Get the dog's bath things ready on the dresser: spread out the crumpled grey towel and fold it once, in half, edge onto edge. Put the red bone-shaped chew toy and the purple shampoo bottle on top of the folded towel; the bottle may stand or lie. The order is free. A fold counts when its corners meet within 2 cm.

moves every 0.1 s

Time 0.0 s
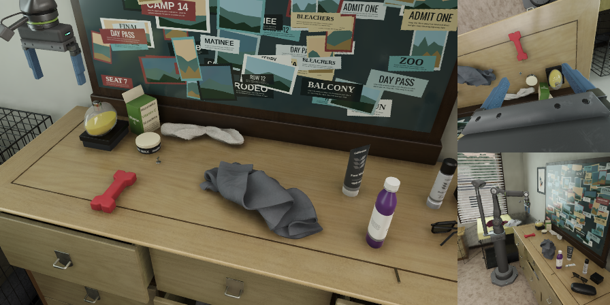C536 R399599460500600500404500529110

hold
R501504500
R504511499500500500495
R508524497
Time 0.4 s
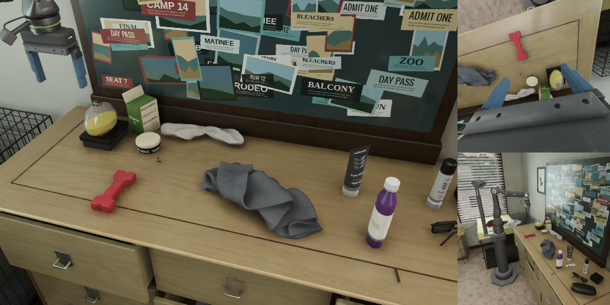C536 R400602459500600500404500529105

R512538495500500500494
R516547494
R517551493500500500496
R517551493
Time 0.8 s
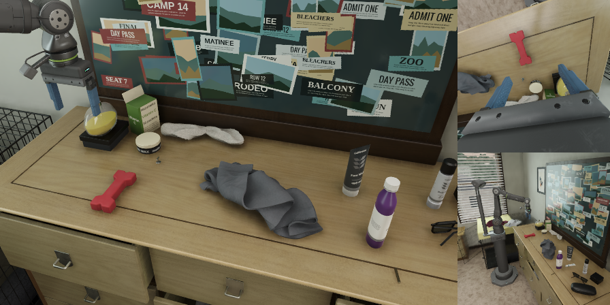C536 R406622457500600500404500529097

R518552493500499500496
R518552493
R517552493500500500497
R516550494
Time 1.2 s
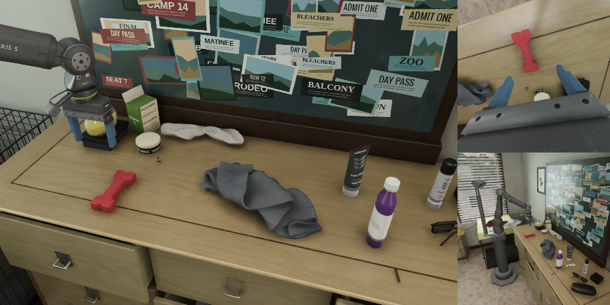C536 R412641454500600500404499528090

R516549494
R514541495
R510528496
R505515498
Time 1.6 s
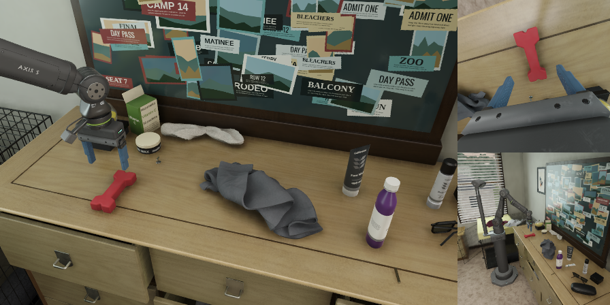C536 R418659452500600500404500528090

hold
hold
hold
hold
R500507500
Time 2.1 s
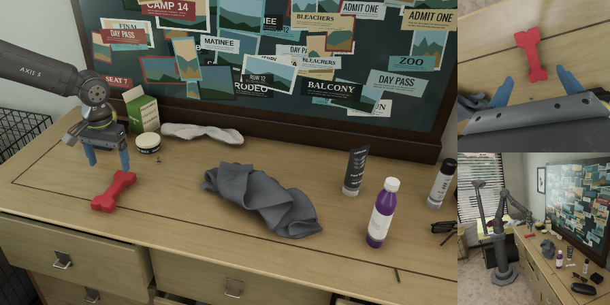C536 R419659452500600500404500528090

R500516499500500500496
R499529498
R498538498500501500500
R499537499
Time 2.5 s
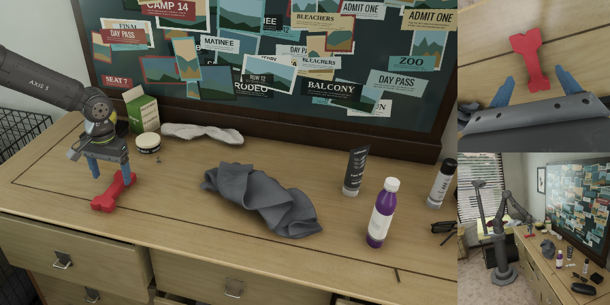C536 R418672451500600500404500529086

R500531499
R500524500
R500518500
R500509500
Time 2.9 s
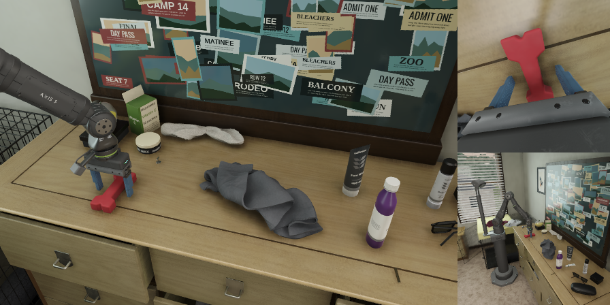C536 R418681451500600500404500529086

hold
hold
R500500500500500500460
R500500500500500500460
R500500500500500500460
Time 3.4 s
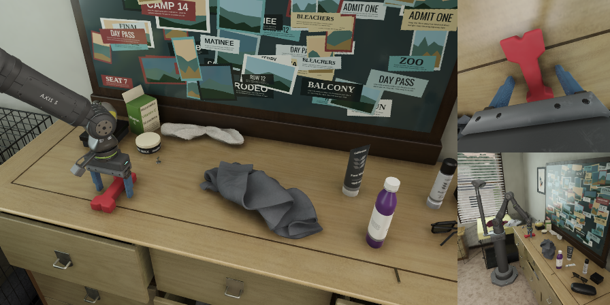C536 R418682451500600500404500529080

hold
R500500500500500500460
R500500500500500500490
R500498500500500500490
R500491500500500500490
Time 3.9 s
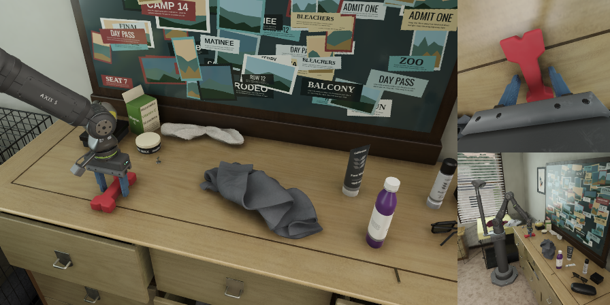C536 R418682451500600500404500529059

R499482501
R494468503
R485461507
R469470514500498500500
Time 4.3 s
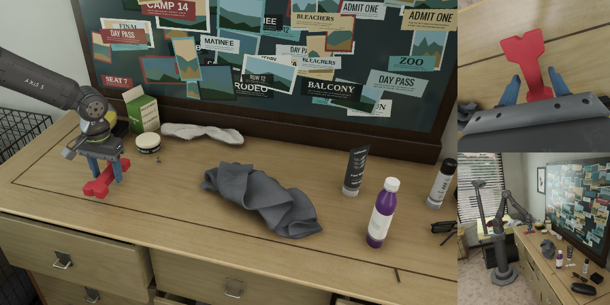C536 R414668453500600500404500529059

R456487521500497500500
R448497524500497500500
R448500524500497500500
R447500523500497501500
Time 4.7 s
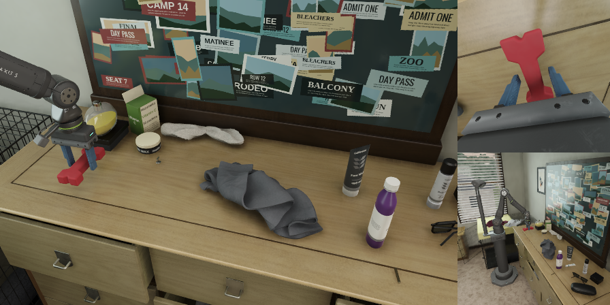C536 R393666463501600500403501525059

R447500524500498501500
R446500525500497501500
R446501525500497501500
R447500524500497500500
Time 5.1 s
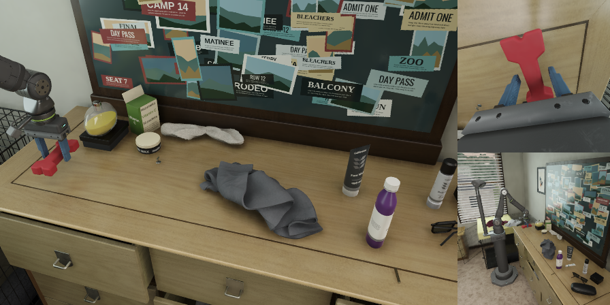C536 R371666473500600499402500521059

R448500524501497500500
R447500525501497501500
R447502525500498501500
R449506523500498501500
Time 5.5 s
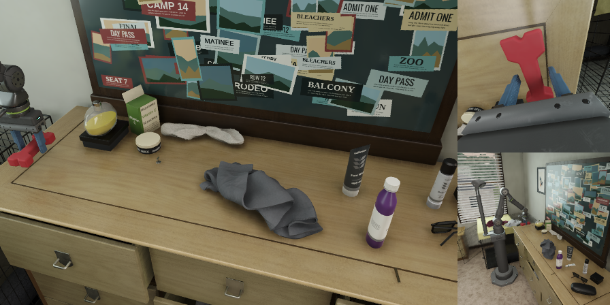C536 R349667483500600500402500517059

R453514521500497501500
R470526514
R488535506
R498530501
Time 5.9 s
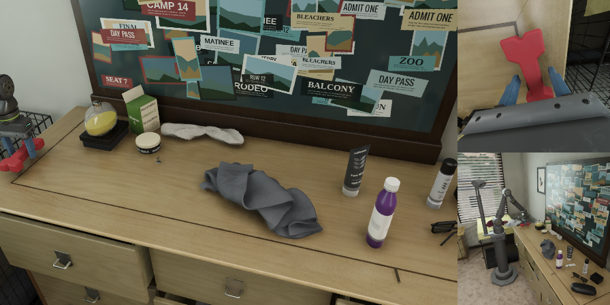C536 R339676487500600500401500515059

R500521500
R500509500
hold
R500500500
hold
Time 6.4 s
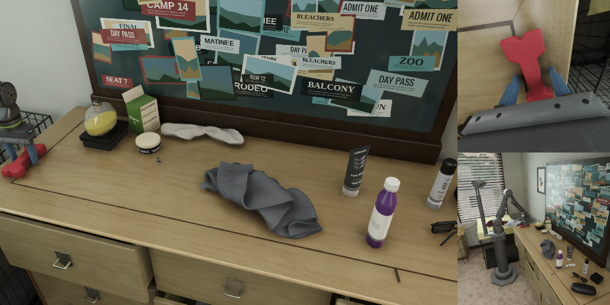C536 R339681487499600500401499515059

R501500500500500499526
hold
R500500501500500500500
hold
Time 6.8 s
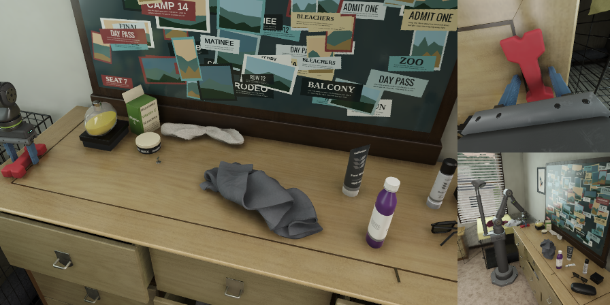C536 R339681488500600500401500515059

R500500500
hold
R500499500
R500492500
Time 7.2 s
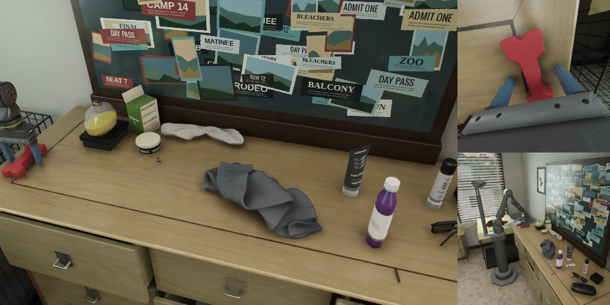C536 R339681488500600500401500515085

R500482500
R500466500
R502454500
R512450497500502500500
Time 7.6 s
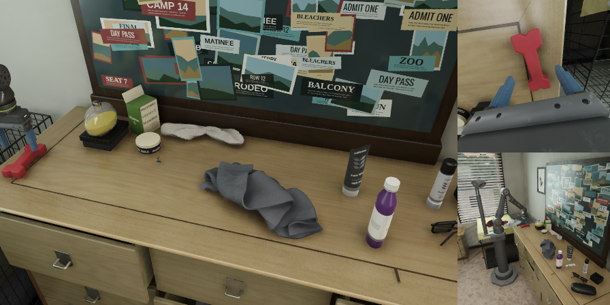C536 R339666488500600500401500515085

R524454494500503500500
R539465491500505500500
R548478489500506500500
R554487489499507500500
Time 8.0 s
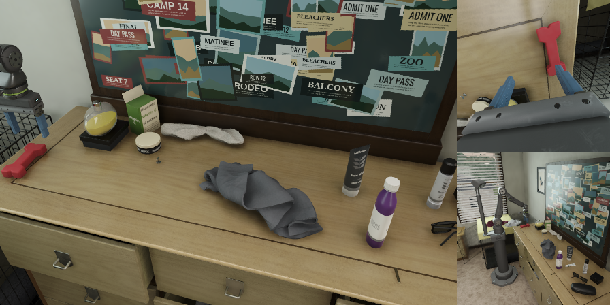C536 R356653484499600501403499523085

R554489488499507500500
R556490488500507499500
R555490488500507499500
R556490488500507499500
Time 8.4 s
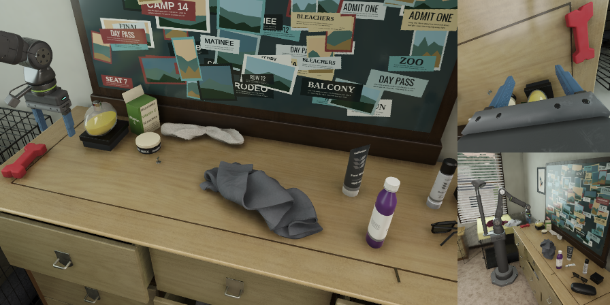C536 R379648479500600500405499532085

R554490488500507500500
R554489488500507500500
R554490488499506499500
R555490488499506499500
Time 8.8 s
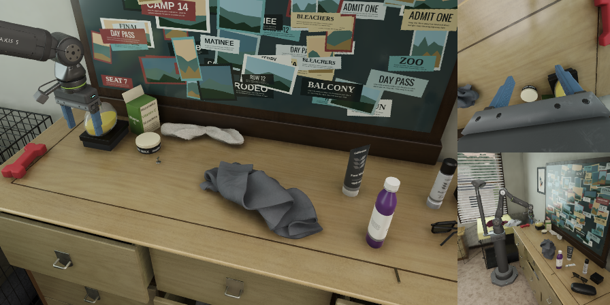C536 R399644474499600500408499540085

R555490488500507499500
R555489488500507499500
R554490489500507499500
R555491489500507500500
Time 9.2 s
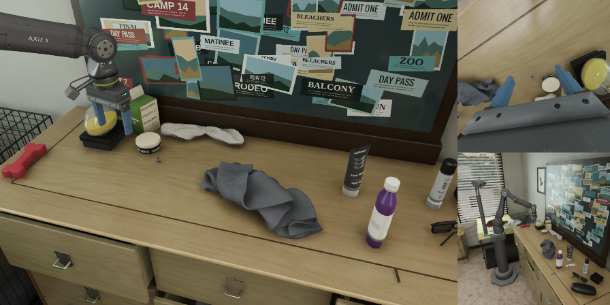C536 R425639468500600500414500550085

R555492489500507499500
R557495490500507498500
R557496491501507498500
R557498492501507498500
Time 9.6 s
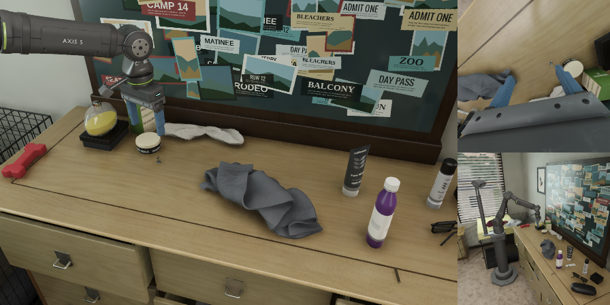C536 R448637464501600501419500559085

R557500493501507497497
R559502494502507497500
R558503494502507497500
R557504495502506496500
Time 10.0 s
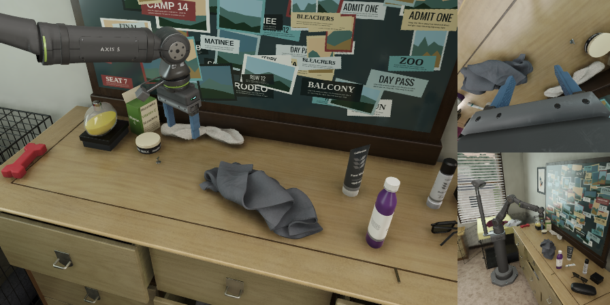C536 R472638462505600503425502567082

R557505495502506496500
R557504495502507496500
R557505496502507496500
R556505496502507496497
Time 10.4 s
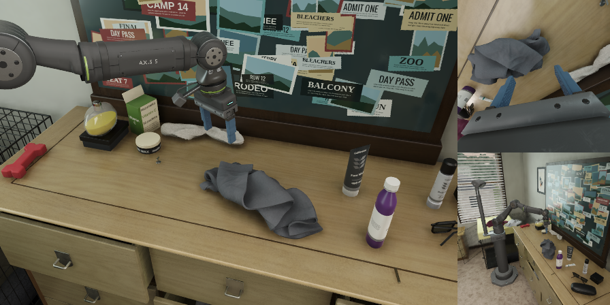C536 R496639460510599505432503573082

R553504496502506496497
R540503496502504497500
R527502498501503498500
R513501499
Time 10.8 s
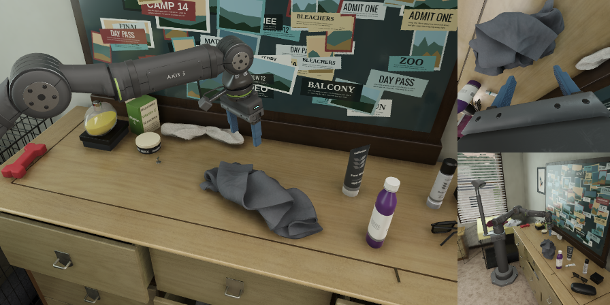C536 R511641458514599506437504577079

hold
R500499500
hold
R500501500
R500508501499501501500
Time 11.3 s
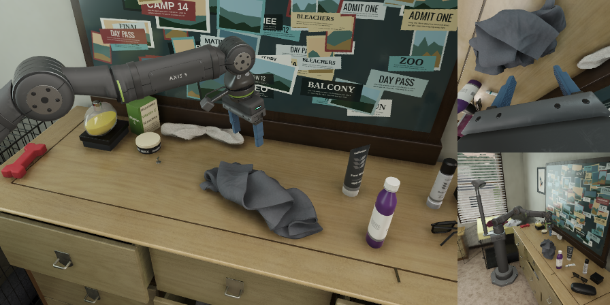C536 R511641458514599506437504577079

R500519501499501504500
R499535503498502507500
R500547503497502509500
R499553504497502508500
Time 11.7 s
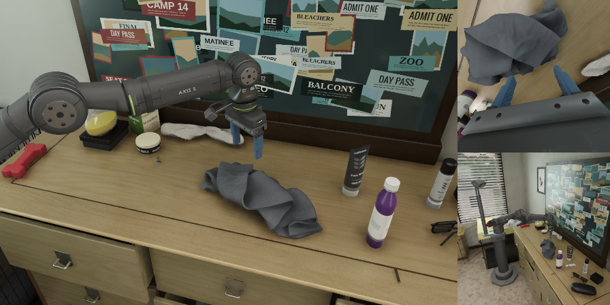C536 R511654459505600503438501579079

R500548501498501504500
R500534501
R500521500500500501500
R500509500
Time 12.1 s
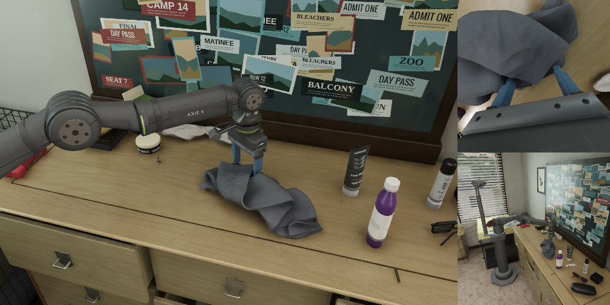C536 R511668460502600501439500579079

hold
R500500500
hold
R500500500500500500490
R500500500500500500490
R500500500500500500490
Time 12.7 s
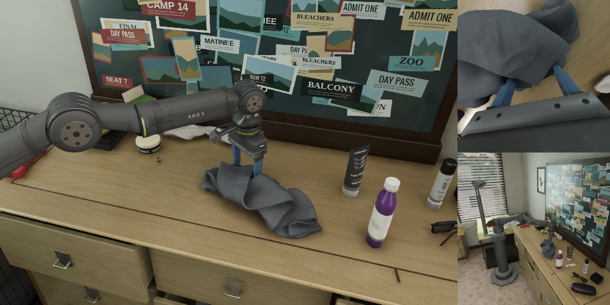C536 R511670460501600501439500579079

hold
R500501500500500500490
R500501500500500500490
R500500500500500500490
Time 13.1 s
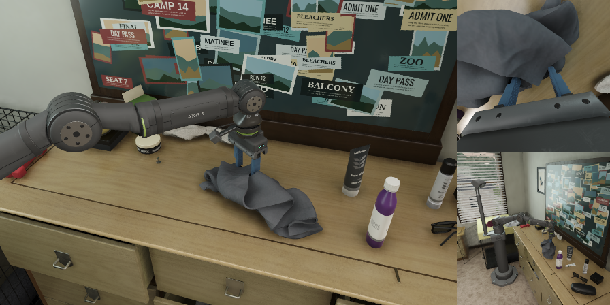C536 R511670460501600501439500579059

R500500500500500500490
R500500500500500500490
hold
R500500500500500500490
R500500500500500500490
R500500500500500500490
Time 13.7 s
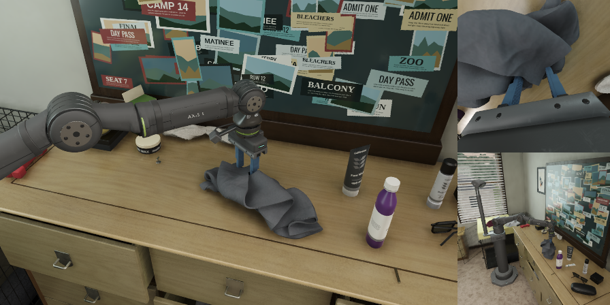C536 R511670459501600501439500579049

hold
R500500500500500500490
R500500500500500500490
R500500500500500500490
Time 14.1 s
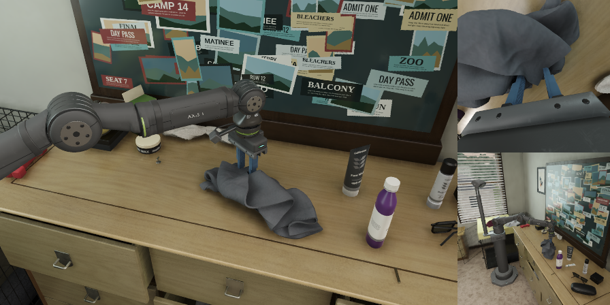C536 R511670459501600501439500579039

hold
hold
R500500500500500500490
R500500500500500500490
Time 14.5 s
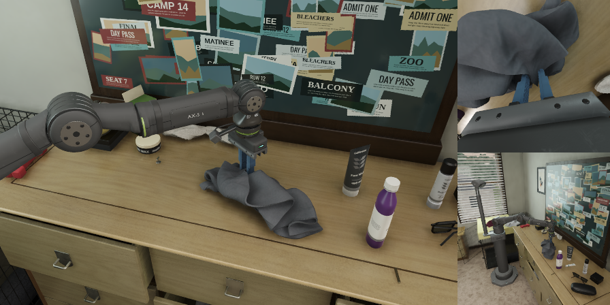C536 R511670460501600501439500579019

R500500500500500500490
R500500500500500500490
R500500500500500500490
hold
R500500500500500500495
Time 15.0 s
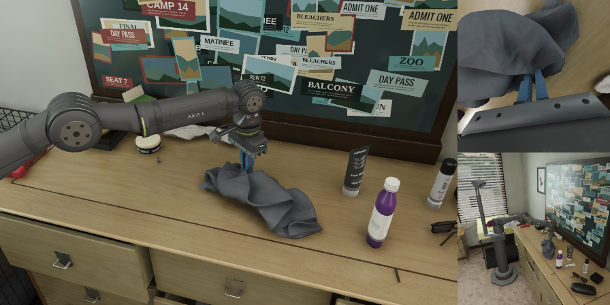C536 R511670460501600501439500579005

R500500500500500500495
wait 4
R497494498500501500500
R494486496500502500500
R488472493500503500500
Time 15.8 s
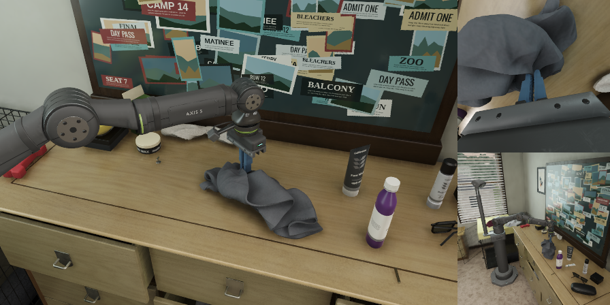C536 R510667459501600501440500580005

R483463491500504500500
R480454489500505500500
R479453488499505501500
R478452488499505501500
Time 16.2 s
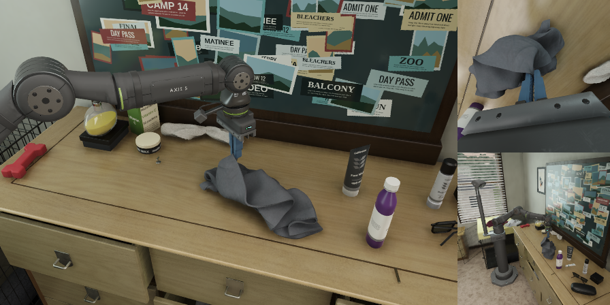C536 R503650455501600501446500584005

R478452488500505501500
R479453488500506501500
R479452488500506501500
R479455489499505501500
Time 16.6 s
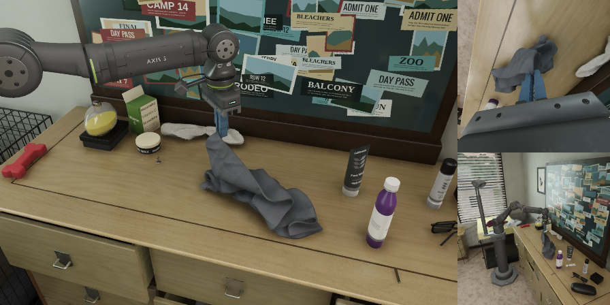C536 R494630450501600501452500588005

R481457489499505501500
R485468492
R490479495500503500500
R495490498
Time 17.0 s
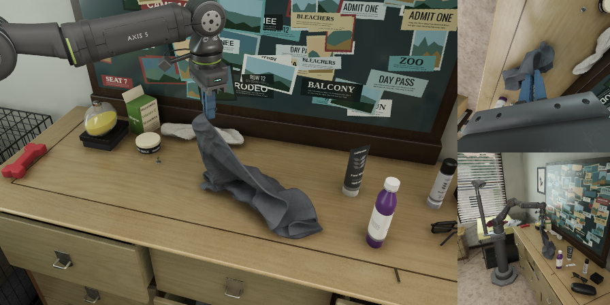C536 R488617446500600500456500590005

hold
hold
hold
hold
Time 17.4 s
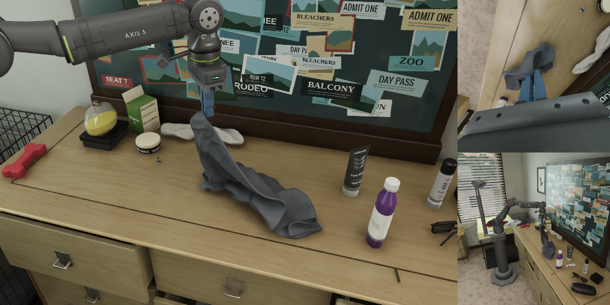C536 R487616446500600500457500590005

hold
R494503499500501499500
R485507499500502498500
R471512498500504495500
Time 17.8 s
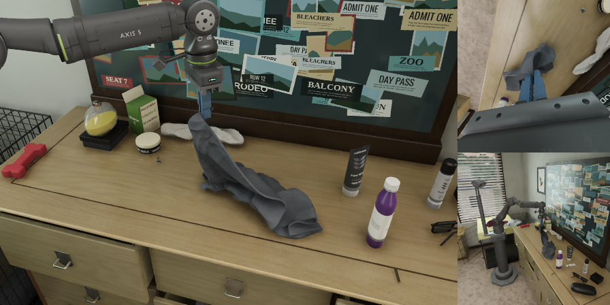C536 R484617446502600500458501591005

R461518497500506493500
R454520496500508492500
R452522496500508492500
R451521496500507492500
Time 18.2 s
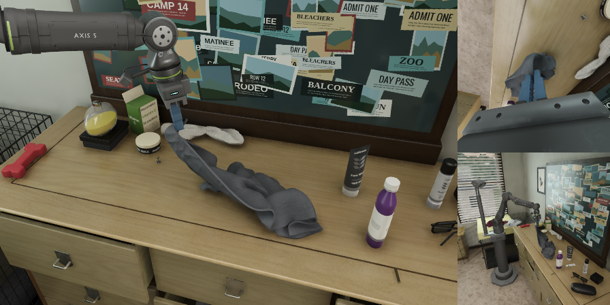C536 R469624445511599500466504594005

R450522496500507492500
R452522496499507492500
R451522496499508492500
R452521496500508492500
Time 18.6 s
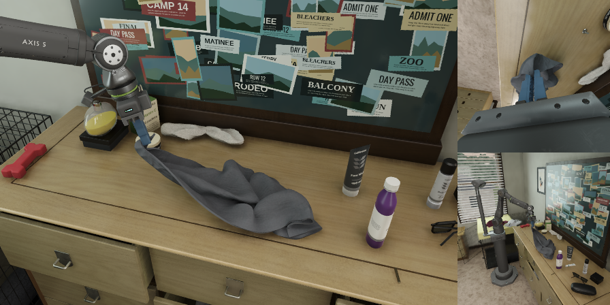C536 R446634443525597497478508597005

R451521496500507492500
R452521496500507492500
R450521497500508492500
R452521499500508493500
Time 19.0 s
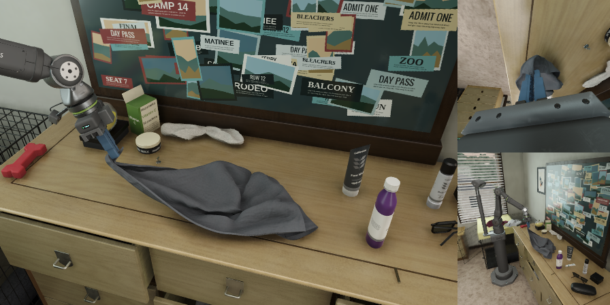C536 R426643441536593494490510599005

R451522501500508493500
R453522503501508493500
R451521506502508493500
R452521508502508494500
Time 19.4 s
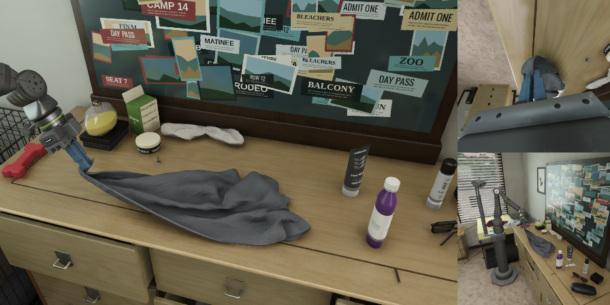C536 R406652443545589491501510600005

R451522510502508494500
R452522511502508495500
R453522511502507495500
R453521511502508495500
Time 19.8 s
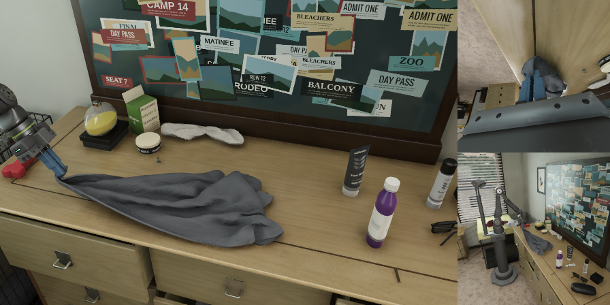C536 R389660447550586488511507599005

R456520511502507495500
R467515508502506496500
R479510504502504498500
R489505502
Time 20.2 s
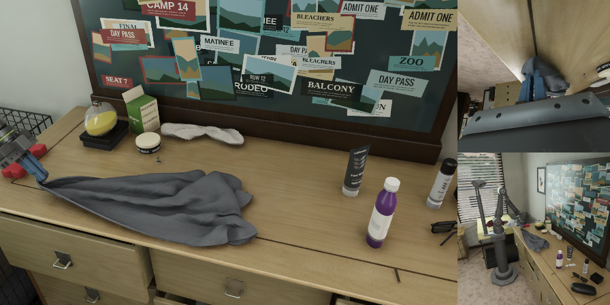C536 R372668450556582486520503598005

hold
hold
hold
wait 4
R499504501499501498500
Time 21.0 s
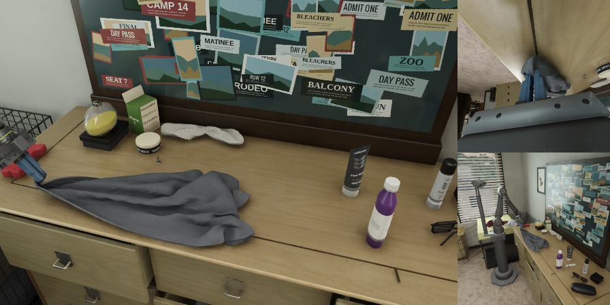C536 R371668451555582486521503598005

R499509502499501496500
R498514503499500494500
R498516503499500493500
R498515503498500494500
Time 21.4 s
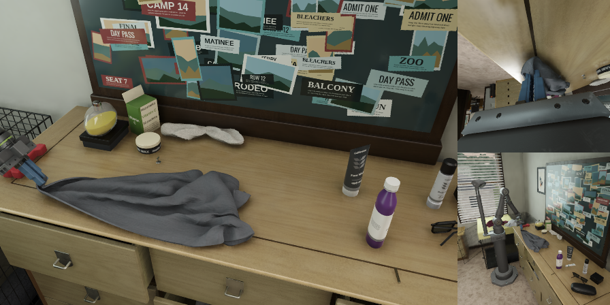C536 R370673452561577484522503598005

R499511502499500496500
R499506501
R499502501500500499500
hold
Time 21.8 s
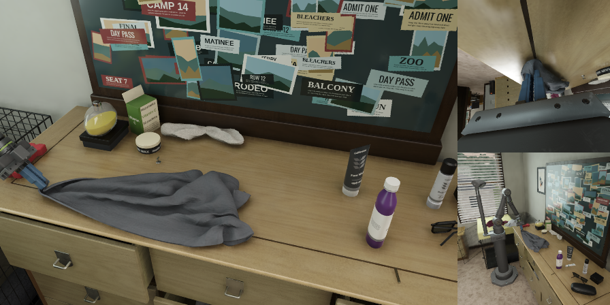C536 R370676452564575483522503598005

R500500500
R500500500500500500540
R500500500500500500540
R500500500500500500540
R500500500500500500540
R500500500500500500540
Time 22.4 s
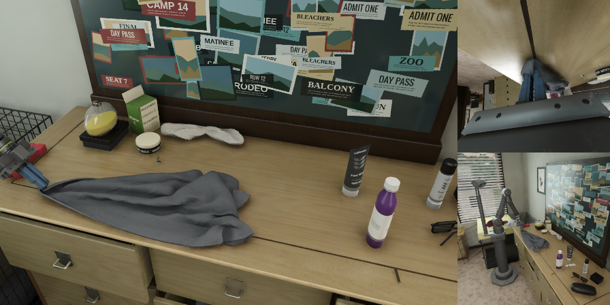C536 R370676452565574483521503598005

R500501500500500500540
R500501500500501500540
R500500500500501500540
R500499500500500500523
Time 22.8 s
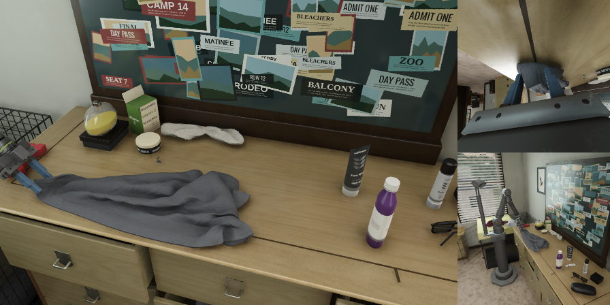C536 R370676452565574483522503598051

hold
hold
R498495500
R495487501
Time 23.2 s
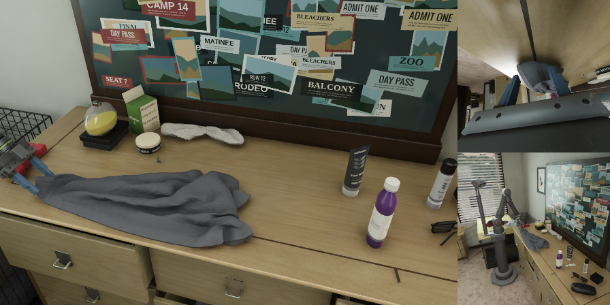C536 R369675452565574483521503598060

R490472503
R487458504500500501500
R495452505501500505500
R511454507502499510500
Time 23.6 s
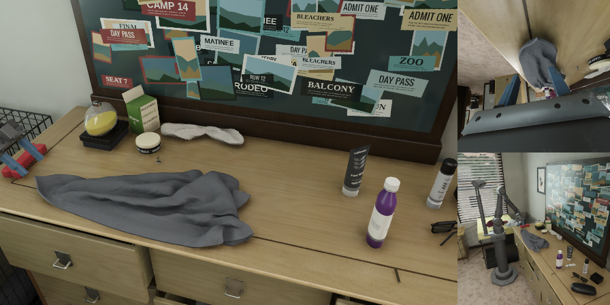C536 R367658454561577484521503598060

R530463507503499514500
R543474507503498516500
R550482507503498518500
R550484506504498518500
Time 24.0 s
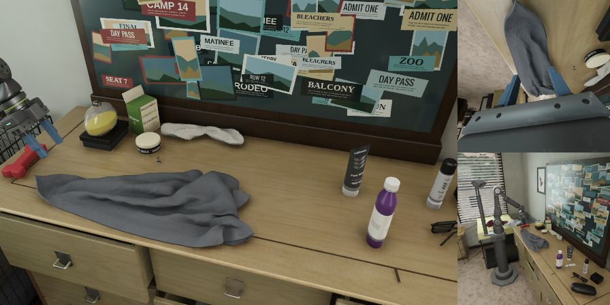C536 R384647457541591489518503598060

R552484507504498518500
R551484507504497518500
R552486508504497517500
R551487509504497514500
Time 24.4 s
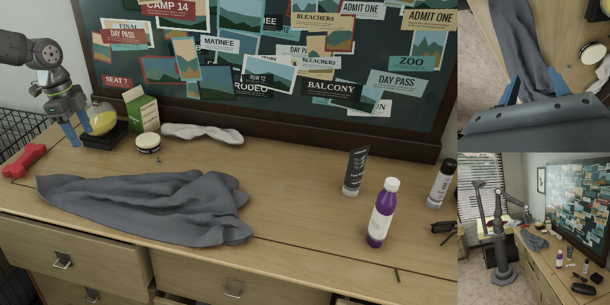C536 R406641460517598496514501599060

R553490512503498512500
R553492513503498510500
R555497515502498507500
R554499516502498504500
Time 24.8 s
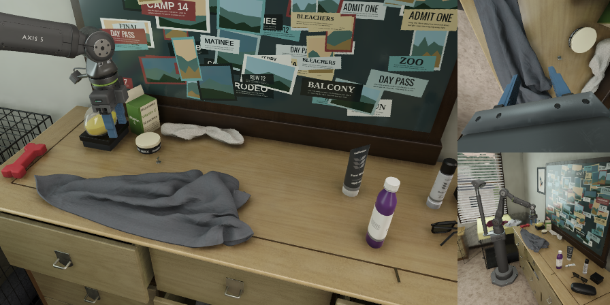C536 R428638466504600500511499599060

R555503519502498501500
R554504520502498499500
R553507521502498498500
R555508522502498497500
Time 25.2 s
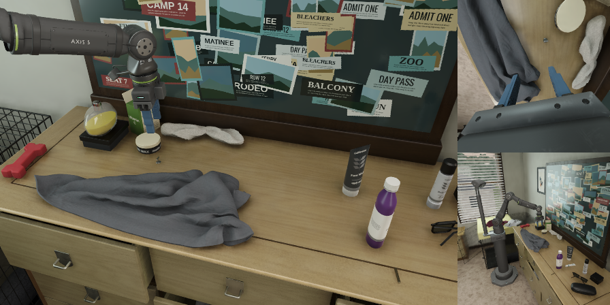C536 R451640474504600503508496600060

R555508522502498496500
R554507522502498496500
R554507522502498497500
R554507522502498497500
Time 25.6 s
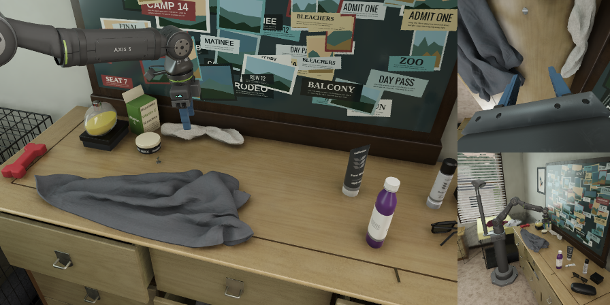C536 R473643483508599506505494600060

R553507522502499496500
R552507521502499496500
R542506517502499497500
R529505512501499498500
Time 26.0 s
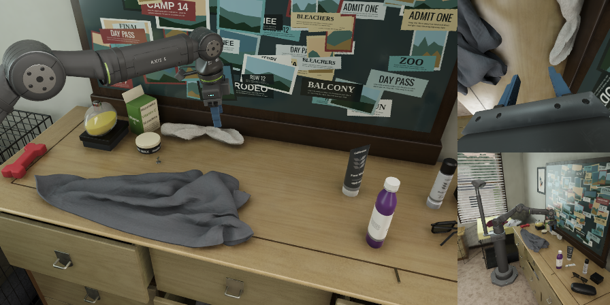C536 R493645490512599508503491600060

R515501507
hold
hold
R500500500
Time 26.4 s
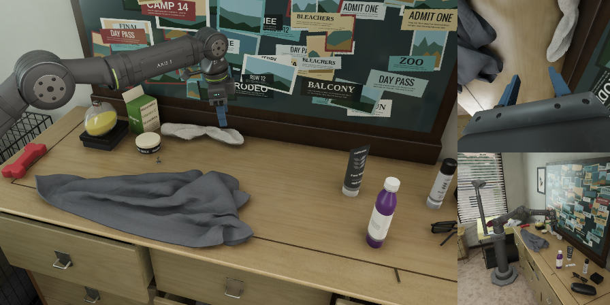C536 R495646492513599508503491600060

hold
R502502496500499500500
R504504490500497501500
R508508478499495502500
R512512466497493502500
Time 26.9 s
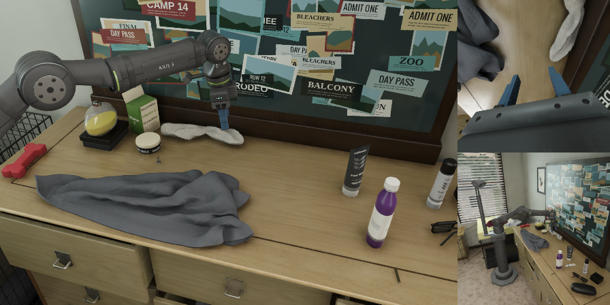C536 R496647489512599509500491600060

R516515457497491503500
R516516456497490503500
R518518453497490503500
R517517454496490503500
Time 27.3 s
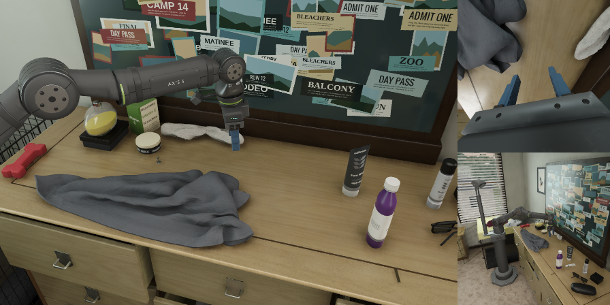C536 R503653471507600506487495599060

R517519453496490503500
R516520456497490503493
R512529462497492503500
R508539470498494503500
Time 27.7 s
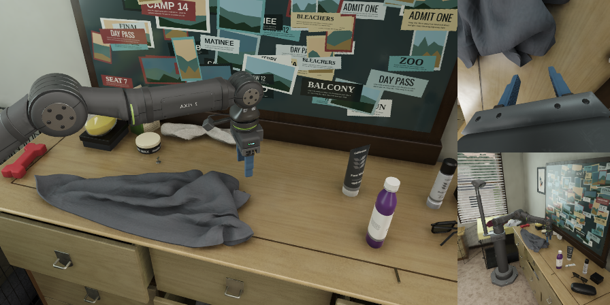C536 R510663451502600501472499596060

R503544482499496502500
R502542491
R501533497
R500521499
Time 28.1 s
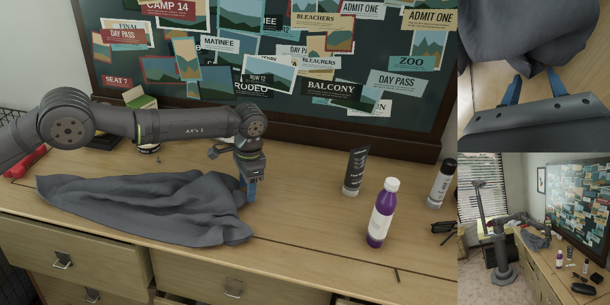C536 R511680446499600500469500595053

R500510500
R500503501
hold
R500501500500500500497
R500501500500500500490
R500501500500500500490
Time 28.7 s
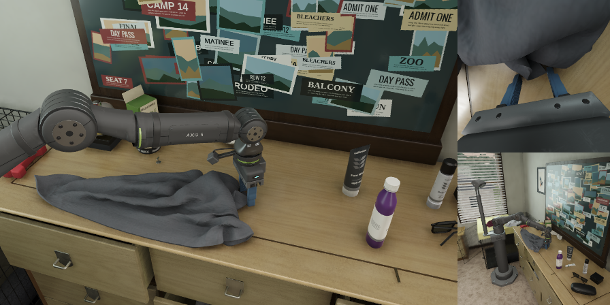C536 R511682446500600500469500595053

R499501501500500500490
R499501501500500500490
R500501500500500500490
R500501500500500500490
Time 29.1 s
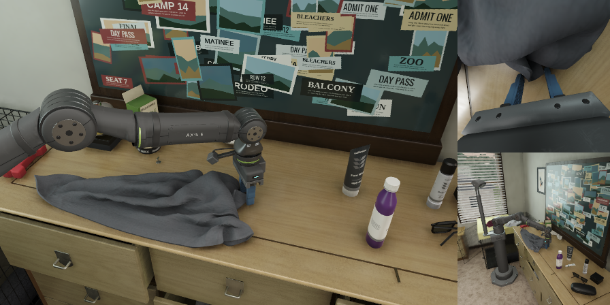C536 R511682446500600500469500595043

R500501500500500500490
R500501500500500500490
R500501500500500500490
R500501500499500500490
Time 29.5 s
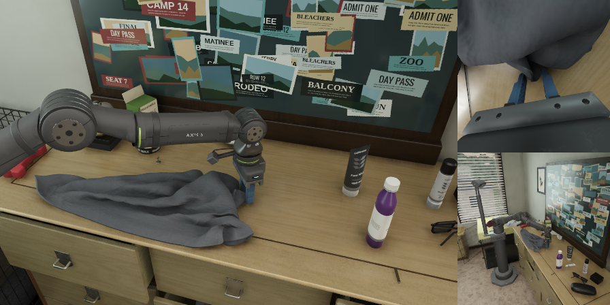C536 R511682446500600501468499595024

R500501500499500500490
R500501500500500500490
R500501500500500500490
hold
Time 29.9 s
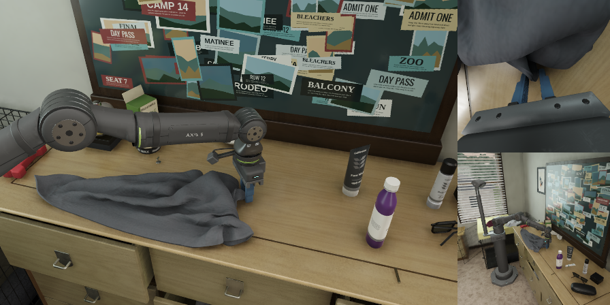C536 R511682446500600500468500595023

hold
hold
R500501500500500500491
R500501499500500500493
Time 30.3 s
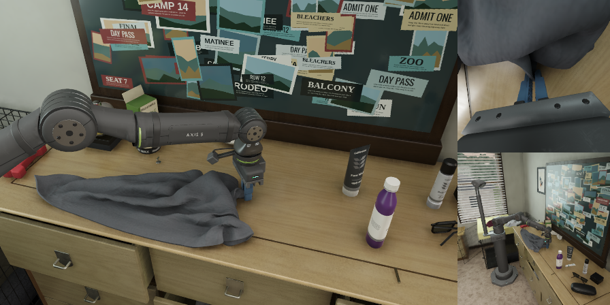C536 R511682446500600500468500595008

hold
hold
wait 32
R504494502501501498500
R509486504501503496500
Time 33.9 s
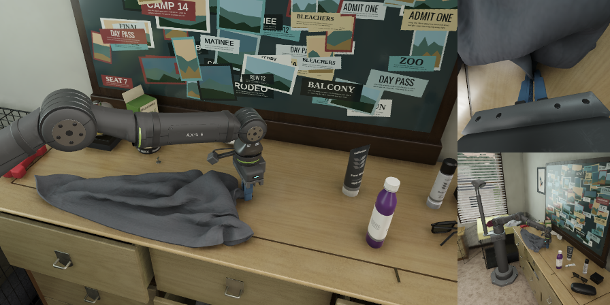C536 R511682446501600500469500595006

R516473508503504493500
R522463512504506490500
R526458516506507487500
R527460520508507486500
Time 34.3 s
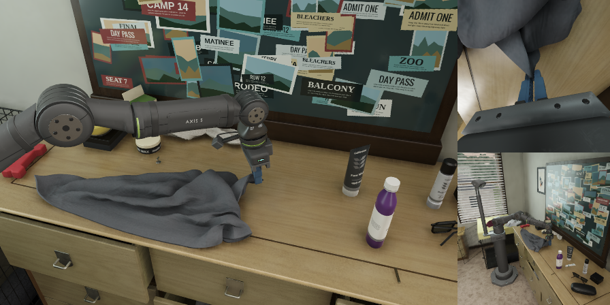C536 R520668450514599505476498597006

R526464523509507485500
R523470524509506485500
R522470525508506485500
R520474522508505486500
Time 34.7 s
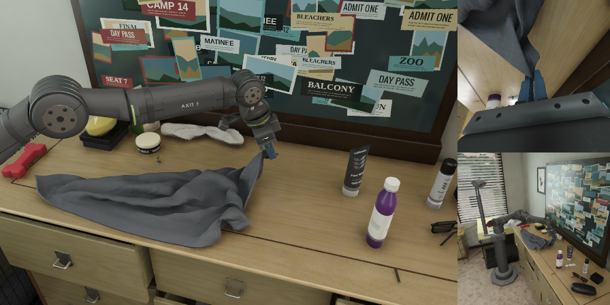C536 R530654460535592515484490598006

R516480518506504489500
R511487511504503493500
R505494506502502497500
hold
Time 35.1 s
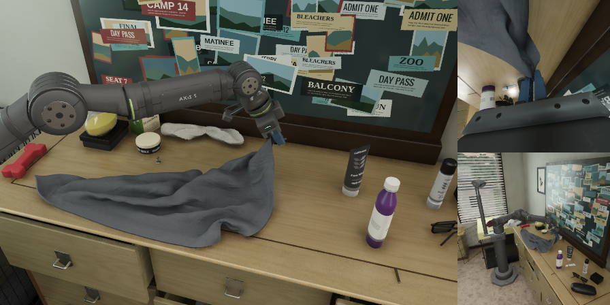C536 R534648465546587519487486598006

hold
hold
hold
hold
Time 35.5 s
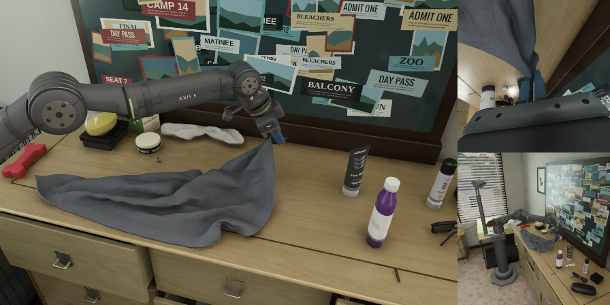C536 R534648465546587519487486598006

R500500501501500499500
R503502503501500498500
R507505507502499496500
R513512513504499492500
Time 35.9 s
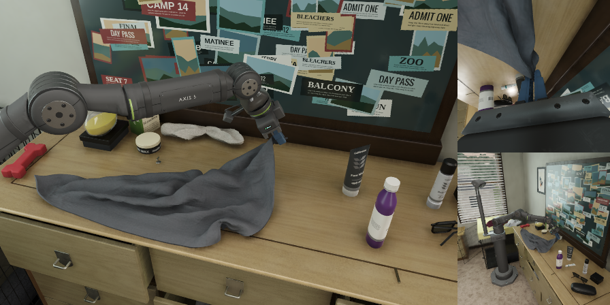C536 R536649467548585520486485598006

R519515519505499488500
R522520522506498486500
R523522522506498484500
R523528519506498484500
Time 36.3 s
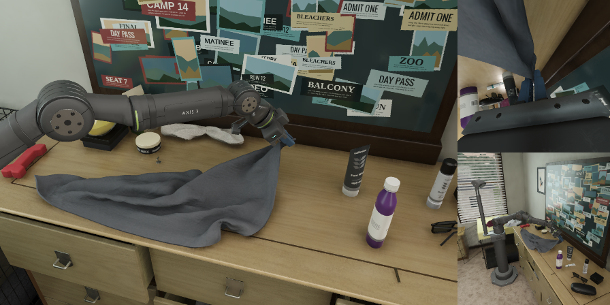C536 R544657475563573528481480596006

R521533518505497484500
R519537513504497485500
R514536510503497486490
R510530505502498490500
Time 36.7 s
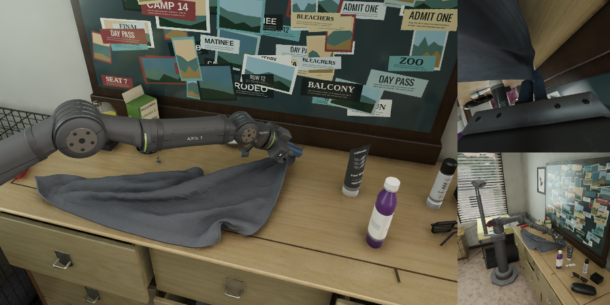C536 R552671481575557534473480594006

R506519503501499493500
R504508502
hold
hold
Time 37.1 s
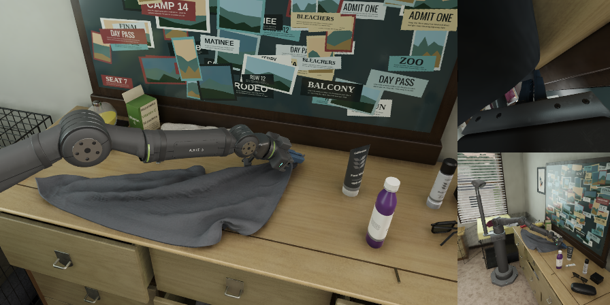C536 R554676482578552535471480594005

hold
hold
hold
R500500500500500500500
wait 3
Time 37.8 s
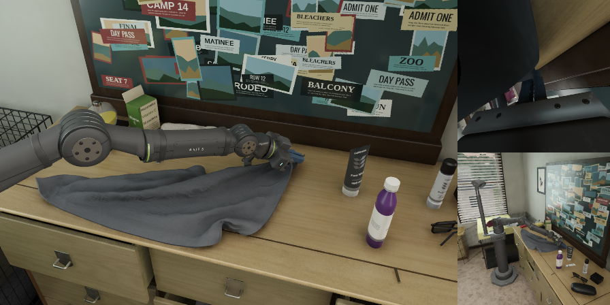C536 R553676482578553535471480594005

hold
R500500500500500500500
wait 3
R500500500500500500540
R500500500500500500540
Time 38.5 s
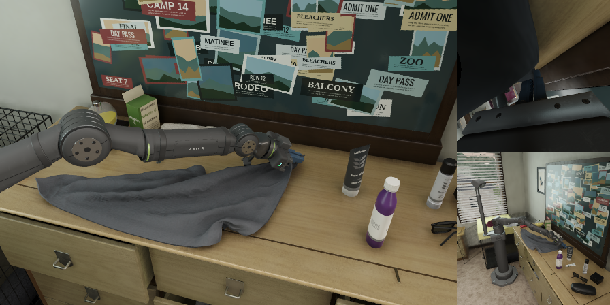C536 R553676482577553534472480594005

R501500500500500499540
R501501500500499499540
R500501501500499500540
R500500500500500500526
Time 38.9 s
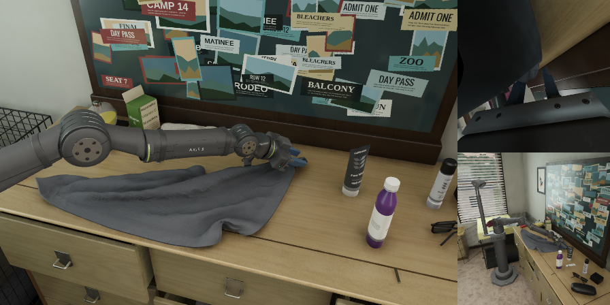C536 R553676482577553535471480594045

hold
hold
hold
hold
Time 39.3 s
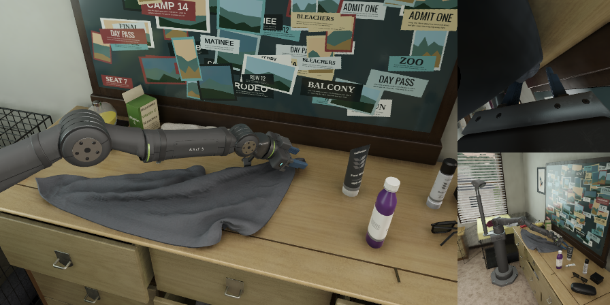C536 R553676482578553535472480594050

hold
R498495500500499499500
R496488498500499498500
R491473496500500499500
R485461494500501501500
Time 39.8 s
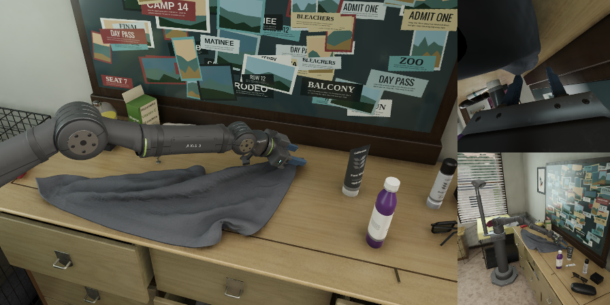C536 R552671481578552535471481594050

R477455494500502506500
R470464495499504512500
R467473497498506516500
R468482498497507518500
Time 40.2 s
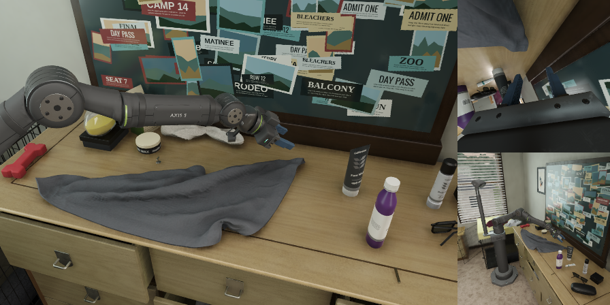C536 R540655479572562531478478595050

R470489498497508519500
R470490500498508519500
R470491501498507519500
R470491501498507519500
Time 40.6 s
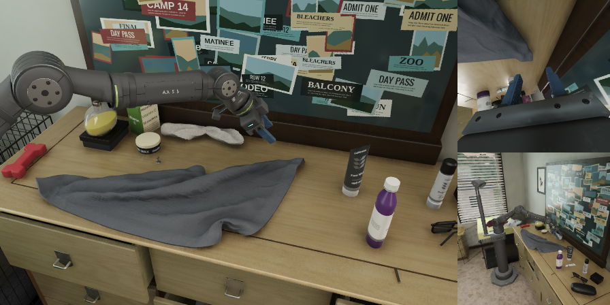C536 R528651479556580522494478597050

R469491501498508518500
R468493502498509517500
R466495504498510517500
R464497506499510517500
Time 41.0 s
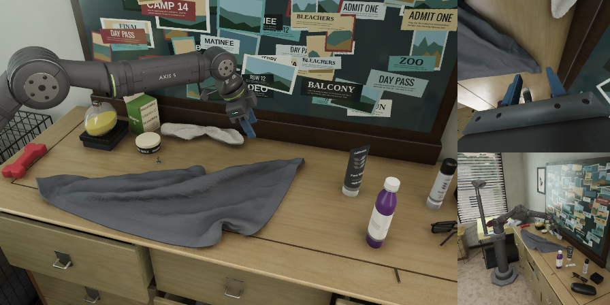C536 R514647480537592514512481597050

R461499507499512516500
R460502509499513515500
R458506513499515513500
R457510514499516511500
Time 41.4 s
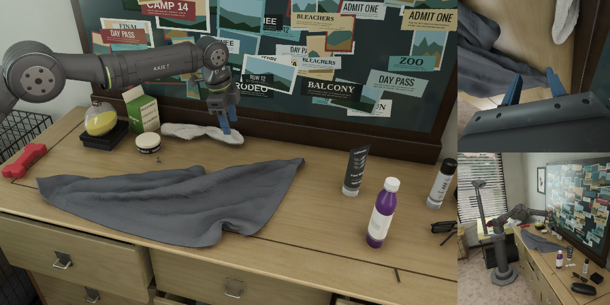C536 R498648483519598508533486593050

R455513517499517509500
R457516518499518507500
R456517520499519506500
R456517519499518506500
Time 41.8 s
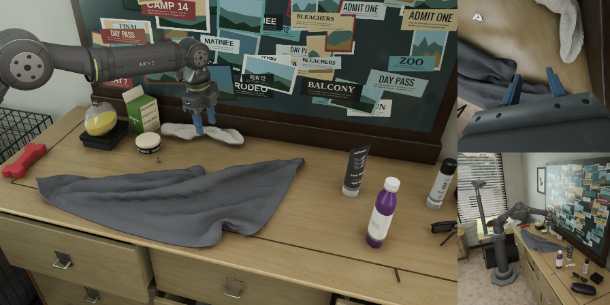C536 R480654491510599503557492582050

R457517519499518506500
R458516519499518506500
R466513515499514505500
R476509510500510504500
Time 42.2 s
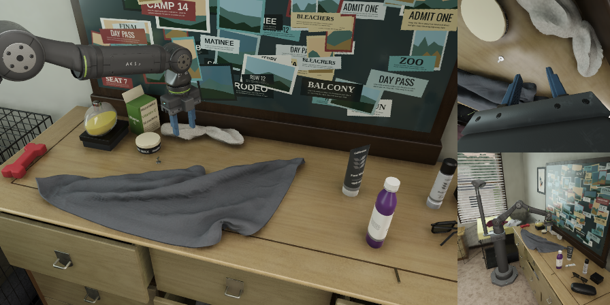C536 R463661498502600500575498566050

R488505505500505502500
R496502502500502501500
hold
hold
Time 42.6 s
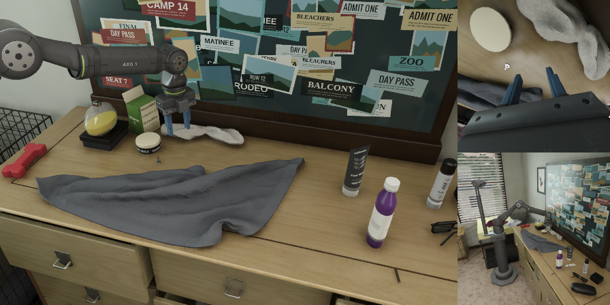C536 R460662500500600500579500562050

R503502494500502500500
R507505486500505500503
R513509474500510500500
R519514463500514500504
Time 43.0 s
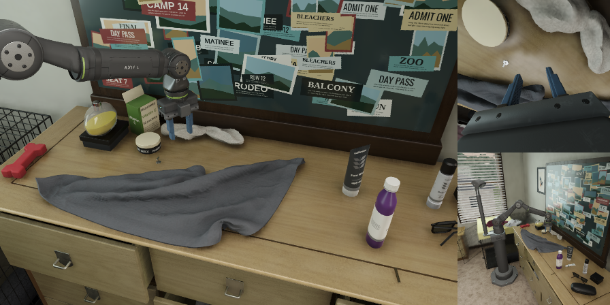C536 R463664494500600500583500556050

R522516458500516500500
R522519458500516500500
R516526469500512500500
R508533483500507500500
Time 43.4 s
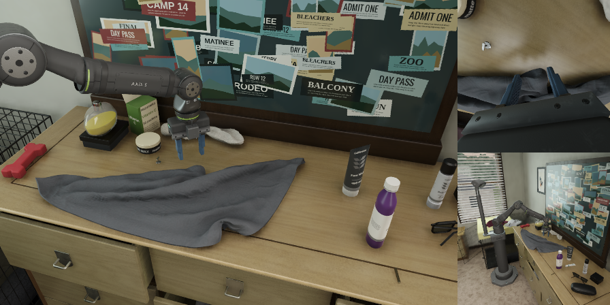C536 R471672478500600500593500537054

R503529494
R501518498
R500508500
hold
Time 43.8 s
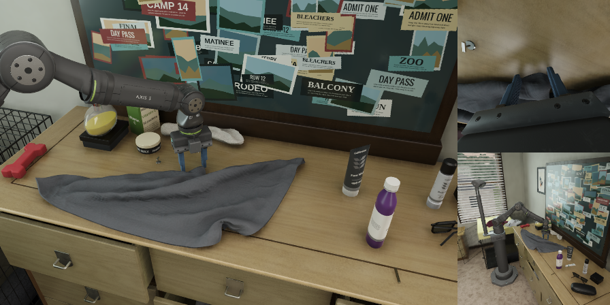C536 R472681476500600500594500535054

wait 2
R500500500500500500460
R500500500500500500460
R500500500500500500460
hold
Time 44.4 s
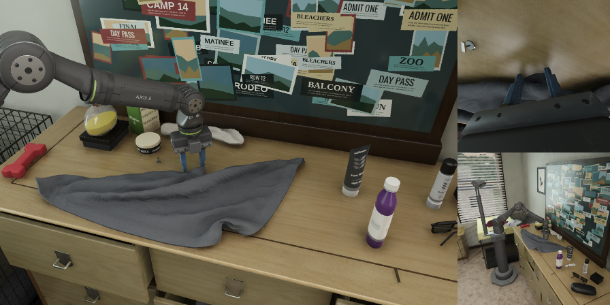C536 R472681476500600500594500535033

R500501500500500500490
R500500500500500500490
R500500500500500500493
R500500500500500500493
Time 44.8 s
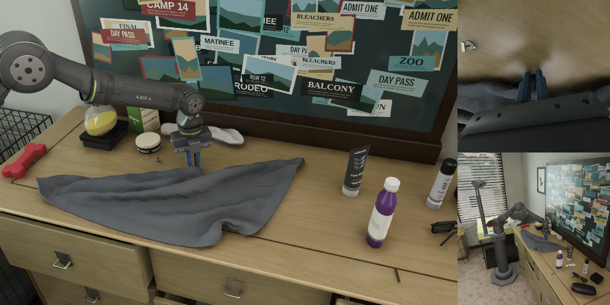C536 R472681476500600500594500535005

R500500500500500500488
hold
hold
hold
R499493500500499500500
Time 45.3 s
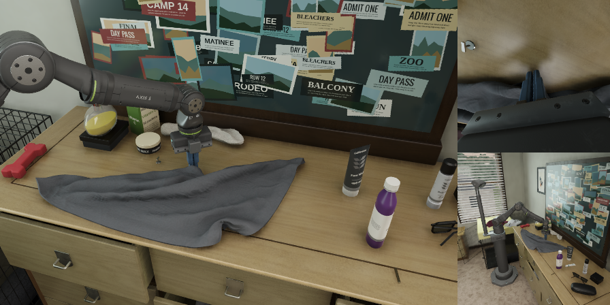C536 R472681476500600500594500535003

R497484500500498500500
R495469500500496500500
R493458500500494500500
R493451500500493500500
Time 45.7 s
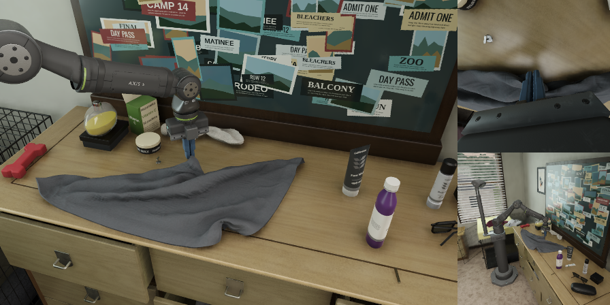C536 R469667476500600500591500542003

R493453500500494500500
R495464500500495500500
R496476500
R498490500
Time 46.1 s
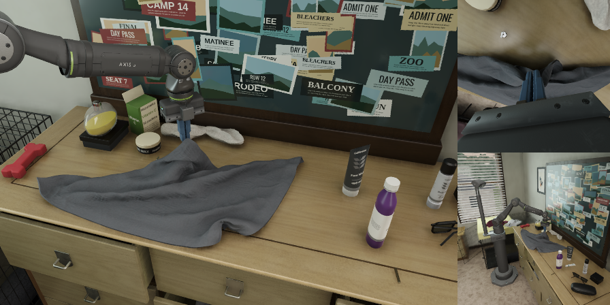C536 R467653476500600500588500547003

R499496500500499500500
hold
hold
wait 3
R501496494
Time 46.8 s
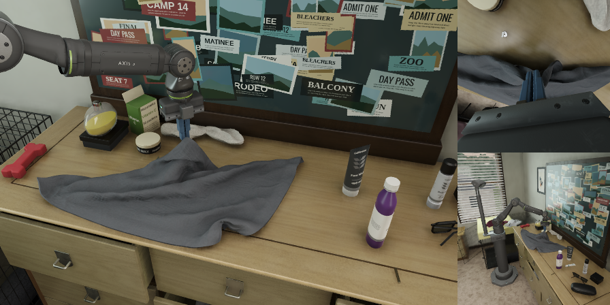C536 R467653476500600500588500548003

R501491486
R502482473
R502478462
R503483453
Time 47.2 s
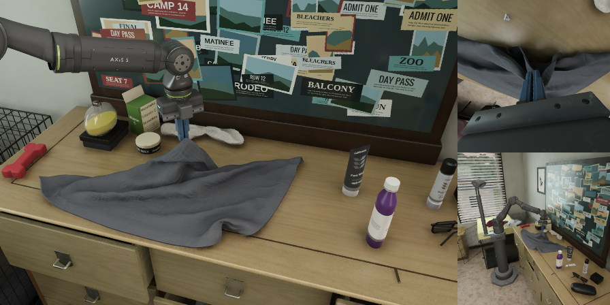C536 R468646464500600501588499548003

R504494449
R505503448
R505507451
R504507464
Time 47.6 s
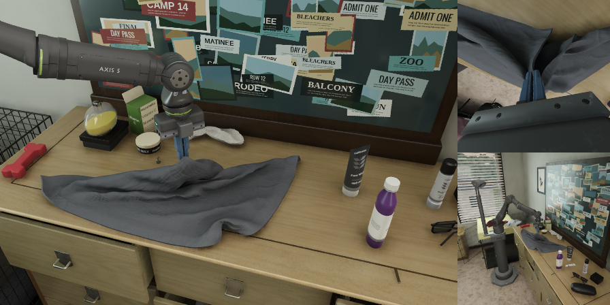C536 R470647445500600501588500548003

R503505477
R501503489
hold
R500500500
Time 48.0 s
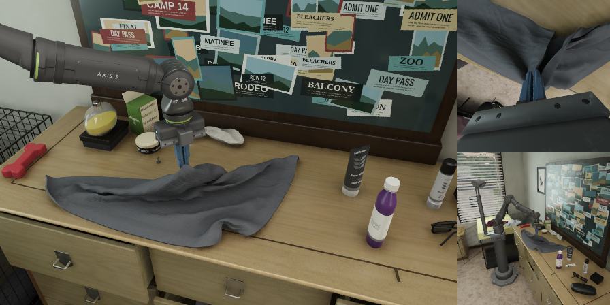C536 R470648439500600500588500548003

hold
hold
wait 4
R500506497
R500514493
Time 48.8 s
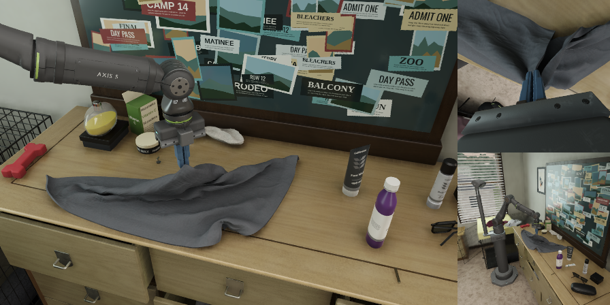C536 R470649439500600500588500548003

R501524488
R501531484
R501535482
R501533483
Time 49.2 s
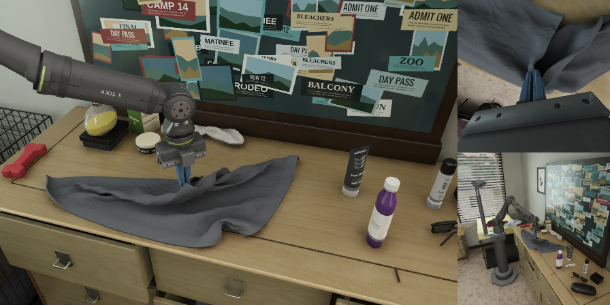C536 R471659434500600500588500548003

R501527487
R500519490
R500509495
hold
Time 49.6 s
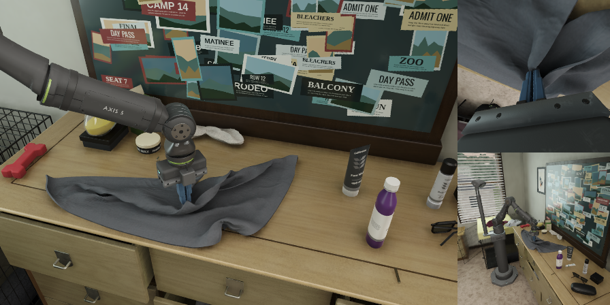C536 R471669428500600500588500548003

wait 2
R500500500500500500540
R500500500500500500540
R500500500500500500540
R500500500500500500540
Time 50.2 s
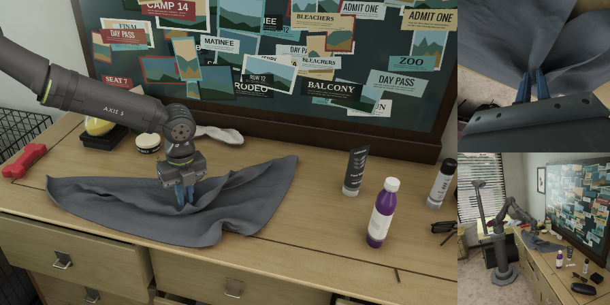C536 R471669428500600500588500548013

R500500500500500500526
hold
hold
hold
R500498500
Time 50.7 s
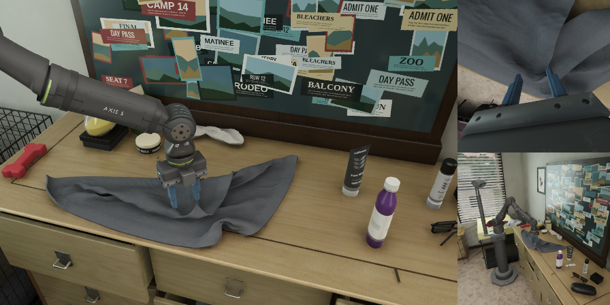C536 R471669428500600500588500548050

R500491500
R501481500500499500500
R504468498500496500500
R508463495500492500500
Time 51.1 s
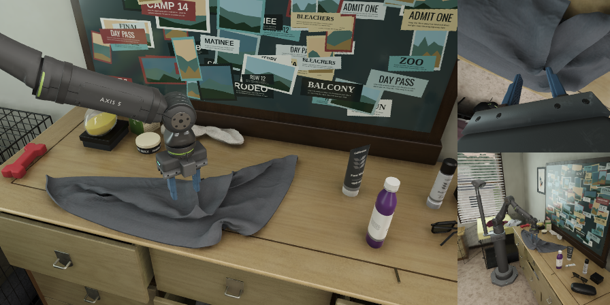C536 R472660428500600500586499551050

R512471491500487500500
R514485490500483501500
R516493489500482501500
R516496489500481500500
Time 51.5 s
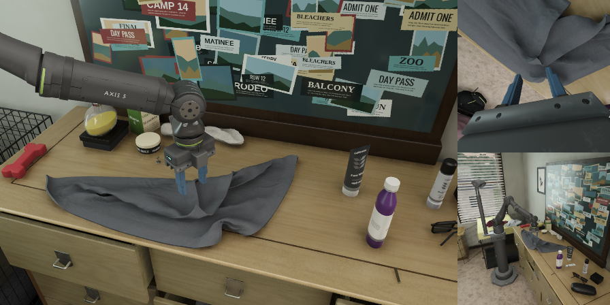C536 R477654424499600500574500567050

R516498488500481499500
R516498489500481500500
R516498489500482500500
R517498489500482500500
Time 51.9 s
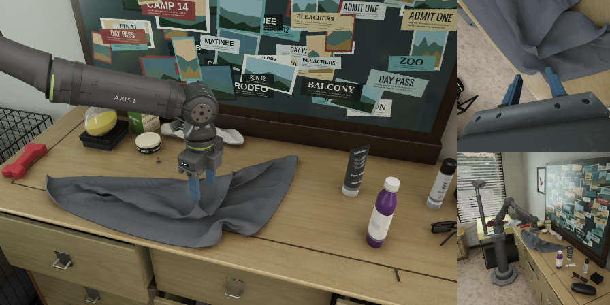C536 R484653419500600500553500585050

R516498488500481500500
R516498489500481500500
R516498489500481500500
R516498489500482500500
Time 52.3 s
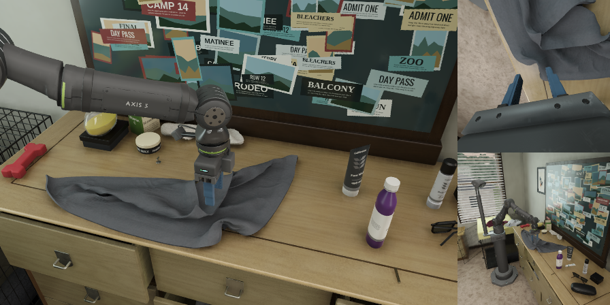C536 R491652414500600500525500597050

R516497489500482499500
R514498490500484500500
R511499492500488500500
R507500495500492500500
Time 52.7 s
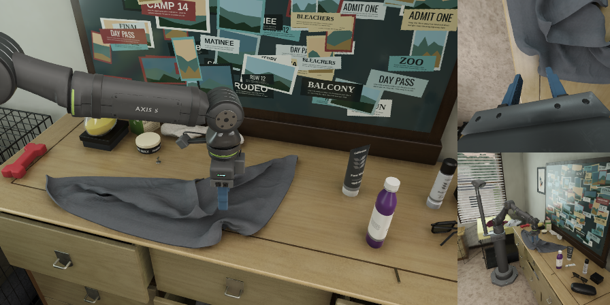C536 R496651411500600500506500600050

hold
hold
hold
R500501500500498499500
R500502500501494499500
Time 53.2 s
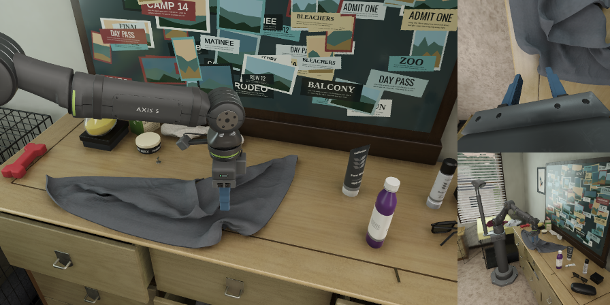C536 R497651410500600500502500600050

R500505499502489498500
R501507499502485497500
R500508498503483496500
R500509498503481496500
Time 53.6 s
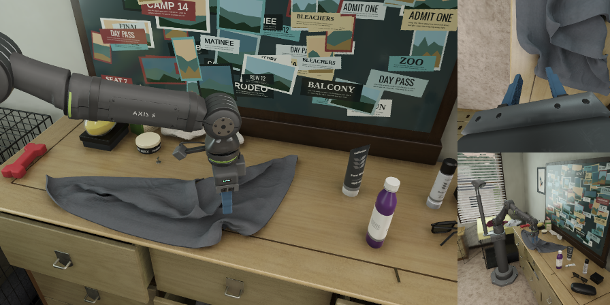C536 R497653410503600503486498599050

R500509498503481496500
R501509499503481496500
R500509498503482496500
R500509499503481496500
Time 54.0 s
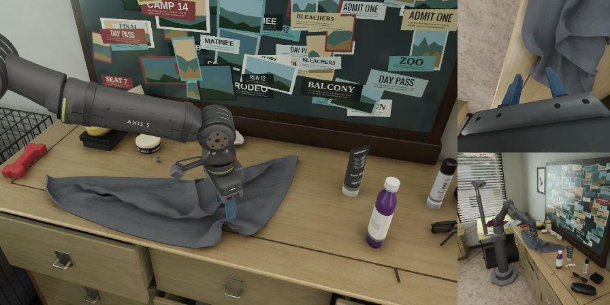C536 R497657409507599509459495591050

R500509499503481496500
R500508499503481496500
R500508499503482496500
R500509499503482496500
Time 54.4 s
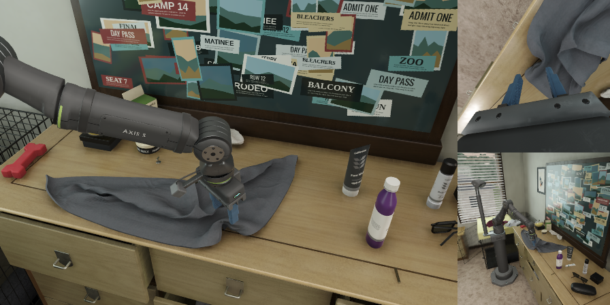C536 R497661409510598516433495574050

R500509499503481496500
R499509499503481496500
R499509499503481496500
R499509499503482496500
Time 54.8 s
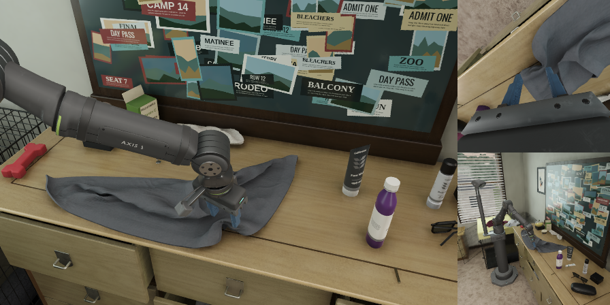C536 R497665408510597523415496553050

R500508499503482496500
R500507498503483496500
R500506499502487497500
R499504500501492498500
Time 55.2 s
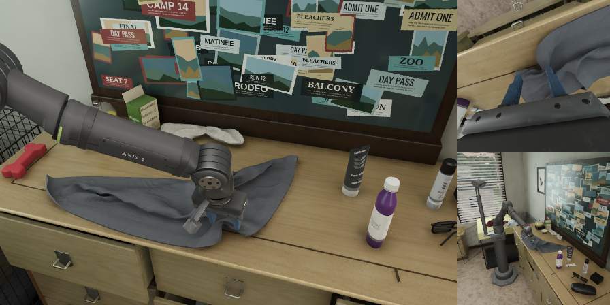C536 R497668408509595529405500532050

R499502500501496499500
hold
hold
hold
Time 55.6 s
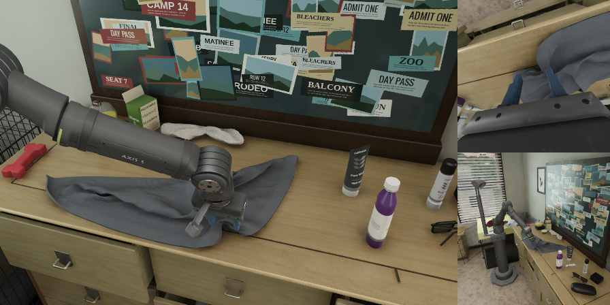C536 R497668408509595530404500529050

R499501501498502501500
R498502501495504502505
R496503502492506504500
R493504503489509505508
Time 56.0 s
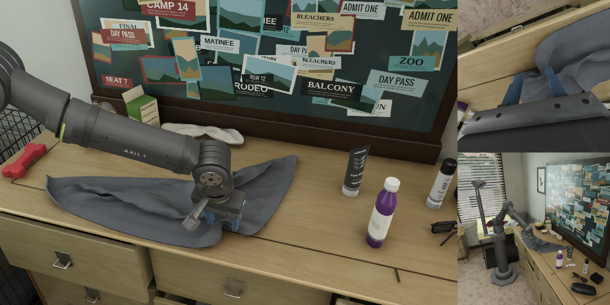C536 R495669408507597521406499535052

R492506504487511506500
R492508504487511506500
R493516504488510505500
R493523503490508504500
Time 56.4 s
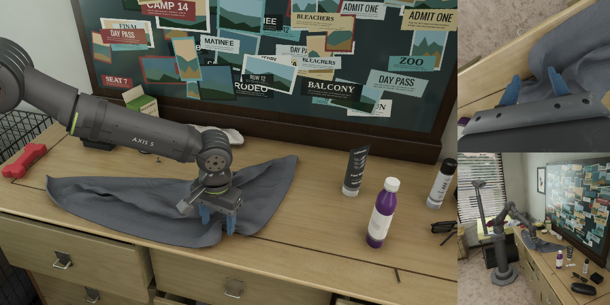C536 R492674410501600503413500549058

R496523501494504502500
R498518501498501501503
R500510500
hold
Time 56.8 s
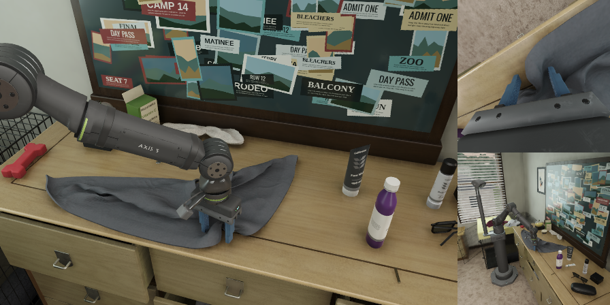C536 R491680410500600500414500551058

hold
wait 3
R499500500500500500460
R499500500500500500460
R500500500500500500460
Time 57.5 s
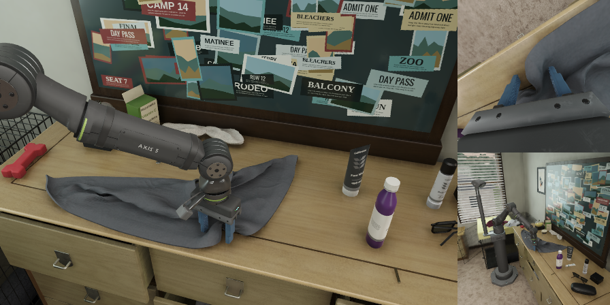C536 R491680410500600500414500551053

hold
R500500500500500500460
R500500500500500500490
R500500500500500500490
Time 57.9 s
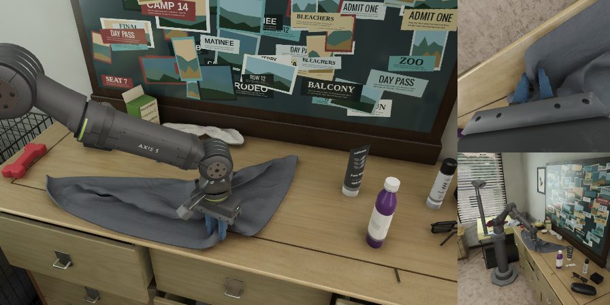C536 R491680410500600500414500551021

R500500500500500500490
hold
R500500500500500500494
R500500500500500500494
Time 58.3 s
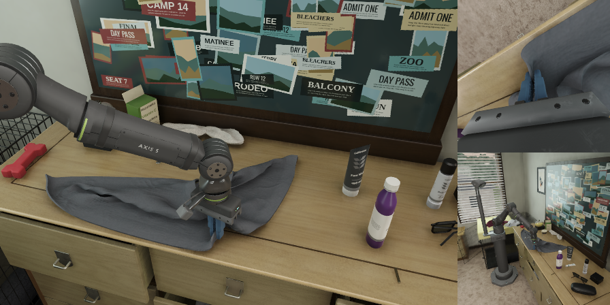C536 R491680410500600500414500551006

hold
hold
hold
R501494500
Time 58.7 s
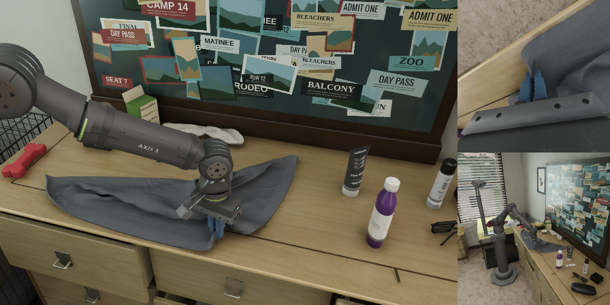C536 R491680410500600500414500551006

R501486500
R503474500499500498500
R505466500497500495500
R506466499495500491500
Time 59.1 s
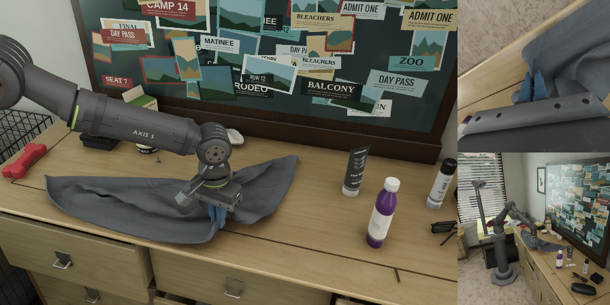C536 R493669410504600498414505551006

R507470497493500488500
R507475496491500486500
R507479496491500485500
R507481496491500485490
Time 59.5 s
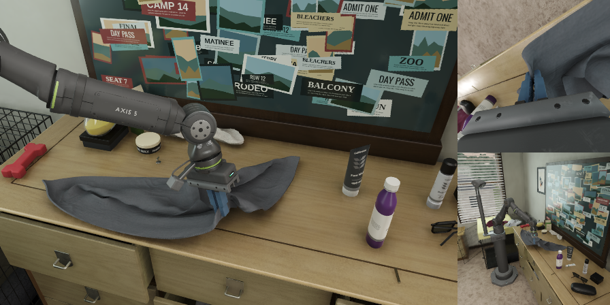C536 R496659408524596486417528549006

R507483496492500486500
R505487498494500490500
R503492498496500493500
R502496499
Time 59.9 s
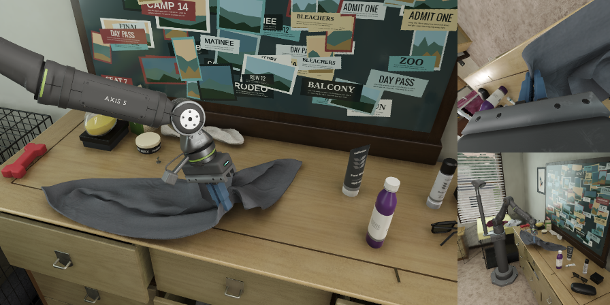C536 R497655407536591479422542546005

hold
hold
R500500500
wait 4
R501500499500502499500
R502501497502505498500
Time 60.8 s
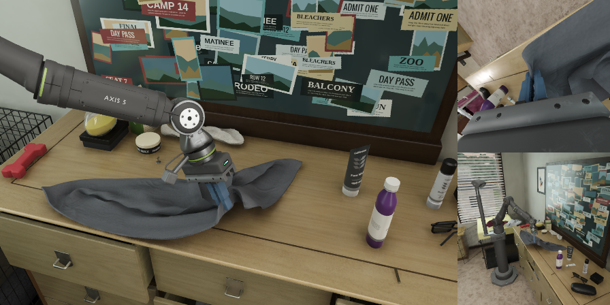C536 R498654407536591479422542547005

R504502496504510498500
R506503494506514498500
R508503493507516497500
R508503492508517497500
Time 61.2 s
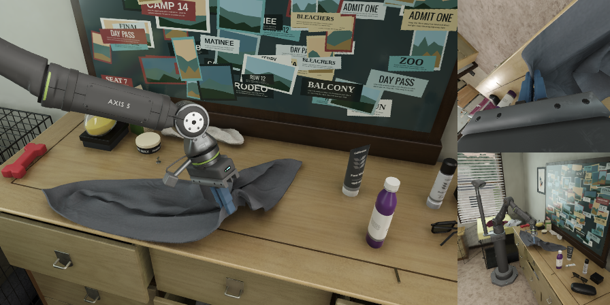C536 R500656405535591479433540563005

R507503493508518497500
R507503494508517497500
R508503494508517497500
R508504493508517497500
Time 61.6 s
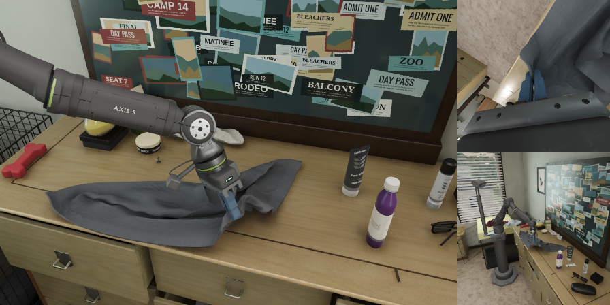C536 R502657403534592481450535579005

R508504493507517497500
R508505494507518497500
R507506495508517497500
R508506494508517497500
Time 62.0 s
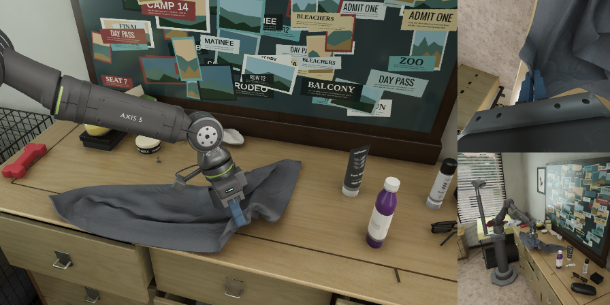C536 R506659400533593483476526593005

R508506494507517497500
R508507495507518498500
R508507495507518498500
R508507495508517497500
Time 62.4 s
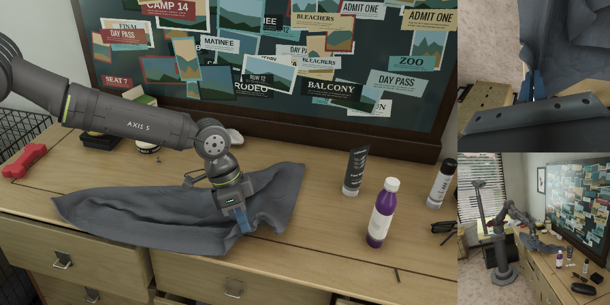C536 R509662398532593484501516599005

R508508495507517497500
R508508495507517497500
R508508496507517498500
R508507495507516498500
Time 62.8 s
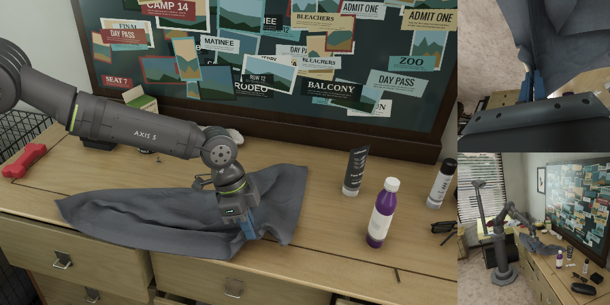C536 R513665396532594486525506597005

R506505497505512498500
R504504498503508498500
R502502499502504499500
R501501499501502500500
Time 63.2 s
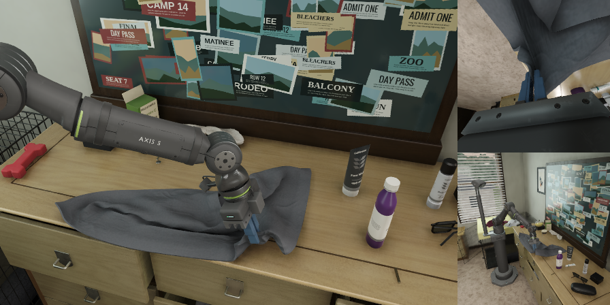C536 R514667395532594487536500593005

hold
hold
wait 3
R500497502499498501500
R499494504498495502500
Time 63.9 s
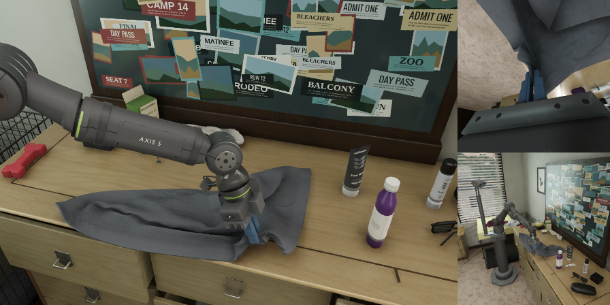C536 R514667395532594487537500593005

R499489508497491504500
R499484511496488506500
R499482513495485507500
R498481513495484507500
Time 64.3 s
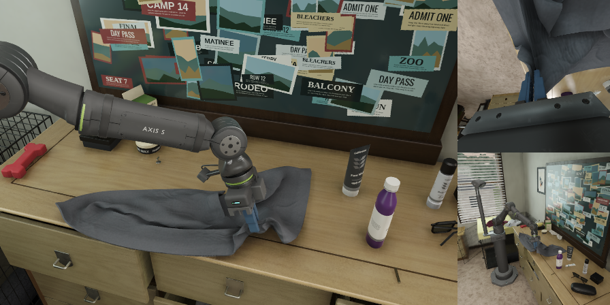C536 R514661399526596487520508598005

R498482513495484506500
R498482514494484506500
R497482515494483506500
R496482516494483507500
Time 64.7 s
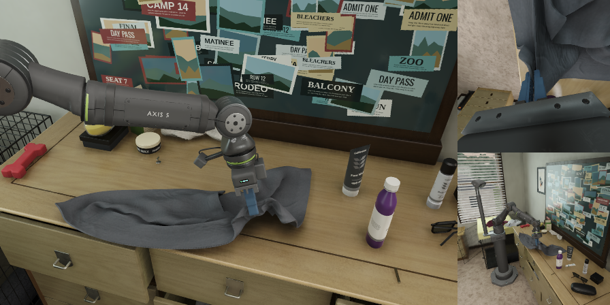C536 R513653405521597485496517599005

R496483517495483506500
R496484519495483506500
R495483518495483505500
R495484517495484505500
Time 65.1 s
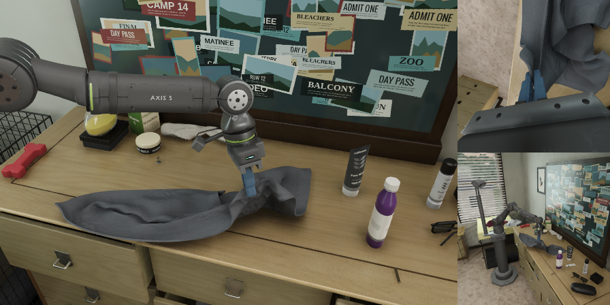C536 R511647411517597482474522594005

R495483518495483505500
R496485517495484505500
R497489513496488504500
R498493509498492503500
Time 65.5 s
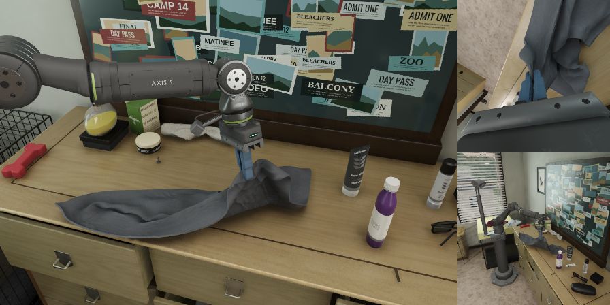C536 R509640419515597479450526583005

R499497503
hold
R500500500499499500500
hold
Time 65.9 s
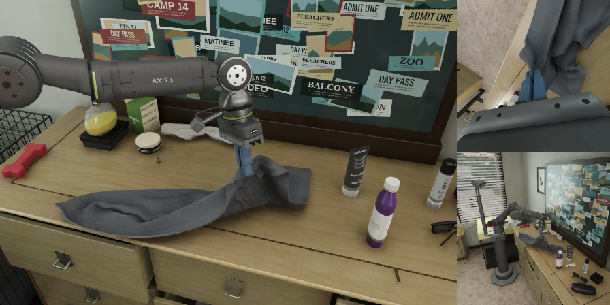C536 R509639420514597478447526581005

hold
hold
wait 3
R499503504498500499500
R499506508496500497500
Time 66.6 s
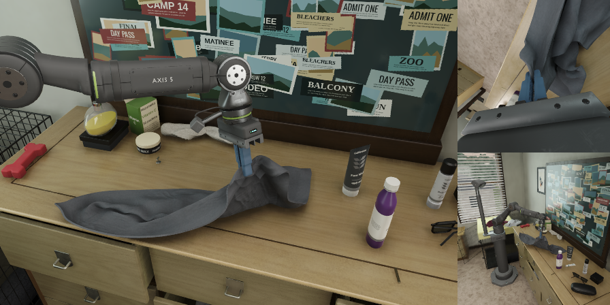C536 R509640421515596476448528580005

R498512515491499494500
R497516519488499492500
R495521525485499490500
R495523524485500490500
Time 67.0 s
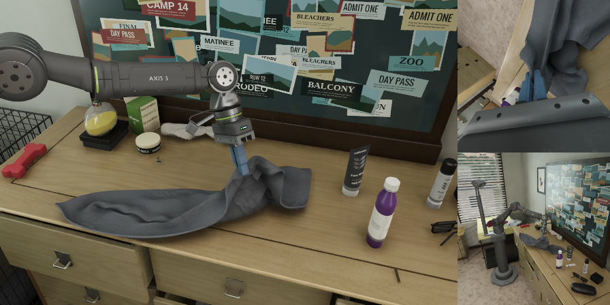C536 R507648429526588461451547573005

R495526523486500491500
R496524518489500492500
R496526516491500494500
R496526514492500495500
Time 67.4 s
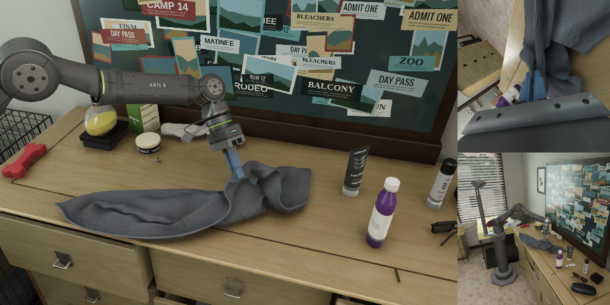C536 R506658437534578448457562565005

R496529513493500495500
R496527512494500495500
R497524511495500497500
R498517508496500498500
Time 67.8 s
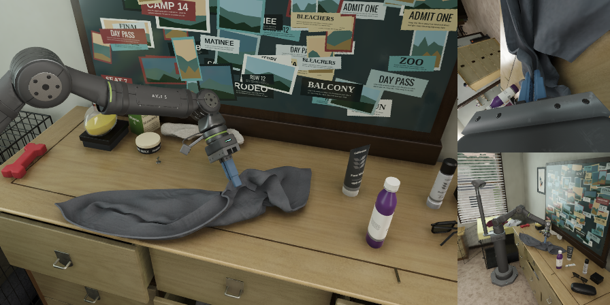C536 R504669441538572442460570560005

R499509504
hold
hold
hold
hold
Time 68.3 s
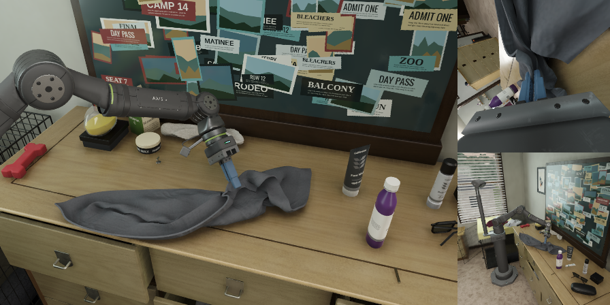C536 R504670442539571441461570559005

hold
R500500500500500499535
hold
hold
hold
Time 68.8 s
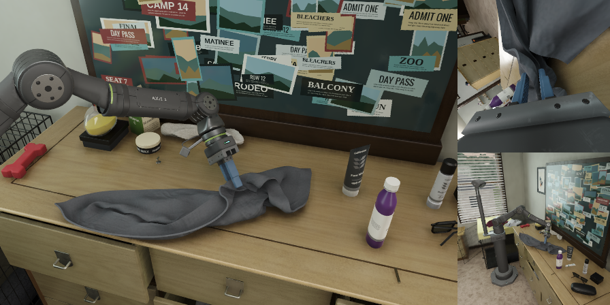C536 R504670442539571441461571559034

hold
hold
R499497502
R497489505
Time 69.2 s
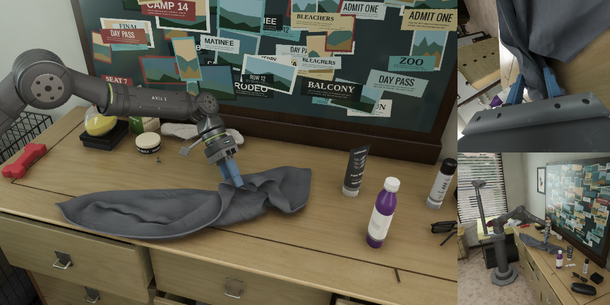C536 R504669443539571441461571559040

R495479508501502500500
R494472510504506500500
R495473509507510500503
R499481504509514499500
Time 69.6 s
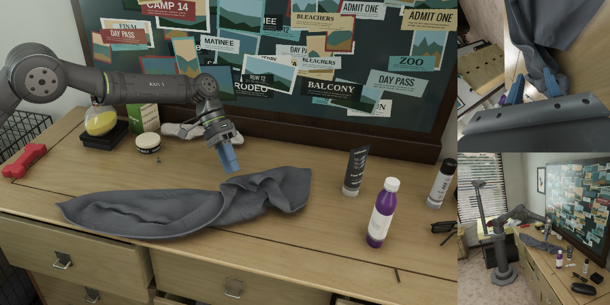C536 R502659446534575442468567567040

R503492499510516499500
R504498497510517499500
R504499497510516499503
R505500498511517499500
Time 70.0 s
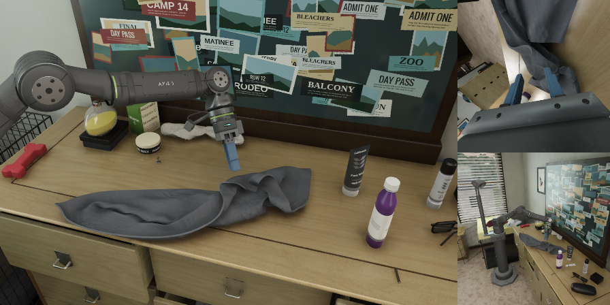C536 R503658445523581446484557580045

R505499497511517498500
R505500497511516498500
R505500497511516499503
R506500497511517499500
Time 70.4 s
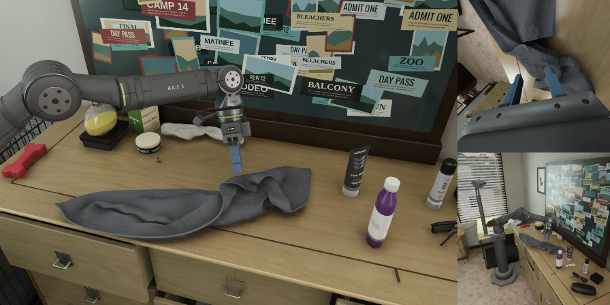C536 R505657444512590457509542590048

R505499498511517499500
R505499498511516499500
R506499498511516498503
R506499498511517498500
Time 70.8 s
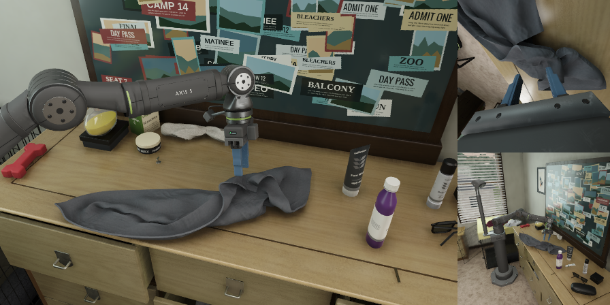C536 R508657443505595470532527591051

R506499498510517499500
R506499499511516499500
R506500499511516499503
R506498498511516498500
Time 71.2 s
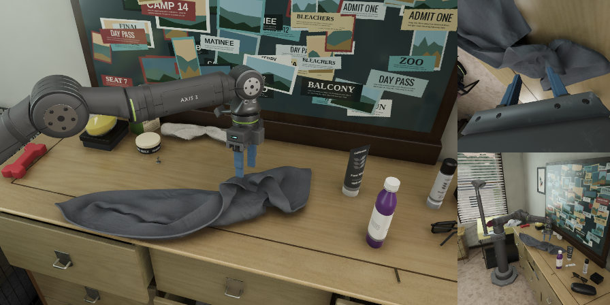C536 R510656443502598483551514585054

R507499498510517499500
R507497498511516499500
R506500499509514499500
R504498499507510499500
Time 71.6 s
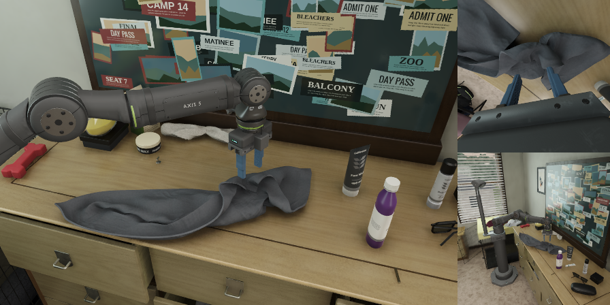C536 R512656442501600497569502573054

R502500500504506499500
hold
hold
hold
R500505502500501501500
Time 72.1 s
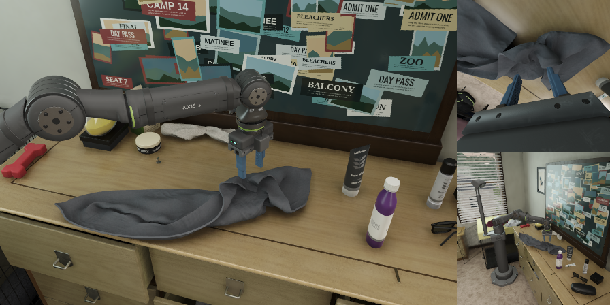C536 R513656442502600500573498569054

R500512504
R500523507500502501500
R500531508500503501500
R500534506
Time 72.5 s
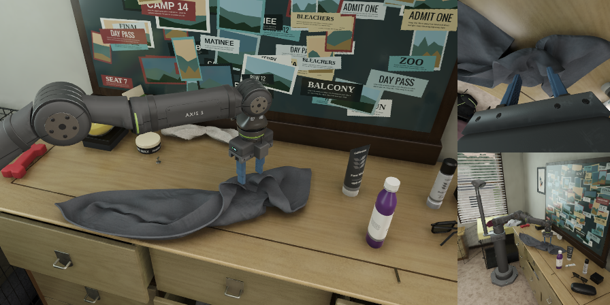C536 R513662444500600500574499567054

R500529502
R500521500
R500514500
R500506500
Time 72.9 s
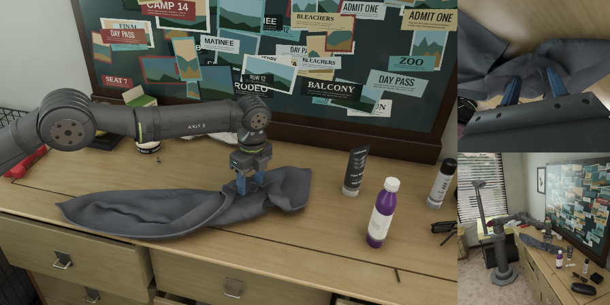C536 R513673445500600500575500566054

hold
hold
R500501500500500500490
R500501500500500500490
R500501500500500500490
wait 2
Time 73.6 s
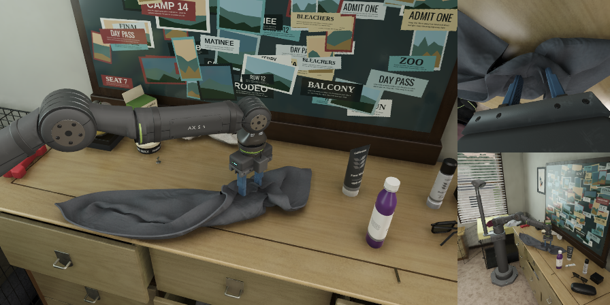C536 R513674445500600500575500566048

R500500500500500500490
R500500500500500500490
R500500500500500500490
R500500500500500500490
R500500500500500500490
hold
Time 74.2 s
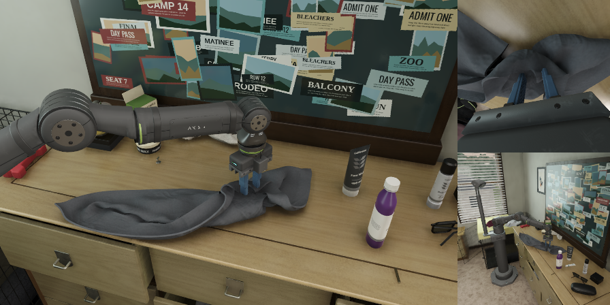C536 R513674445500600500575500566034

hold
R500500500500500500490
R500500500500500500490
R500500500500500500490
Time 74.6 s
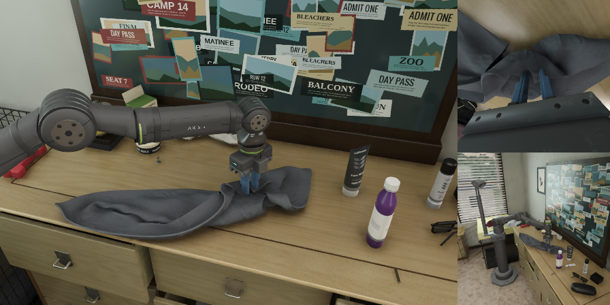C536 R513674445500600500575500566024

R500500500500500500490
R500500500500500500493
R500500500500500500493
R500500500500500500495
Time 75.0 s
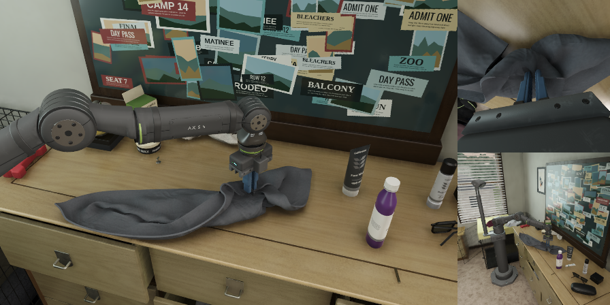C536 R513674445500600500575500566009

R500500500500500500495
hold
hold
R501494499
R503487498500500499500
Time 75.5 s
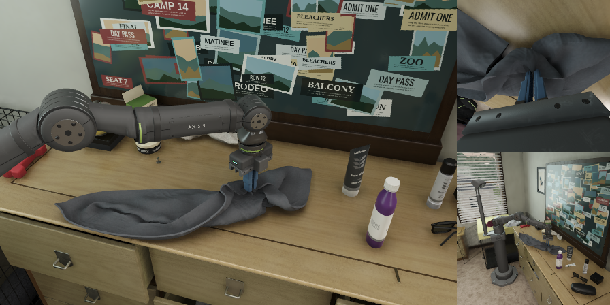C536 R513672444500600500575500566006

R505478495500500498500
R506473493501501497500
R508469488501502496500
R511469483501503496500
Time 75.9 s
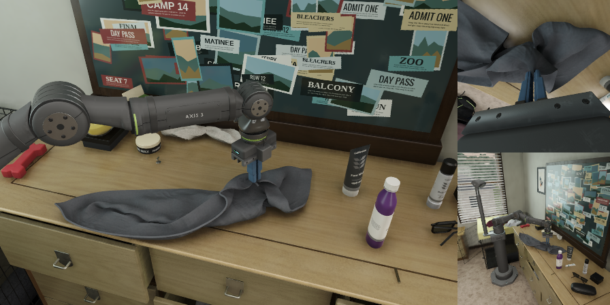C536 R516661441505600501576495565005

R515471478502504495500
R517472476502505494500
R514478481502504495500
R509486487501503496500
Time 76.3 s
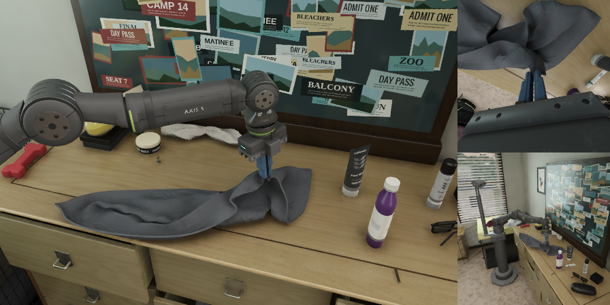C536 R522651432512599504579488560005

R505493493
hold
hold
hold
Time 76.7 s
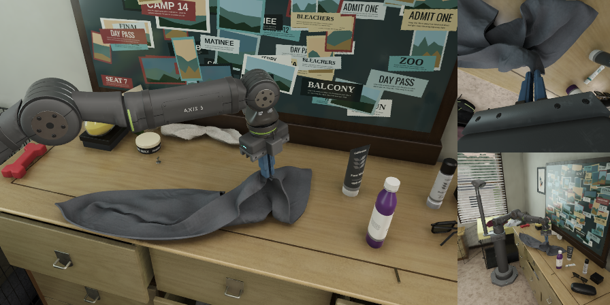C536 R523650431513599503580487559005

hold
hold
hold
R505501494500501498500
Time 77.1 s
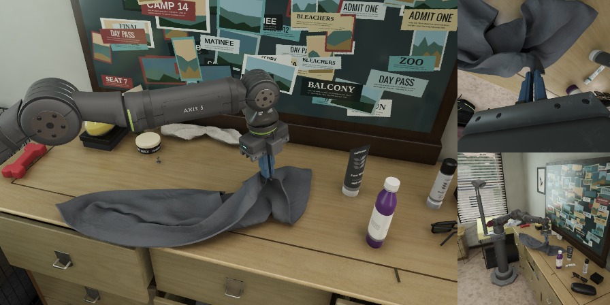C536 R523650431514599503580487559005

R511503486501501496500
R519506475501502494500
R525509469501503492500
R528512465501503491500
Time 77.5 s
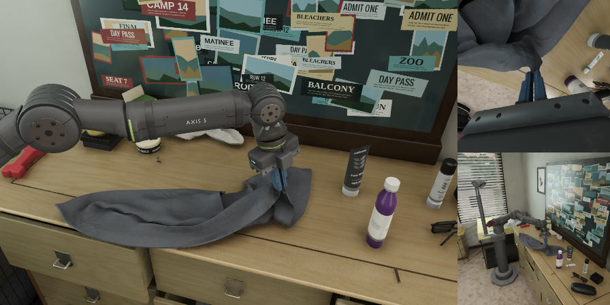C536 R531653420522597504580479556005

R527514466501502491500
R524516469501502492500
R518518475500501494500
R515521476500501495500
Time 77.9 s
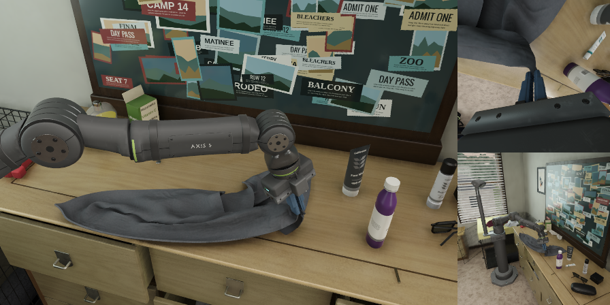C536 R540660408532595504579471555005

R513523478500501496500
R511524480
R508525485499500499500
R504523490
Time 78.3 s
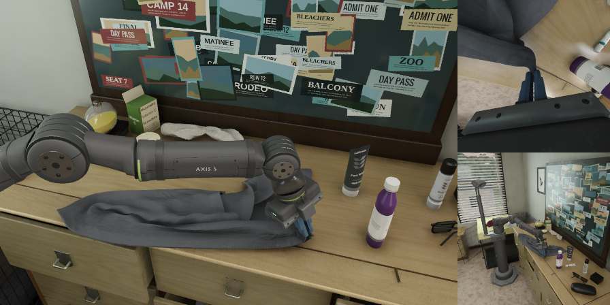C536 R544670401534594503578469554005

R500523493499500501500
R499520495
R499517497500500502500
R499510498
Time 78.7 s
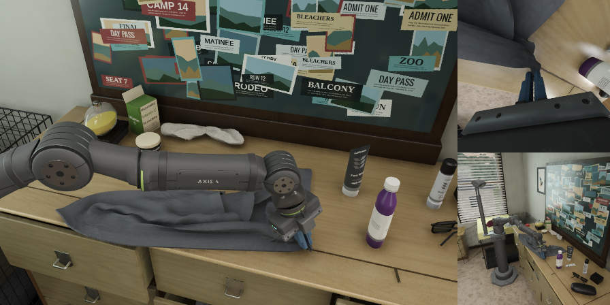C536 R544677399533594503579471554005

R498507500
hold
R499503501
hold
R500500500500500500500
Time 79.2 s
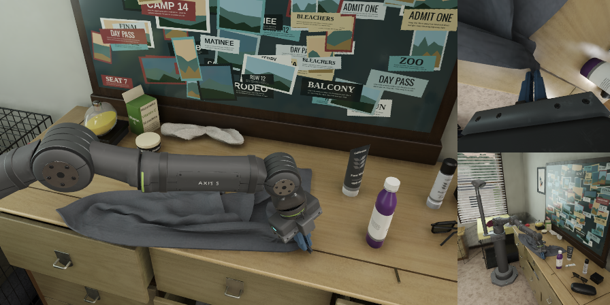C536 R544677399533595503579471554005

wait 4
R500500500500500500500
hold
hold
hold
R500501500500500500535
hold
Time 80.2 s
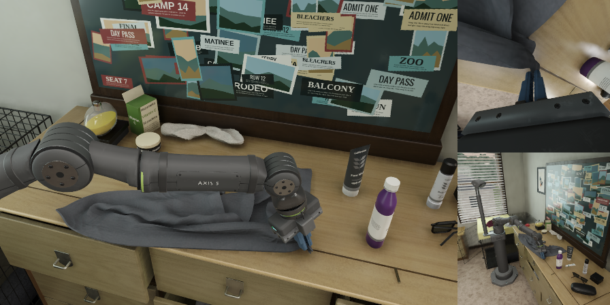C536 R544677399533594504579470554005

hold
hold
hold
hold
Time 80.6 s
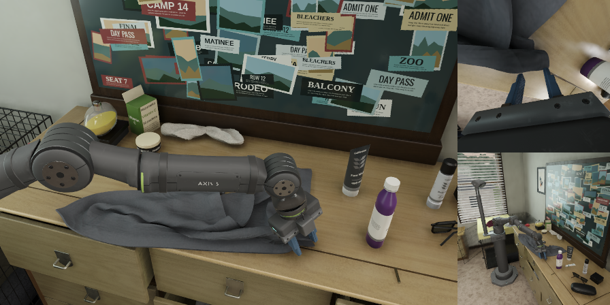C536 R544677398533594504579471554040

R500499500
R499494501499500500500
R497488501
R493473503499498501500
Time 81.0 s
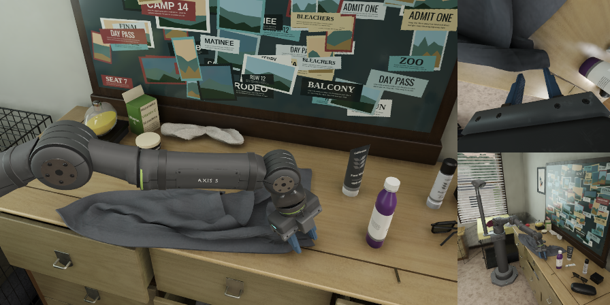C536 R543675399533594503579471554040

R489460504499496501503
R484462511498491502500
R479474517498485503505
R477488521497482503500
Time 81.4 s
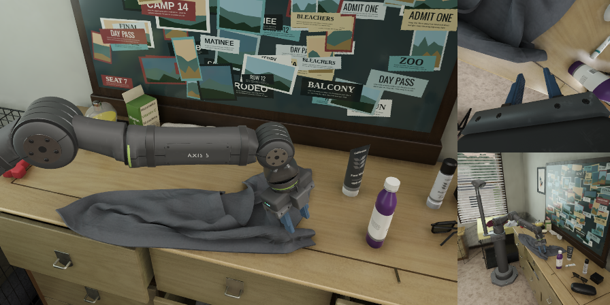C536 R537661403530595505572474564045

R476494521497481503503
R476497523496481504500
R476497522496482504500
R477497522497482504500
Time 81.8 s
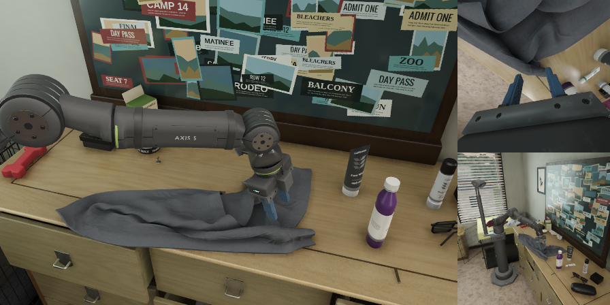C536 R527659412524597507553481583048

R477498521497482504504
R477498521497482504500
R477497523497481503503
R478497521497481503500
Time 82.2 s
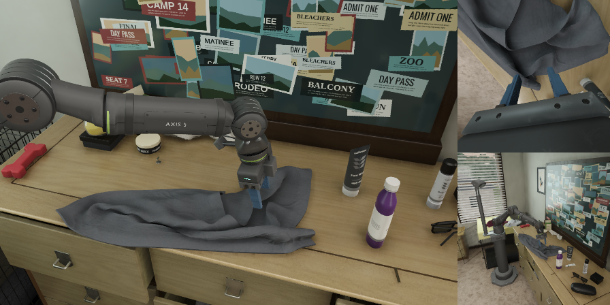C536 R518658421517598508530487595055

R477497522497481504500
R477497521497482504500
R477497521496482503505
R476497521496482503500
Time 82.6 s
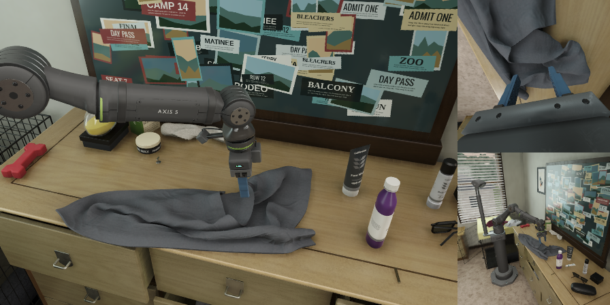C536 R509657429511599507507492599060

R477497521497482504500
R477497521497481504500
R477496521497481504504
R478497521497482503500
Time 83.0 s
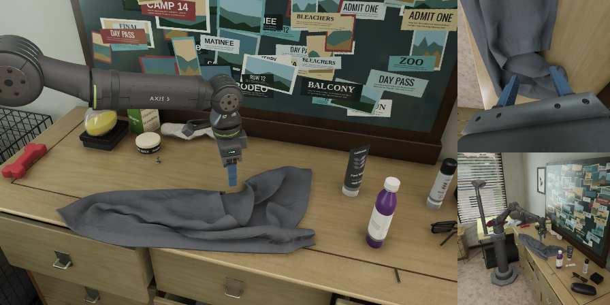C536 R500655438505600504481497598064

R479498519497483503500
R483498516497486503500
R488499511498490502500
R494499506
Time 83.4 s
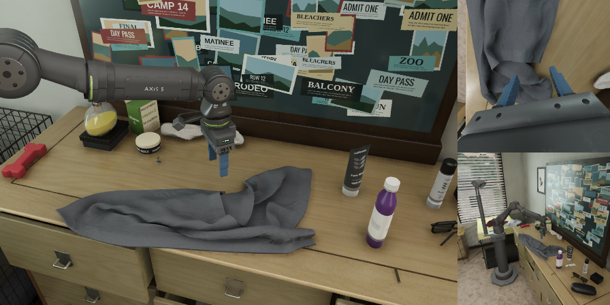C536 R491655446500600500458500591064

hold
R500500500
hold
R499501499
R493500499
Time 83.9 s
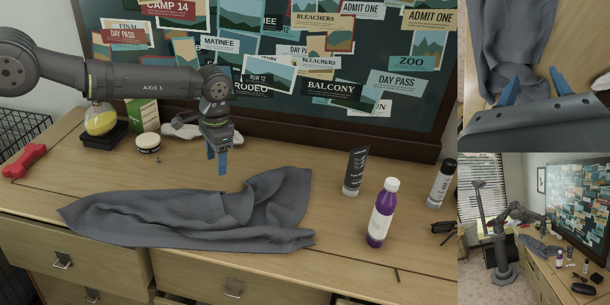C536 R491654446500600500458500591064

R485499498500502500500
R470498497500504500500
R456498495500507500500
R446497495500508500500
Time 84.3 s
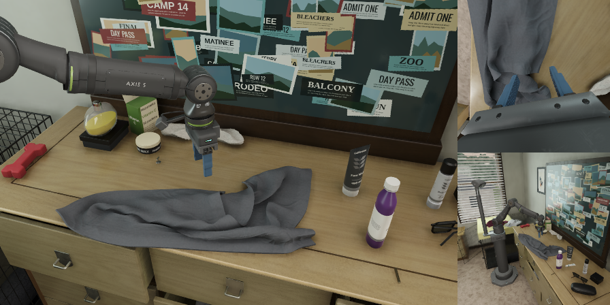C536 R479654445500600500463500593064

R444497494500508501500
R443497494500508501500
R443497494500509500500
R442498494499509500500
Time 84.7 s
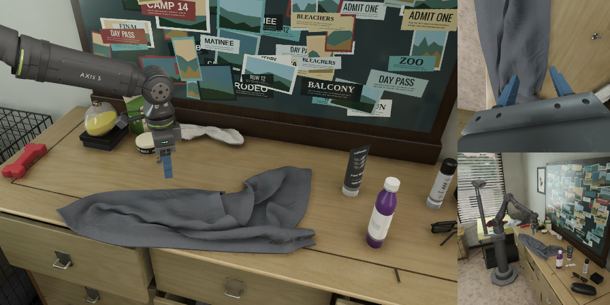C536 R456653442501600500474500597064

R443499493499509501500
R443501493500508501500
R443504493500508500500
R445507494500508500500
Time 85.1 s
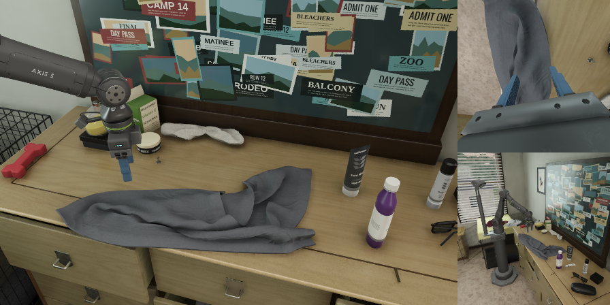C536 R432654440501600500486500599064

R444510493500509501497
R444513492500509501500
R445515493500508501500
R447515493500508500500
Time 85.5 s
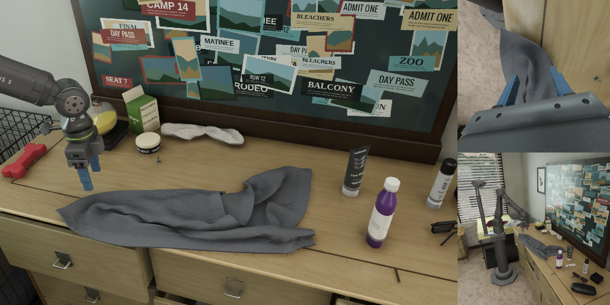C536 R409659437500600500499500600061

R450515493500508500500
R459513494500506501500
R473509497500504501500
R485504498
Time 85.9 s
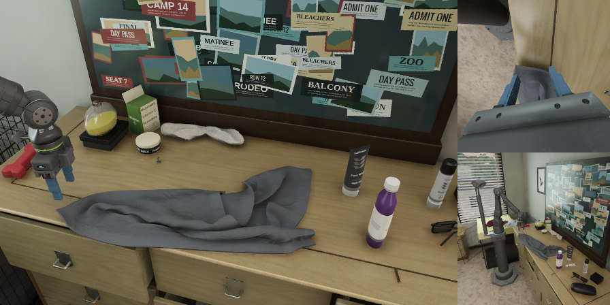C536 R392664434500600500508500600061

hold
R500500500
hold
hold
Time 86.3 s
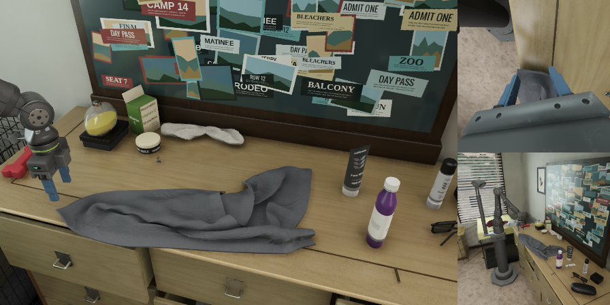C536 R391664434500600500508500600061

R501501499500498500500
R502503496500496500509
R503505492500491500500
R505508489500487500519
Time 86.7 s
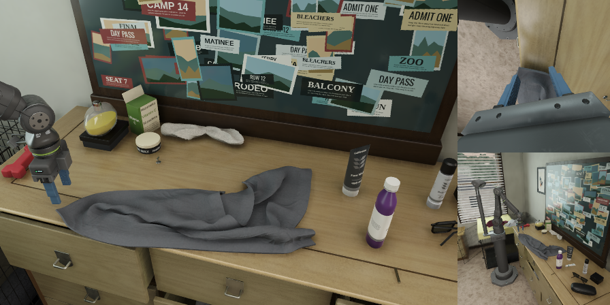C536 R392666432500600500499500600067

R506511486500484500500
R507514485500484500500
R505521488500487500500
R503529494500492500500
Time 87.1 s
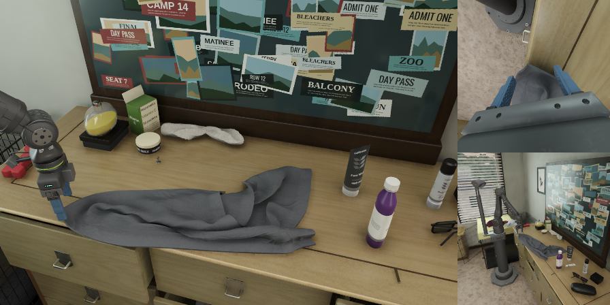C536 R394673427500600500479500598080

R501527498
R500519499500499500500
R500509499
hold
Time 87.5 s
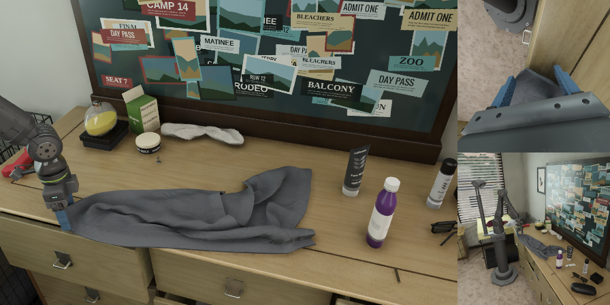C536 R394680426500600500477500597080

hold
hold
R500500500500500500460
R500500500500500500460
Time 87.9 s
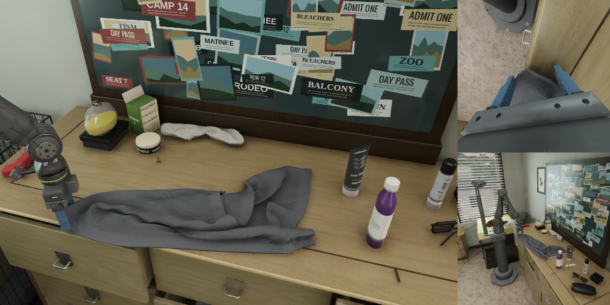C536 R394680426500600500477500597080

R500500500500500500460
hold
hold
R500500501500500500460
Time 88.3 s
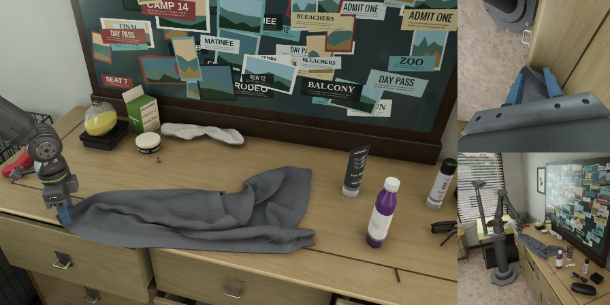C536 R394680426500600500477500597040

R500500501500500500460
R500500500
hold
hold
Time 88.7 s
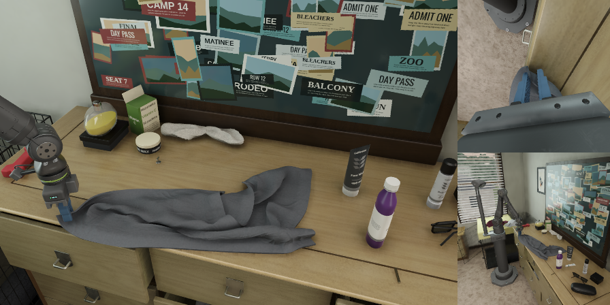C536 R394680426500600500477500597006

hold
hold
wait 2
R500494504
R499487508500501500500
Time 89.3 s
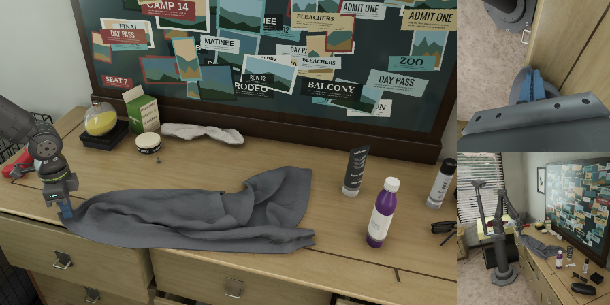C536 R394678427500600500477500597003

R497477515500502500500
R496471520500502500500
R493468524500502500500
R491469526500502500500
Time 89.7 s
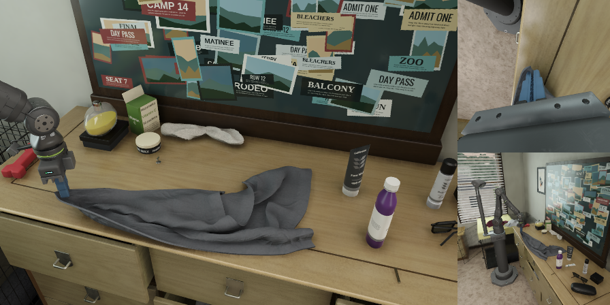C536 R392667436500600500480500598003

R487472529500502500500
R484475530500503501500
R482479531
R479484531501502500500
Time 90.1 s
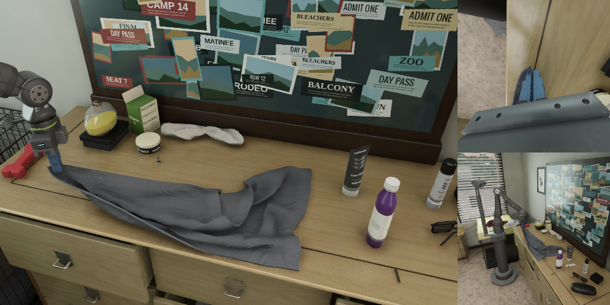C536 R385656449500600500483500599003

R476497527501500500500
R475510521500498501500
R477522513500497501500
R479528507500496500500
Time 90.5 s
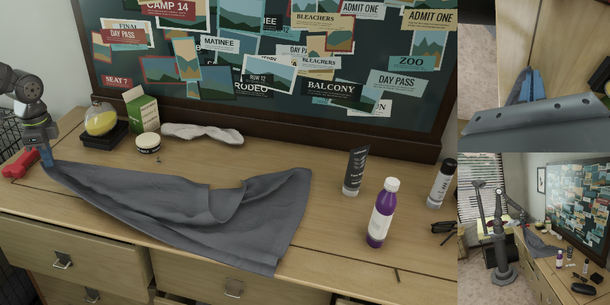C536 R375662456500600500480500598003

R484525503501496500500
R489517502
R495508501500499500500
hold
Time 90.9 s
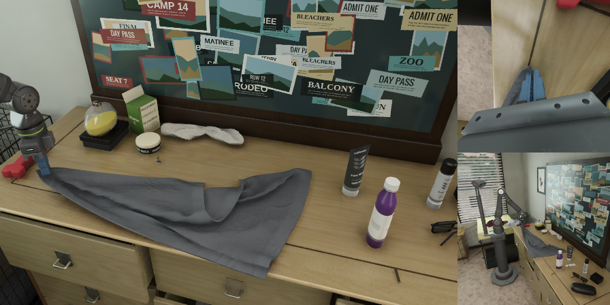C536 R371668457500600500477500597003

hold
hold
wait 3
R498506497500498500500
R496512494500495500500
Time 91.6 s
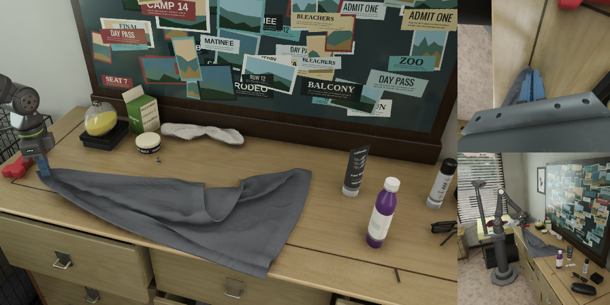C536 R371670456500600500475500597003

R494517492500493501500
R493518491500492501500
R494518491500492500500
R495515493500494500500
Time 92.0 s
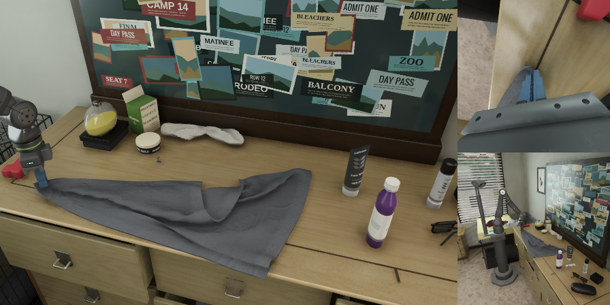C536 R369676453500600500466500594003

R497508496500497500500
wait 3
R500500500500500500540
R500500500500500500540
R500500500500499500540
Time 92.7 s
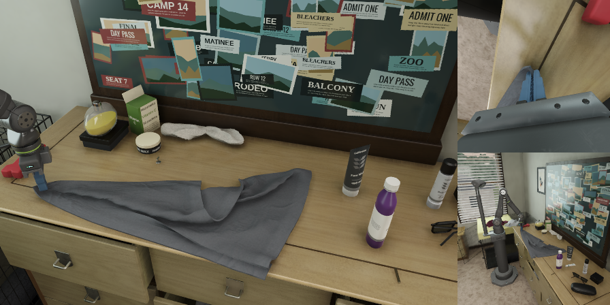C536 R368678452500600500464500593003

R500500500500499500540
R500500500500500500540
R500500500500500500519
hold
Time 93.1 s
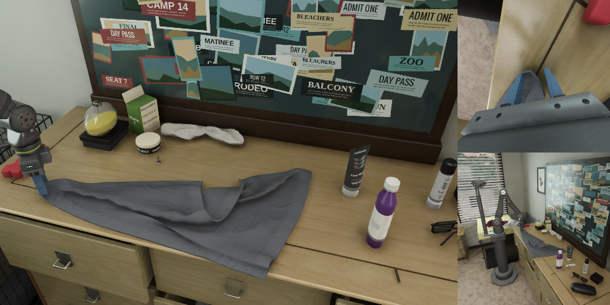C536 R368678452500600500464500593046

hold
R500495500
R500488500
R502475500
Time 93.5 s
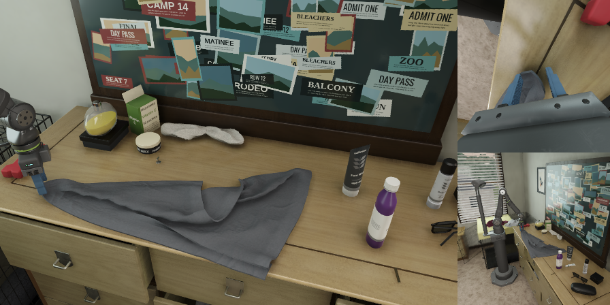C536 R368676452500600500463500593050

R505461501
R517458502
R534467503
R548479504
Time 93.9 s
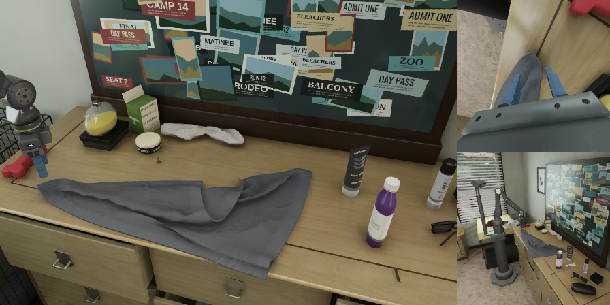C536 R375661453500600500463500593050

R555487504
R556492504
R556493504
R557493504
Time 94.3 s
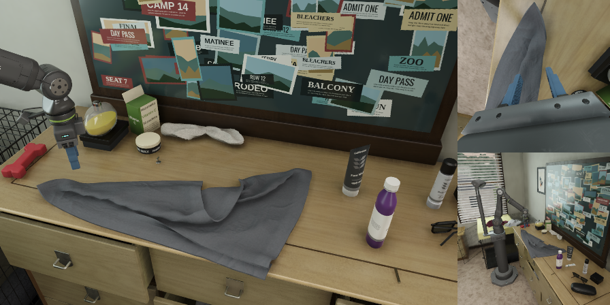C536 R395656454500600500463500593050

R556492504
R556492504
R557492505
R555493504
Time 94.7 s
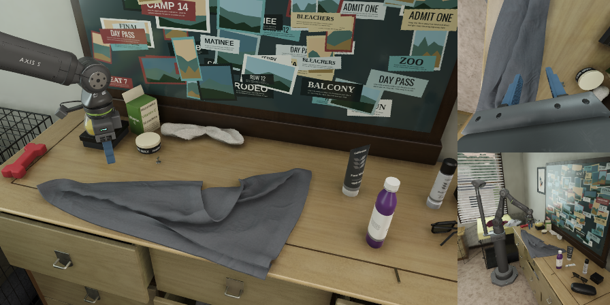C536 R419653456500600500463500593050

R556494504
R556495504501500498500
R556496504502501497500
R559498504502501496500
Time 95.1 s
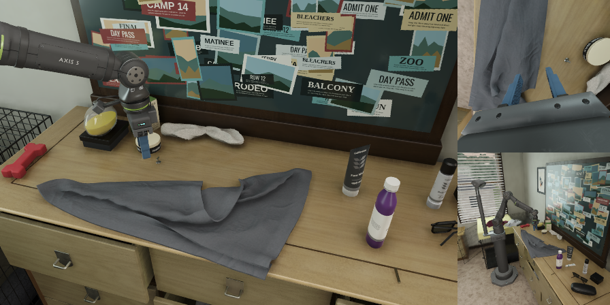C536 R445650458501600501464500593050

R558501504502500495500
R558503504502500493503
R558505504503501492500
R558507504504501491504
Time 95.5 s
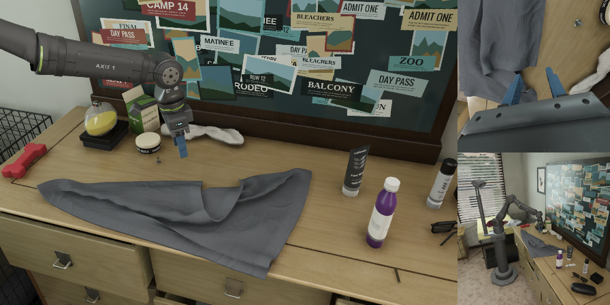C536 R470651459509599504465500593050

R559509503504501490500
R559509503504501489500
R559510504504501489500
R558510503505501489503
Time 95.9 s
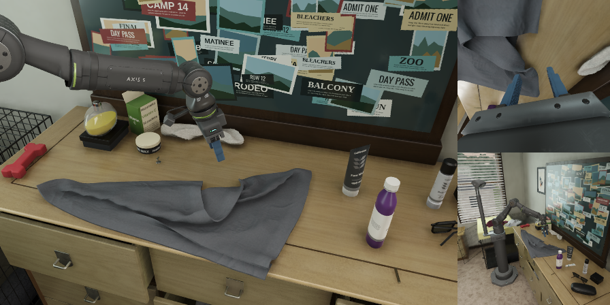C536 R494655460523597509466499594054

R559510504505501489500
R558509503504501489500
R559509504504501489500
R558509504505501489503
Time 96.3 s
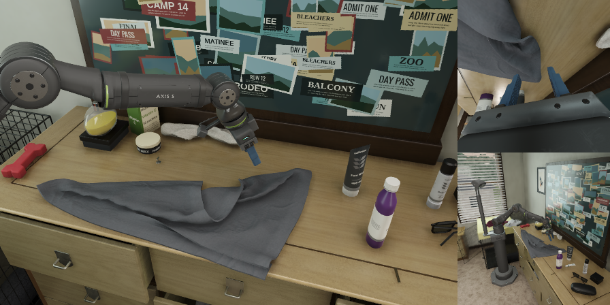C536 R518659461537592514467498594057

R556509503505501489500
R549508503504501491500
R536506503503501493500
R520503502
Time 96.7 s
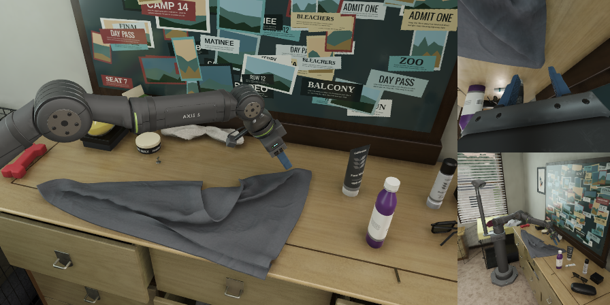C536 R538662462547586519468497595060

R508500501501500498500
R502500501
R500500501500500499500
hold
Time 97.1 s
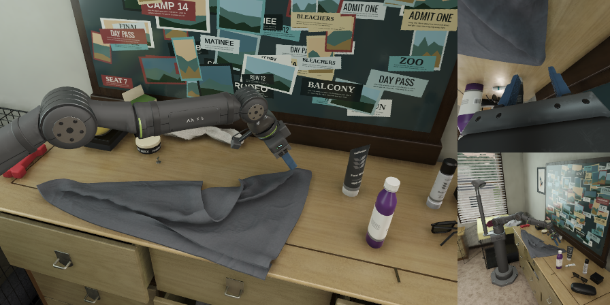C536 R540662462549585519468497595060

hold
R503503502501499498503
R507506504501498496506
R513511507502495493500
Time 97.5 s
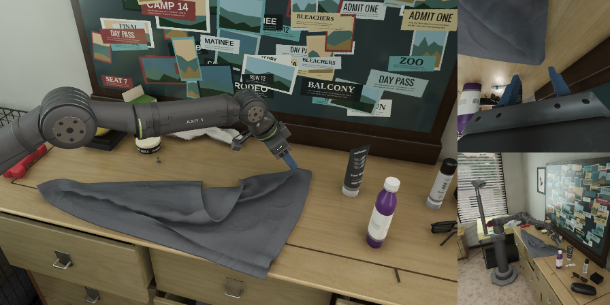C536 R541663463551583520467497594060

R518515510503493489512
R522520511504492487500
R522524512504492487500
R520528510503495491500
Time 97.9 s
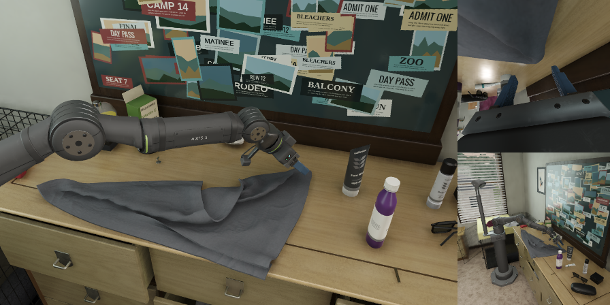C536 R550671467561573530456499590072

R514529508502497495500
R508524505
R503515502
R501507500
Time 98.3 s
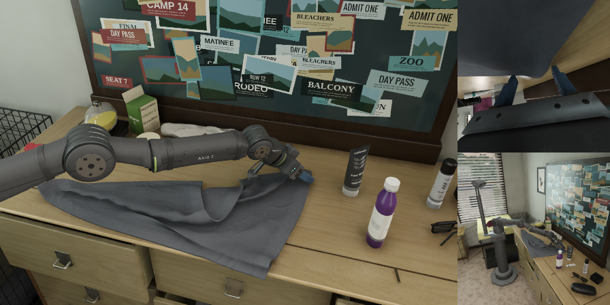C536 R554680470563570533454500589072

R500503500
R500503500500500500500
hold
hold
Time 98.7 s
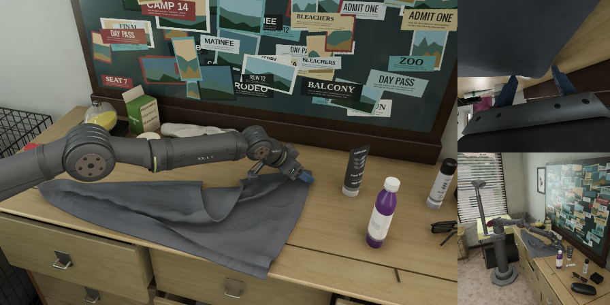C536 R554680470564569533454501589071

R499503500500500501460
R499503500500500501460
R499503500501500501460
R499503500501500501460
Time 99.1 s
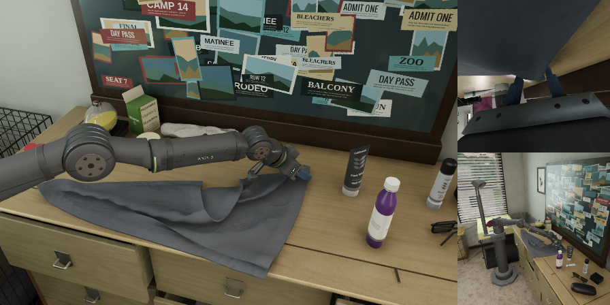C536 R554680470564569533454500589046

R499503500500500501490
R499503500500500501490
R499503501500500501490
R499503500500500501490
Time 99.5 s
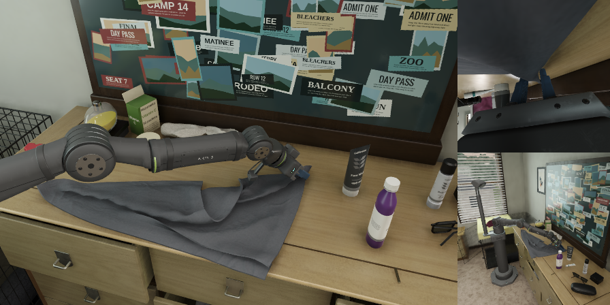C536 R554680470564569533454500589021

R499503500500500501490
R499503500500500501490
R499503500500500501490
R499503500500500500490
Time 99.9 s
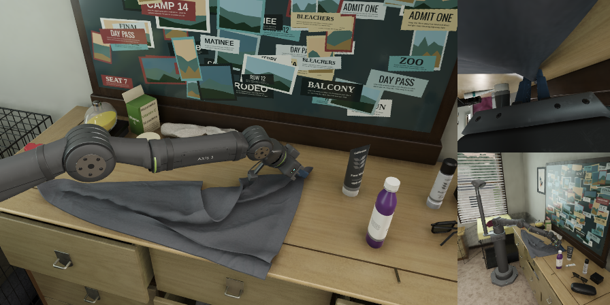C536 R554680470564569533454500589011

R499503500500500500493
R499503501500500501494
R499503500500500501494
R499503500500500501494
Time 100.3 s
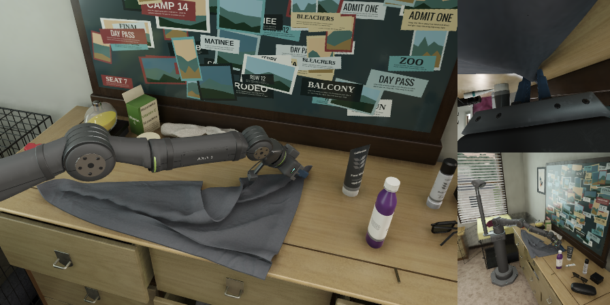C536 R554680470564569533454500589012

R499503500500500501492
R499503500500500501495
hold
hold
hold
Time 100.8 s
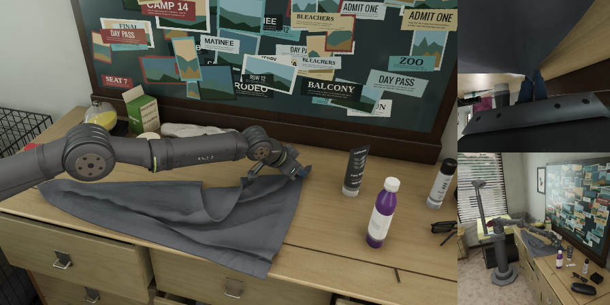C536 R554680470564569533454500589005

hold
hold
hold
R498498503499500500500
R497492506498501500500
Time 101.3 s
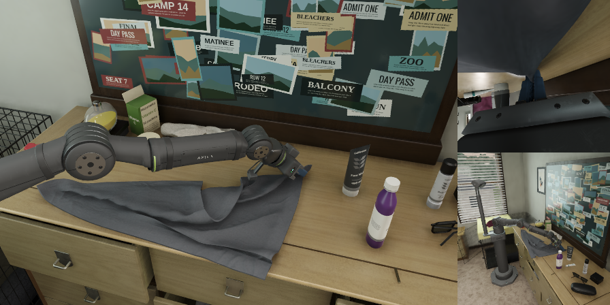C536 R553680470564569533454501589004

R496483510497501499500
R495477513497501498500
R494478518498501498500
R495485521500500498500
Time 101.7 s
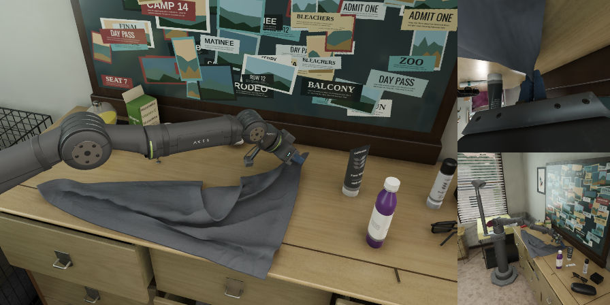C536 R551672477566569530456504590004

R495490525502499497500
R496494525503499496500
R496496527503499496500
R496497526503499497500
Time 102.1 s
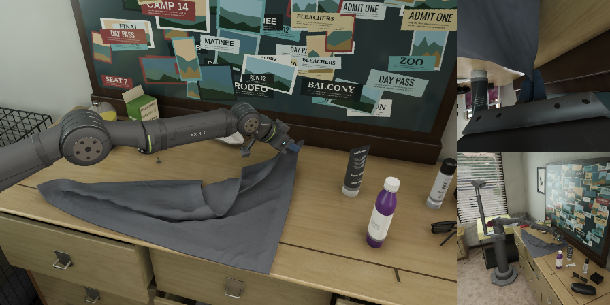C536 R550669487569564533455503589004

R496497522503499497500
R497498517503498498500
R498499510
hold
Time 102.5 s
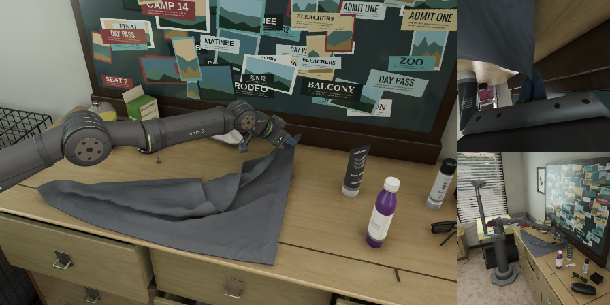C536 R548669493570562536453501588004

hold
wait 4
R500499507501500498500
R499500514503500497500
R498500518503499496500
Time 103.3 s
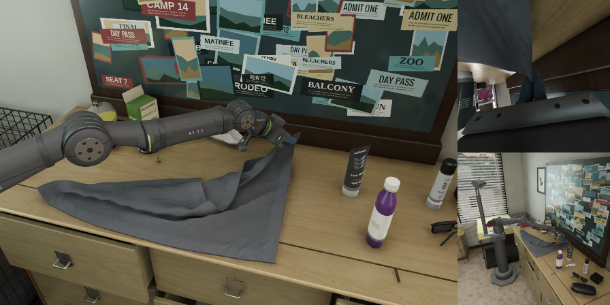C536 R548668496571560537453501588004

R499500515503499496500
R499500510
R500501504
R500500501501500500500
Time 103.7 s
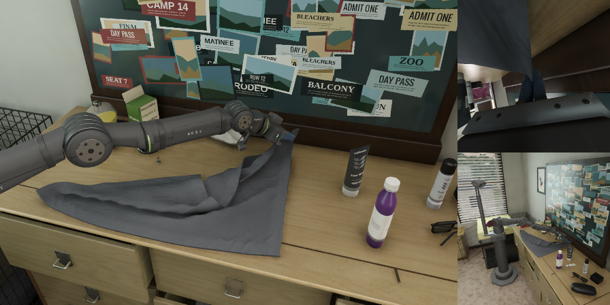C536 R548668500573556539453500588004

hold
hold
R500500500500500500540
hold
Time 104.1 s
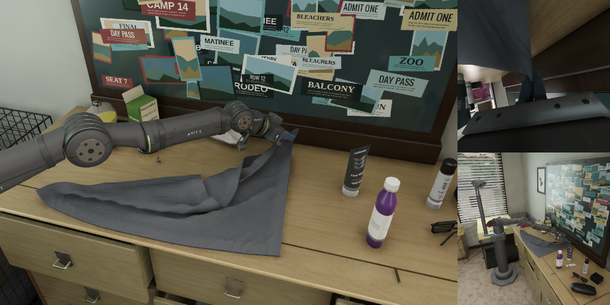C536 R548668500573556540453499588004

hold
hold
hold
hold
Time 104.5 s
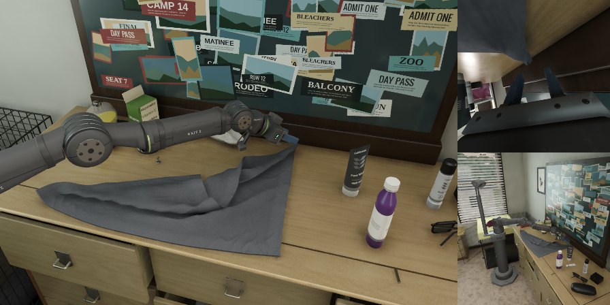C536 R548668500573556540453499588044

hold
R499496499
R497488497
R491475495
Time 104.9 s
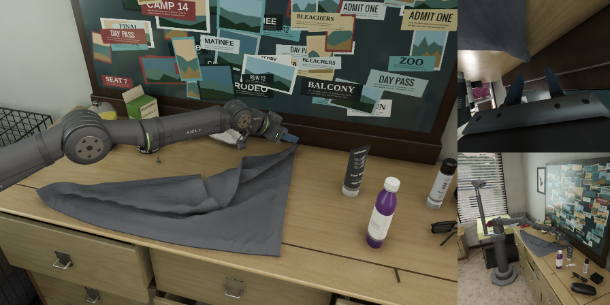C536 R547666500573556540453499588044

R485464492499499501503
R474464487496499505500
R464477480493498510505
R456489478491497514500
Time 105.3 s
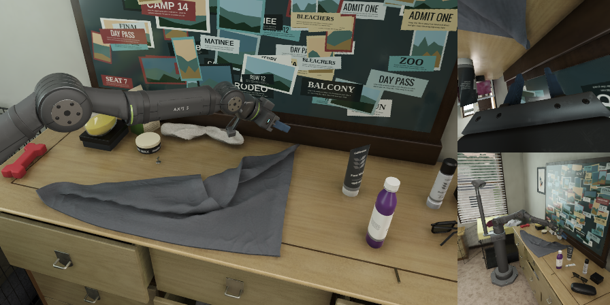C536 R539654496570560538452500588044

R456499477490497516507
R455503477489497516500
R455504476489497516500
R456504477490497516500
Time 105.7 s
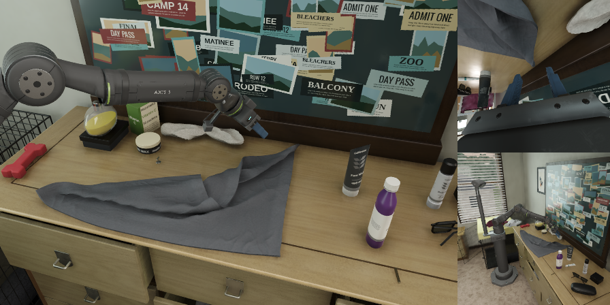C536 R521653486554578531448502585051

R455504476489497517504
R455504476489497517500
R454503476489497517500
R455503477489497516500
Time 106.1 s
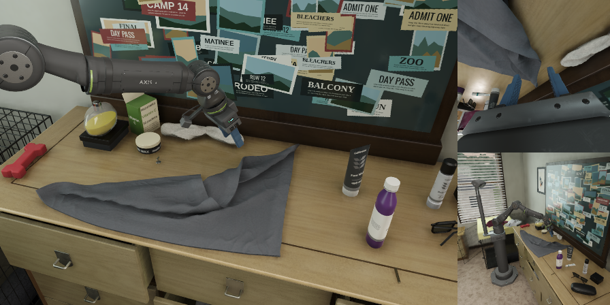C536 R502655476534592521444502583055

R454502476489497516504
R455502476489497516500
R457502477490497516500
R465502481491498513500
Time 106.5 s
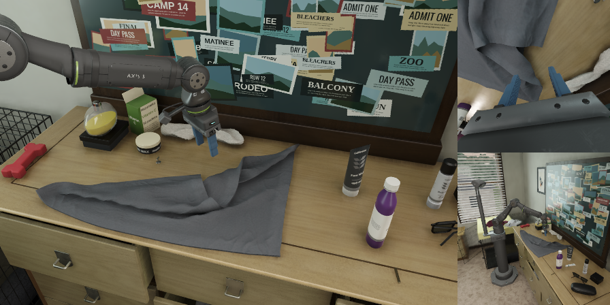C536 R482655465510599506439501580059

R474501486493498510500
R486501493496499506500
R495500497
hold
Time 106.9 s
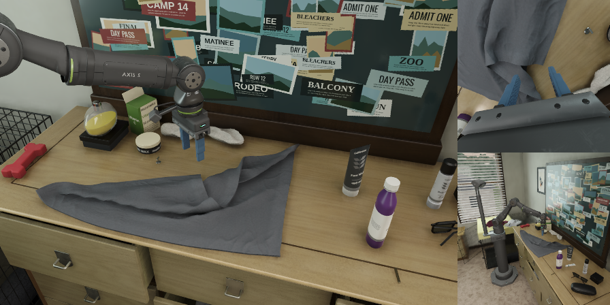C536 R474656461500600500438500579059

hold
R500501500
R500505501500497500500
R499510503500494500500
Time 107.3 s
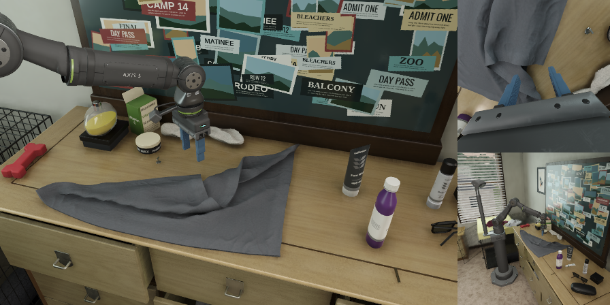C536 R474656461500600500437500578059

R498518505500489500500
R498524507500485500497
R498529508500482500500
R497531508500482500500
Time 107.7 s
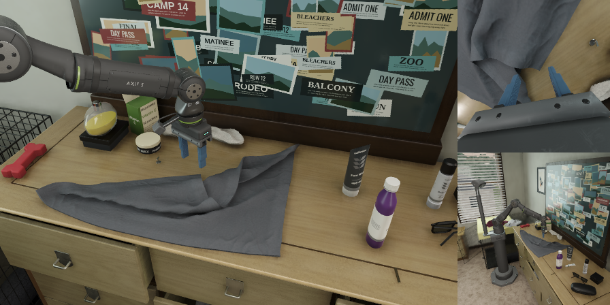C536 R474665464500600500423500564059

R497537506500486500500
R498540504500490500500
R500531502
R500519501
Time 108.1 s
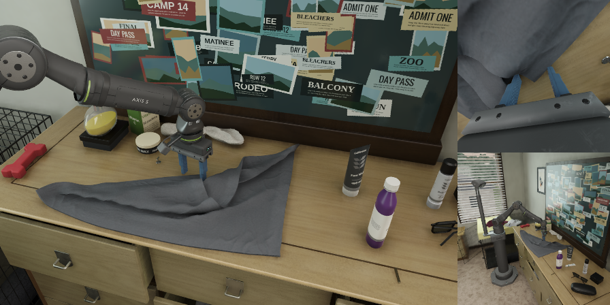C536 R473680466500600500414500551056

R500509500
hold
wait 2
R500503500500500501490
R500503500500500501490
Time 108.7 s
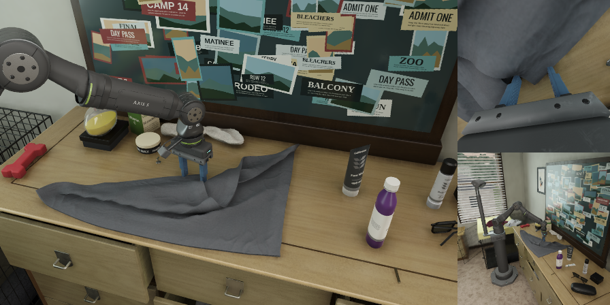C536 R473682466500600500414500551056

R500502499500500500490
R500502499501500500490
R500502499500500500490
R500502500500500500490
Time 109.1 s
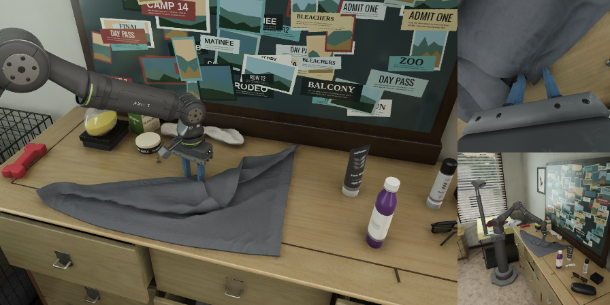C536 R473682466500600500414500551037

R500502500500500500490
R500502500500500500490
R500502500500501500490
R500502500500501500490
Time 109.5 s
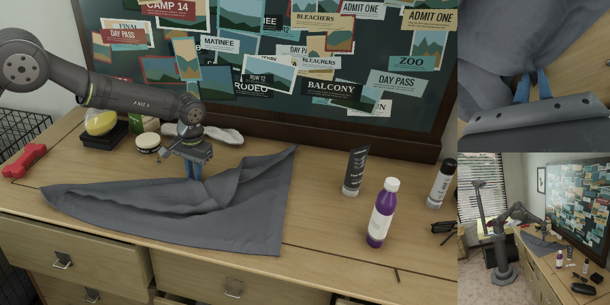C536 R473682466500600500414500551018

R500502499500500500491
R500502499500500500494
hold
hold
hold
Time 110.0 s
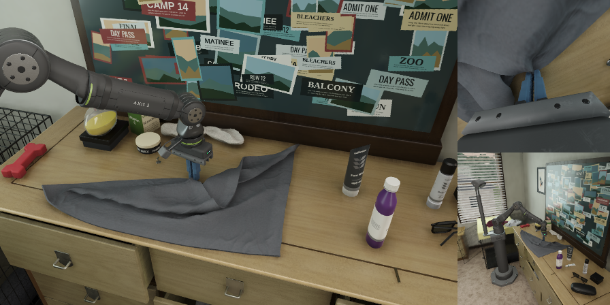C536 R473682466500600500414500551005

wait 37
R498495498
R495487496
R493477493
R491471492
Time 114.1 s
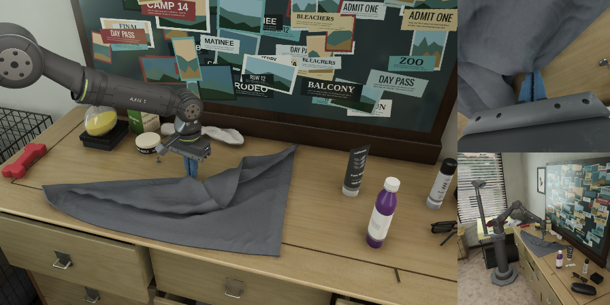C536 R471677465500600500414500551005

R487467490
R482465489
R477462488
R475461488
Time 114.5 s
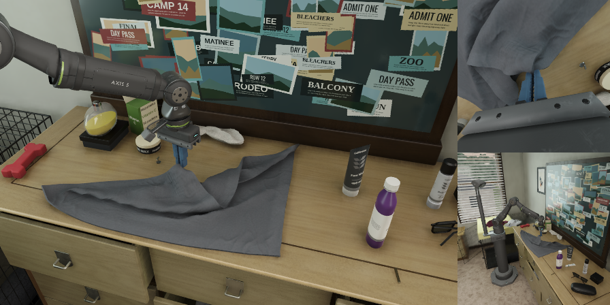C536 R464663460500600500414500551005

R474461488
R475463488
R480471491
R487481494
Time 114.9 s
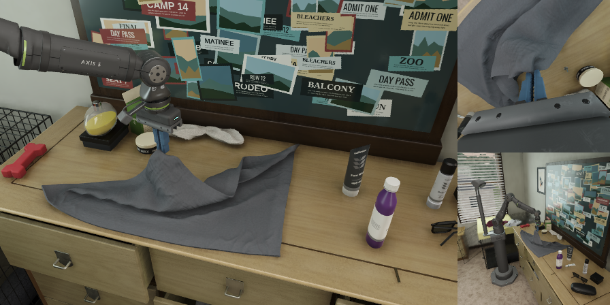C536 R454648456501600500414500551005

R494491497
hold
hold
hold
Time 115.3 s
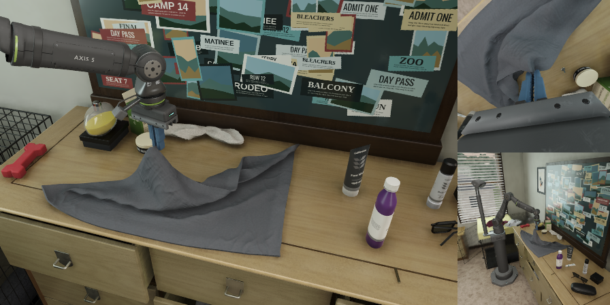C536 R453646455500600500414500551005

hold
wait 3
R494496500
R487491501500499499500
R477484502501499497500
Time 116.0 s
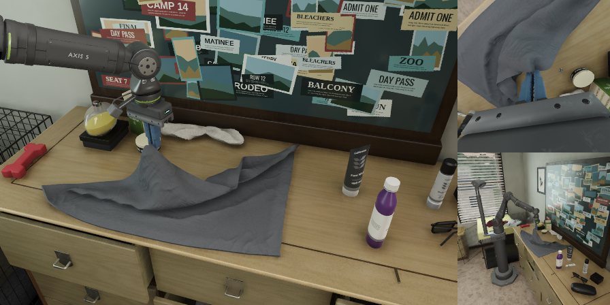C536 R450644455501600500414501551005

R471479503501499496500
R465475503501499495500
R466476503501499496500
R464475504501499496500
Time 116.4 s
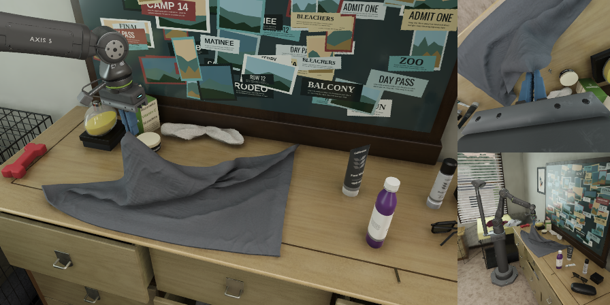C536 R437635456507600502413505550005

R465477505501499496500
R463479508501498495500
R464483511500498496500
R465486514500498496500
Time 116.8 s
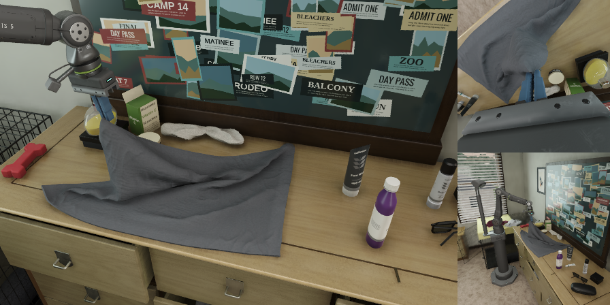C536 R421625460514599503413511547005

R467488516501498496500
R467491518501498496500
R468494519501498496500
R468495521500497495500
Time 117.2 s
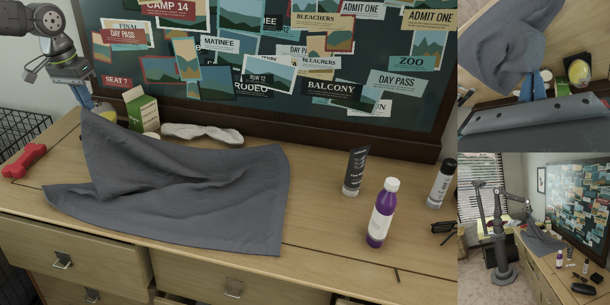C536 R407622468521598505412516545005

R469495520500497496500
R476496516501498497500
R483497511501499498500
R491499507
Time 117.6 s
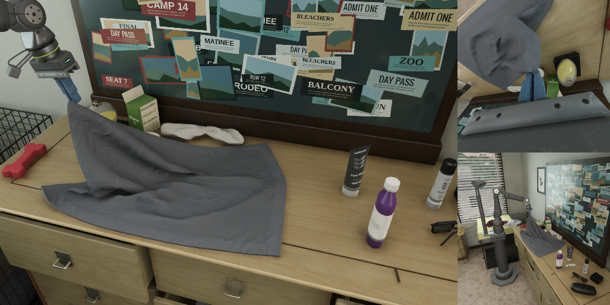C536 R398621474525597506412520543005

hold
hold
hold
hold
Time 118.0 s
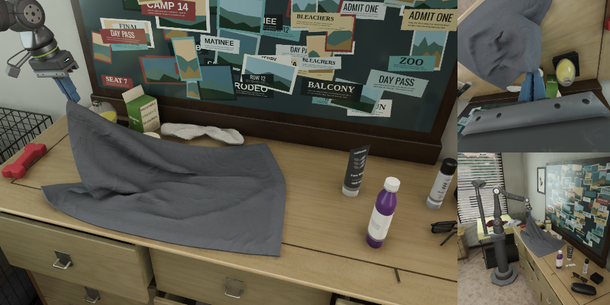C536 R397621474525597506412520543005

hold
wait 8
R498500493500501498500
R496500485500503497500
R492499473501505495500
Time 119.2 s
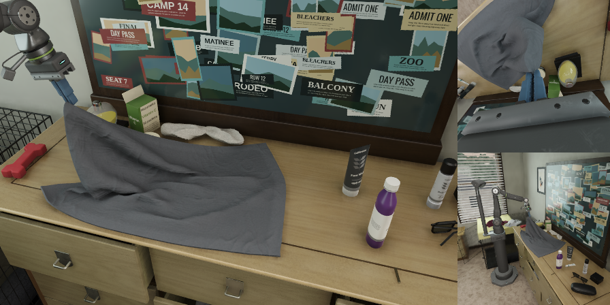C536 R396621470528596506414522545005

R489500466501507493500
R487501460501508492500
R488504461501508492500
R488509461502508491500
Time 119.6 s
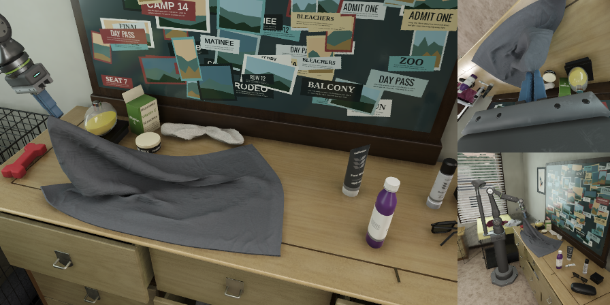C536 R392622454539592504422531555005

R488515463503509491500
R488522467503508492500
R489527471504508492500
R490530473504507492500
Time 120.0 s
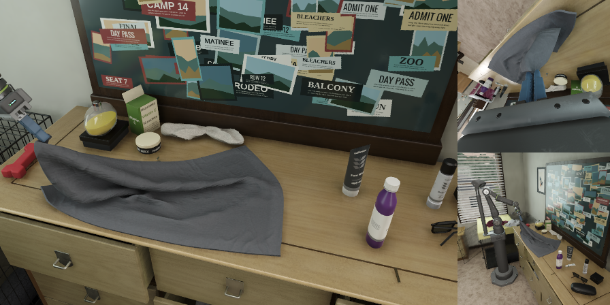C536 R387630442549587504432536564005

R491530475504507492500
R493524481503505494500
R495516488502504496500
R497508494
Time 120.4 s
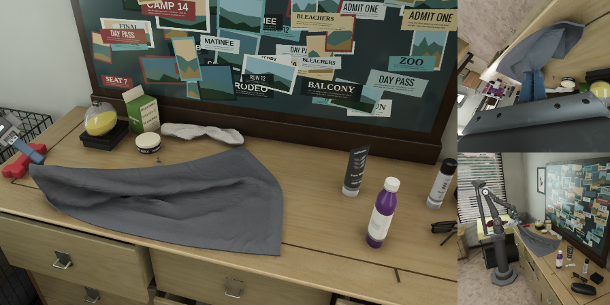C536 R384640434557582503441539571004

hold
hold
hold
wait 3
R498507501501501499500
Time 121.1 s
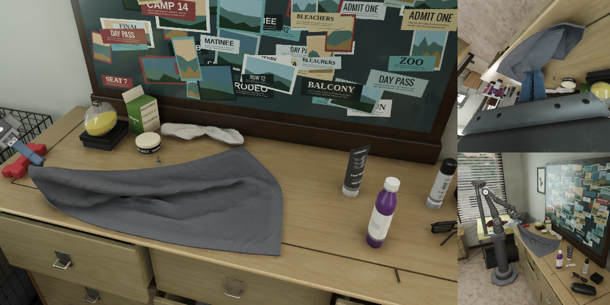C536 R384641434557582503441539571004

R496515502502503497500
R493526502504504495500
R491532503505505494500
R491535504505505494500
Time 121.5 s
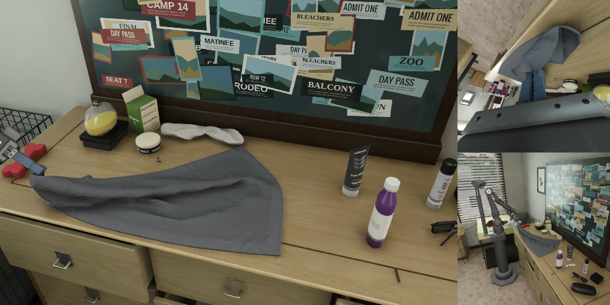C536 R381650434562578504447539576004

R493534506505505494500
R496531506504504495500
R498527507504504497500
R499526508504504498500
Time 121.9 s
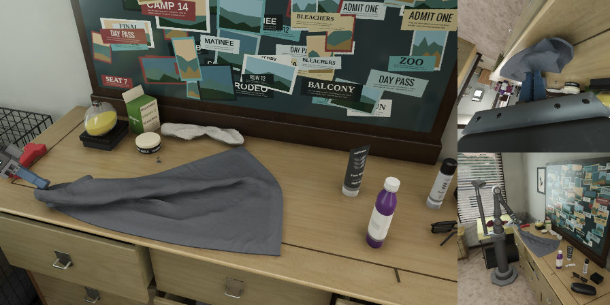C536 R379663437568573504455538581004

R500525508503503498500
R500521507503503498500
R500516506
R500510504502501499500
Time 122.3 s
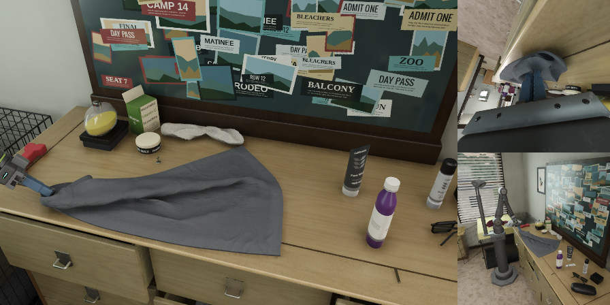C536 R379672440570571504459536584004

hold
hold
hold
R500500500500500500540
hold
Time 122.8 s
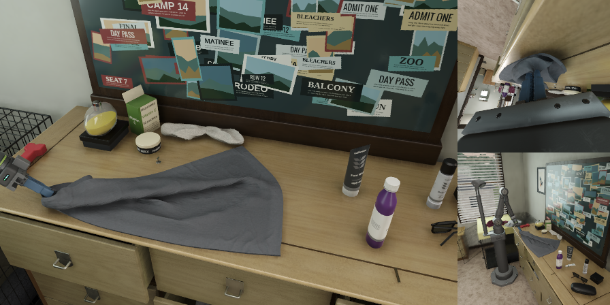C536 R379673440571571505459535584004

hold
hold
hold
hold
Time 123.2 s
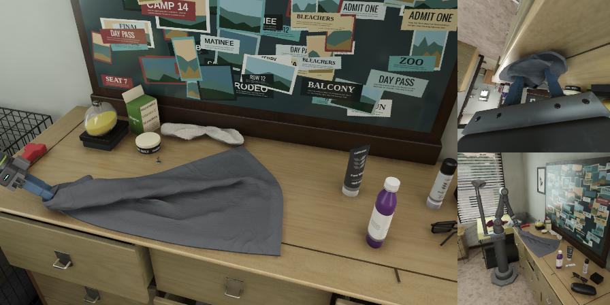C536 R379673440571571505460535584044

R500499500
R498494500
R496486499
R493472499
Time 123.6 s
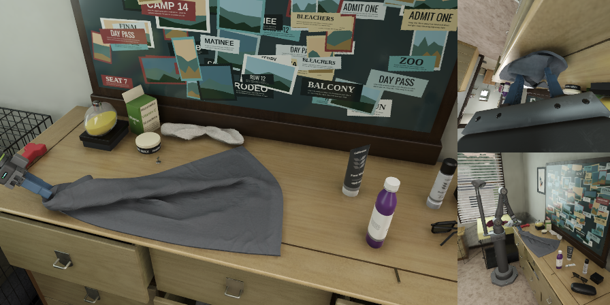C536 R379672440571571505460535584044

R491460500499500501500
R500456504498498504500
R516463510497496509500
R533474513496494513500
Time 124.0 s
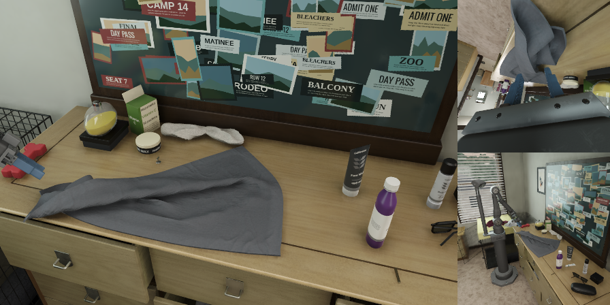C536 R379654442566575505455534583044

R543486517496492515500
R547495517496491514500
R550496518496491514500
R549496517495491515500
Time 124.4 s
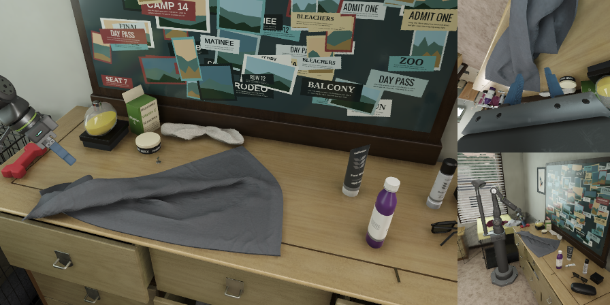C536 R398650449548587507440527575044

R549496518495491515500
R547497517495491515500
R546497517496491515500
R548497518496491514500
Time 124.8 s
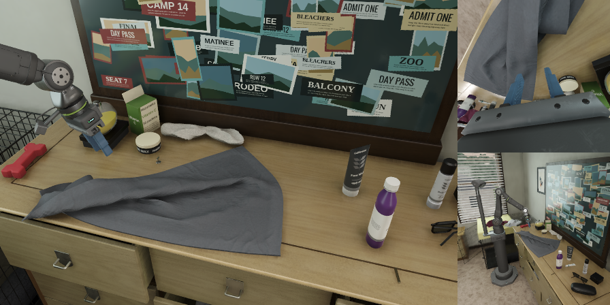C536 R416649455530595506428519566044

R548497518497491513500
R548499518498492511500
R548501518499492509505
R550504521501492507500
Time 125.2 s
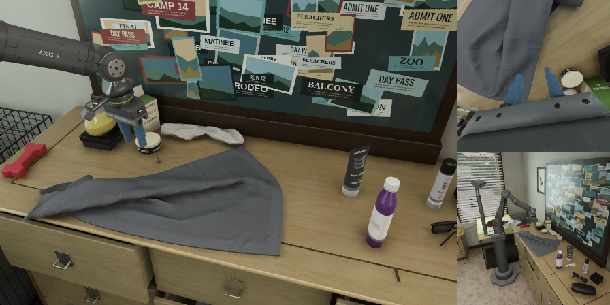C536 R436647463511599504418507557044

R549506521502492505510
R550509522504492502500
R549511523505492500515
R550513523507493498500
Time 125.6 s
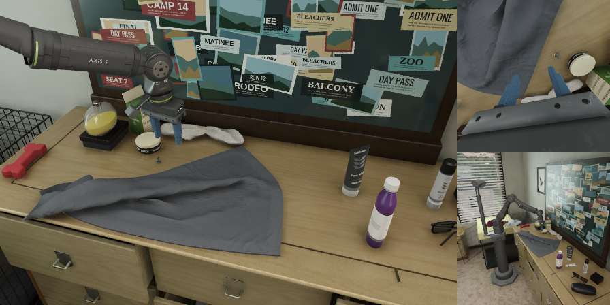C536 R457650471504600509411499547059

R550514524508493497505
R549514524508494496500
R549515524508494496504
R548515524508493496500
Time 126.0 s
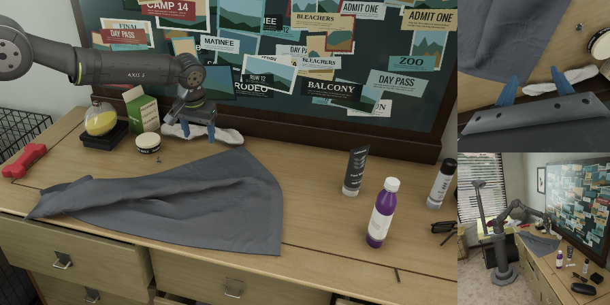C536 R480657482506598521407498536068

R549515525509493496505
R548515524509494496500
R546514523508494496500
R536511518506495497500
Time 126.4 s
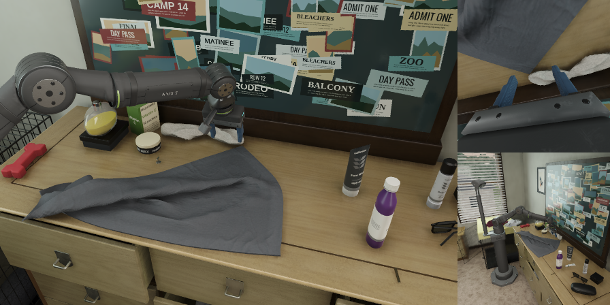C536 R499663492508594532404499527073

R525508513505497498500
R513502507503499498500
R505501503
hold
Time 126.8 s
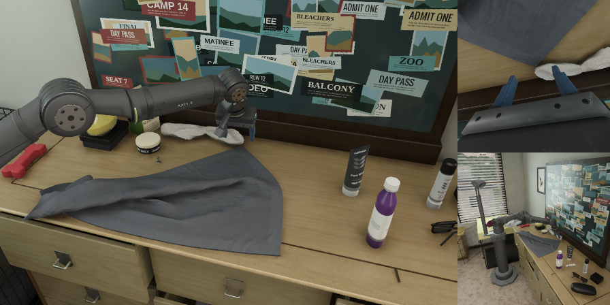C536 R506665495509593536403500524073

hold
R501508502499501500500
R502518505498502501500
R503532508498502501500
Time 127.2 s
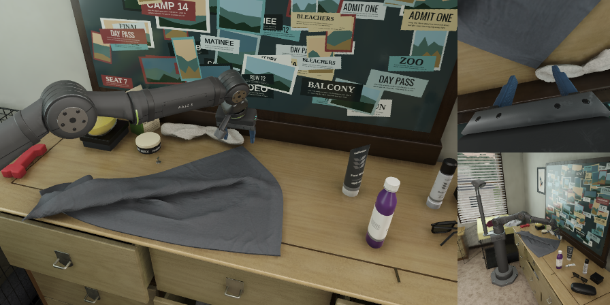C536 R507668496509593535403500525073

R503538508498502500500
R502533506
R501520504
R501509502
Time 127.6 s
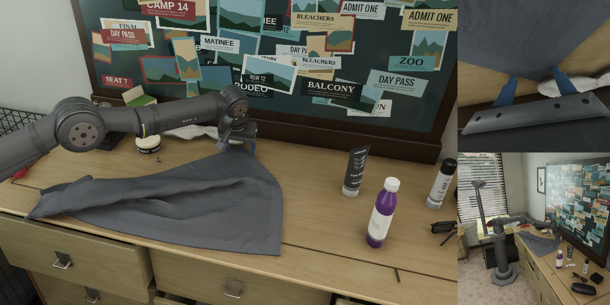C536 R508680499509594533404500527073

R500503501
hold
hold
R500502500500500501490
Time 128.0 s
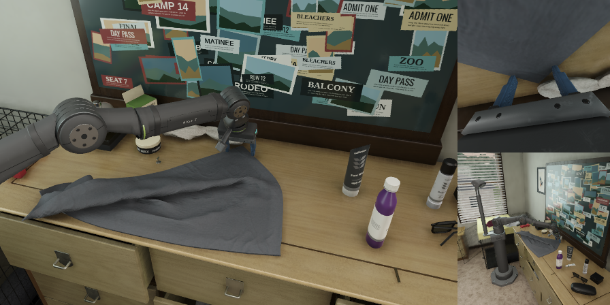C536 R508681499509594533404500527073

R500502500500500501490
R500502500500500500490
hold
R499502500500500500490
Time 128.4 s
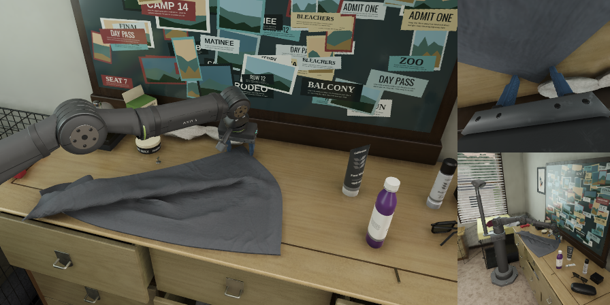C536 R508681499509594533404500527064

R499502500500500500490
R500502500500500500490
R500502500499500500490
R500502500499500500490
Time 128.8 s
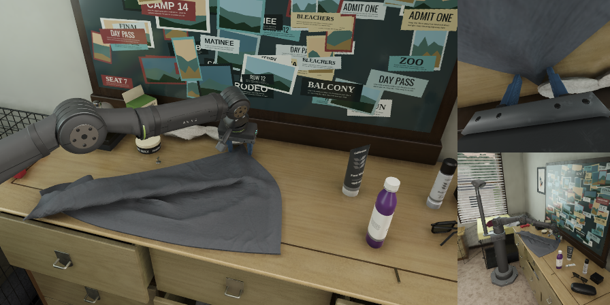C536 R508681499509594533404500527054

R499502500500500500490
R499502500500500501490
R500502500500500501490
R500502500500500500490
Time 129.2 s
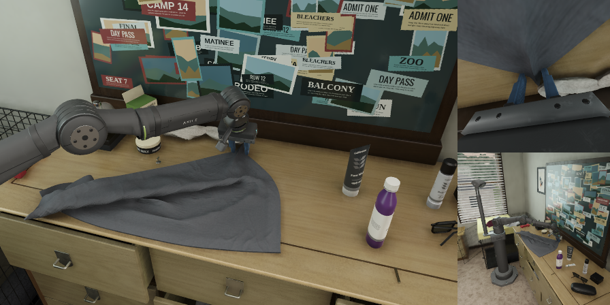C536 R508681499509594533404500527034

R500502500500500500490
R500502500500500500490
R500502500500500500490
R499502500500500500492
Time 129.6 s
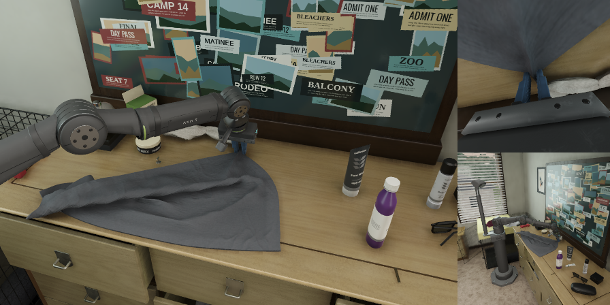C536 R508681499509594533404500527015

R499502500500500500493
hold
hold
hold
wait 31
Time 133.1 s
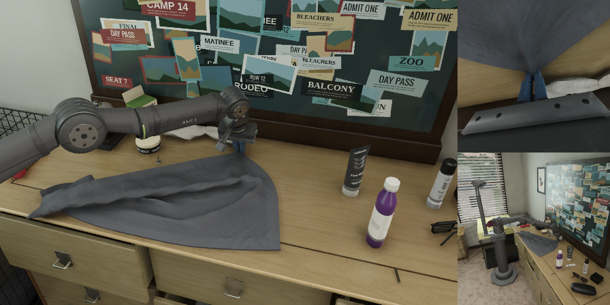C536 R508681499510594533404500527007

R502496495500500499500
R504490489500501498500
R508481482500501496500
R510476479500501495500
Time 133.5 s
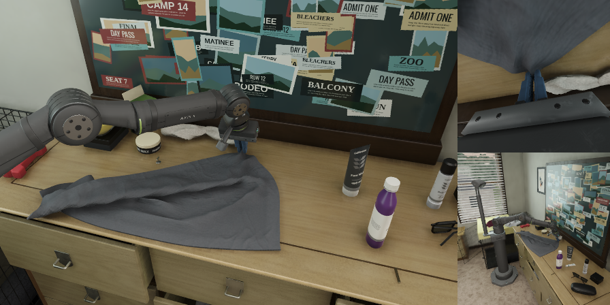C536 R509677495513594533404503528006

R513472476501501494500
R516471475500501493500
R522468472500501491500
R527467470500502489500
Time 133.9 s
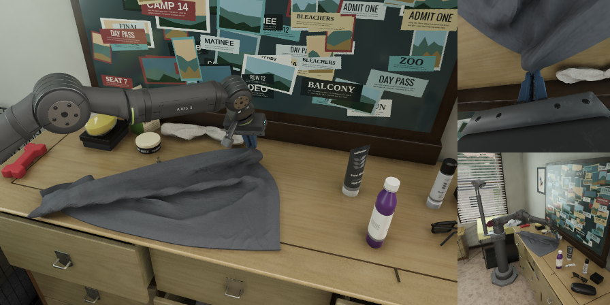C536 R518663483525591533406515529006

R528467470500502489500
R528466469500502489500
R526468468501501491500
R523469466501500494500
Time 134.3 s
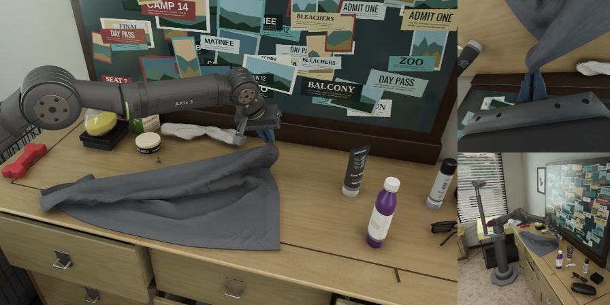C536 R529650469538586534409527532006

R520472466501498497500
R517473465502497498500
R515477463502497500500
R513477465502496501500
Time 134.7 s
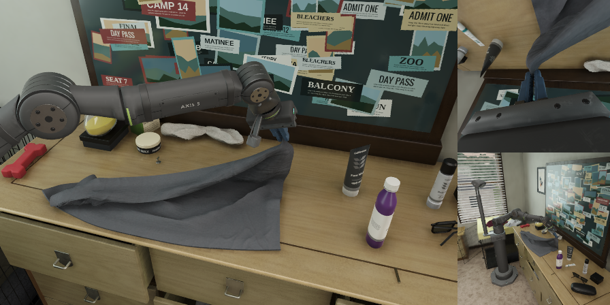C536 R535640456538585537409528529006

R511483472
R507487480501498501500
R503494490
hold
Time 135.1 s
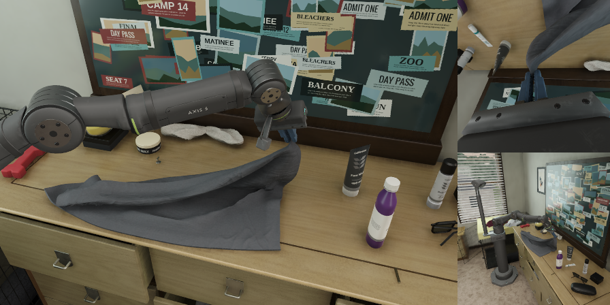C536 R538634447535585539407526526006

hold
hold
hold
hold
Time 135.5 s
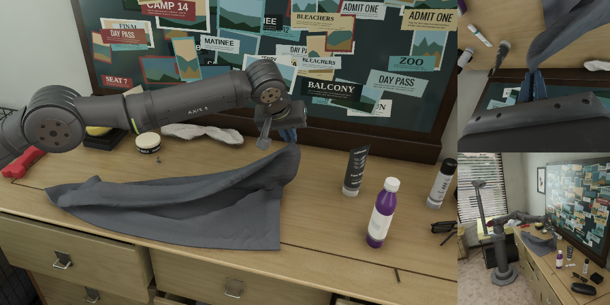C536 R538634447535585539407526526006

R501500500500499500500
hold
hold
hold
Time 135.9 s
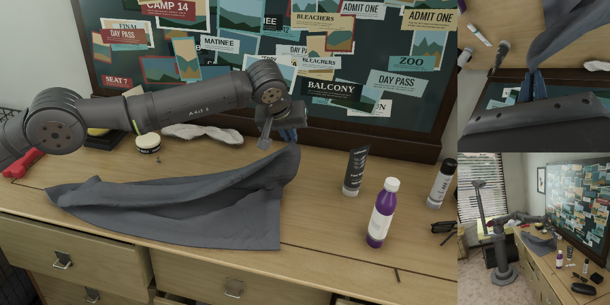C536 R538634447535585539407526526006

R500500500
hold
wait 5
R499503493501499500500
R498506485503497500500
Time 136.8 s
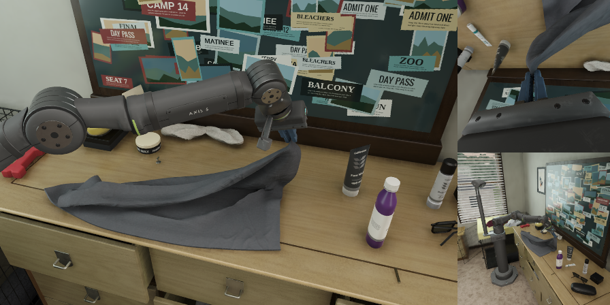C536 R538635447535585540407526525006

R496511473505494501500
R495515466506492501500
R494517460506491502500
R493517461506491502500
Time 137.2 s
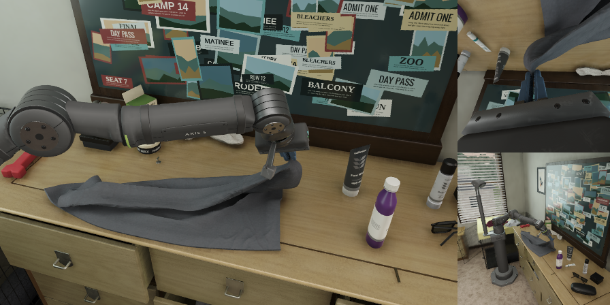C536 R537640436530582548405524519006

R493520461506491502500
R492521464505490501500
R491523465505490502500
R490523469504491502500
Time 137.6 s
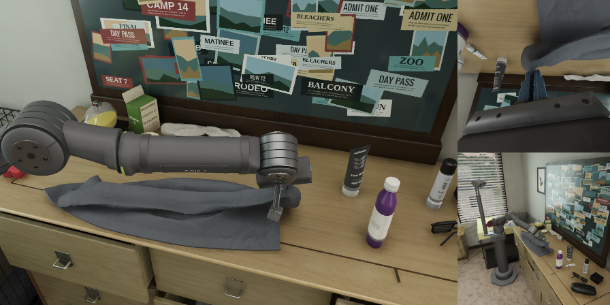C536 R533649418520578559402520506006

R490526470504491502495
R489526472504491502500
R491529477504492502500
R493527486504493503500
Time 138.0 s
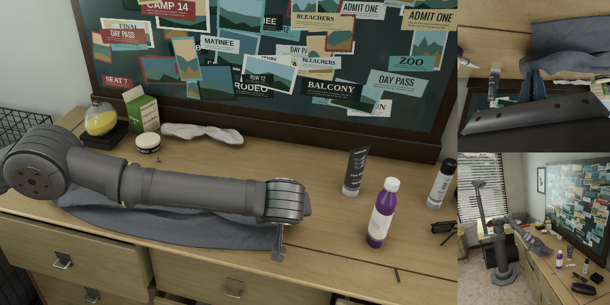C536 R529660407510575566402518495004

R495528496504495504500
R496527502504497504500
R498522506503498503500
R499518506502499502500
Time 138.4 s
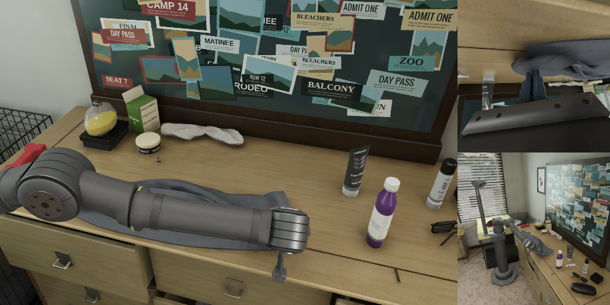C536 R527671407503571570401513491004

R499510504501499501500
hold
hold
R500499500500500501500
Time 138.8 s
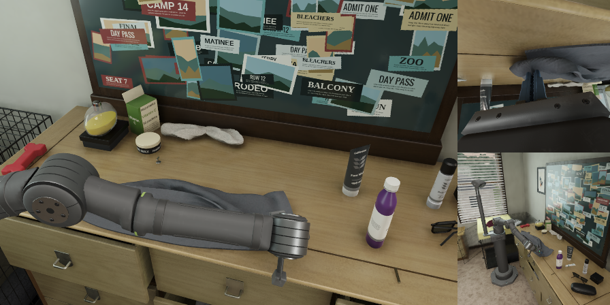C536 R527673408502571571401513490004

hold
hold
R500500500500500500540
R500500500500500500540
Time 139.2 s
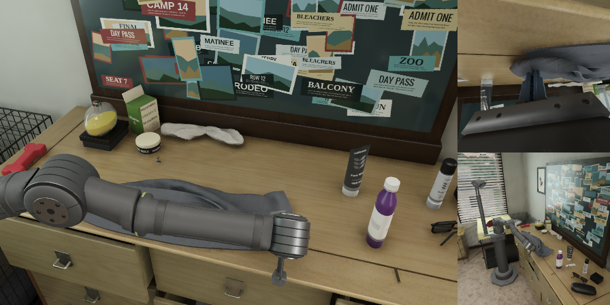C536 R527673408502571571401512491004

R500500500500500500540
R500500500500500500540
R500500500500500500540
R500500500500500500520
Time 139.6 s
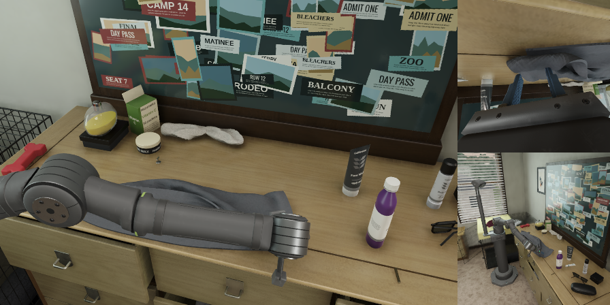C536 R527673408502571571401512491050

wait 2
R500499500
R500492497
R499483492
R498469485499500500500
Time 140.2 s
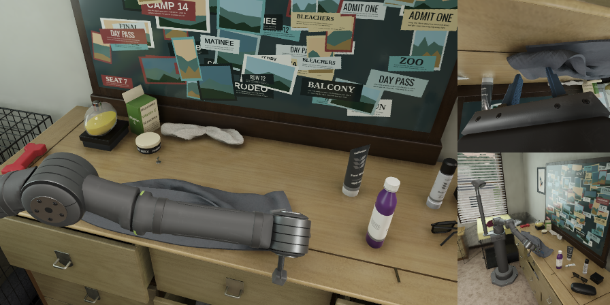C536 R527670406502571571401512491050

R496458483497501501500
R490456488492504502500
R483463495487507503500
R479473503484508504500
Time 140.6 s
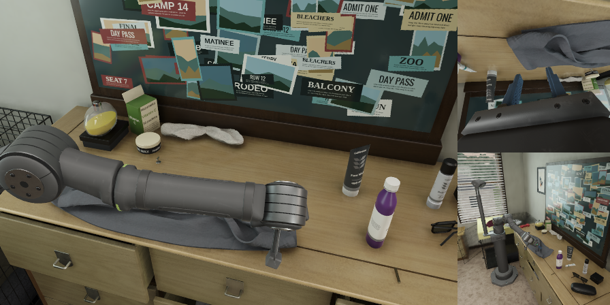C536 R523654401504578563401509495050

R478481507483509505500
R477485510483509505500
R477486509483509504500
R477486509483509504500
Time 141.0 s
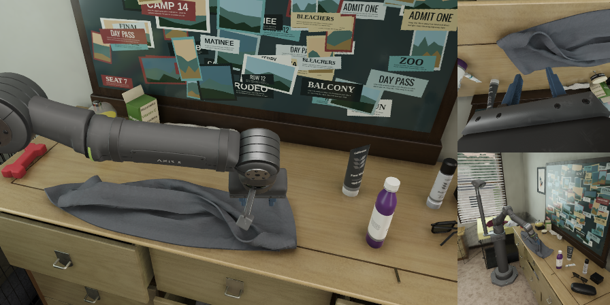C536 R514647405506590542400503507050

R476486510483509504500
R473486511483510505500
R470487511484510505500
R463487513484511505500
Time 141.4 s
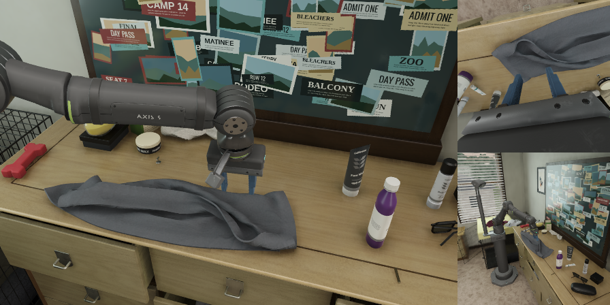C536 R502641409504598519402500521050

R459490513486512504500
R451493516488514504500
R448498515492514503500
R444502516495513502500
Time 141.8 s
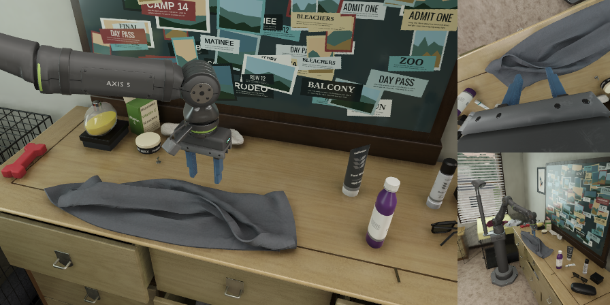C536 R483638415501600502408500539050

R444504515498512501503
R443506516500512501500
R444506515500513501500
R445507515500513501500
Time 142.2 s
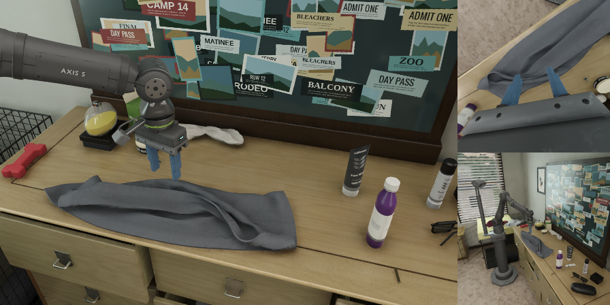C536 R463640421500600500415500553053

R445507515500512500500
R446507515500512500500
R444506515500512501500
R446506515500512501500
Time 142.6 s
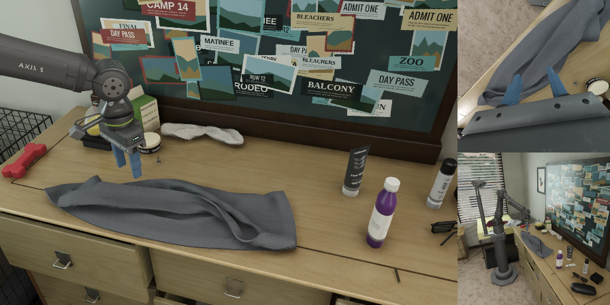C536 R437643428500600500428501569053

R444506515500512501500
R446507515500512501500
R444507515501512500503
R446506515501512500500
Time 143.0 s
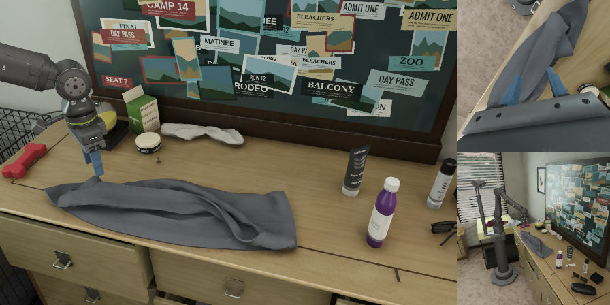C536 R414646434500600500441500581053

R449505514500511500500
R460505511500509501500
R475503507500506501500
R488501504
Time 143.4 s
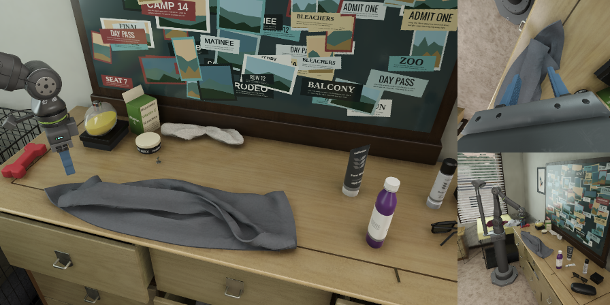C536 R397648439500600500452500588056

hold
R500500500
hold
R500501500500501500497
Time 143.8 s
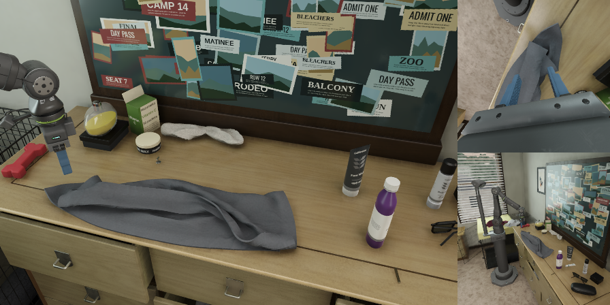C536 R396648439500600500452500588056

R500504500500503500497
R499508501500506500500
R498515502500511500496
R496521503500515500494
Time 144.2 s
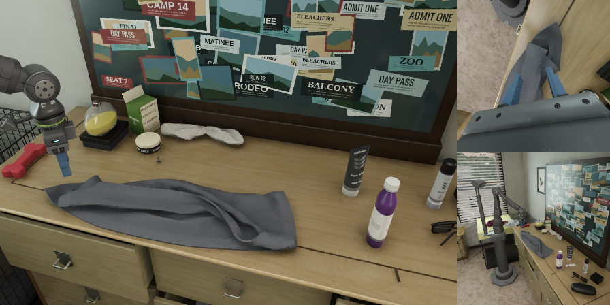C536 R396651440500600500460500592050

R495525503500518500500
R495525503500519500497
R496526503500520500500
R496528503500519500500
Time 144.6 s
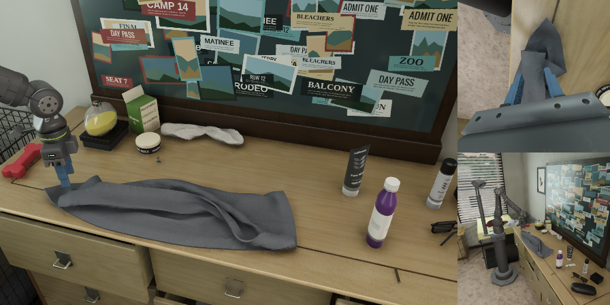C536 R394662441500600500487500599044

R496534502500515500500
R498538502500510500500
R499532501
R499519500
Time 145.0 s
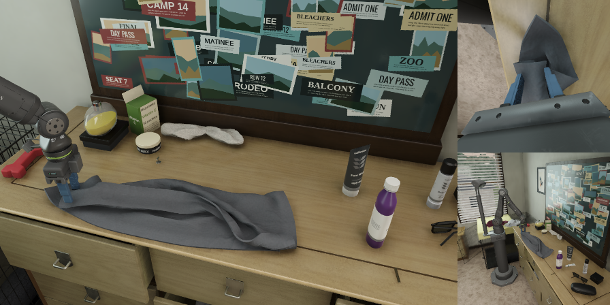C536 R393676442499600499502501600044

R500509499501500499497
R500503500
hold
hold
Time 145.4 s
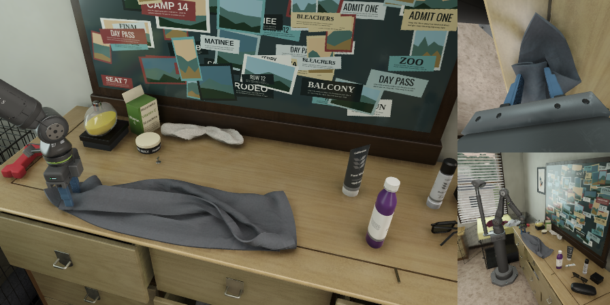C536 R393678442500600500503500600044

hold
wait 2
R500501500
R500503500
R500505500
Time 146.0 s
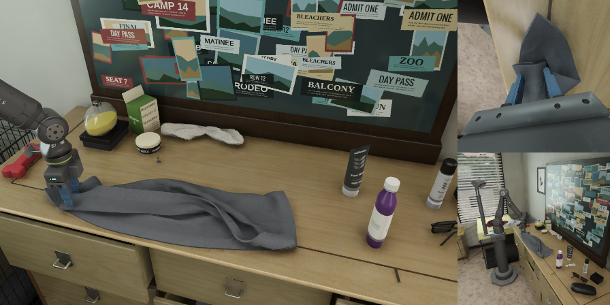C536 R393679442500600500503500600041

R500505500
R500499500
hold
hold
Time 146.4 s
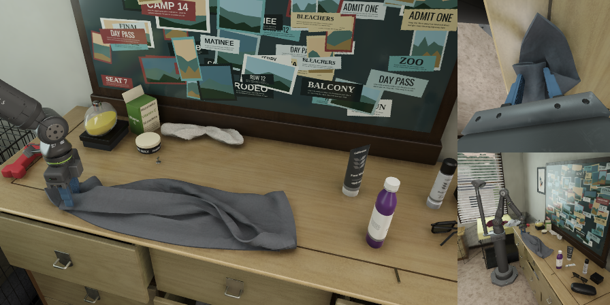C536 R393679442500600500503500600041

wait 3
R500501500500500500490
R500501500500500501490
R500501500500500501490
hold
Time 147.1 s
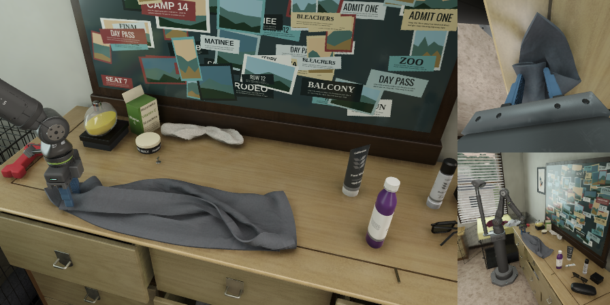C536 R393679441500600500503500600041

hold
R500500501500500500490
R500500501500500500490
R500501501500500500490
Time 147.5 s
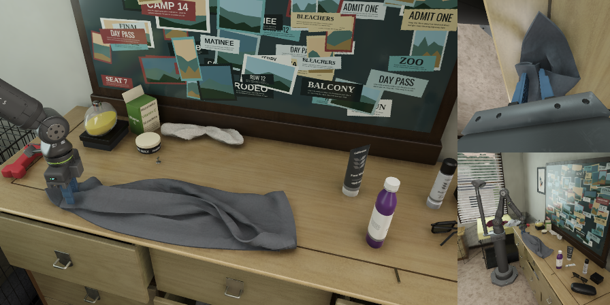C536 R393679442500600500503500600023

R500501500500499500490
R500501500501499500492
R500502500501500500492
R501503501500500500494
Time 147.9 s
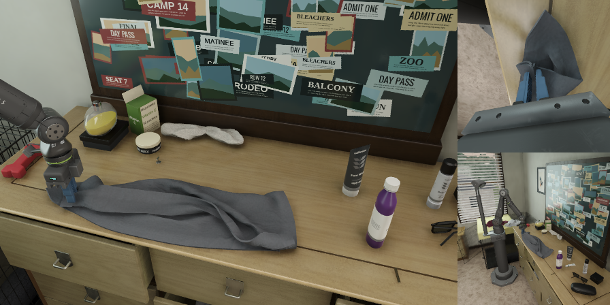C536 R393678441500600500503500600011

R500503501500500500495
R500502501500500500495
R500502501500500500495
R500503501500499500495
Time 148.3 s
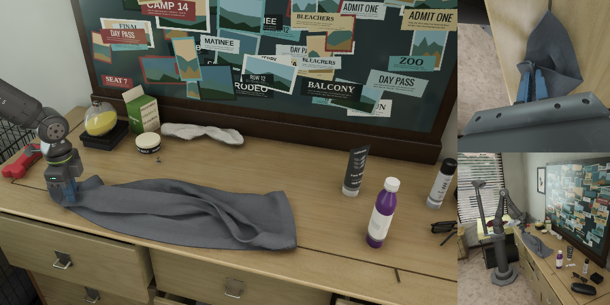C536 R393678441500600499503501600009

hold
R500503501501500500500
hold
hold
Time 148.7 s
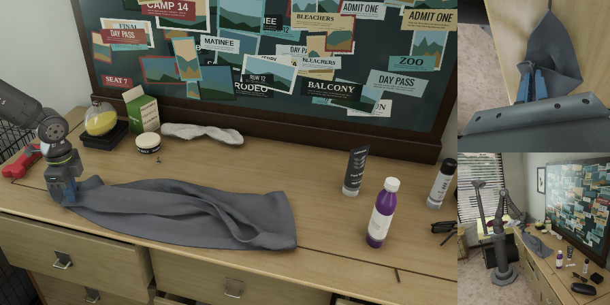C536 R393678441500600500503500600009

R500497502
R499491503
R498483504
R498476504
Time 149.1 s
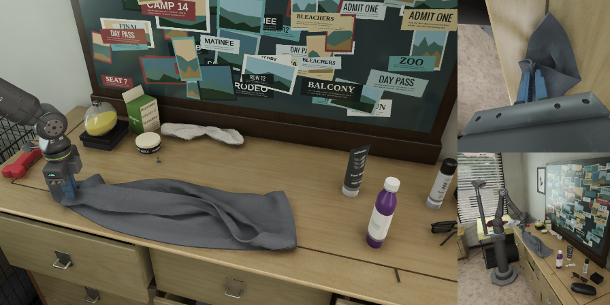C536 R392675442500600500503500600008

R498472505
R498473505
R498479504
R499485503
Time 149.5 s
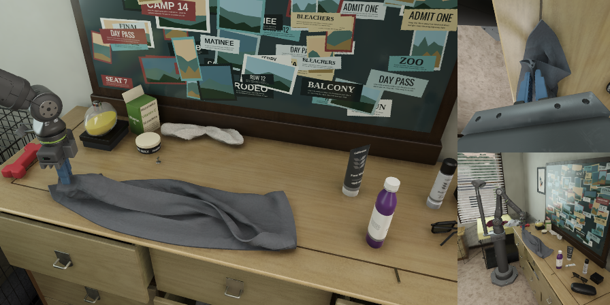C536 R392665444500600501503499600008

R499492501
hold
hold
hold
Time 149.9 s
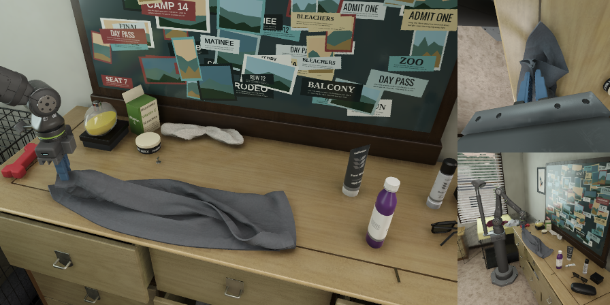C536 R391662445500600501503499600008

hold
R498492501499501500500
R496482503
R492467505499502500500
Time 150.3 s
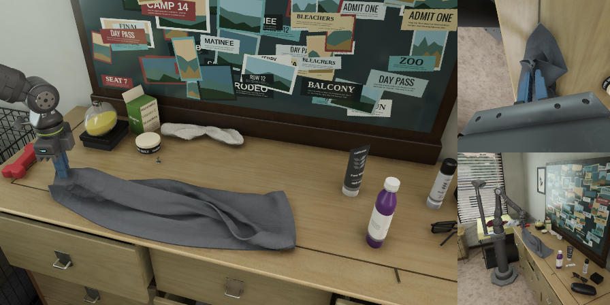C536 R390659445500600500504500600008

R490454506500504500500
R487447507500505500500
R486446508500505501500
R485450514499506501500
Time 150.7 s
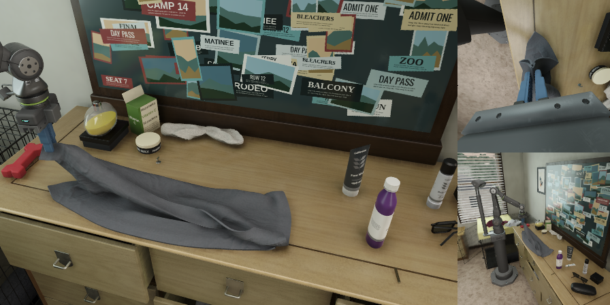C536 R385638448500600500510500600008

R484456521499507501500
R483476531499508500500
R484497537500508500500
R487515540500508500500
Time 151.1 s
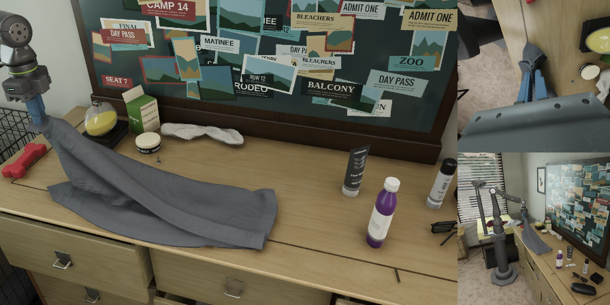C536 R379627460500600499520501598008

R488522539501507500500
R490524536501506500500
R491524534501506500500
R493522531500505500500
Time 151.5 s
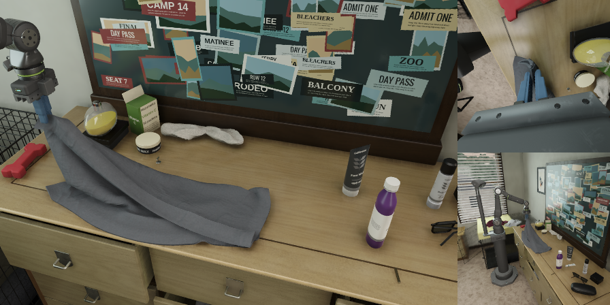C536 R375635473500600499528500596008

R494521529500505500500
R495522528501505500500
R496522526501504500500
R496518522500503500500
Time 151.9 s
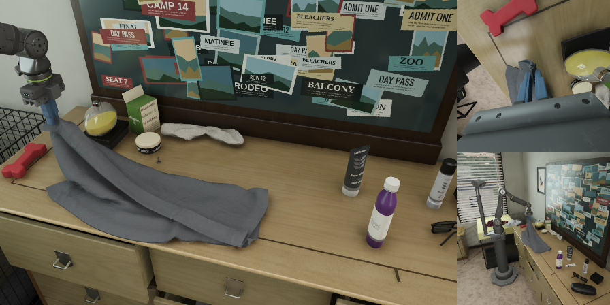C536 R372646486500600500534500594008

R497514517500503500500
R498507509
hold
hold
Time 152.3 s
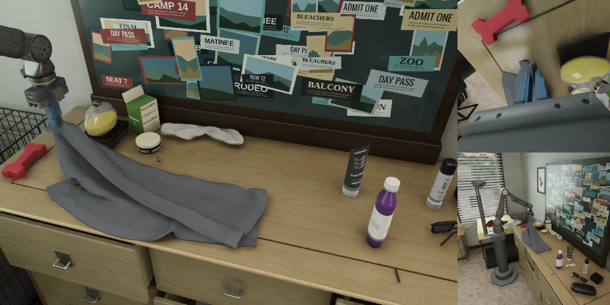C536 R371649491500600500537500593008

hold
R500500500
hold
R501503501502501500500
R502508502504501499500
R503517504507502498500
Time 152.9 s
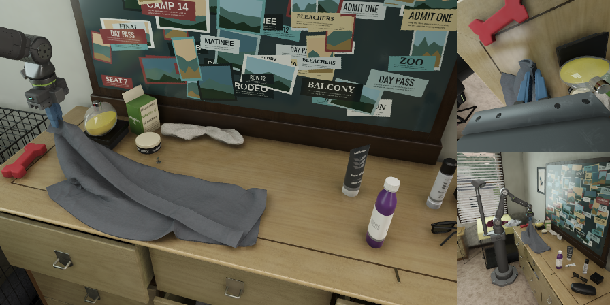C536 R372651492500600502537498593008

R504525506511502497500
R506530507513502496500
R507531507514501496500
R507531507514501496500
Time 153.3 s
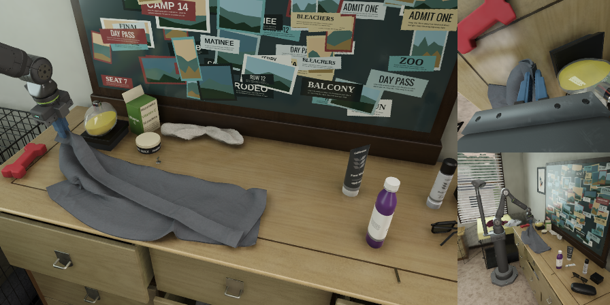C536 R374662494505598518539481590008

R507530507514501496500
R505525506512501497500
R504520504509501497500
R502511502506500498500
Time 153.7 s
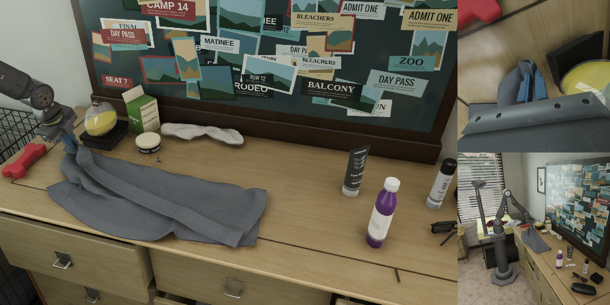C536 R376672496509594533539466586008

hold
hold
hold
R500500501500500500532
hold
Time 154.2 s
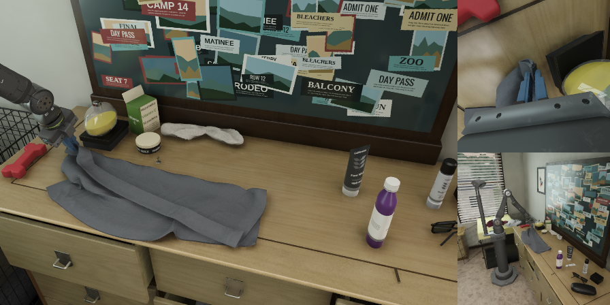C536 R376674497510593536538463585008

hold
hold
hold
hold
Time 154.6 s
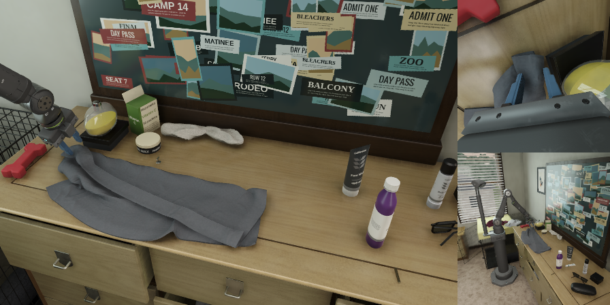C536 R376674497510593536538463585040

R500497499
R500491498
R499482495
R499469492
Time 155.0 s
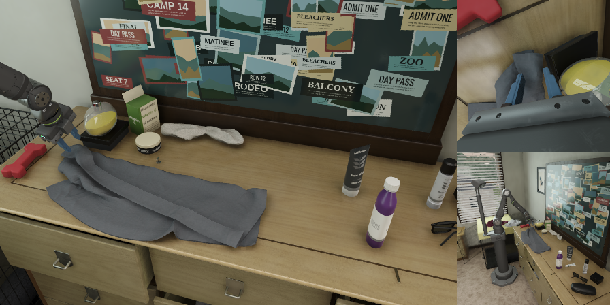C536 R376669496510593536538463585040

R503464484497501501506
R511472471492503503500
R518485460487504504512
R522497455485504505500
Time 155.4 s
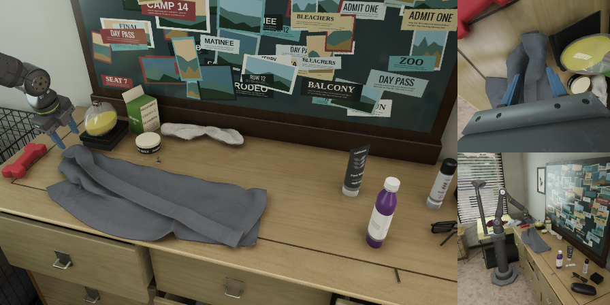C536 R380659485508596527542472587052

R524504454484504506506
R524507456485504506500
R521507460486504505500
R515505472489503503500
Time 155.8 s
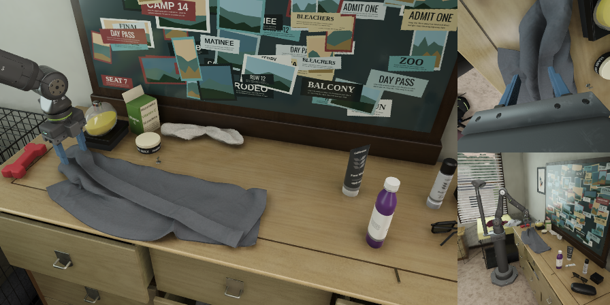C536 R390661466500600504549496587058

R509503484493502501500
R504502492
R501501497499500500503
hold
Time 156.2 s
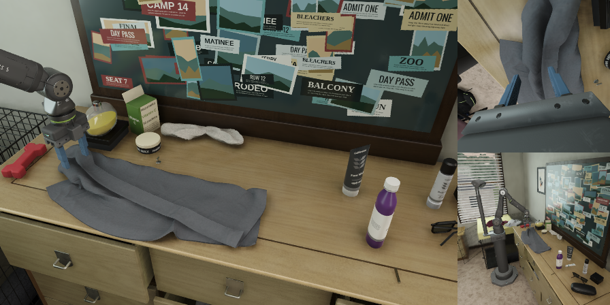C536 R392662463500600500550500587058

hold
hold
hold
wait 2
R501507499501500500500
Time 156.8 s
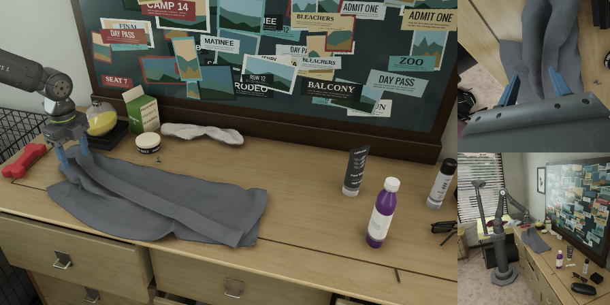C536 R392662463500600500550500587061

R503515497502501499500
R505528494504502498500
R506535493505502497500
R506533493505502497500
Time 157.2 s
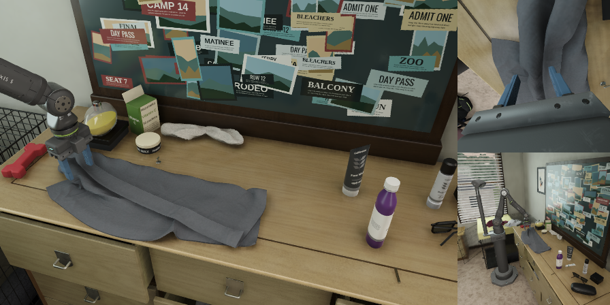C536 R393670461502600504551496586061

R505525495504502497500
R503516498
R501512499
R500508500
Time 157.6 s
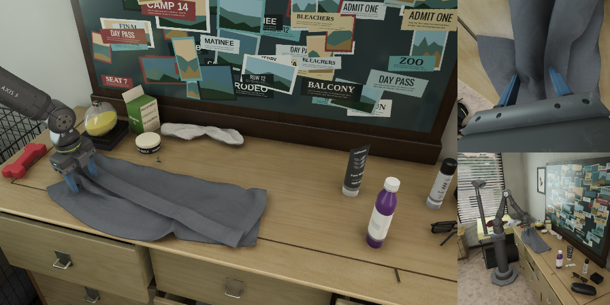C536 R395680460505600508553490585061

R500507500
R500504500500500500497
hold
hold
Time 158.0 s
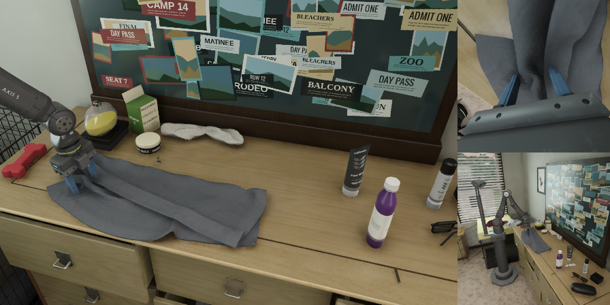C536 R395681460505600509552490585061

R500503500500500501509
hold
hold
R499504499499500500512
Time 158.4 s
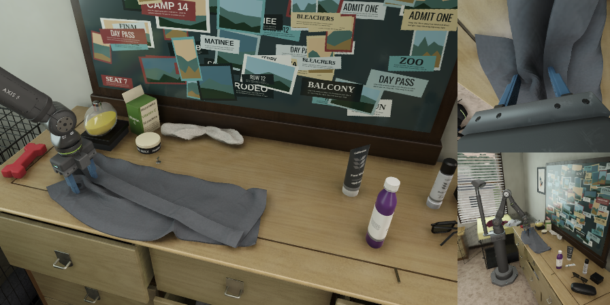C536 R395681460505599509552490585058

R498504498498500501522
R498504497498500501500
R498504497498500501510
R498503497
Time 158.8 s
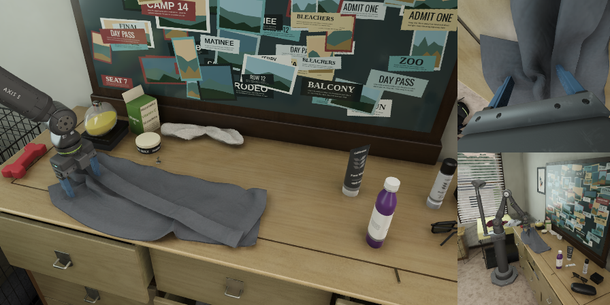C536 R394681459504600507552492585090

R498504498499500501510
R498503497
R498503497499500501511
R498503496
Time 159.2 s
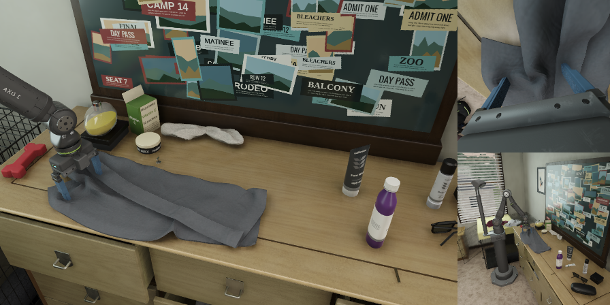C536 R394681458503600506553494585110

R498503497
hold
hold
hold
R499499499499500500500
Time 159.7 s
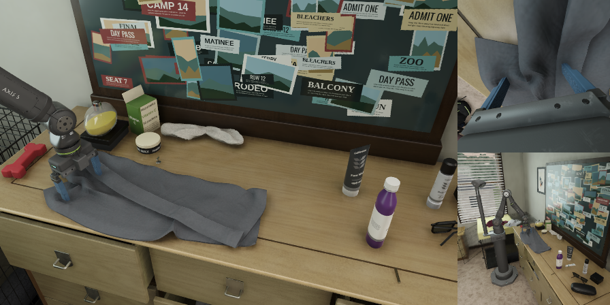C536 R394681458503600505553494585110

R499494499498500501490
R499487499498500501490
R501482500498500502460
R501482501497500502460
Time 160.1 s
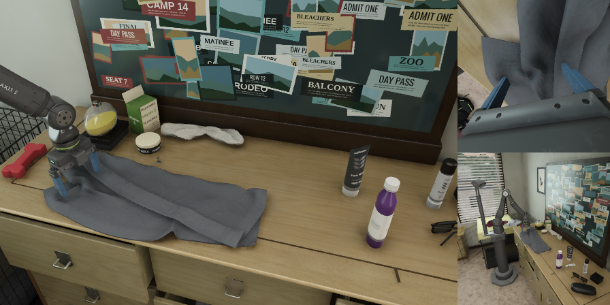C536 R393677457501600503553497585100

R502488501497500502460
R501494501
R501498500
hold
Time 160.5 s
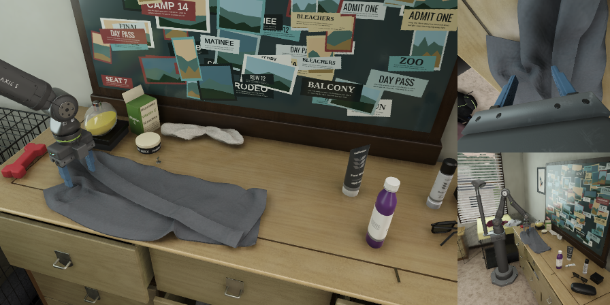C536 R394673458500600500553500585070

hold
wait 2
R497500499500502500496
R493501498500505500486
R486501497500510500500
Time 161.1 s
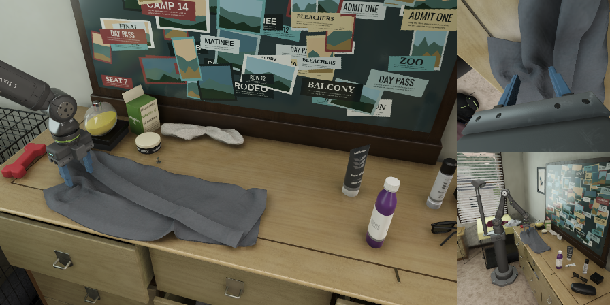C536 R393673457500600500555500583060

R482501496499514500475
R478501494499516500500
R477502494500518500484
R477503494500518500500
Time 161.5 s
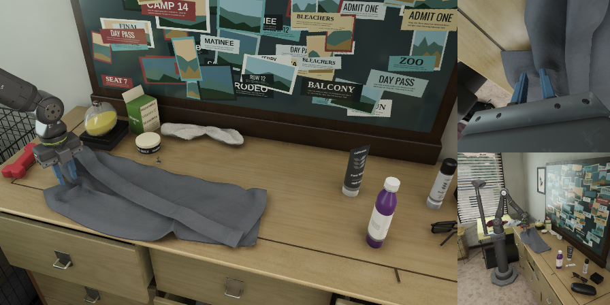C536 R384674455500600500573500569023

R479505494500517500500
R484514495500512500500
R490521497500507500500
R496521500
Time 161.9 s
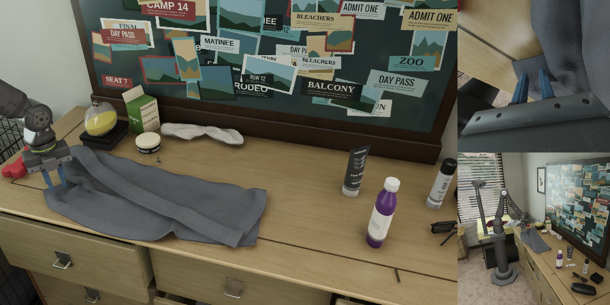C536 R377679453500600500584500554023

R498513500
R500506500
R500502500500500500497
R500503500
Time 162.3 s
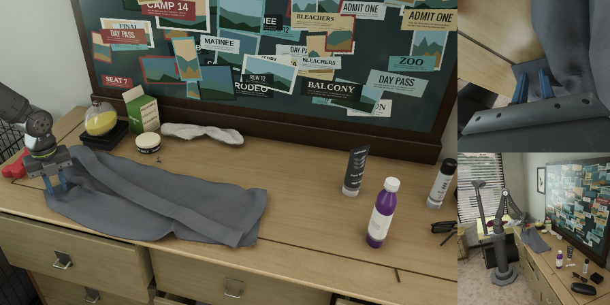C536 R377682453500600500584500554023

hold
R500503500500500500508
hold
hold
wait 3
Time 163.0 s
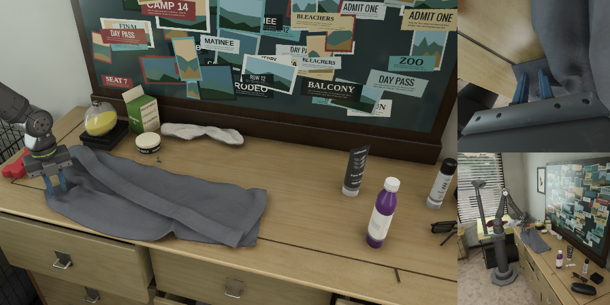C536 R377682453500600500584500554021

R497503499500497501500
R494503498500493501500
R488503496500488500500
R484502494500484500500
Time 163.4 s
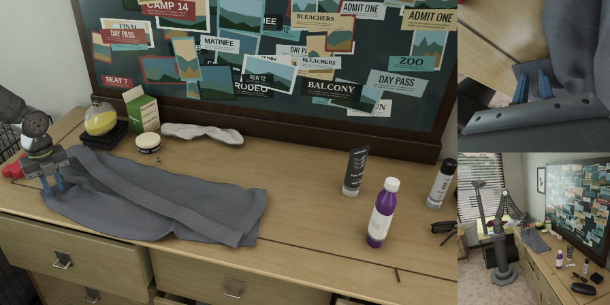C536 R374682453500600500577500563021

R481502493500481501500
R481503494500480501500
R480502494500480500500
R480502493499480500500
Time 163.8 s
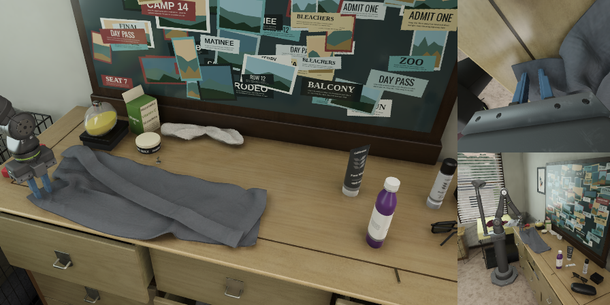C536 R366682450500600501557499582021

R481503493499480501500
R482502494500481501500
R486502495500485501500
R490502496500490501500
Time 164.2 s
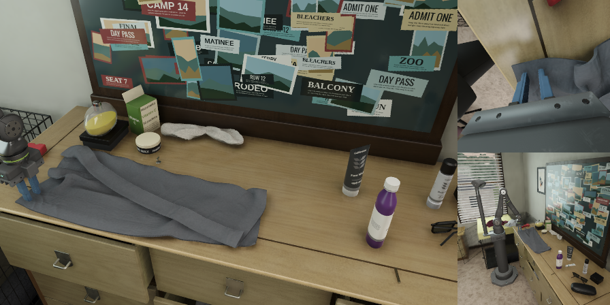C536 R360682448500600500536500593021

R495502498
R497502499500498500500
R499502499
hold
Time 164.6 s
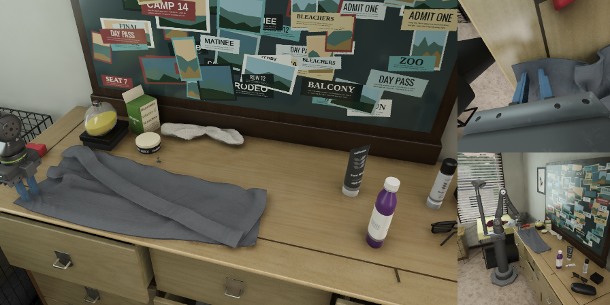C536 R360682448500600501534499594021

R499501499
R500495500
R500487500
R501473502
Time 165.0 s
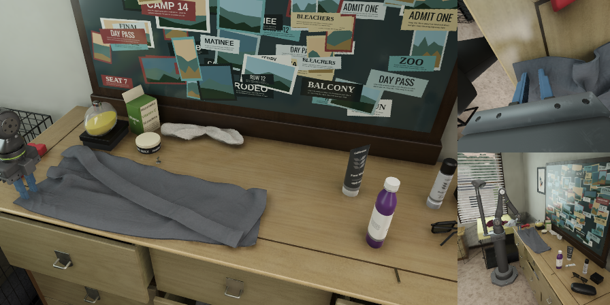C536 R360680448500600500534500594021

R503461506500500500506
R508461518
R514467530499501500513
R519479541
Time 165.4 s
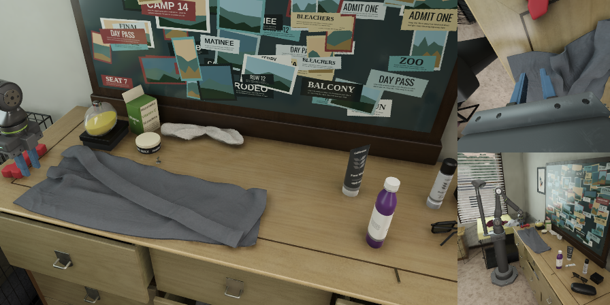C536 R364663457500600500535500594034

R520488544500501500514
R522493547
R521493545500501500506
R522493546
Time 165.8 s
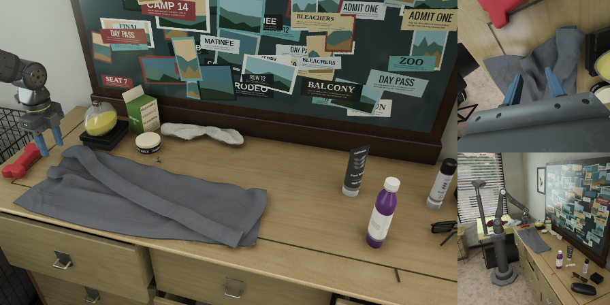C536 R371660474500600500536500593047

R519493541500501500503
R515496531501501500500
R510497521501501500500
R504499509
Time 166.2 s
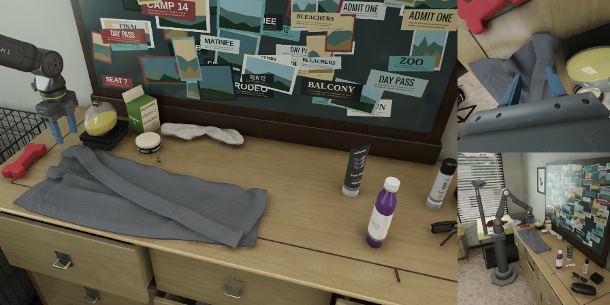C536 R378658487500600500537500593050

R501500503
hold
hold
R497505503500501500497
R493511508500501500494
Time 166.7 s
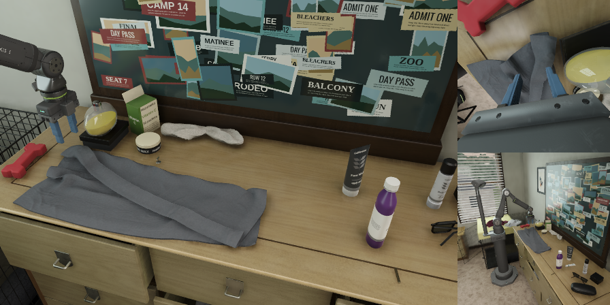C536 R377660489500600500538500593050

R488522515500502500500
R485531519500502500500
R487538516500502500500
R493537508
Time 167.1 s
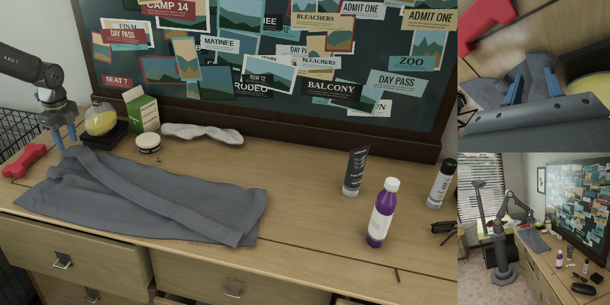C536 R372673495500600500540500592044

R498528502
R499518500
R500507500
hold
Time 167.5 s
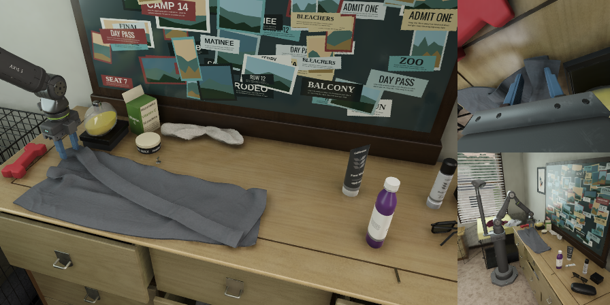C536 R372679495500600500540500592044

hold
hold
R500502500
R500504500
R500505500
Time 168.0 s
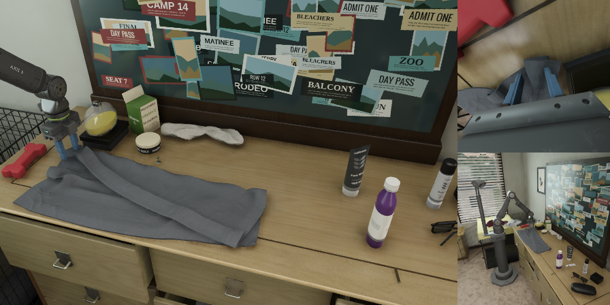C536 R372680495500600500540500592044

R500505500
R500500500
hold
hold
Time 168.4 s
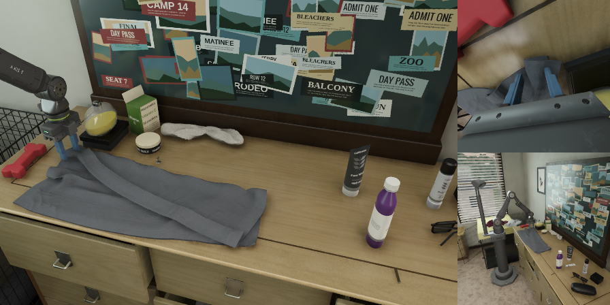C536 R372680495500600500540500592044

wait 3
R500500500500500500460
R500500500500500500460
R500501500500500500460
hold
R500500500500500500464
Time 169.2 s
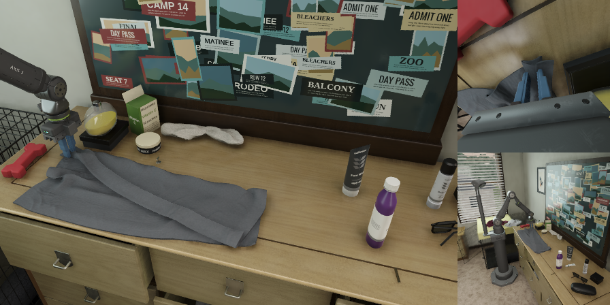C536 R372680495500600501540500592008

hold
hold
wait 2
R500495498
R499484498499501500500
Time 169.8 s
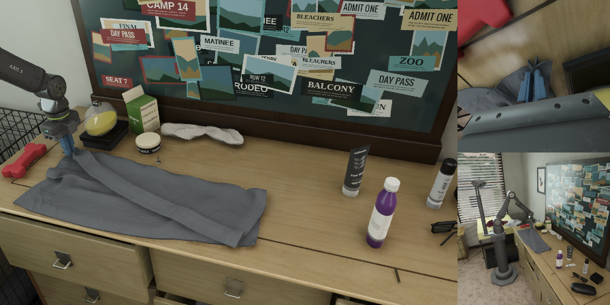C536 R372678496500600501540499592006

R498468498
R498455499499501500500
R498448500500502500500
R498450503
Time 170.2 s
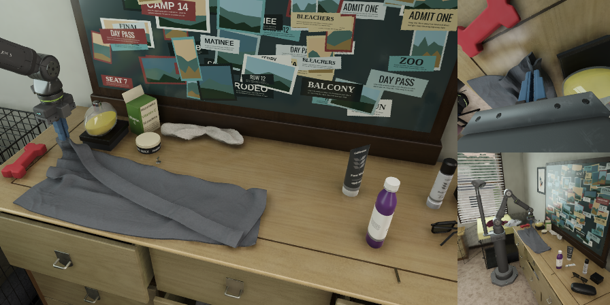C536 R371665495500600500541500591005

R499452506500502500500
R500456508499503500500
R500464507
R500475506
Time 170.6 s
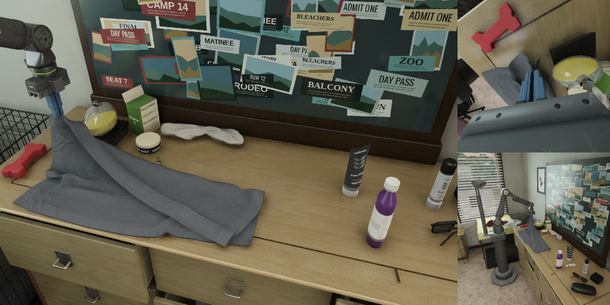C536 R371644498500600499545500589005

R500488503
hold
hold
R500500500501501500500
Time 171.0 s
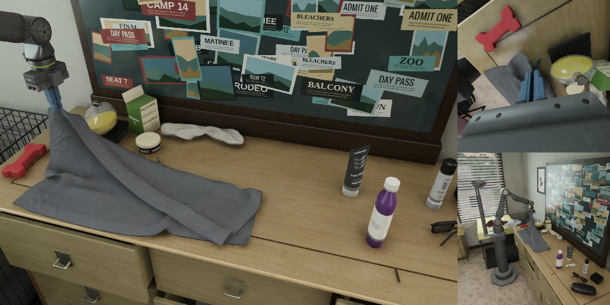C536 R371641498500600499545501590005

hold
hold
hold
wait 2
R499494495
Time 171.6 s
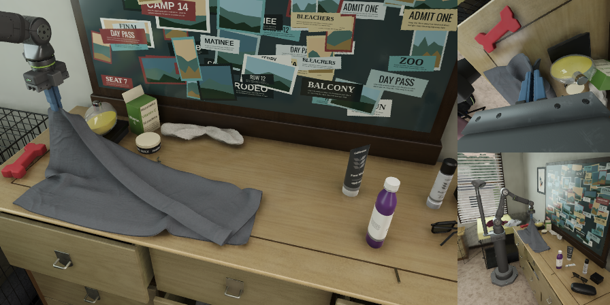C536 R371641498500600500545500589005

R497486489
R496474479500500500500
R495466472500499500500
R495460467
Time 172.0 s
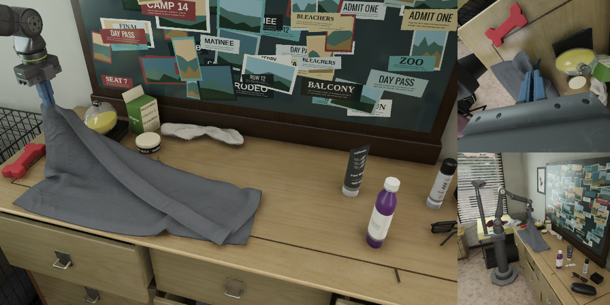C536 R370631491500600500544499590005

R494458465499499500500
R494458465
R494459465499499501500
R495468472
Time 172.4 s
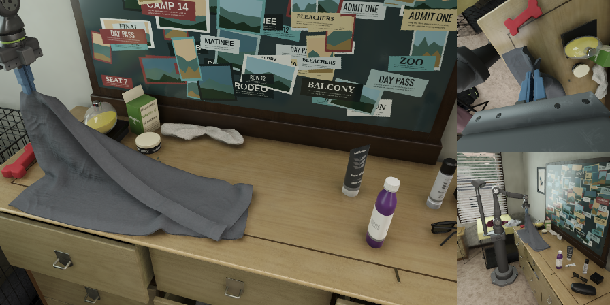C536 R367614476500600500543500590005

R496482484
R499503501500501500500
R502521516
R503531524500502500500
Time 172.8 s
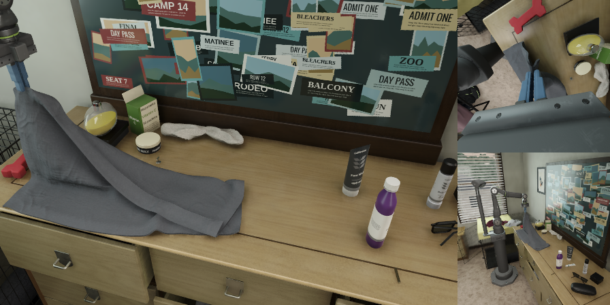C536 R366612474500600500543500590005

R503531525
R504529525
R504527524
R504524523500501500500
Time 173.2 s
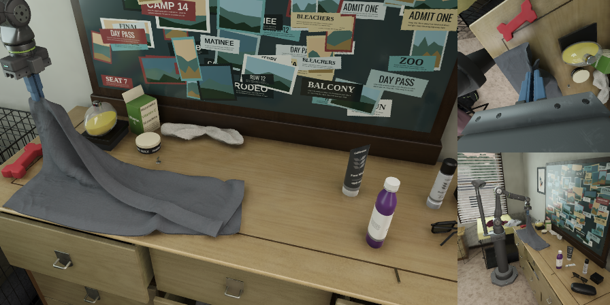C536 R368626485500600500544500590005

R505523523
R506523524
R506523524
R504519520
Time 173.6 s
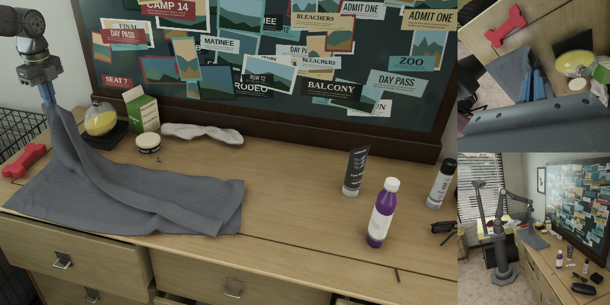C536 R370635494499600499545501589005

R503515515
R502507508
R501502503
hold
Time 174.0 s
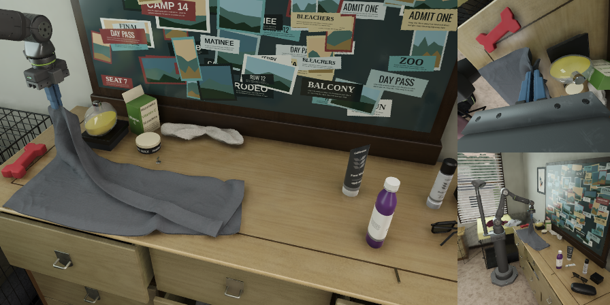C536 R371639499500600500545501589005

hold
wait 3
R497503493
R494507485500499500500
R489512472501497499500
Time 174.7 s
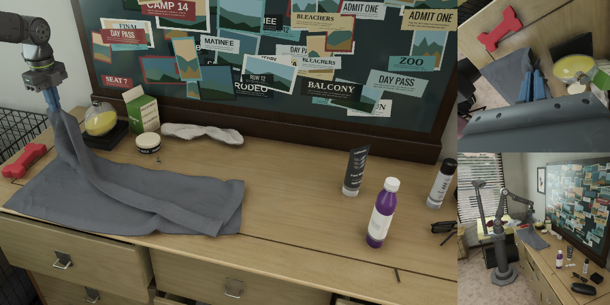C536 R370641496500600500545501589005

R485517461500496500500
R482521456500495500500
R484524458500495500500
R485525460500495500500
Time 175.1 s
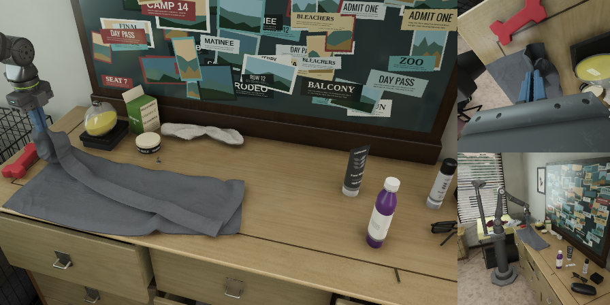C536 R364648482500600500539500592005

R487526464499495500500
R488527467499496500500
R490527472500496500500
R492525476
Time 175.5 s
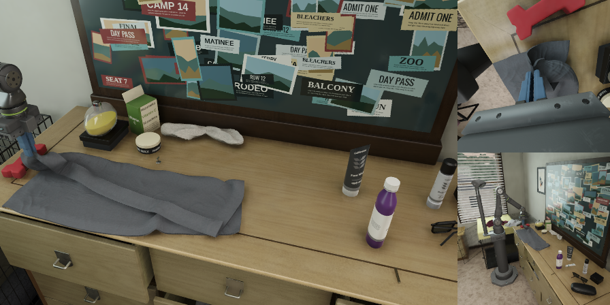C536 R359659467500600500534500594005

R493524479500498500500
R494524481500498500500
R494524482500498500500
R495521484500498500500
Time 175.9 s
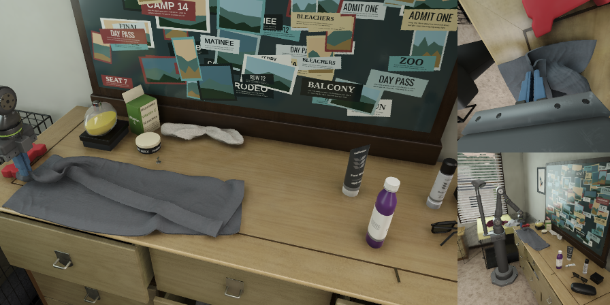C536 R356669458500600500531500595005

R496516488
R498509494
R499503498
hold
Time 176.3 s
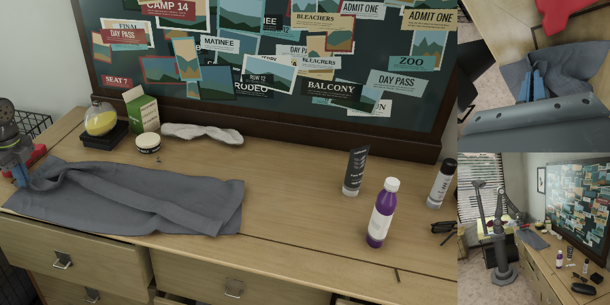C536 R355675454500600500530500596005

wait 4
R500500500500499500540
R500500500500499500540
R500500500500500500540
R500500500500500500540
R500500500500500500540
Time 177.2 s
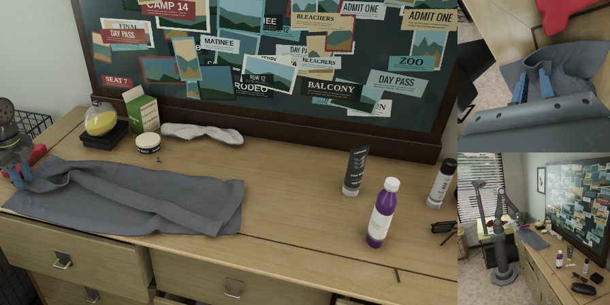C536 R355675454500600500529500596035

R500500500500500500540
R500500500500500500540
R500500500500500500533
hold
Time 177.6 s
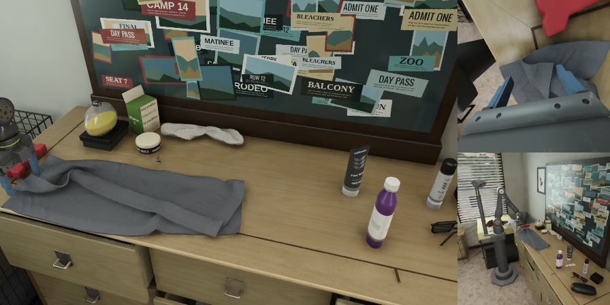C536 R355675454500600500529500596090

hold
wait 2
R503506500
R506512500
R507514496
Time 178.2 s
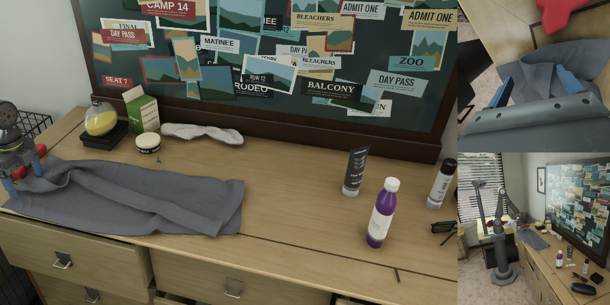C536 R356678454500600500529500596090

R505512491
R500507485
R495502481
R492497477
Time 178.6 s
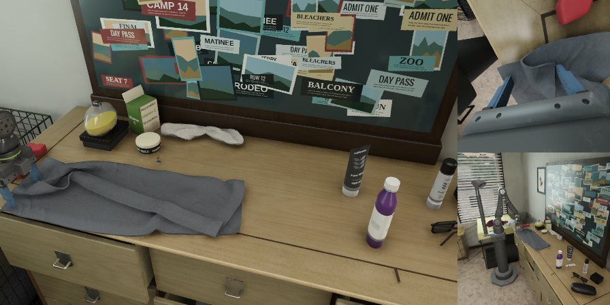C536 R356680449500600500529500596090

R491496476
R491494475
R491493475
R490491475
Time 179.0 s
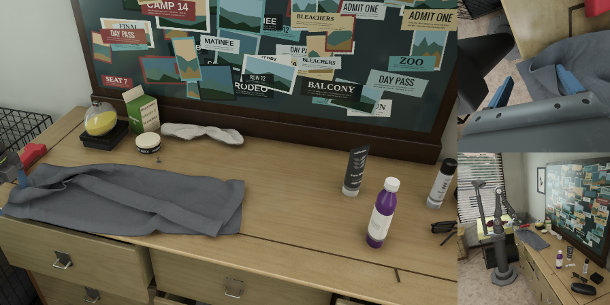C536 R352678439500600501529499596090

R491488479
R495476490
R502465506
R510462522
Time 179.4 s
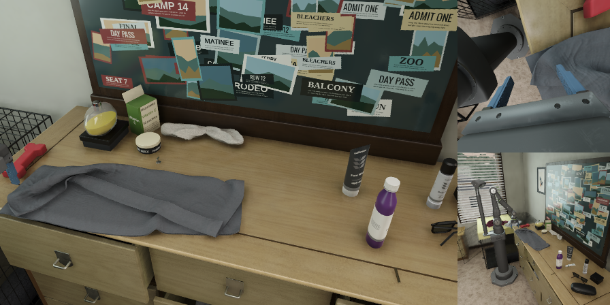C536 R351667436500600501529499596090

R516469531
R515478528
R510486520
R505493510
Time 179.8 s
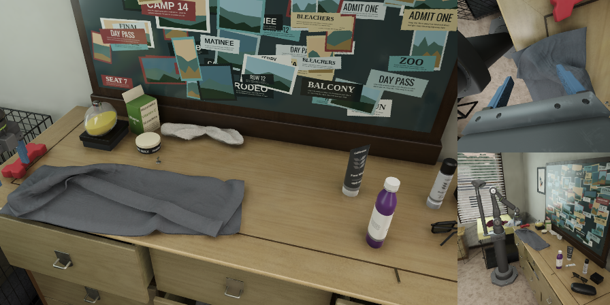C536 R356659445500600500529500596090

hold
hold
hold
R501505505500500500497
R501510512500500500490
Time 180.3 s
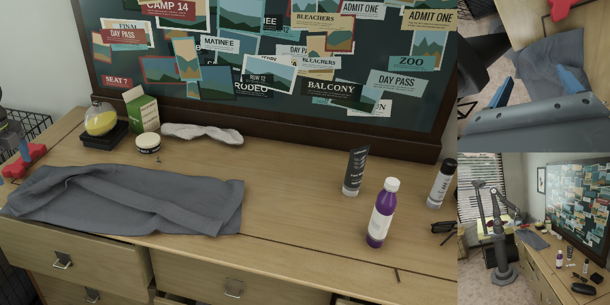C536 R356659446500600500529500596090

R503519522
R504526529500500500481
R505532534
R504533534
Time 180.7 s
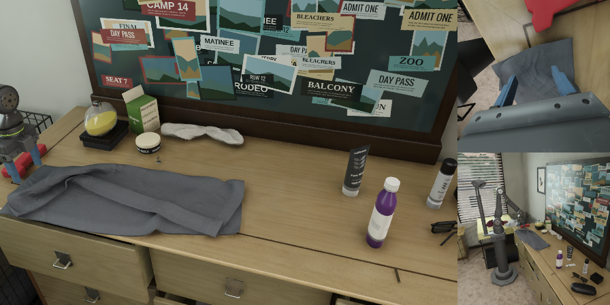C536 R358670459500600499529500596071

R503532524
R501529512
R500521503
R500513502
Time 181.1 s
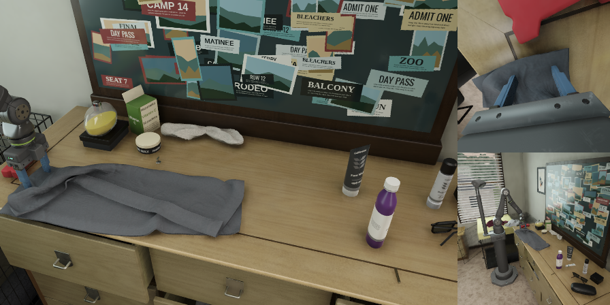C536 R359681464500600500529500596071

R501505504500500500497
R503502509
R504503514
R504502517500500500496
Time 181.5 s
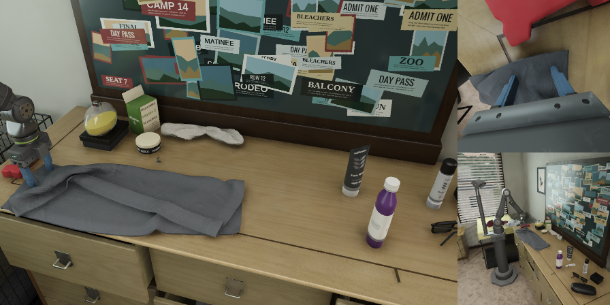C536 R360681467500600500529500596068

R505502519
R505503518501499500503
R504502516
R503501513500500500500
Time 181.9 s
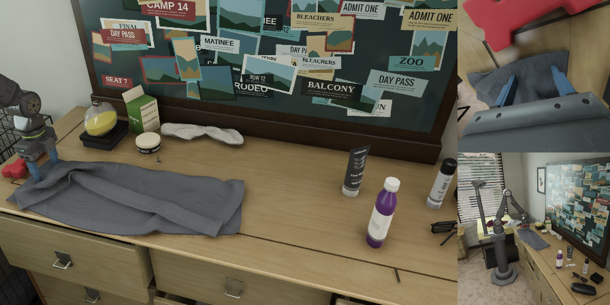C536 R362681475500600500529500596070

R502496508
R502487501500500500497
R502474492500498500500
R503465483500497500490
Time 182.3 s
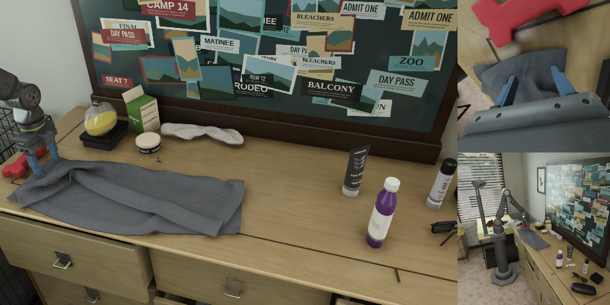C536 R362674474500600499527501596062

R505467470500495500500
R507475458500492500493
R508480453500491500500
R507483456500492500497
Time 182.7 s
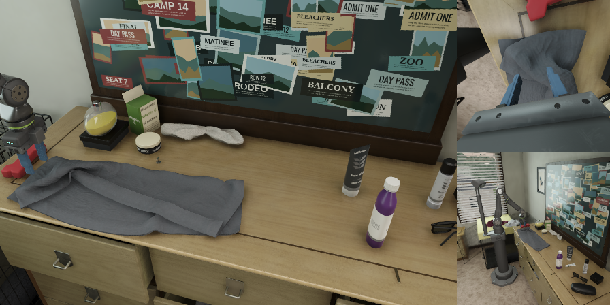C536 R365664458500600500517500599050

R506488466500494500500
R504492478499496500500
R502497490499498500500
R500499497
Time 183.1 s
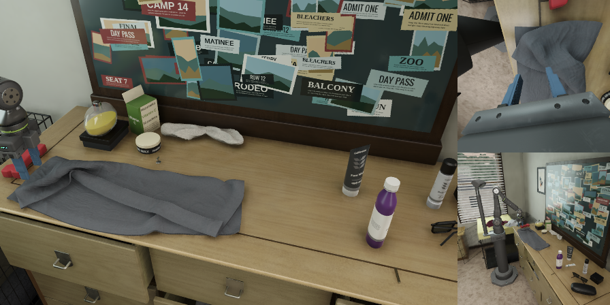C536 R367661449500600500512500599050

hold
hold
R502500501500497500500
R505500502500494500500
R510501504500490500500
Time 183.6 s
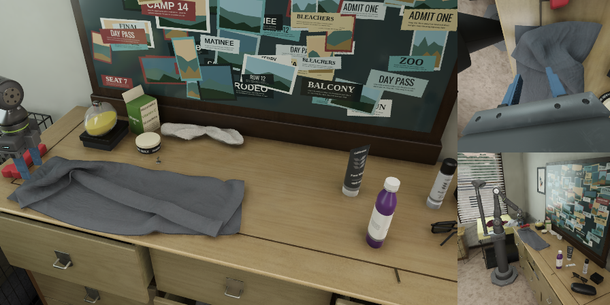C536 R367661450500600500508500600050

R513502506500487500497
R515502506500484500500
R516501507500483500500
R517502507500482500500
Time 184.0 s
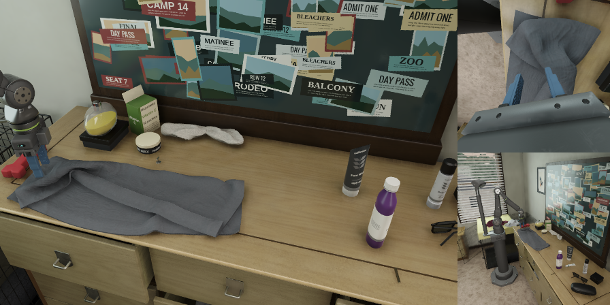C536 R373661452500600500486500599047

R516502507500482500497
R516502506500482500500
R516501507500483500500
R516501507500483500500
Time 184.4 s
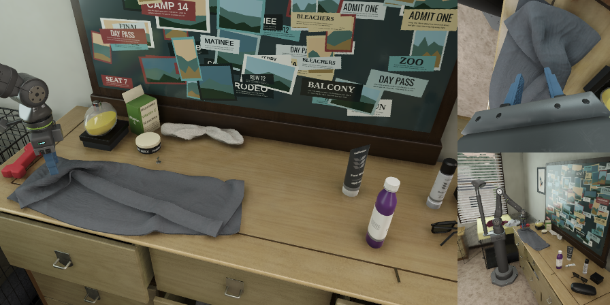C536 R380662455500600500461500592044

R516502507500483500500
R517502507500482500500
R516502507500482500497
R516501506500483500500
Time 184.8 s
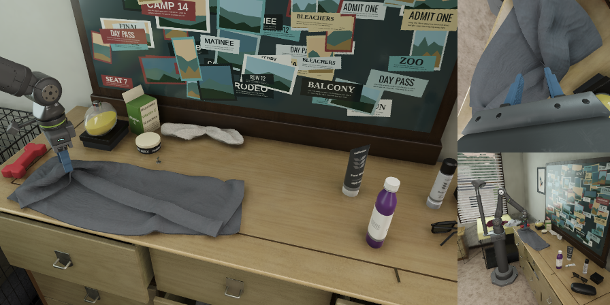C536 R387663458499600500439500579044

R515501506500484499500
R511501504500488499500
R507501503500493500500
R503501502500497500500
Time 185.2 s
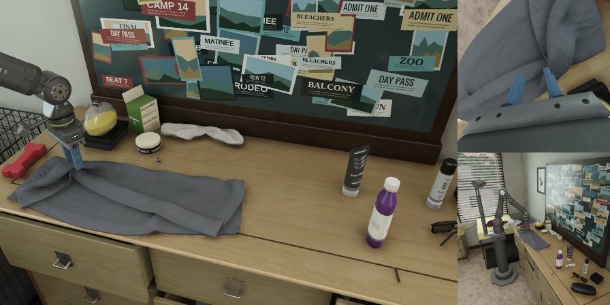C536 R392663460500600499426500567041

hold
hold
hold
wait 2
R508500498500502500500
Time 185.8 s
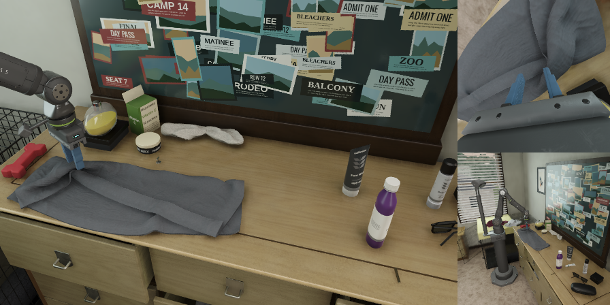C536 R392663460500600499426501567041

R518499496500504500506
R533499492500508500500
R545499490500511500511
R554500488500513500500
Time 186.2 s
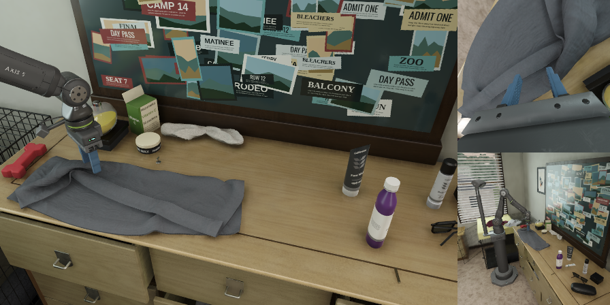C536 R407663457500600500435500576052

R556500488500513500505
R556500488500513500500
R556500488500513499505
R557499488500513499500
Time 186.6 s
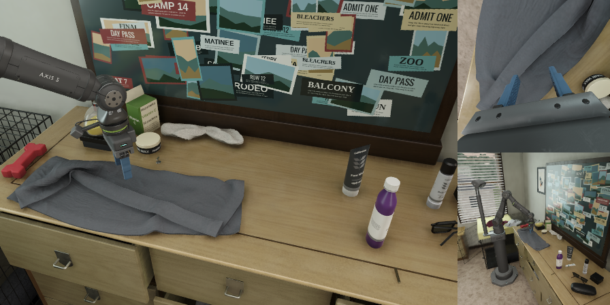C536 R430663451500600500450500587062

R556499488500513499506
R556500488500514500500
R555500488500513500505
R557500488500513499500
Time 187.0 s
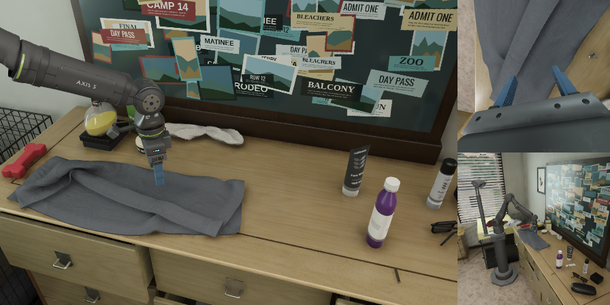C536 R451663447499600500465500594073

R555499488500513499505
R555499488500513499500
R556499488500514500505
R555500488499514500500
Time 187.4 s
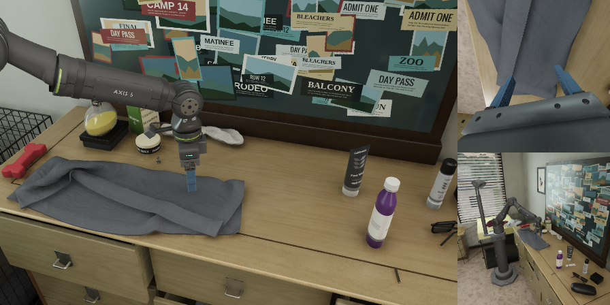C536 R474662442499600500484500599083

R556500487499513499505
R554500488500512499500
R552500489500512499500
R540500492500510499500
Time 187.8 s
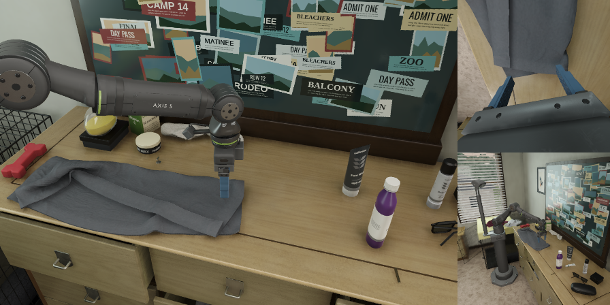C536 R499662436500600500504501600088

R525500495500506499500
R513500497
R504500499500501500503
hold
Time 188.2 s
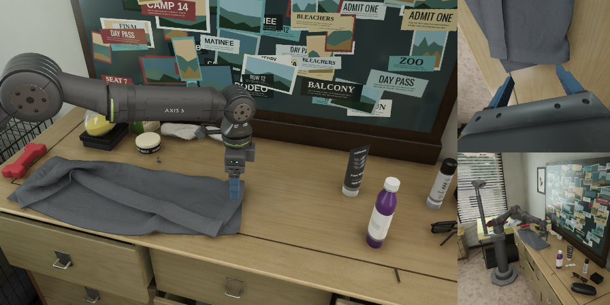C536 R503662435500600500508500600088

hold
hold
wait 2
R497506502
R493513504
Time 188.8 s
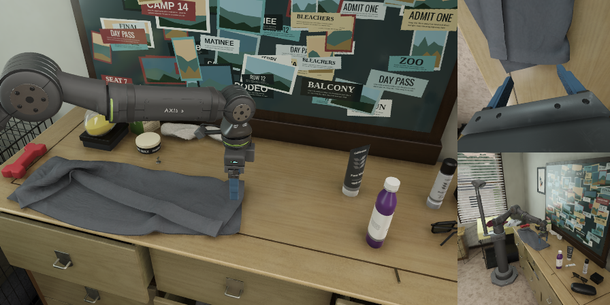C536 R503662435500600500509500600091

R487525507500499500500
R483534508500498500500
R485537507
R491531504
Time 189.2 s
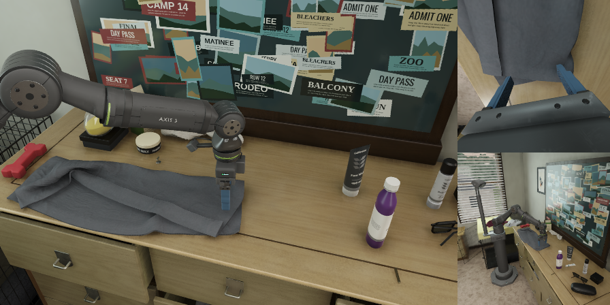C536 R497675438500600500507500600091

R496522501
R499514500
R502507496500502500500
R504506492499504500497
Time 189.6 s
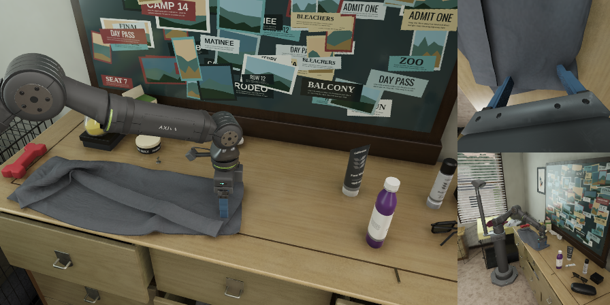C536 R496681439500600500507500600091

R506503488499506500500
R507503485499507500500
R508503483499508500496
R509503483499508500500
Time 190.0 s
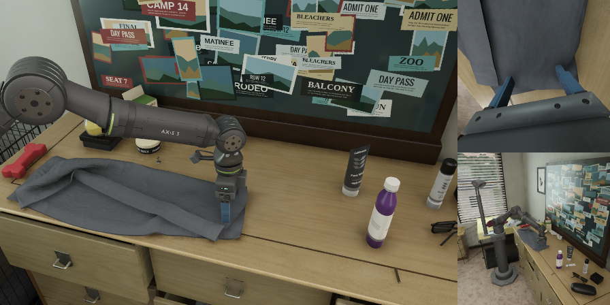C536 R499681434500600500517500599087

R509503483499509500503
R508503484499508500500
R507503485499507500500
R506503489499506500500
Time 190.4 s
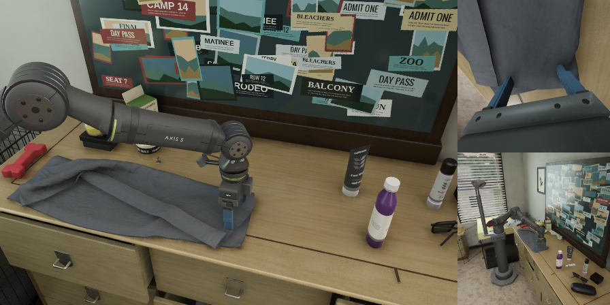C536 R502681428500600500526500596090

R503503493
hold
hold
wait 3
R500496497500501500500
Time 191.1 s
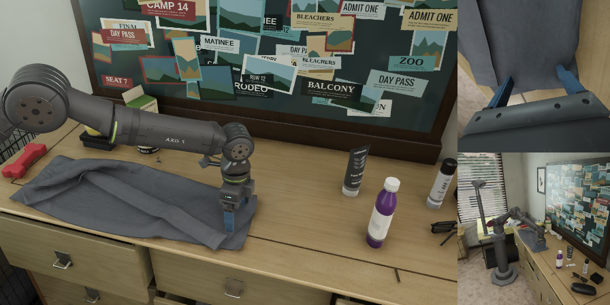C536 R503681426500600500530500595090

R499487496500502500500
R495474490499505500500
R490466484499509500505
R483472470500513500500
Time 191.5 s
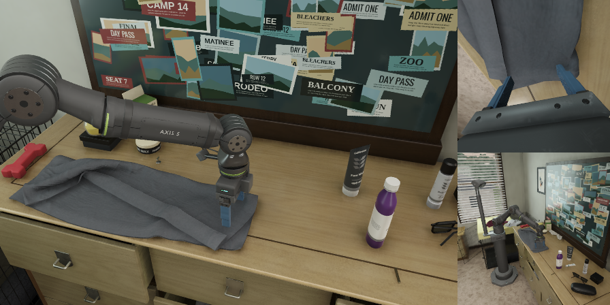C536 R501672423501600500537500593090

R478487459500516501509
R476496453500517501500
R477497457500516500500
R482498466500512500500
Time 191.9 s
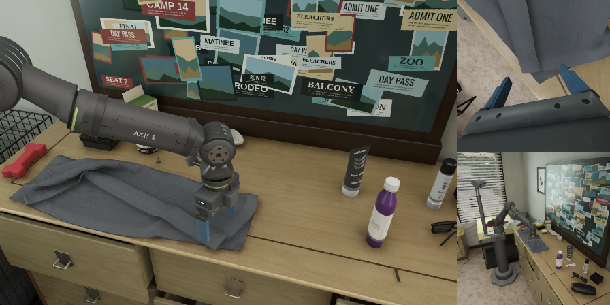C536 R492668405500600500557500582099

R489499479499508500500
R495500490
hold
R500500499
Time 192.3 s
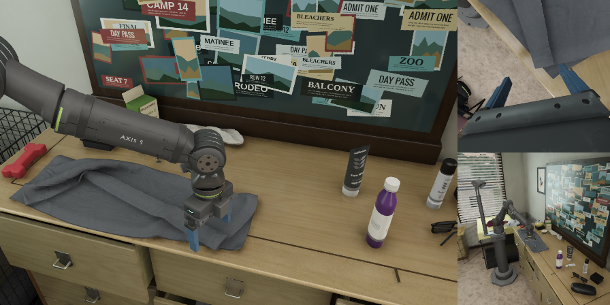C536 R488668400500600500563500578099

hold
R500501500
R500508500500499500500
R499516501500497500500
R499524501500496500500
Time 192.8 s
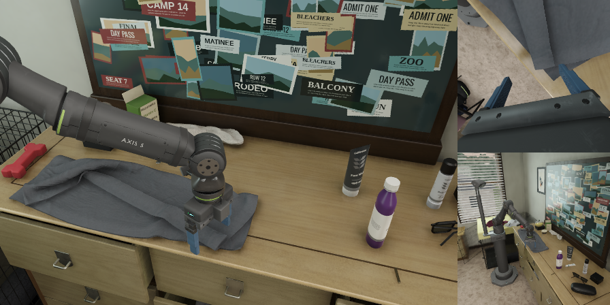C536 R488671399500600500561500579099

R499527501500495500500
R499523500
R499514500
R500507500
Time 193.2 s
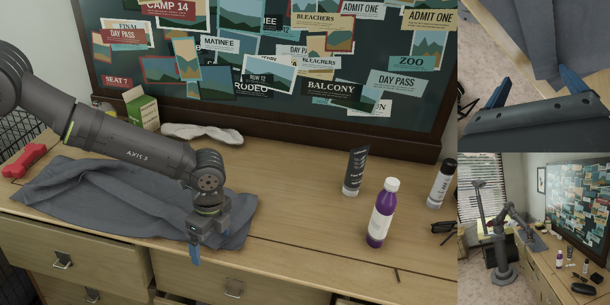C536 R488680400500600500558500582099

hold
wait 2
R499501500500500501481
R499501499500500501461
R499501498
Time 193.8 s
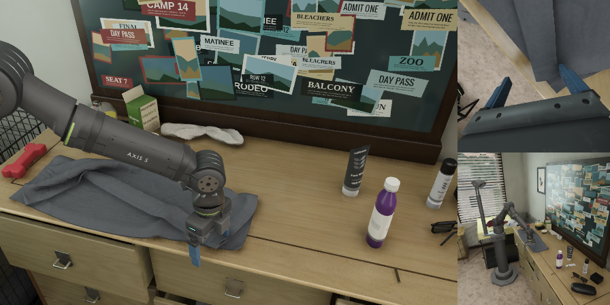C536 R488681400500600500558500582099

R498501498500500500460
R498501498500500500460
R498500498499500500460
R499501498499500500471
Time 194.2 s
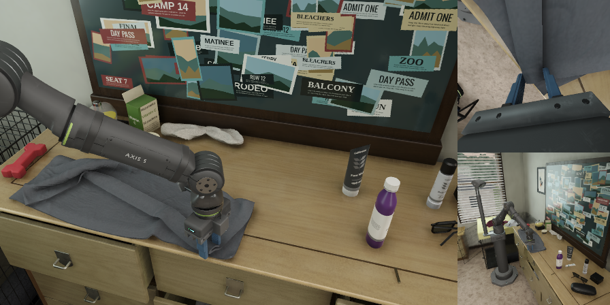C536 R488681399500600500558500582030

R498501498499500501490
R498501497500500501490
R498501498500500500490
R499501499500500500491
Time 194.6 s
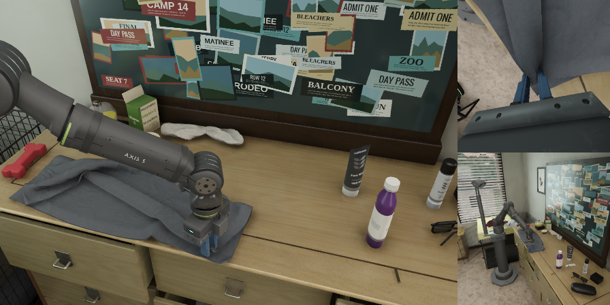C536 R487680398500600500558500582018

R499502500500500500491
R500502499500500501492
R500501499500500501492
R500501500499500500492
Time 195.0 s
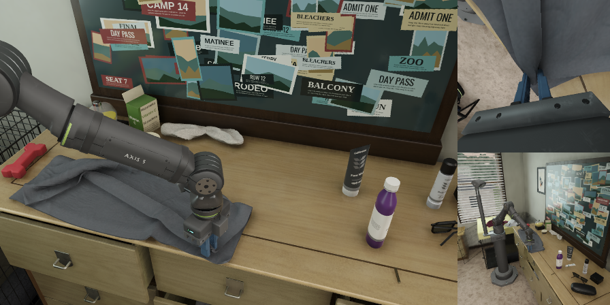C536 R487681398500600500558500582017

R499501500
hold
hold
R501497503500499501500
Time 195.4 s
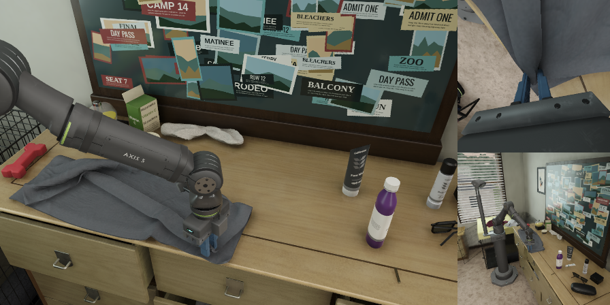C536 R487680398501600500558500582016

R503491507
R506483512500498500500
R509476515500497500493
R510472518500497500493
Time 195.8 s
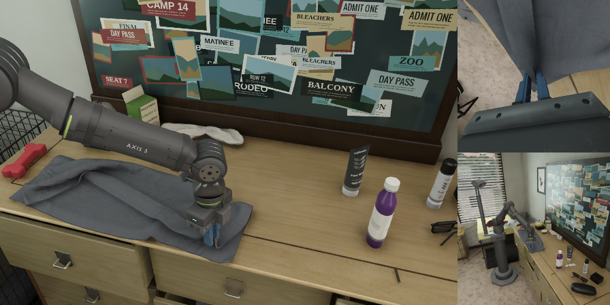C536 R489674402500600500555500583013

R510472518500498500493
R508478514500498500495
R505485509
R502493505
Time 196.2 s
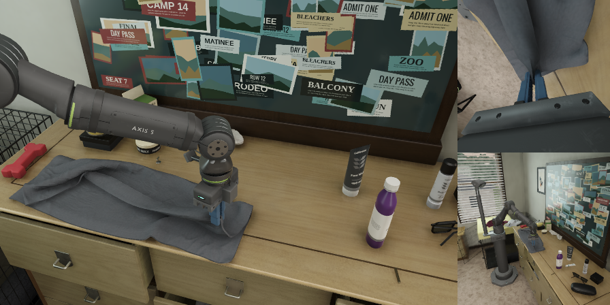C536 R492665408500600500553501585008

hold
hold
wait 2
R502495505500499500500
R505488512500498500500
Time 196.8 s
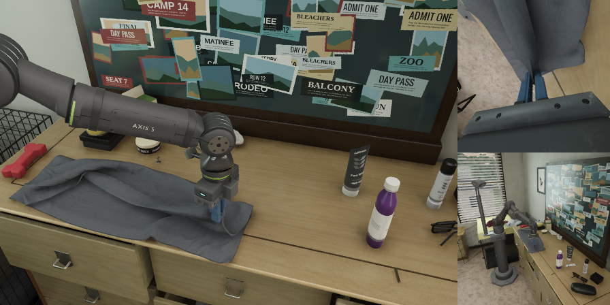C536 R493664409500600500553500585008

R510478522500496500500
R514469530500494500500
R516465536500494500500
R517464538500493500500
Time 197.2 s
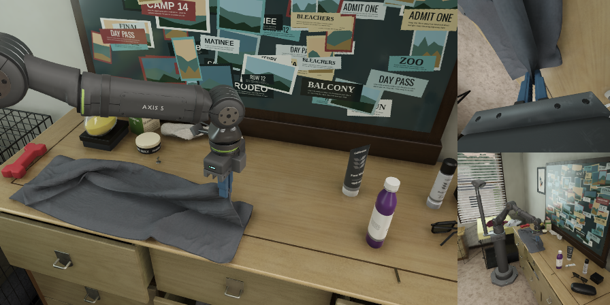C536 R498652421500600500547500588007

R518466541500493498500
R518471543501492497500
R517479544502492495500
R516489541502492494500
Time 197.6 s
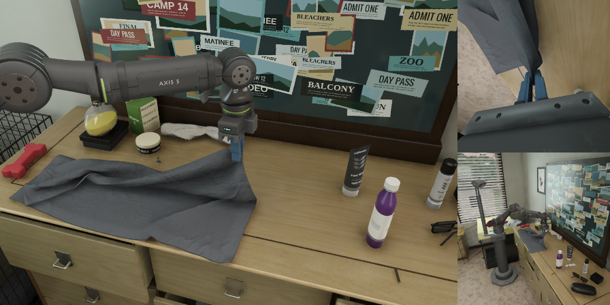C536 R504641436503600500538499593007

R514497540502492493500
R515502541503491492500
R514505539504491490500
R514509540504491490500
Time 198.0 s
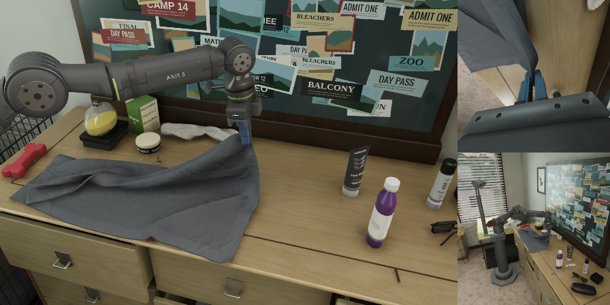C536 R511640455514599506525491597007

R513510540504492489500
R513510539503492490500
R510506530503493491500
R508506522502495494500
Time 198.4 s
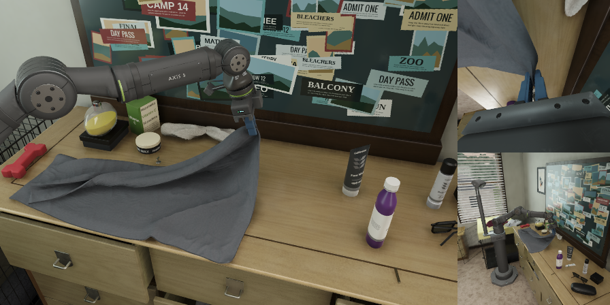C536 R516643469526596511513485598007

R505501511
R502501505501499499500
hold
hold
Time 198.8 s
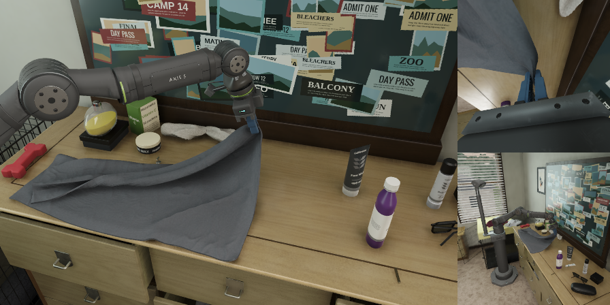C536 R517644473529595514509483598007

hold
hold
hold
hold
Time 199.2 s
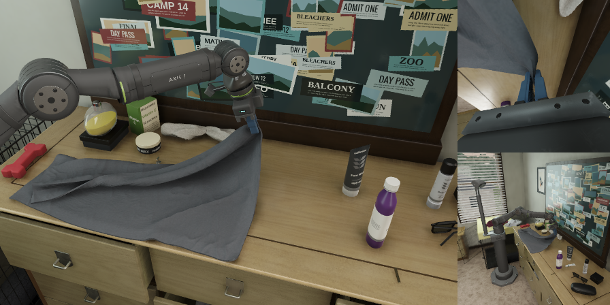C536 R517644473529595514509483598007

hold
hold
hold
hold
R500498493500501501500
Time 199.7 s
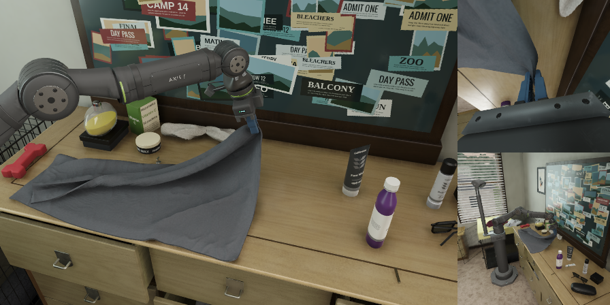C536 R517644473529595514510483598007

R499495483499503503500
R498489469498505505500
R497487458498507507500
R496488450499507508500
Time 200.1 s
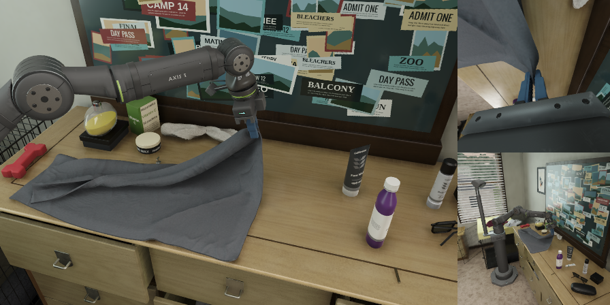C536 R517641462524597510517486597007

R494494449501506509500
R493500454504504507500
R493506456506503505500
R492511460507502504500
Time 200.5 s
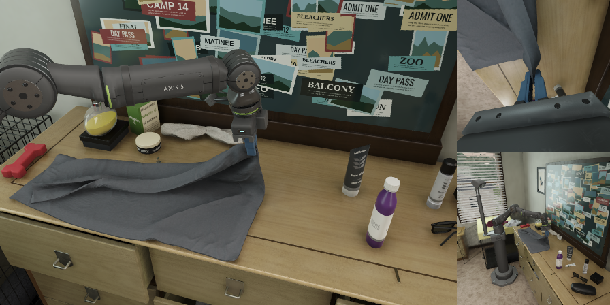C536 R514640442515598514525483595007

R492515460509501504500
R492517464510500503500
R492519463510500502500
R493520469509500500500
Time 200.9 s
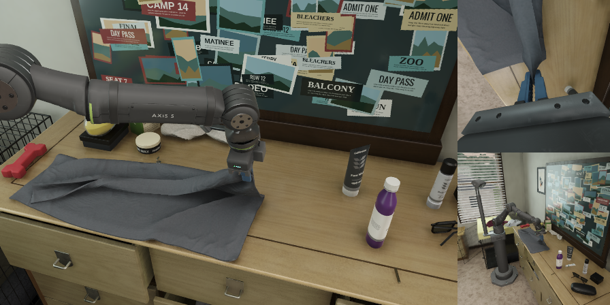C536 R510648425511595528526470592007

R494521473509501500500
R495521477509501499500
R495521479509500499500
R495523480509500498500
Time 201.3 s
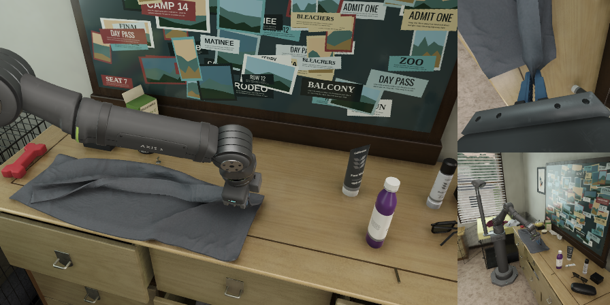C536 R508657415512591540526458587007

R495524481508500498500
R495524481508500497500
R495524482509500497500
R495525481509500498500
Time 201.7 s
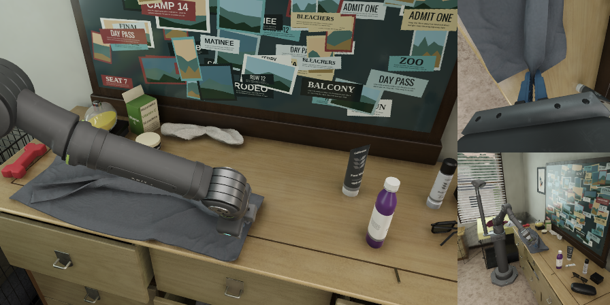C536 R506666408515586549524448582007

R495524482509500498500
R496520485507500498500
R497514489505501498500
R499508494503500499500
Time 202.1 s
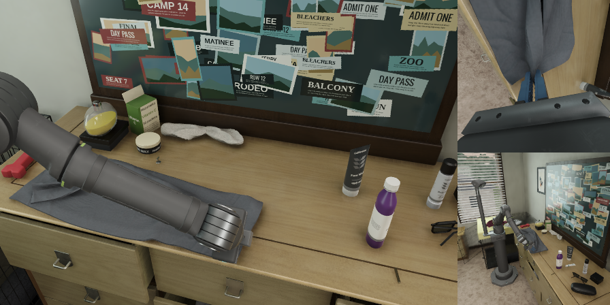C536 R504675401518579558523439576007

hold
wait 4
R500500500500500500528
hold
hold
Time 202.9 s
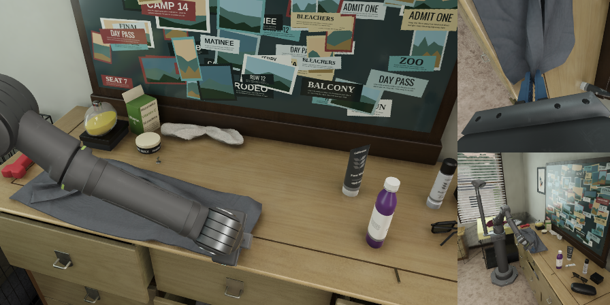C536 R504676401517579559523439576007

hold
hold
hold
R500500500500500500505
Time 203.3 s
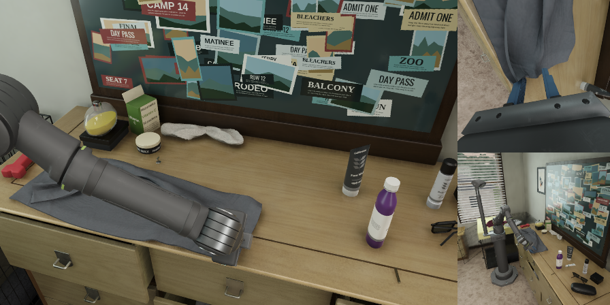C536 R504676401518579559523439576035

R500500500498500500500
R500500500496500501513
R500499500492500502500
R500498499489500504515
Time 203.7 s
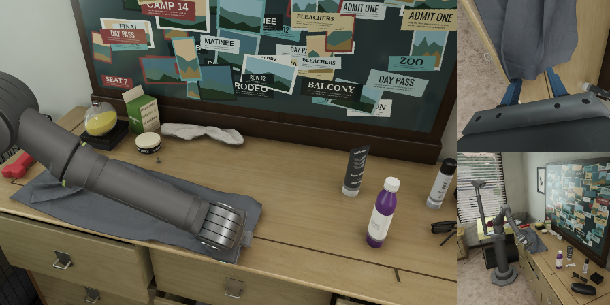C536 R504676401516583554524444579053

R500498500486500504500
R501498499485500505513
R501498499485500504500
R501498498486501504504
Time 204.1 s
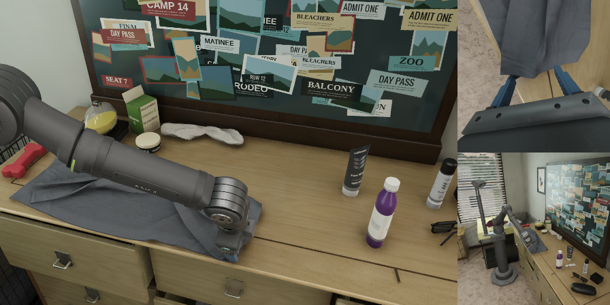C536 R505675401511593536527462589081

R500498500488500503500
R500499499493500502500
R500499500496500501500
hold
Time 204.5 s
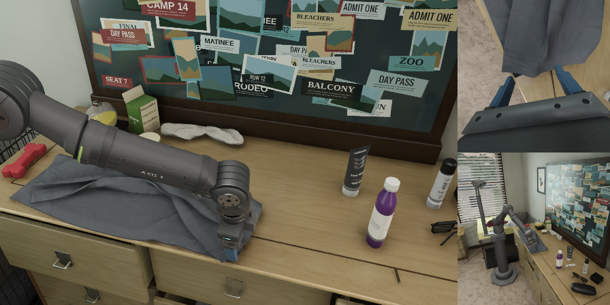C536 R505674400508597525528474592085

hold
hold
hold
R500497500498500501500
R500492501495500502500
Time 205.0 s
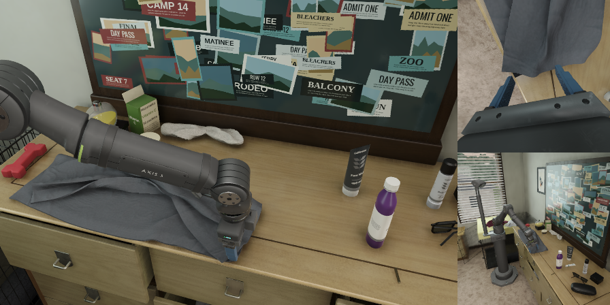C536 R505673400507597523528476593085

R500483502490500503500
R500476503487500504496
R500468510485500504500
R499465519487500504488
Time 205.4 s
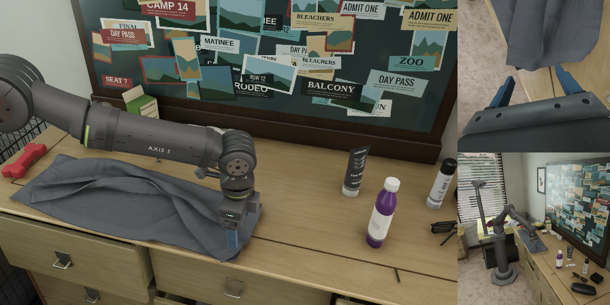C536 R505664402502600507529493595085

R497466530492500503500
R497471535497500501485
R497479530
R498487519
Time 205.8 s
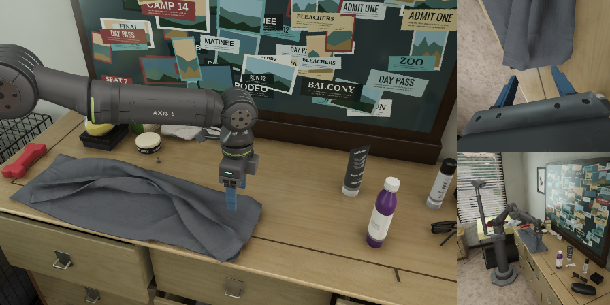C536 R503652415500600500529500596070

R499494509
R499498504
hold
hold
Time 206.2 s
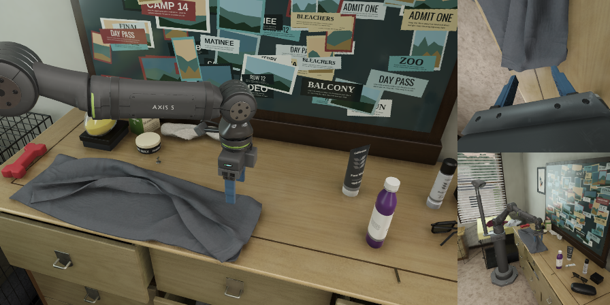C536 R503650417500600500529500596070

R493501504
R484503509500500500503
R471505516
R461507521
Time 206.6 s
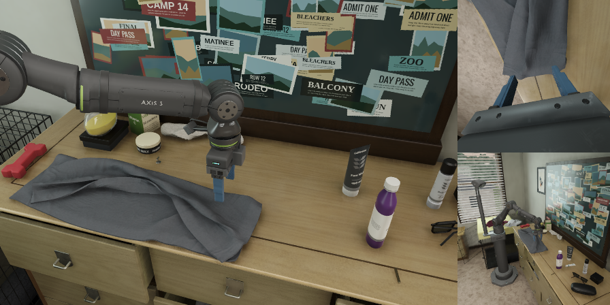C536 R494652422500600500529500596073

R454507526
R452507527
R450508527
R450508527500500501504
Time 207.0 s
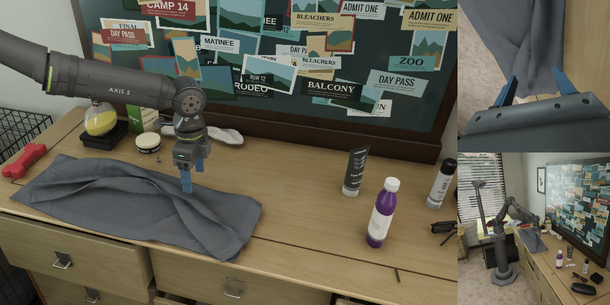C536 R474656433500600500529500596077

R450508527
R451508527
R452508527500500500500
R451508528
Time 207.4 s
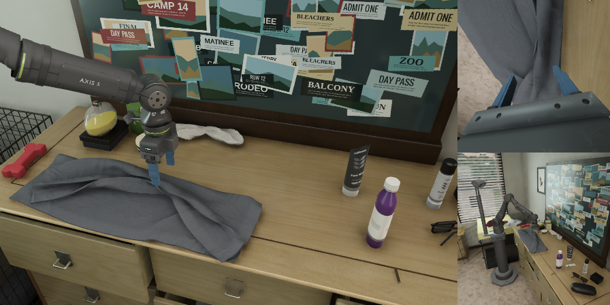C536 R454659445500600500529500596077

R454508526
R456507524500500501503
R465506519
R477503512
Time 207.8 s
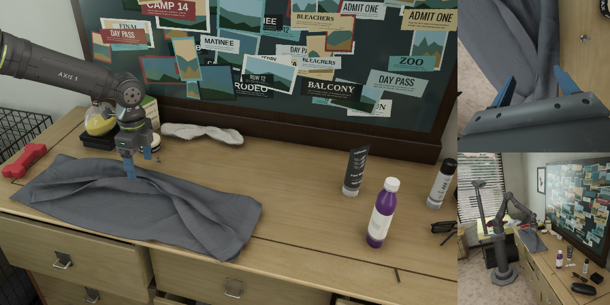C536 R438662453500600499529501596080

R489502506
hold
hold
hold
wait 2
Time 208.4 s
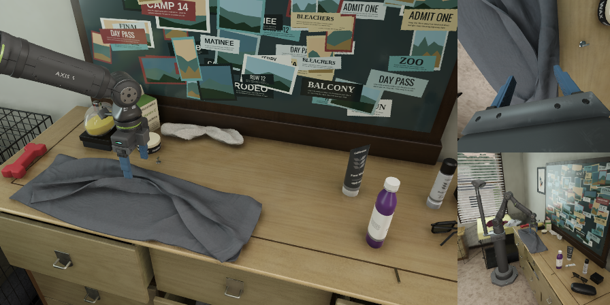C536 R436662455500600500529501596080

R495503500500497500496
R489506499500494500487
R480510499500489500500
R473514500500485500477
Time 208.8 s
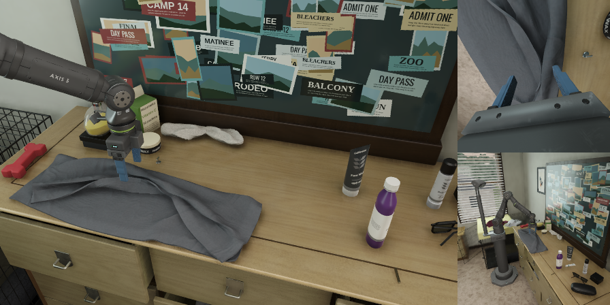C536 R432664454500600500521501598076

R469517500500483500500
R472519499500484500500
R480520499501489500500
R490521500500494500500
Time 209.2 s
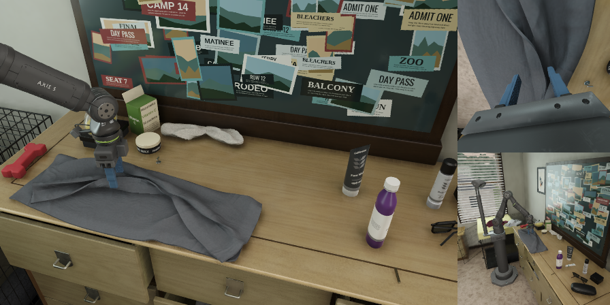C536 R420673454500600500499500600057

R497520500500498500500
R499517500
R500509499
hold
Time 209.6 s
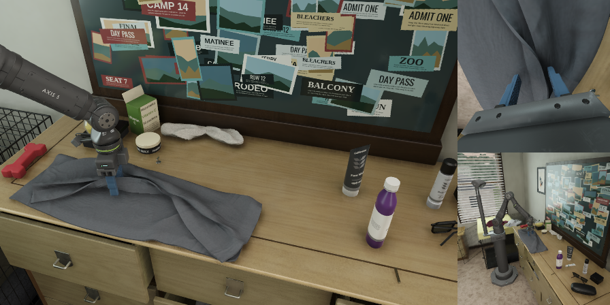C536 R420679454500600500498500600057

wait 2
R500500501500500500460
R500500501500500500460
R500500500500500500460
hold
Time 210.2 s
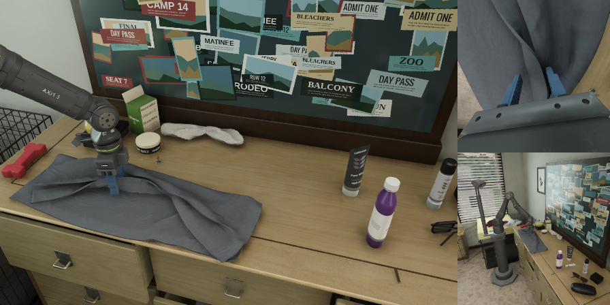C536 R420679454500600500498500600040

R500500500500500500460
hold
hold
hold
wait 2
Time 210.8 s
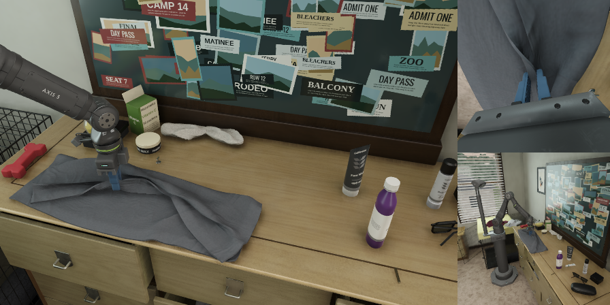C536 R420679454500600500498500600015

R499493499500501500500
R499483498500502500500
R498469497500504500500
R496459496500505500500
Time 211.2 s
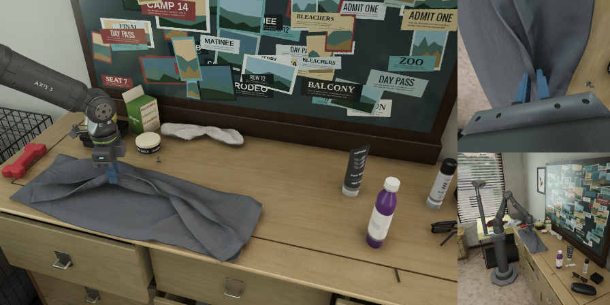C536 R419672454500600500501500600015

R492458489502507500500
R489467482504509499500
R487487475507510499500
R486505472509509498500
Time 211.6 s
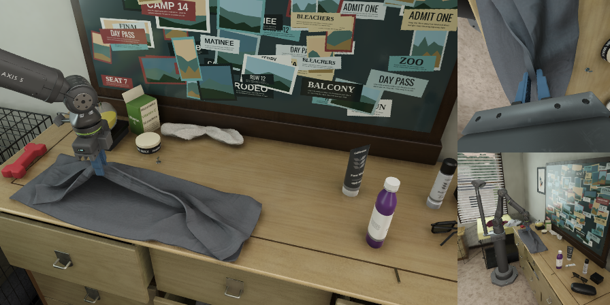C536 R414659445502600508515492599014

R488517473509508498500
R489520475508507498500
R491520480507505499500
R492519483507504499500
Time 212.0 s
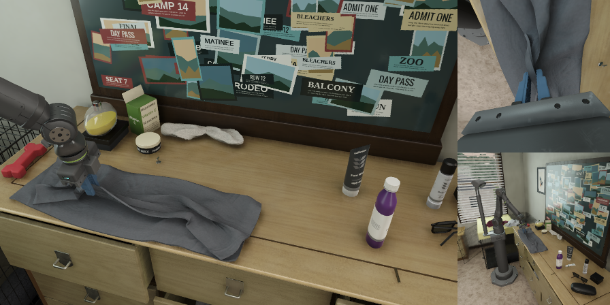C536 R410667436506598520523480595014

R494520486507503499500
R495520487507503499500
R496518489505503499500
R496514491504503499500
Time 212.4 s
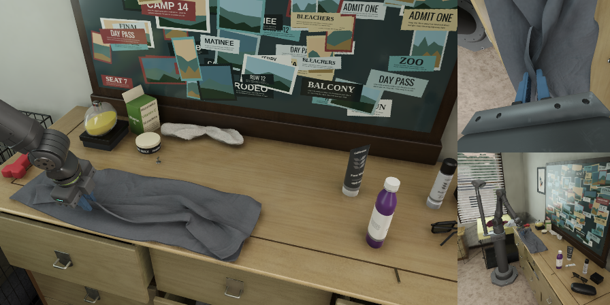C536 R408675431508596528527471592014

R498508495
hold
hold
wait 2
R500500500500500500536
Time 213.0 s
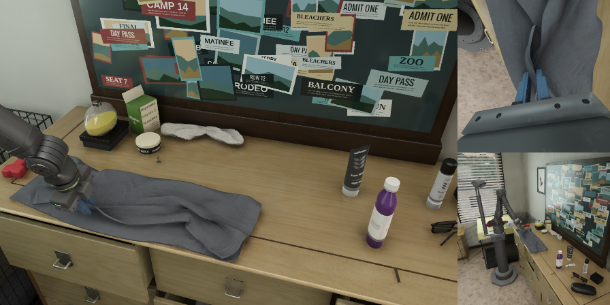C536 R408677430509595529528470591014

hold
hold
hold
R500500500500500500513
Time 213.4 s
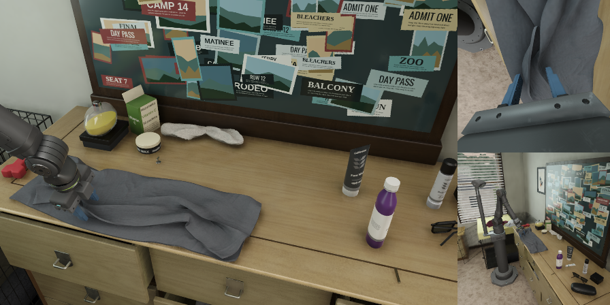C536 R408677430509595529528470591060

R499498499498500501500
R498494496496500501513
R496487495492499503500
R493479494487499504500
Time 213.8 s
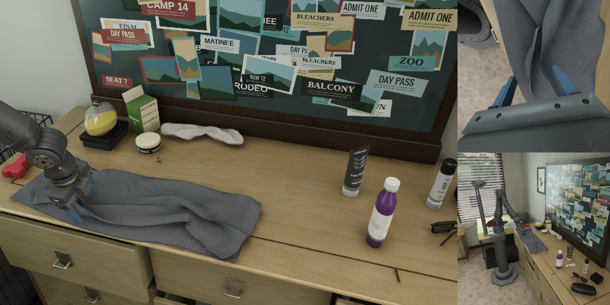C536 R407674429507597524528475593075

R488470498483499505500
R482465504482499505491
R471471514487496503500
R459483522493493501484
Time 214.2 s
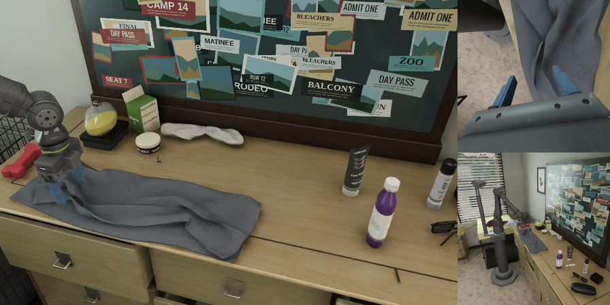C536 R397661432501600501525499597067

R451492527497490501500
R451496529499490501493
R451497529501490501500
R451498529501490501500
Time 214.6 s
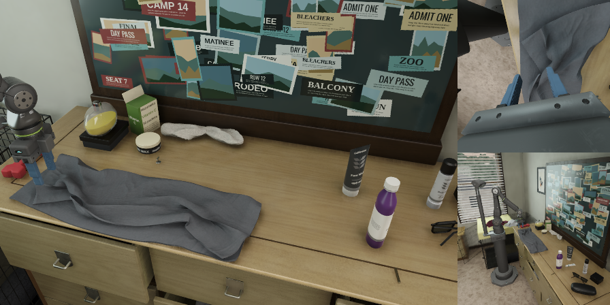C536 R377658443501600499511501599052

R460498524501492501500
R472499516501494501500
R485500509
R493501504500499501497
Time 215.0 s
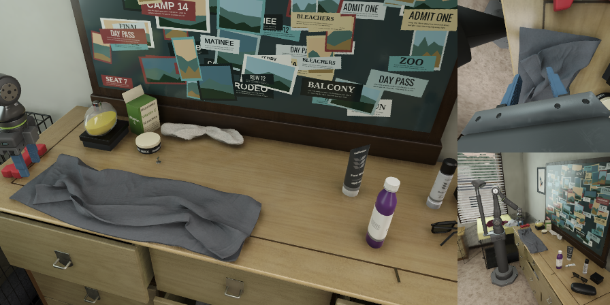C536 R367658449501600500503500600052

R499501501500500501500
hold
hold
R500500500
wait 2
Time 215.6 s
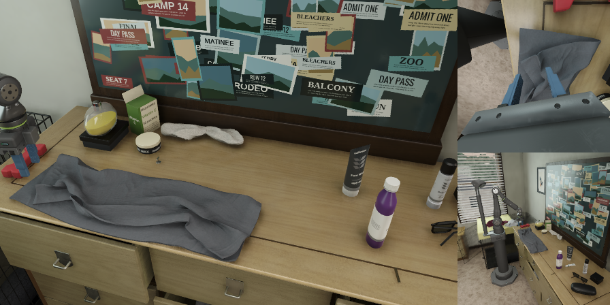C536 R367658449500600500503500600049

R500501500500497500500
R501502499500494500500
R501504498500490500500
R502505498500486500500
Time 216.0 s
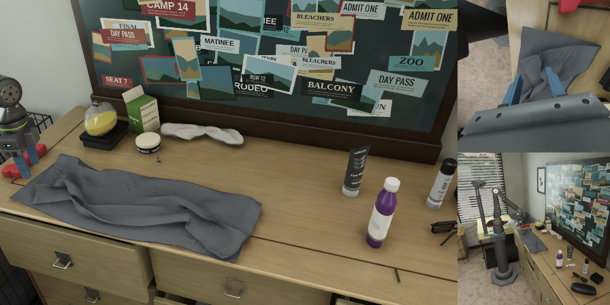C536 R367659449500600500493500600049

R502506498500483500500
R502507497500482500497
R502507497500482500500
R502507497500482500500
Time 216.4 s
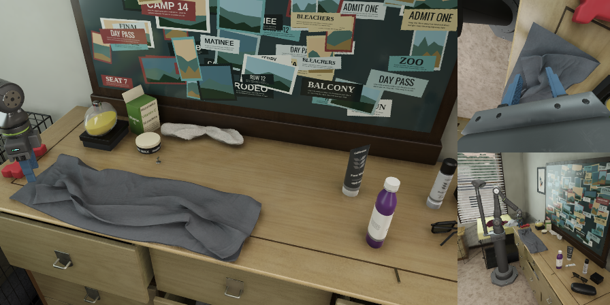C536 R368662448500600500468500595046

R502507497500482500500
R502507497500482500500
R502507497500483500500
R502507497500483500500
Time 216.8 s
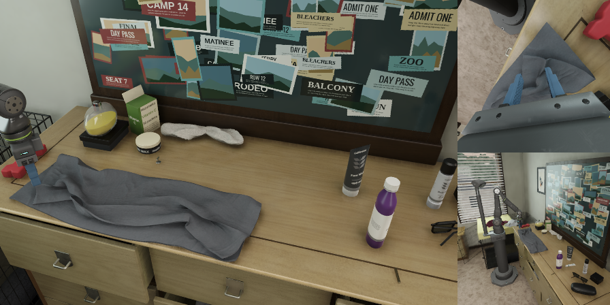C536 R369665446500600499445501583046

R502507497500482500500
R502507497500482500497
R502508497500482500500
R502512497500482500500
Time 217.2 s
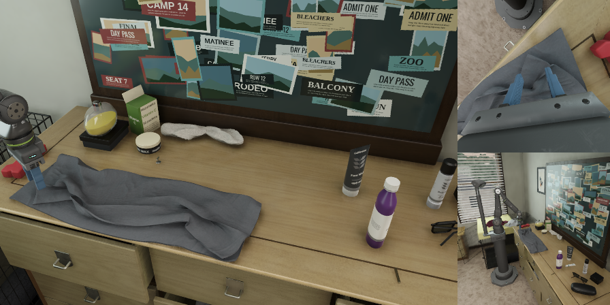C536 R369668445500600500425501566046

R501521498500486500500
R501529498500491501500
R500525499500496500500
R500516500
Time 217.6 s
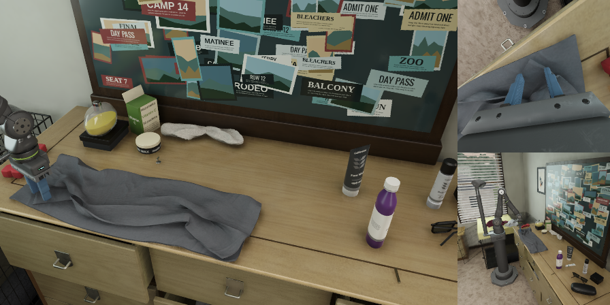C536 R370678445500600500418500557043

R500508500
hold
hold
hold
R500501500
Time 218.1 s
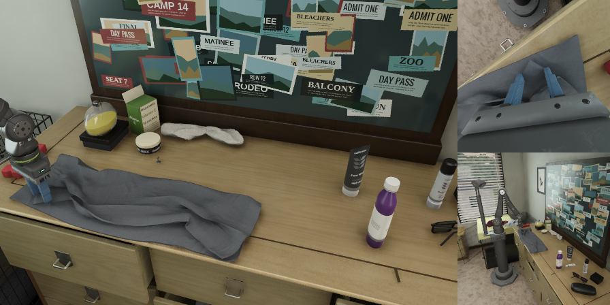C536 R370680445500600500418500557043

R500503500
R500504500
R500505500
R500500500
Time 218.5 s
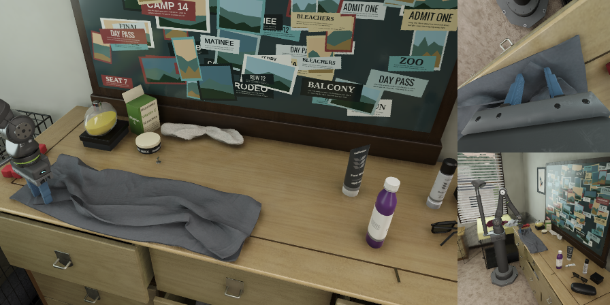C536 R370681445500600500418500557043

hold
hold
hold
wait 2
R500500500500500500460
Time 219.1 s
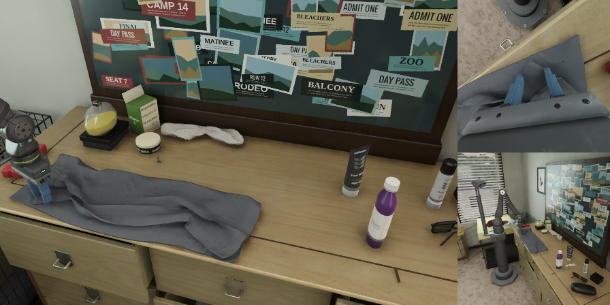C536 R370680445500600500418500557043

R500500500500500500490
R500501500500500500490
R500501500500500500490
R500500500500500500492
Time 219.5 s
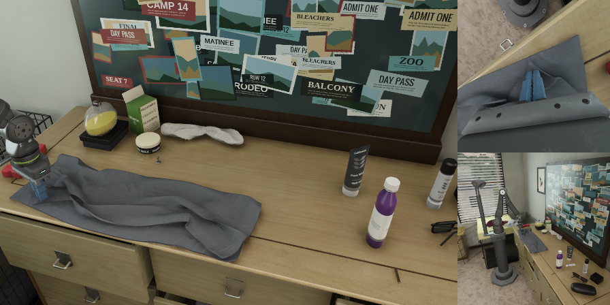C536 R370681445500600500418500557002

R500500500500500500495
hold
hold
hold
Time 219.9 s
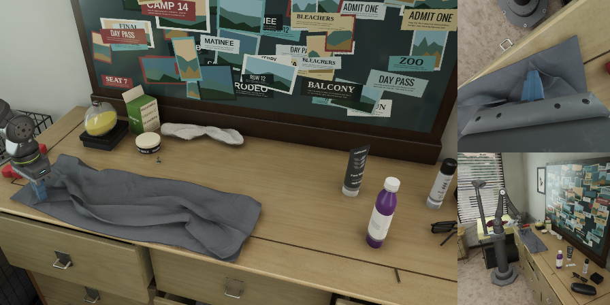C536 R370680445500600500418500557000

hold
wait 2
R500497501500500500510
R501494502500500500520
R502492502
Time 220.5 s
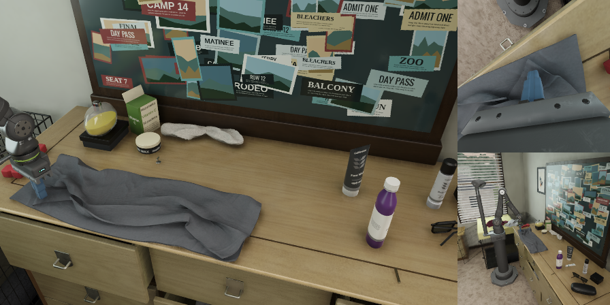C536 R370679445500600500418500557000

R502492502501500501540
R501495501500500501540
R500498501500500500500
hold
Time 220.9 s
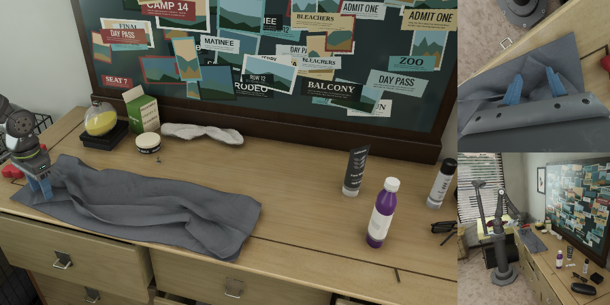C536 R370677446500600500418500557050

R500501500
R500505500
R500508500
R500510500
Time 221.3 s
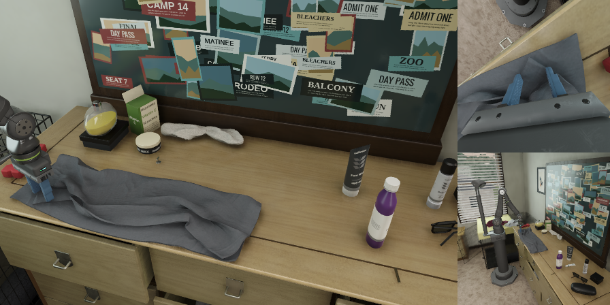C536 R370679446500600500418500557050

R500509500
R500506500
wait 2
R500501500500500500490
R500501500500500500490
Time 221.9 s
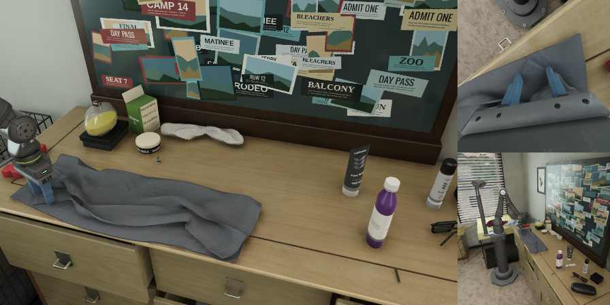C536 R370681446500600500418500557050

R500501500500500500490
R500501499500499500490
R500501499500499500490
R500501500500500500490
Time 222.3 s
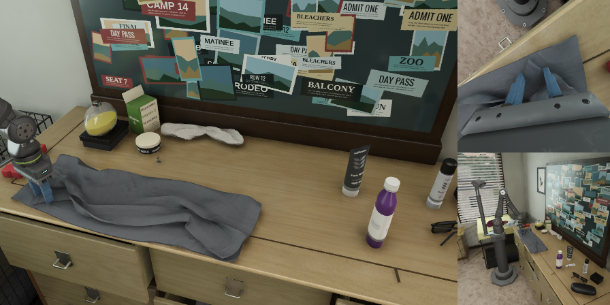C536 R370681446500600500417500556032

R500501500500501500490
R500501500500500500490
R500501500500500500490
R500501500500500500490
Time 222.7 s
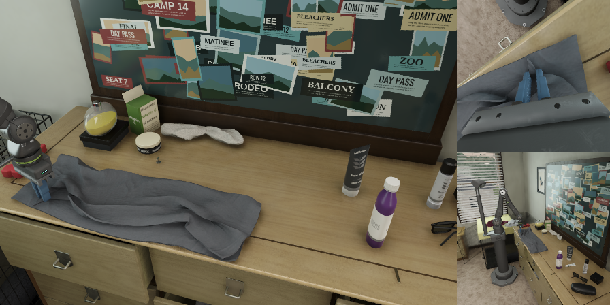C536 R370681446500600501417500557013

R499501500500500500493
R499501500500500500494
hold
R500502499499500500495
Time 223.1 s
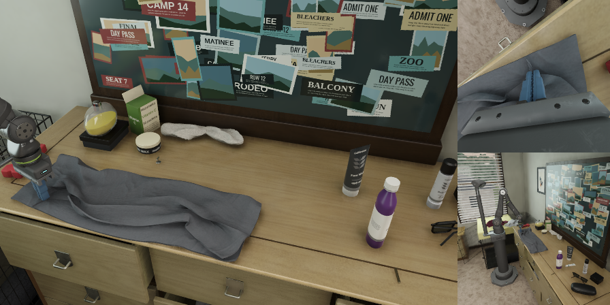C536 R370681446500600501418500557002

hold
hold
hold
hold
R500496500500503500510
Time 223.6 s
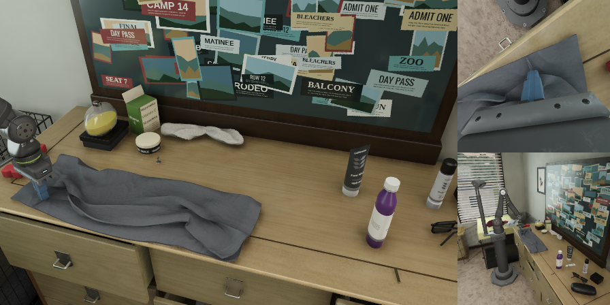C536 R370681446500600500418500557000

R500490500500506500524
R499485501500512500500
R499482503500516500535
R499485505500519500500
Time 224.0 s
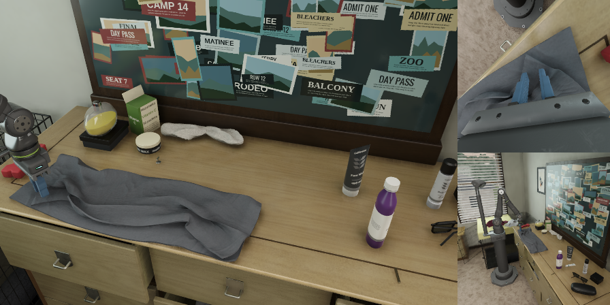C536 R370676446500600500427500569034

R499491506500519500512
R499495505500519501500
R499496505500519500511
R499497506500519500500
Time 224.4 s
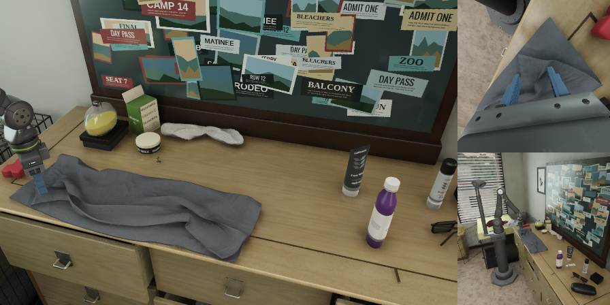C536 R370673448500600500449500586057

R498496506500520500510
R499496505500520500500
R499496505500518500503
R499498504500513500500
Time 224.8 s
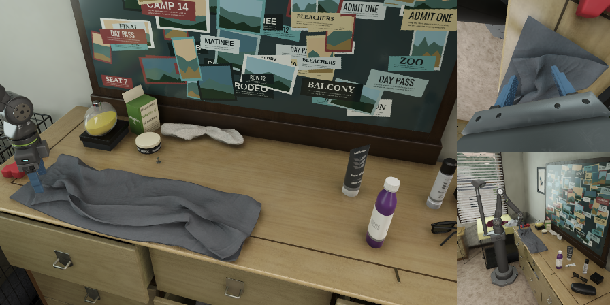C536 R369671451500600500474500597070

R499499503500509500500
hold
R500499500
R500499500500500500500
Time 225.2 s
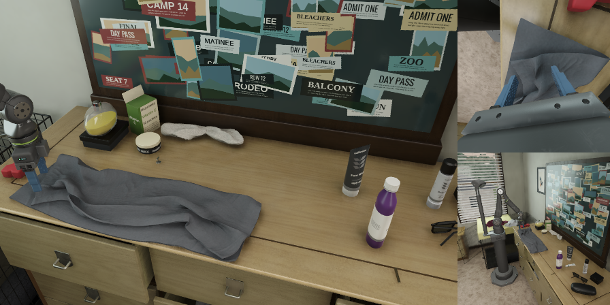C536 R369671451500600500482500598070

R500500500
R500501500
R499505500500502500500
R498510500500504500497
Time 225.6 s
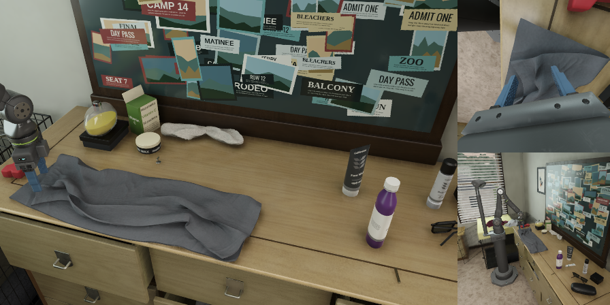C536 R369671451500600500483500599070

R496516499500506500500
R495519499500507500500
R497517499
R499513500500502500500
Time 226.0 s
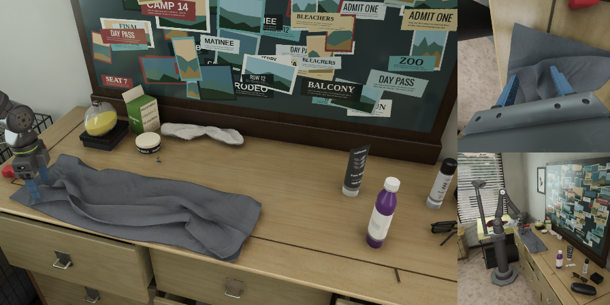C536 R367678451500600500491500600067

R500508500
R499507500
hold
R500502500500500500497
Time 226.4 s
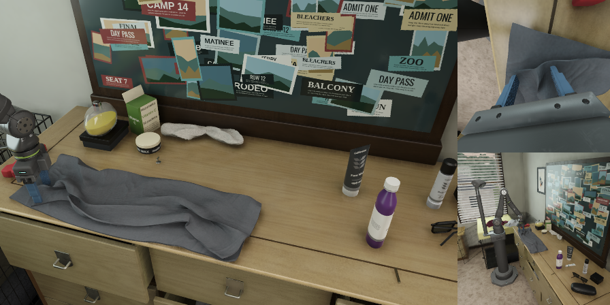C536 R367681451500600500491500600067

R500501500500500500490
R500501500500500500490
R500501500500500500490
R500501500500500500509
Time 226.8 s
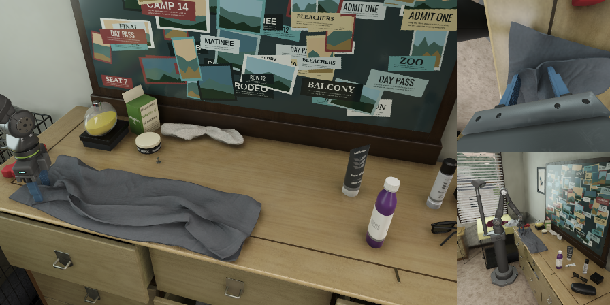C536 R367681451500600500492500600057

hold
hold
hold
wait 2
R500501500500500500490
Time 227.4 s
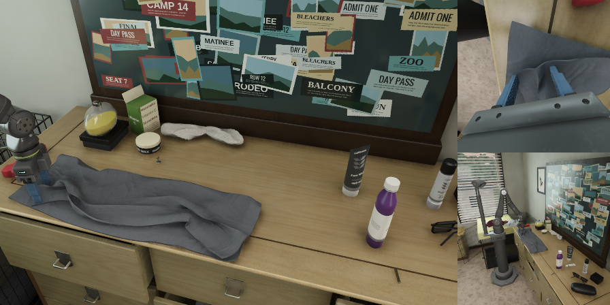C536 R367681451500600500492500600066

R500501500500500500490
R500501500500500500490
R500501500500500500490
R500501500500500500490
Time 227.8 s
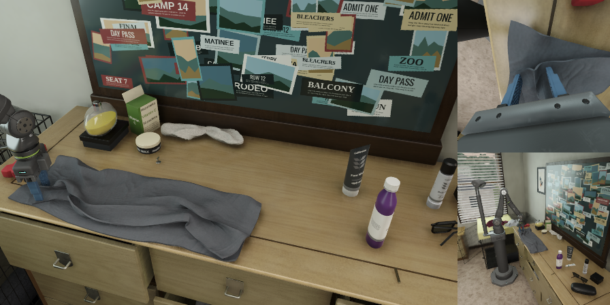C536 R367681451500600500492500600046

R500501499500500500490
R500501499500500500490
R500501500499500500490
R500501500499500500490
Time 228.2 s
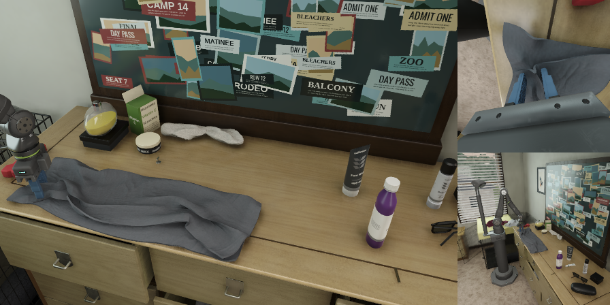C536 R367681451500600500492500600028

R500501500500500500490
R500501500500500500490
R500501500500500500490
R500502500500500500490
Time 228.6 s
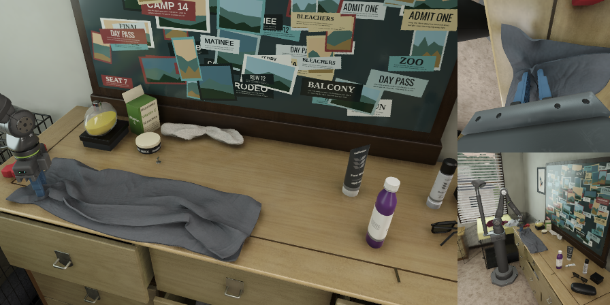C536 R367681451500600500492500600016

R500502500500500501491
R499502500500500501492
R499502500500500500493
R500502500500500500495
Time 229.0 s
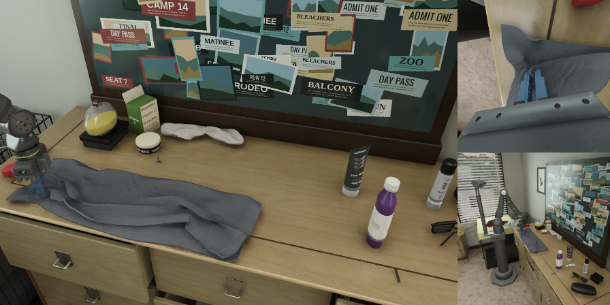C536 R367681451500600500492500600006

hold
hold
R499497501
R498491501500501500500
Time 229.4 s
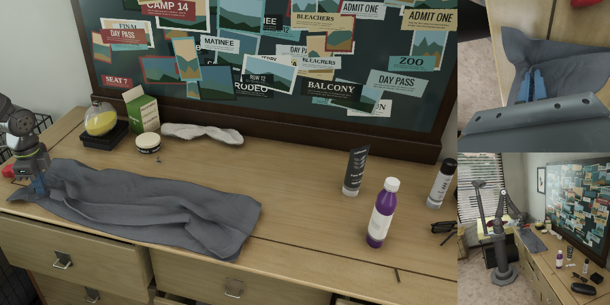C536 R367680451500600500492500600006

R498484501500503500500
R498480501500504500500
R497480501
R498485500500502500500
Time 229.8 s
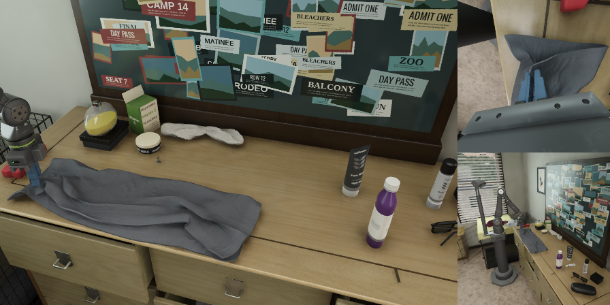C536 R366672451500600500496500600006

R499491500
hold
hold
hold
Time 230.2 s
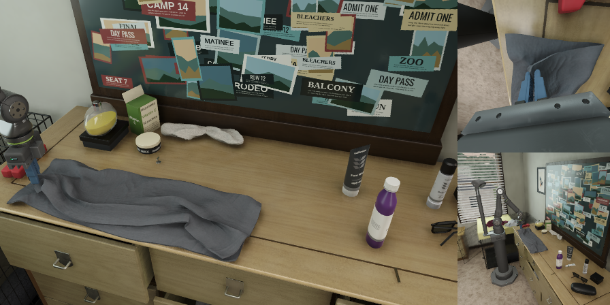C536 R366671451500600500497500600006

hold
hold
R496500500500503500500
R490499501500506500500
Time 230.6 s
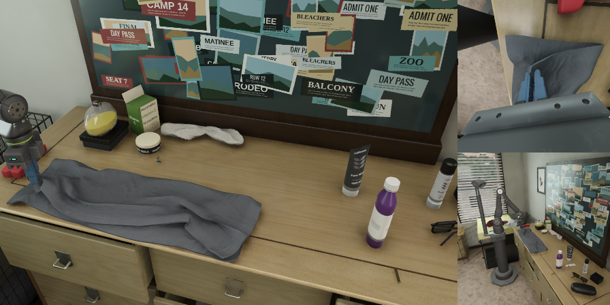C536 R365671451500600500500500600006

R482499501500509500500
R476499502500512500500
R473499502500515500500
R473500503500516500500
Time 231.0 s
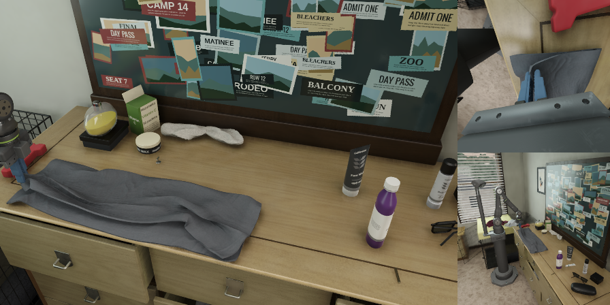C536 R355670452500600500518500598006

R478502503500513500500
R487505504500509500500
R497509505500507501500
R505512506
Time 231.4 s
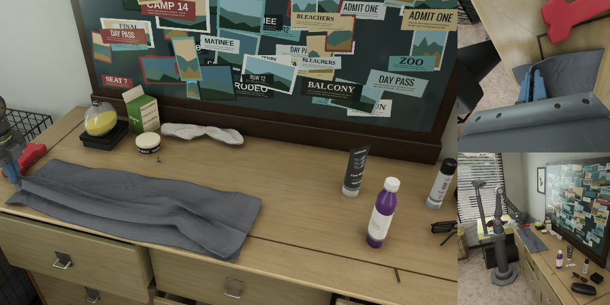C536 R351673454499600500530500595006

R509513506500503500500
R508513506500502500500
R507512505500502500500
R507510504500502500500
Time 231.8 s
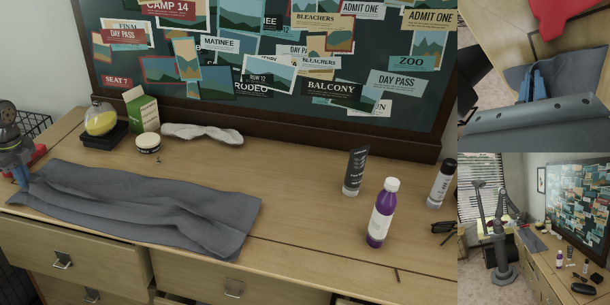C536 R354678456499600500533500595006

R504506503
hold
hold
hold
R500498499500500500524
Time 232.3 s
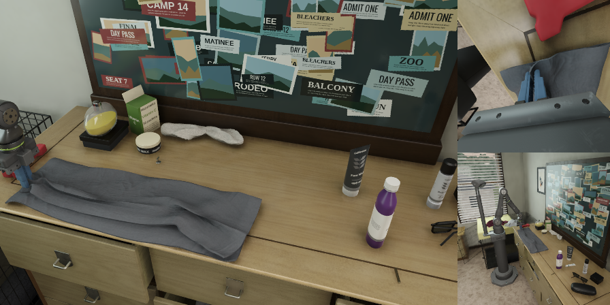C536 R355679457499600500533500594006

R500496499500500500540
R500497499500500500540
R500499500500500500540
R500500500500500500540
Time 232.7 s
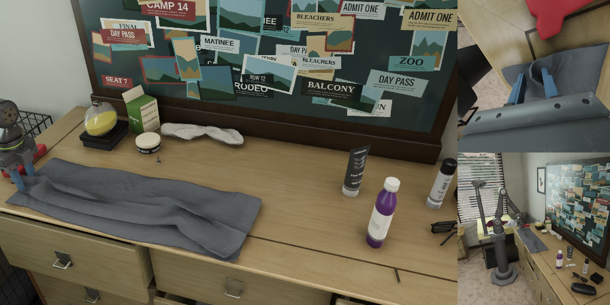C536 R355678457499600500533500594045

R500500500500500500530
hold
hold
hold
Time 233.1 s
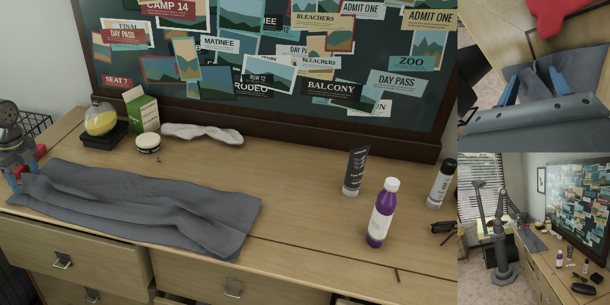C536 R355678457499600500533500594073

hold
hold
R500498500
R502492498
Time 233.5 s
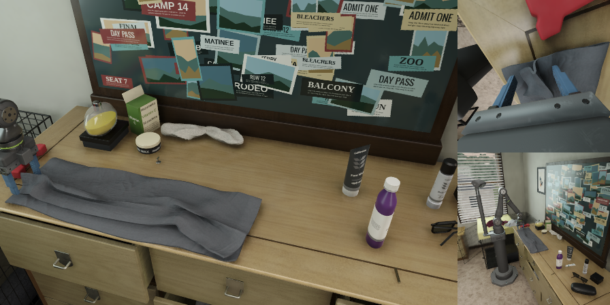C536 R355677456499600500533500594075

R505484495500499500500
R508471491500498500500
R510462489500497500500
R509466490500497500500
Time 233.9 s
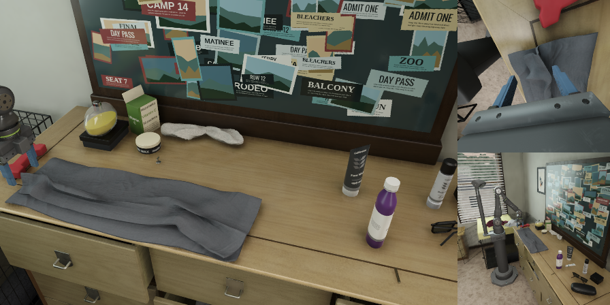C536 R358665453499600500530500595075

R507478494500498500500
R504489496
hold
R500500500
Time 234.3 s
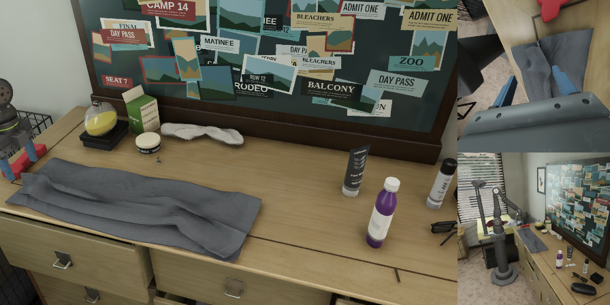C536 R359661451499600500529500596075

hold
hold
hold
R498504504500499500490
R495509509500498500467
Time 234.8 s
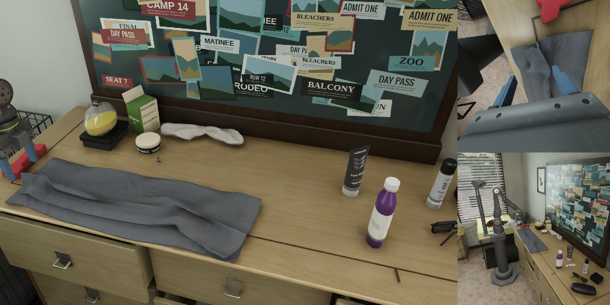C536 R359662453499600500528500596075

R492518515500497500500
R491524518500497500500
R494528514
R497529506
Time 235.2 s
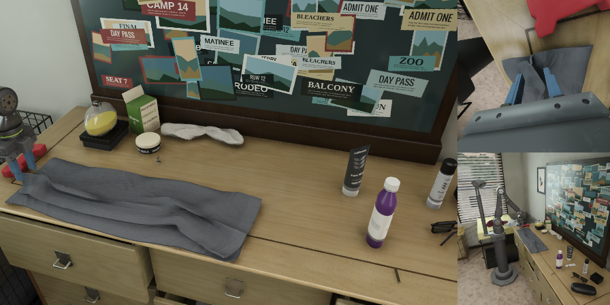C536 R356672458500600500525500597042

R499527500
R500523500
R500517500
R500511500
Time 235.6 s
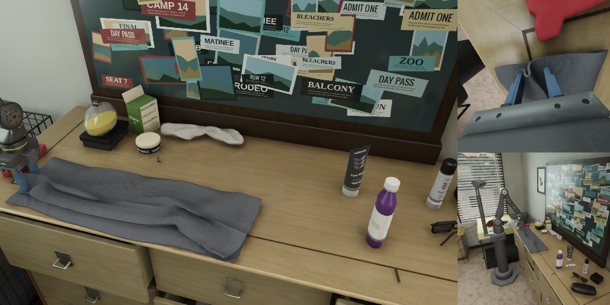C536 R356681459499600500525500597042

R500505500
hold
hold
R499501498500502500507
R498502497500505500516
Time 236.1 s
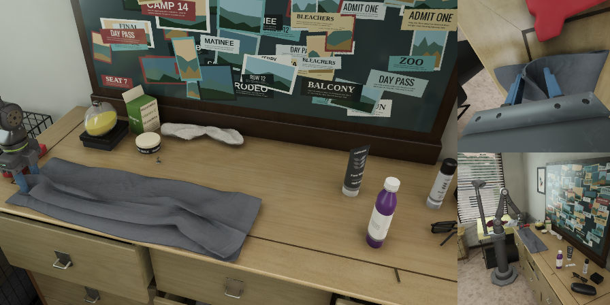C536 R356681458500600500526500597042

R497502495500506500500
R496501495500506500515
R496501494500505500500
R496502495499505500509
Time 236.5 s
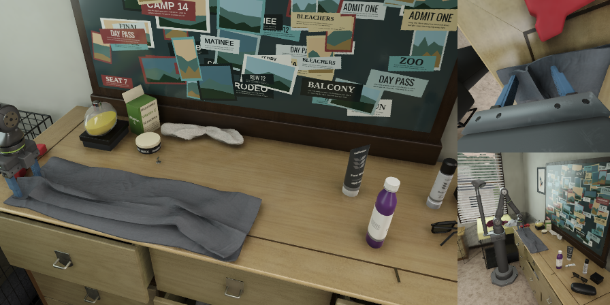C536 R355681457500600501533499594068

R496502494499505500500
R496501495500504500500
hold
R499502498
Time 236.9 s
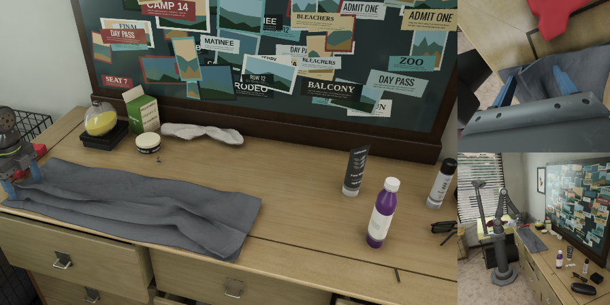C536 R353681455500600501538499592077

hold
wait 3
R498501498499503501505
R497501497499505501511
R496502497499506500500
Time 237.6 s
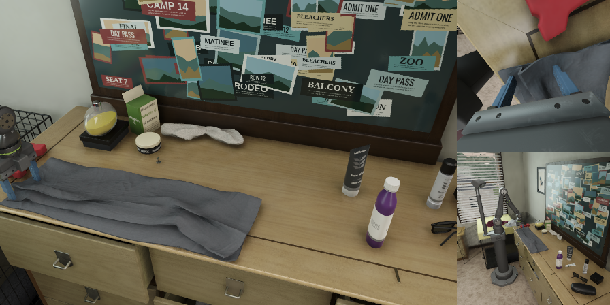C536 R353681455500600501542500591077

R496502497499505500516
R496501497499505500500
R497501498500504500500
hold
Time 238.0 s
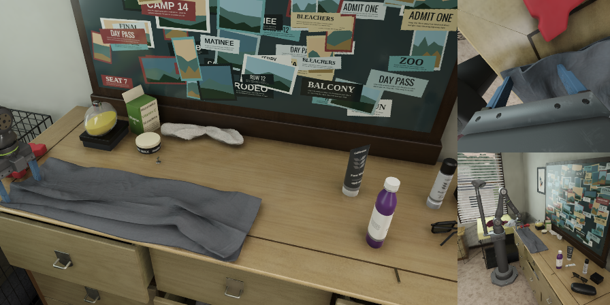C536 R352681454500600500547500588093

R499502499500501501506
R500502500
R501501502499500500506
R502501503
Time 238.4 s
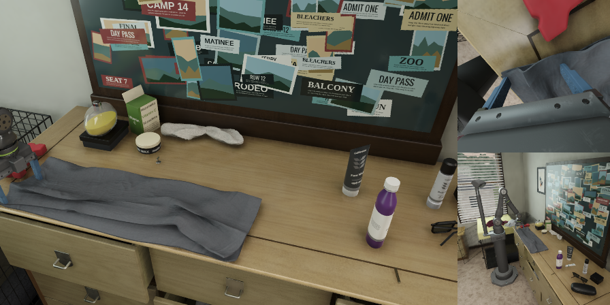C536 R351681454500600501548500588104

R502502503500500500504
R502501503
hold
hold
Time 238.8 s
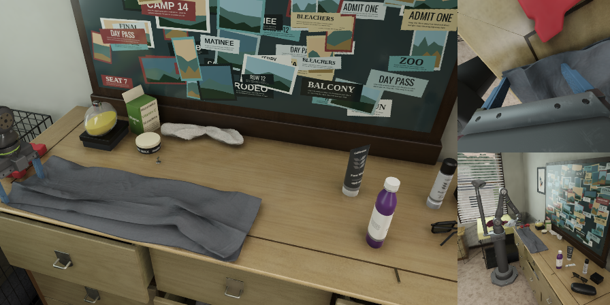C536 R352681455500600501548500588108

hold
hold
R502495500
R506487500
R520480497
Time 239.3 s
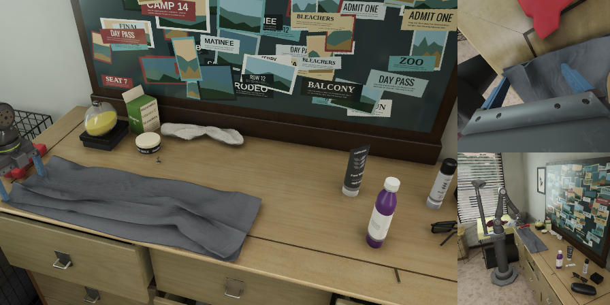C536 R354678455500600500548500588108

R535479494500499500492
R546484490500498500500
R550492490499496500484
R554497490499495500500
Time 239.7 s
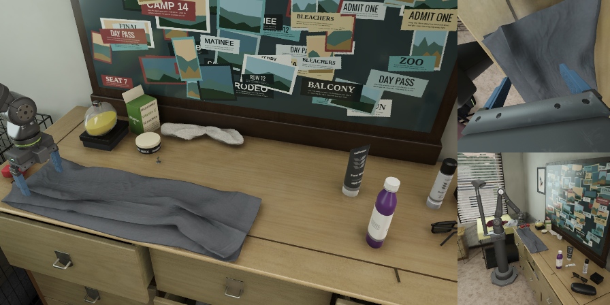C536 R373672451499600500544500590093

R554499490500494500482
R554500489500494499500
R554501489500494499492
R554501489500494499500
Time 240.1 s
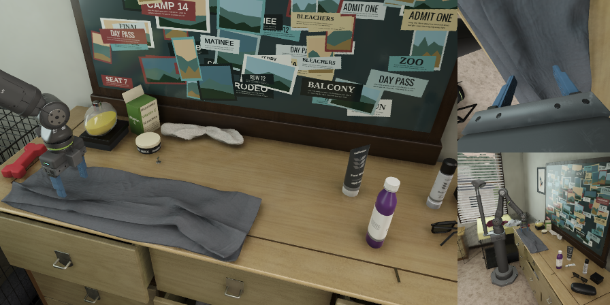C536 R395672447499600501537500593076

R554501489500494499491
R554502490499494499500
R550506491499495500500
R533516494500497500500
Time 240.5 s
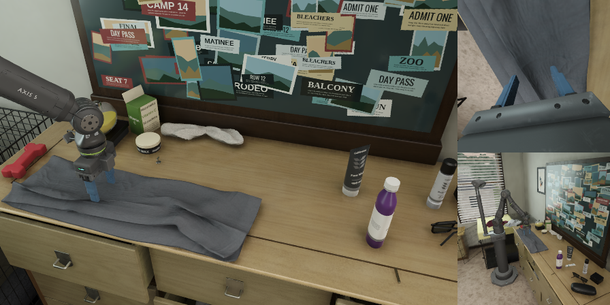C536 R416674443499600500530500596067

R515524497
R503522499500499499500
R501514500
R499506500
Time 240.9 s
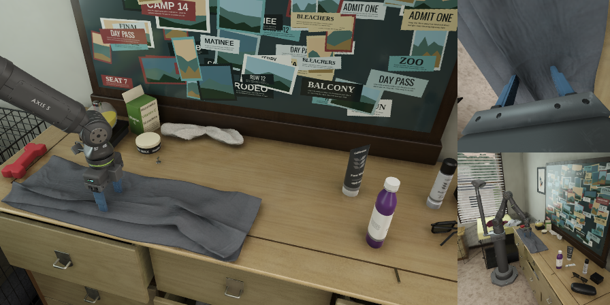C536 R418681442500600500529500596067

hold
hold
hold
R501502504
R502502509
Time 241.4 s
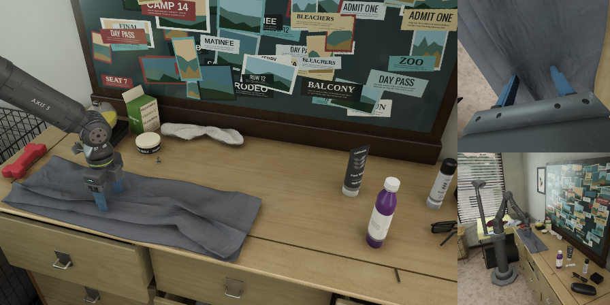C536 R418681443500600500529500596067

R503502512
R503502512
R502502509
R501502506500500500508
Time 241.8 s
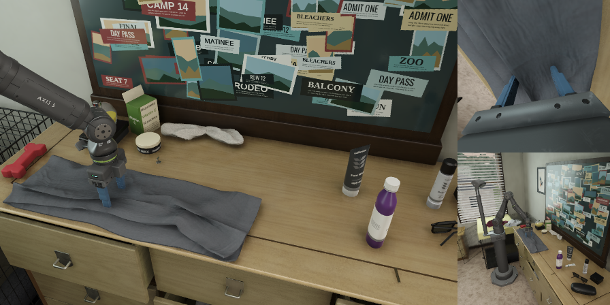C536 R419681447500600500528500596067

R500502502
R499502498500500500520
R498502495
R497502493500500500533
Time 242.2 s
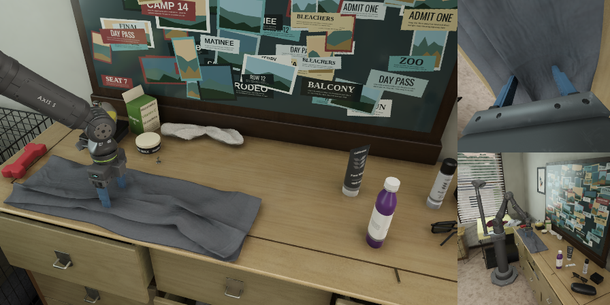C536 R419681447500600500528500596073

R497502493
R497502493500501500509
R497502493
R497502495
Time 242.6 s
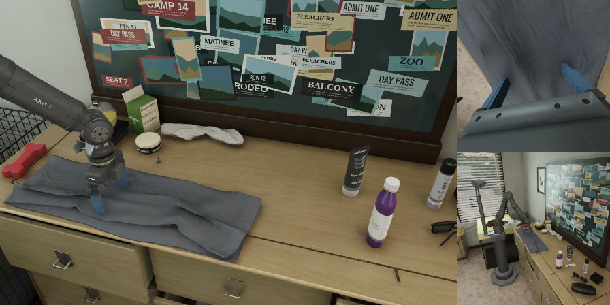C536 R419681444500600500529500596108

R498502496
hold
hold
hold
R500495499
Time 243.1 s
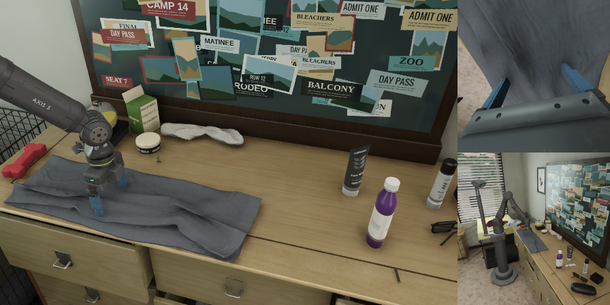C536 R418681443500600500529500596108

R505487498
R519478494500499500500
R534474490500498500492
R545478488500495500500
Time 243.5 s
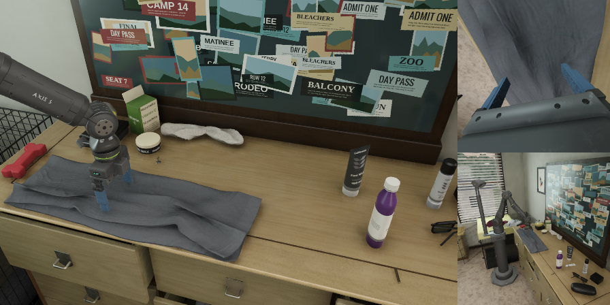C536 R426673440500600500527500596108

R549487487500491500483
R552494485500488500500
R553498485500486500491
R554500485500485500500
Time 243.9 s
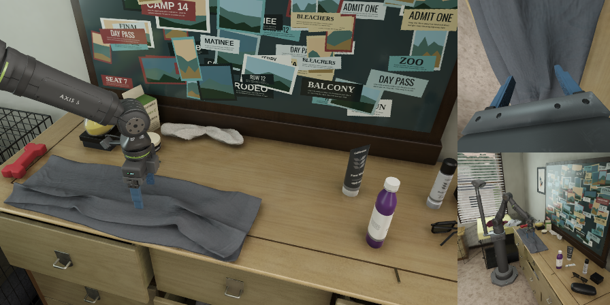C536 R447670434500600500512500599082

R554501485500485500492
R552501485500486500500
R550501486500486499497
R537500490500489499500
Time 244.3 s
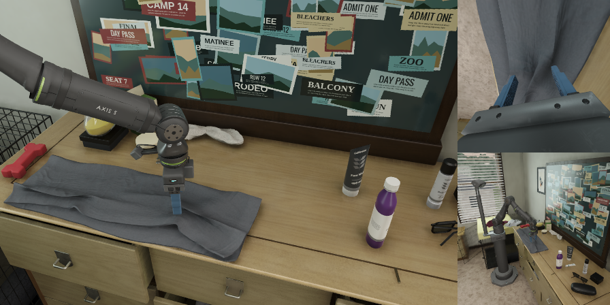C536 R469670428499600500491499600071

R524500494500493499500
R512500497
hold
R500500500
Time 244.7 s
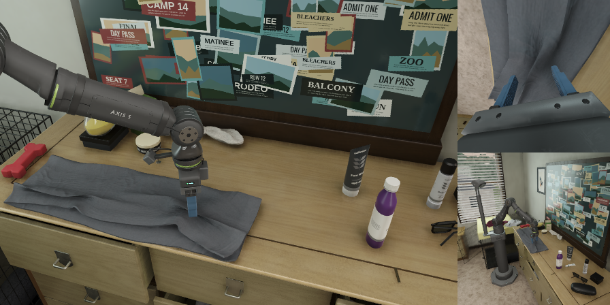C536 R475670426500600500484500599071

hold
R500500499500500500497
R502499496502501500500
R504499492506501501500
R507499485511502501500
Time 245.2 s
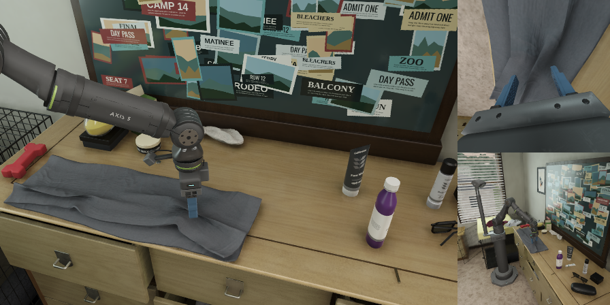C536 R476670425500600504485496599068

R510498478515503501490
R512497475517503502500
R514497473518504502494
R514497473519504502500
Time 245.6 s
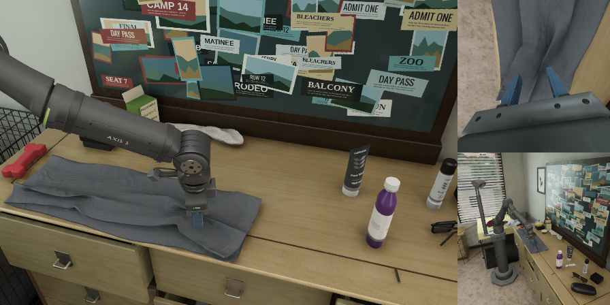C536 R481669415498596527490473596052

R513496473519504501495
R513495473518504501500
R513495472519504501494
R513498474519503501500
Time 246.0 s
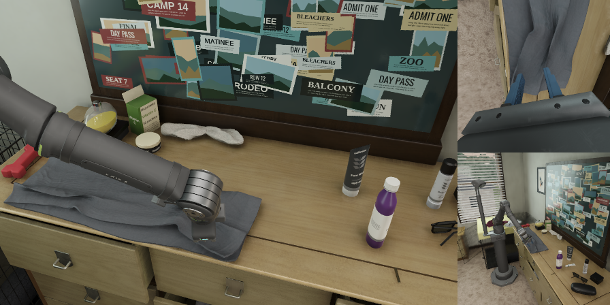C536 R486667404499586552496448586041

R513500475518504501496
R511504479518504501500
R510507481518505500497
R510511484518505500500
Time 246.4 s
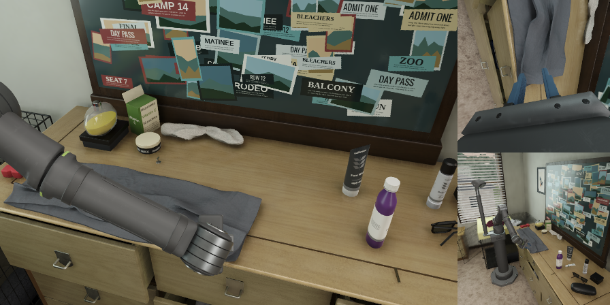C536 R491668394501569572501428569034

R510512485518505499497
R510514486518506499500
R508513488517505499500
R506511491513504500500
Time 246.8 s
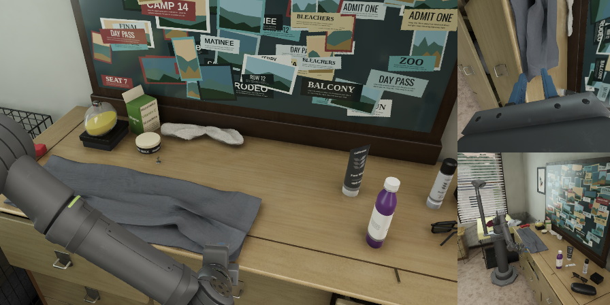C536 R495673389508549587504413549031

R504508494508503500500
R502503498
R501501500501500499500
hold
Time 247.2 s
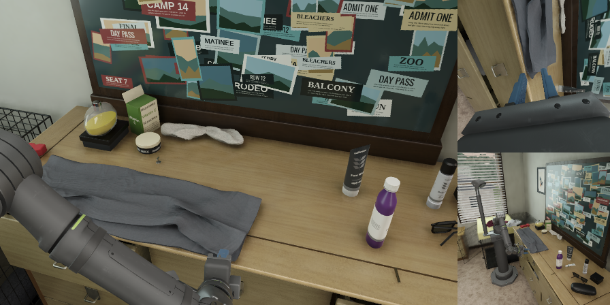C536 R496675387510542590505409542031

hold
R500500505
R500500511
R501500516
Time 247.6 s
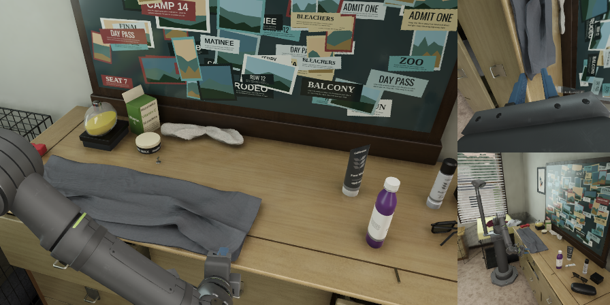C536 R496675388510542590505409542031

R501500516
R501500515
R500500513
R500500508
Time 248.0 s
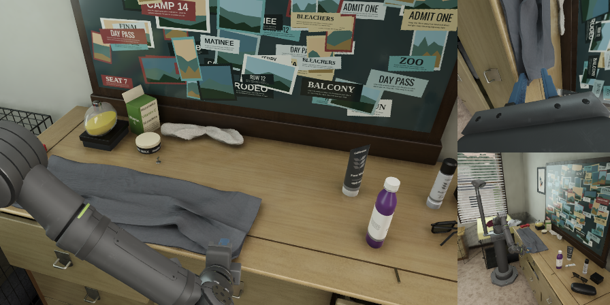C536 R496675395510542590505409542031

hold
hold
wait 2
R501500500500500501469
hold
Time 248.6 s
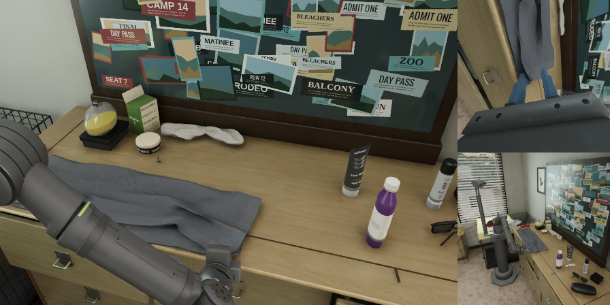C536 R496675396510542590505409542031

R500500500500500500500
hold
R500500500
hold
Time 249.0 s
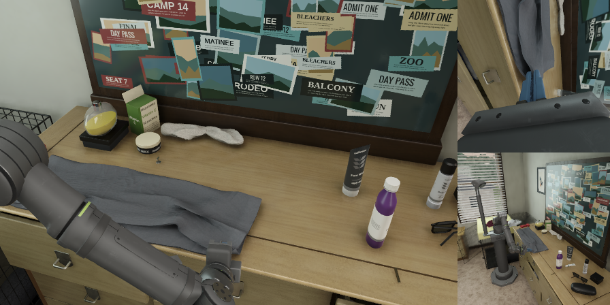C536 R496675396510542590505409542003

hold
hold
R500499498500498500500
R501497495500495500500
R505497493500490500500
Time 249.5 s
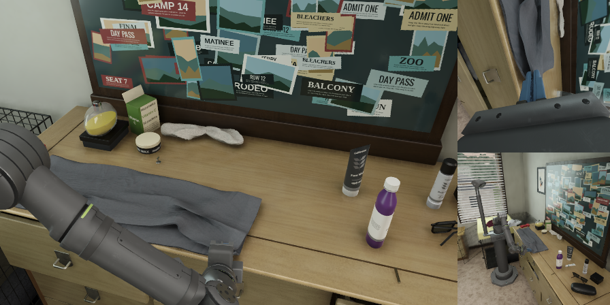C536 R497675395507542590504409542003

R508497493500486500500
R510500493500484500500
R510500494500485500500
R509502496500488500500
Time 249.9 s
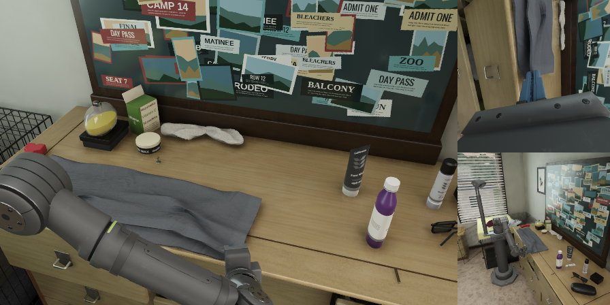C536 R501674392486542590494409542003

R506501498500492500500
hold
hold
R500500500
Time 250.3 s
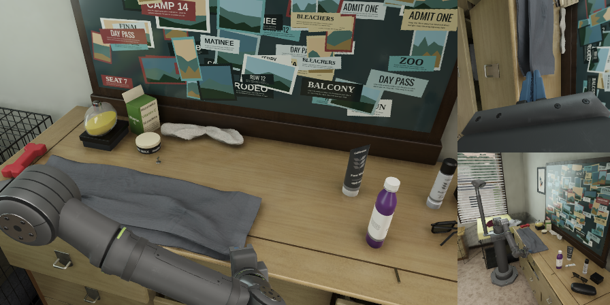C536 R502674392482542589493409542003

R500500499500500499500
hold
R500500500
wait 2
R501501501
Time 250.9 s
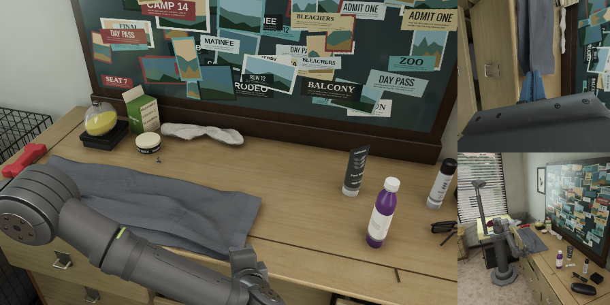C536 R502674392482542589492409542003

R502502503
R504504505
R504505506
R504504506
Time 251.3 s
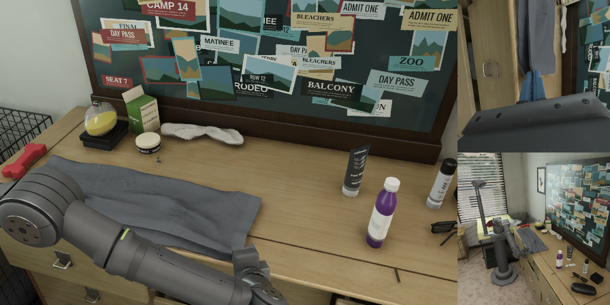C536 R503676394482542589492409542003

R504503505
R503503503
R501502502
hold
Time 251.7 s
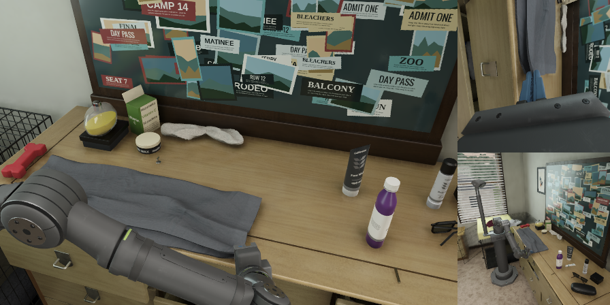C536 R504677395482542589492409542003

R500500500
hold
R500499500500500500513
R500498501
R500498501
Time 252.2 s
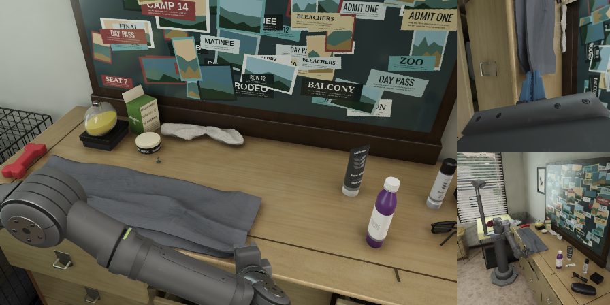C536 R504676395482542589492409542005

hold
hold
hold
R500499497
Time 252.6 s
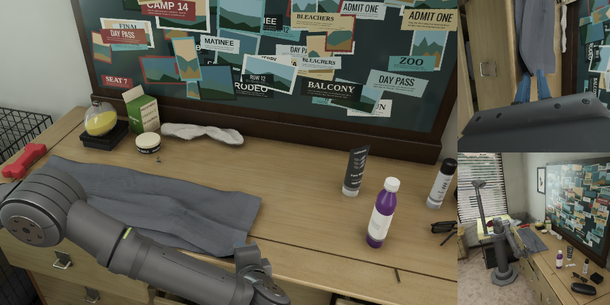C536 R504676395482542589492409542016

R501498493
R502496488
R503494486
R503490484
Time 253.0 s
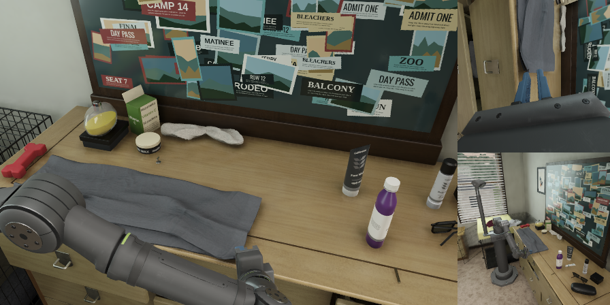C536 R505674390482542589492409542016

R504486483
R503485484
R503486488
R502490494
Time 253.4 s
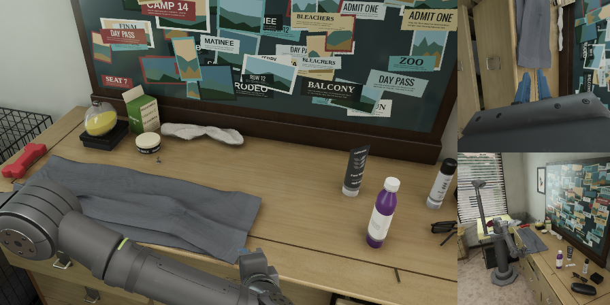C536 R506668384482542589492409542016

hold
hold
hold
R499502499502501500500
R497505498505504500504
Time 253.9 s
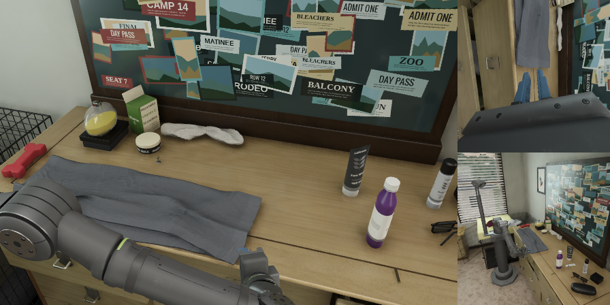C536 R506668384483542589492409541016

R495510497509507501500
R493512497512510501507
R492515496514511501500
R492515495515512500508
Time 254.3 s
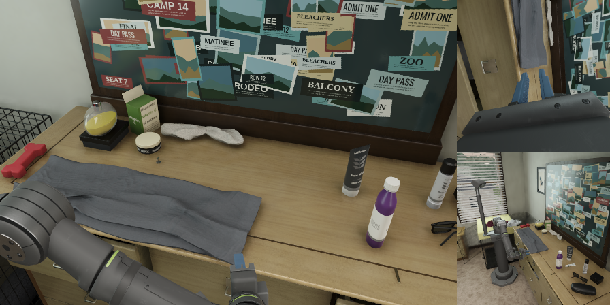C536 R504673383494527596497404526023

R493515494514512500500
R492514495513511501500
R494511496511508501500
R496507497507506500500
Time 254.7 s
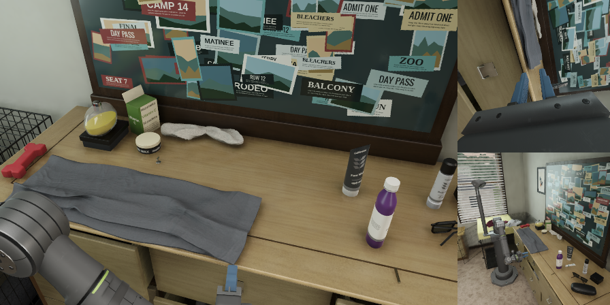C536 R501678381508510599501400510025

R498503499503503500500
hold
hold
R500500500
R500500500500500500475
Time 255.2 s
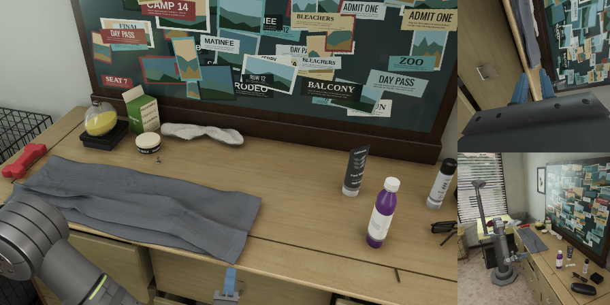C536 R500679380512505599501400505025

R500500503499501500500
R499501506497503500500
R499501509496505501500
R498502510495506501500
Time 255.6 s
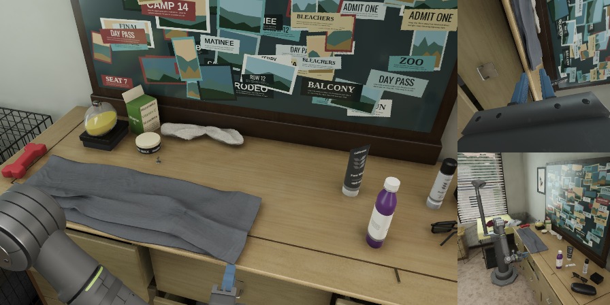C536 R500679383517509598502400509025

R499501511495505501500
R499501510496504501500
R501501509
R502501508
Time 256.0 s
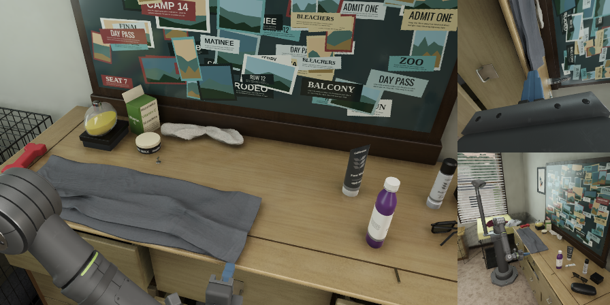C536 R500680387521514597504401513000

R502500508
R502500508
R502499508
R502500508
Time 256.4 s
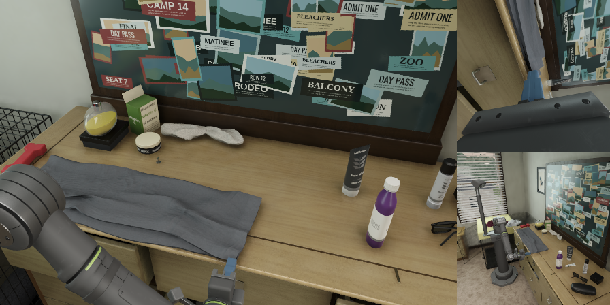C536 R501680390521514597504401513000

R502500507
R502500506
R501500504
hold
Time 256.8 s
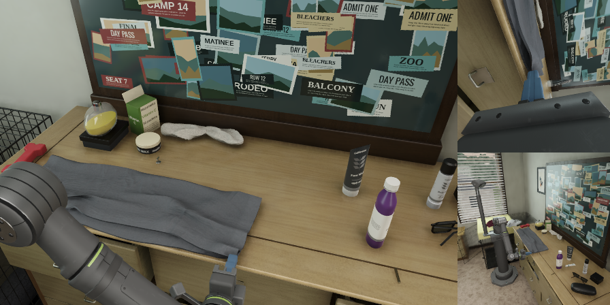C536 R501680393521514597504401513000

hold
hold
R499500497
R499500494
R499500492
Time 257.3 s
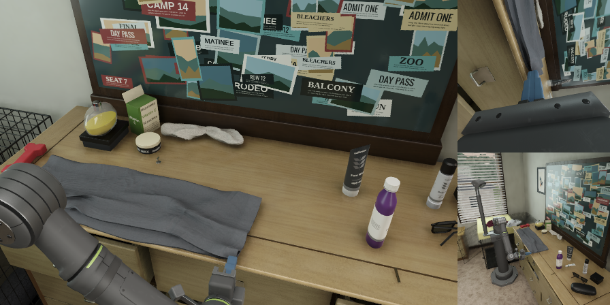C536 R501680391521514597504401513000

R500500491501499500500
R501499486501496499500
R503498483502493499500
R504498484502493500500
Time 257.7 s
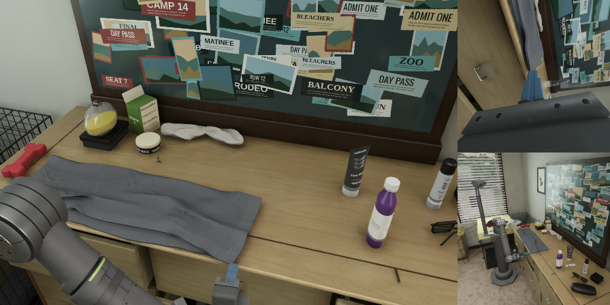C536 R502679386516512598502401512000

R503499489502495500500
R502499493
hold
hold
hold
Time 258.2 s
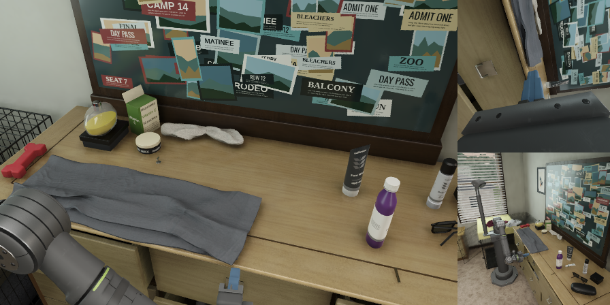C536 R502679383512510599502401510000

R499499502498501501510
R498497503495502502509
R496494505490504503500
R495492506486506503515
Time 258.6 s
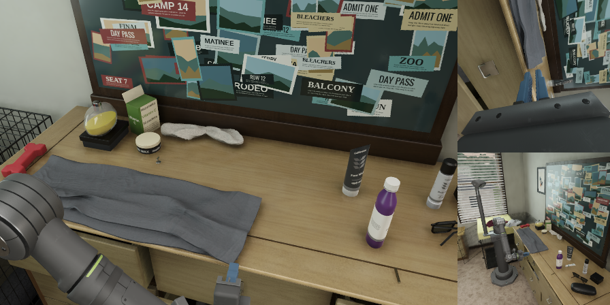C536 R501678384516520597505402520010

R494491507483507504500
R494491506483507505513
R494491506483508505500
R493491506483508505520
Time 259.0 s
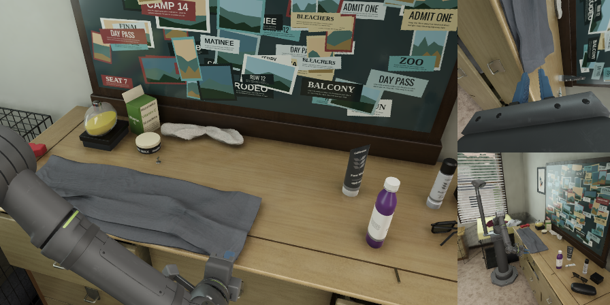C536 R499674387524544587515410541028

R493491507483508505500
R493492508483508506507
R493494508483508507500
R492496508484508507504
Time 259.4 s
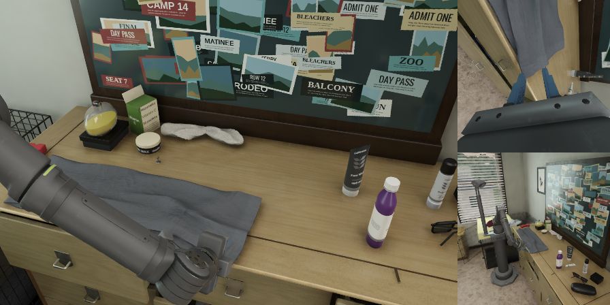C536 R496671390528563573526422557035

R492497508485508508500
R492498509485508508503
R491499511485509509500
R490500512485509509504
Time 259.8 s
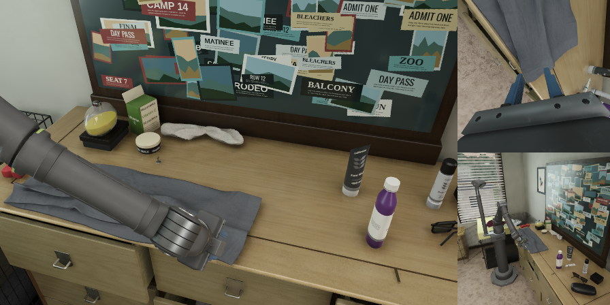C536 R492670394527581551544442568046

R490501512486510510500
R491502512486510510504
R490503513487510510500
R490503513487510510504
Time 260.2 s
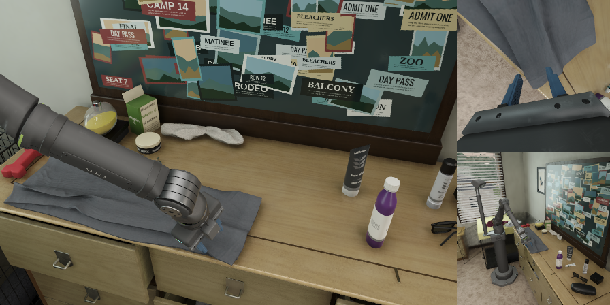C536 R488671399520593531561463570054

R490502513487510510500
R490503513487510510504
R489505513487510510500
R490508512488510510500
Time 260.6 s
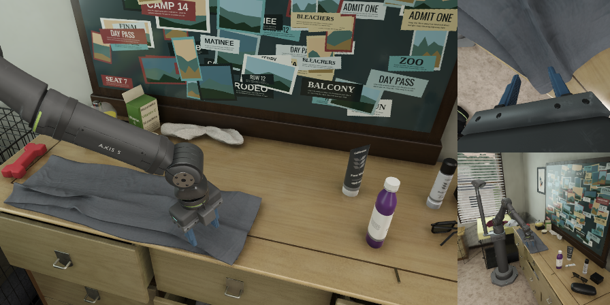C536 R484673405510599511574485565058

R493517509491507507500
R496526504495504504500
R498524502
R499514501
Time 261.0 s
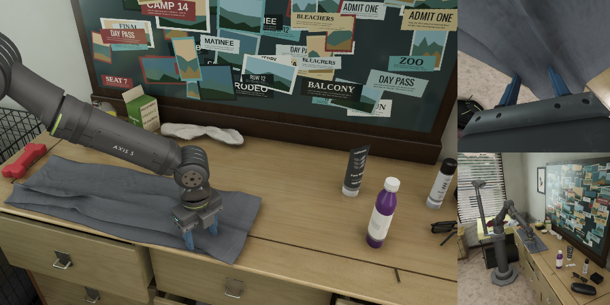C536 R482681407505600504578494562058

R499506500500500500500
hold
hold
R500504501500500501505
R502504501499500501512
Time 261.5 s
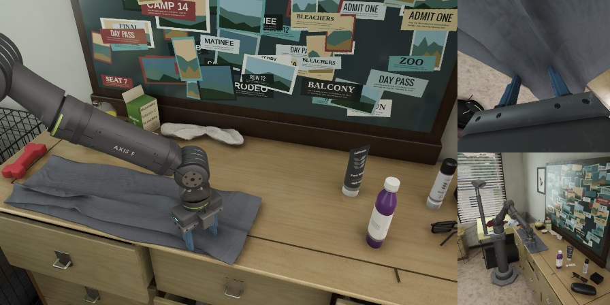C536 R482681407504600504578495562058

R503504502
R502504502500500500507
R503504503
R503504503500500500504
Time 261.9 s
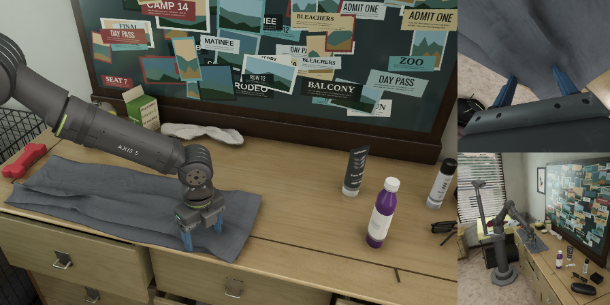C536 R483681407503600503578496562076

R503504503
hold
R501504502
hold
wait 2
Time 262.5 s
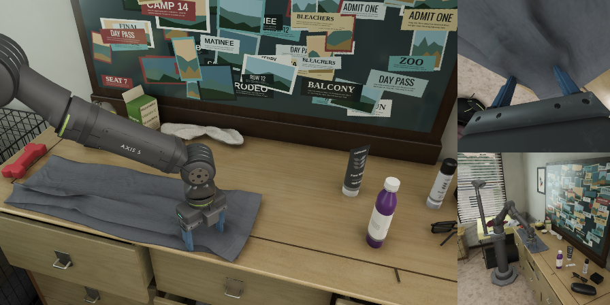C536 R484681408503600502578497562079

R501498500502499499503
R501492499503496498490
R503492495503491497500
R504493491503486497490
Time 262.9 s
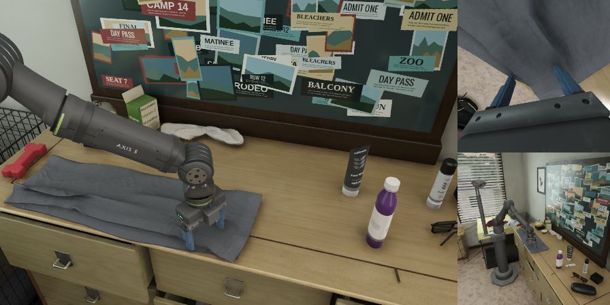C536 R485679407505600506572493569082

R505496488503483497475
R506497489503483497464
R506499490503483498500
R506501491503483498474
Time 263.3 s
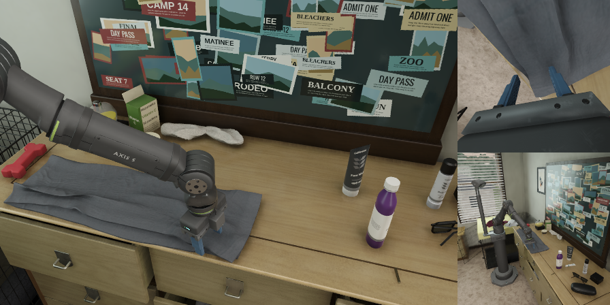C536 R487678402506599511553487584051

R506506494503485498500
R505510497502487499500
R504508503501492500500
R504504507
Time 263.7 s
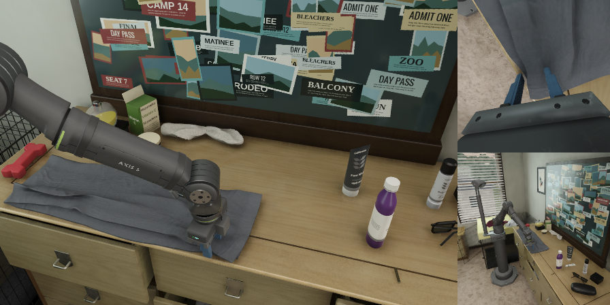C536 R489681402506599515539484591043

R503502510499499500500
R503501510498500500500
R502501508497500501500
R502502505496500502497
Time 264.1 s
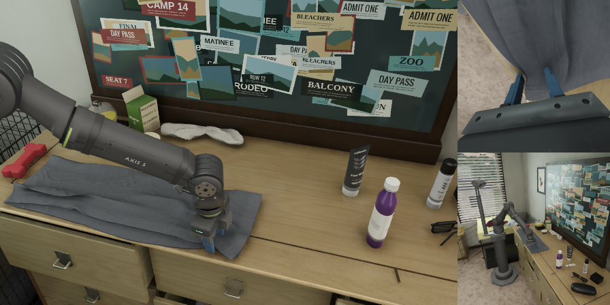C536 R490681405505599512539487591043

R501503503495500502496
R501503502495500502490
R500503500
hold
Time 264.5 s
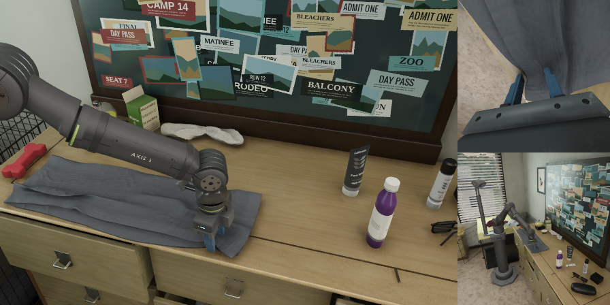C536 R491682406502600506539493592043

R499503500499501500500
hold
R499503500499500500508
hold
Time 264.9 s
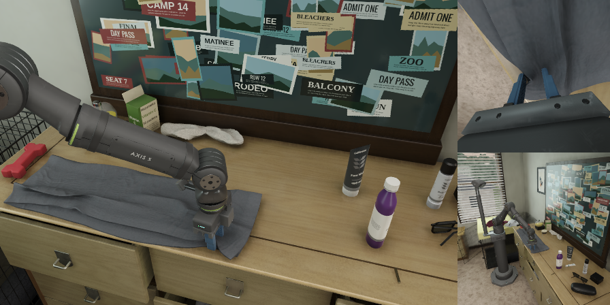C536 R491681406503600506539494592034

R499503499500500501500
hold
hold
hold
R500502500496500502500
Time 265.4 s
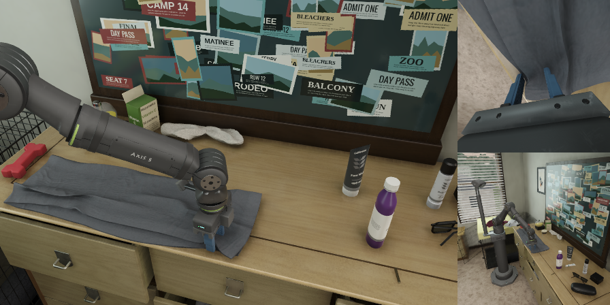C536 R491682406502600506540494592042

R500501500493500503496
R500502501494500503500
R500502501497500501490
R500503502499500500490
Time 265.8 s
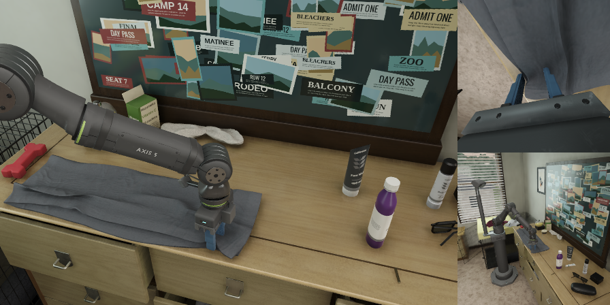C536 R491681406500600499539501592033

R501503503
R501503502500500501497
R500503502
R500503501500500500500
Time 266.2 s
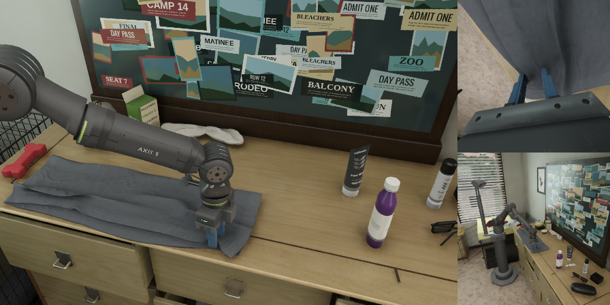C536 R491681407499600499539501592032

R500503501501500499496
R499504500505500498500
R499504500508500497500
R499504500508500497500
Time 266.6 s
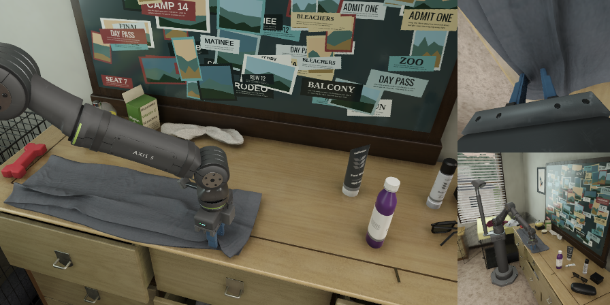C536 R491682407503600507539493592029

R499504500507500497500
hold
R499504500502500500503
hold
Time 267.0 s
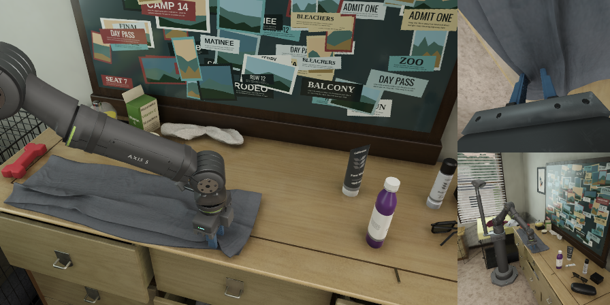C536 R491681407505599511539488591029

hold
hold
hold
hold
R500504500499500501505
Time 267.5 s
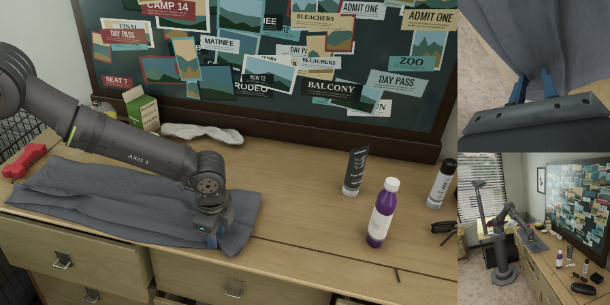C536 R491681407505599511539488591031

R500504500497500502511
R500505500
R499505501498500501506
hold
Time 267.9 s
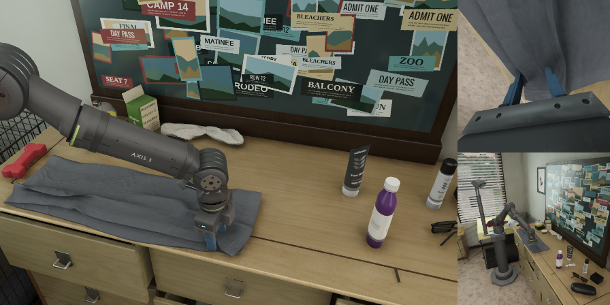C536 R491681408503600508539491592047

R499504501499500501506
R500504501
R500504501500500501503
hold
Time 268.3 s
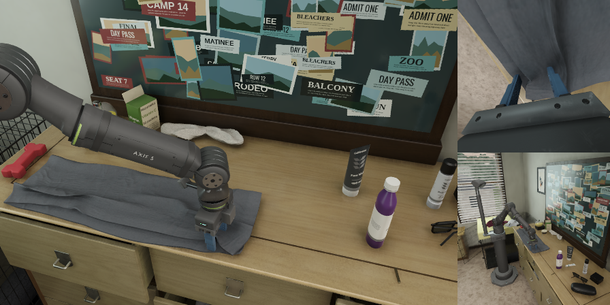C536 R492681408503600507539493592055

R499504500500500500500
hold
hold
hold
R499497500501501500500
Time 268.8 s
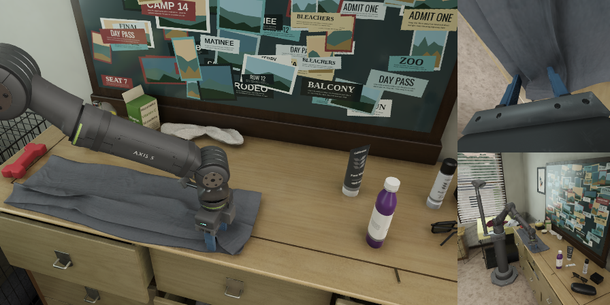C536 R492681408503600506539493592055

R499490500501503500500
R499489499501508500500
R499491498500514500503
R499494497500518501500
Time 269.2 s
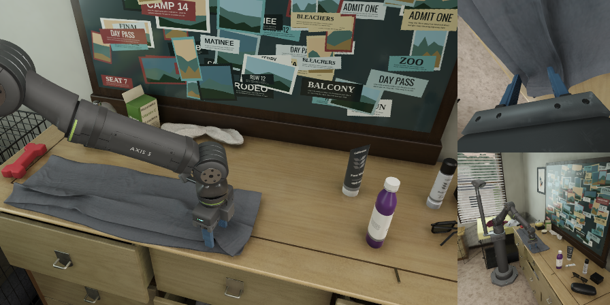C536 R491678408503600507549493587056

R499496497500519501504
R498497497499518500500
R498497497499518500505
R498497497500519501500
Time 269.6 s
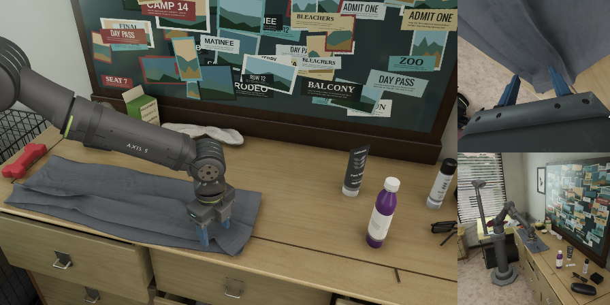C536 R490676407504600505570493571061

R498498496500519501500
R498497497499518500500
R498498497499518500503
R498497497500519501500
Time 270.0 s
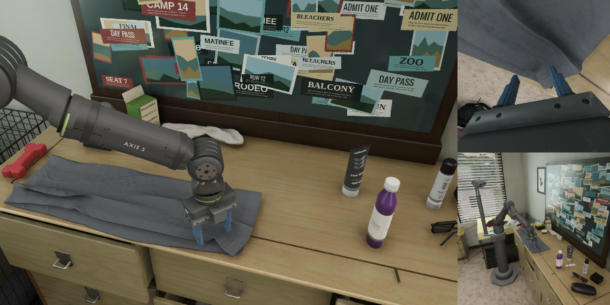C536 R490675405505600503585494552064

R498497497500519501500
R498497497499518500500
R498497497499518500500
R498497497500518501500
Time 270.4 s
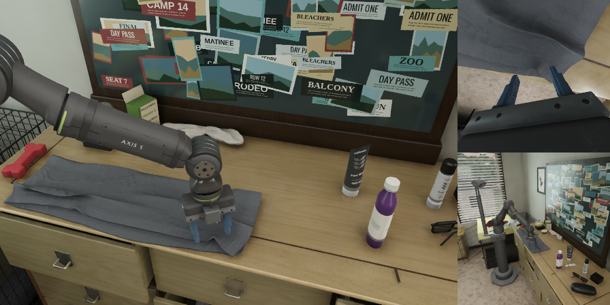C536 R489674404505600502597495524064

R498498497500519501503
R498498497499518500500
R498498497499516500500
R499498498500513501500
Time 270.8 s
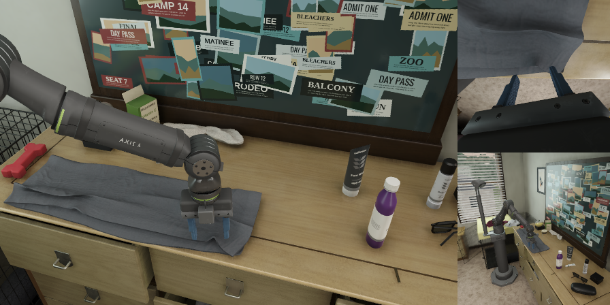C536 R488673403504600500600496501064

R500499499500509501500
R500499500500504500500
hold
hold
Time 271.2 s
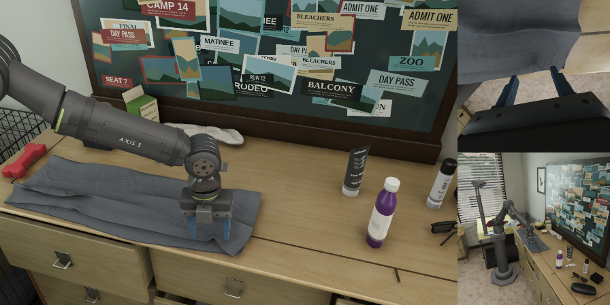C536 R488673402504600500599496490067

hold
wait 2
R500508499500499500503
R501517499500498499505
R501521499
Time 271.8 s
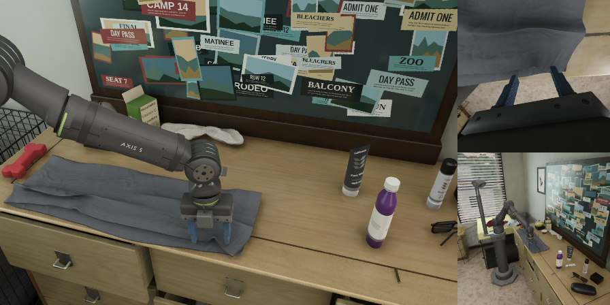C536 R488676402504600500600496492067

R500518500500498499500
R500514500
R500510500
hold
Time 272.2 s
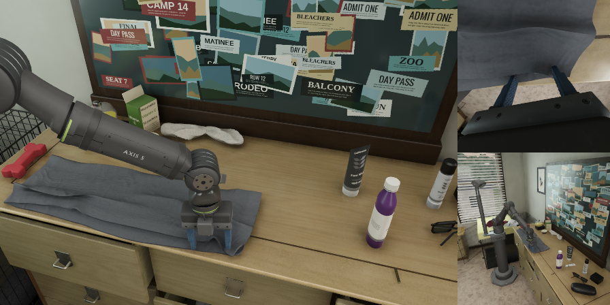C536 R488682402505600500600495494072

R500504500500500500497
R500504500500500500496
R500504500500500500509
hold
hold
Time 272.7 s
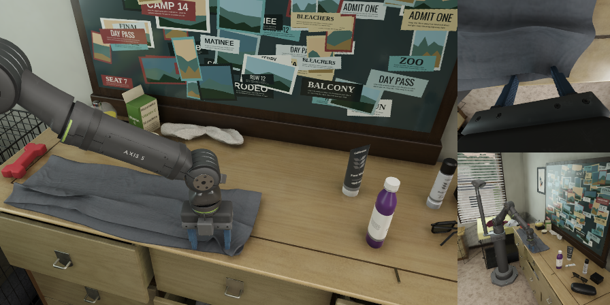C536 R488682402505600500600495494068

hold
hold
hold
hold
R501504500500500500506
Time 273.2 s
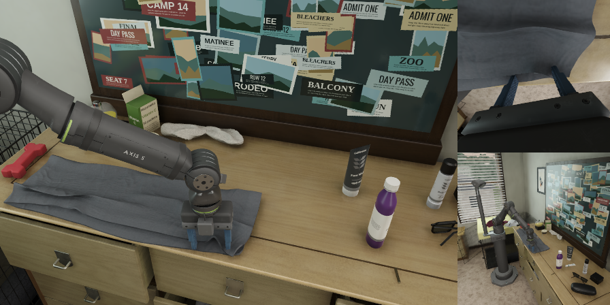C536 R488682402505600500600495494076

R502504500500500500512
R503504500
R503504500500500500505
R504504500
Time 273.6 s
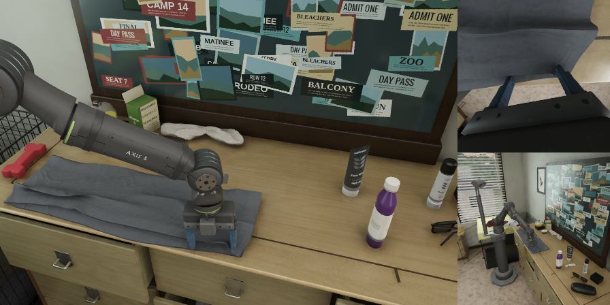C536 R489682402504600500600496494086

R503504500500500500500
hold
R502504500500500500500
hold
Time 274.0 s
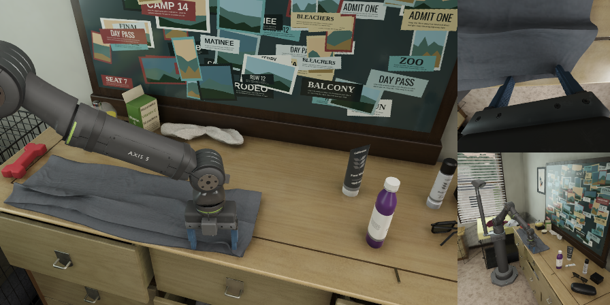C536 R490682402504600500600496494086

hold
R501503500500500500503
hold
R500504500500500500503
R500504500500500500503
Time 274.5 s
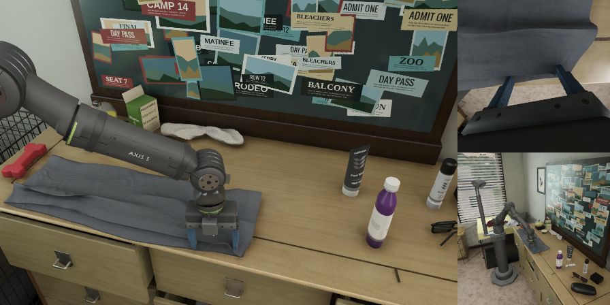C536 R490682402504600500600496494088

hold
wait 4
R500495500500499500500
R501488501500497500496
R504486503500491500500
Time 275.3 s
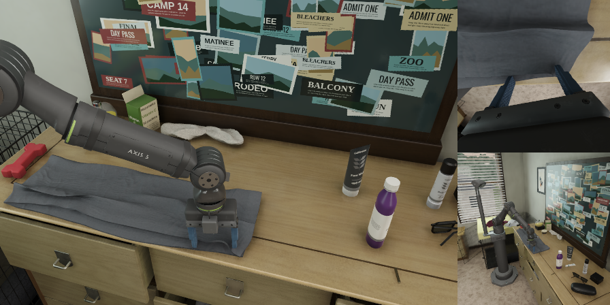C536 R490679402504600500600496496084

R506487506500485500500
R507490508500481501500
R508492508500480501496
R508494507500481501500
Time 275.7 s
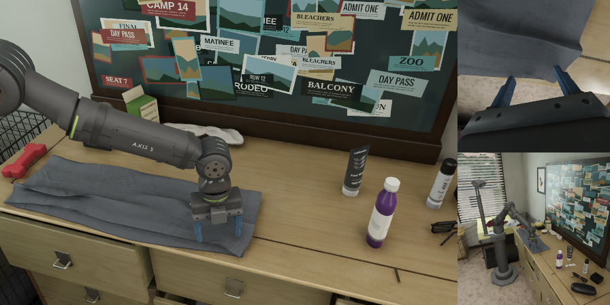C536 R493675405503600501598497521080

R508494507500481500500
R507495508500480500500
R507495508500480500496
R507496507500480500500
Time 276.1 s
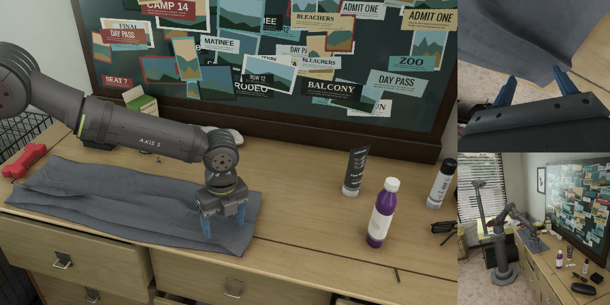C536 R496673408502600501588497547076

R507497507500480500500
R507498508500480500500
R507499508500481501500
R507500508500481500500
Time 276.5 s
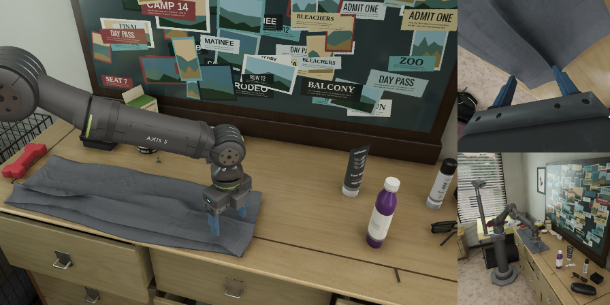C536 R499672411501600502571498570076

R506501508500480500500
R506502508500480500500
R506503507500481500503
R505504507500481500500
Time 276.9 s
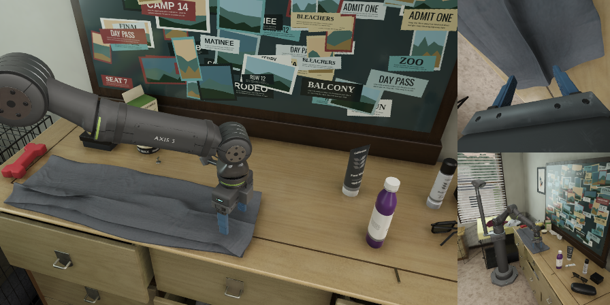C536 R502673415501600502548498587076

R505507508500481500500
R504516506500486500500
R503522503500492500500
R501520501500497500500
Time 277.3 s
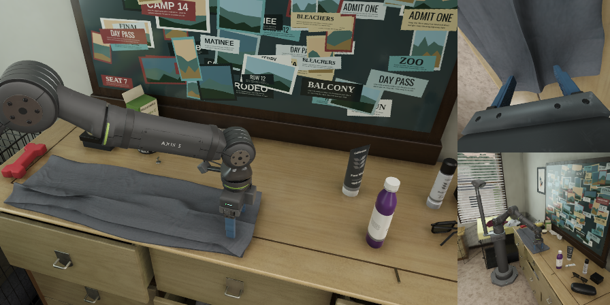C536 R503678417500600502530498596079

R500514501
R500506500
R500504500500500500497
R500504500500500500496
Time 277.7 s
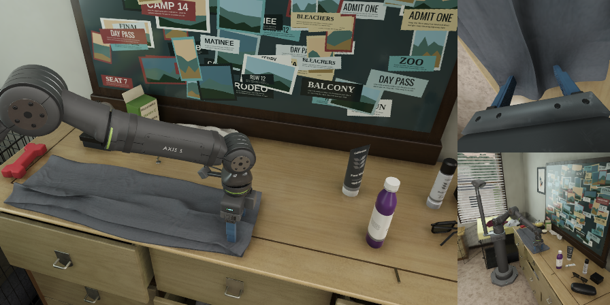C536 R504681417500600501529499596079

R500504500500500500508
hold
hold
hold
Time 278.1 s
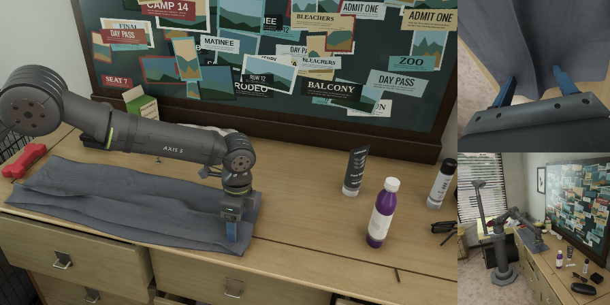C536 R504681417500600501528499596077

hold
hold
R500504502500500500507
R500504503500500500514
R500504504
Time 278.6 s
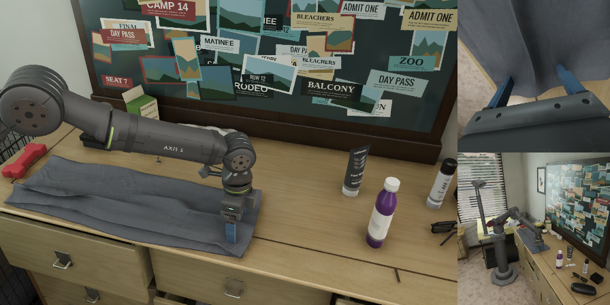C536 R504681418500600501528499596091

R500504504501501500508
R501504506
R501504505500500501506
R501504505
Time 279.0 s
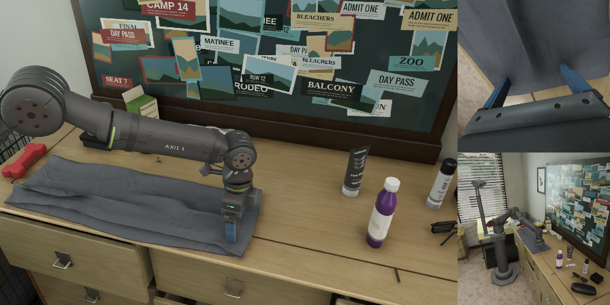C536 R504681419501600501529499596104

R501503504501500500503
hold
R500504502
R500504502
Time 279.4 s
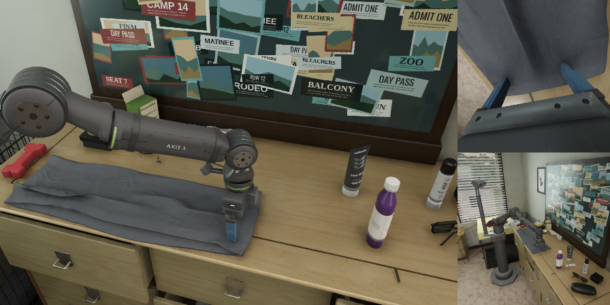C536 R505681420500600501528499596107

hold
hold
hold
R499497501
R496490502501501500490
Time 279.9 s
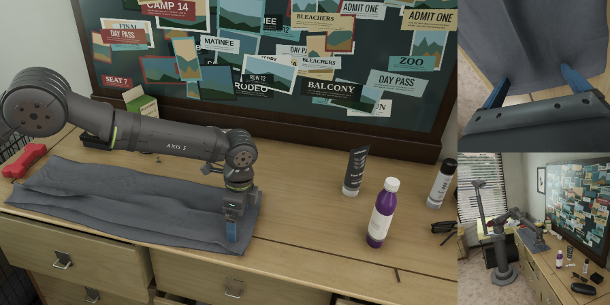C536 R505681420500600501528499596107

R483483506501501500490
R470479509501500500484
R459484513
R453493515500500500487
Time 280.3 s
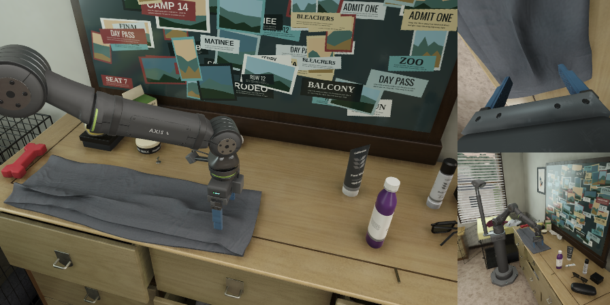C536 R496674423500600502529498596097

R450498516499500500500
R450500516499500501484
R453503516499500501500
R456506515499500501500
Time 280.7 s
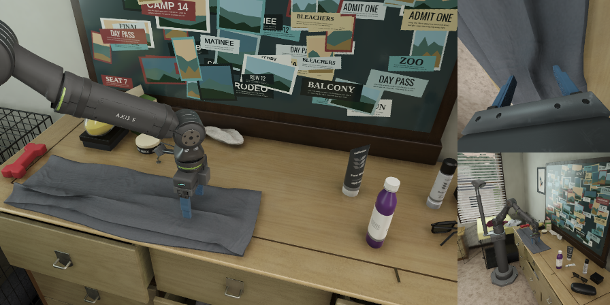C536 R473674431500600501529499596077

R471514509498500501500
R489520504498500501500
R498519501
R500512500
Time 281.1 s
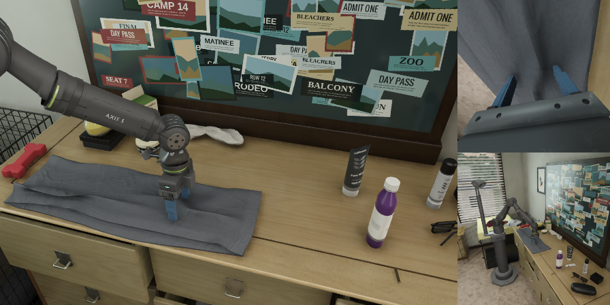C536 R466680433499600498529502596077

hold
R500503499
hold
hold
R501503503
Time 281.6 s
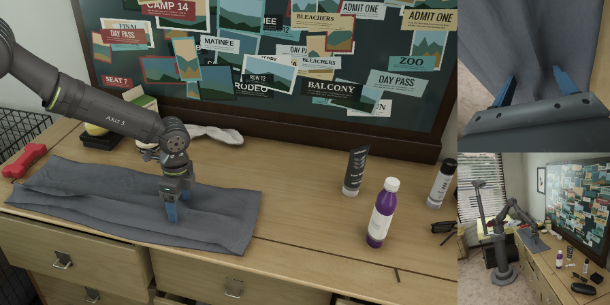C536 R466681433500600499529501596077

R502503506
R502503507500500500500
R502503506500500500506
R501503503
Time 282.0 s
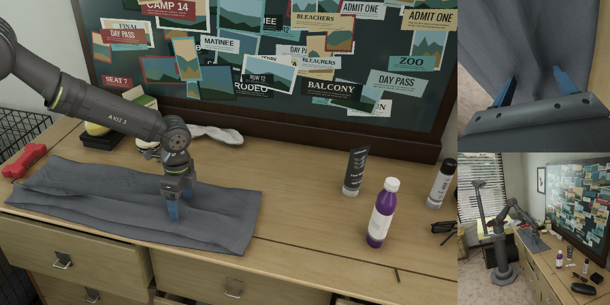C536 R467681435500600499529501596077

R500503499500500500515
R499503496
R498503495500500501524
R498503495
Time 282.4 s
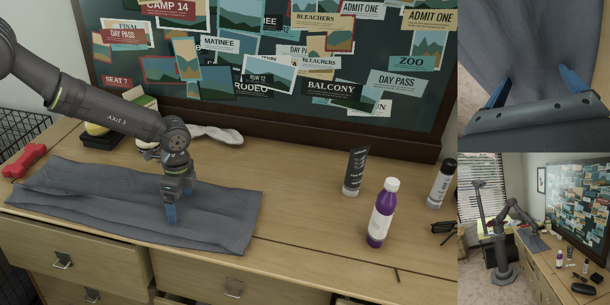C536 R466681435500600499529501596101

R498503494500500500506
R498502494
R499502495
R499503497
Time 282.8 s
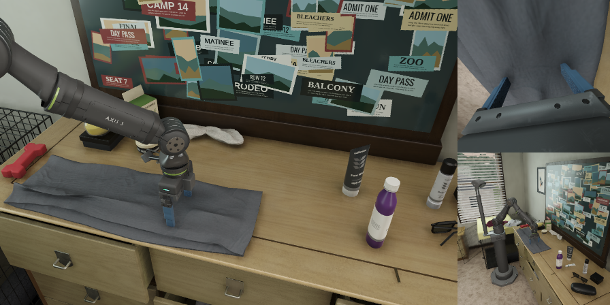C536 R466681433500600500528500596106

hold
hold
R498495499
R495487500500500500490
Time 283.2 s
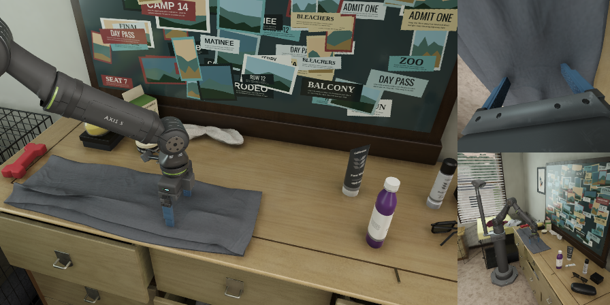C536 R466680433500600500529500596106

R481479503500500500490
R466476506500500500487
R453480508
R449489509500500501489
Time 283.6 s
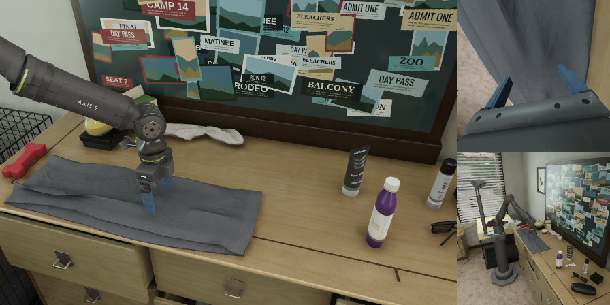C536 R451672435500600500528500596095

R445496511
R445499511500500501497
R445500510
R446500510501500500496
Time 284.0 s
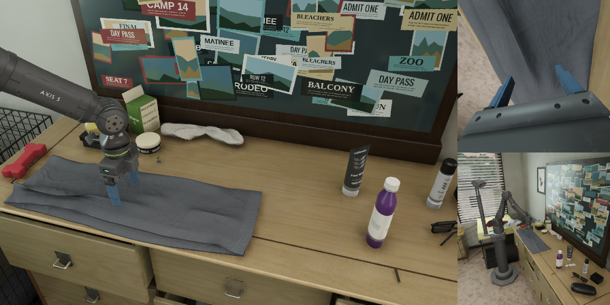C536 R428671439500600500529500596083

R446501510
R445501510500500500496
R446500510
R446500510500500501496
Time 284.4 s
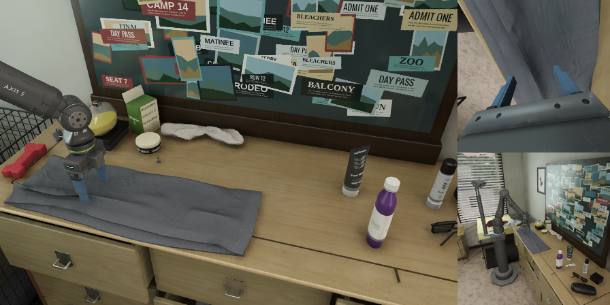C536 R405671444501600500528500596075

R446500510
R447501510500500501496
R446500511
R447501511500500501496
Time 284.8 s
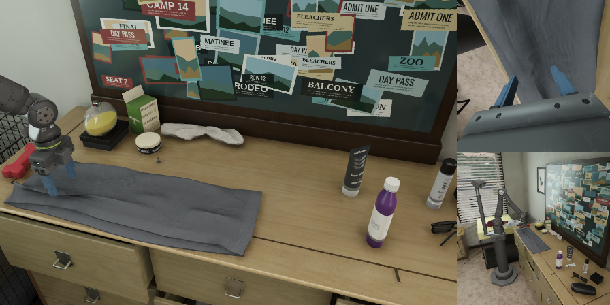C536 R383671448500600500528500596067

R447503510
R450508509501500500500
R468517506502500500500
R486524503503500500500
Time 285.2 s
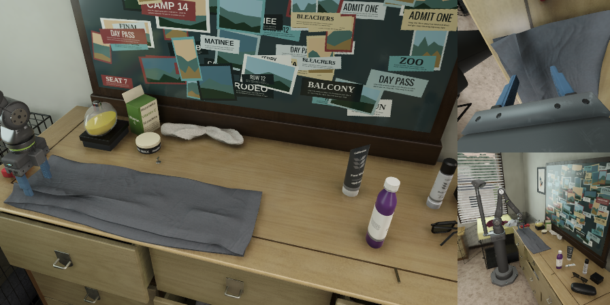C536 R366675451501600501528499596067

R498522501
R499514500500500500500
R500506501
hold
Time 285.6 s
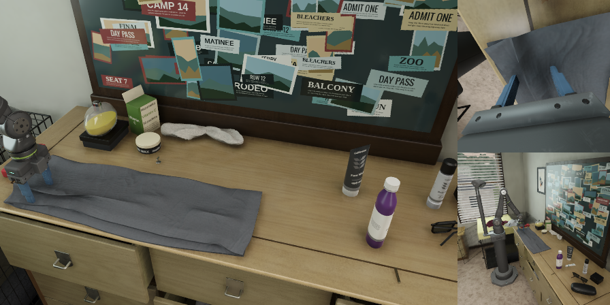C536 R366681451501600502528498596067

hold
hold
R501502502500500501506
R501502503500500501515
R502502505
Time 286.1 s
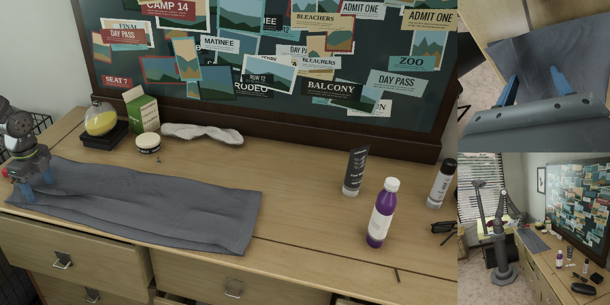C536 R366681452500600501528499596067

R502502506500500500524
R502502506
R502502505500500500512
R502502505
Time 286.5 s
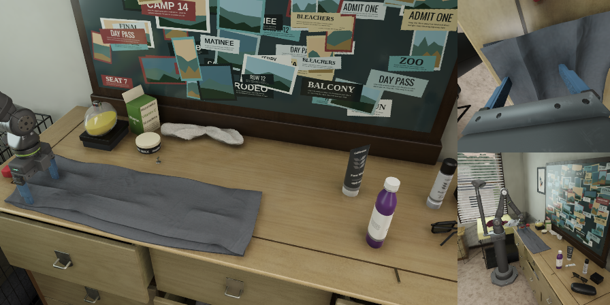C536 R366681454500600501528499596099

R502502505500500500504
R502502505
R501502504
R501502503
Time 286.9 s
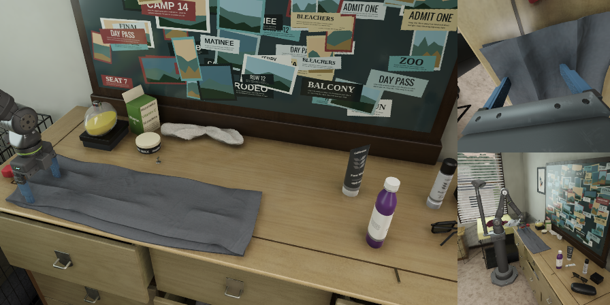C536 R367681455500600500529500596103

hold
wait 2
R501493501
R500484502
R497475504500494500497
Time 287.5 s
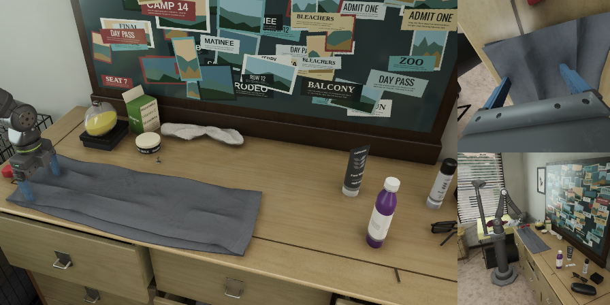C536 R367679456500600501528499596103

R494471508500488500500
R491476510500484500500
R490486512500482500500
R489494513500481500500
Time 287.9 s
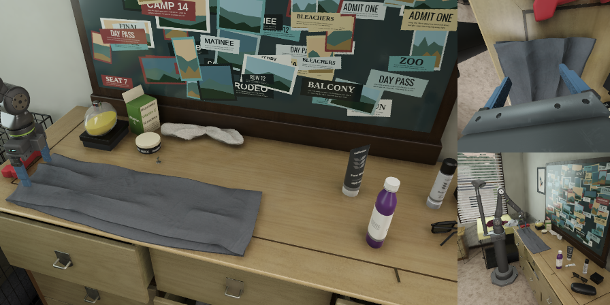C536 R364669460500600501508499600100

R489496513500480500500
R489496513500480500500
R489496513500481500497
R488496513500481500500
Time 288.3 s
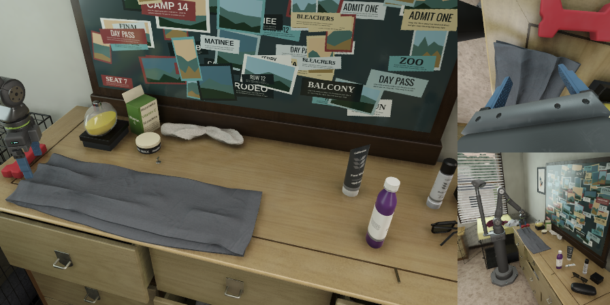C536 R359667465500600500479500598097

R489496512500481500500
R489495512500481501500
R489495513500481501500
R489495513500480500500
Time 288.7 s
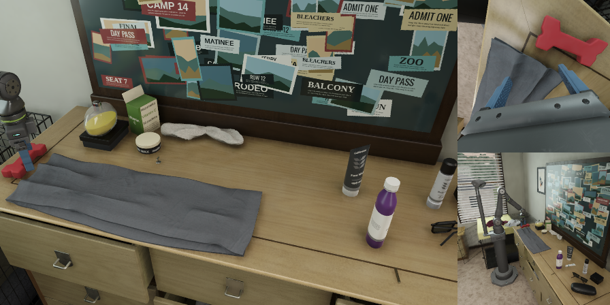C536 R355666469499600500456500590097

R489496513500480500497
R488496513500480500500
R489496513501481500495
R489495512501481500500
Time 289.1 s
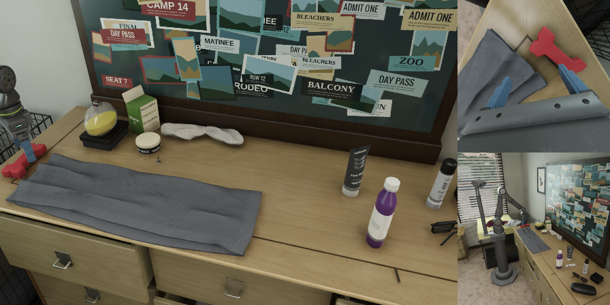C536 R350664475500600500432500574097

R489496512500481500497
R489496513500481500500
R489496513500481500500
R489495513500480501500
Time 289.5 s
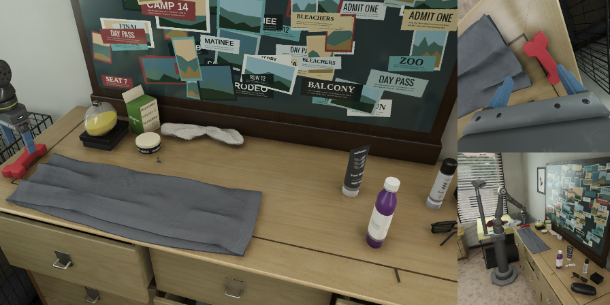C536 R345662481500600501413500549091

R489495513500480500500
R489496512500481500500
R489496512500483500497
R492497509500486500497
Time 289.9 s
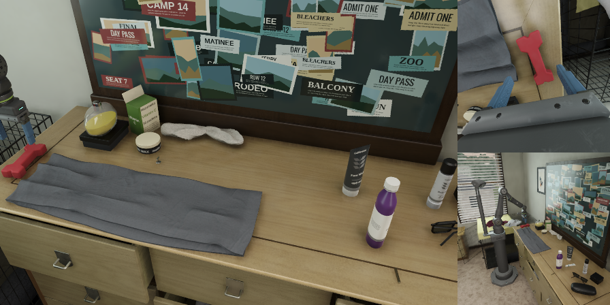C536 R340660486500600500403500524091

R495498506500491500497
R498499503
R499500501500499500500
hold
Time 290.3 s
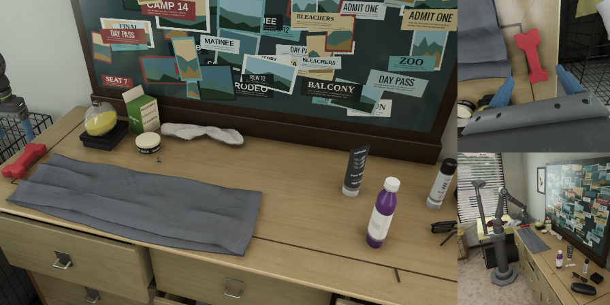C536 R339659488500600500401500515088

hold
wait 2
R500507500
R500516500500500500497
R500530500
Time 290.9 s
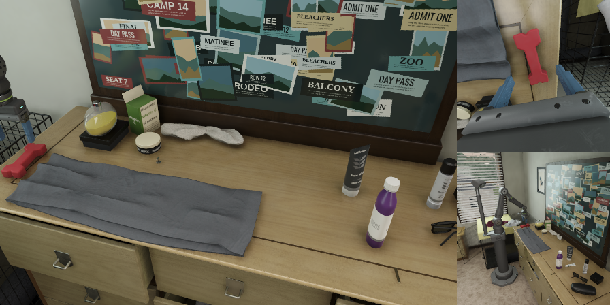C536 R339661488500600500401500515088

R500538500
R499537500
R499531500
R500523500
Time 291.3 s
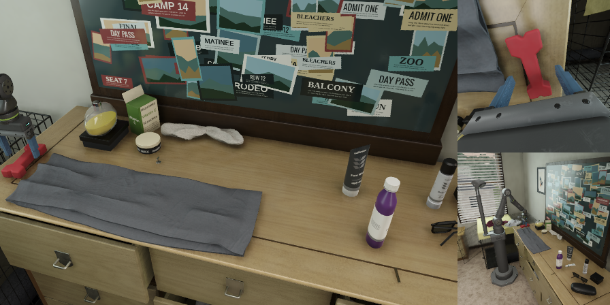C536 R339677488500600500401500515085

R500518500
R500510500
hold
hold
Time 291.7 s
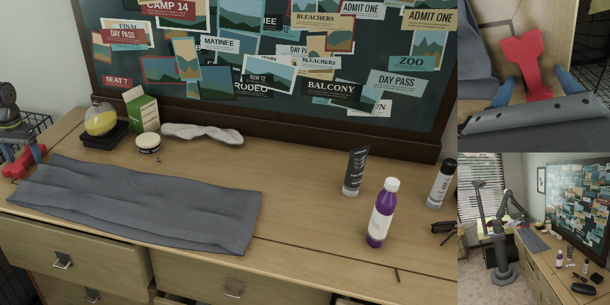C536 R339682488500600500401500515085

R500500500500500500460
R500500500500500500460
R500500500500500500460
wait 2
R500500500500500500460
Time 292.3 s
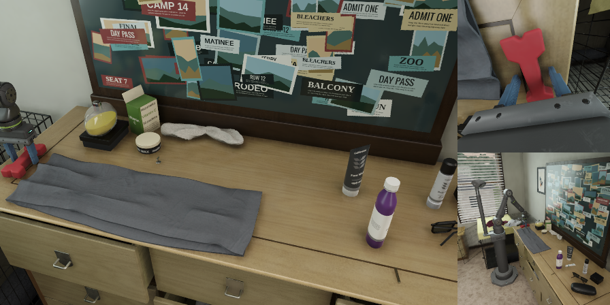C536 R339682488500600500401500515059

R500498500500500500490
R500491500500500500490
R500481500500500500490
R502466499
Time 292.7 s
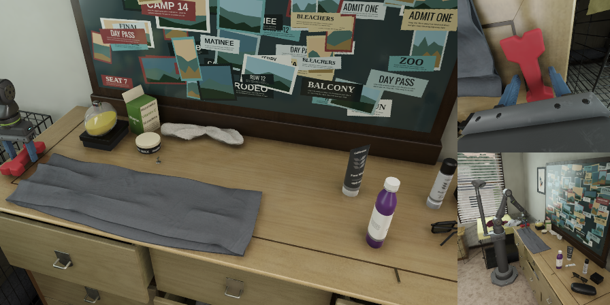C536 R339678488500600500401500515059

R507455497500501501500
R522459490500505501500
R537474483499509500500
R547487477499512499500
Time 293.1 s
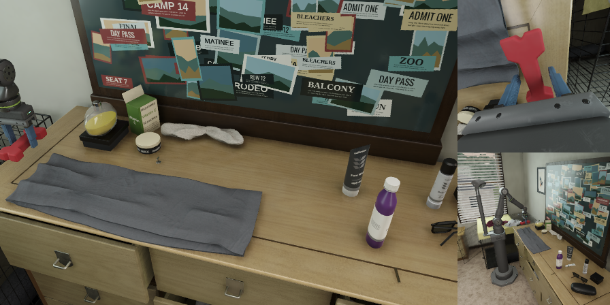C536 R347663484499600500402499522059

R550496475500513499500
R552500475500513500500
R553500475500513500500
R554501475499513499500
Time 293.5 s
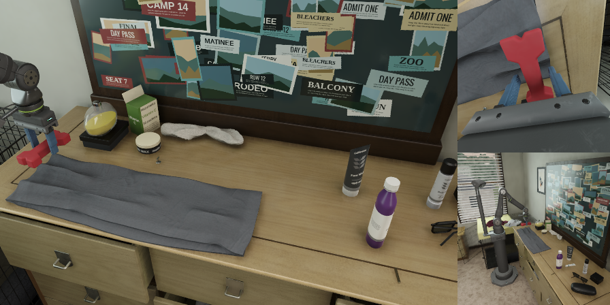C536 R368661474499600501408499539059

R553501474499513499500
R553501475499513499500
R554500474500513500500
R553500475500513500500
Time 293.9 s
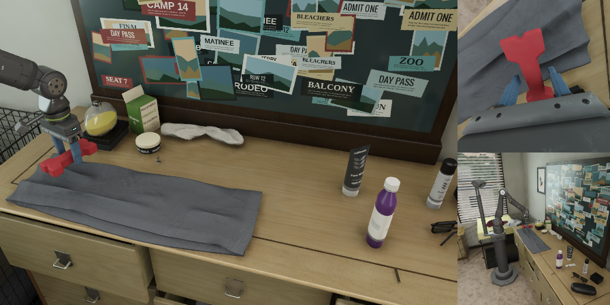C536 R390661463499600500417499556059

R553502475500513499500
R547512478499512499500
R540522482499510499500
R524533489
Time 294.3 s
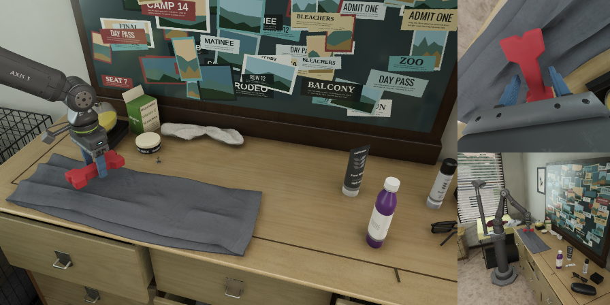C536 R410666454499600500428499569059

R509537496500502499500
R501532500
R500520501
R499510501
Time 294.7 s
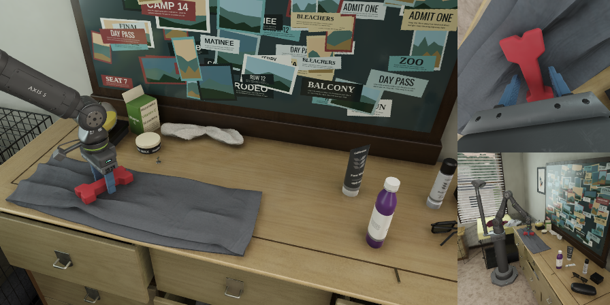C536 R412677453499600499429500570060

hold
hold
R499506500
hold
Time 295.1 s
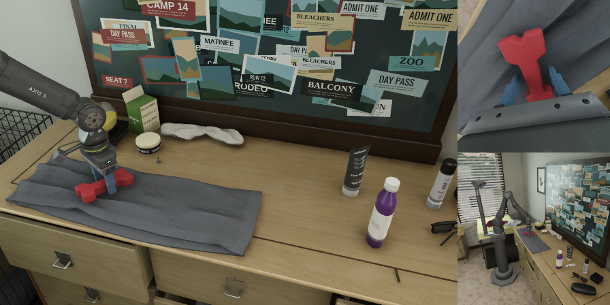C536 R412678453500600500429500571059

hold
hold
R500500500500500500500
hold
hold
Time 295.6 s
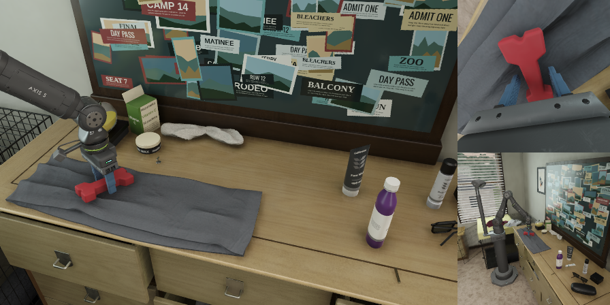C536 R412677453500600500429500571059

hold
hold
R500500500
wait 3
R500500500
hold
hold
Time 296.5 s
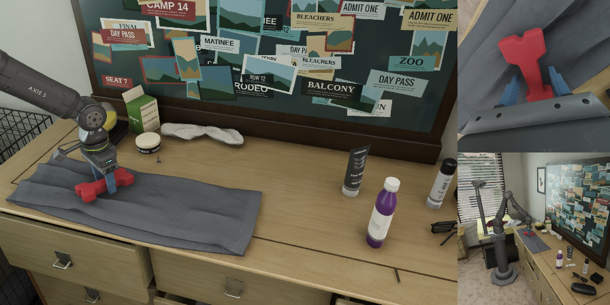C536 R412677453499600500429500571059

hold
R500500500500500500526
hold
hold
R500501500
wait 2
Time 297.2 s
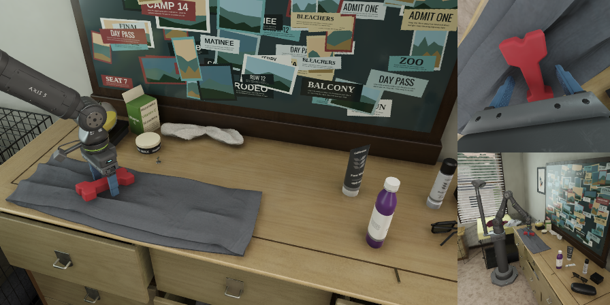C536 R412677453499600500429500571085

hold
R499497500
R498493500
R498479500
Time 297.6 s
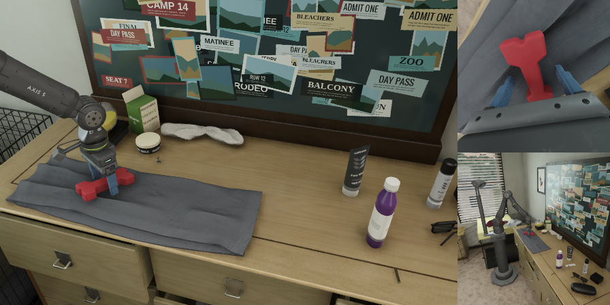C536 R412676453500600500429500571085

R499462500
R505451498501500499500
R512448495501501499497
R524456489501504497500
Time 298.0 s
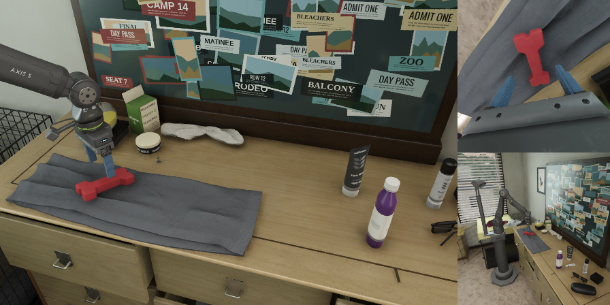C536 R414658452501600501429500571085

R537468483502507495500
R547480479503508494500
R552489477503508494500
R552494477503509494500
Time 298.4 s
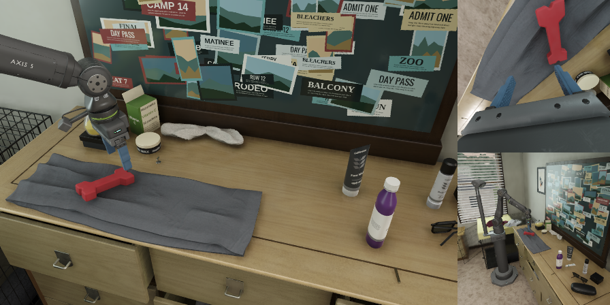C536 R432648444508600504437502578082

R553494477503509493497
R553494477503509493500
R553494477503509493500
R554494476503509493500
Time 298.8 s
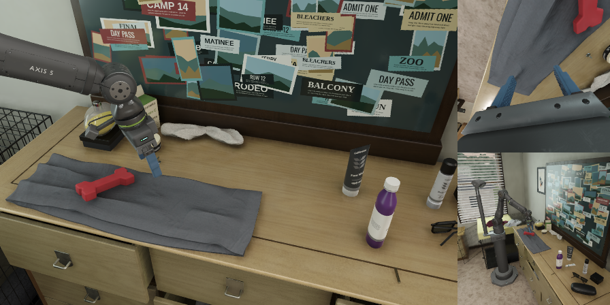C536 R454645434518598507448503586079

R553493477503508493497
R553493476503509493500
R553493477503509493500
R552493477502509493500
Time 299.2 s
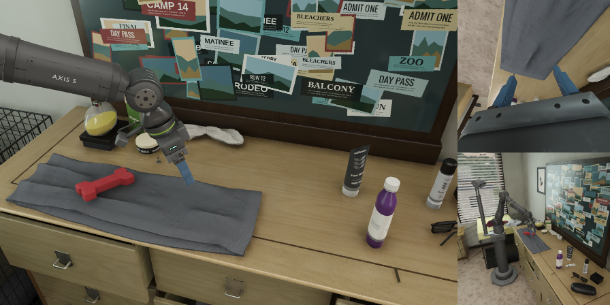C536 R473643425527596508458503591076

R553494477502509493497
R553493476503509492500
R553494476503509493500
R552493477503508493500
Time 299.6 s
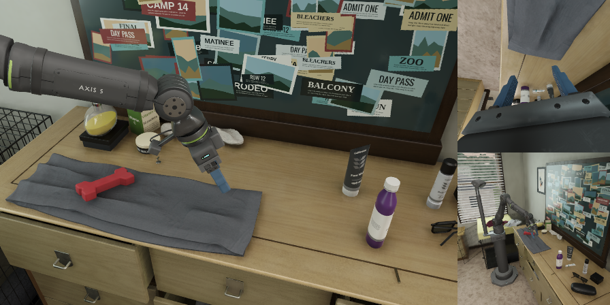C536 R497639414538592508472503596073

R553493477503508493497
R553493478503508492500
R556495480503508490500
R558498484503507488500
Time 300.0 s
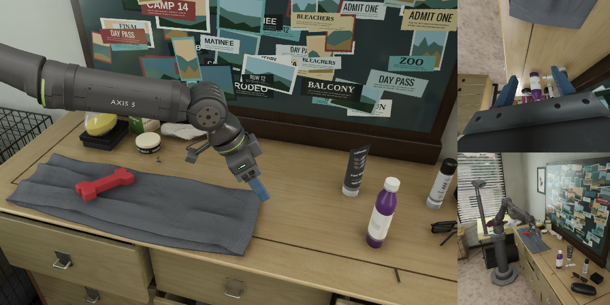C536 R520637405548587507483501599070

R559500489504505486500
R559504495503503484500
R557505501502502482500
R556507505502501481500
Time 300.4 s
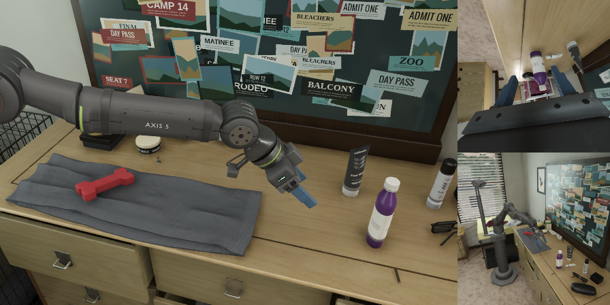C536 R544638402566575507489500599070

R552506506502500481500
R544507506502500483500
R531504505501500487500
R517501503501500493500
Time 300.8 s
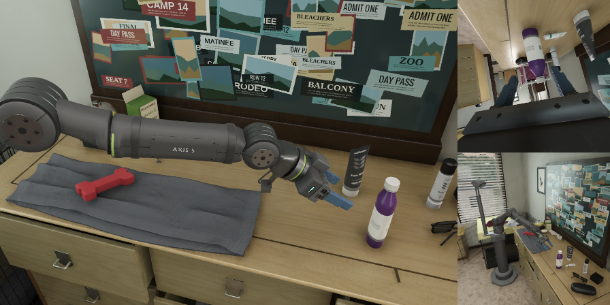C536 R562640404581558509490500599070

hold
R501500501
hold
hold
hold
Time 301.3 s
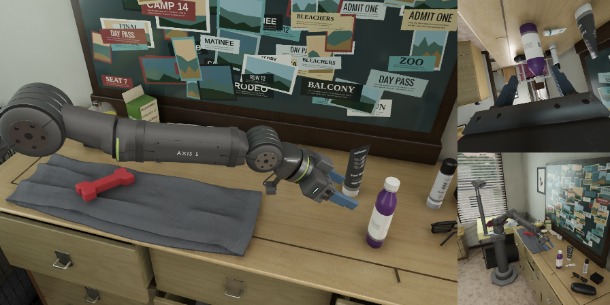C536 R564640404582556509490499599070

R504499501500500497500
R510498502500500495500
R519498503500500491500
R527496505501500487500
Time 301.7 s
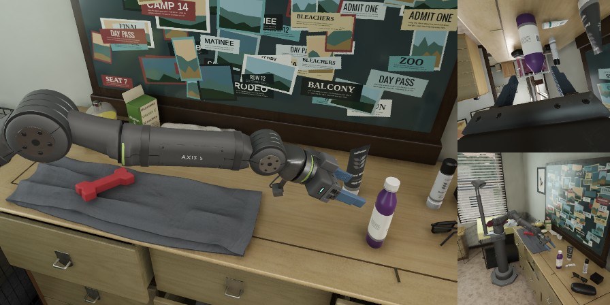C536 R568639405586550509490500599070

R531498505502499485500
R531497505502499484500
R528499503501500484500
R523499503501500485500
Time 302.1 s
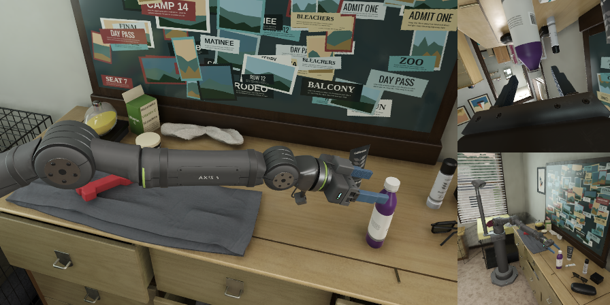C536 R580639407595531510489500599070

R519500502502500486500
R516500502502500487500
R511501502501500489500
R506500501501500492500
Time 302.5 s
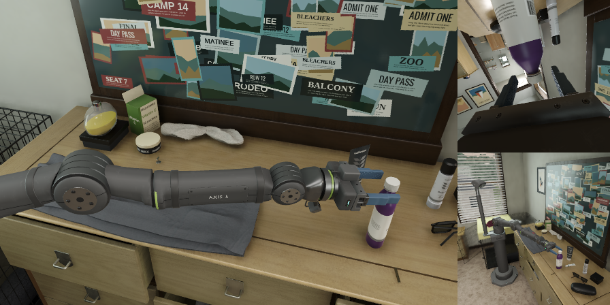C536 R587639408598513511489500599070

hold
R501501500
hold
hold
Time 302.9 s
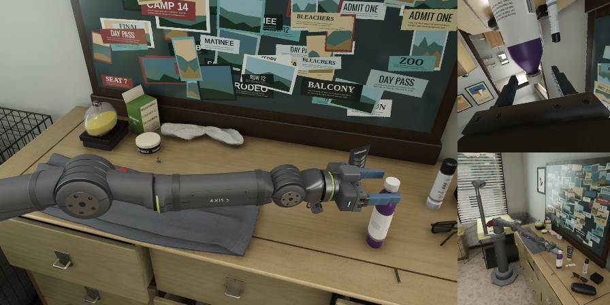C536 R587639408599510511489500599070

hold
hold
R500500500500500500497
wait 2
R500500500500500500497
hold
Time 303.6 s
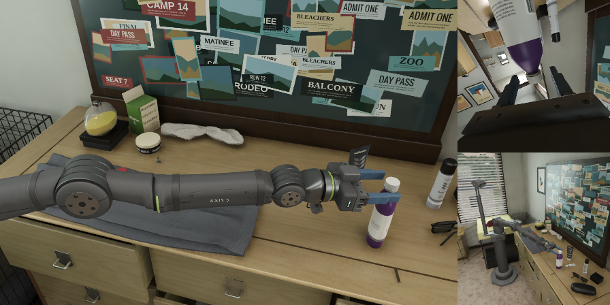C536 R587639408599510511489500599064

R500500500500500500497
hold
R500500500500500500497
hold
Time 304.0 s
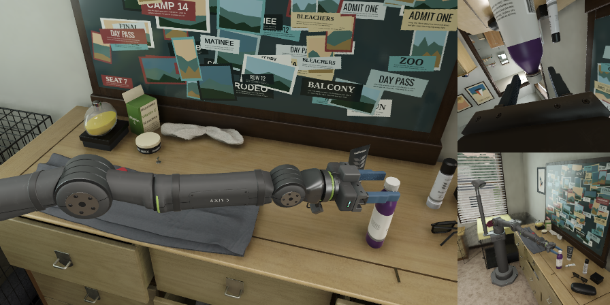C536 R587639408599510511489500599058

R500500500500500500497
hold
R500500500500500500497
hold
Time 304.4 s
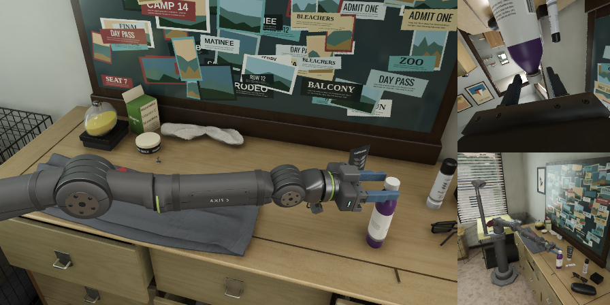C536 R587639408599510511489500599052

R500500500500500500497
hold
R500500500500500500497
hold
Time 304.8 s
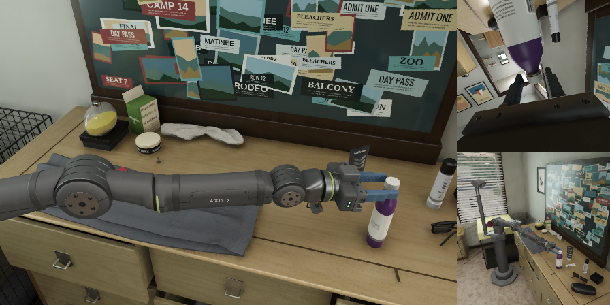C536 R587639408599510511489500599046

R500500500500500500497
hold
R500500500500500500497
hold
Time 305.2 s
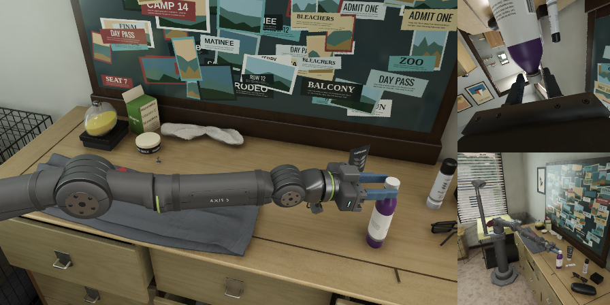C536 R587639408599510511489500599040

R500500500500500500497
hold
R500500500500500500497
hold
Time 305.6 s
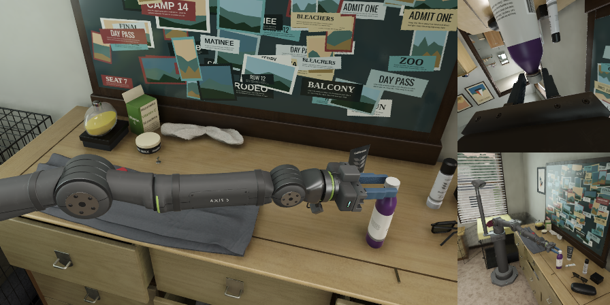C536 R587639408599510511489500599034

R500500500500500500497
hold
R500500500500500500497
hold
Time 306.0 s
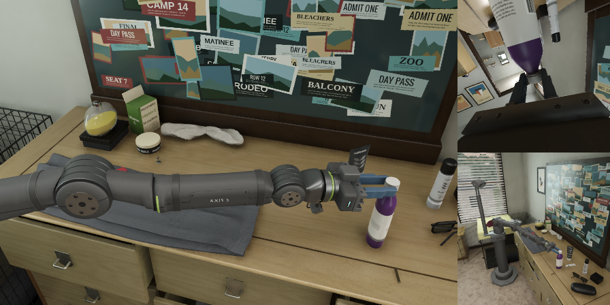C536 R587639408599510511489500599029

R500500500500500500497
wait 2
R500496500
R498490500
R494483500
R489478499
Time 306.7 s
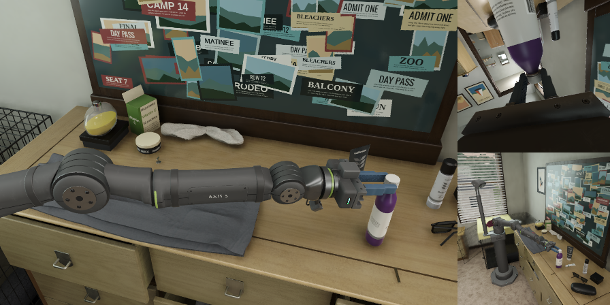C536 R586635408599510511489500599029

R481478497
R470476496
R461479499
R456483502500498500500
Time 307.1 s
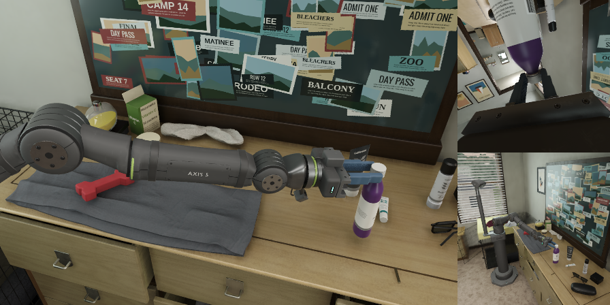C536 R575627407599510511489500599029

R457490508500498500500
R456495512500497500500
R457499517500496500500
R457501517500496499500
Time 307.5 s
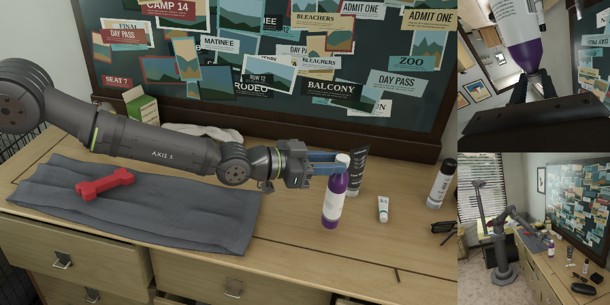C536 R557624411598511515485500599029

R457501518500496499500
R456501518500496500500
R457500518500495500500
R458501517500496500500
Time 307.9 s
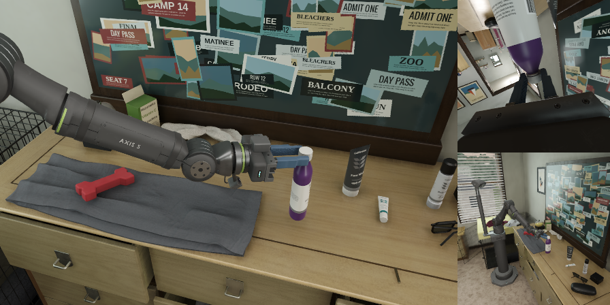C536 R538625418597511521479500598029

R456501518500496499500
R457501519500496499500
R458501518500496500500
R458501518500496500500
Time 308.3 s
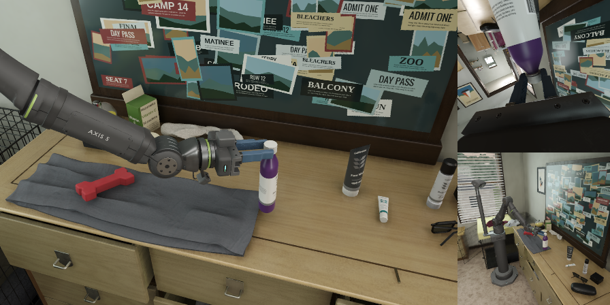C536 R520625426596511526474500596029

R458501517500496499500
R458501517500495499500
R458501518500495500500
R458501518500496500500
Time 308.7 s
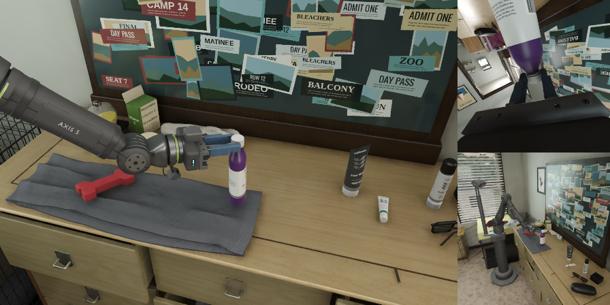C536 R502626432594511532467500595029

R458501518500496499500
R457501518500496499500
R458501518500496500500
R457500518500496500500
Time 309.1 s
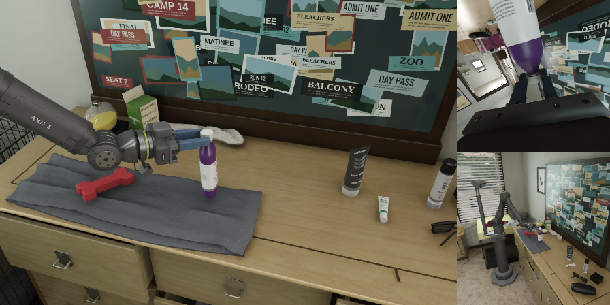C536 R483627440592511538462500593029

R461504516500496499500
R467509514500496499500
R477515510
R490520504
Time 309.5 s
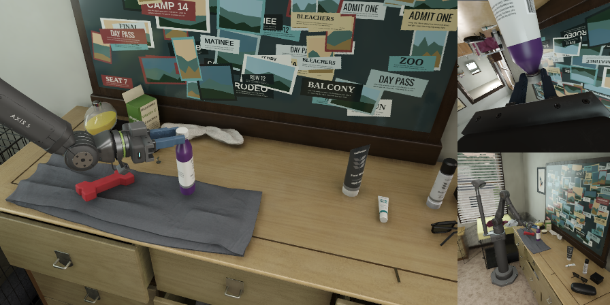C536 R469630445590510542458500591029

R498521502
R500515500
R500507500
hold
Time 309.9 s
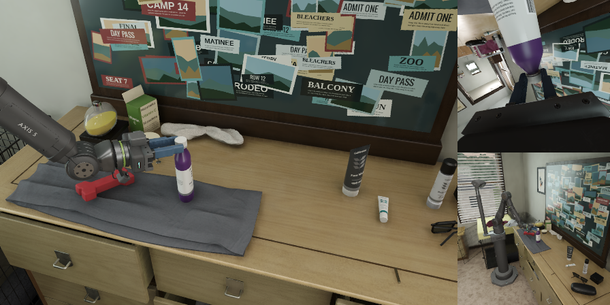C536 R469636446590510542458500591029

R500500500
R500500500
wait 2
R500501500
R500502500
hold
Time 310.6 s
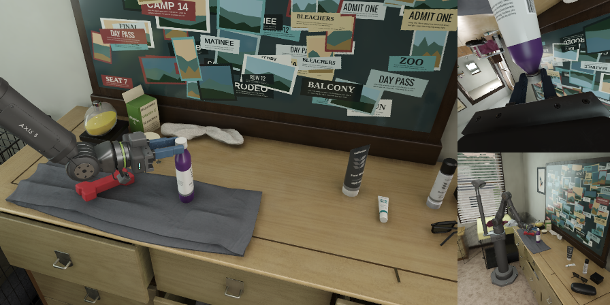C536 R469637446590510542458500591029

hold
R500500500
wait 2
R500500500
R500500500500500500540
R500500500500500500540
R500500500500500500540
R500500500500500500540
R500500500500500500540
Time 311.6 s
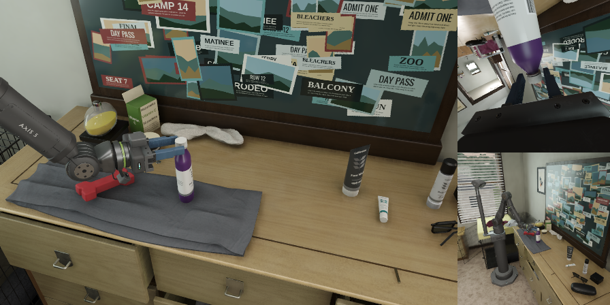C536 R469637446590510542458500591050

R500500500500500500525
hold
hold
hold
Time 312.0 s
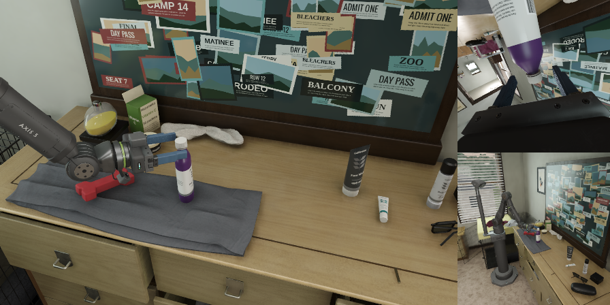C536 R469637446590510542458500591075

R496500498
R490499495
R479496490
R468493485
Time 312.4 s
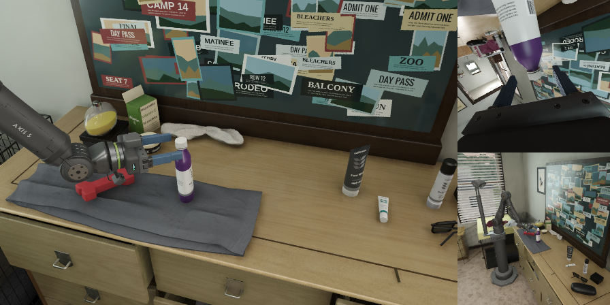C536 R465636444590510542458500591075

R462486482
R461480482
R461474482
R463471483
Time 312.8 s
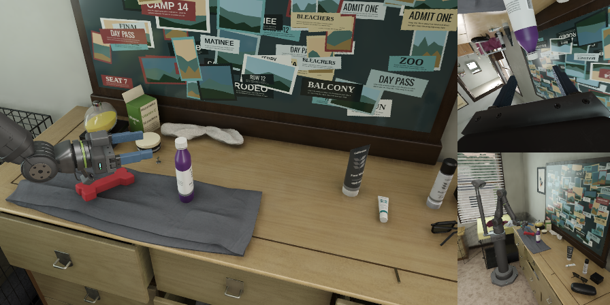C536 R448629436590510542458500591075

R465470484
R467471484
R474477487
R483484492
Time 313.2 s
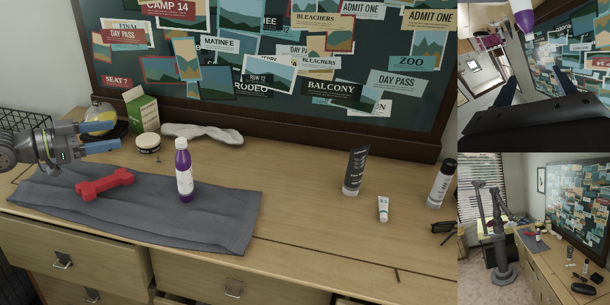C536 R435617430590510542458500591075

R492491497
R497497499
hold
hold
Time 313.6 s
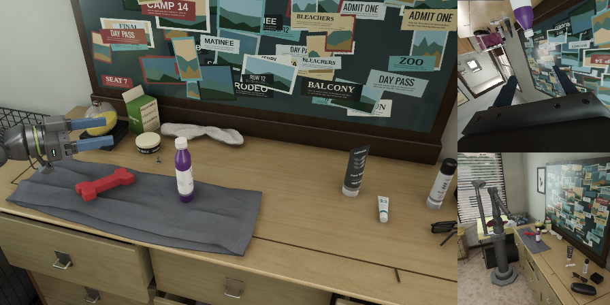C536 R433615429590510542458500591075

R500500500
hold
hold
hold
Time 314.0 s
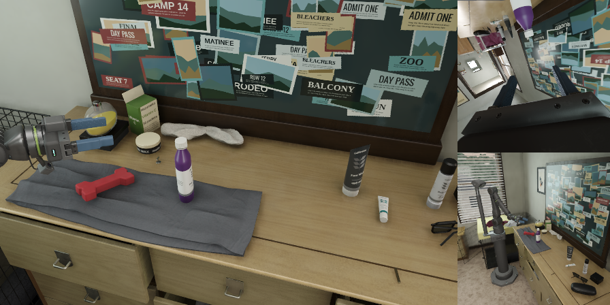C536 R433615429590510542458500591075

hold
hold
hold
hold
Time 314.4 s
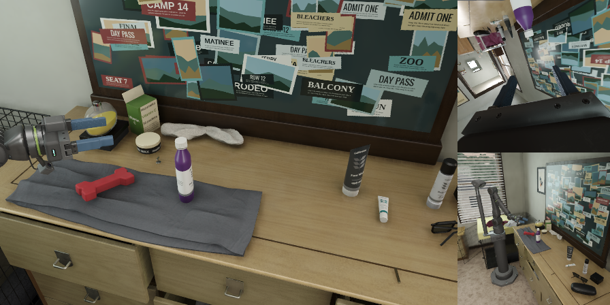C536 R433615429590510542458500591075

done
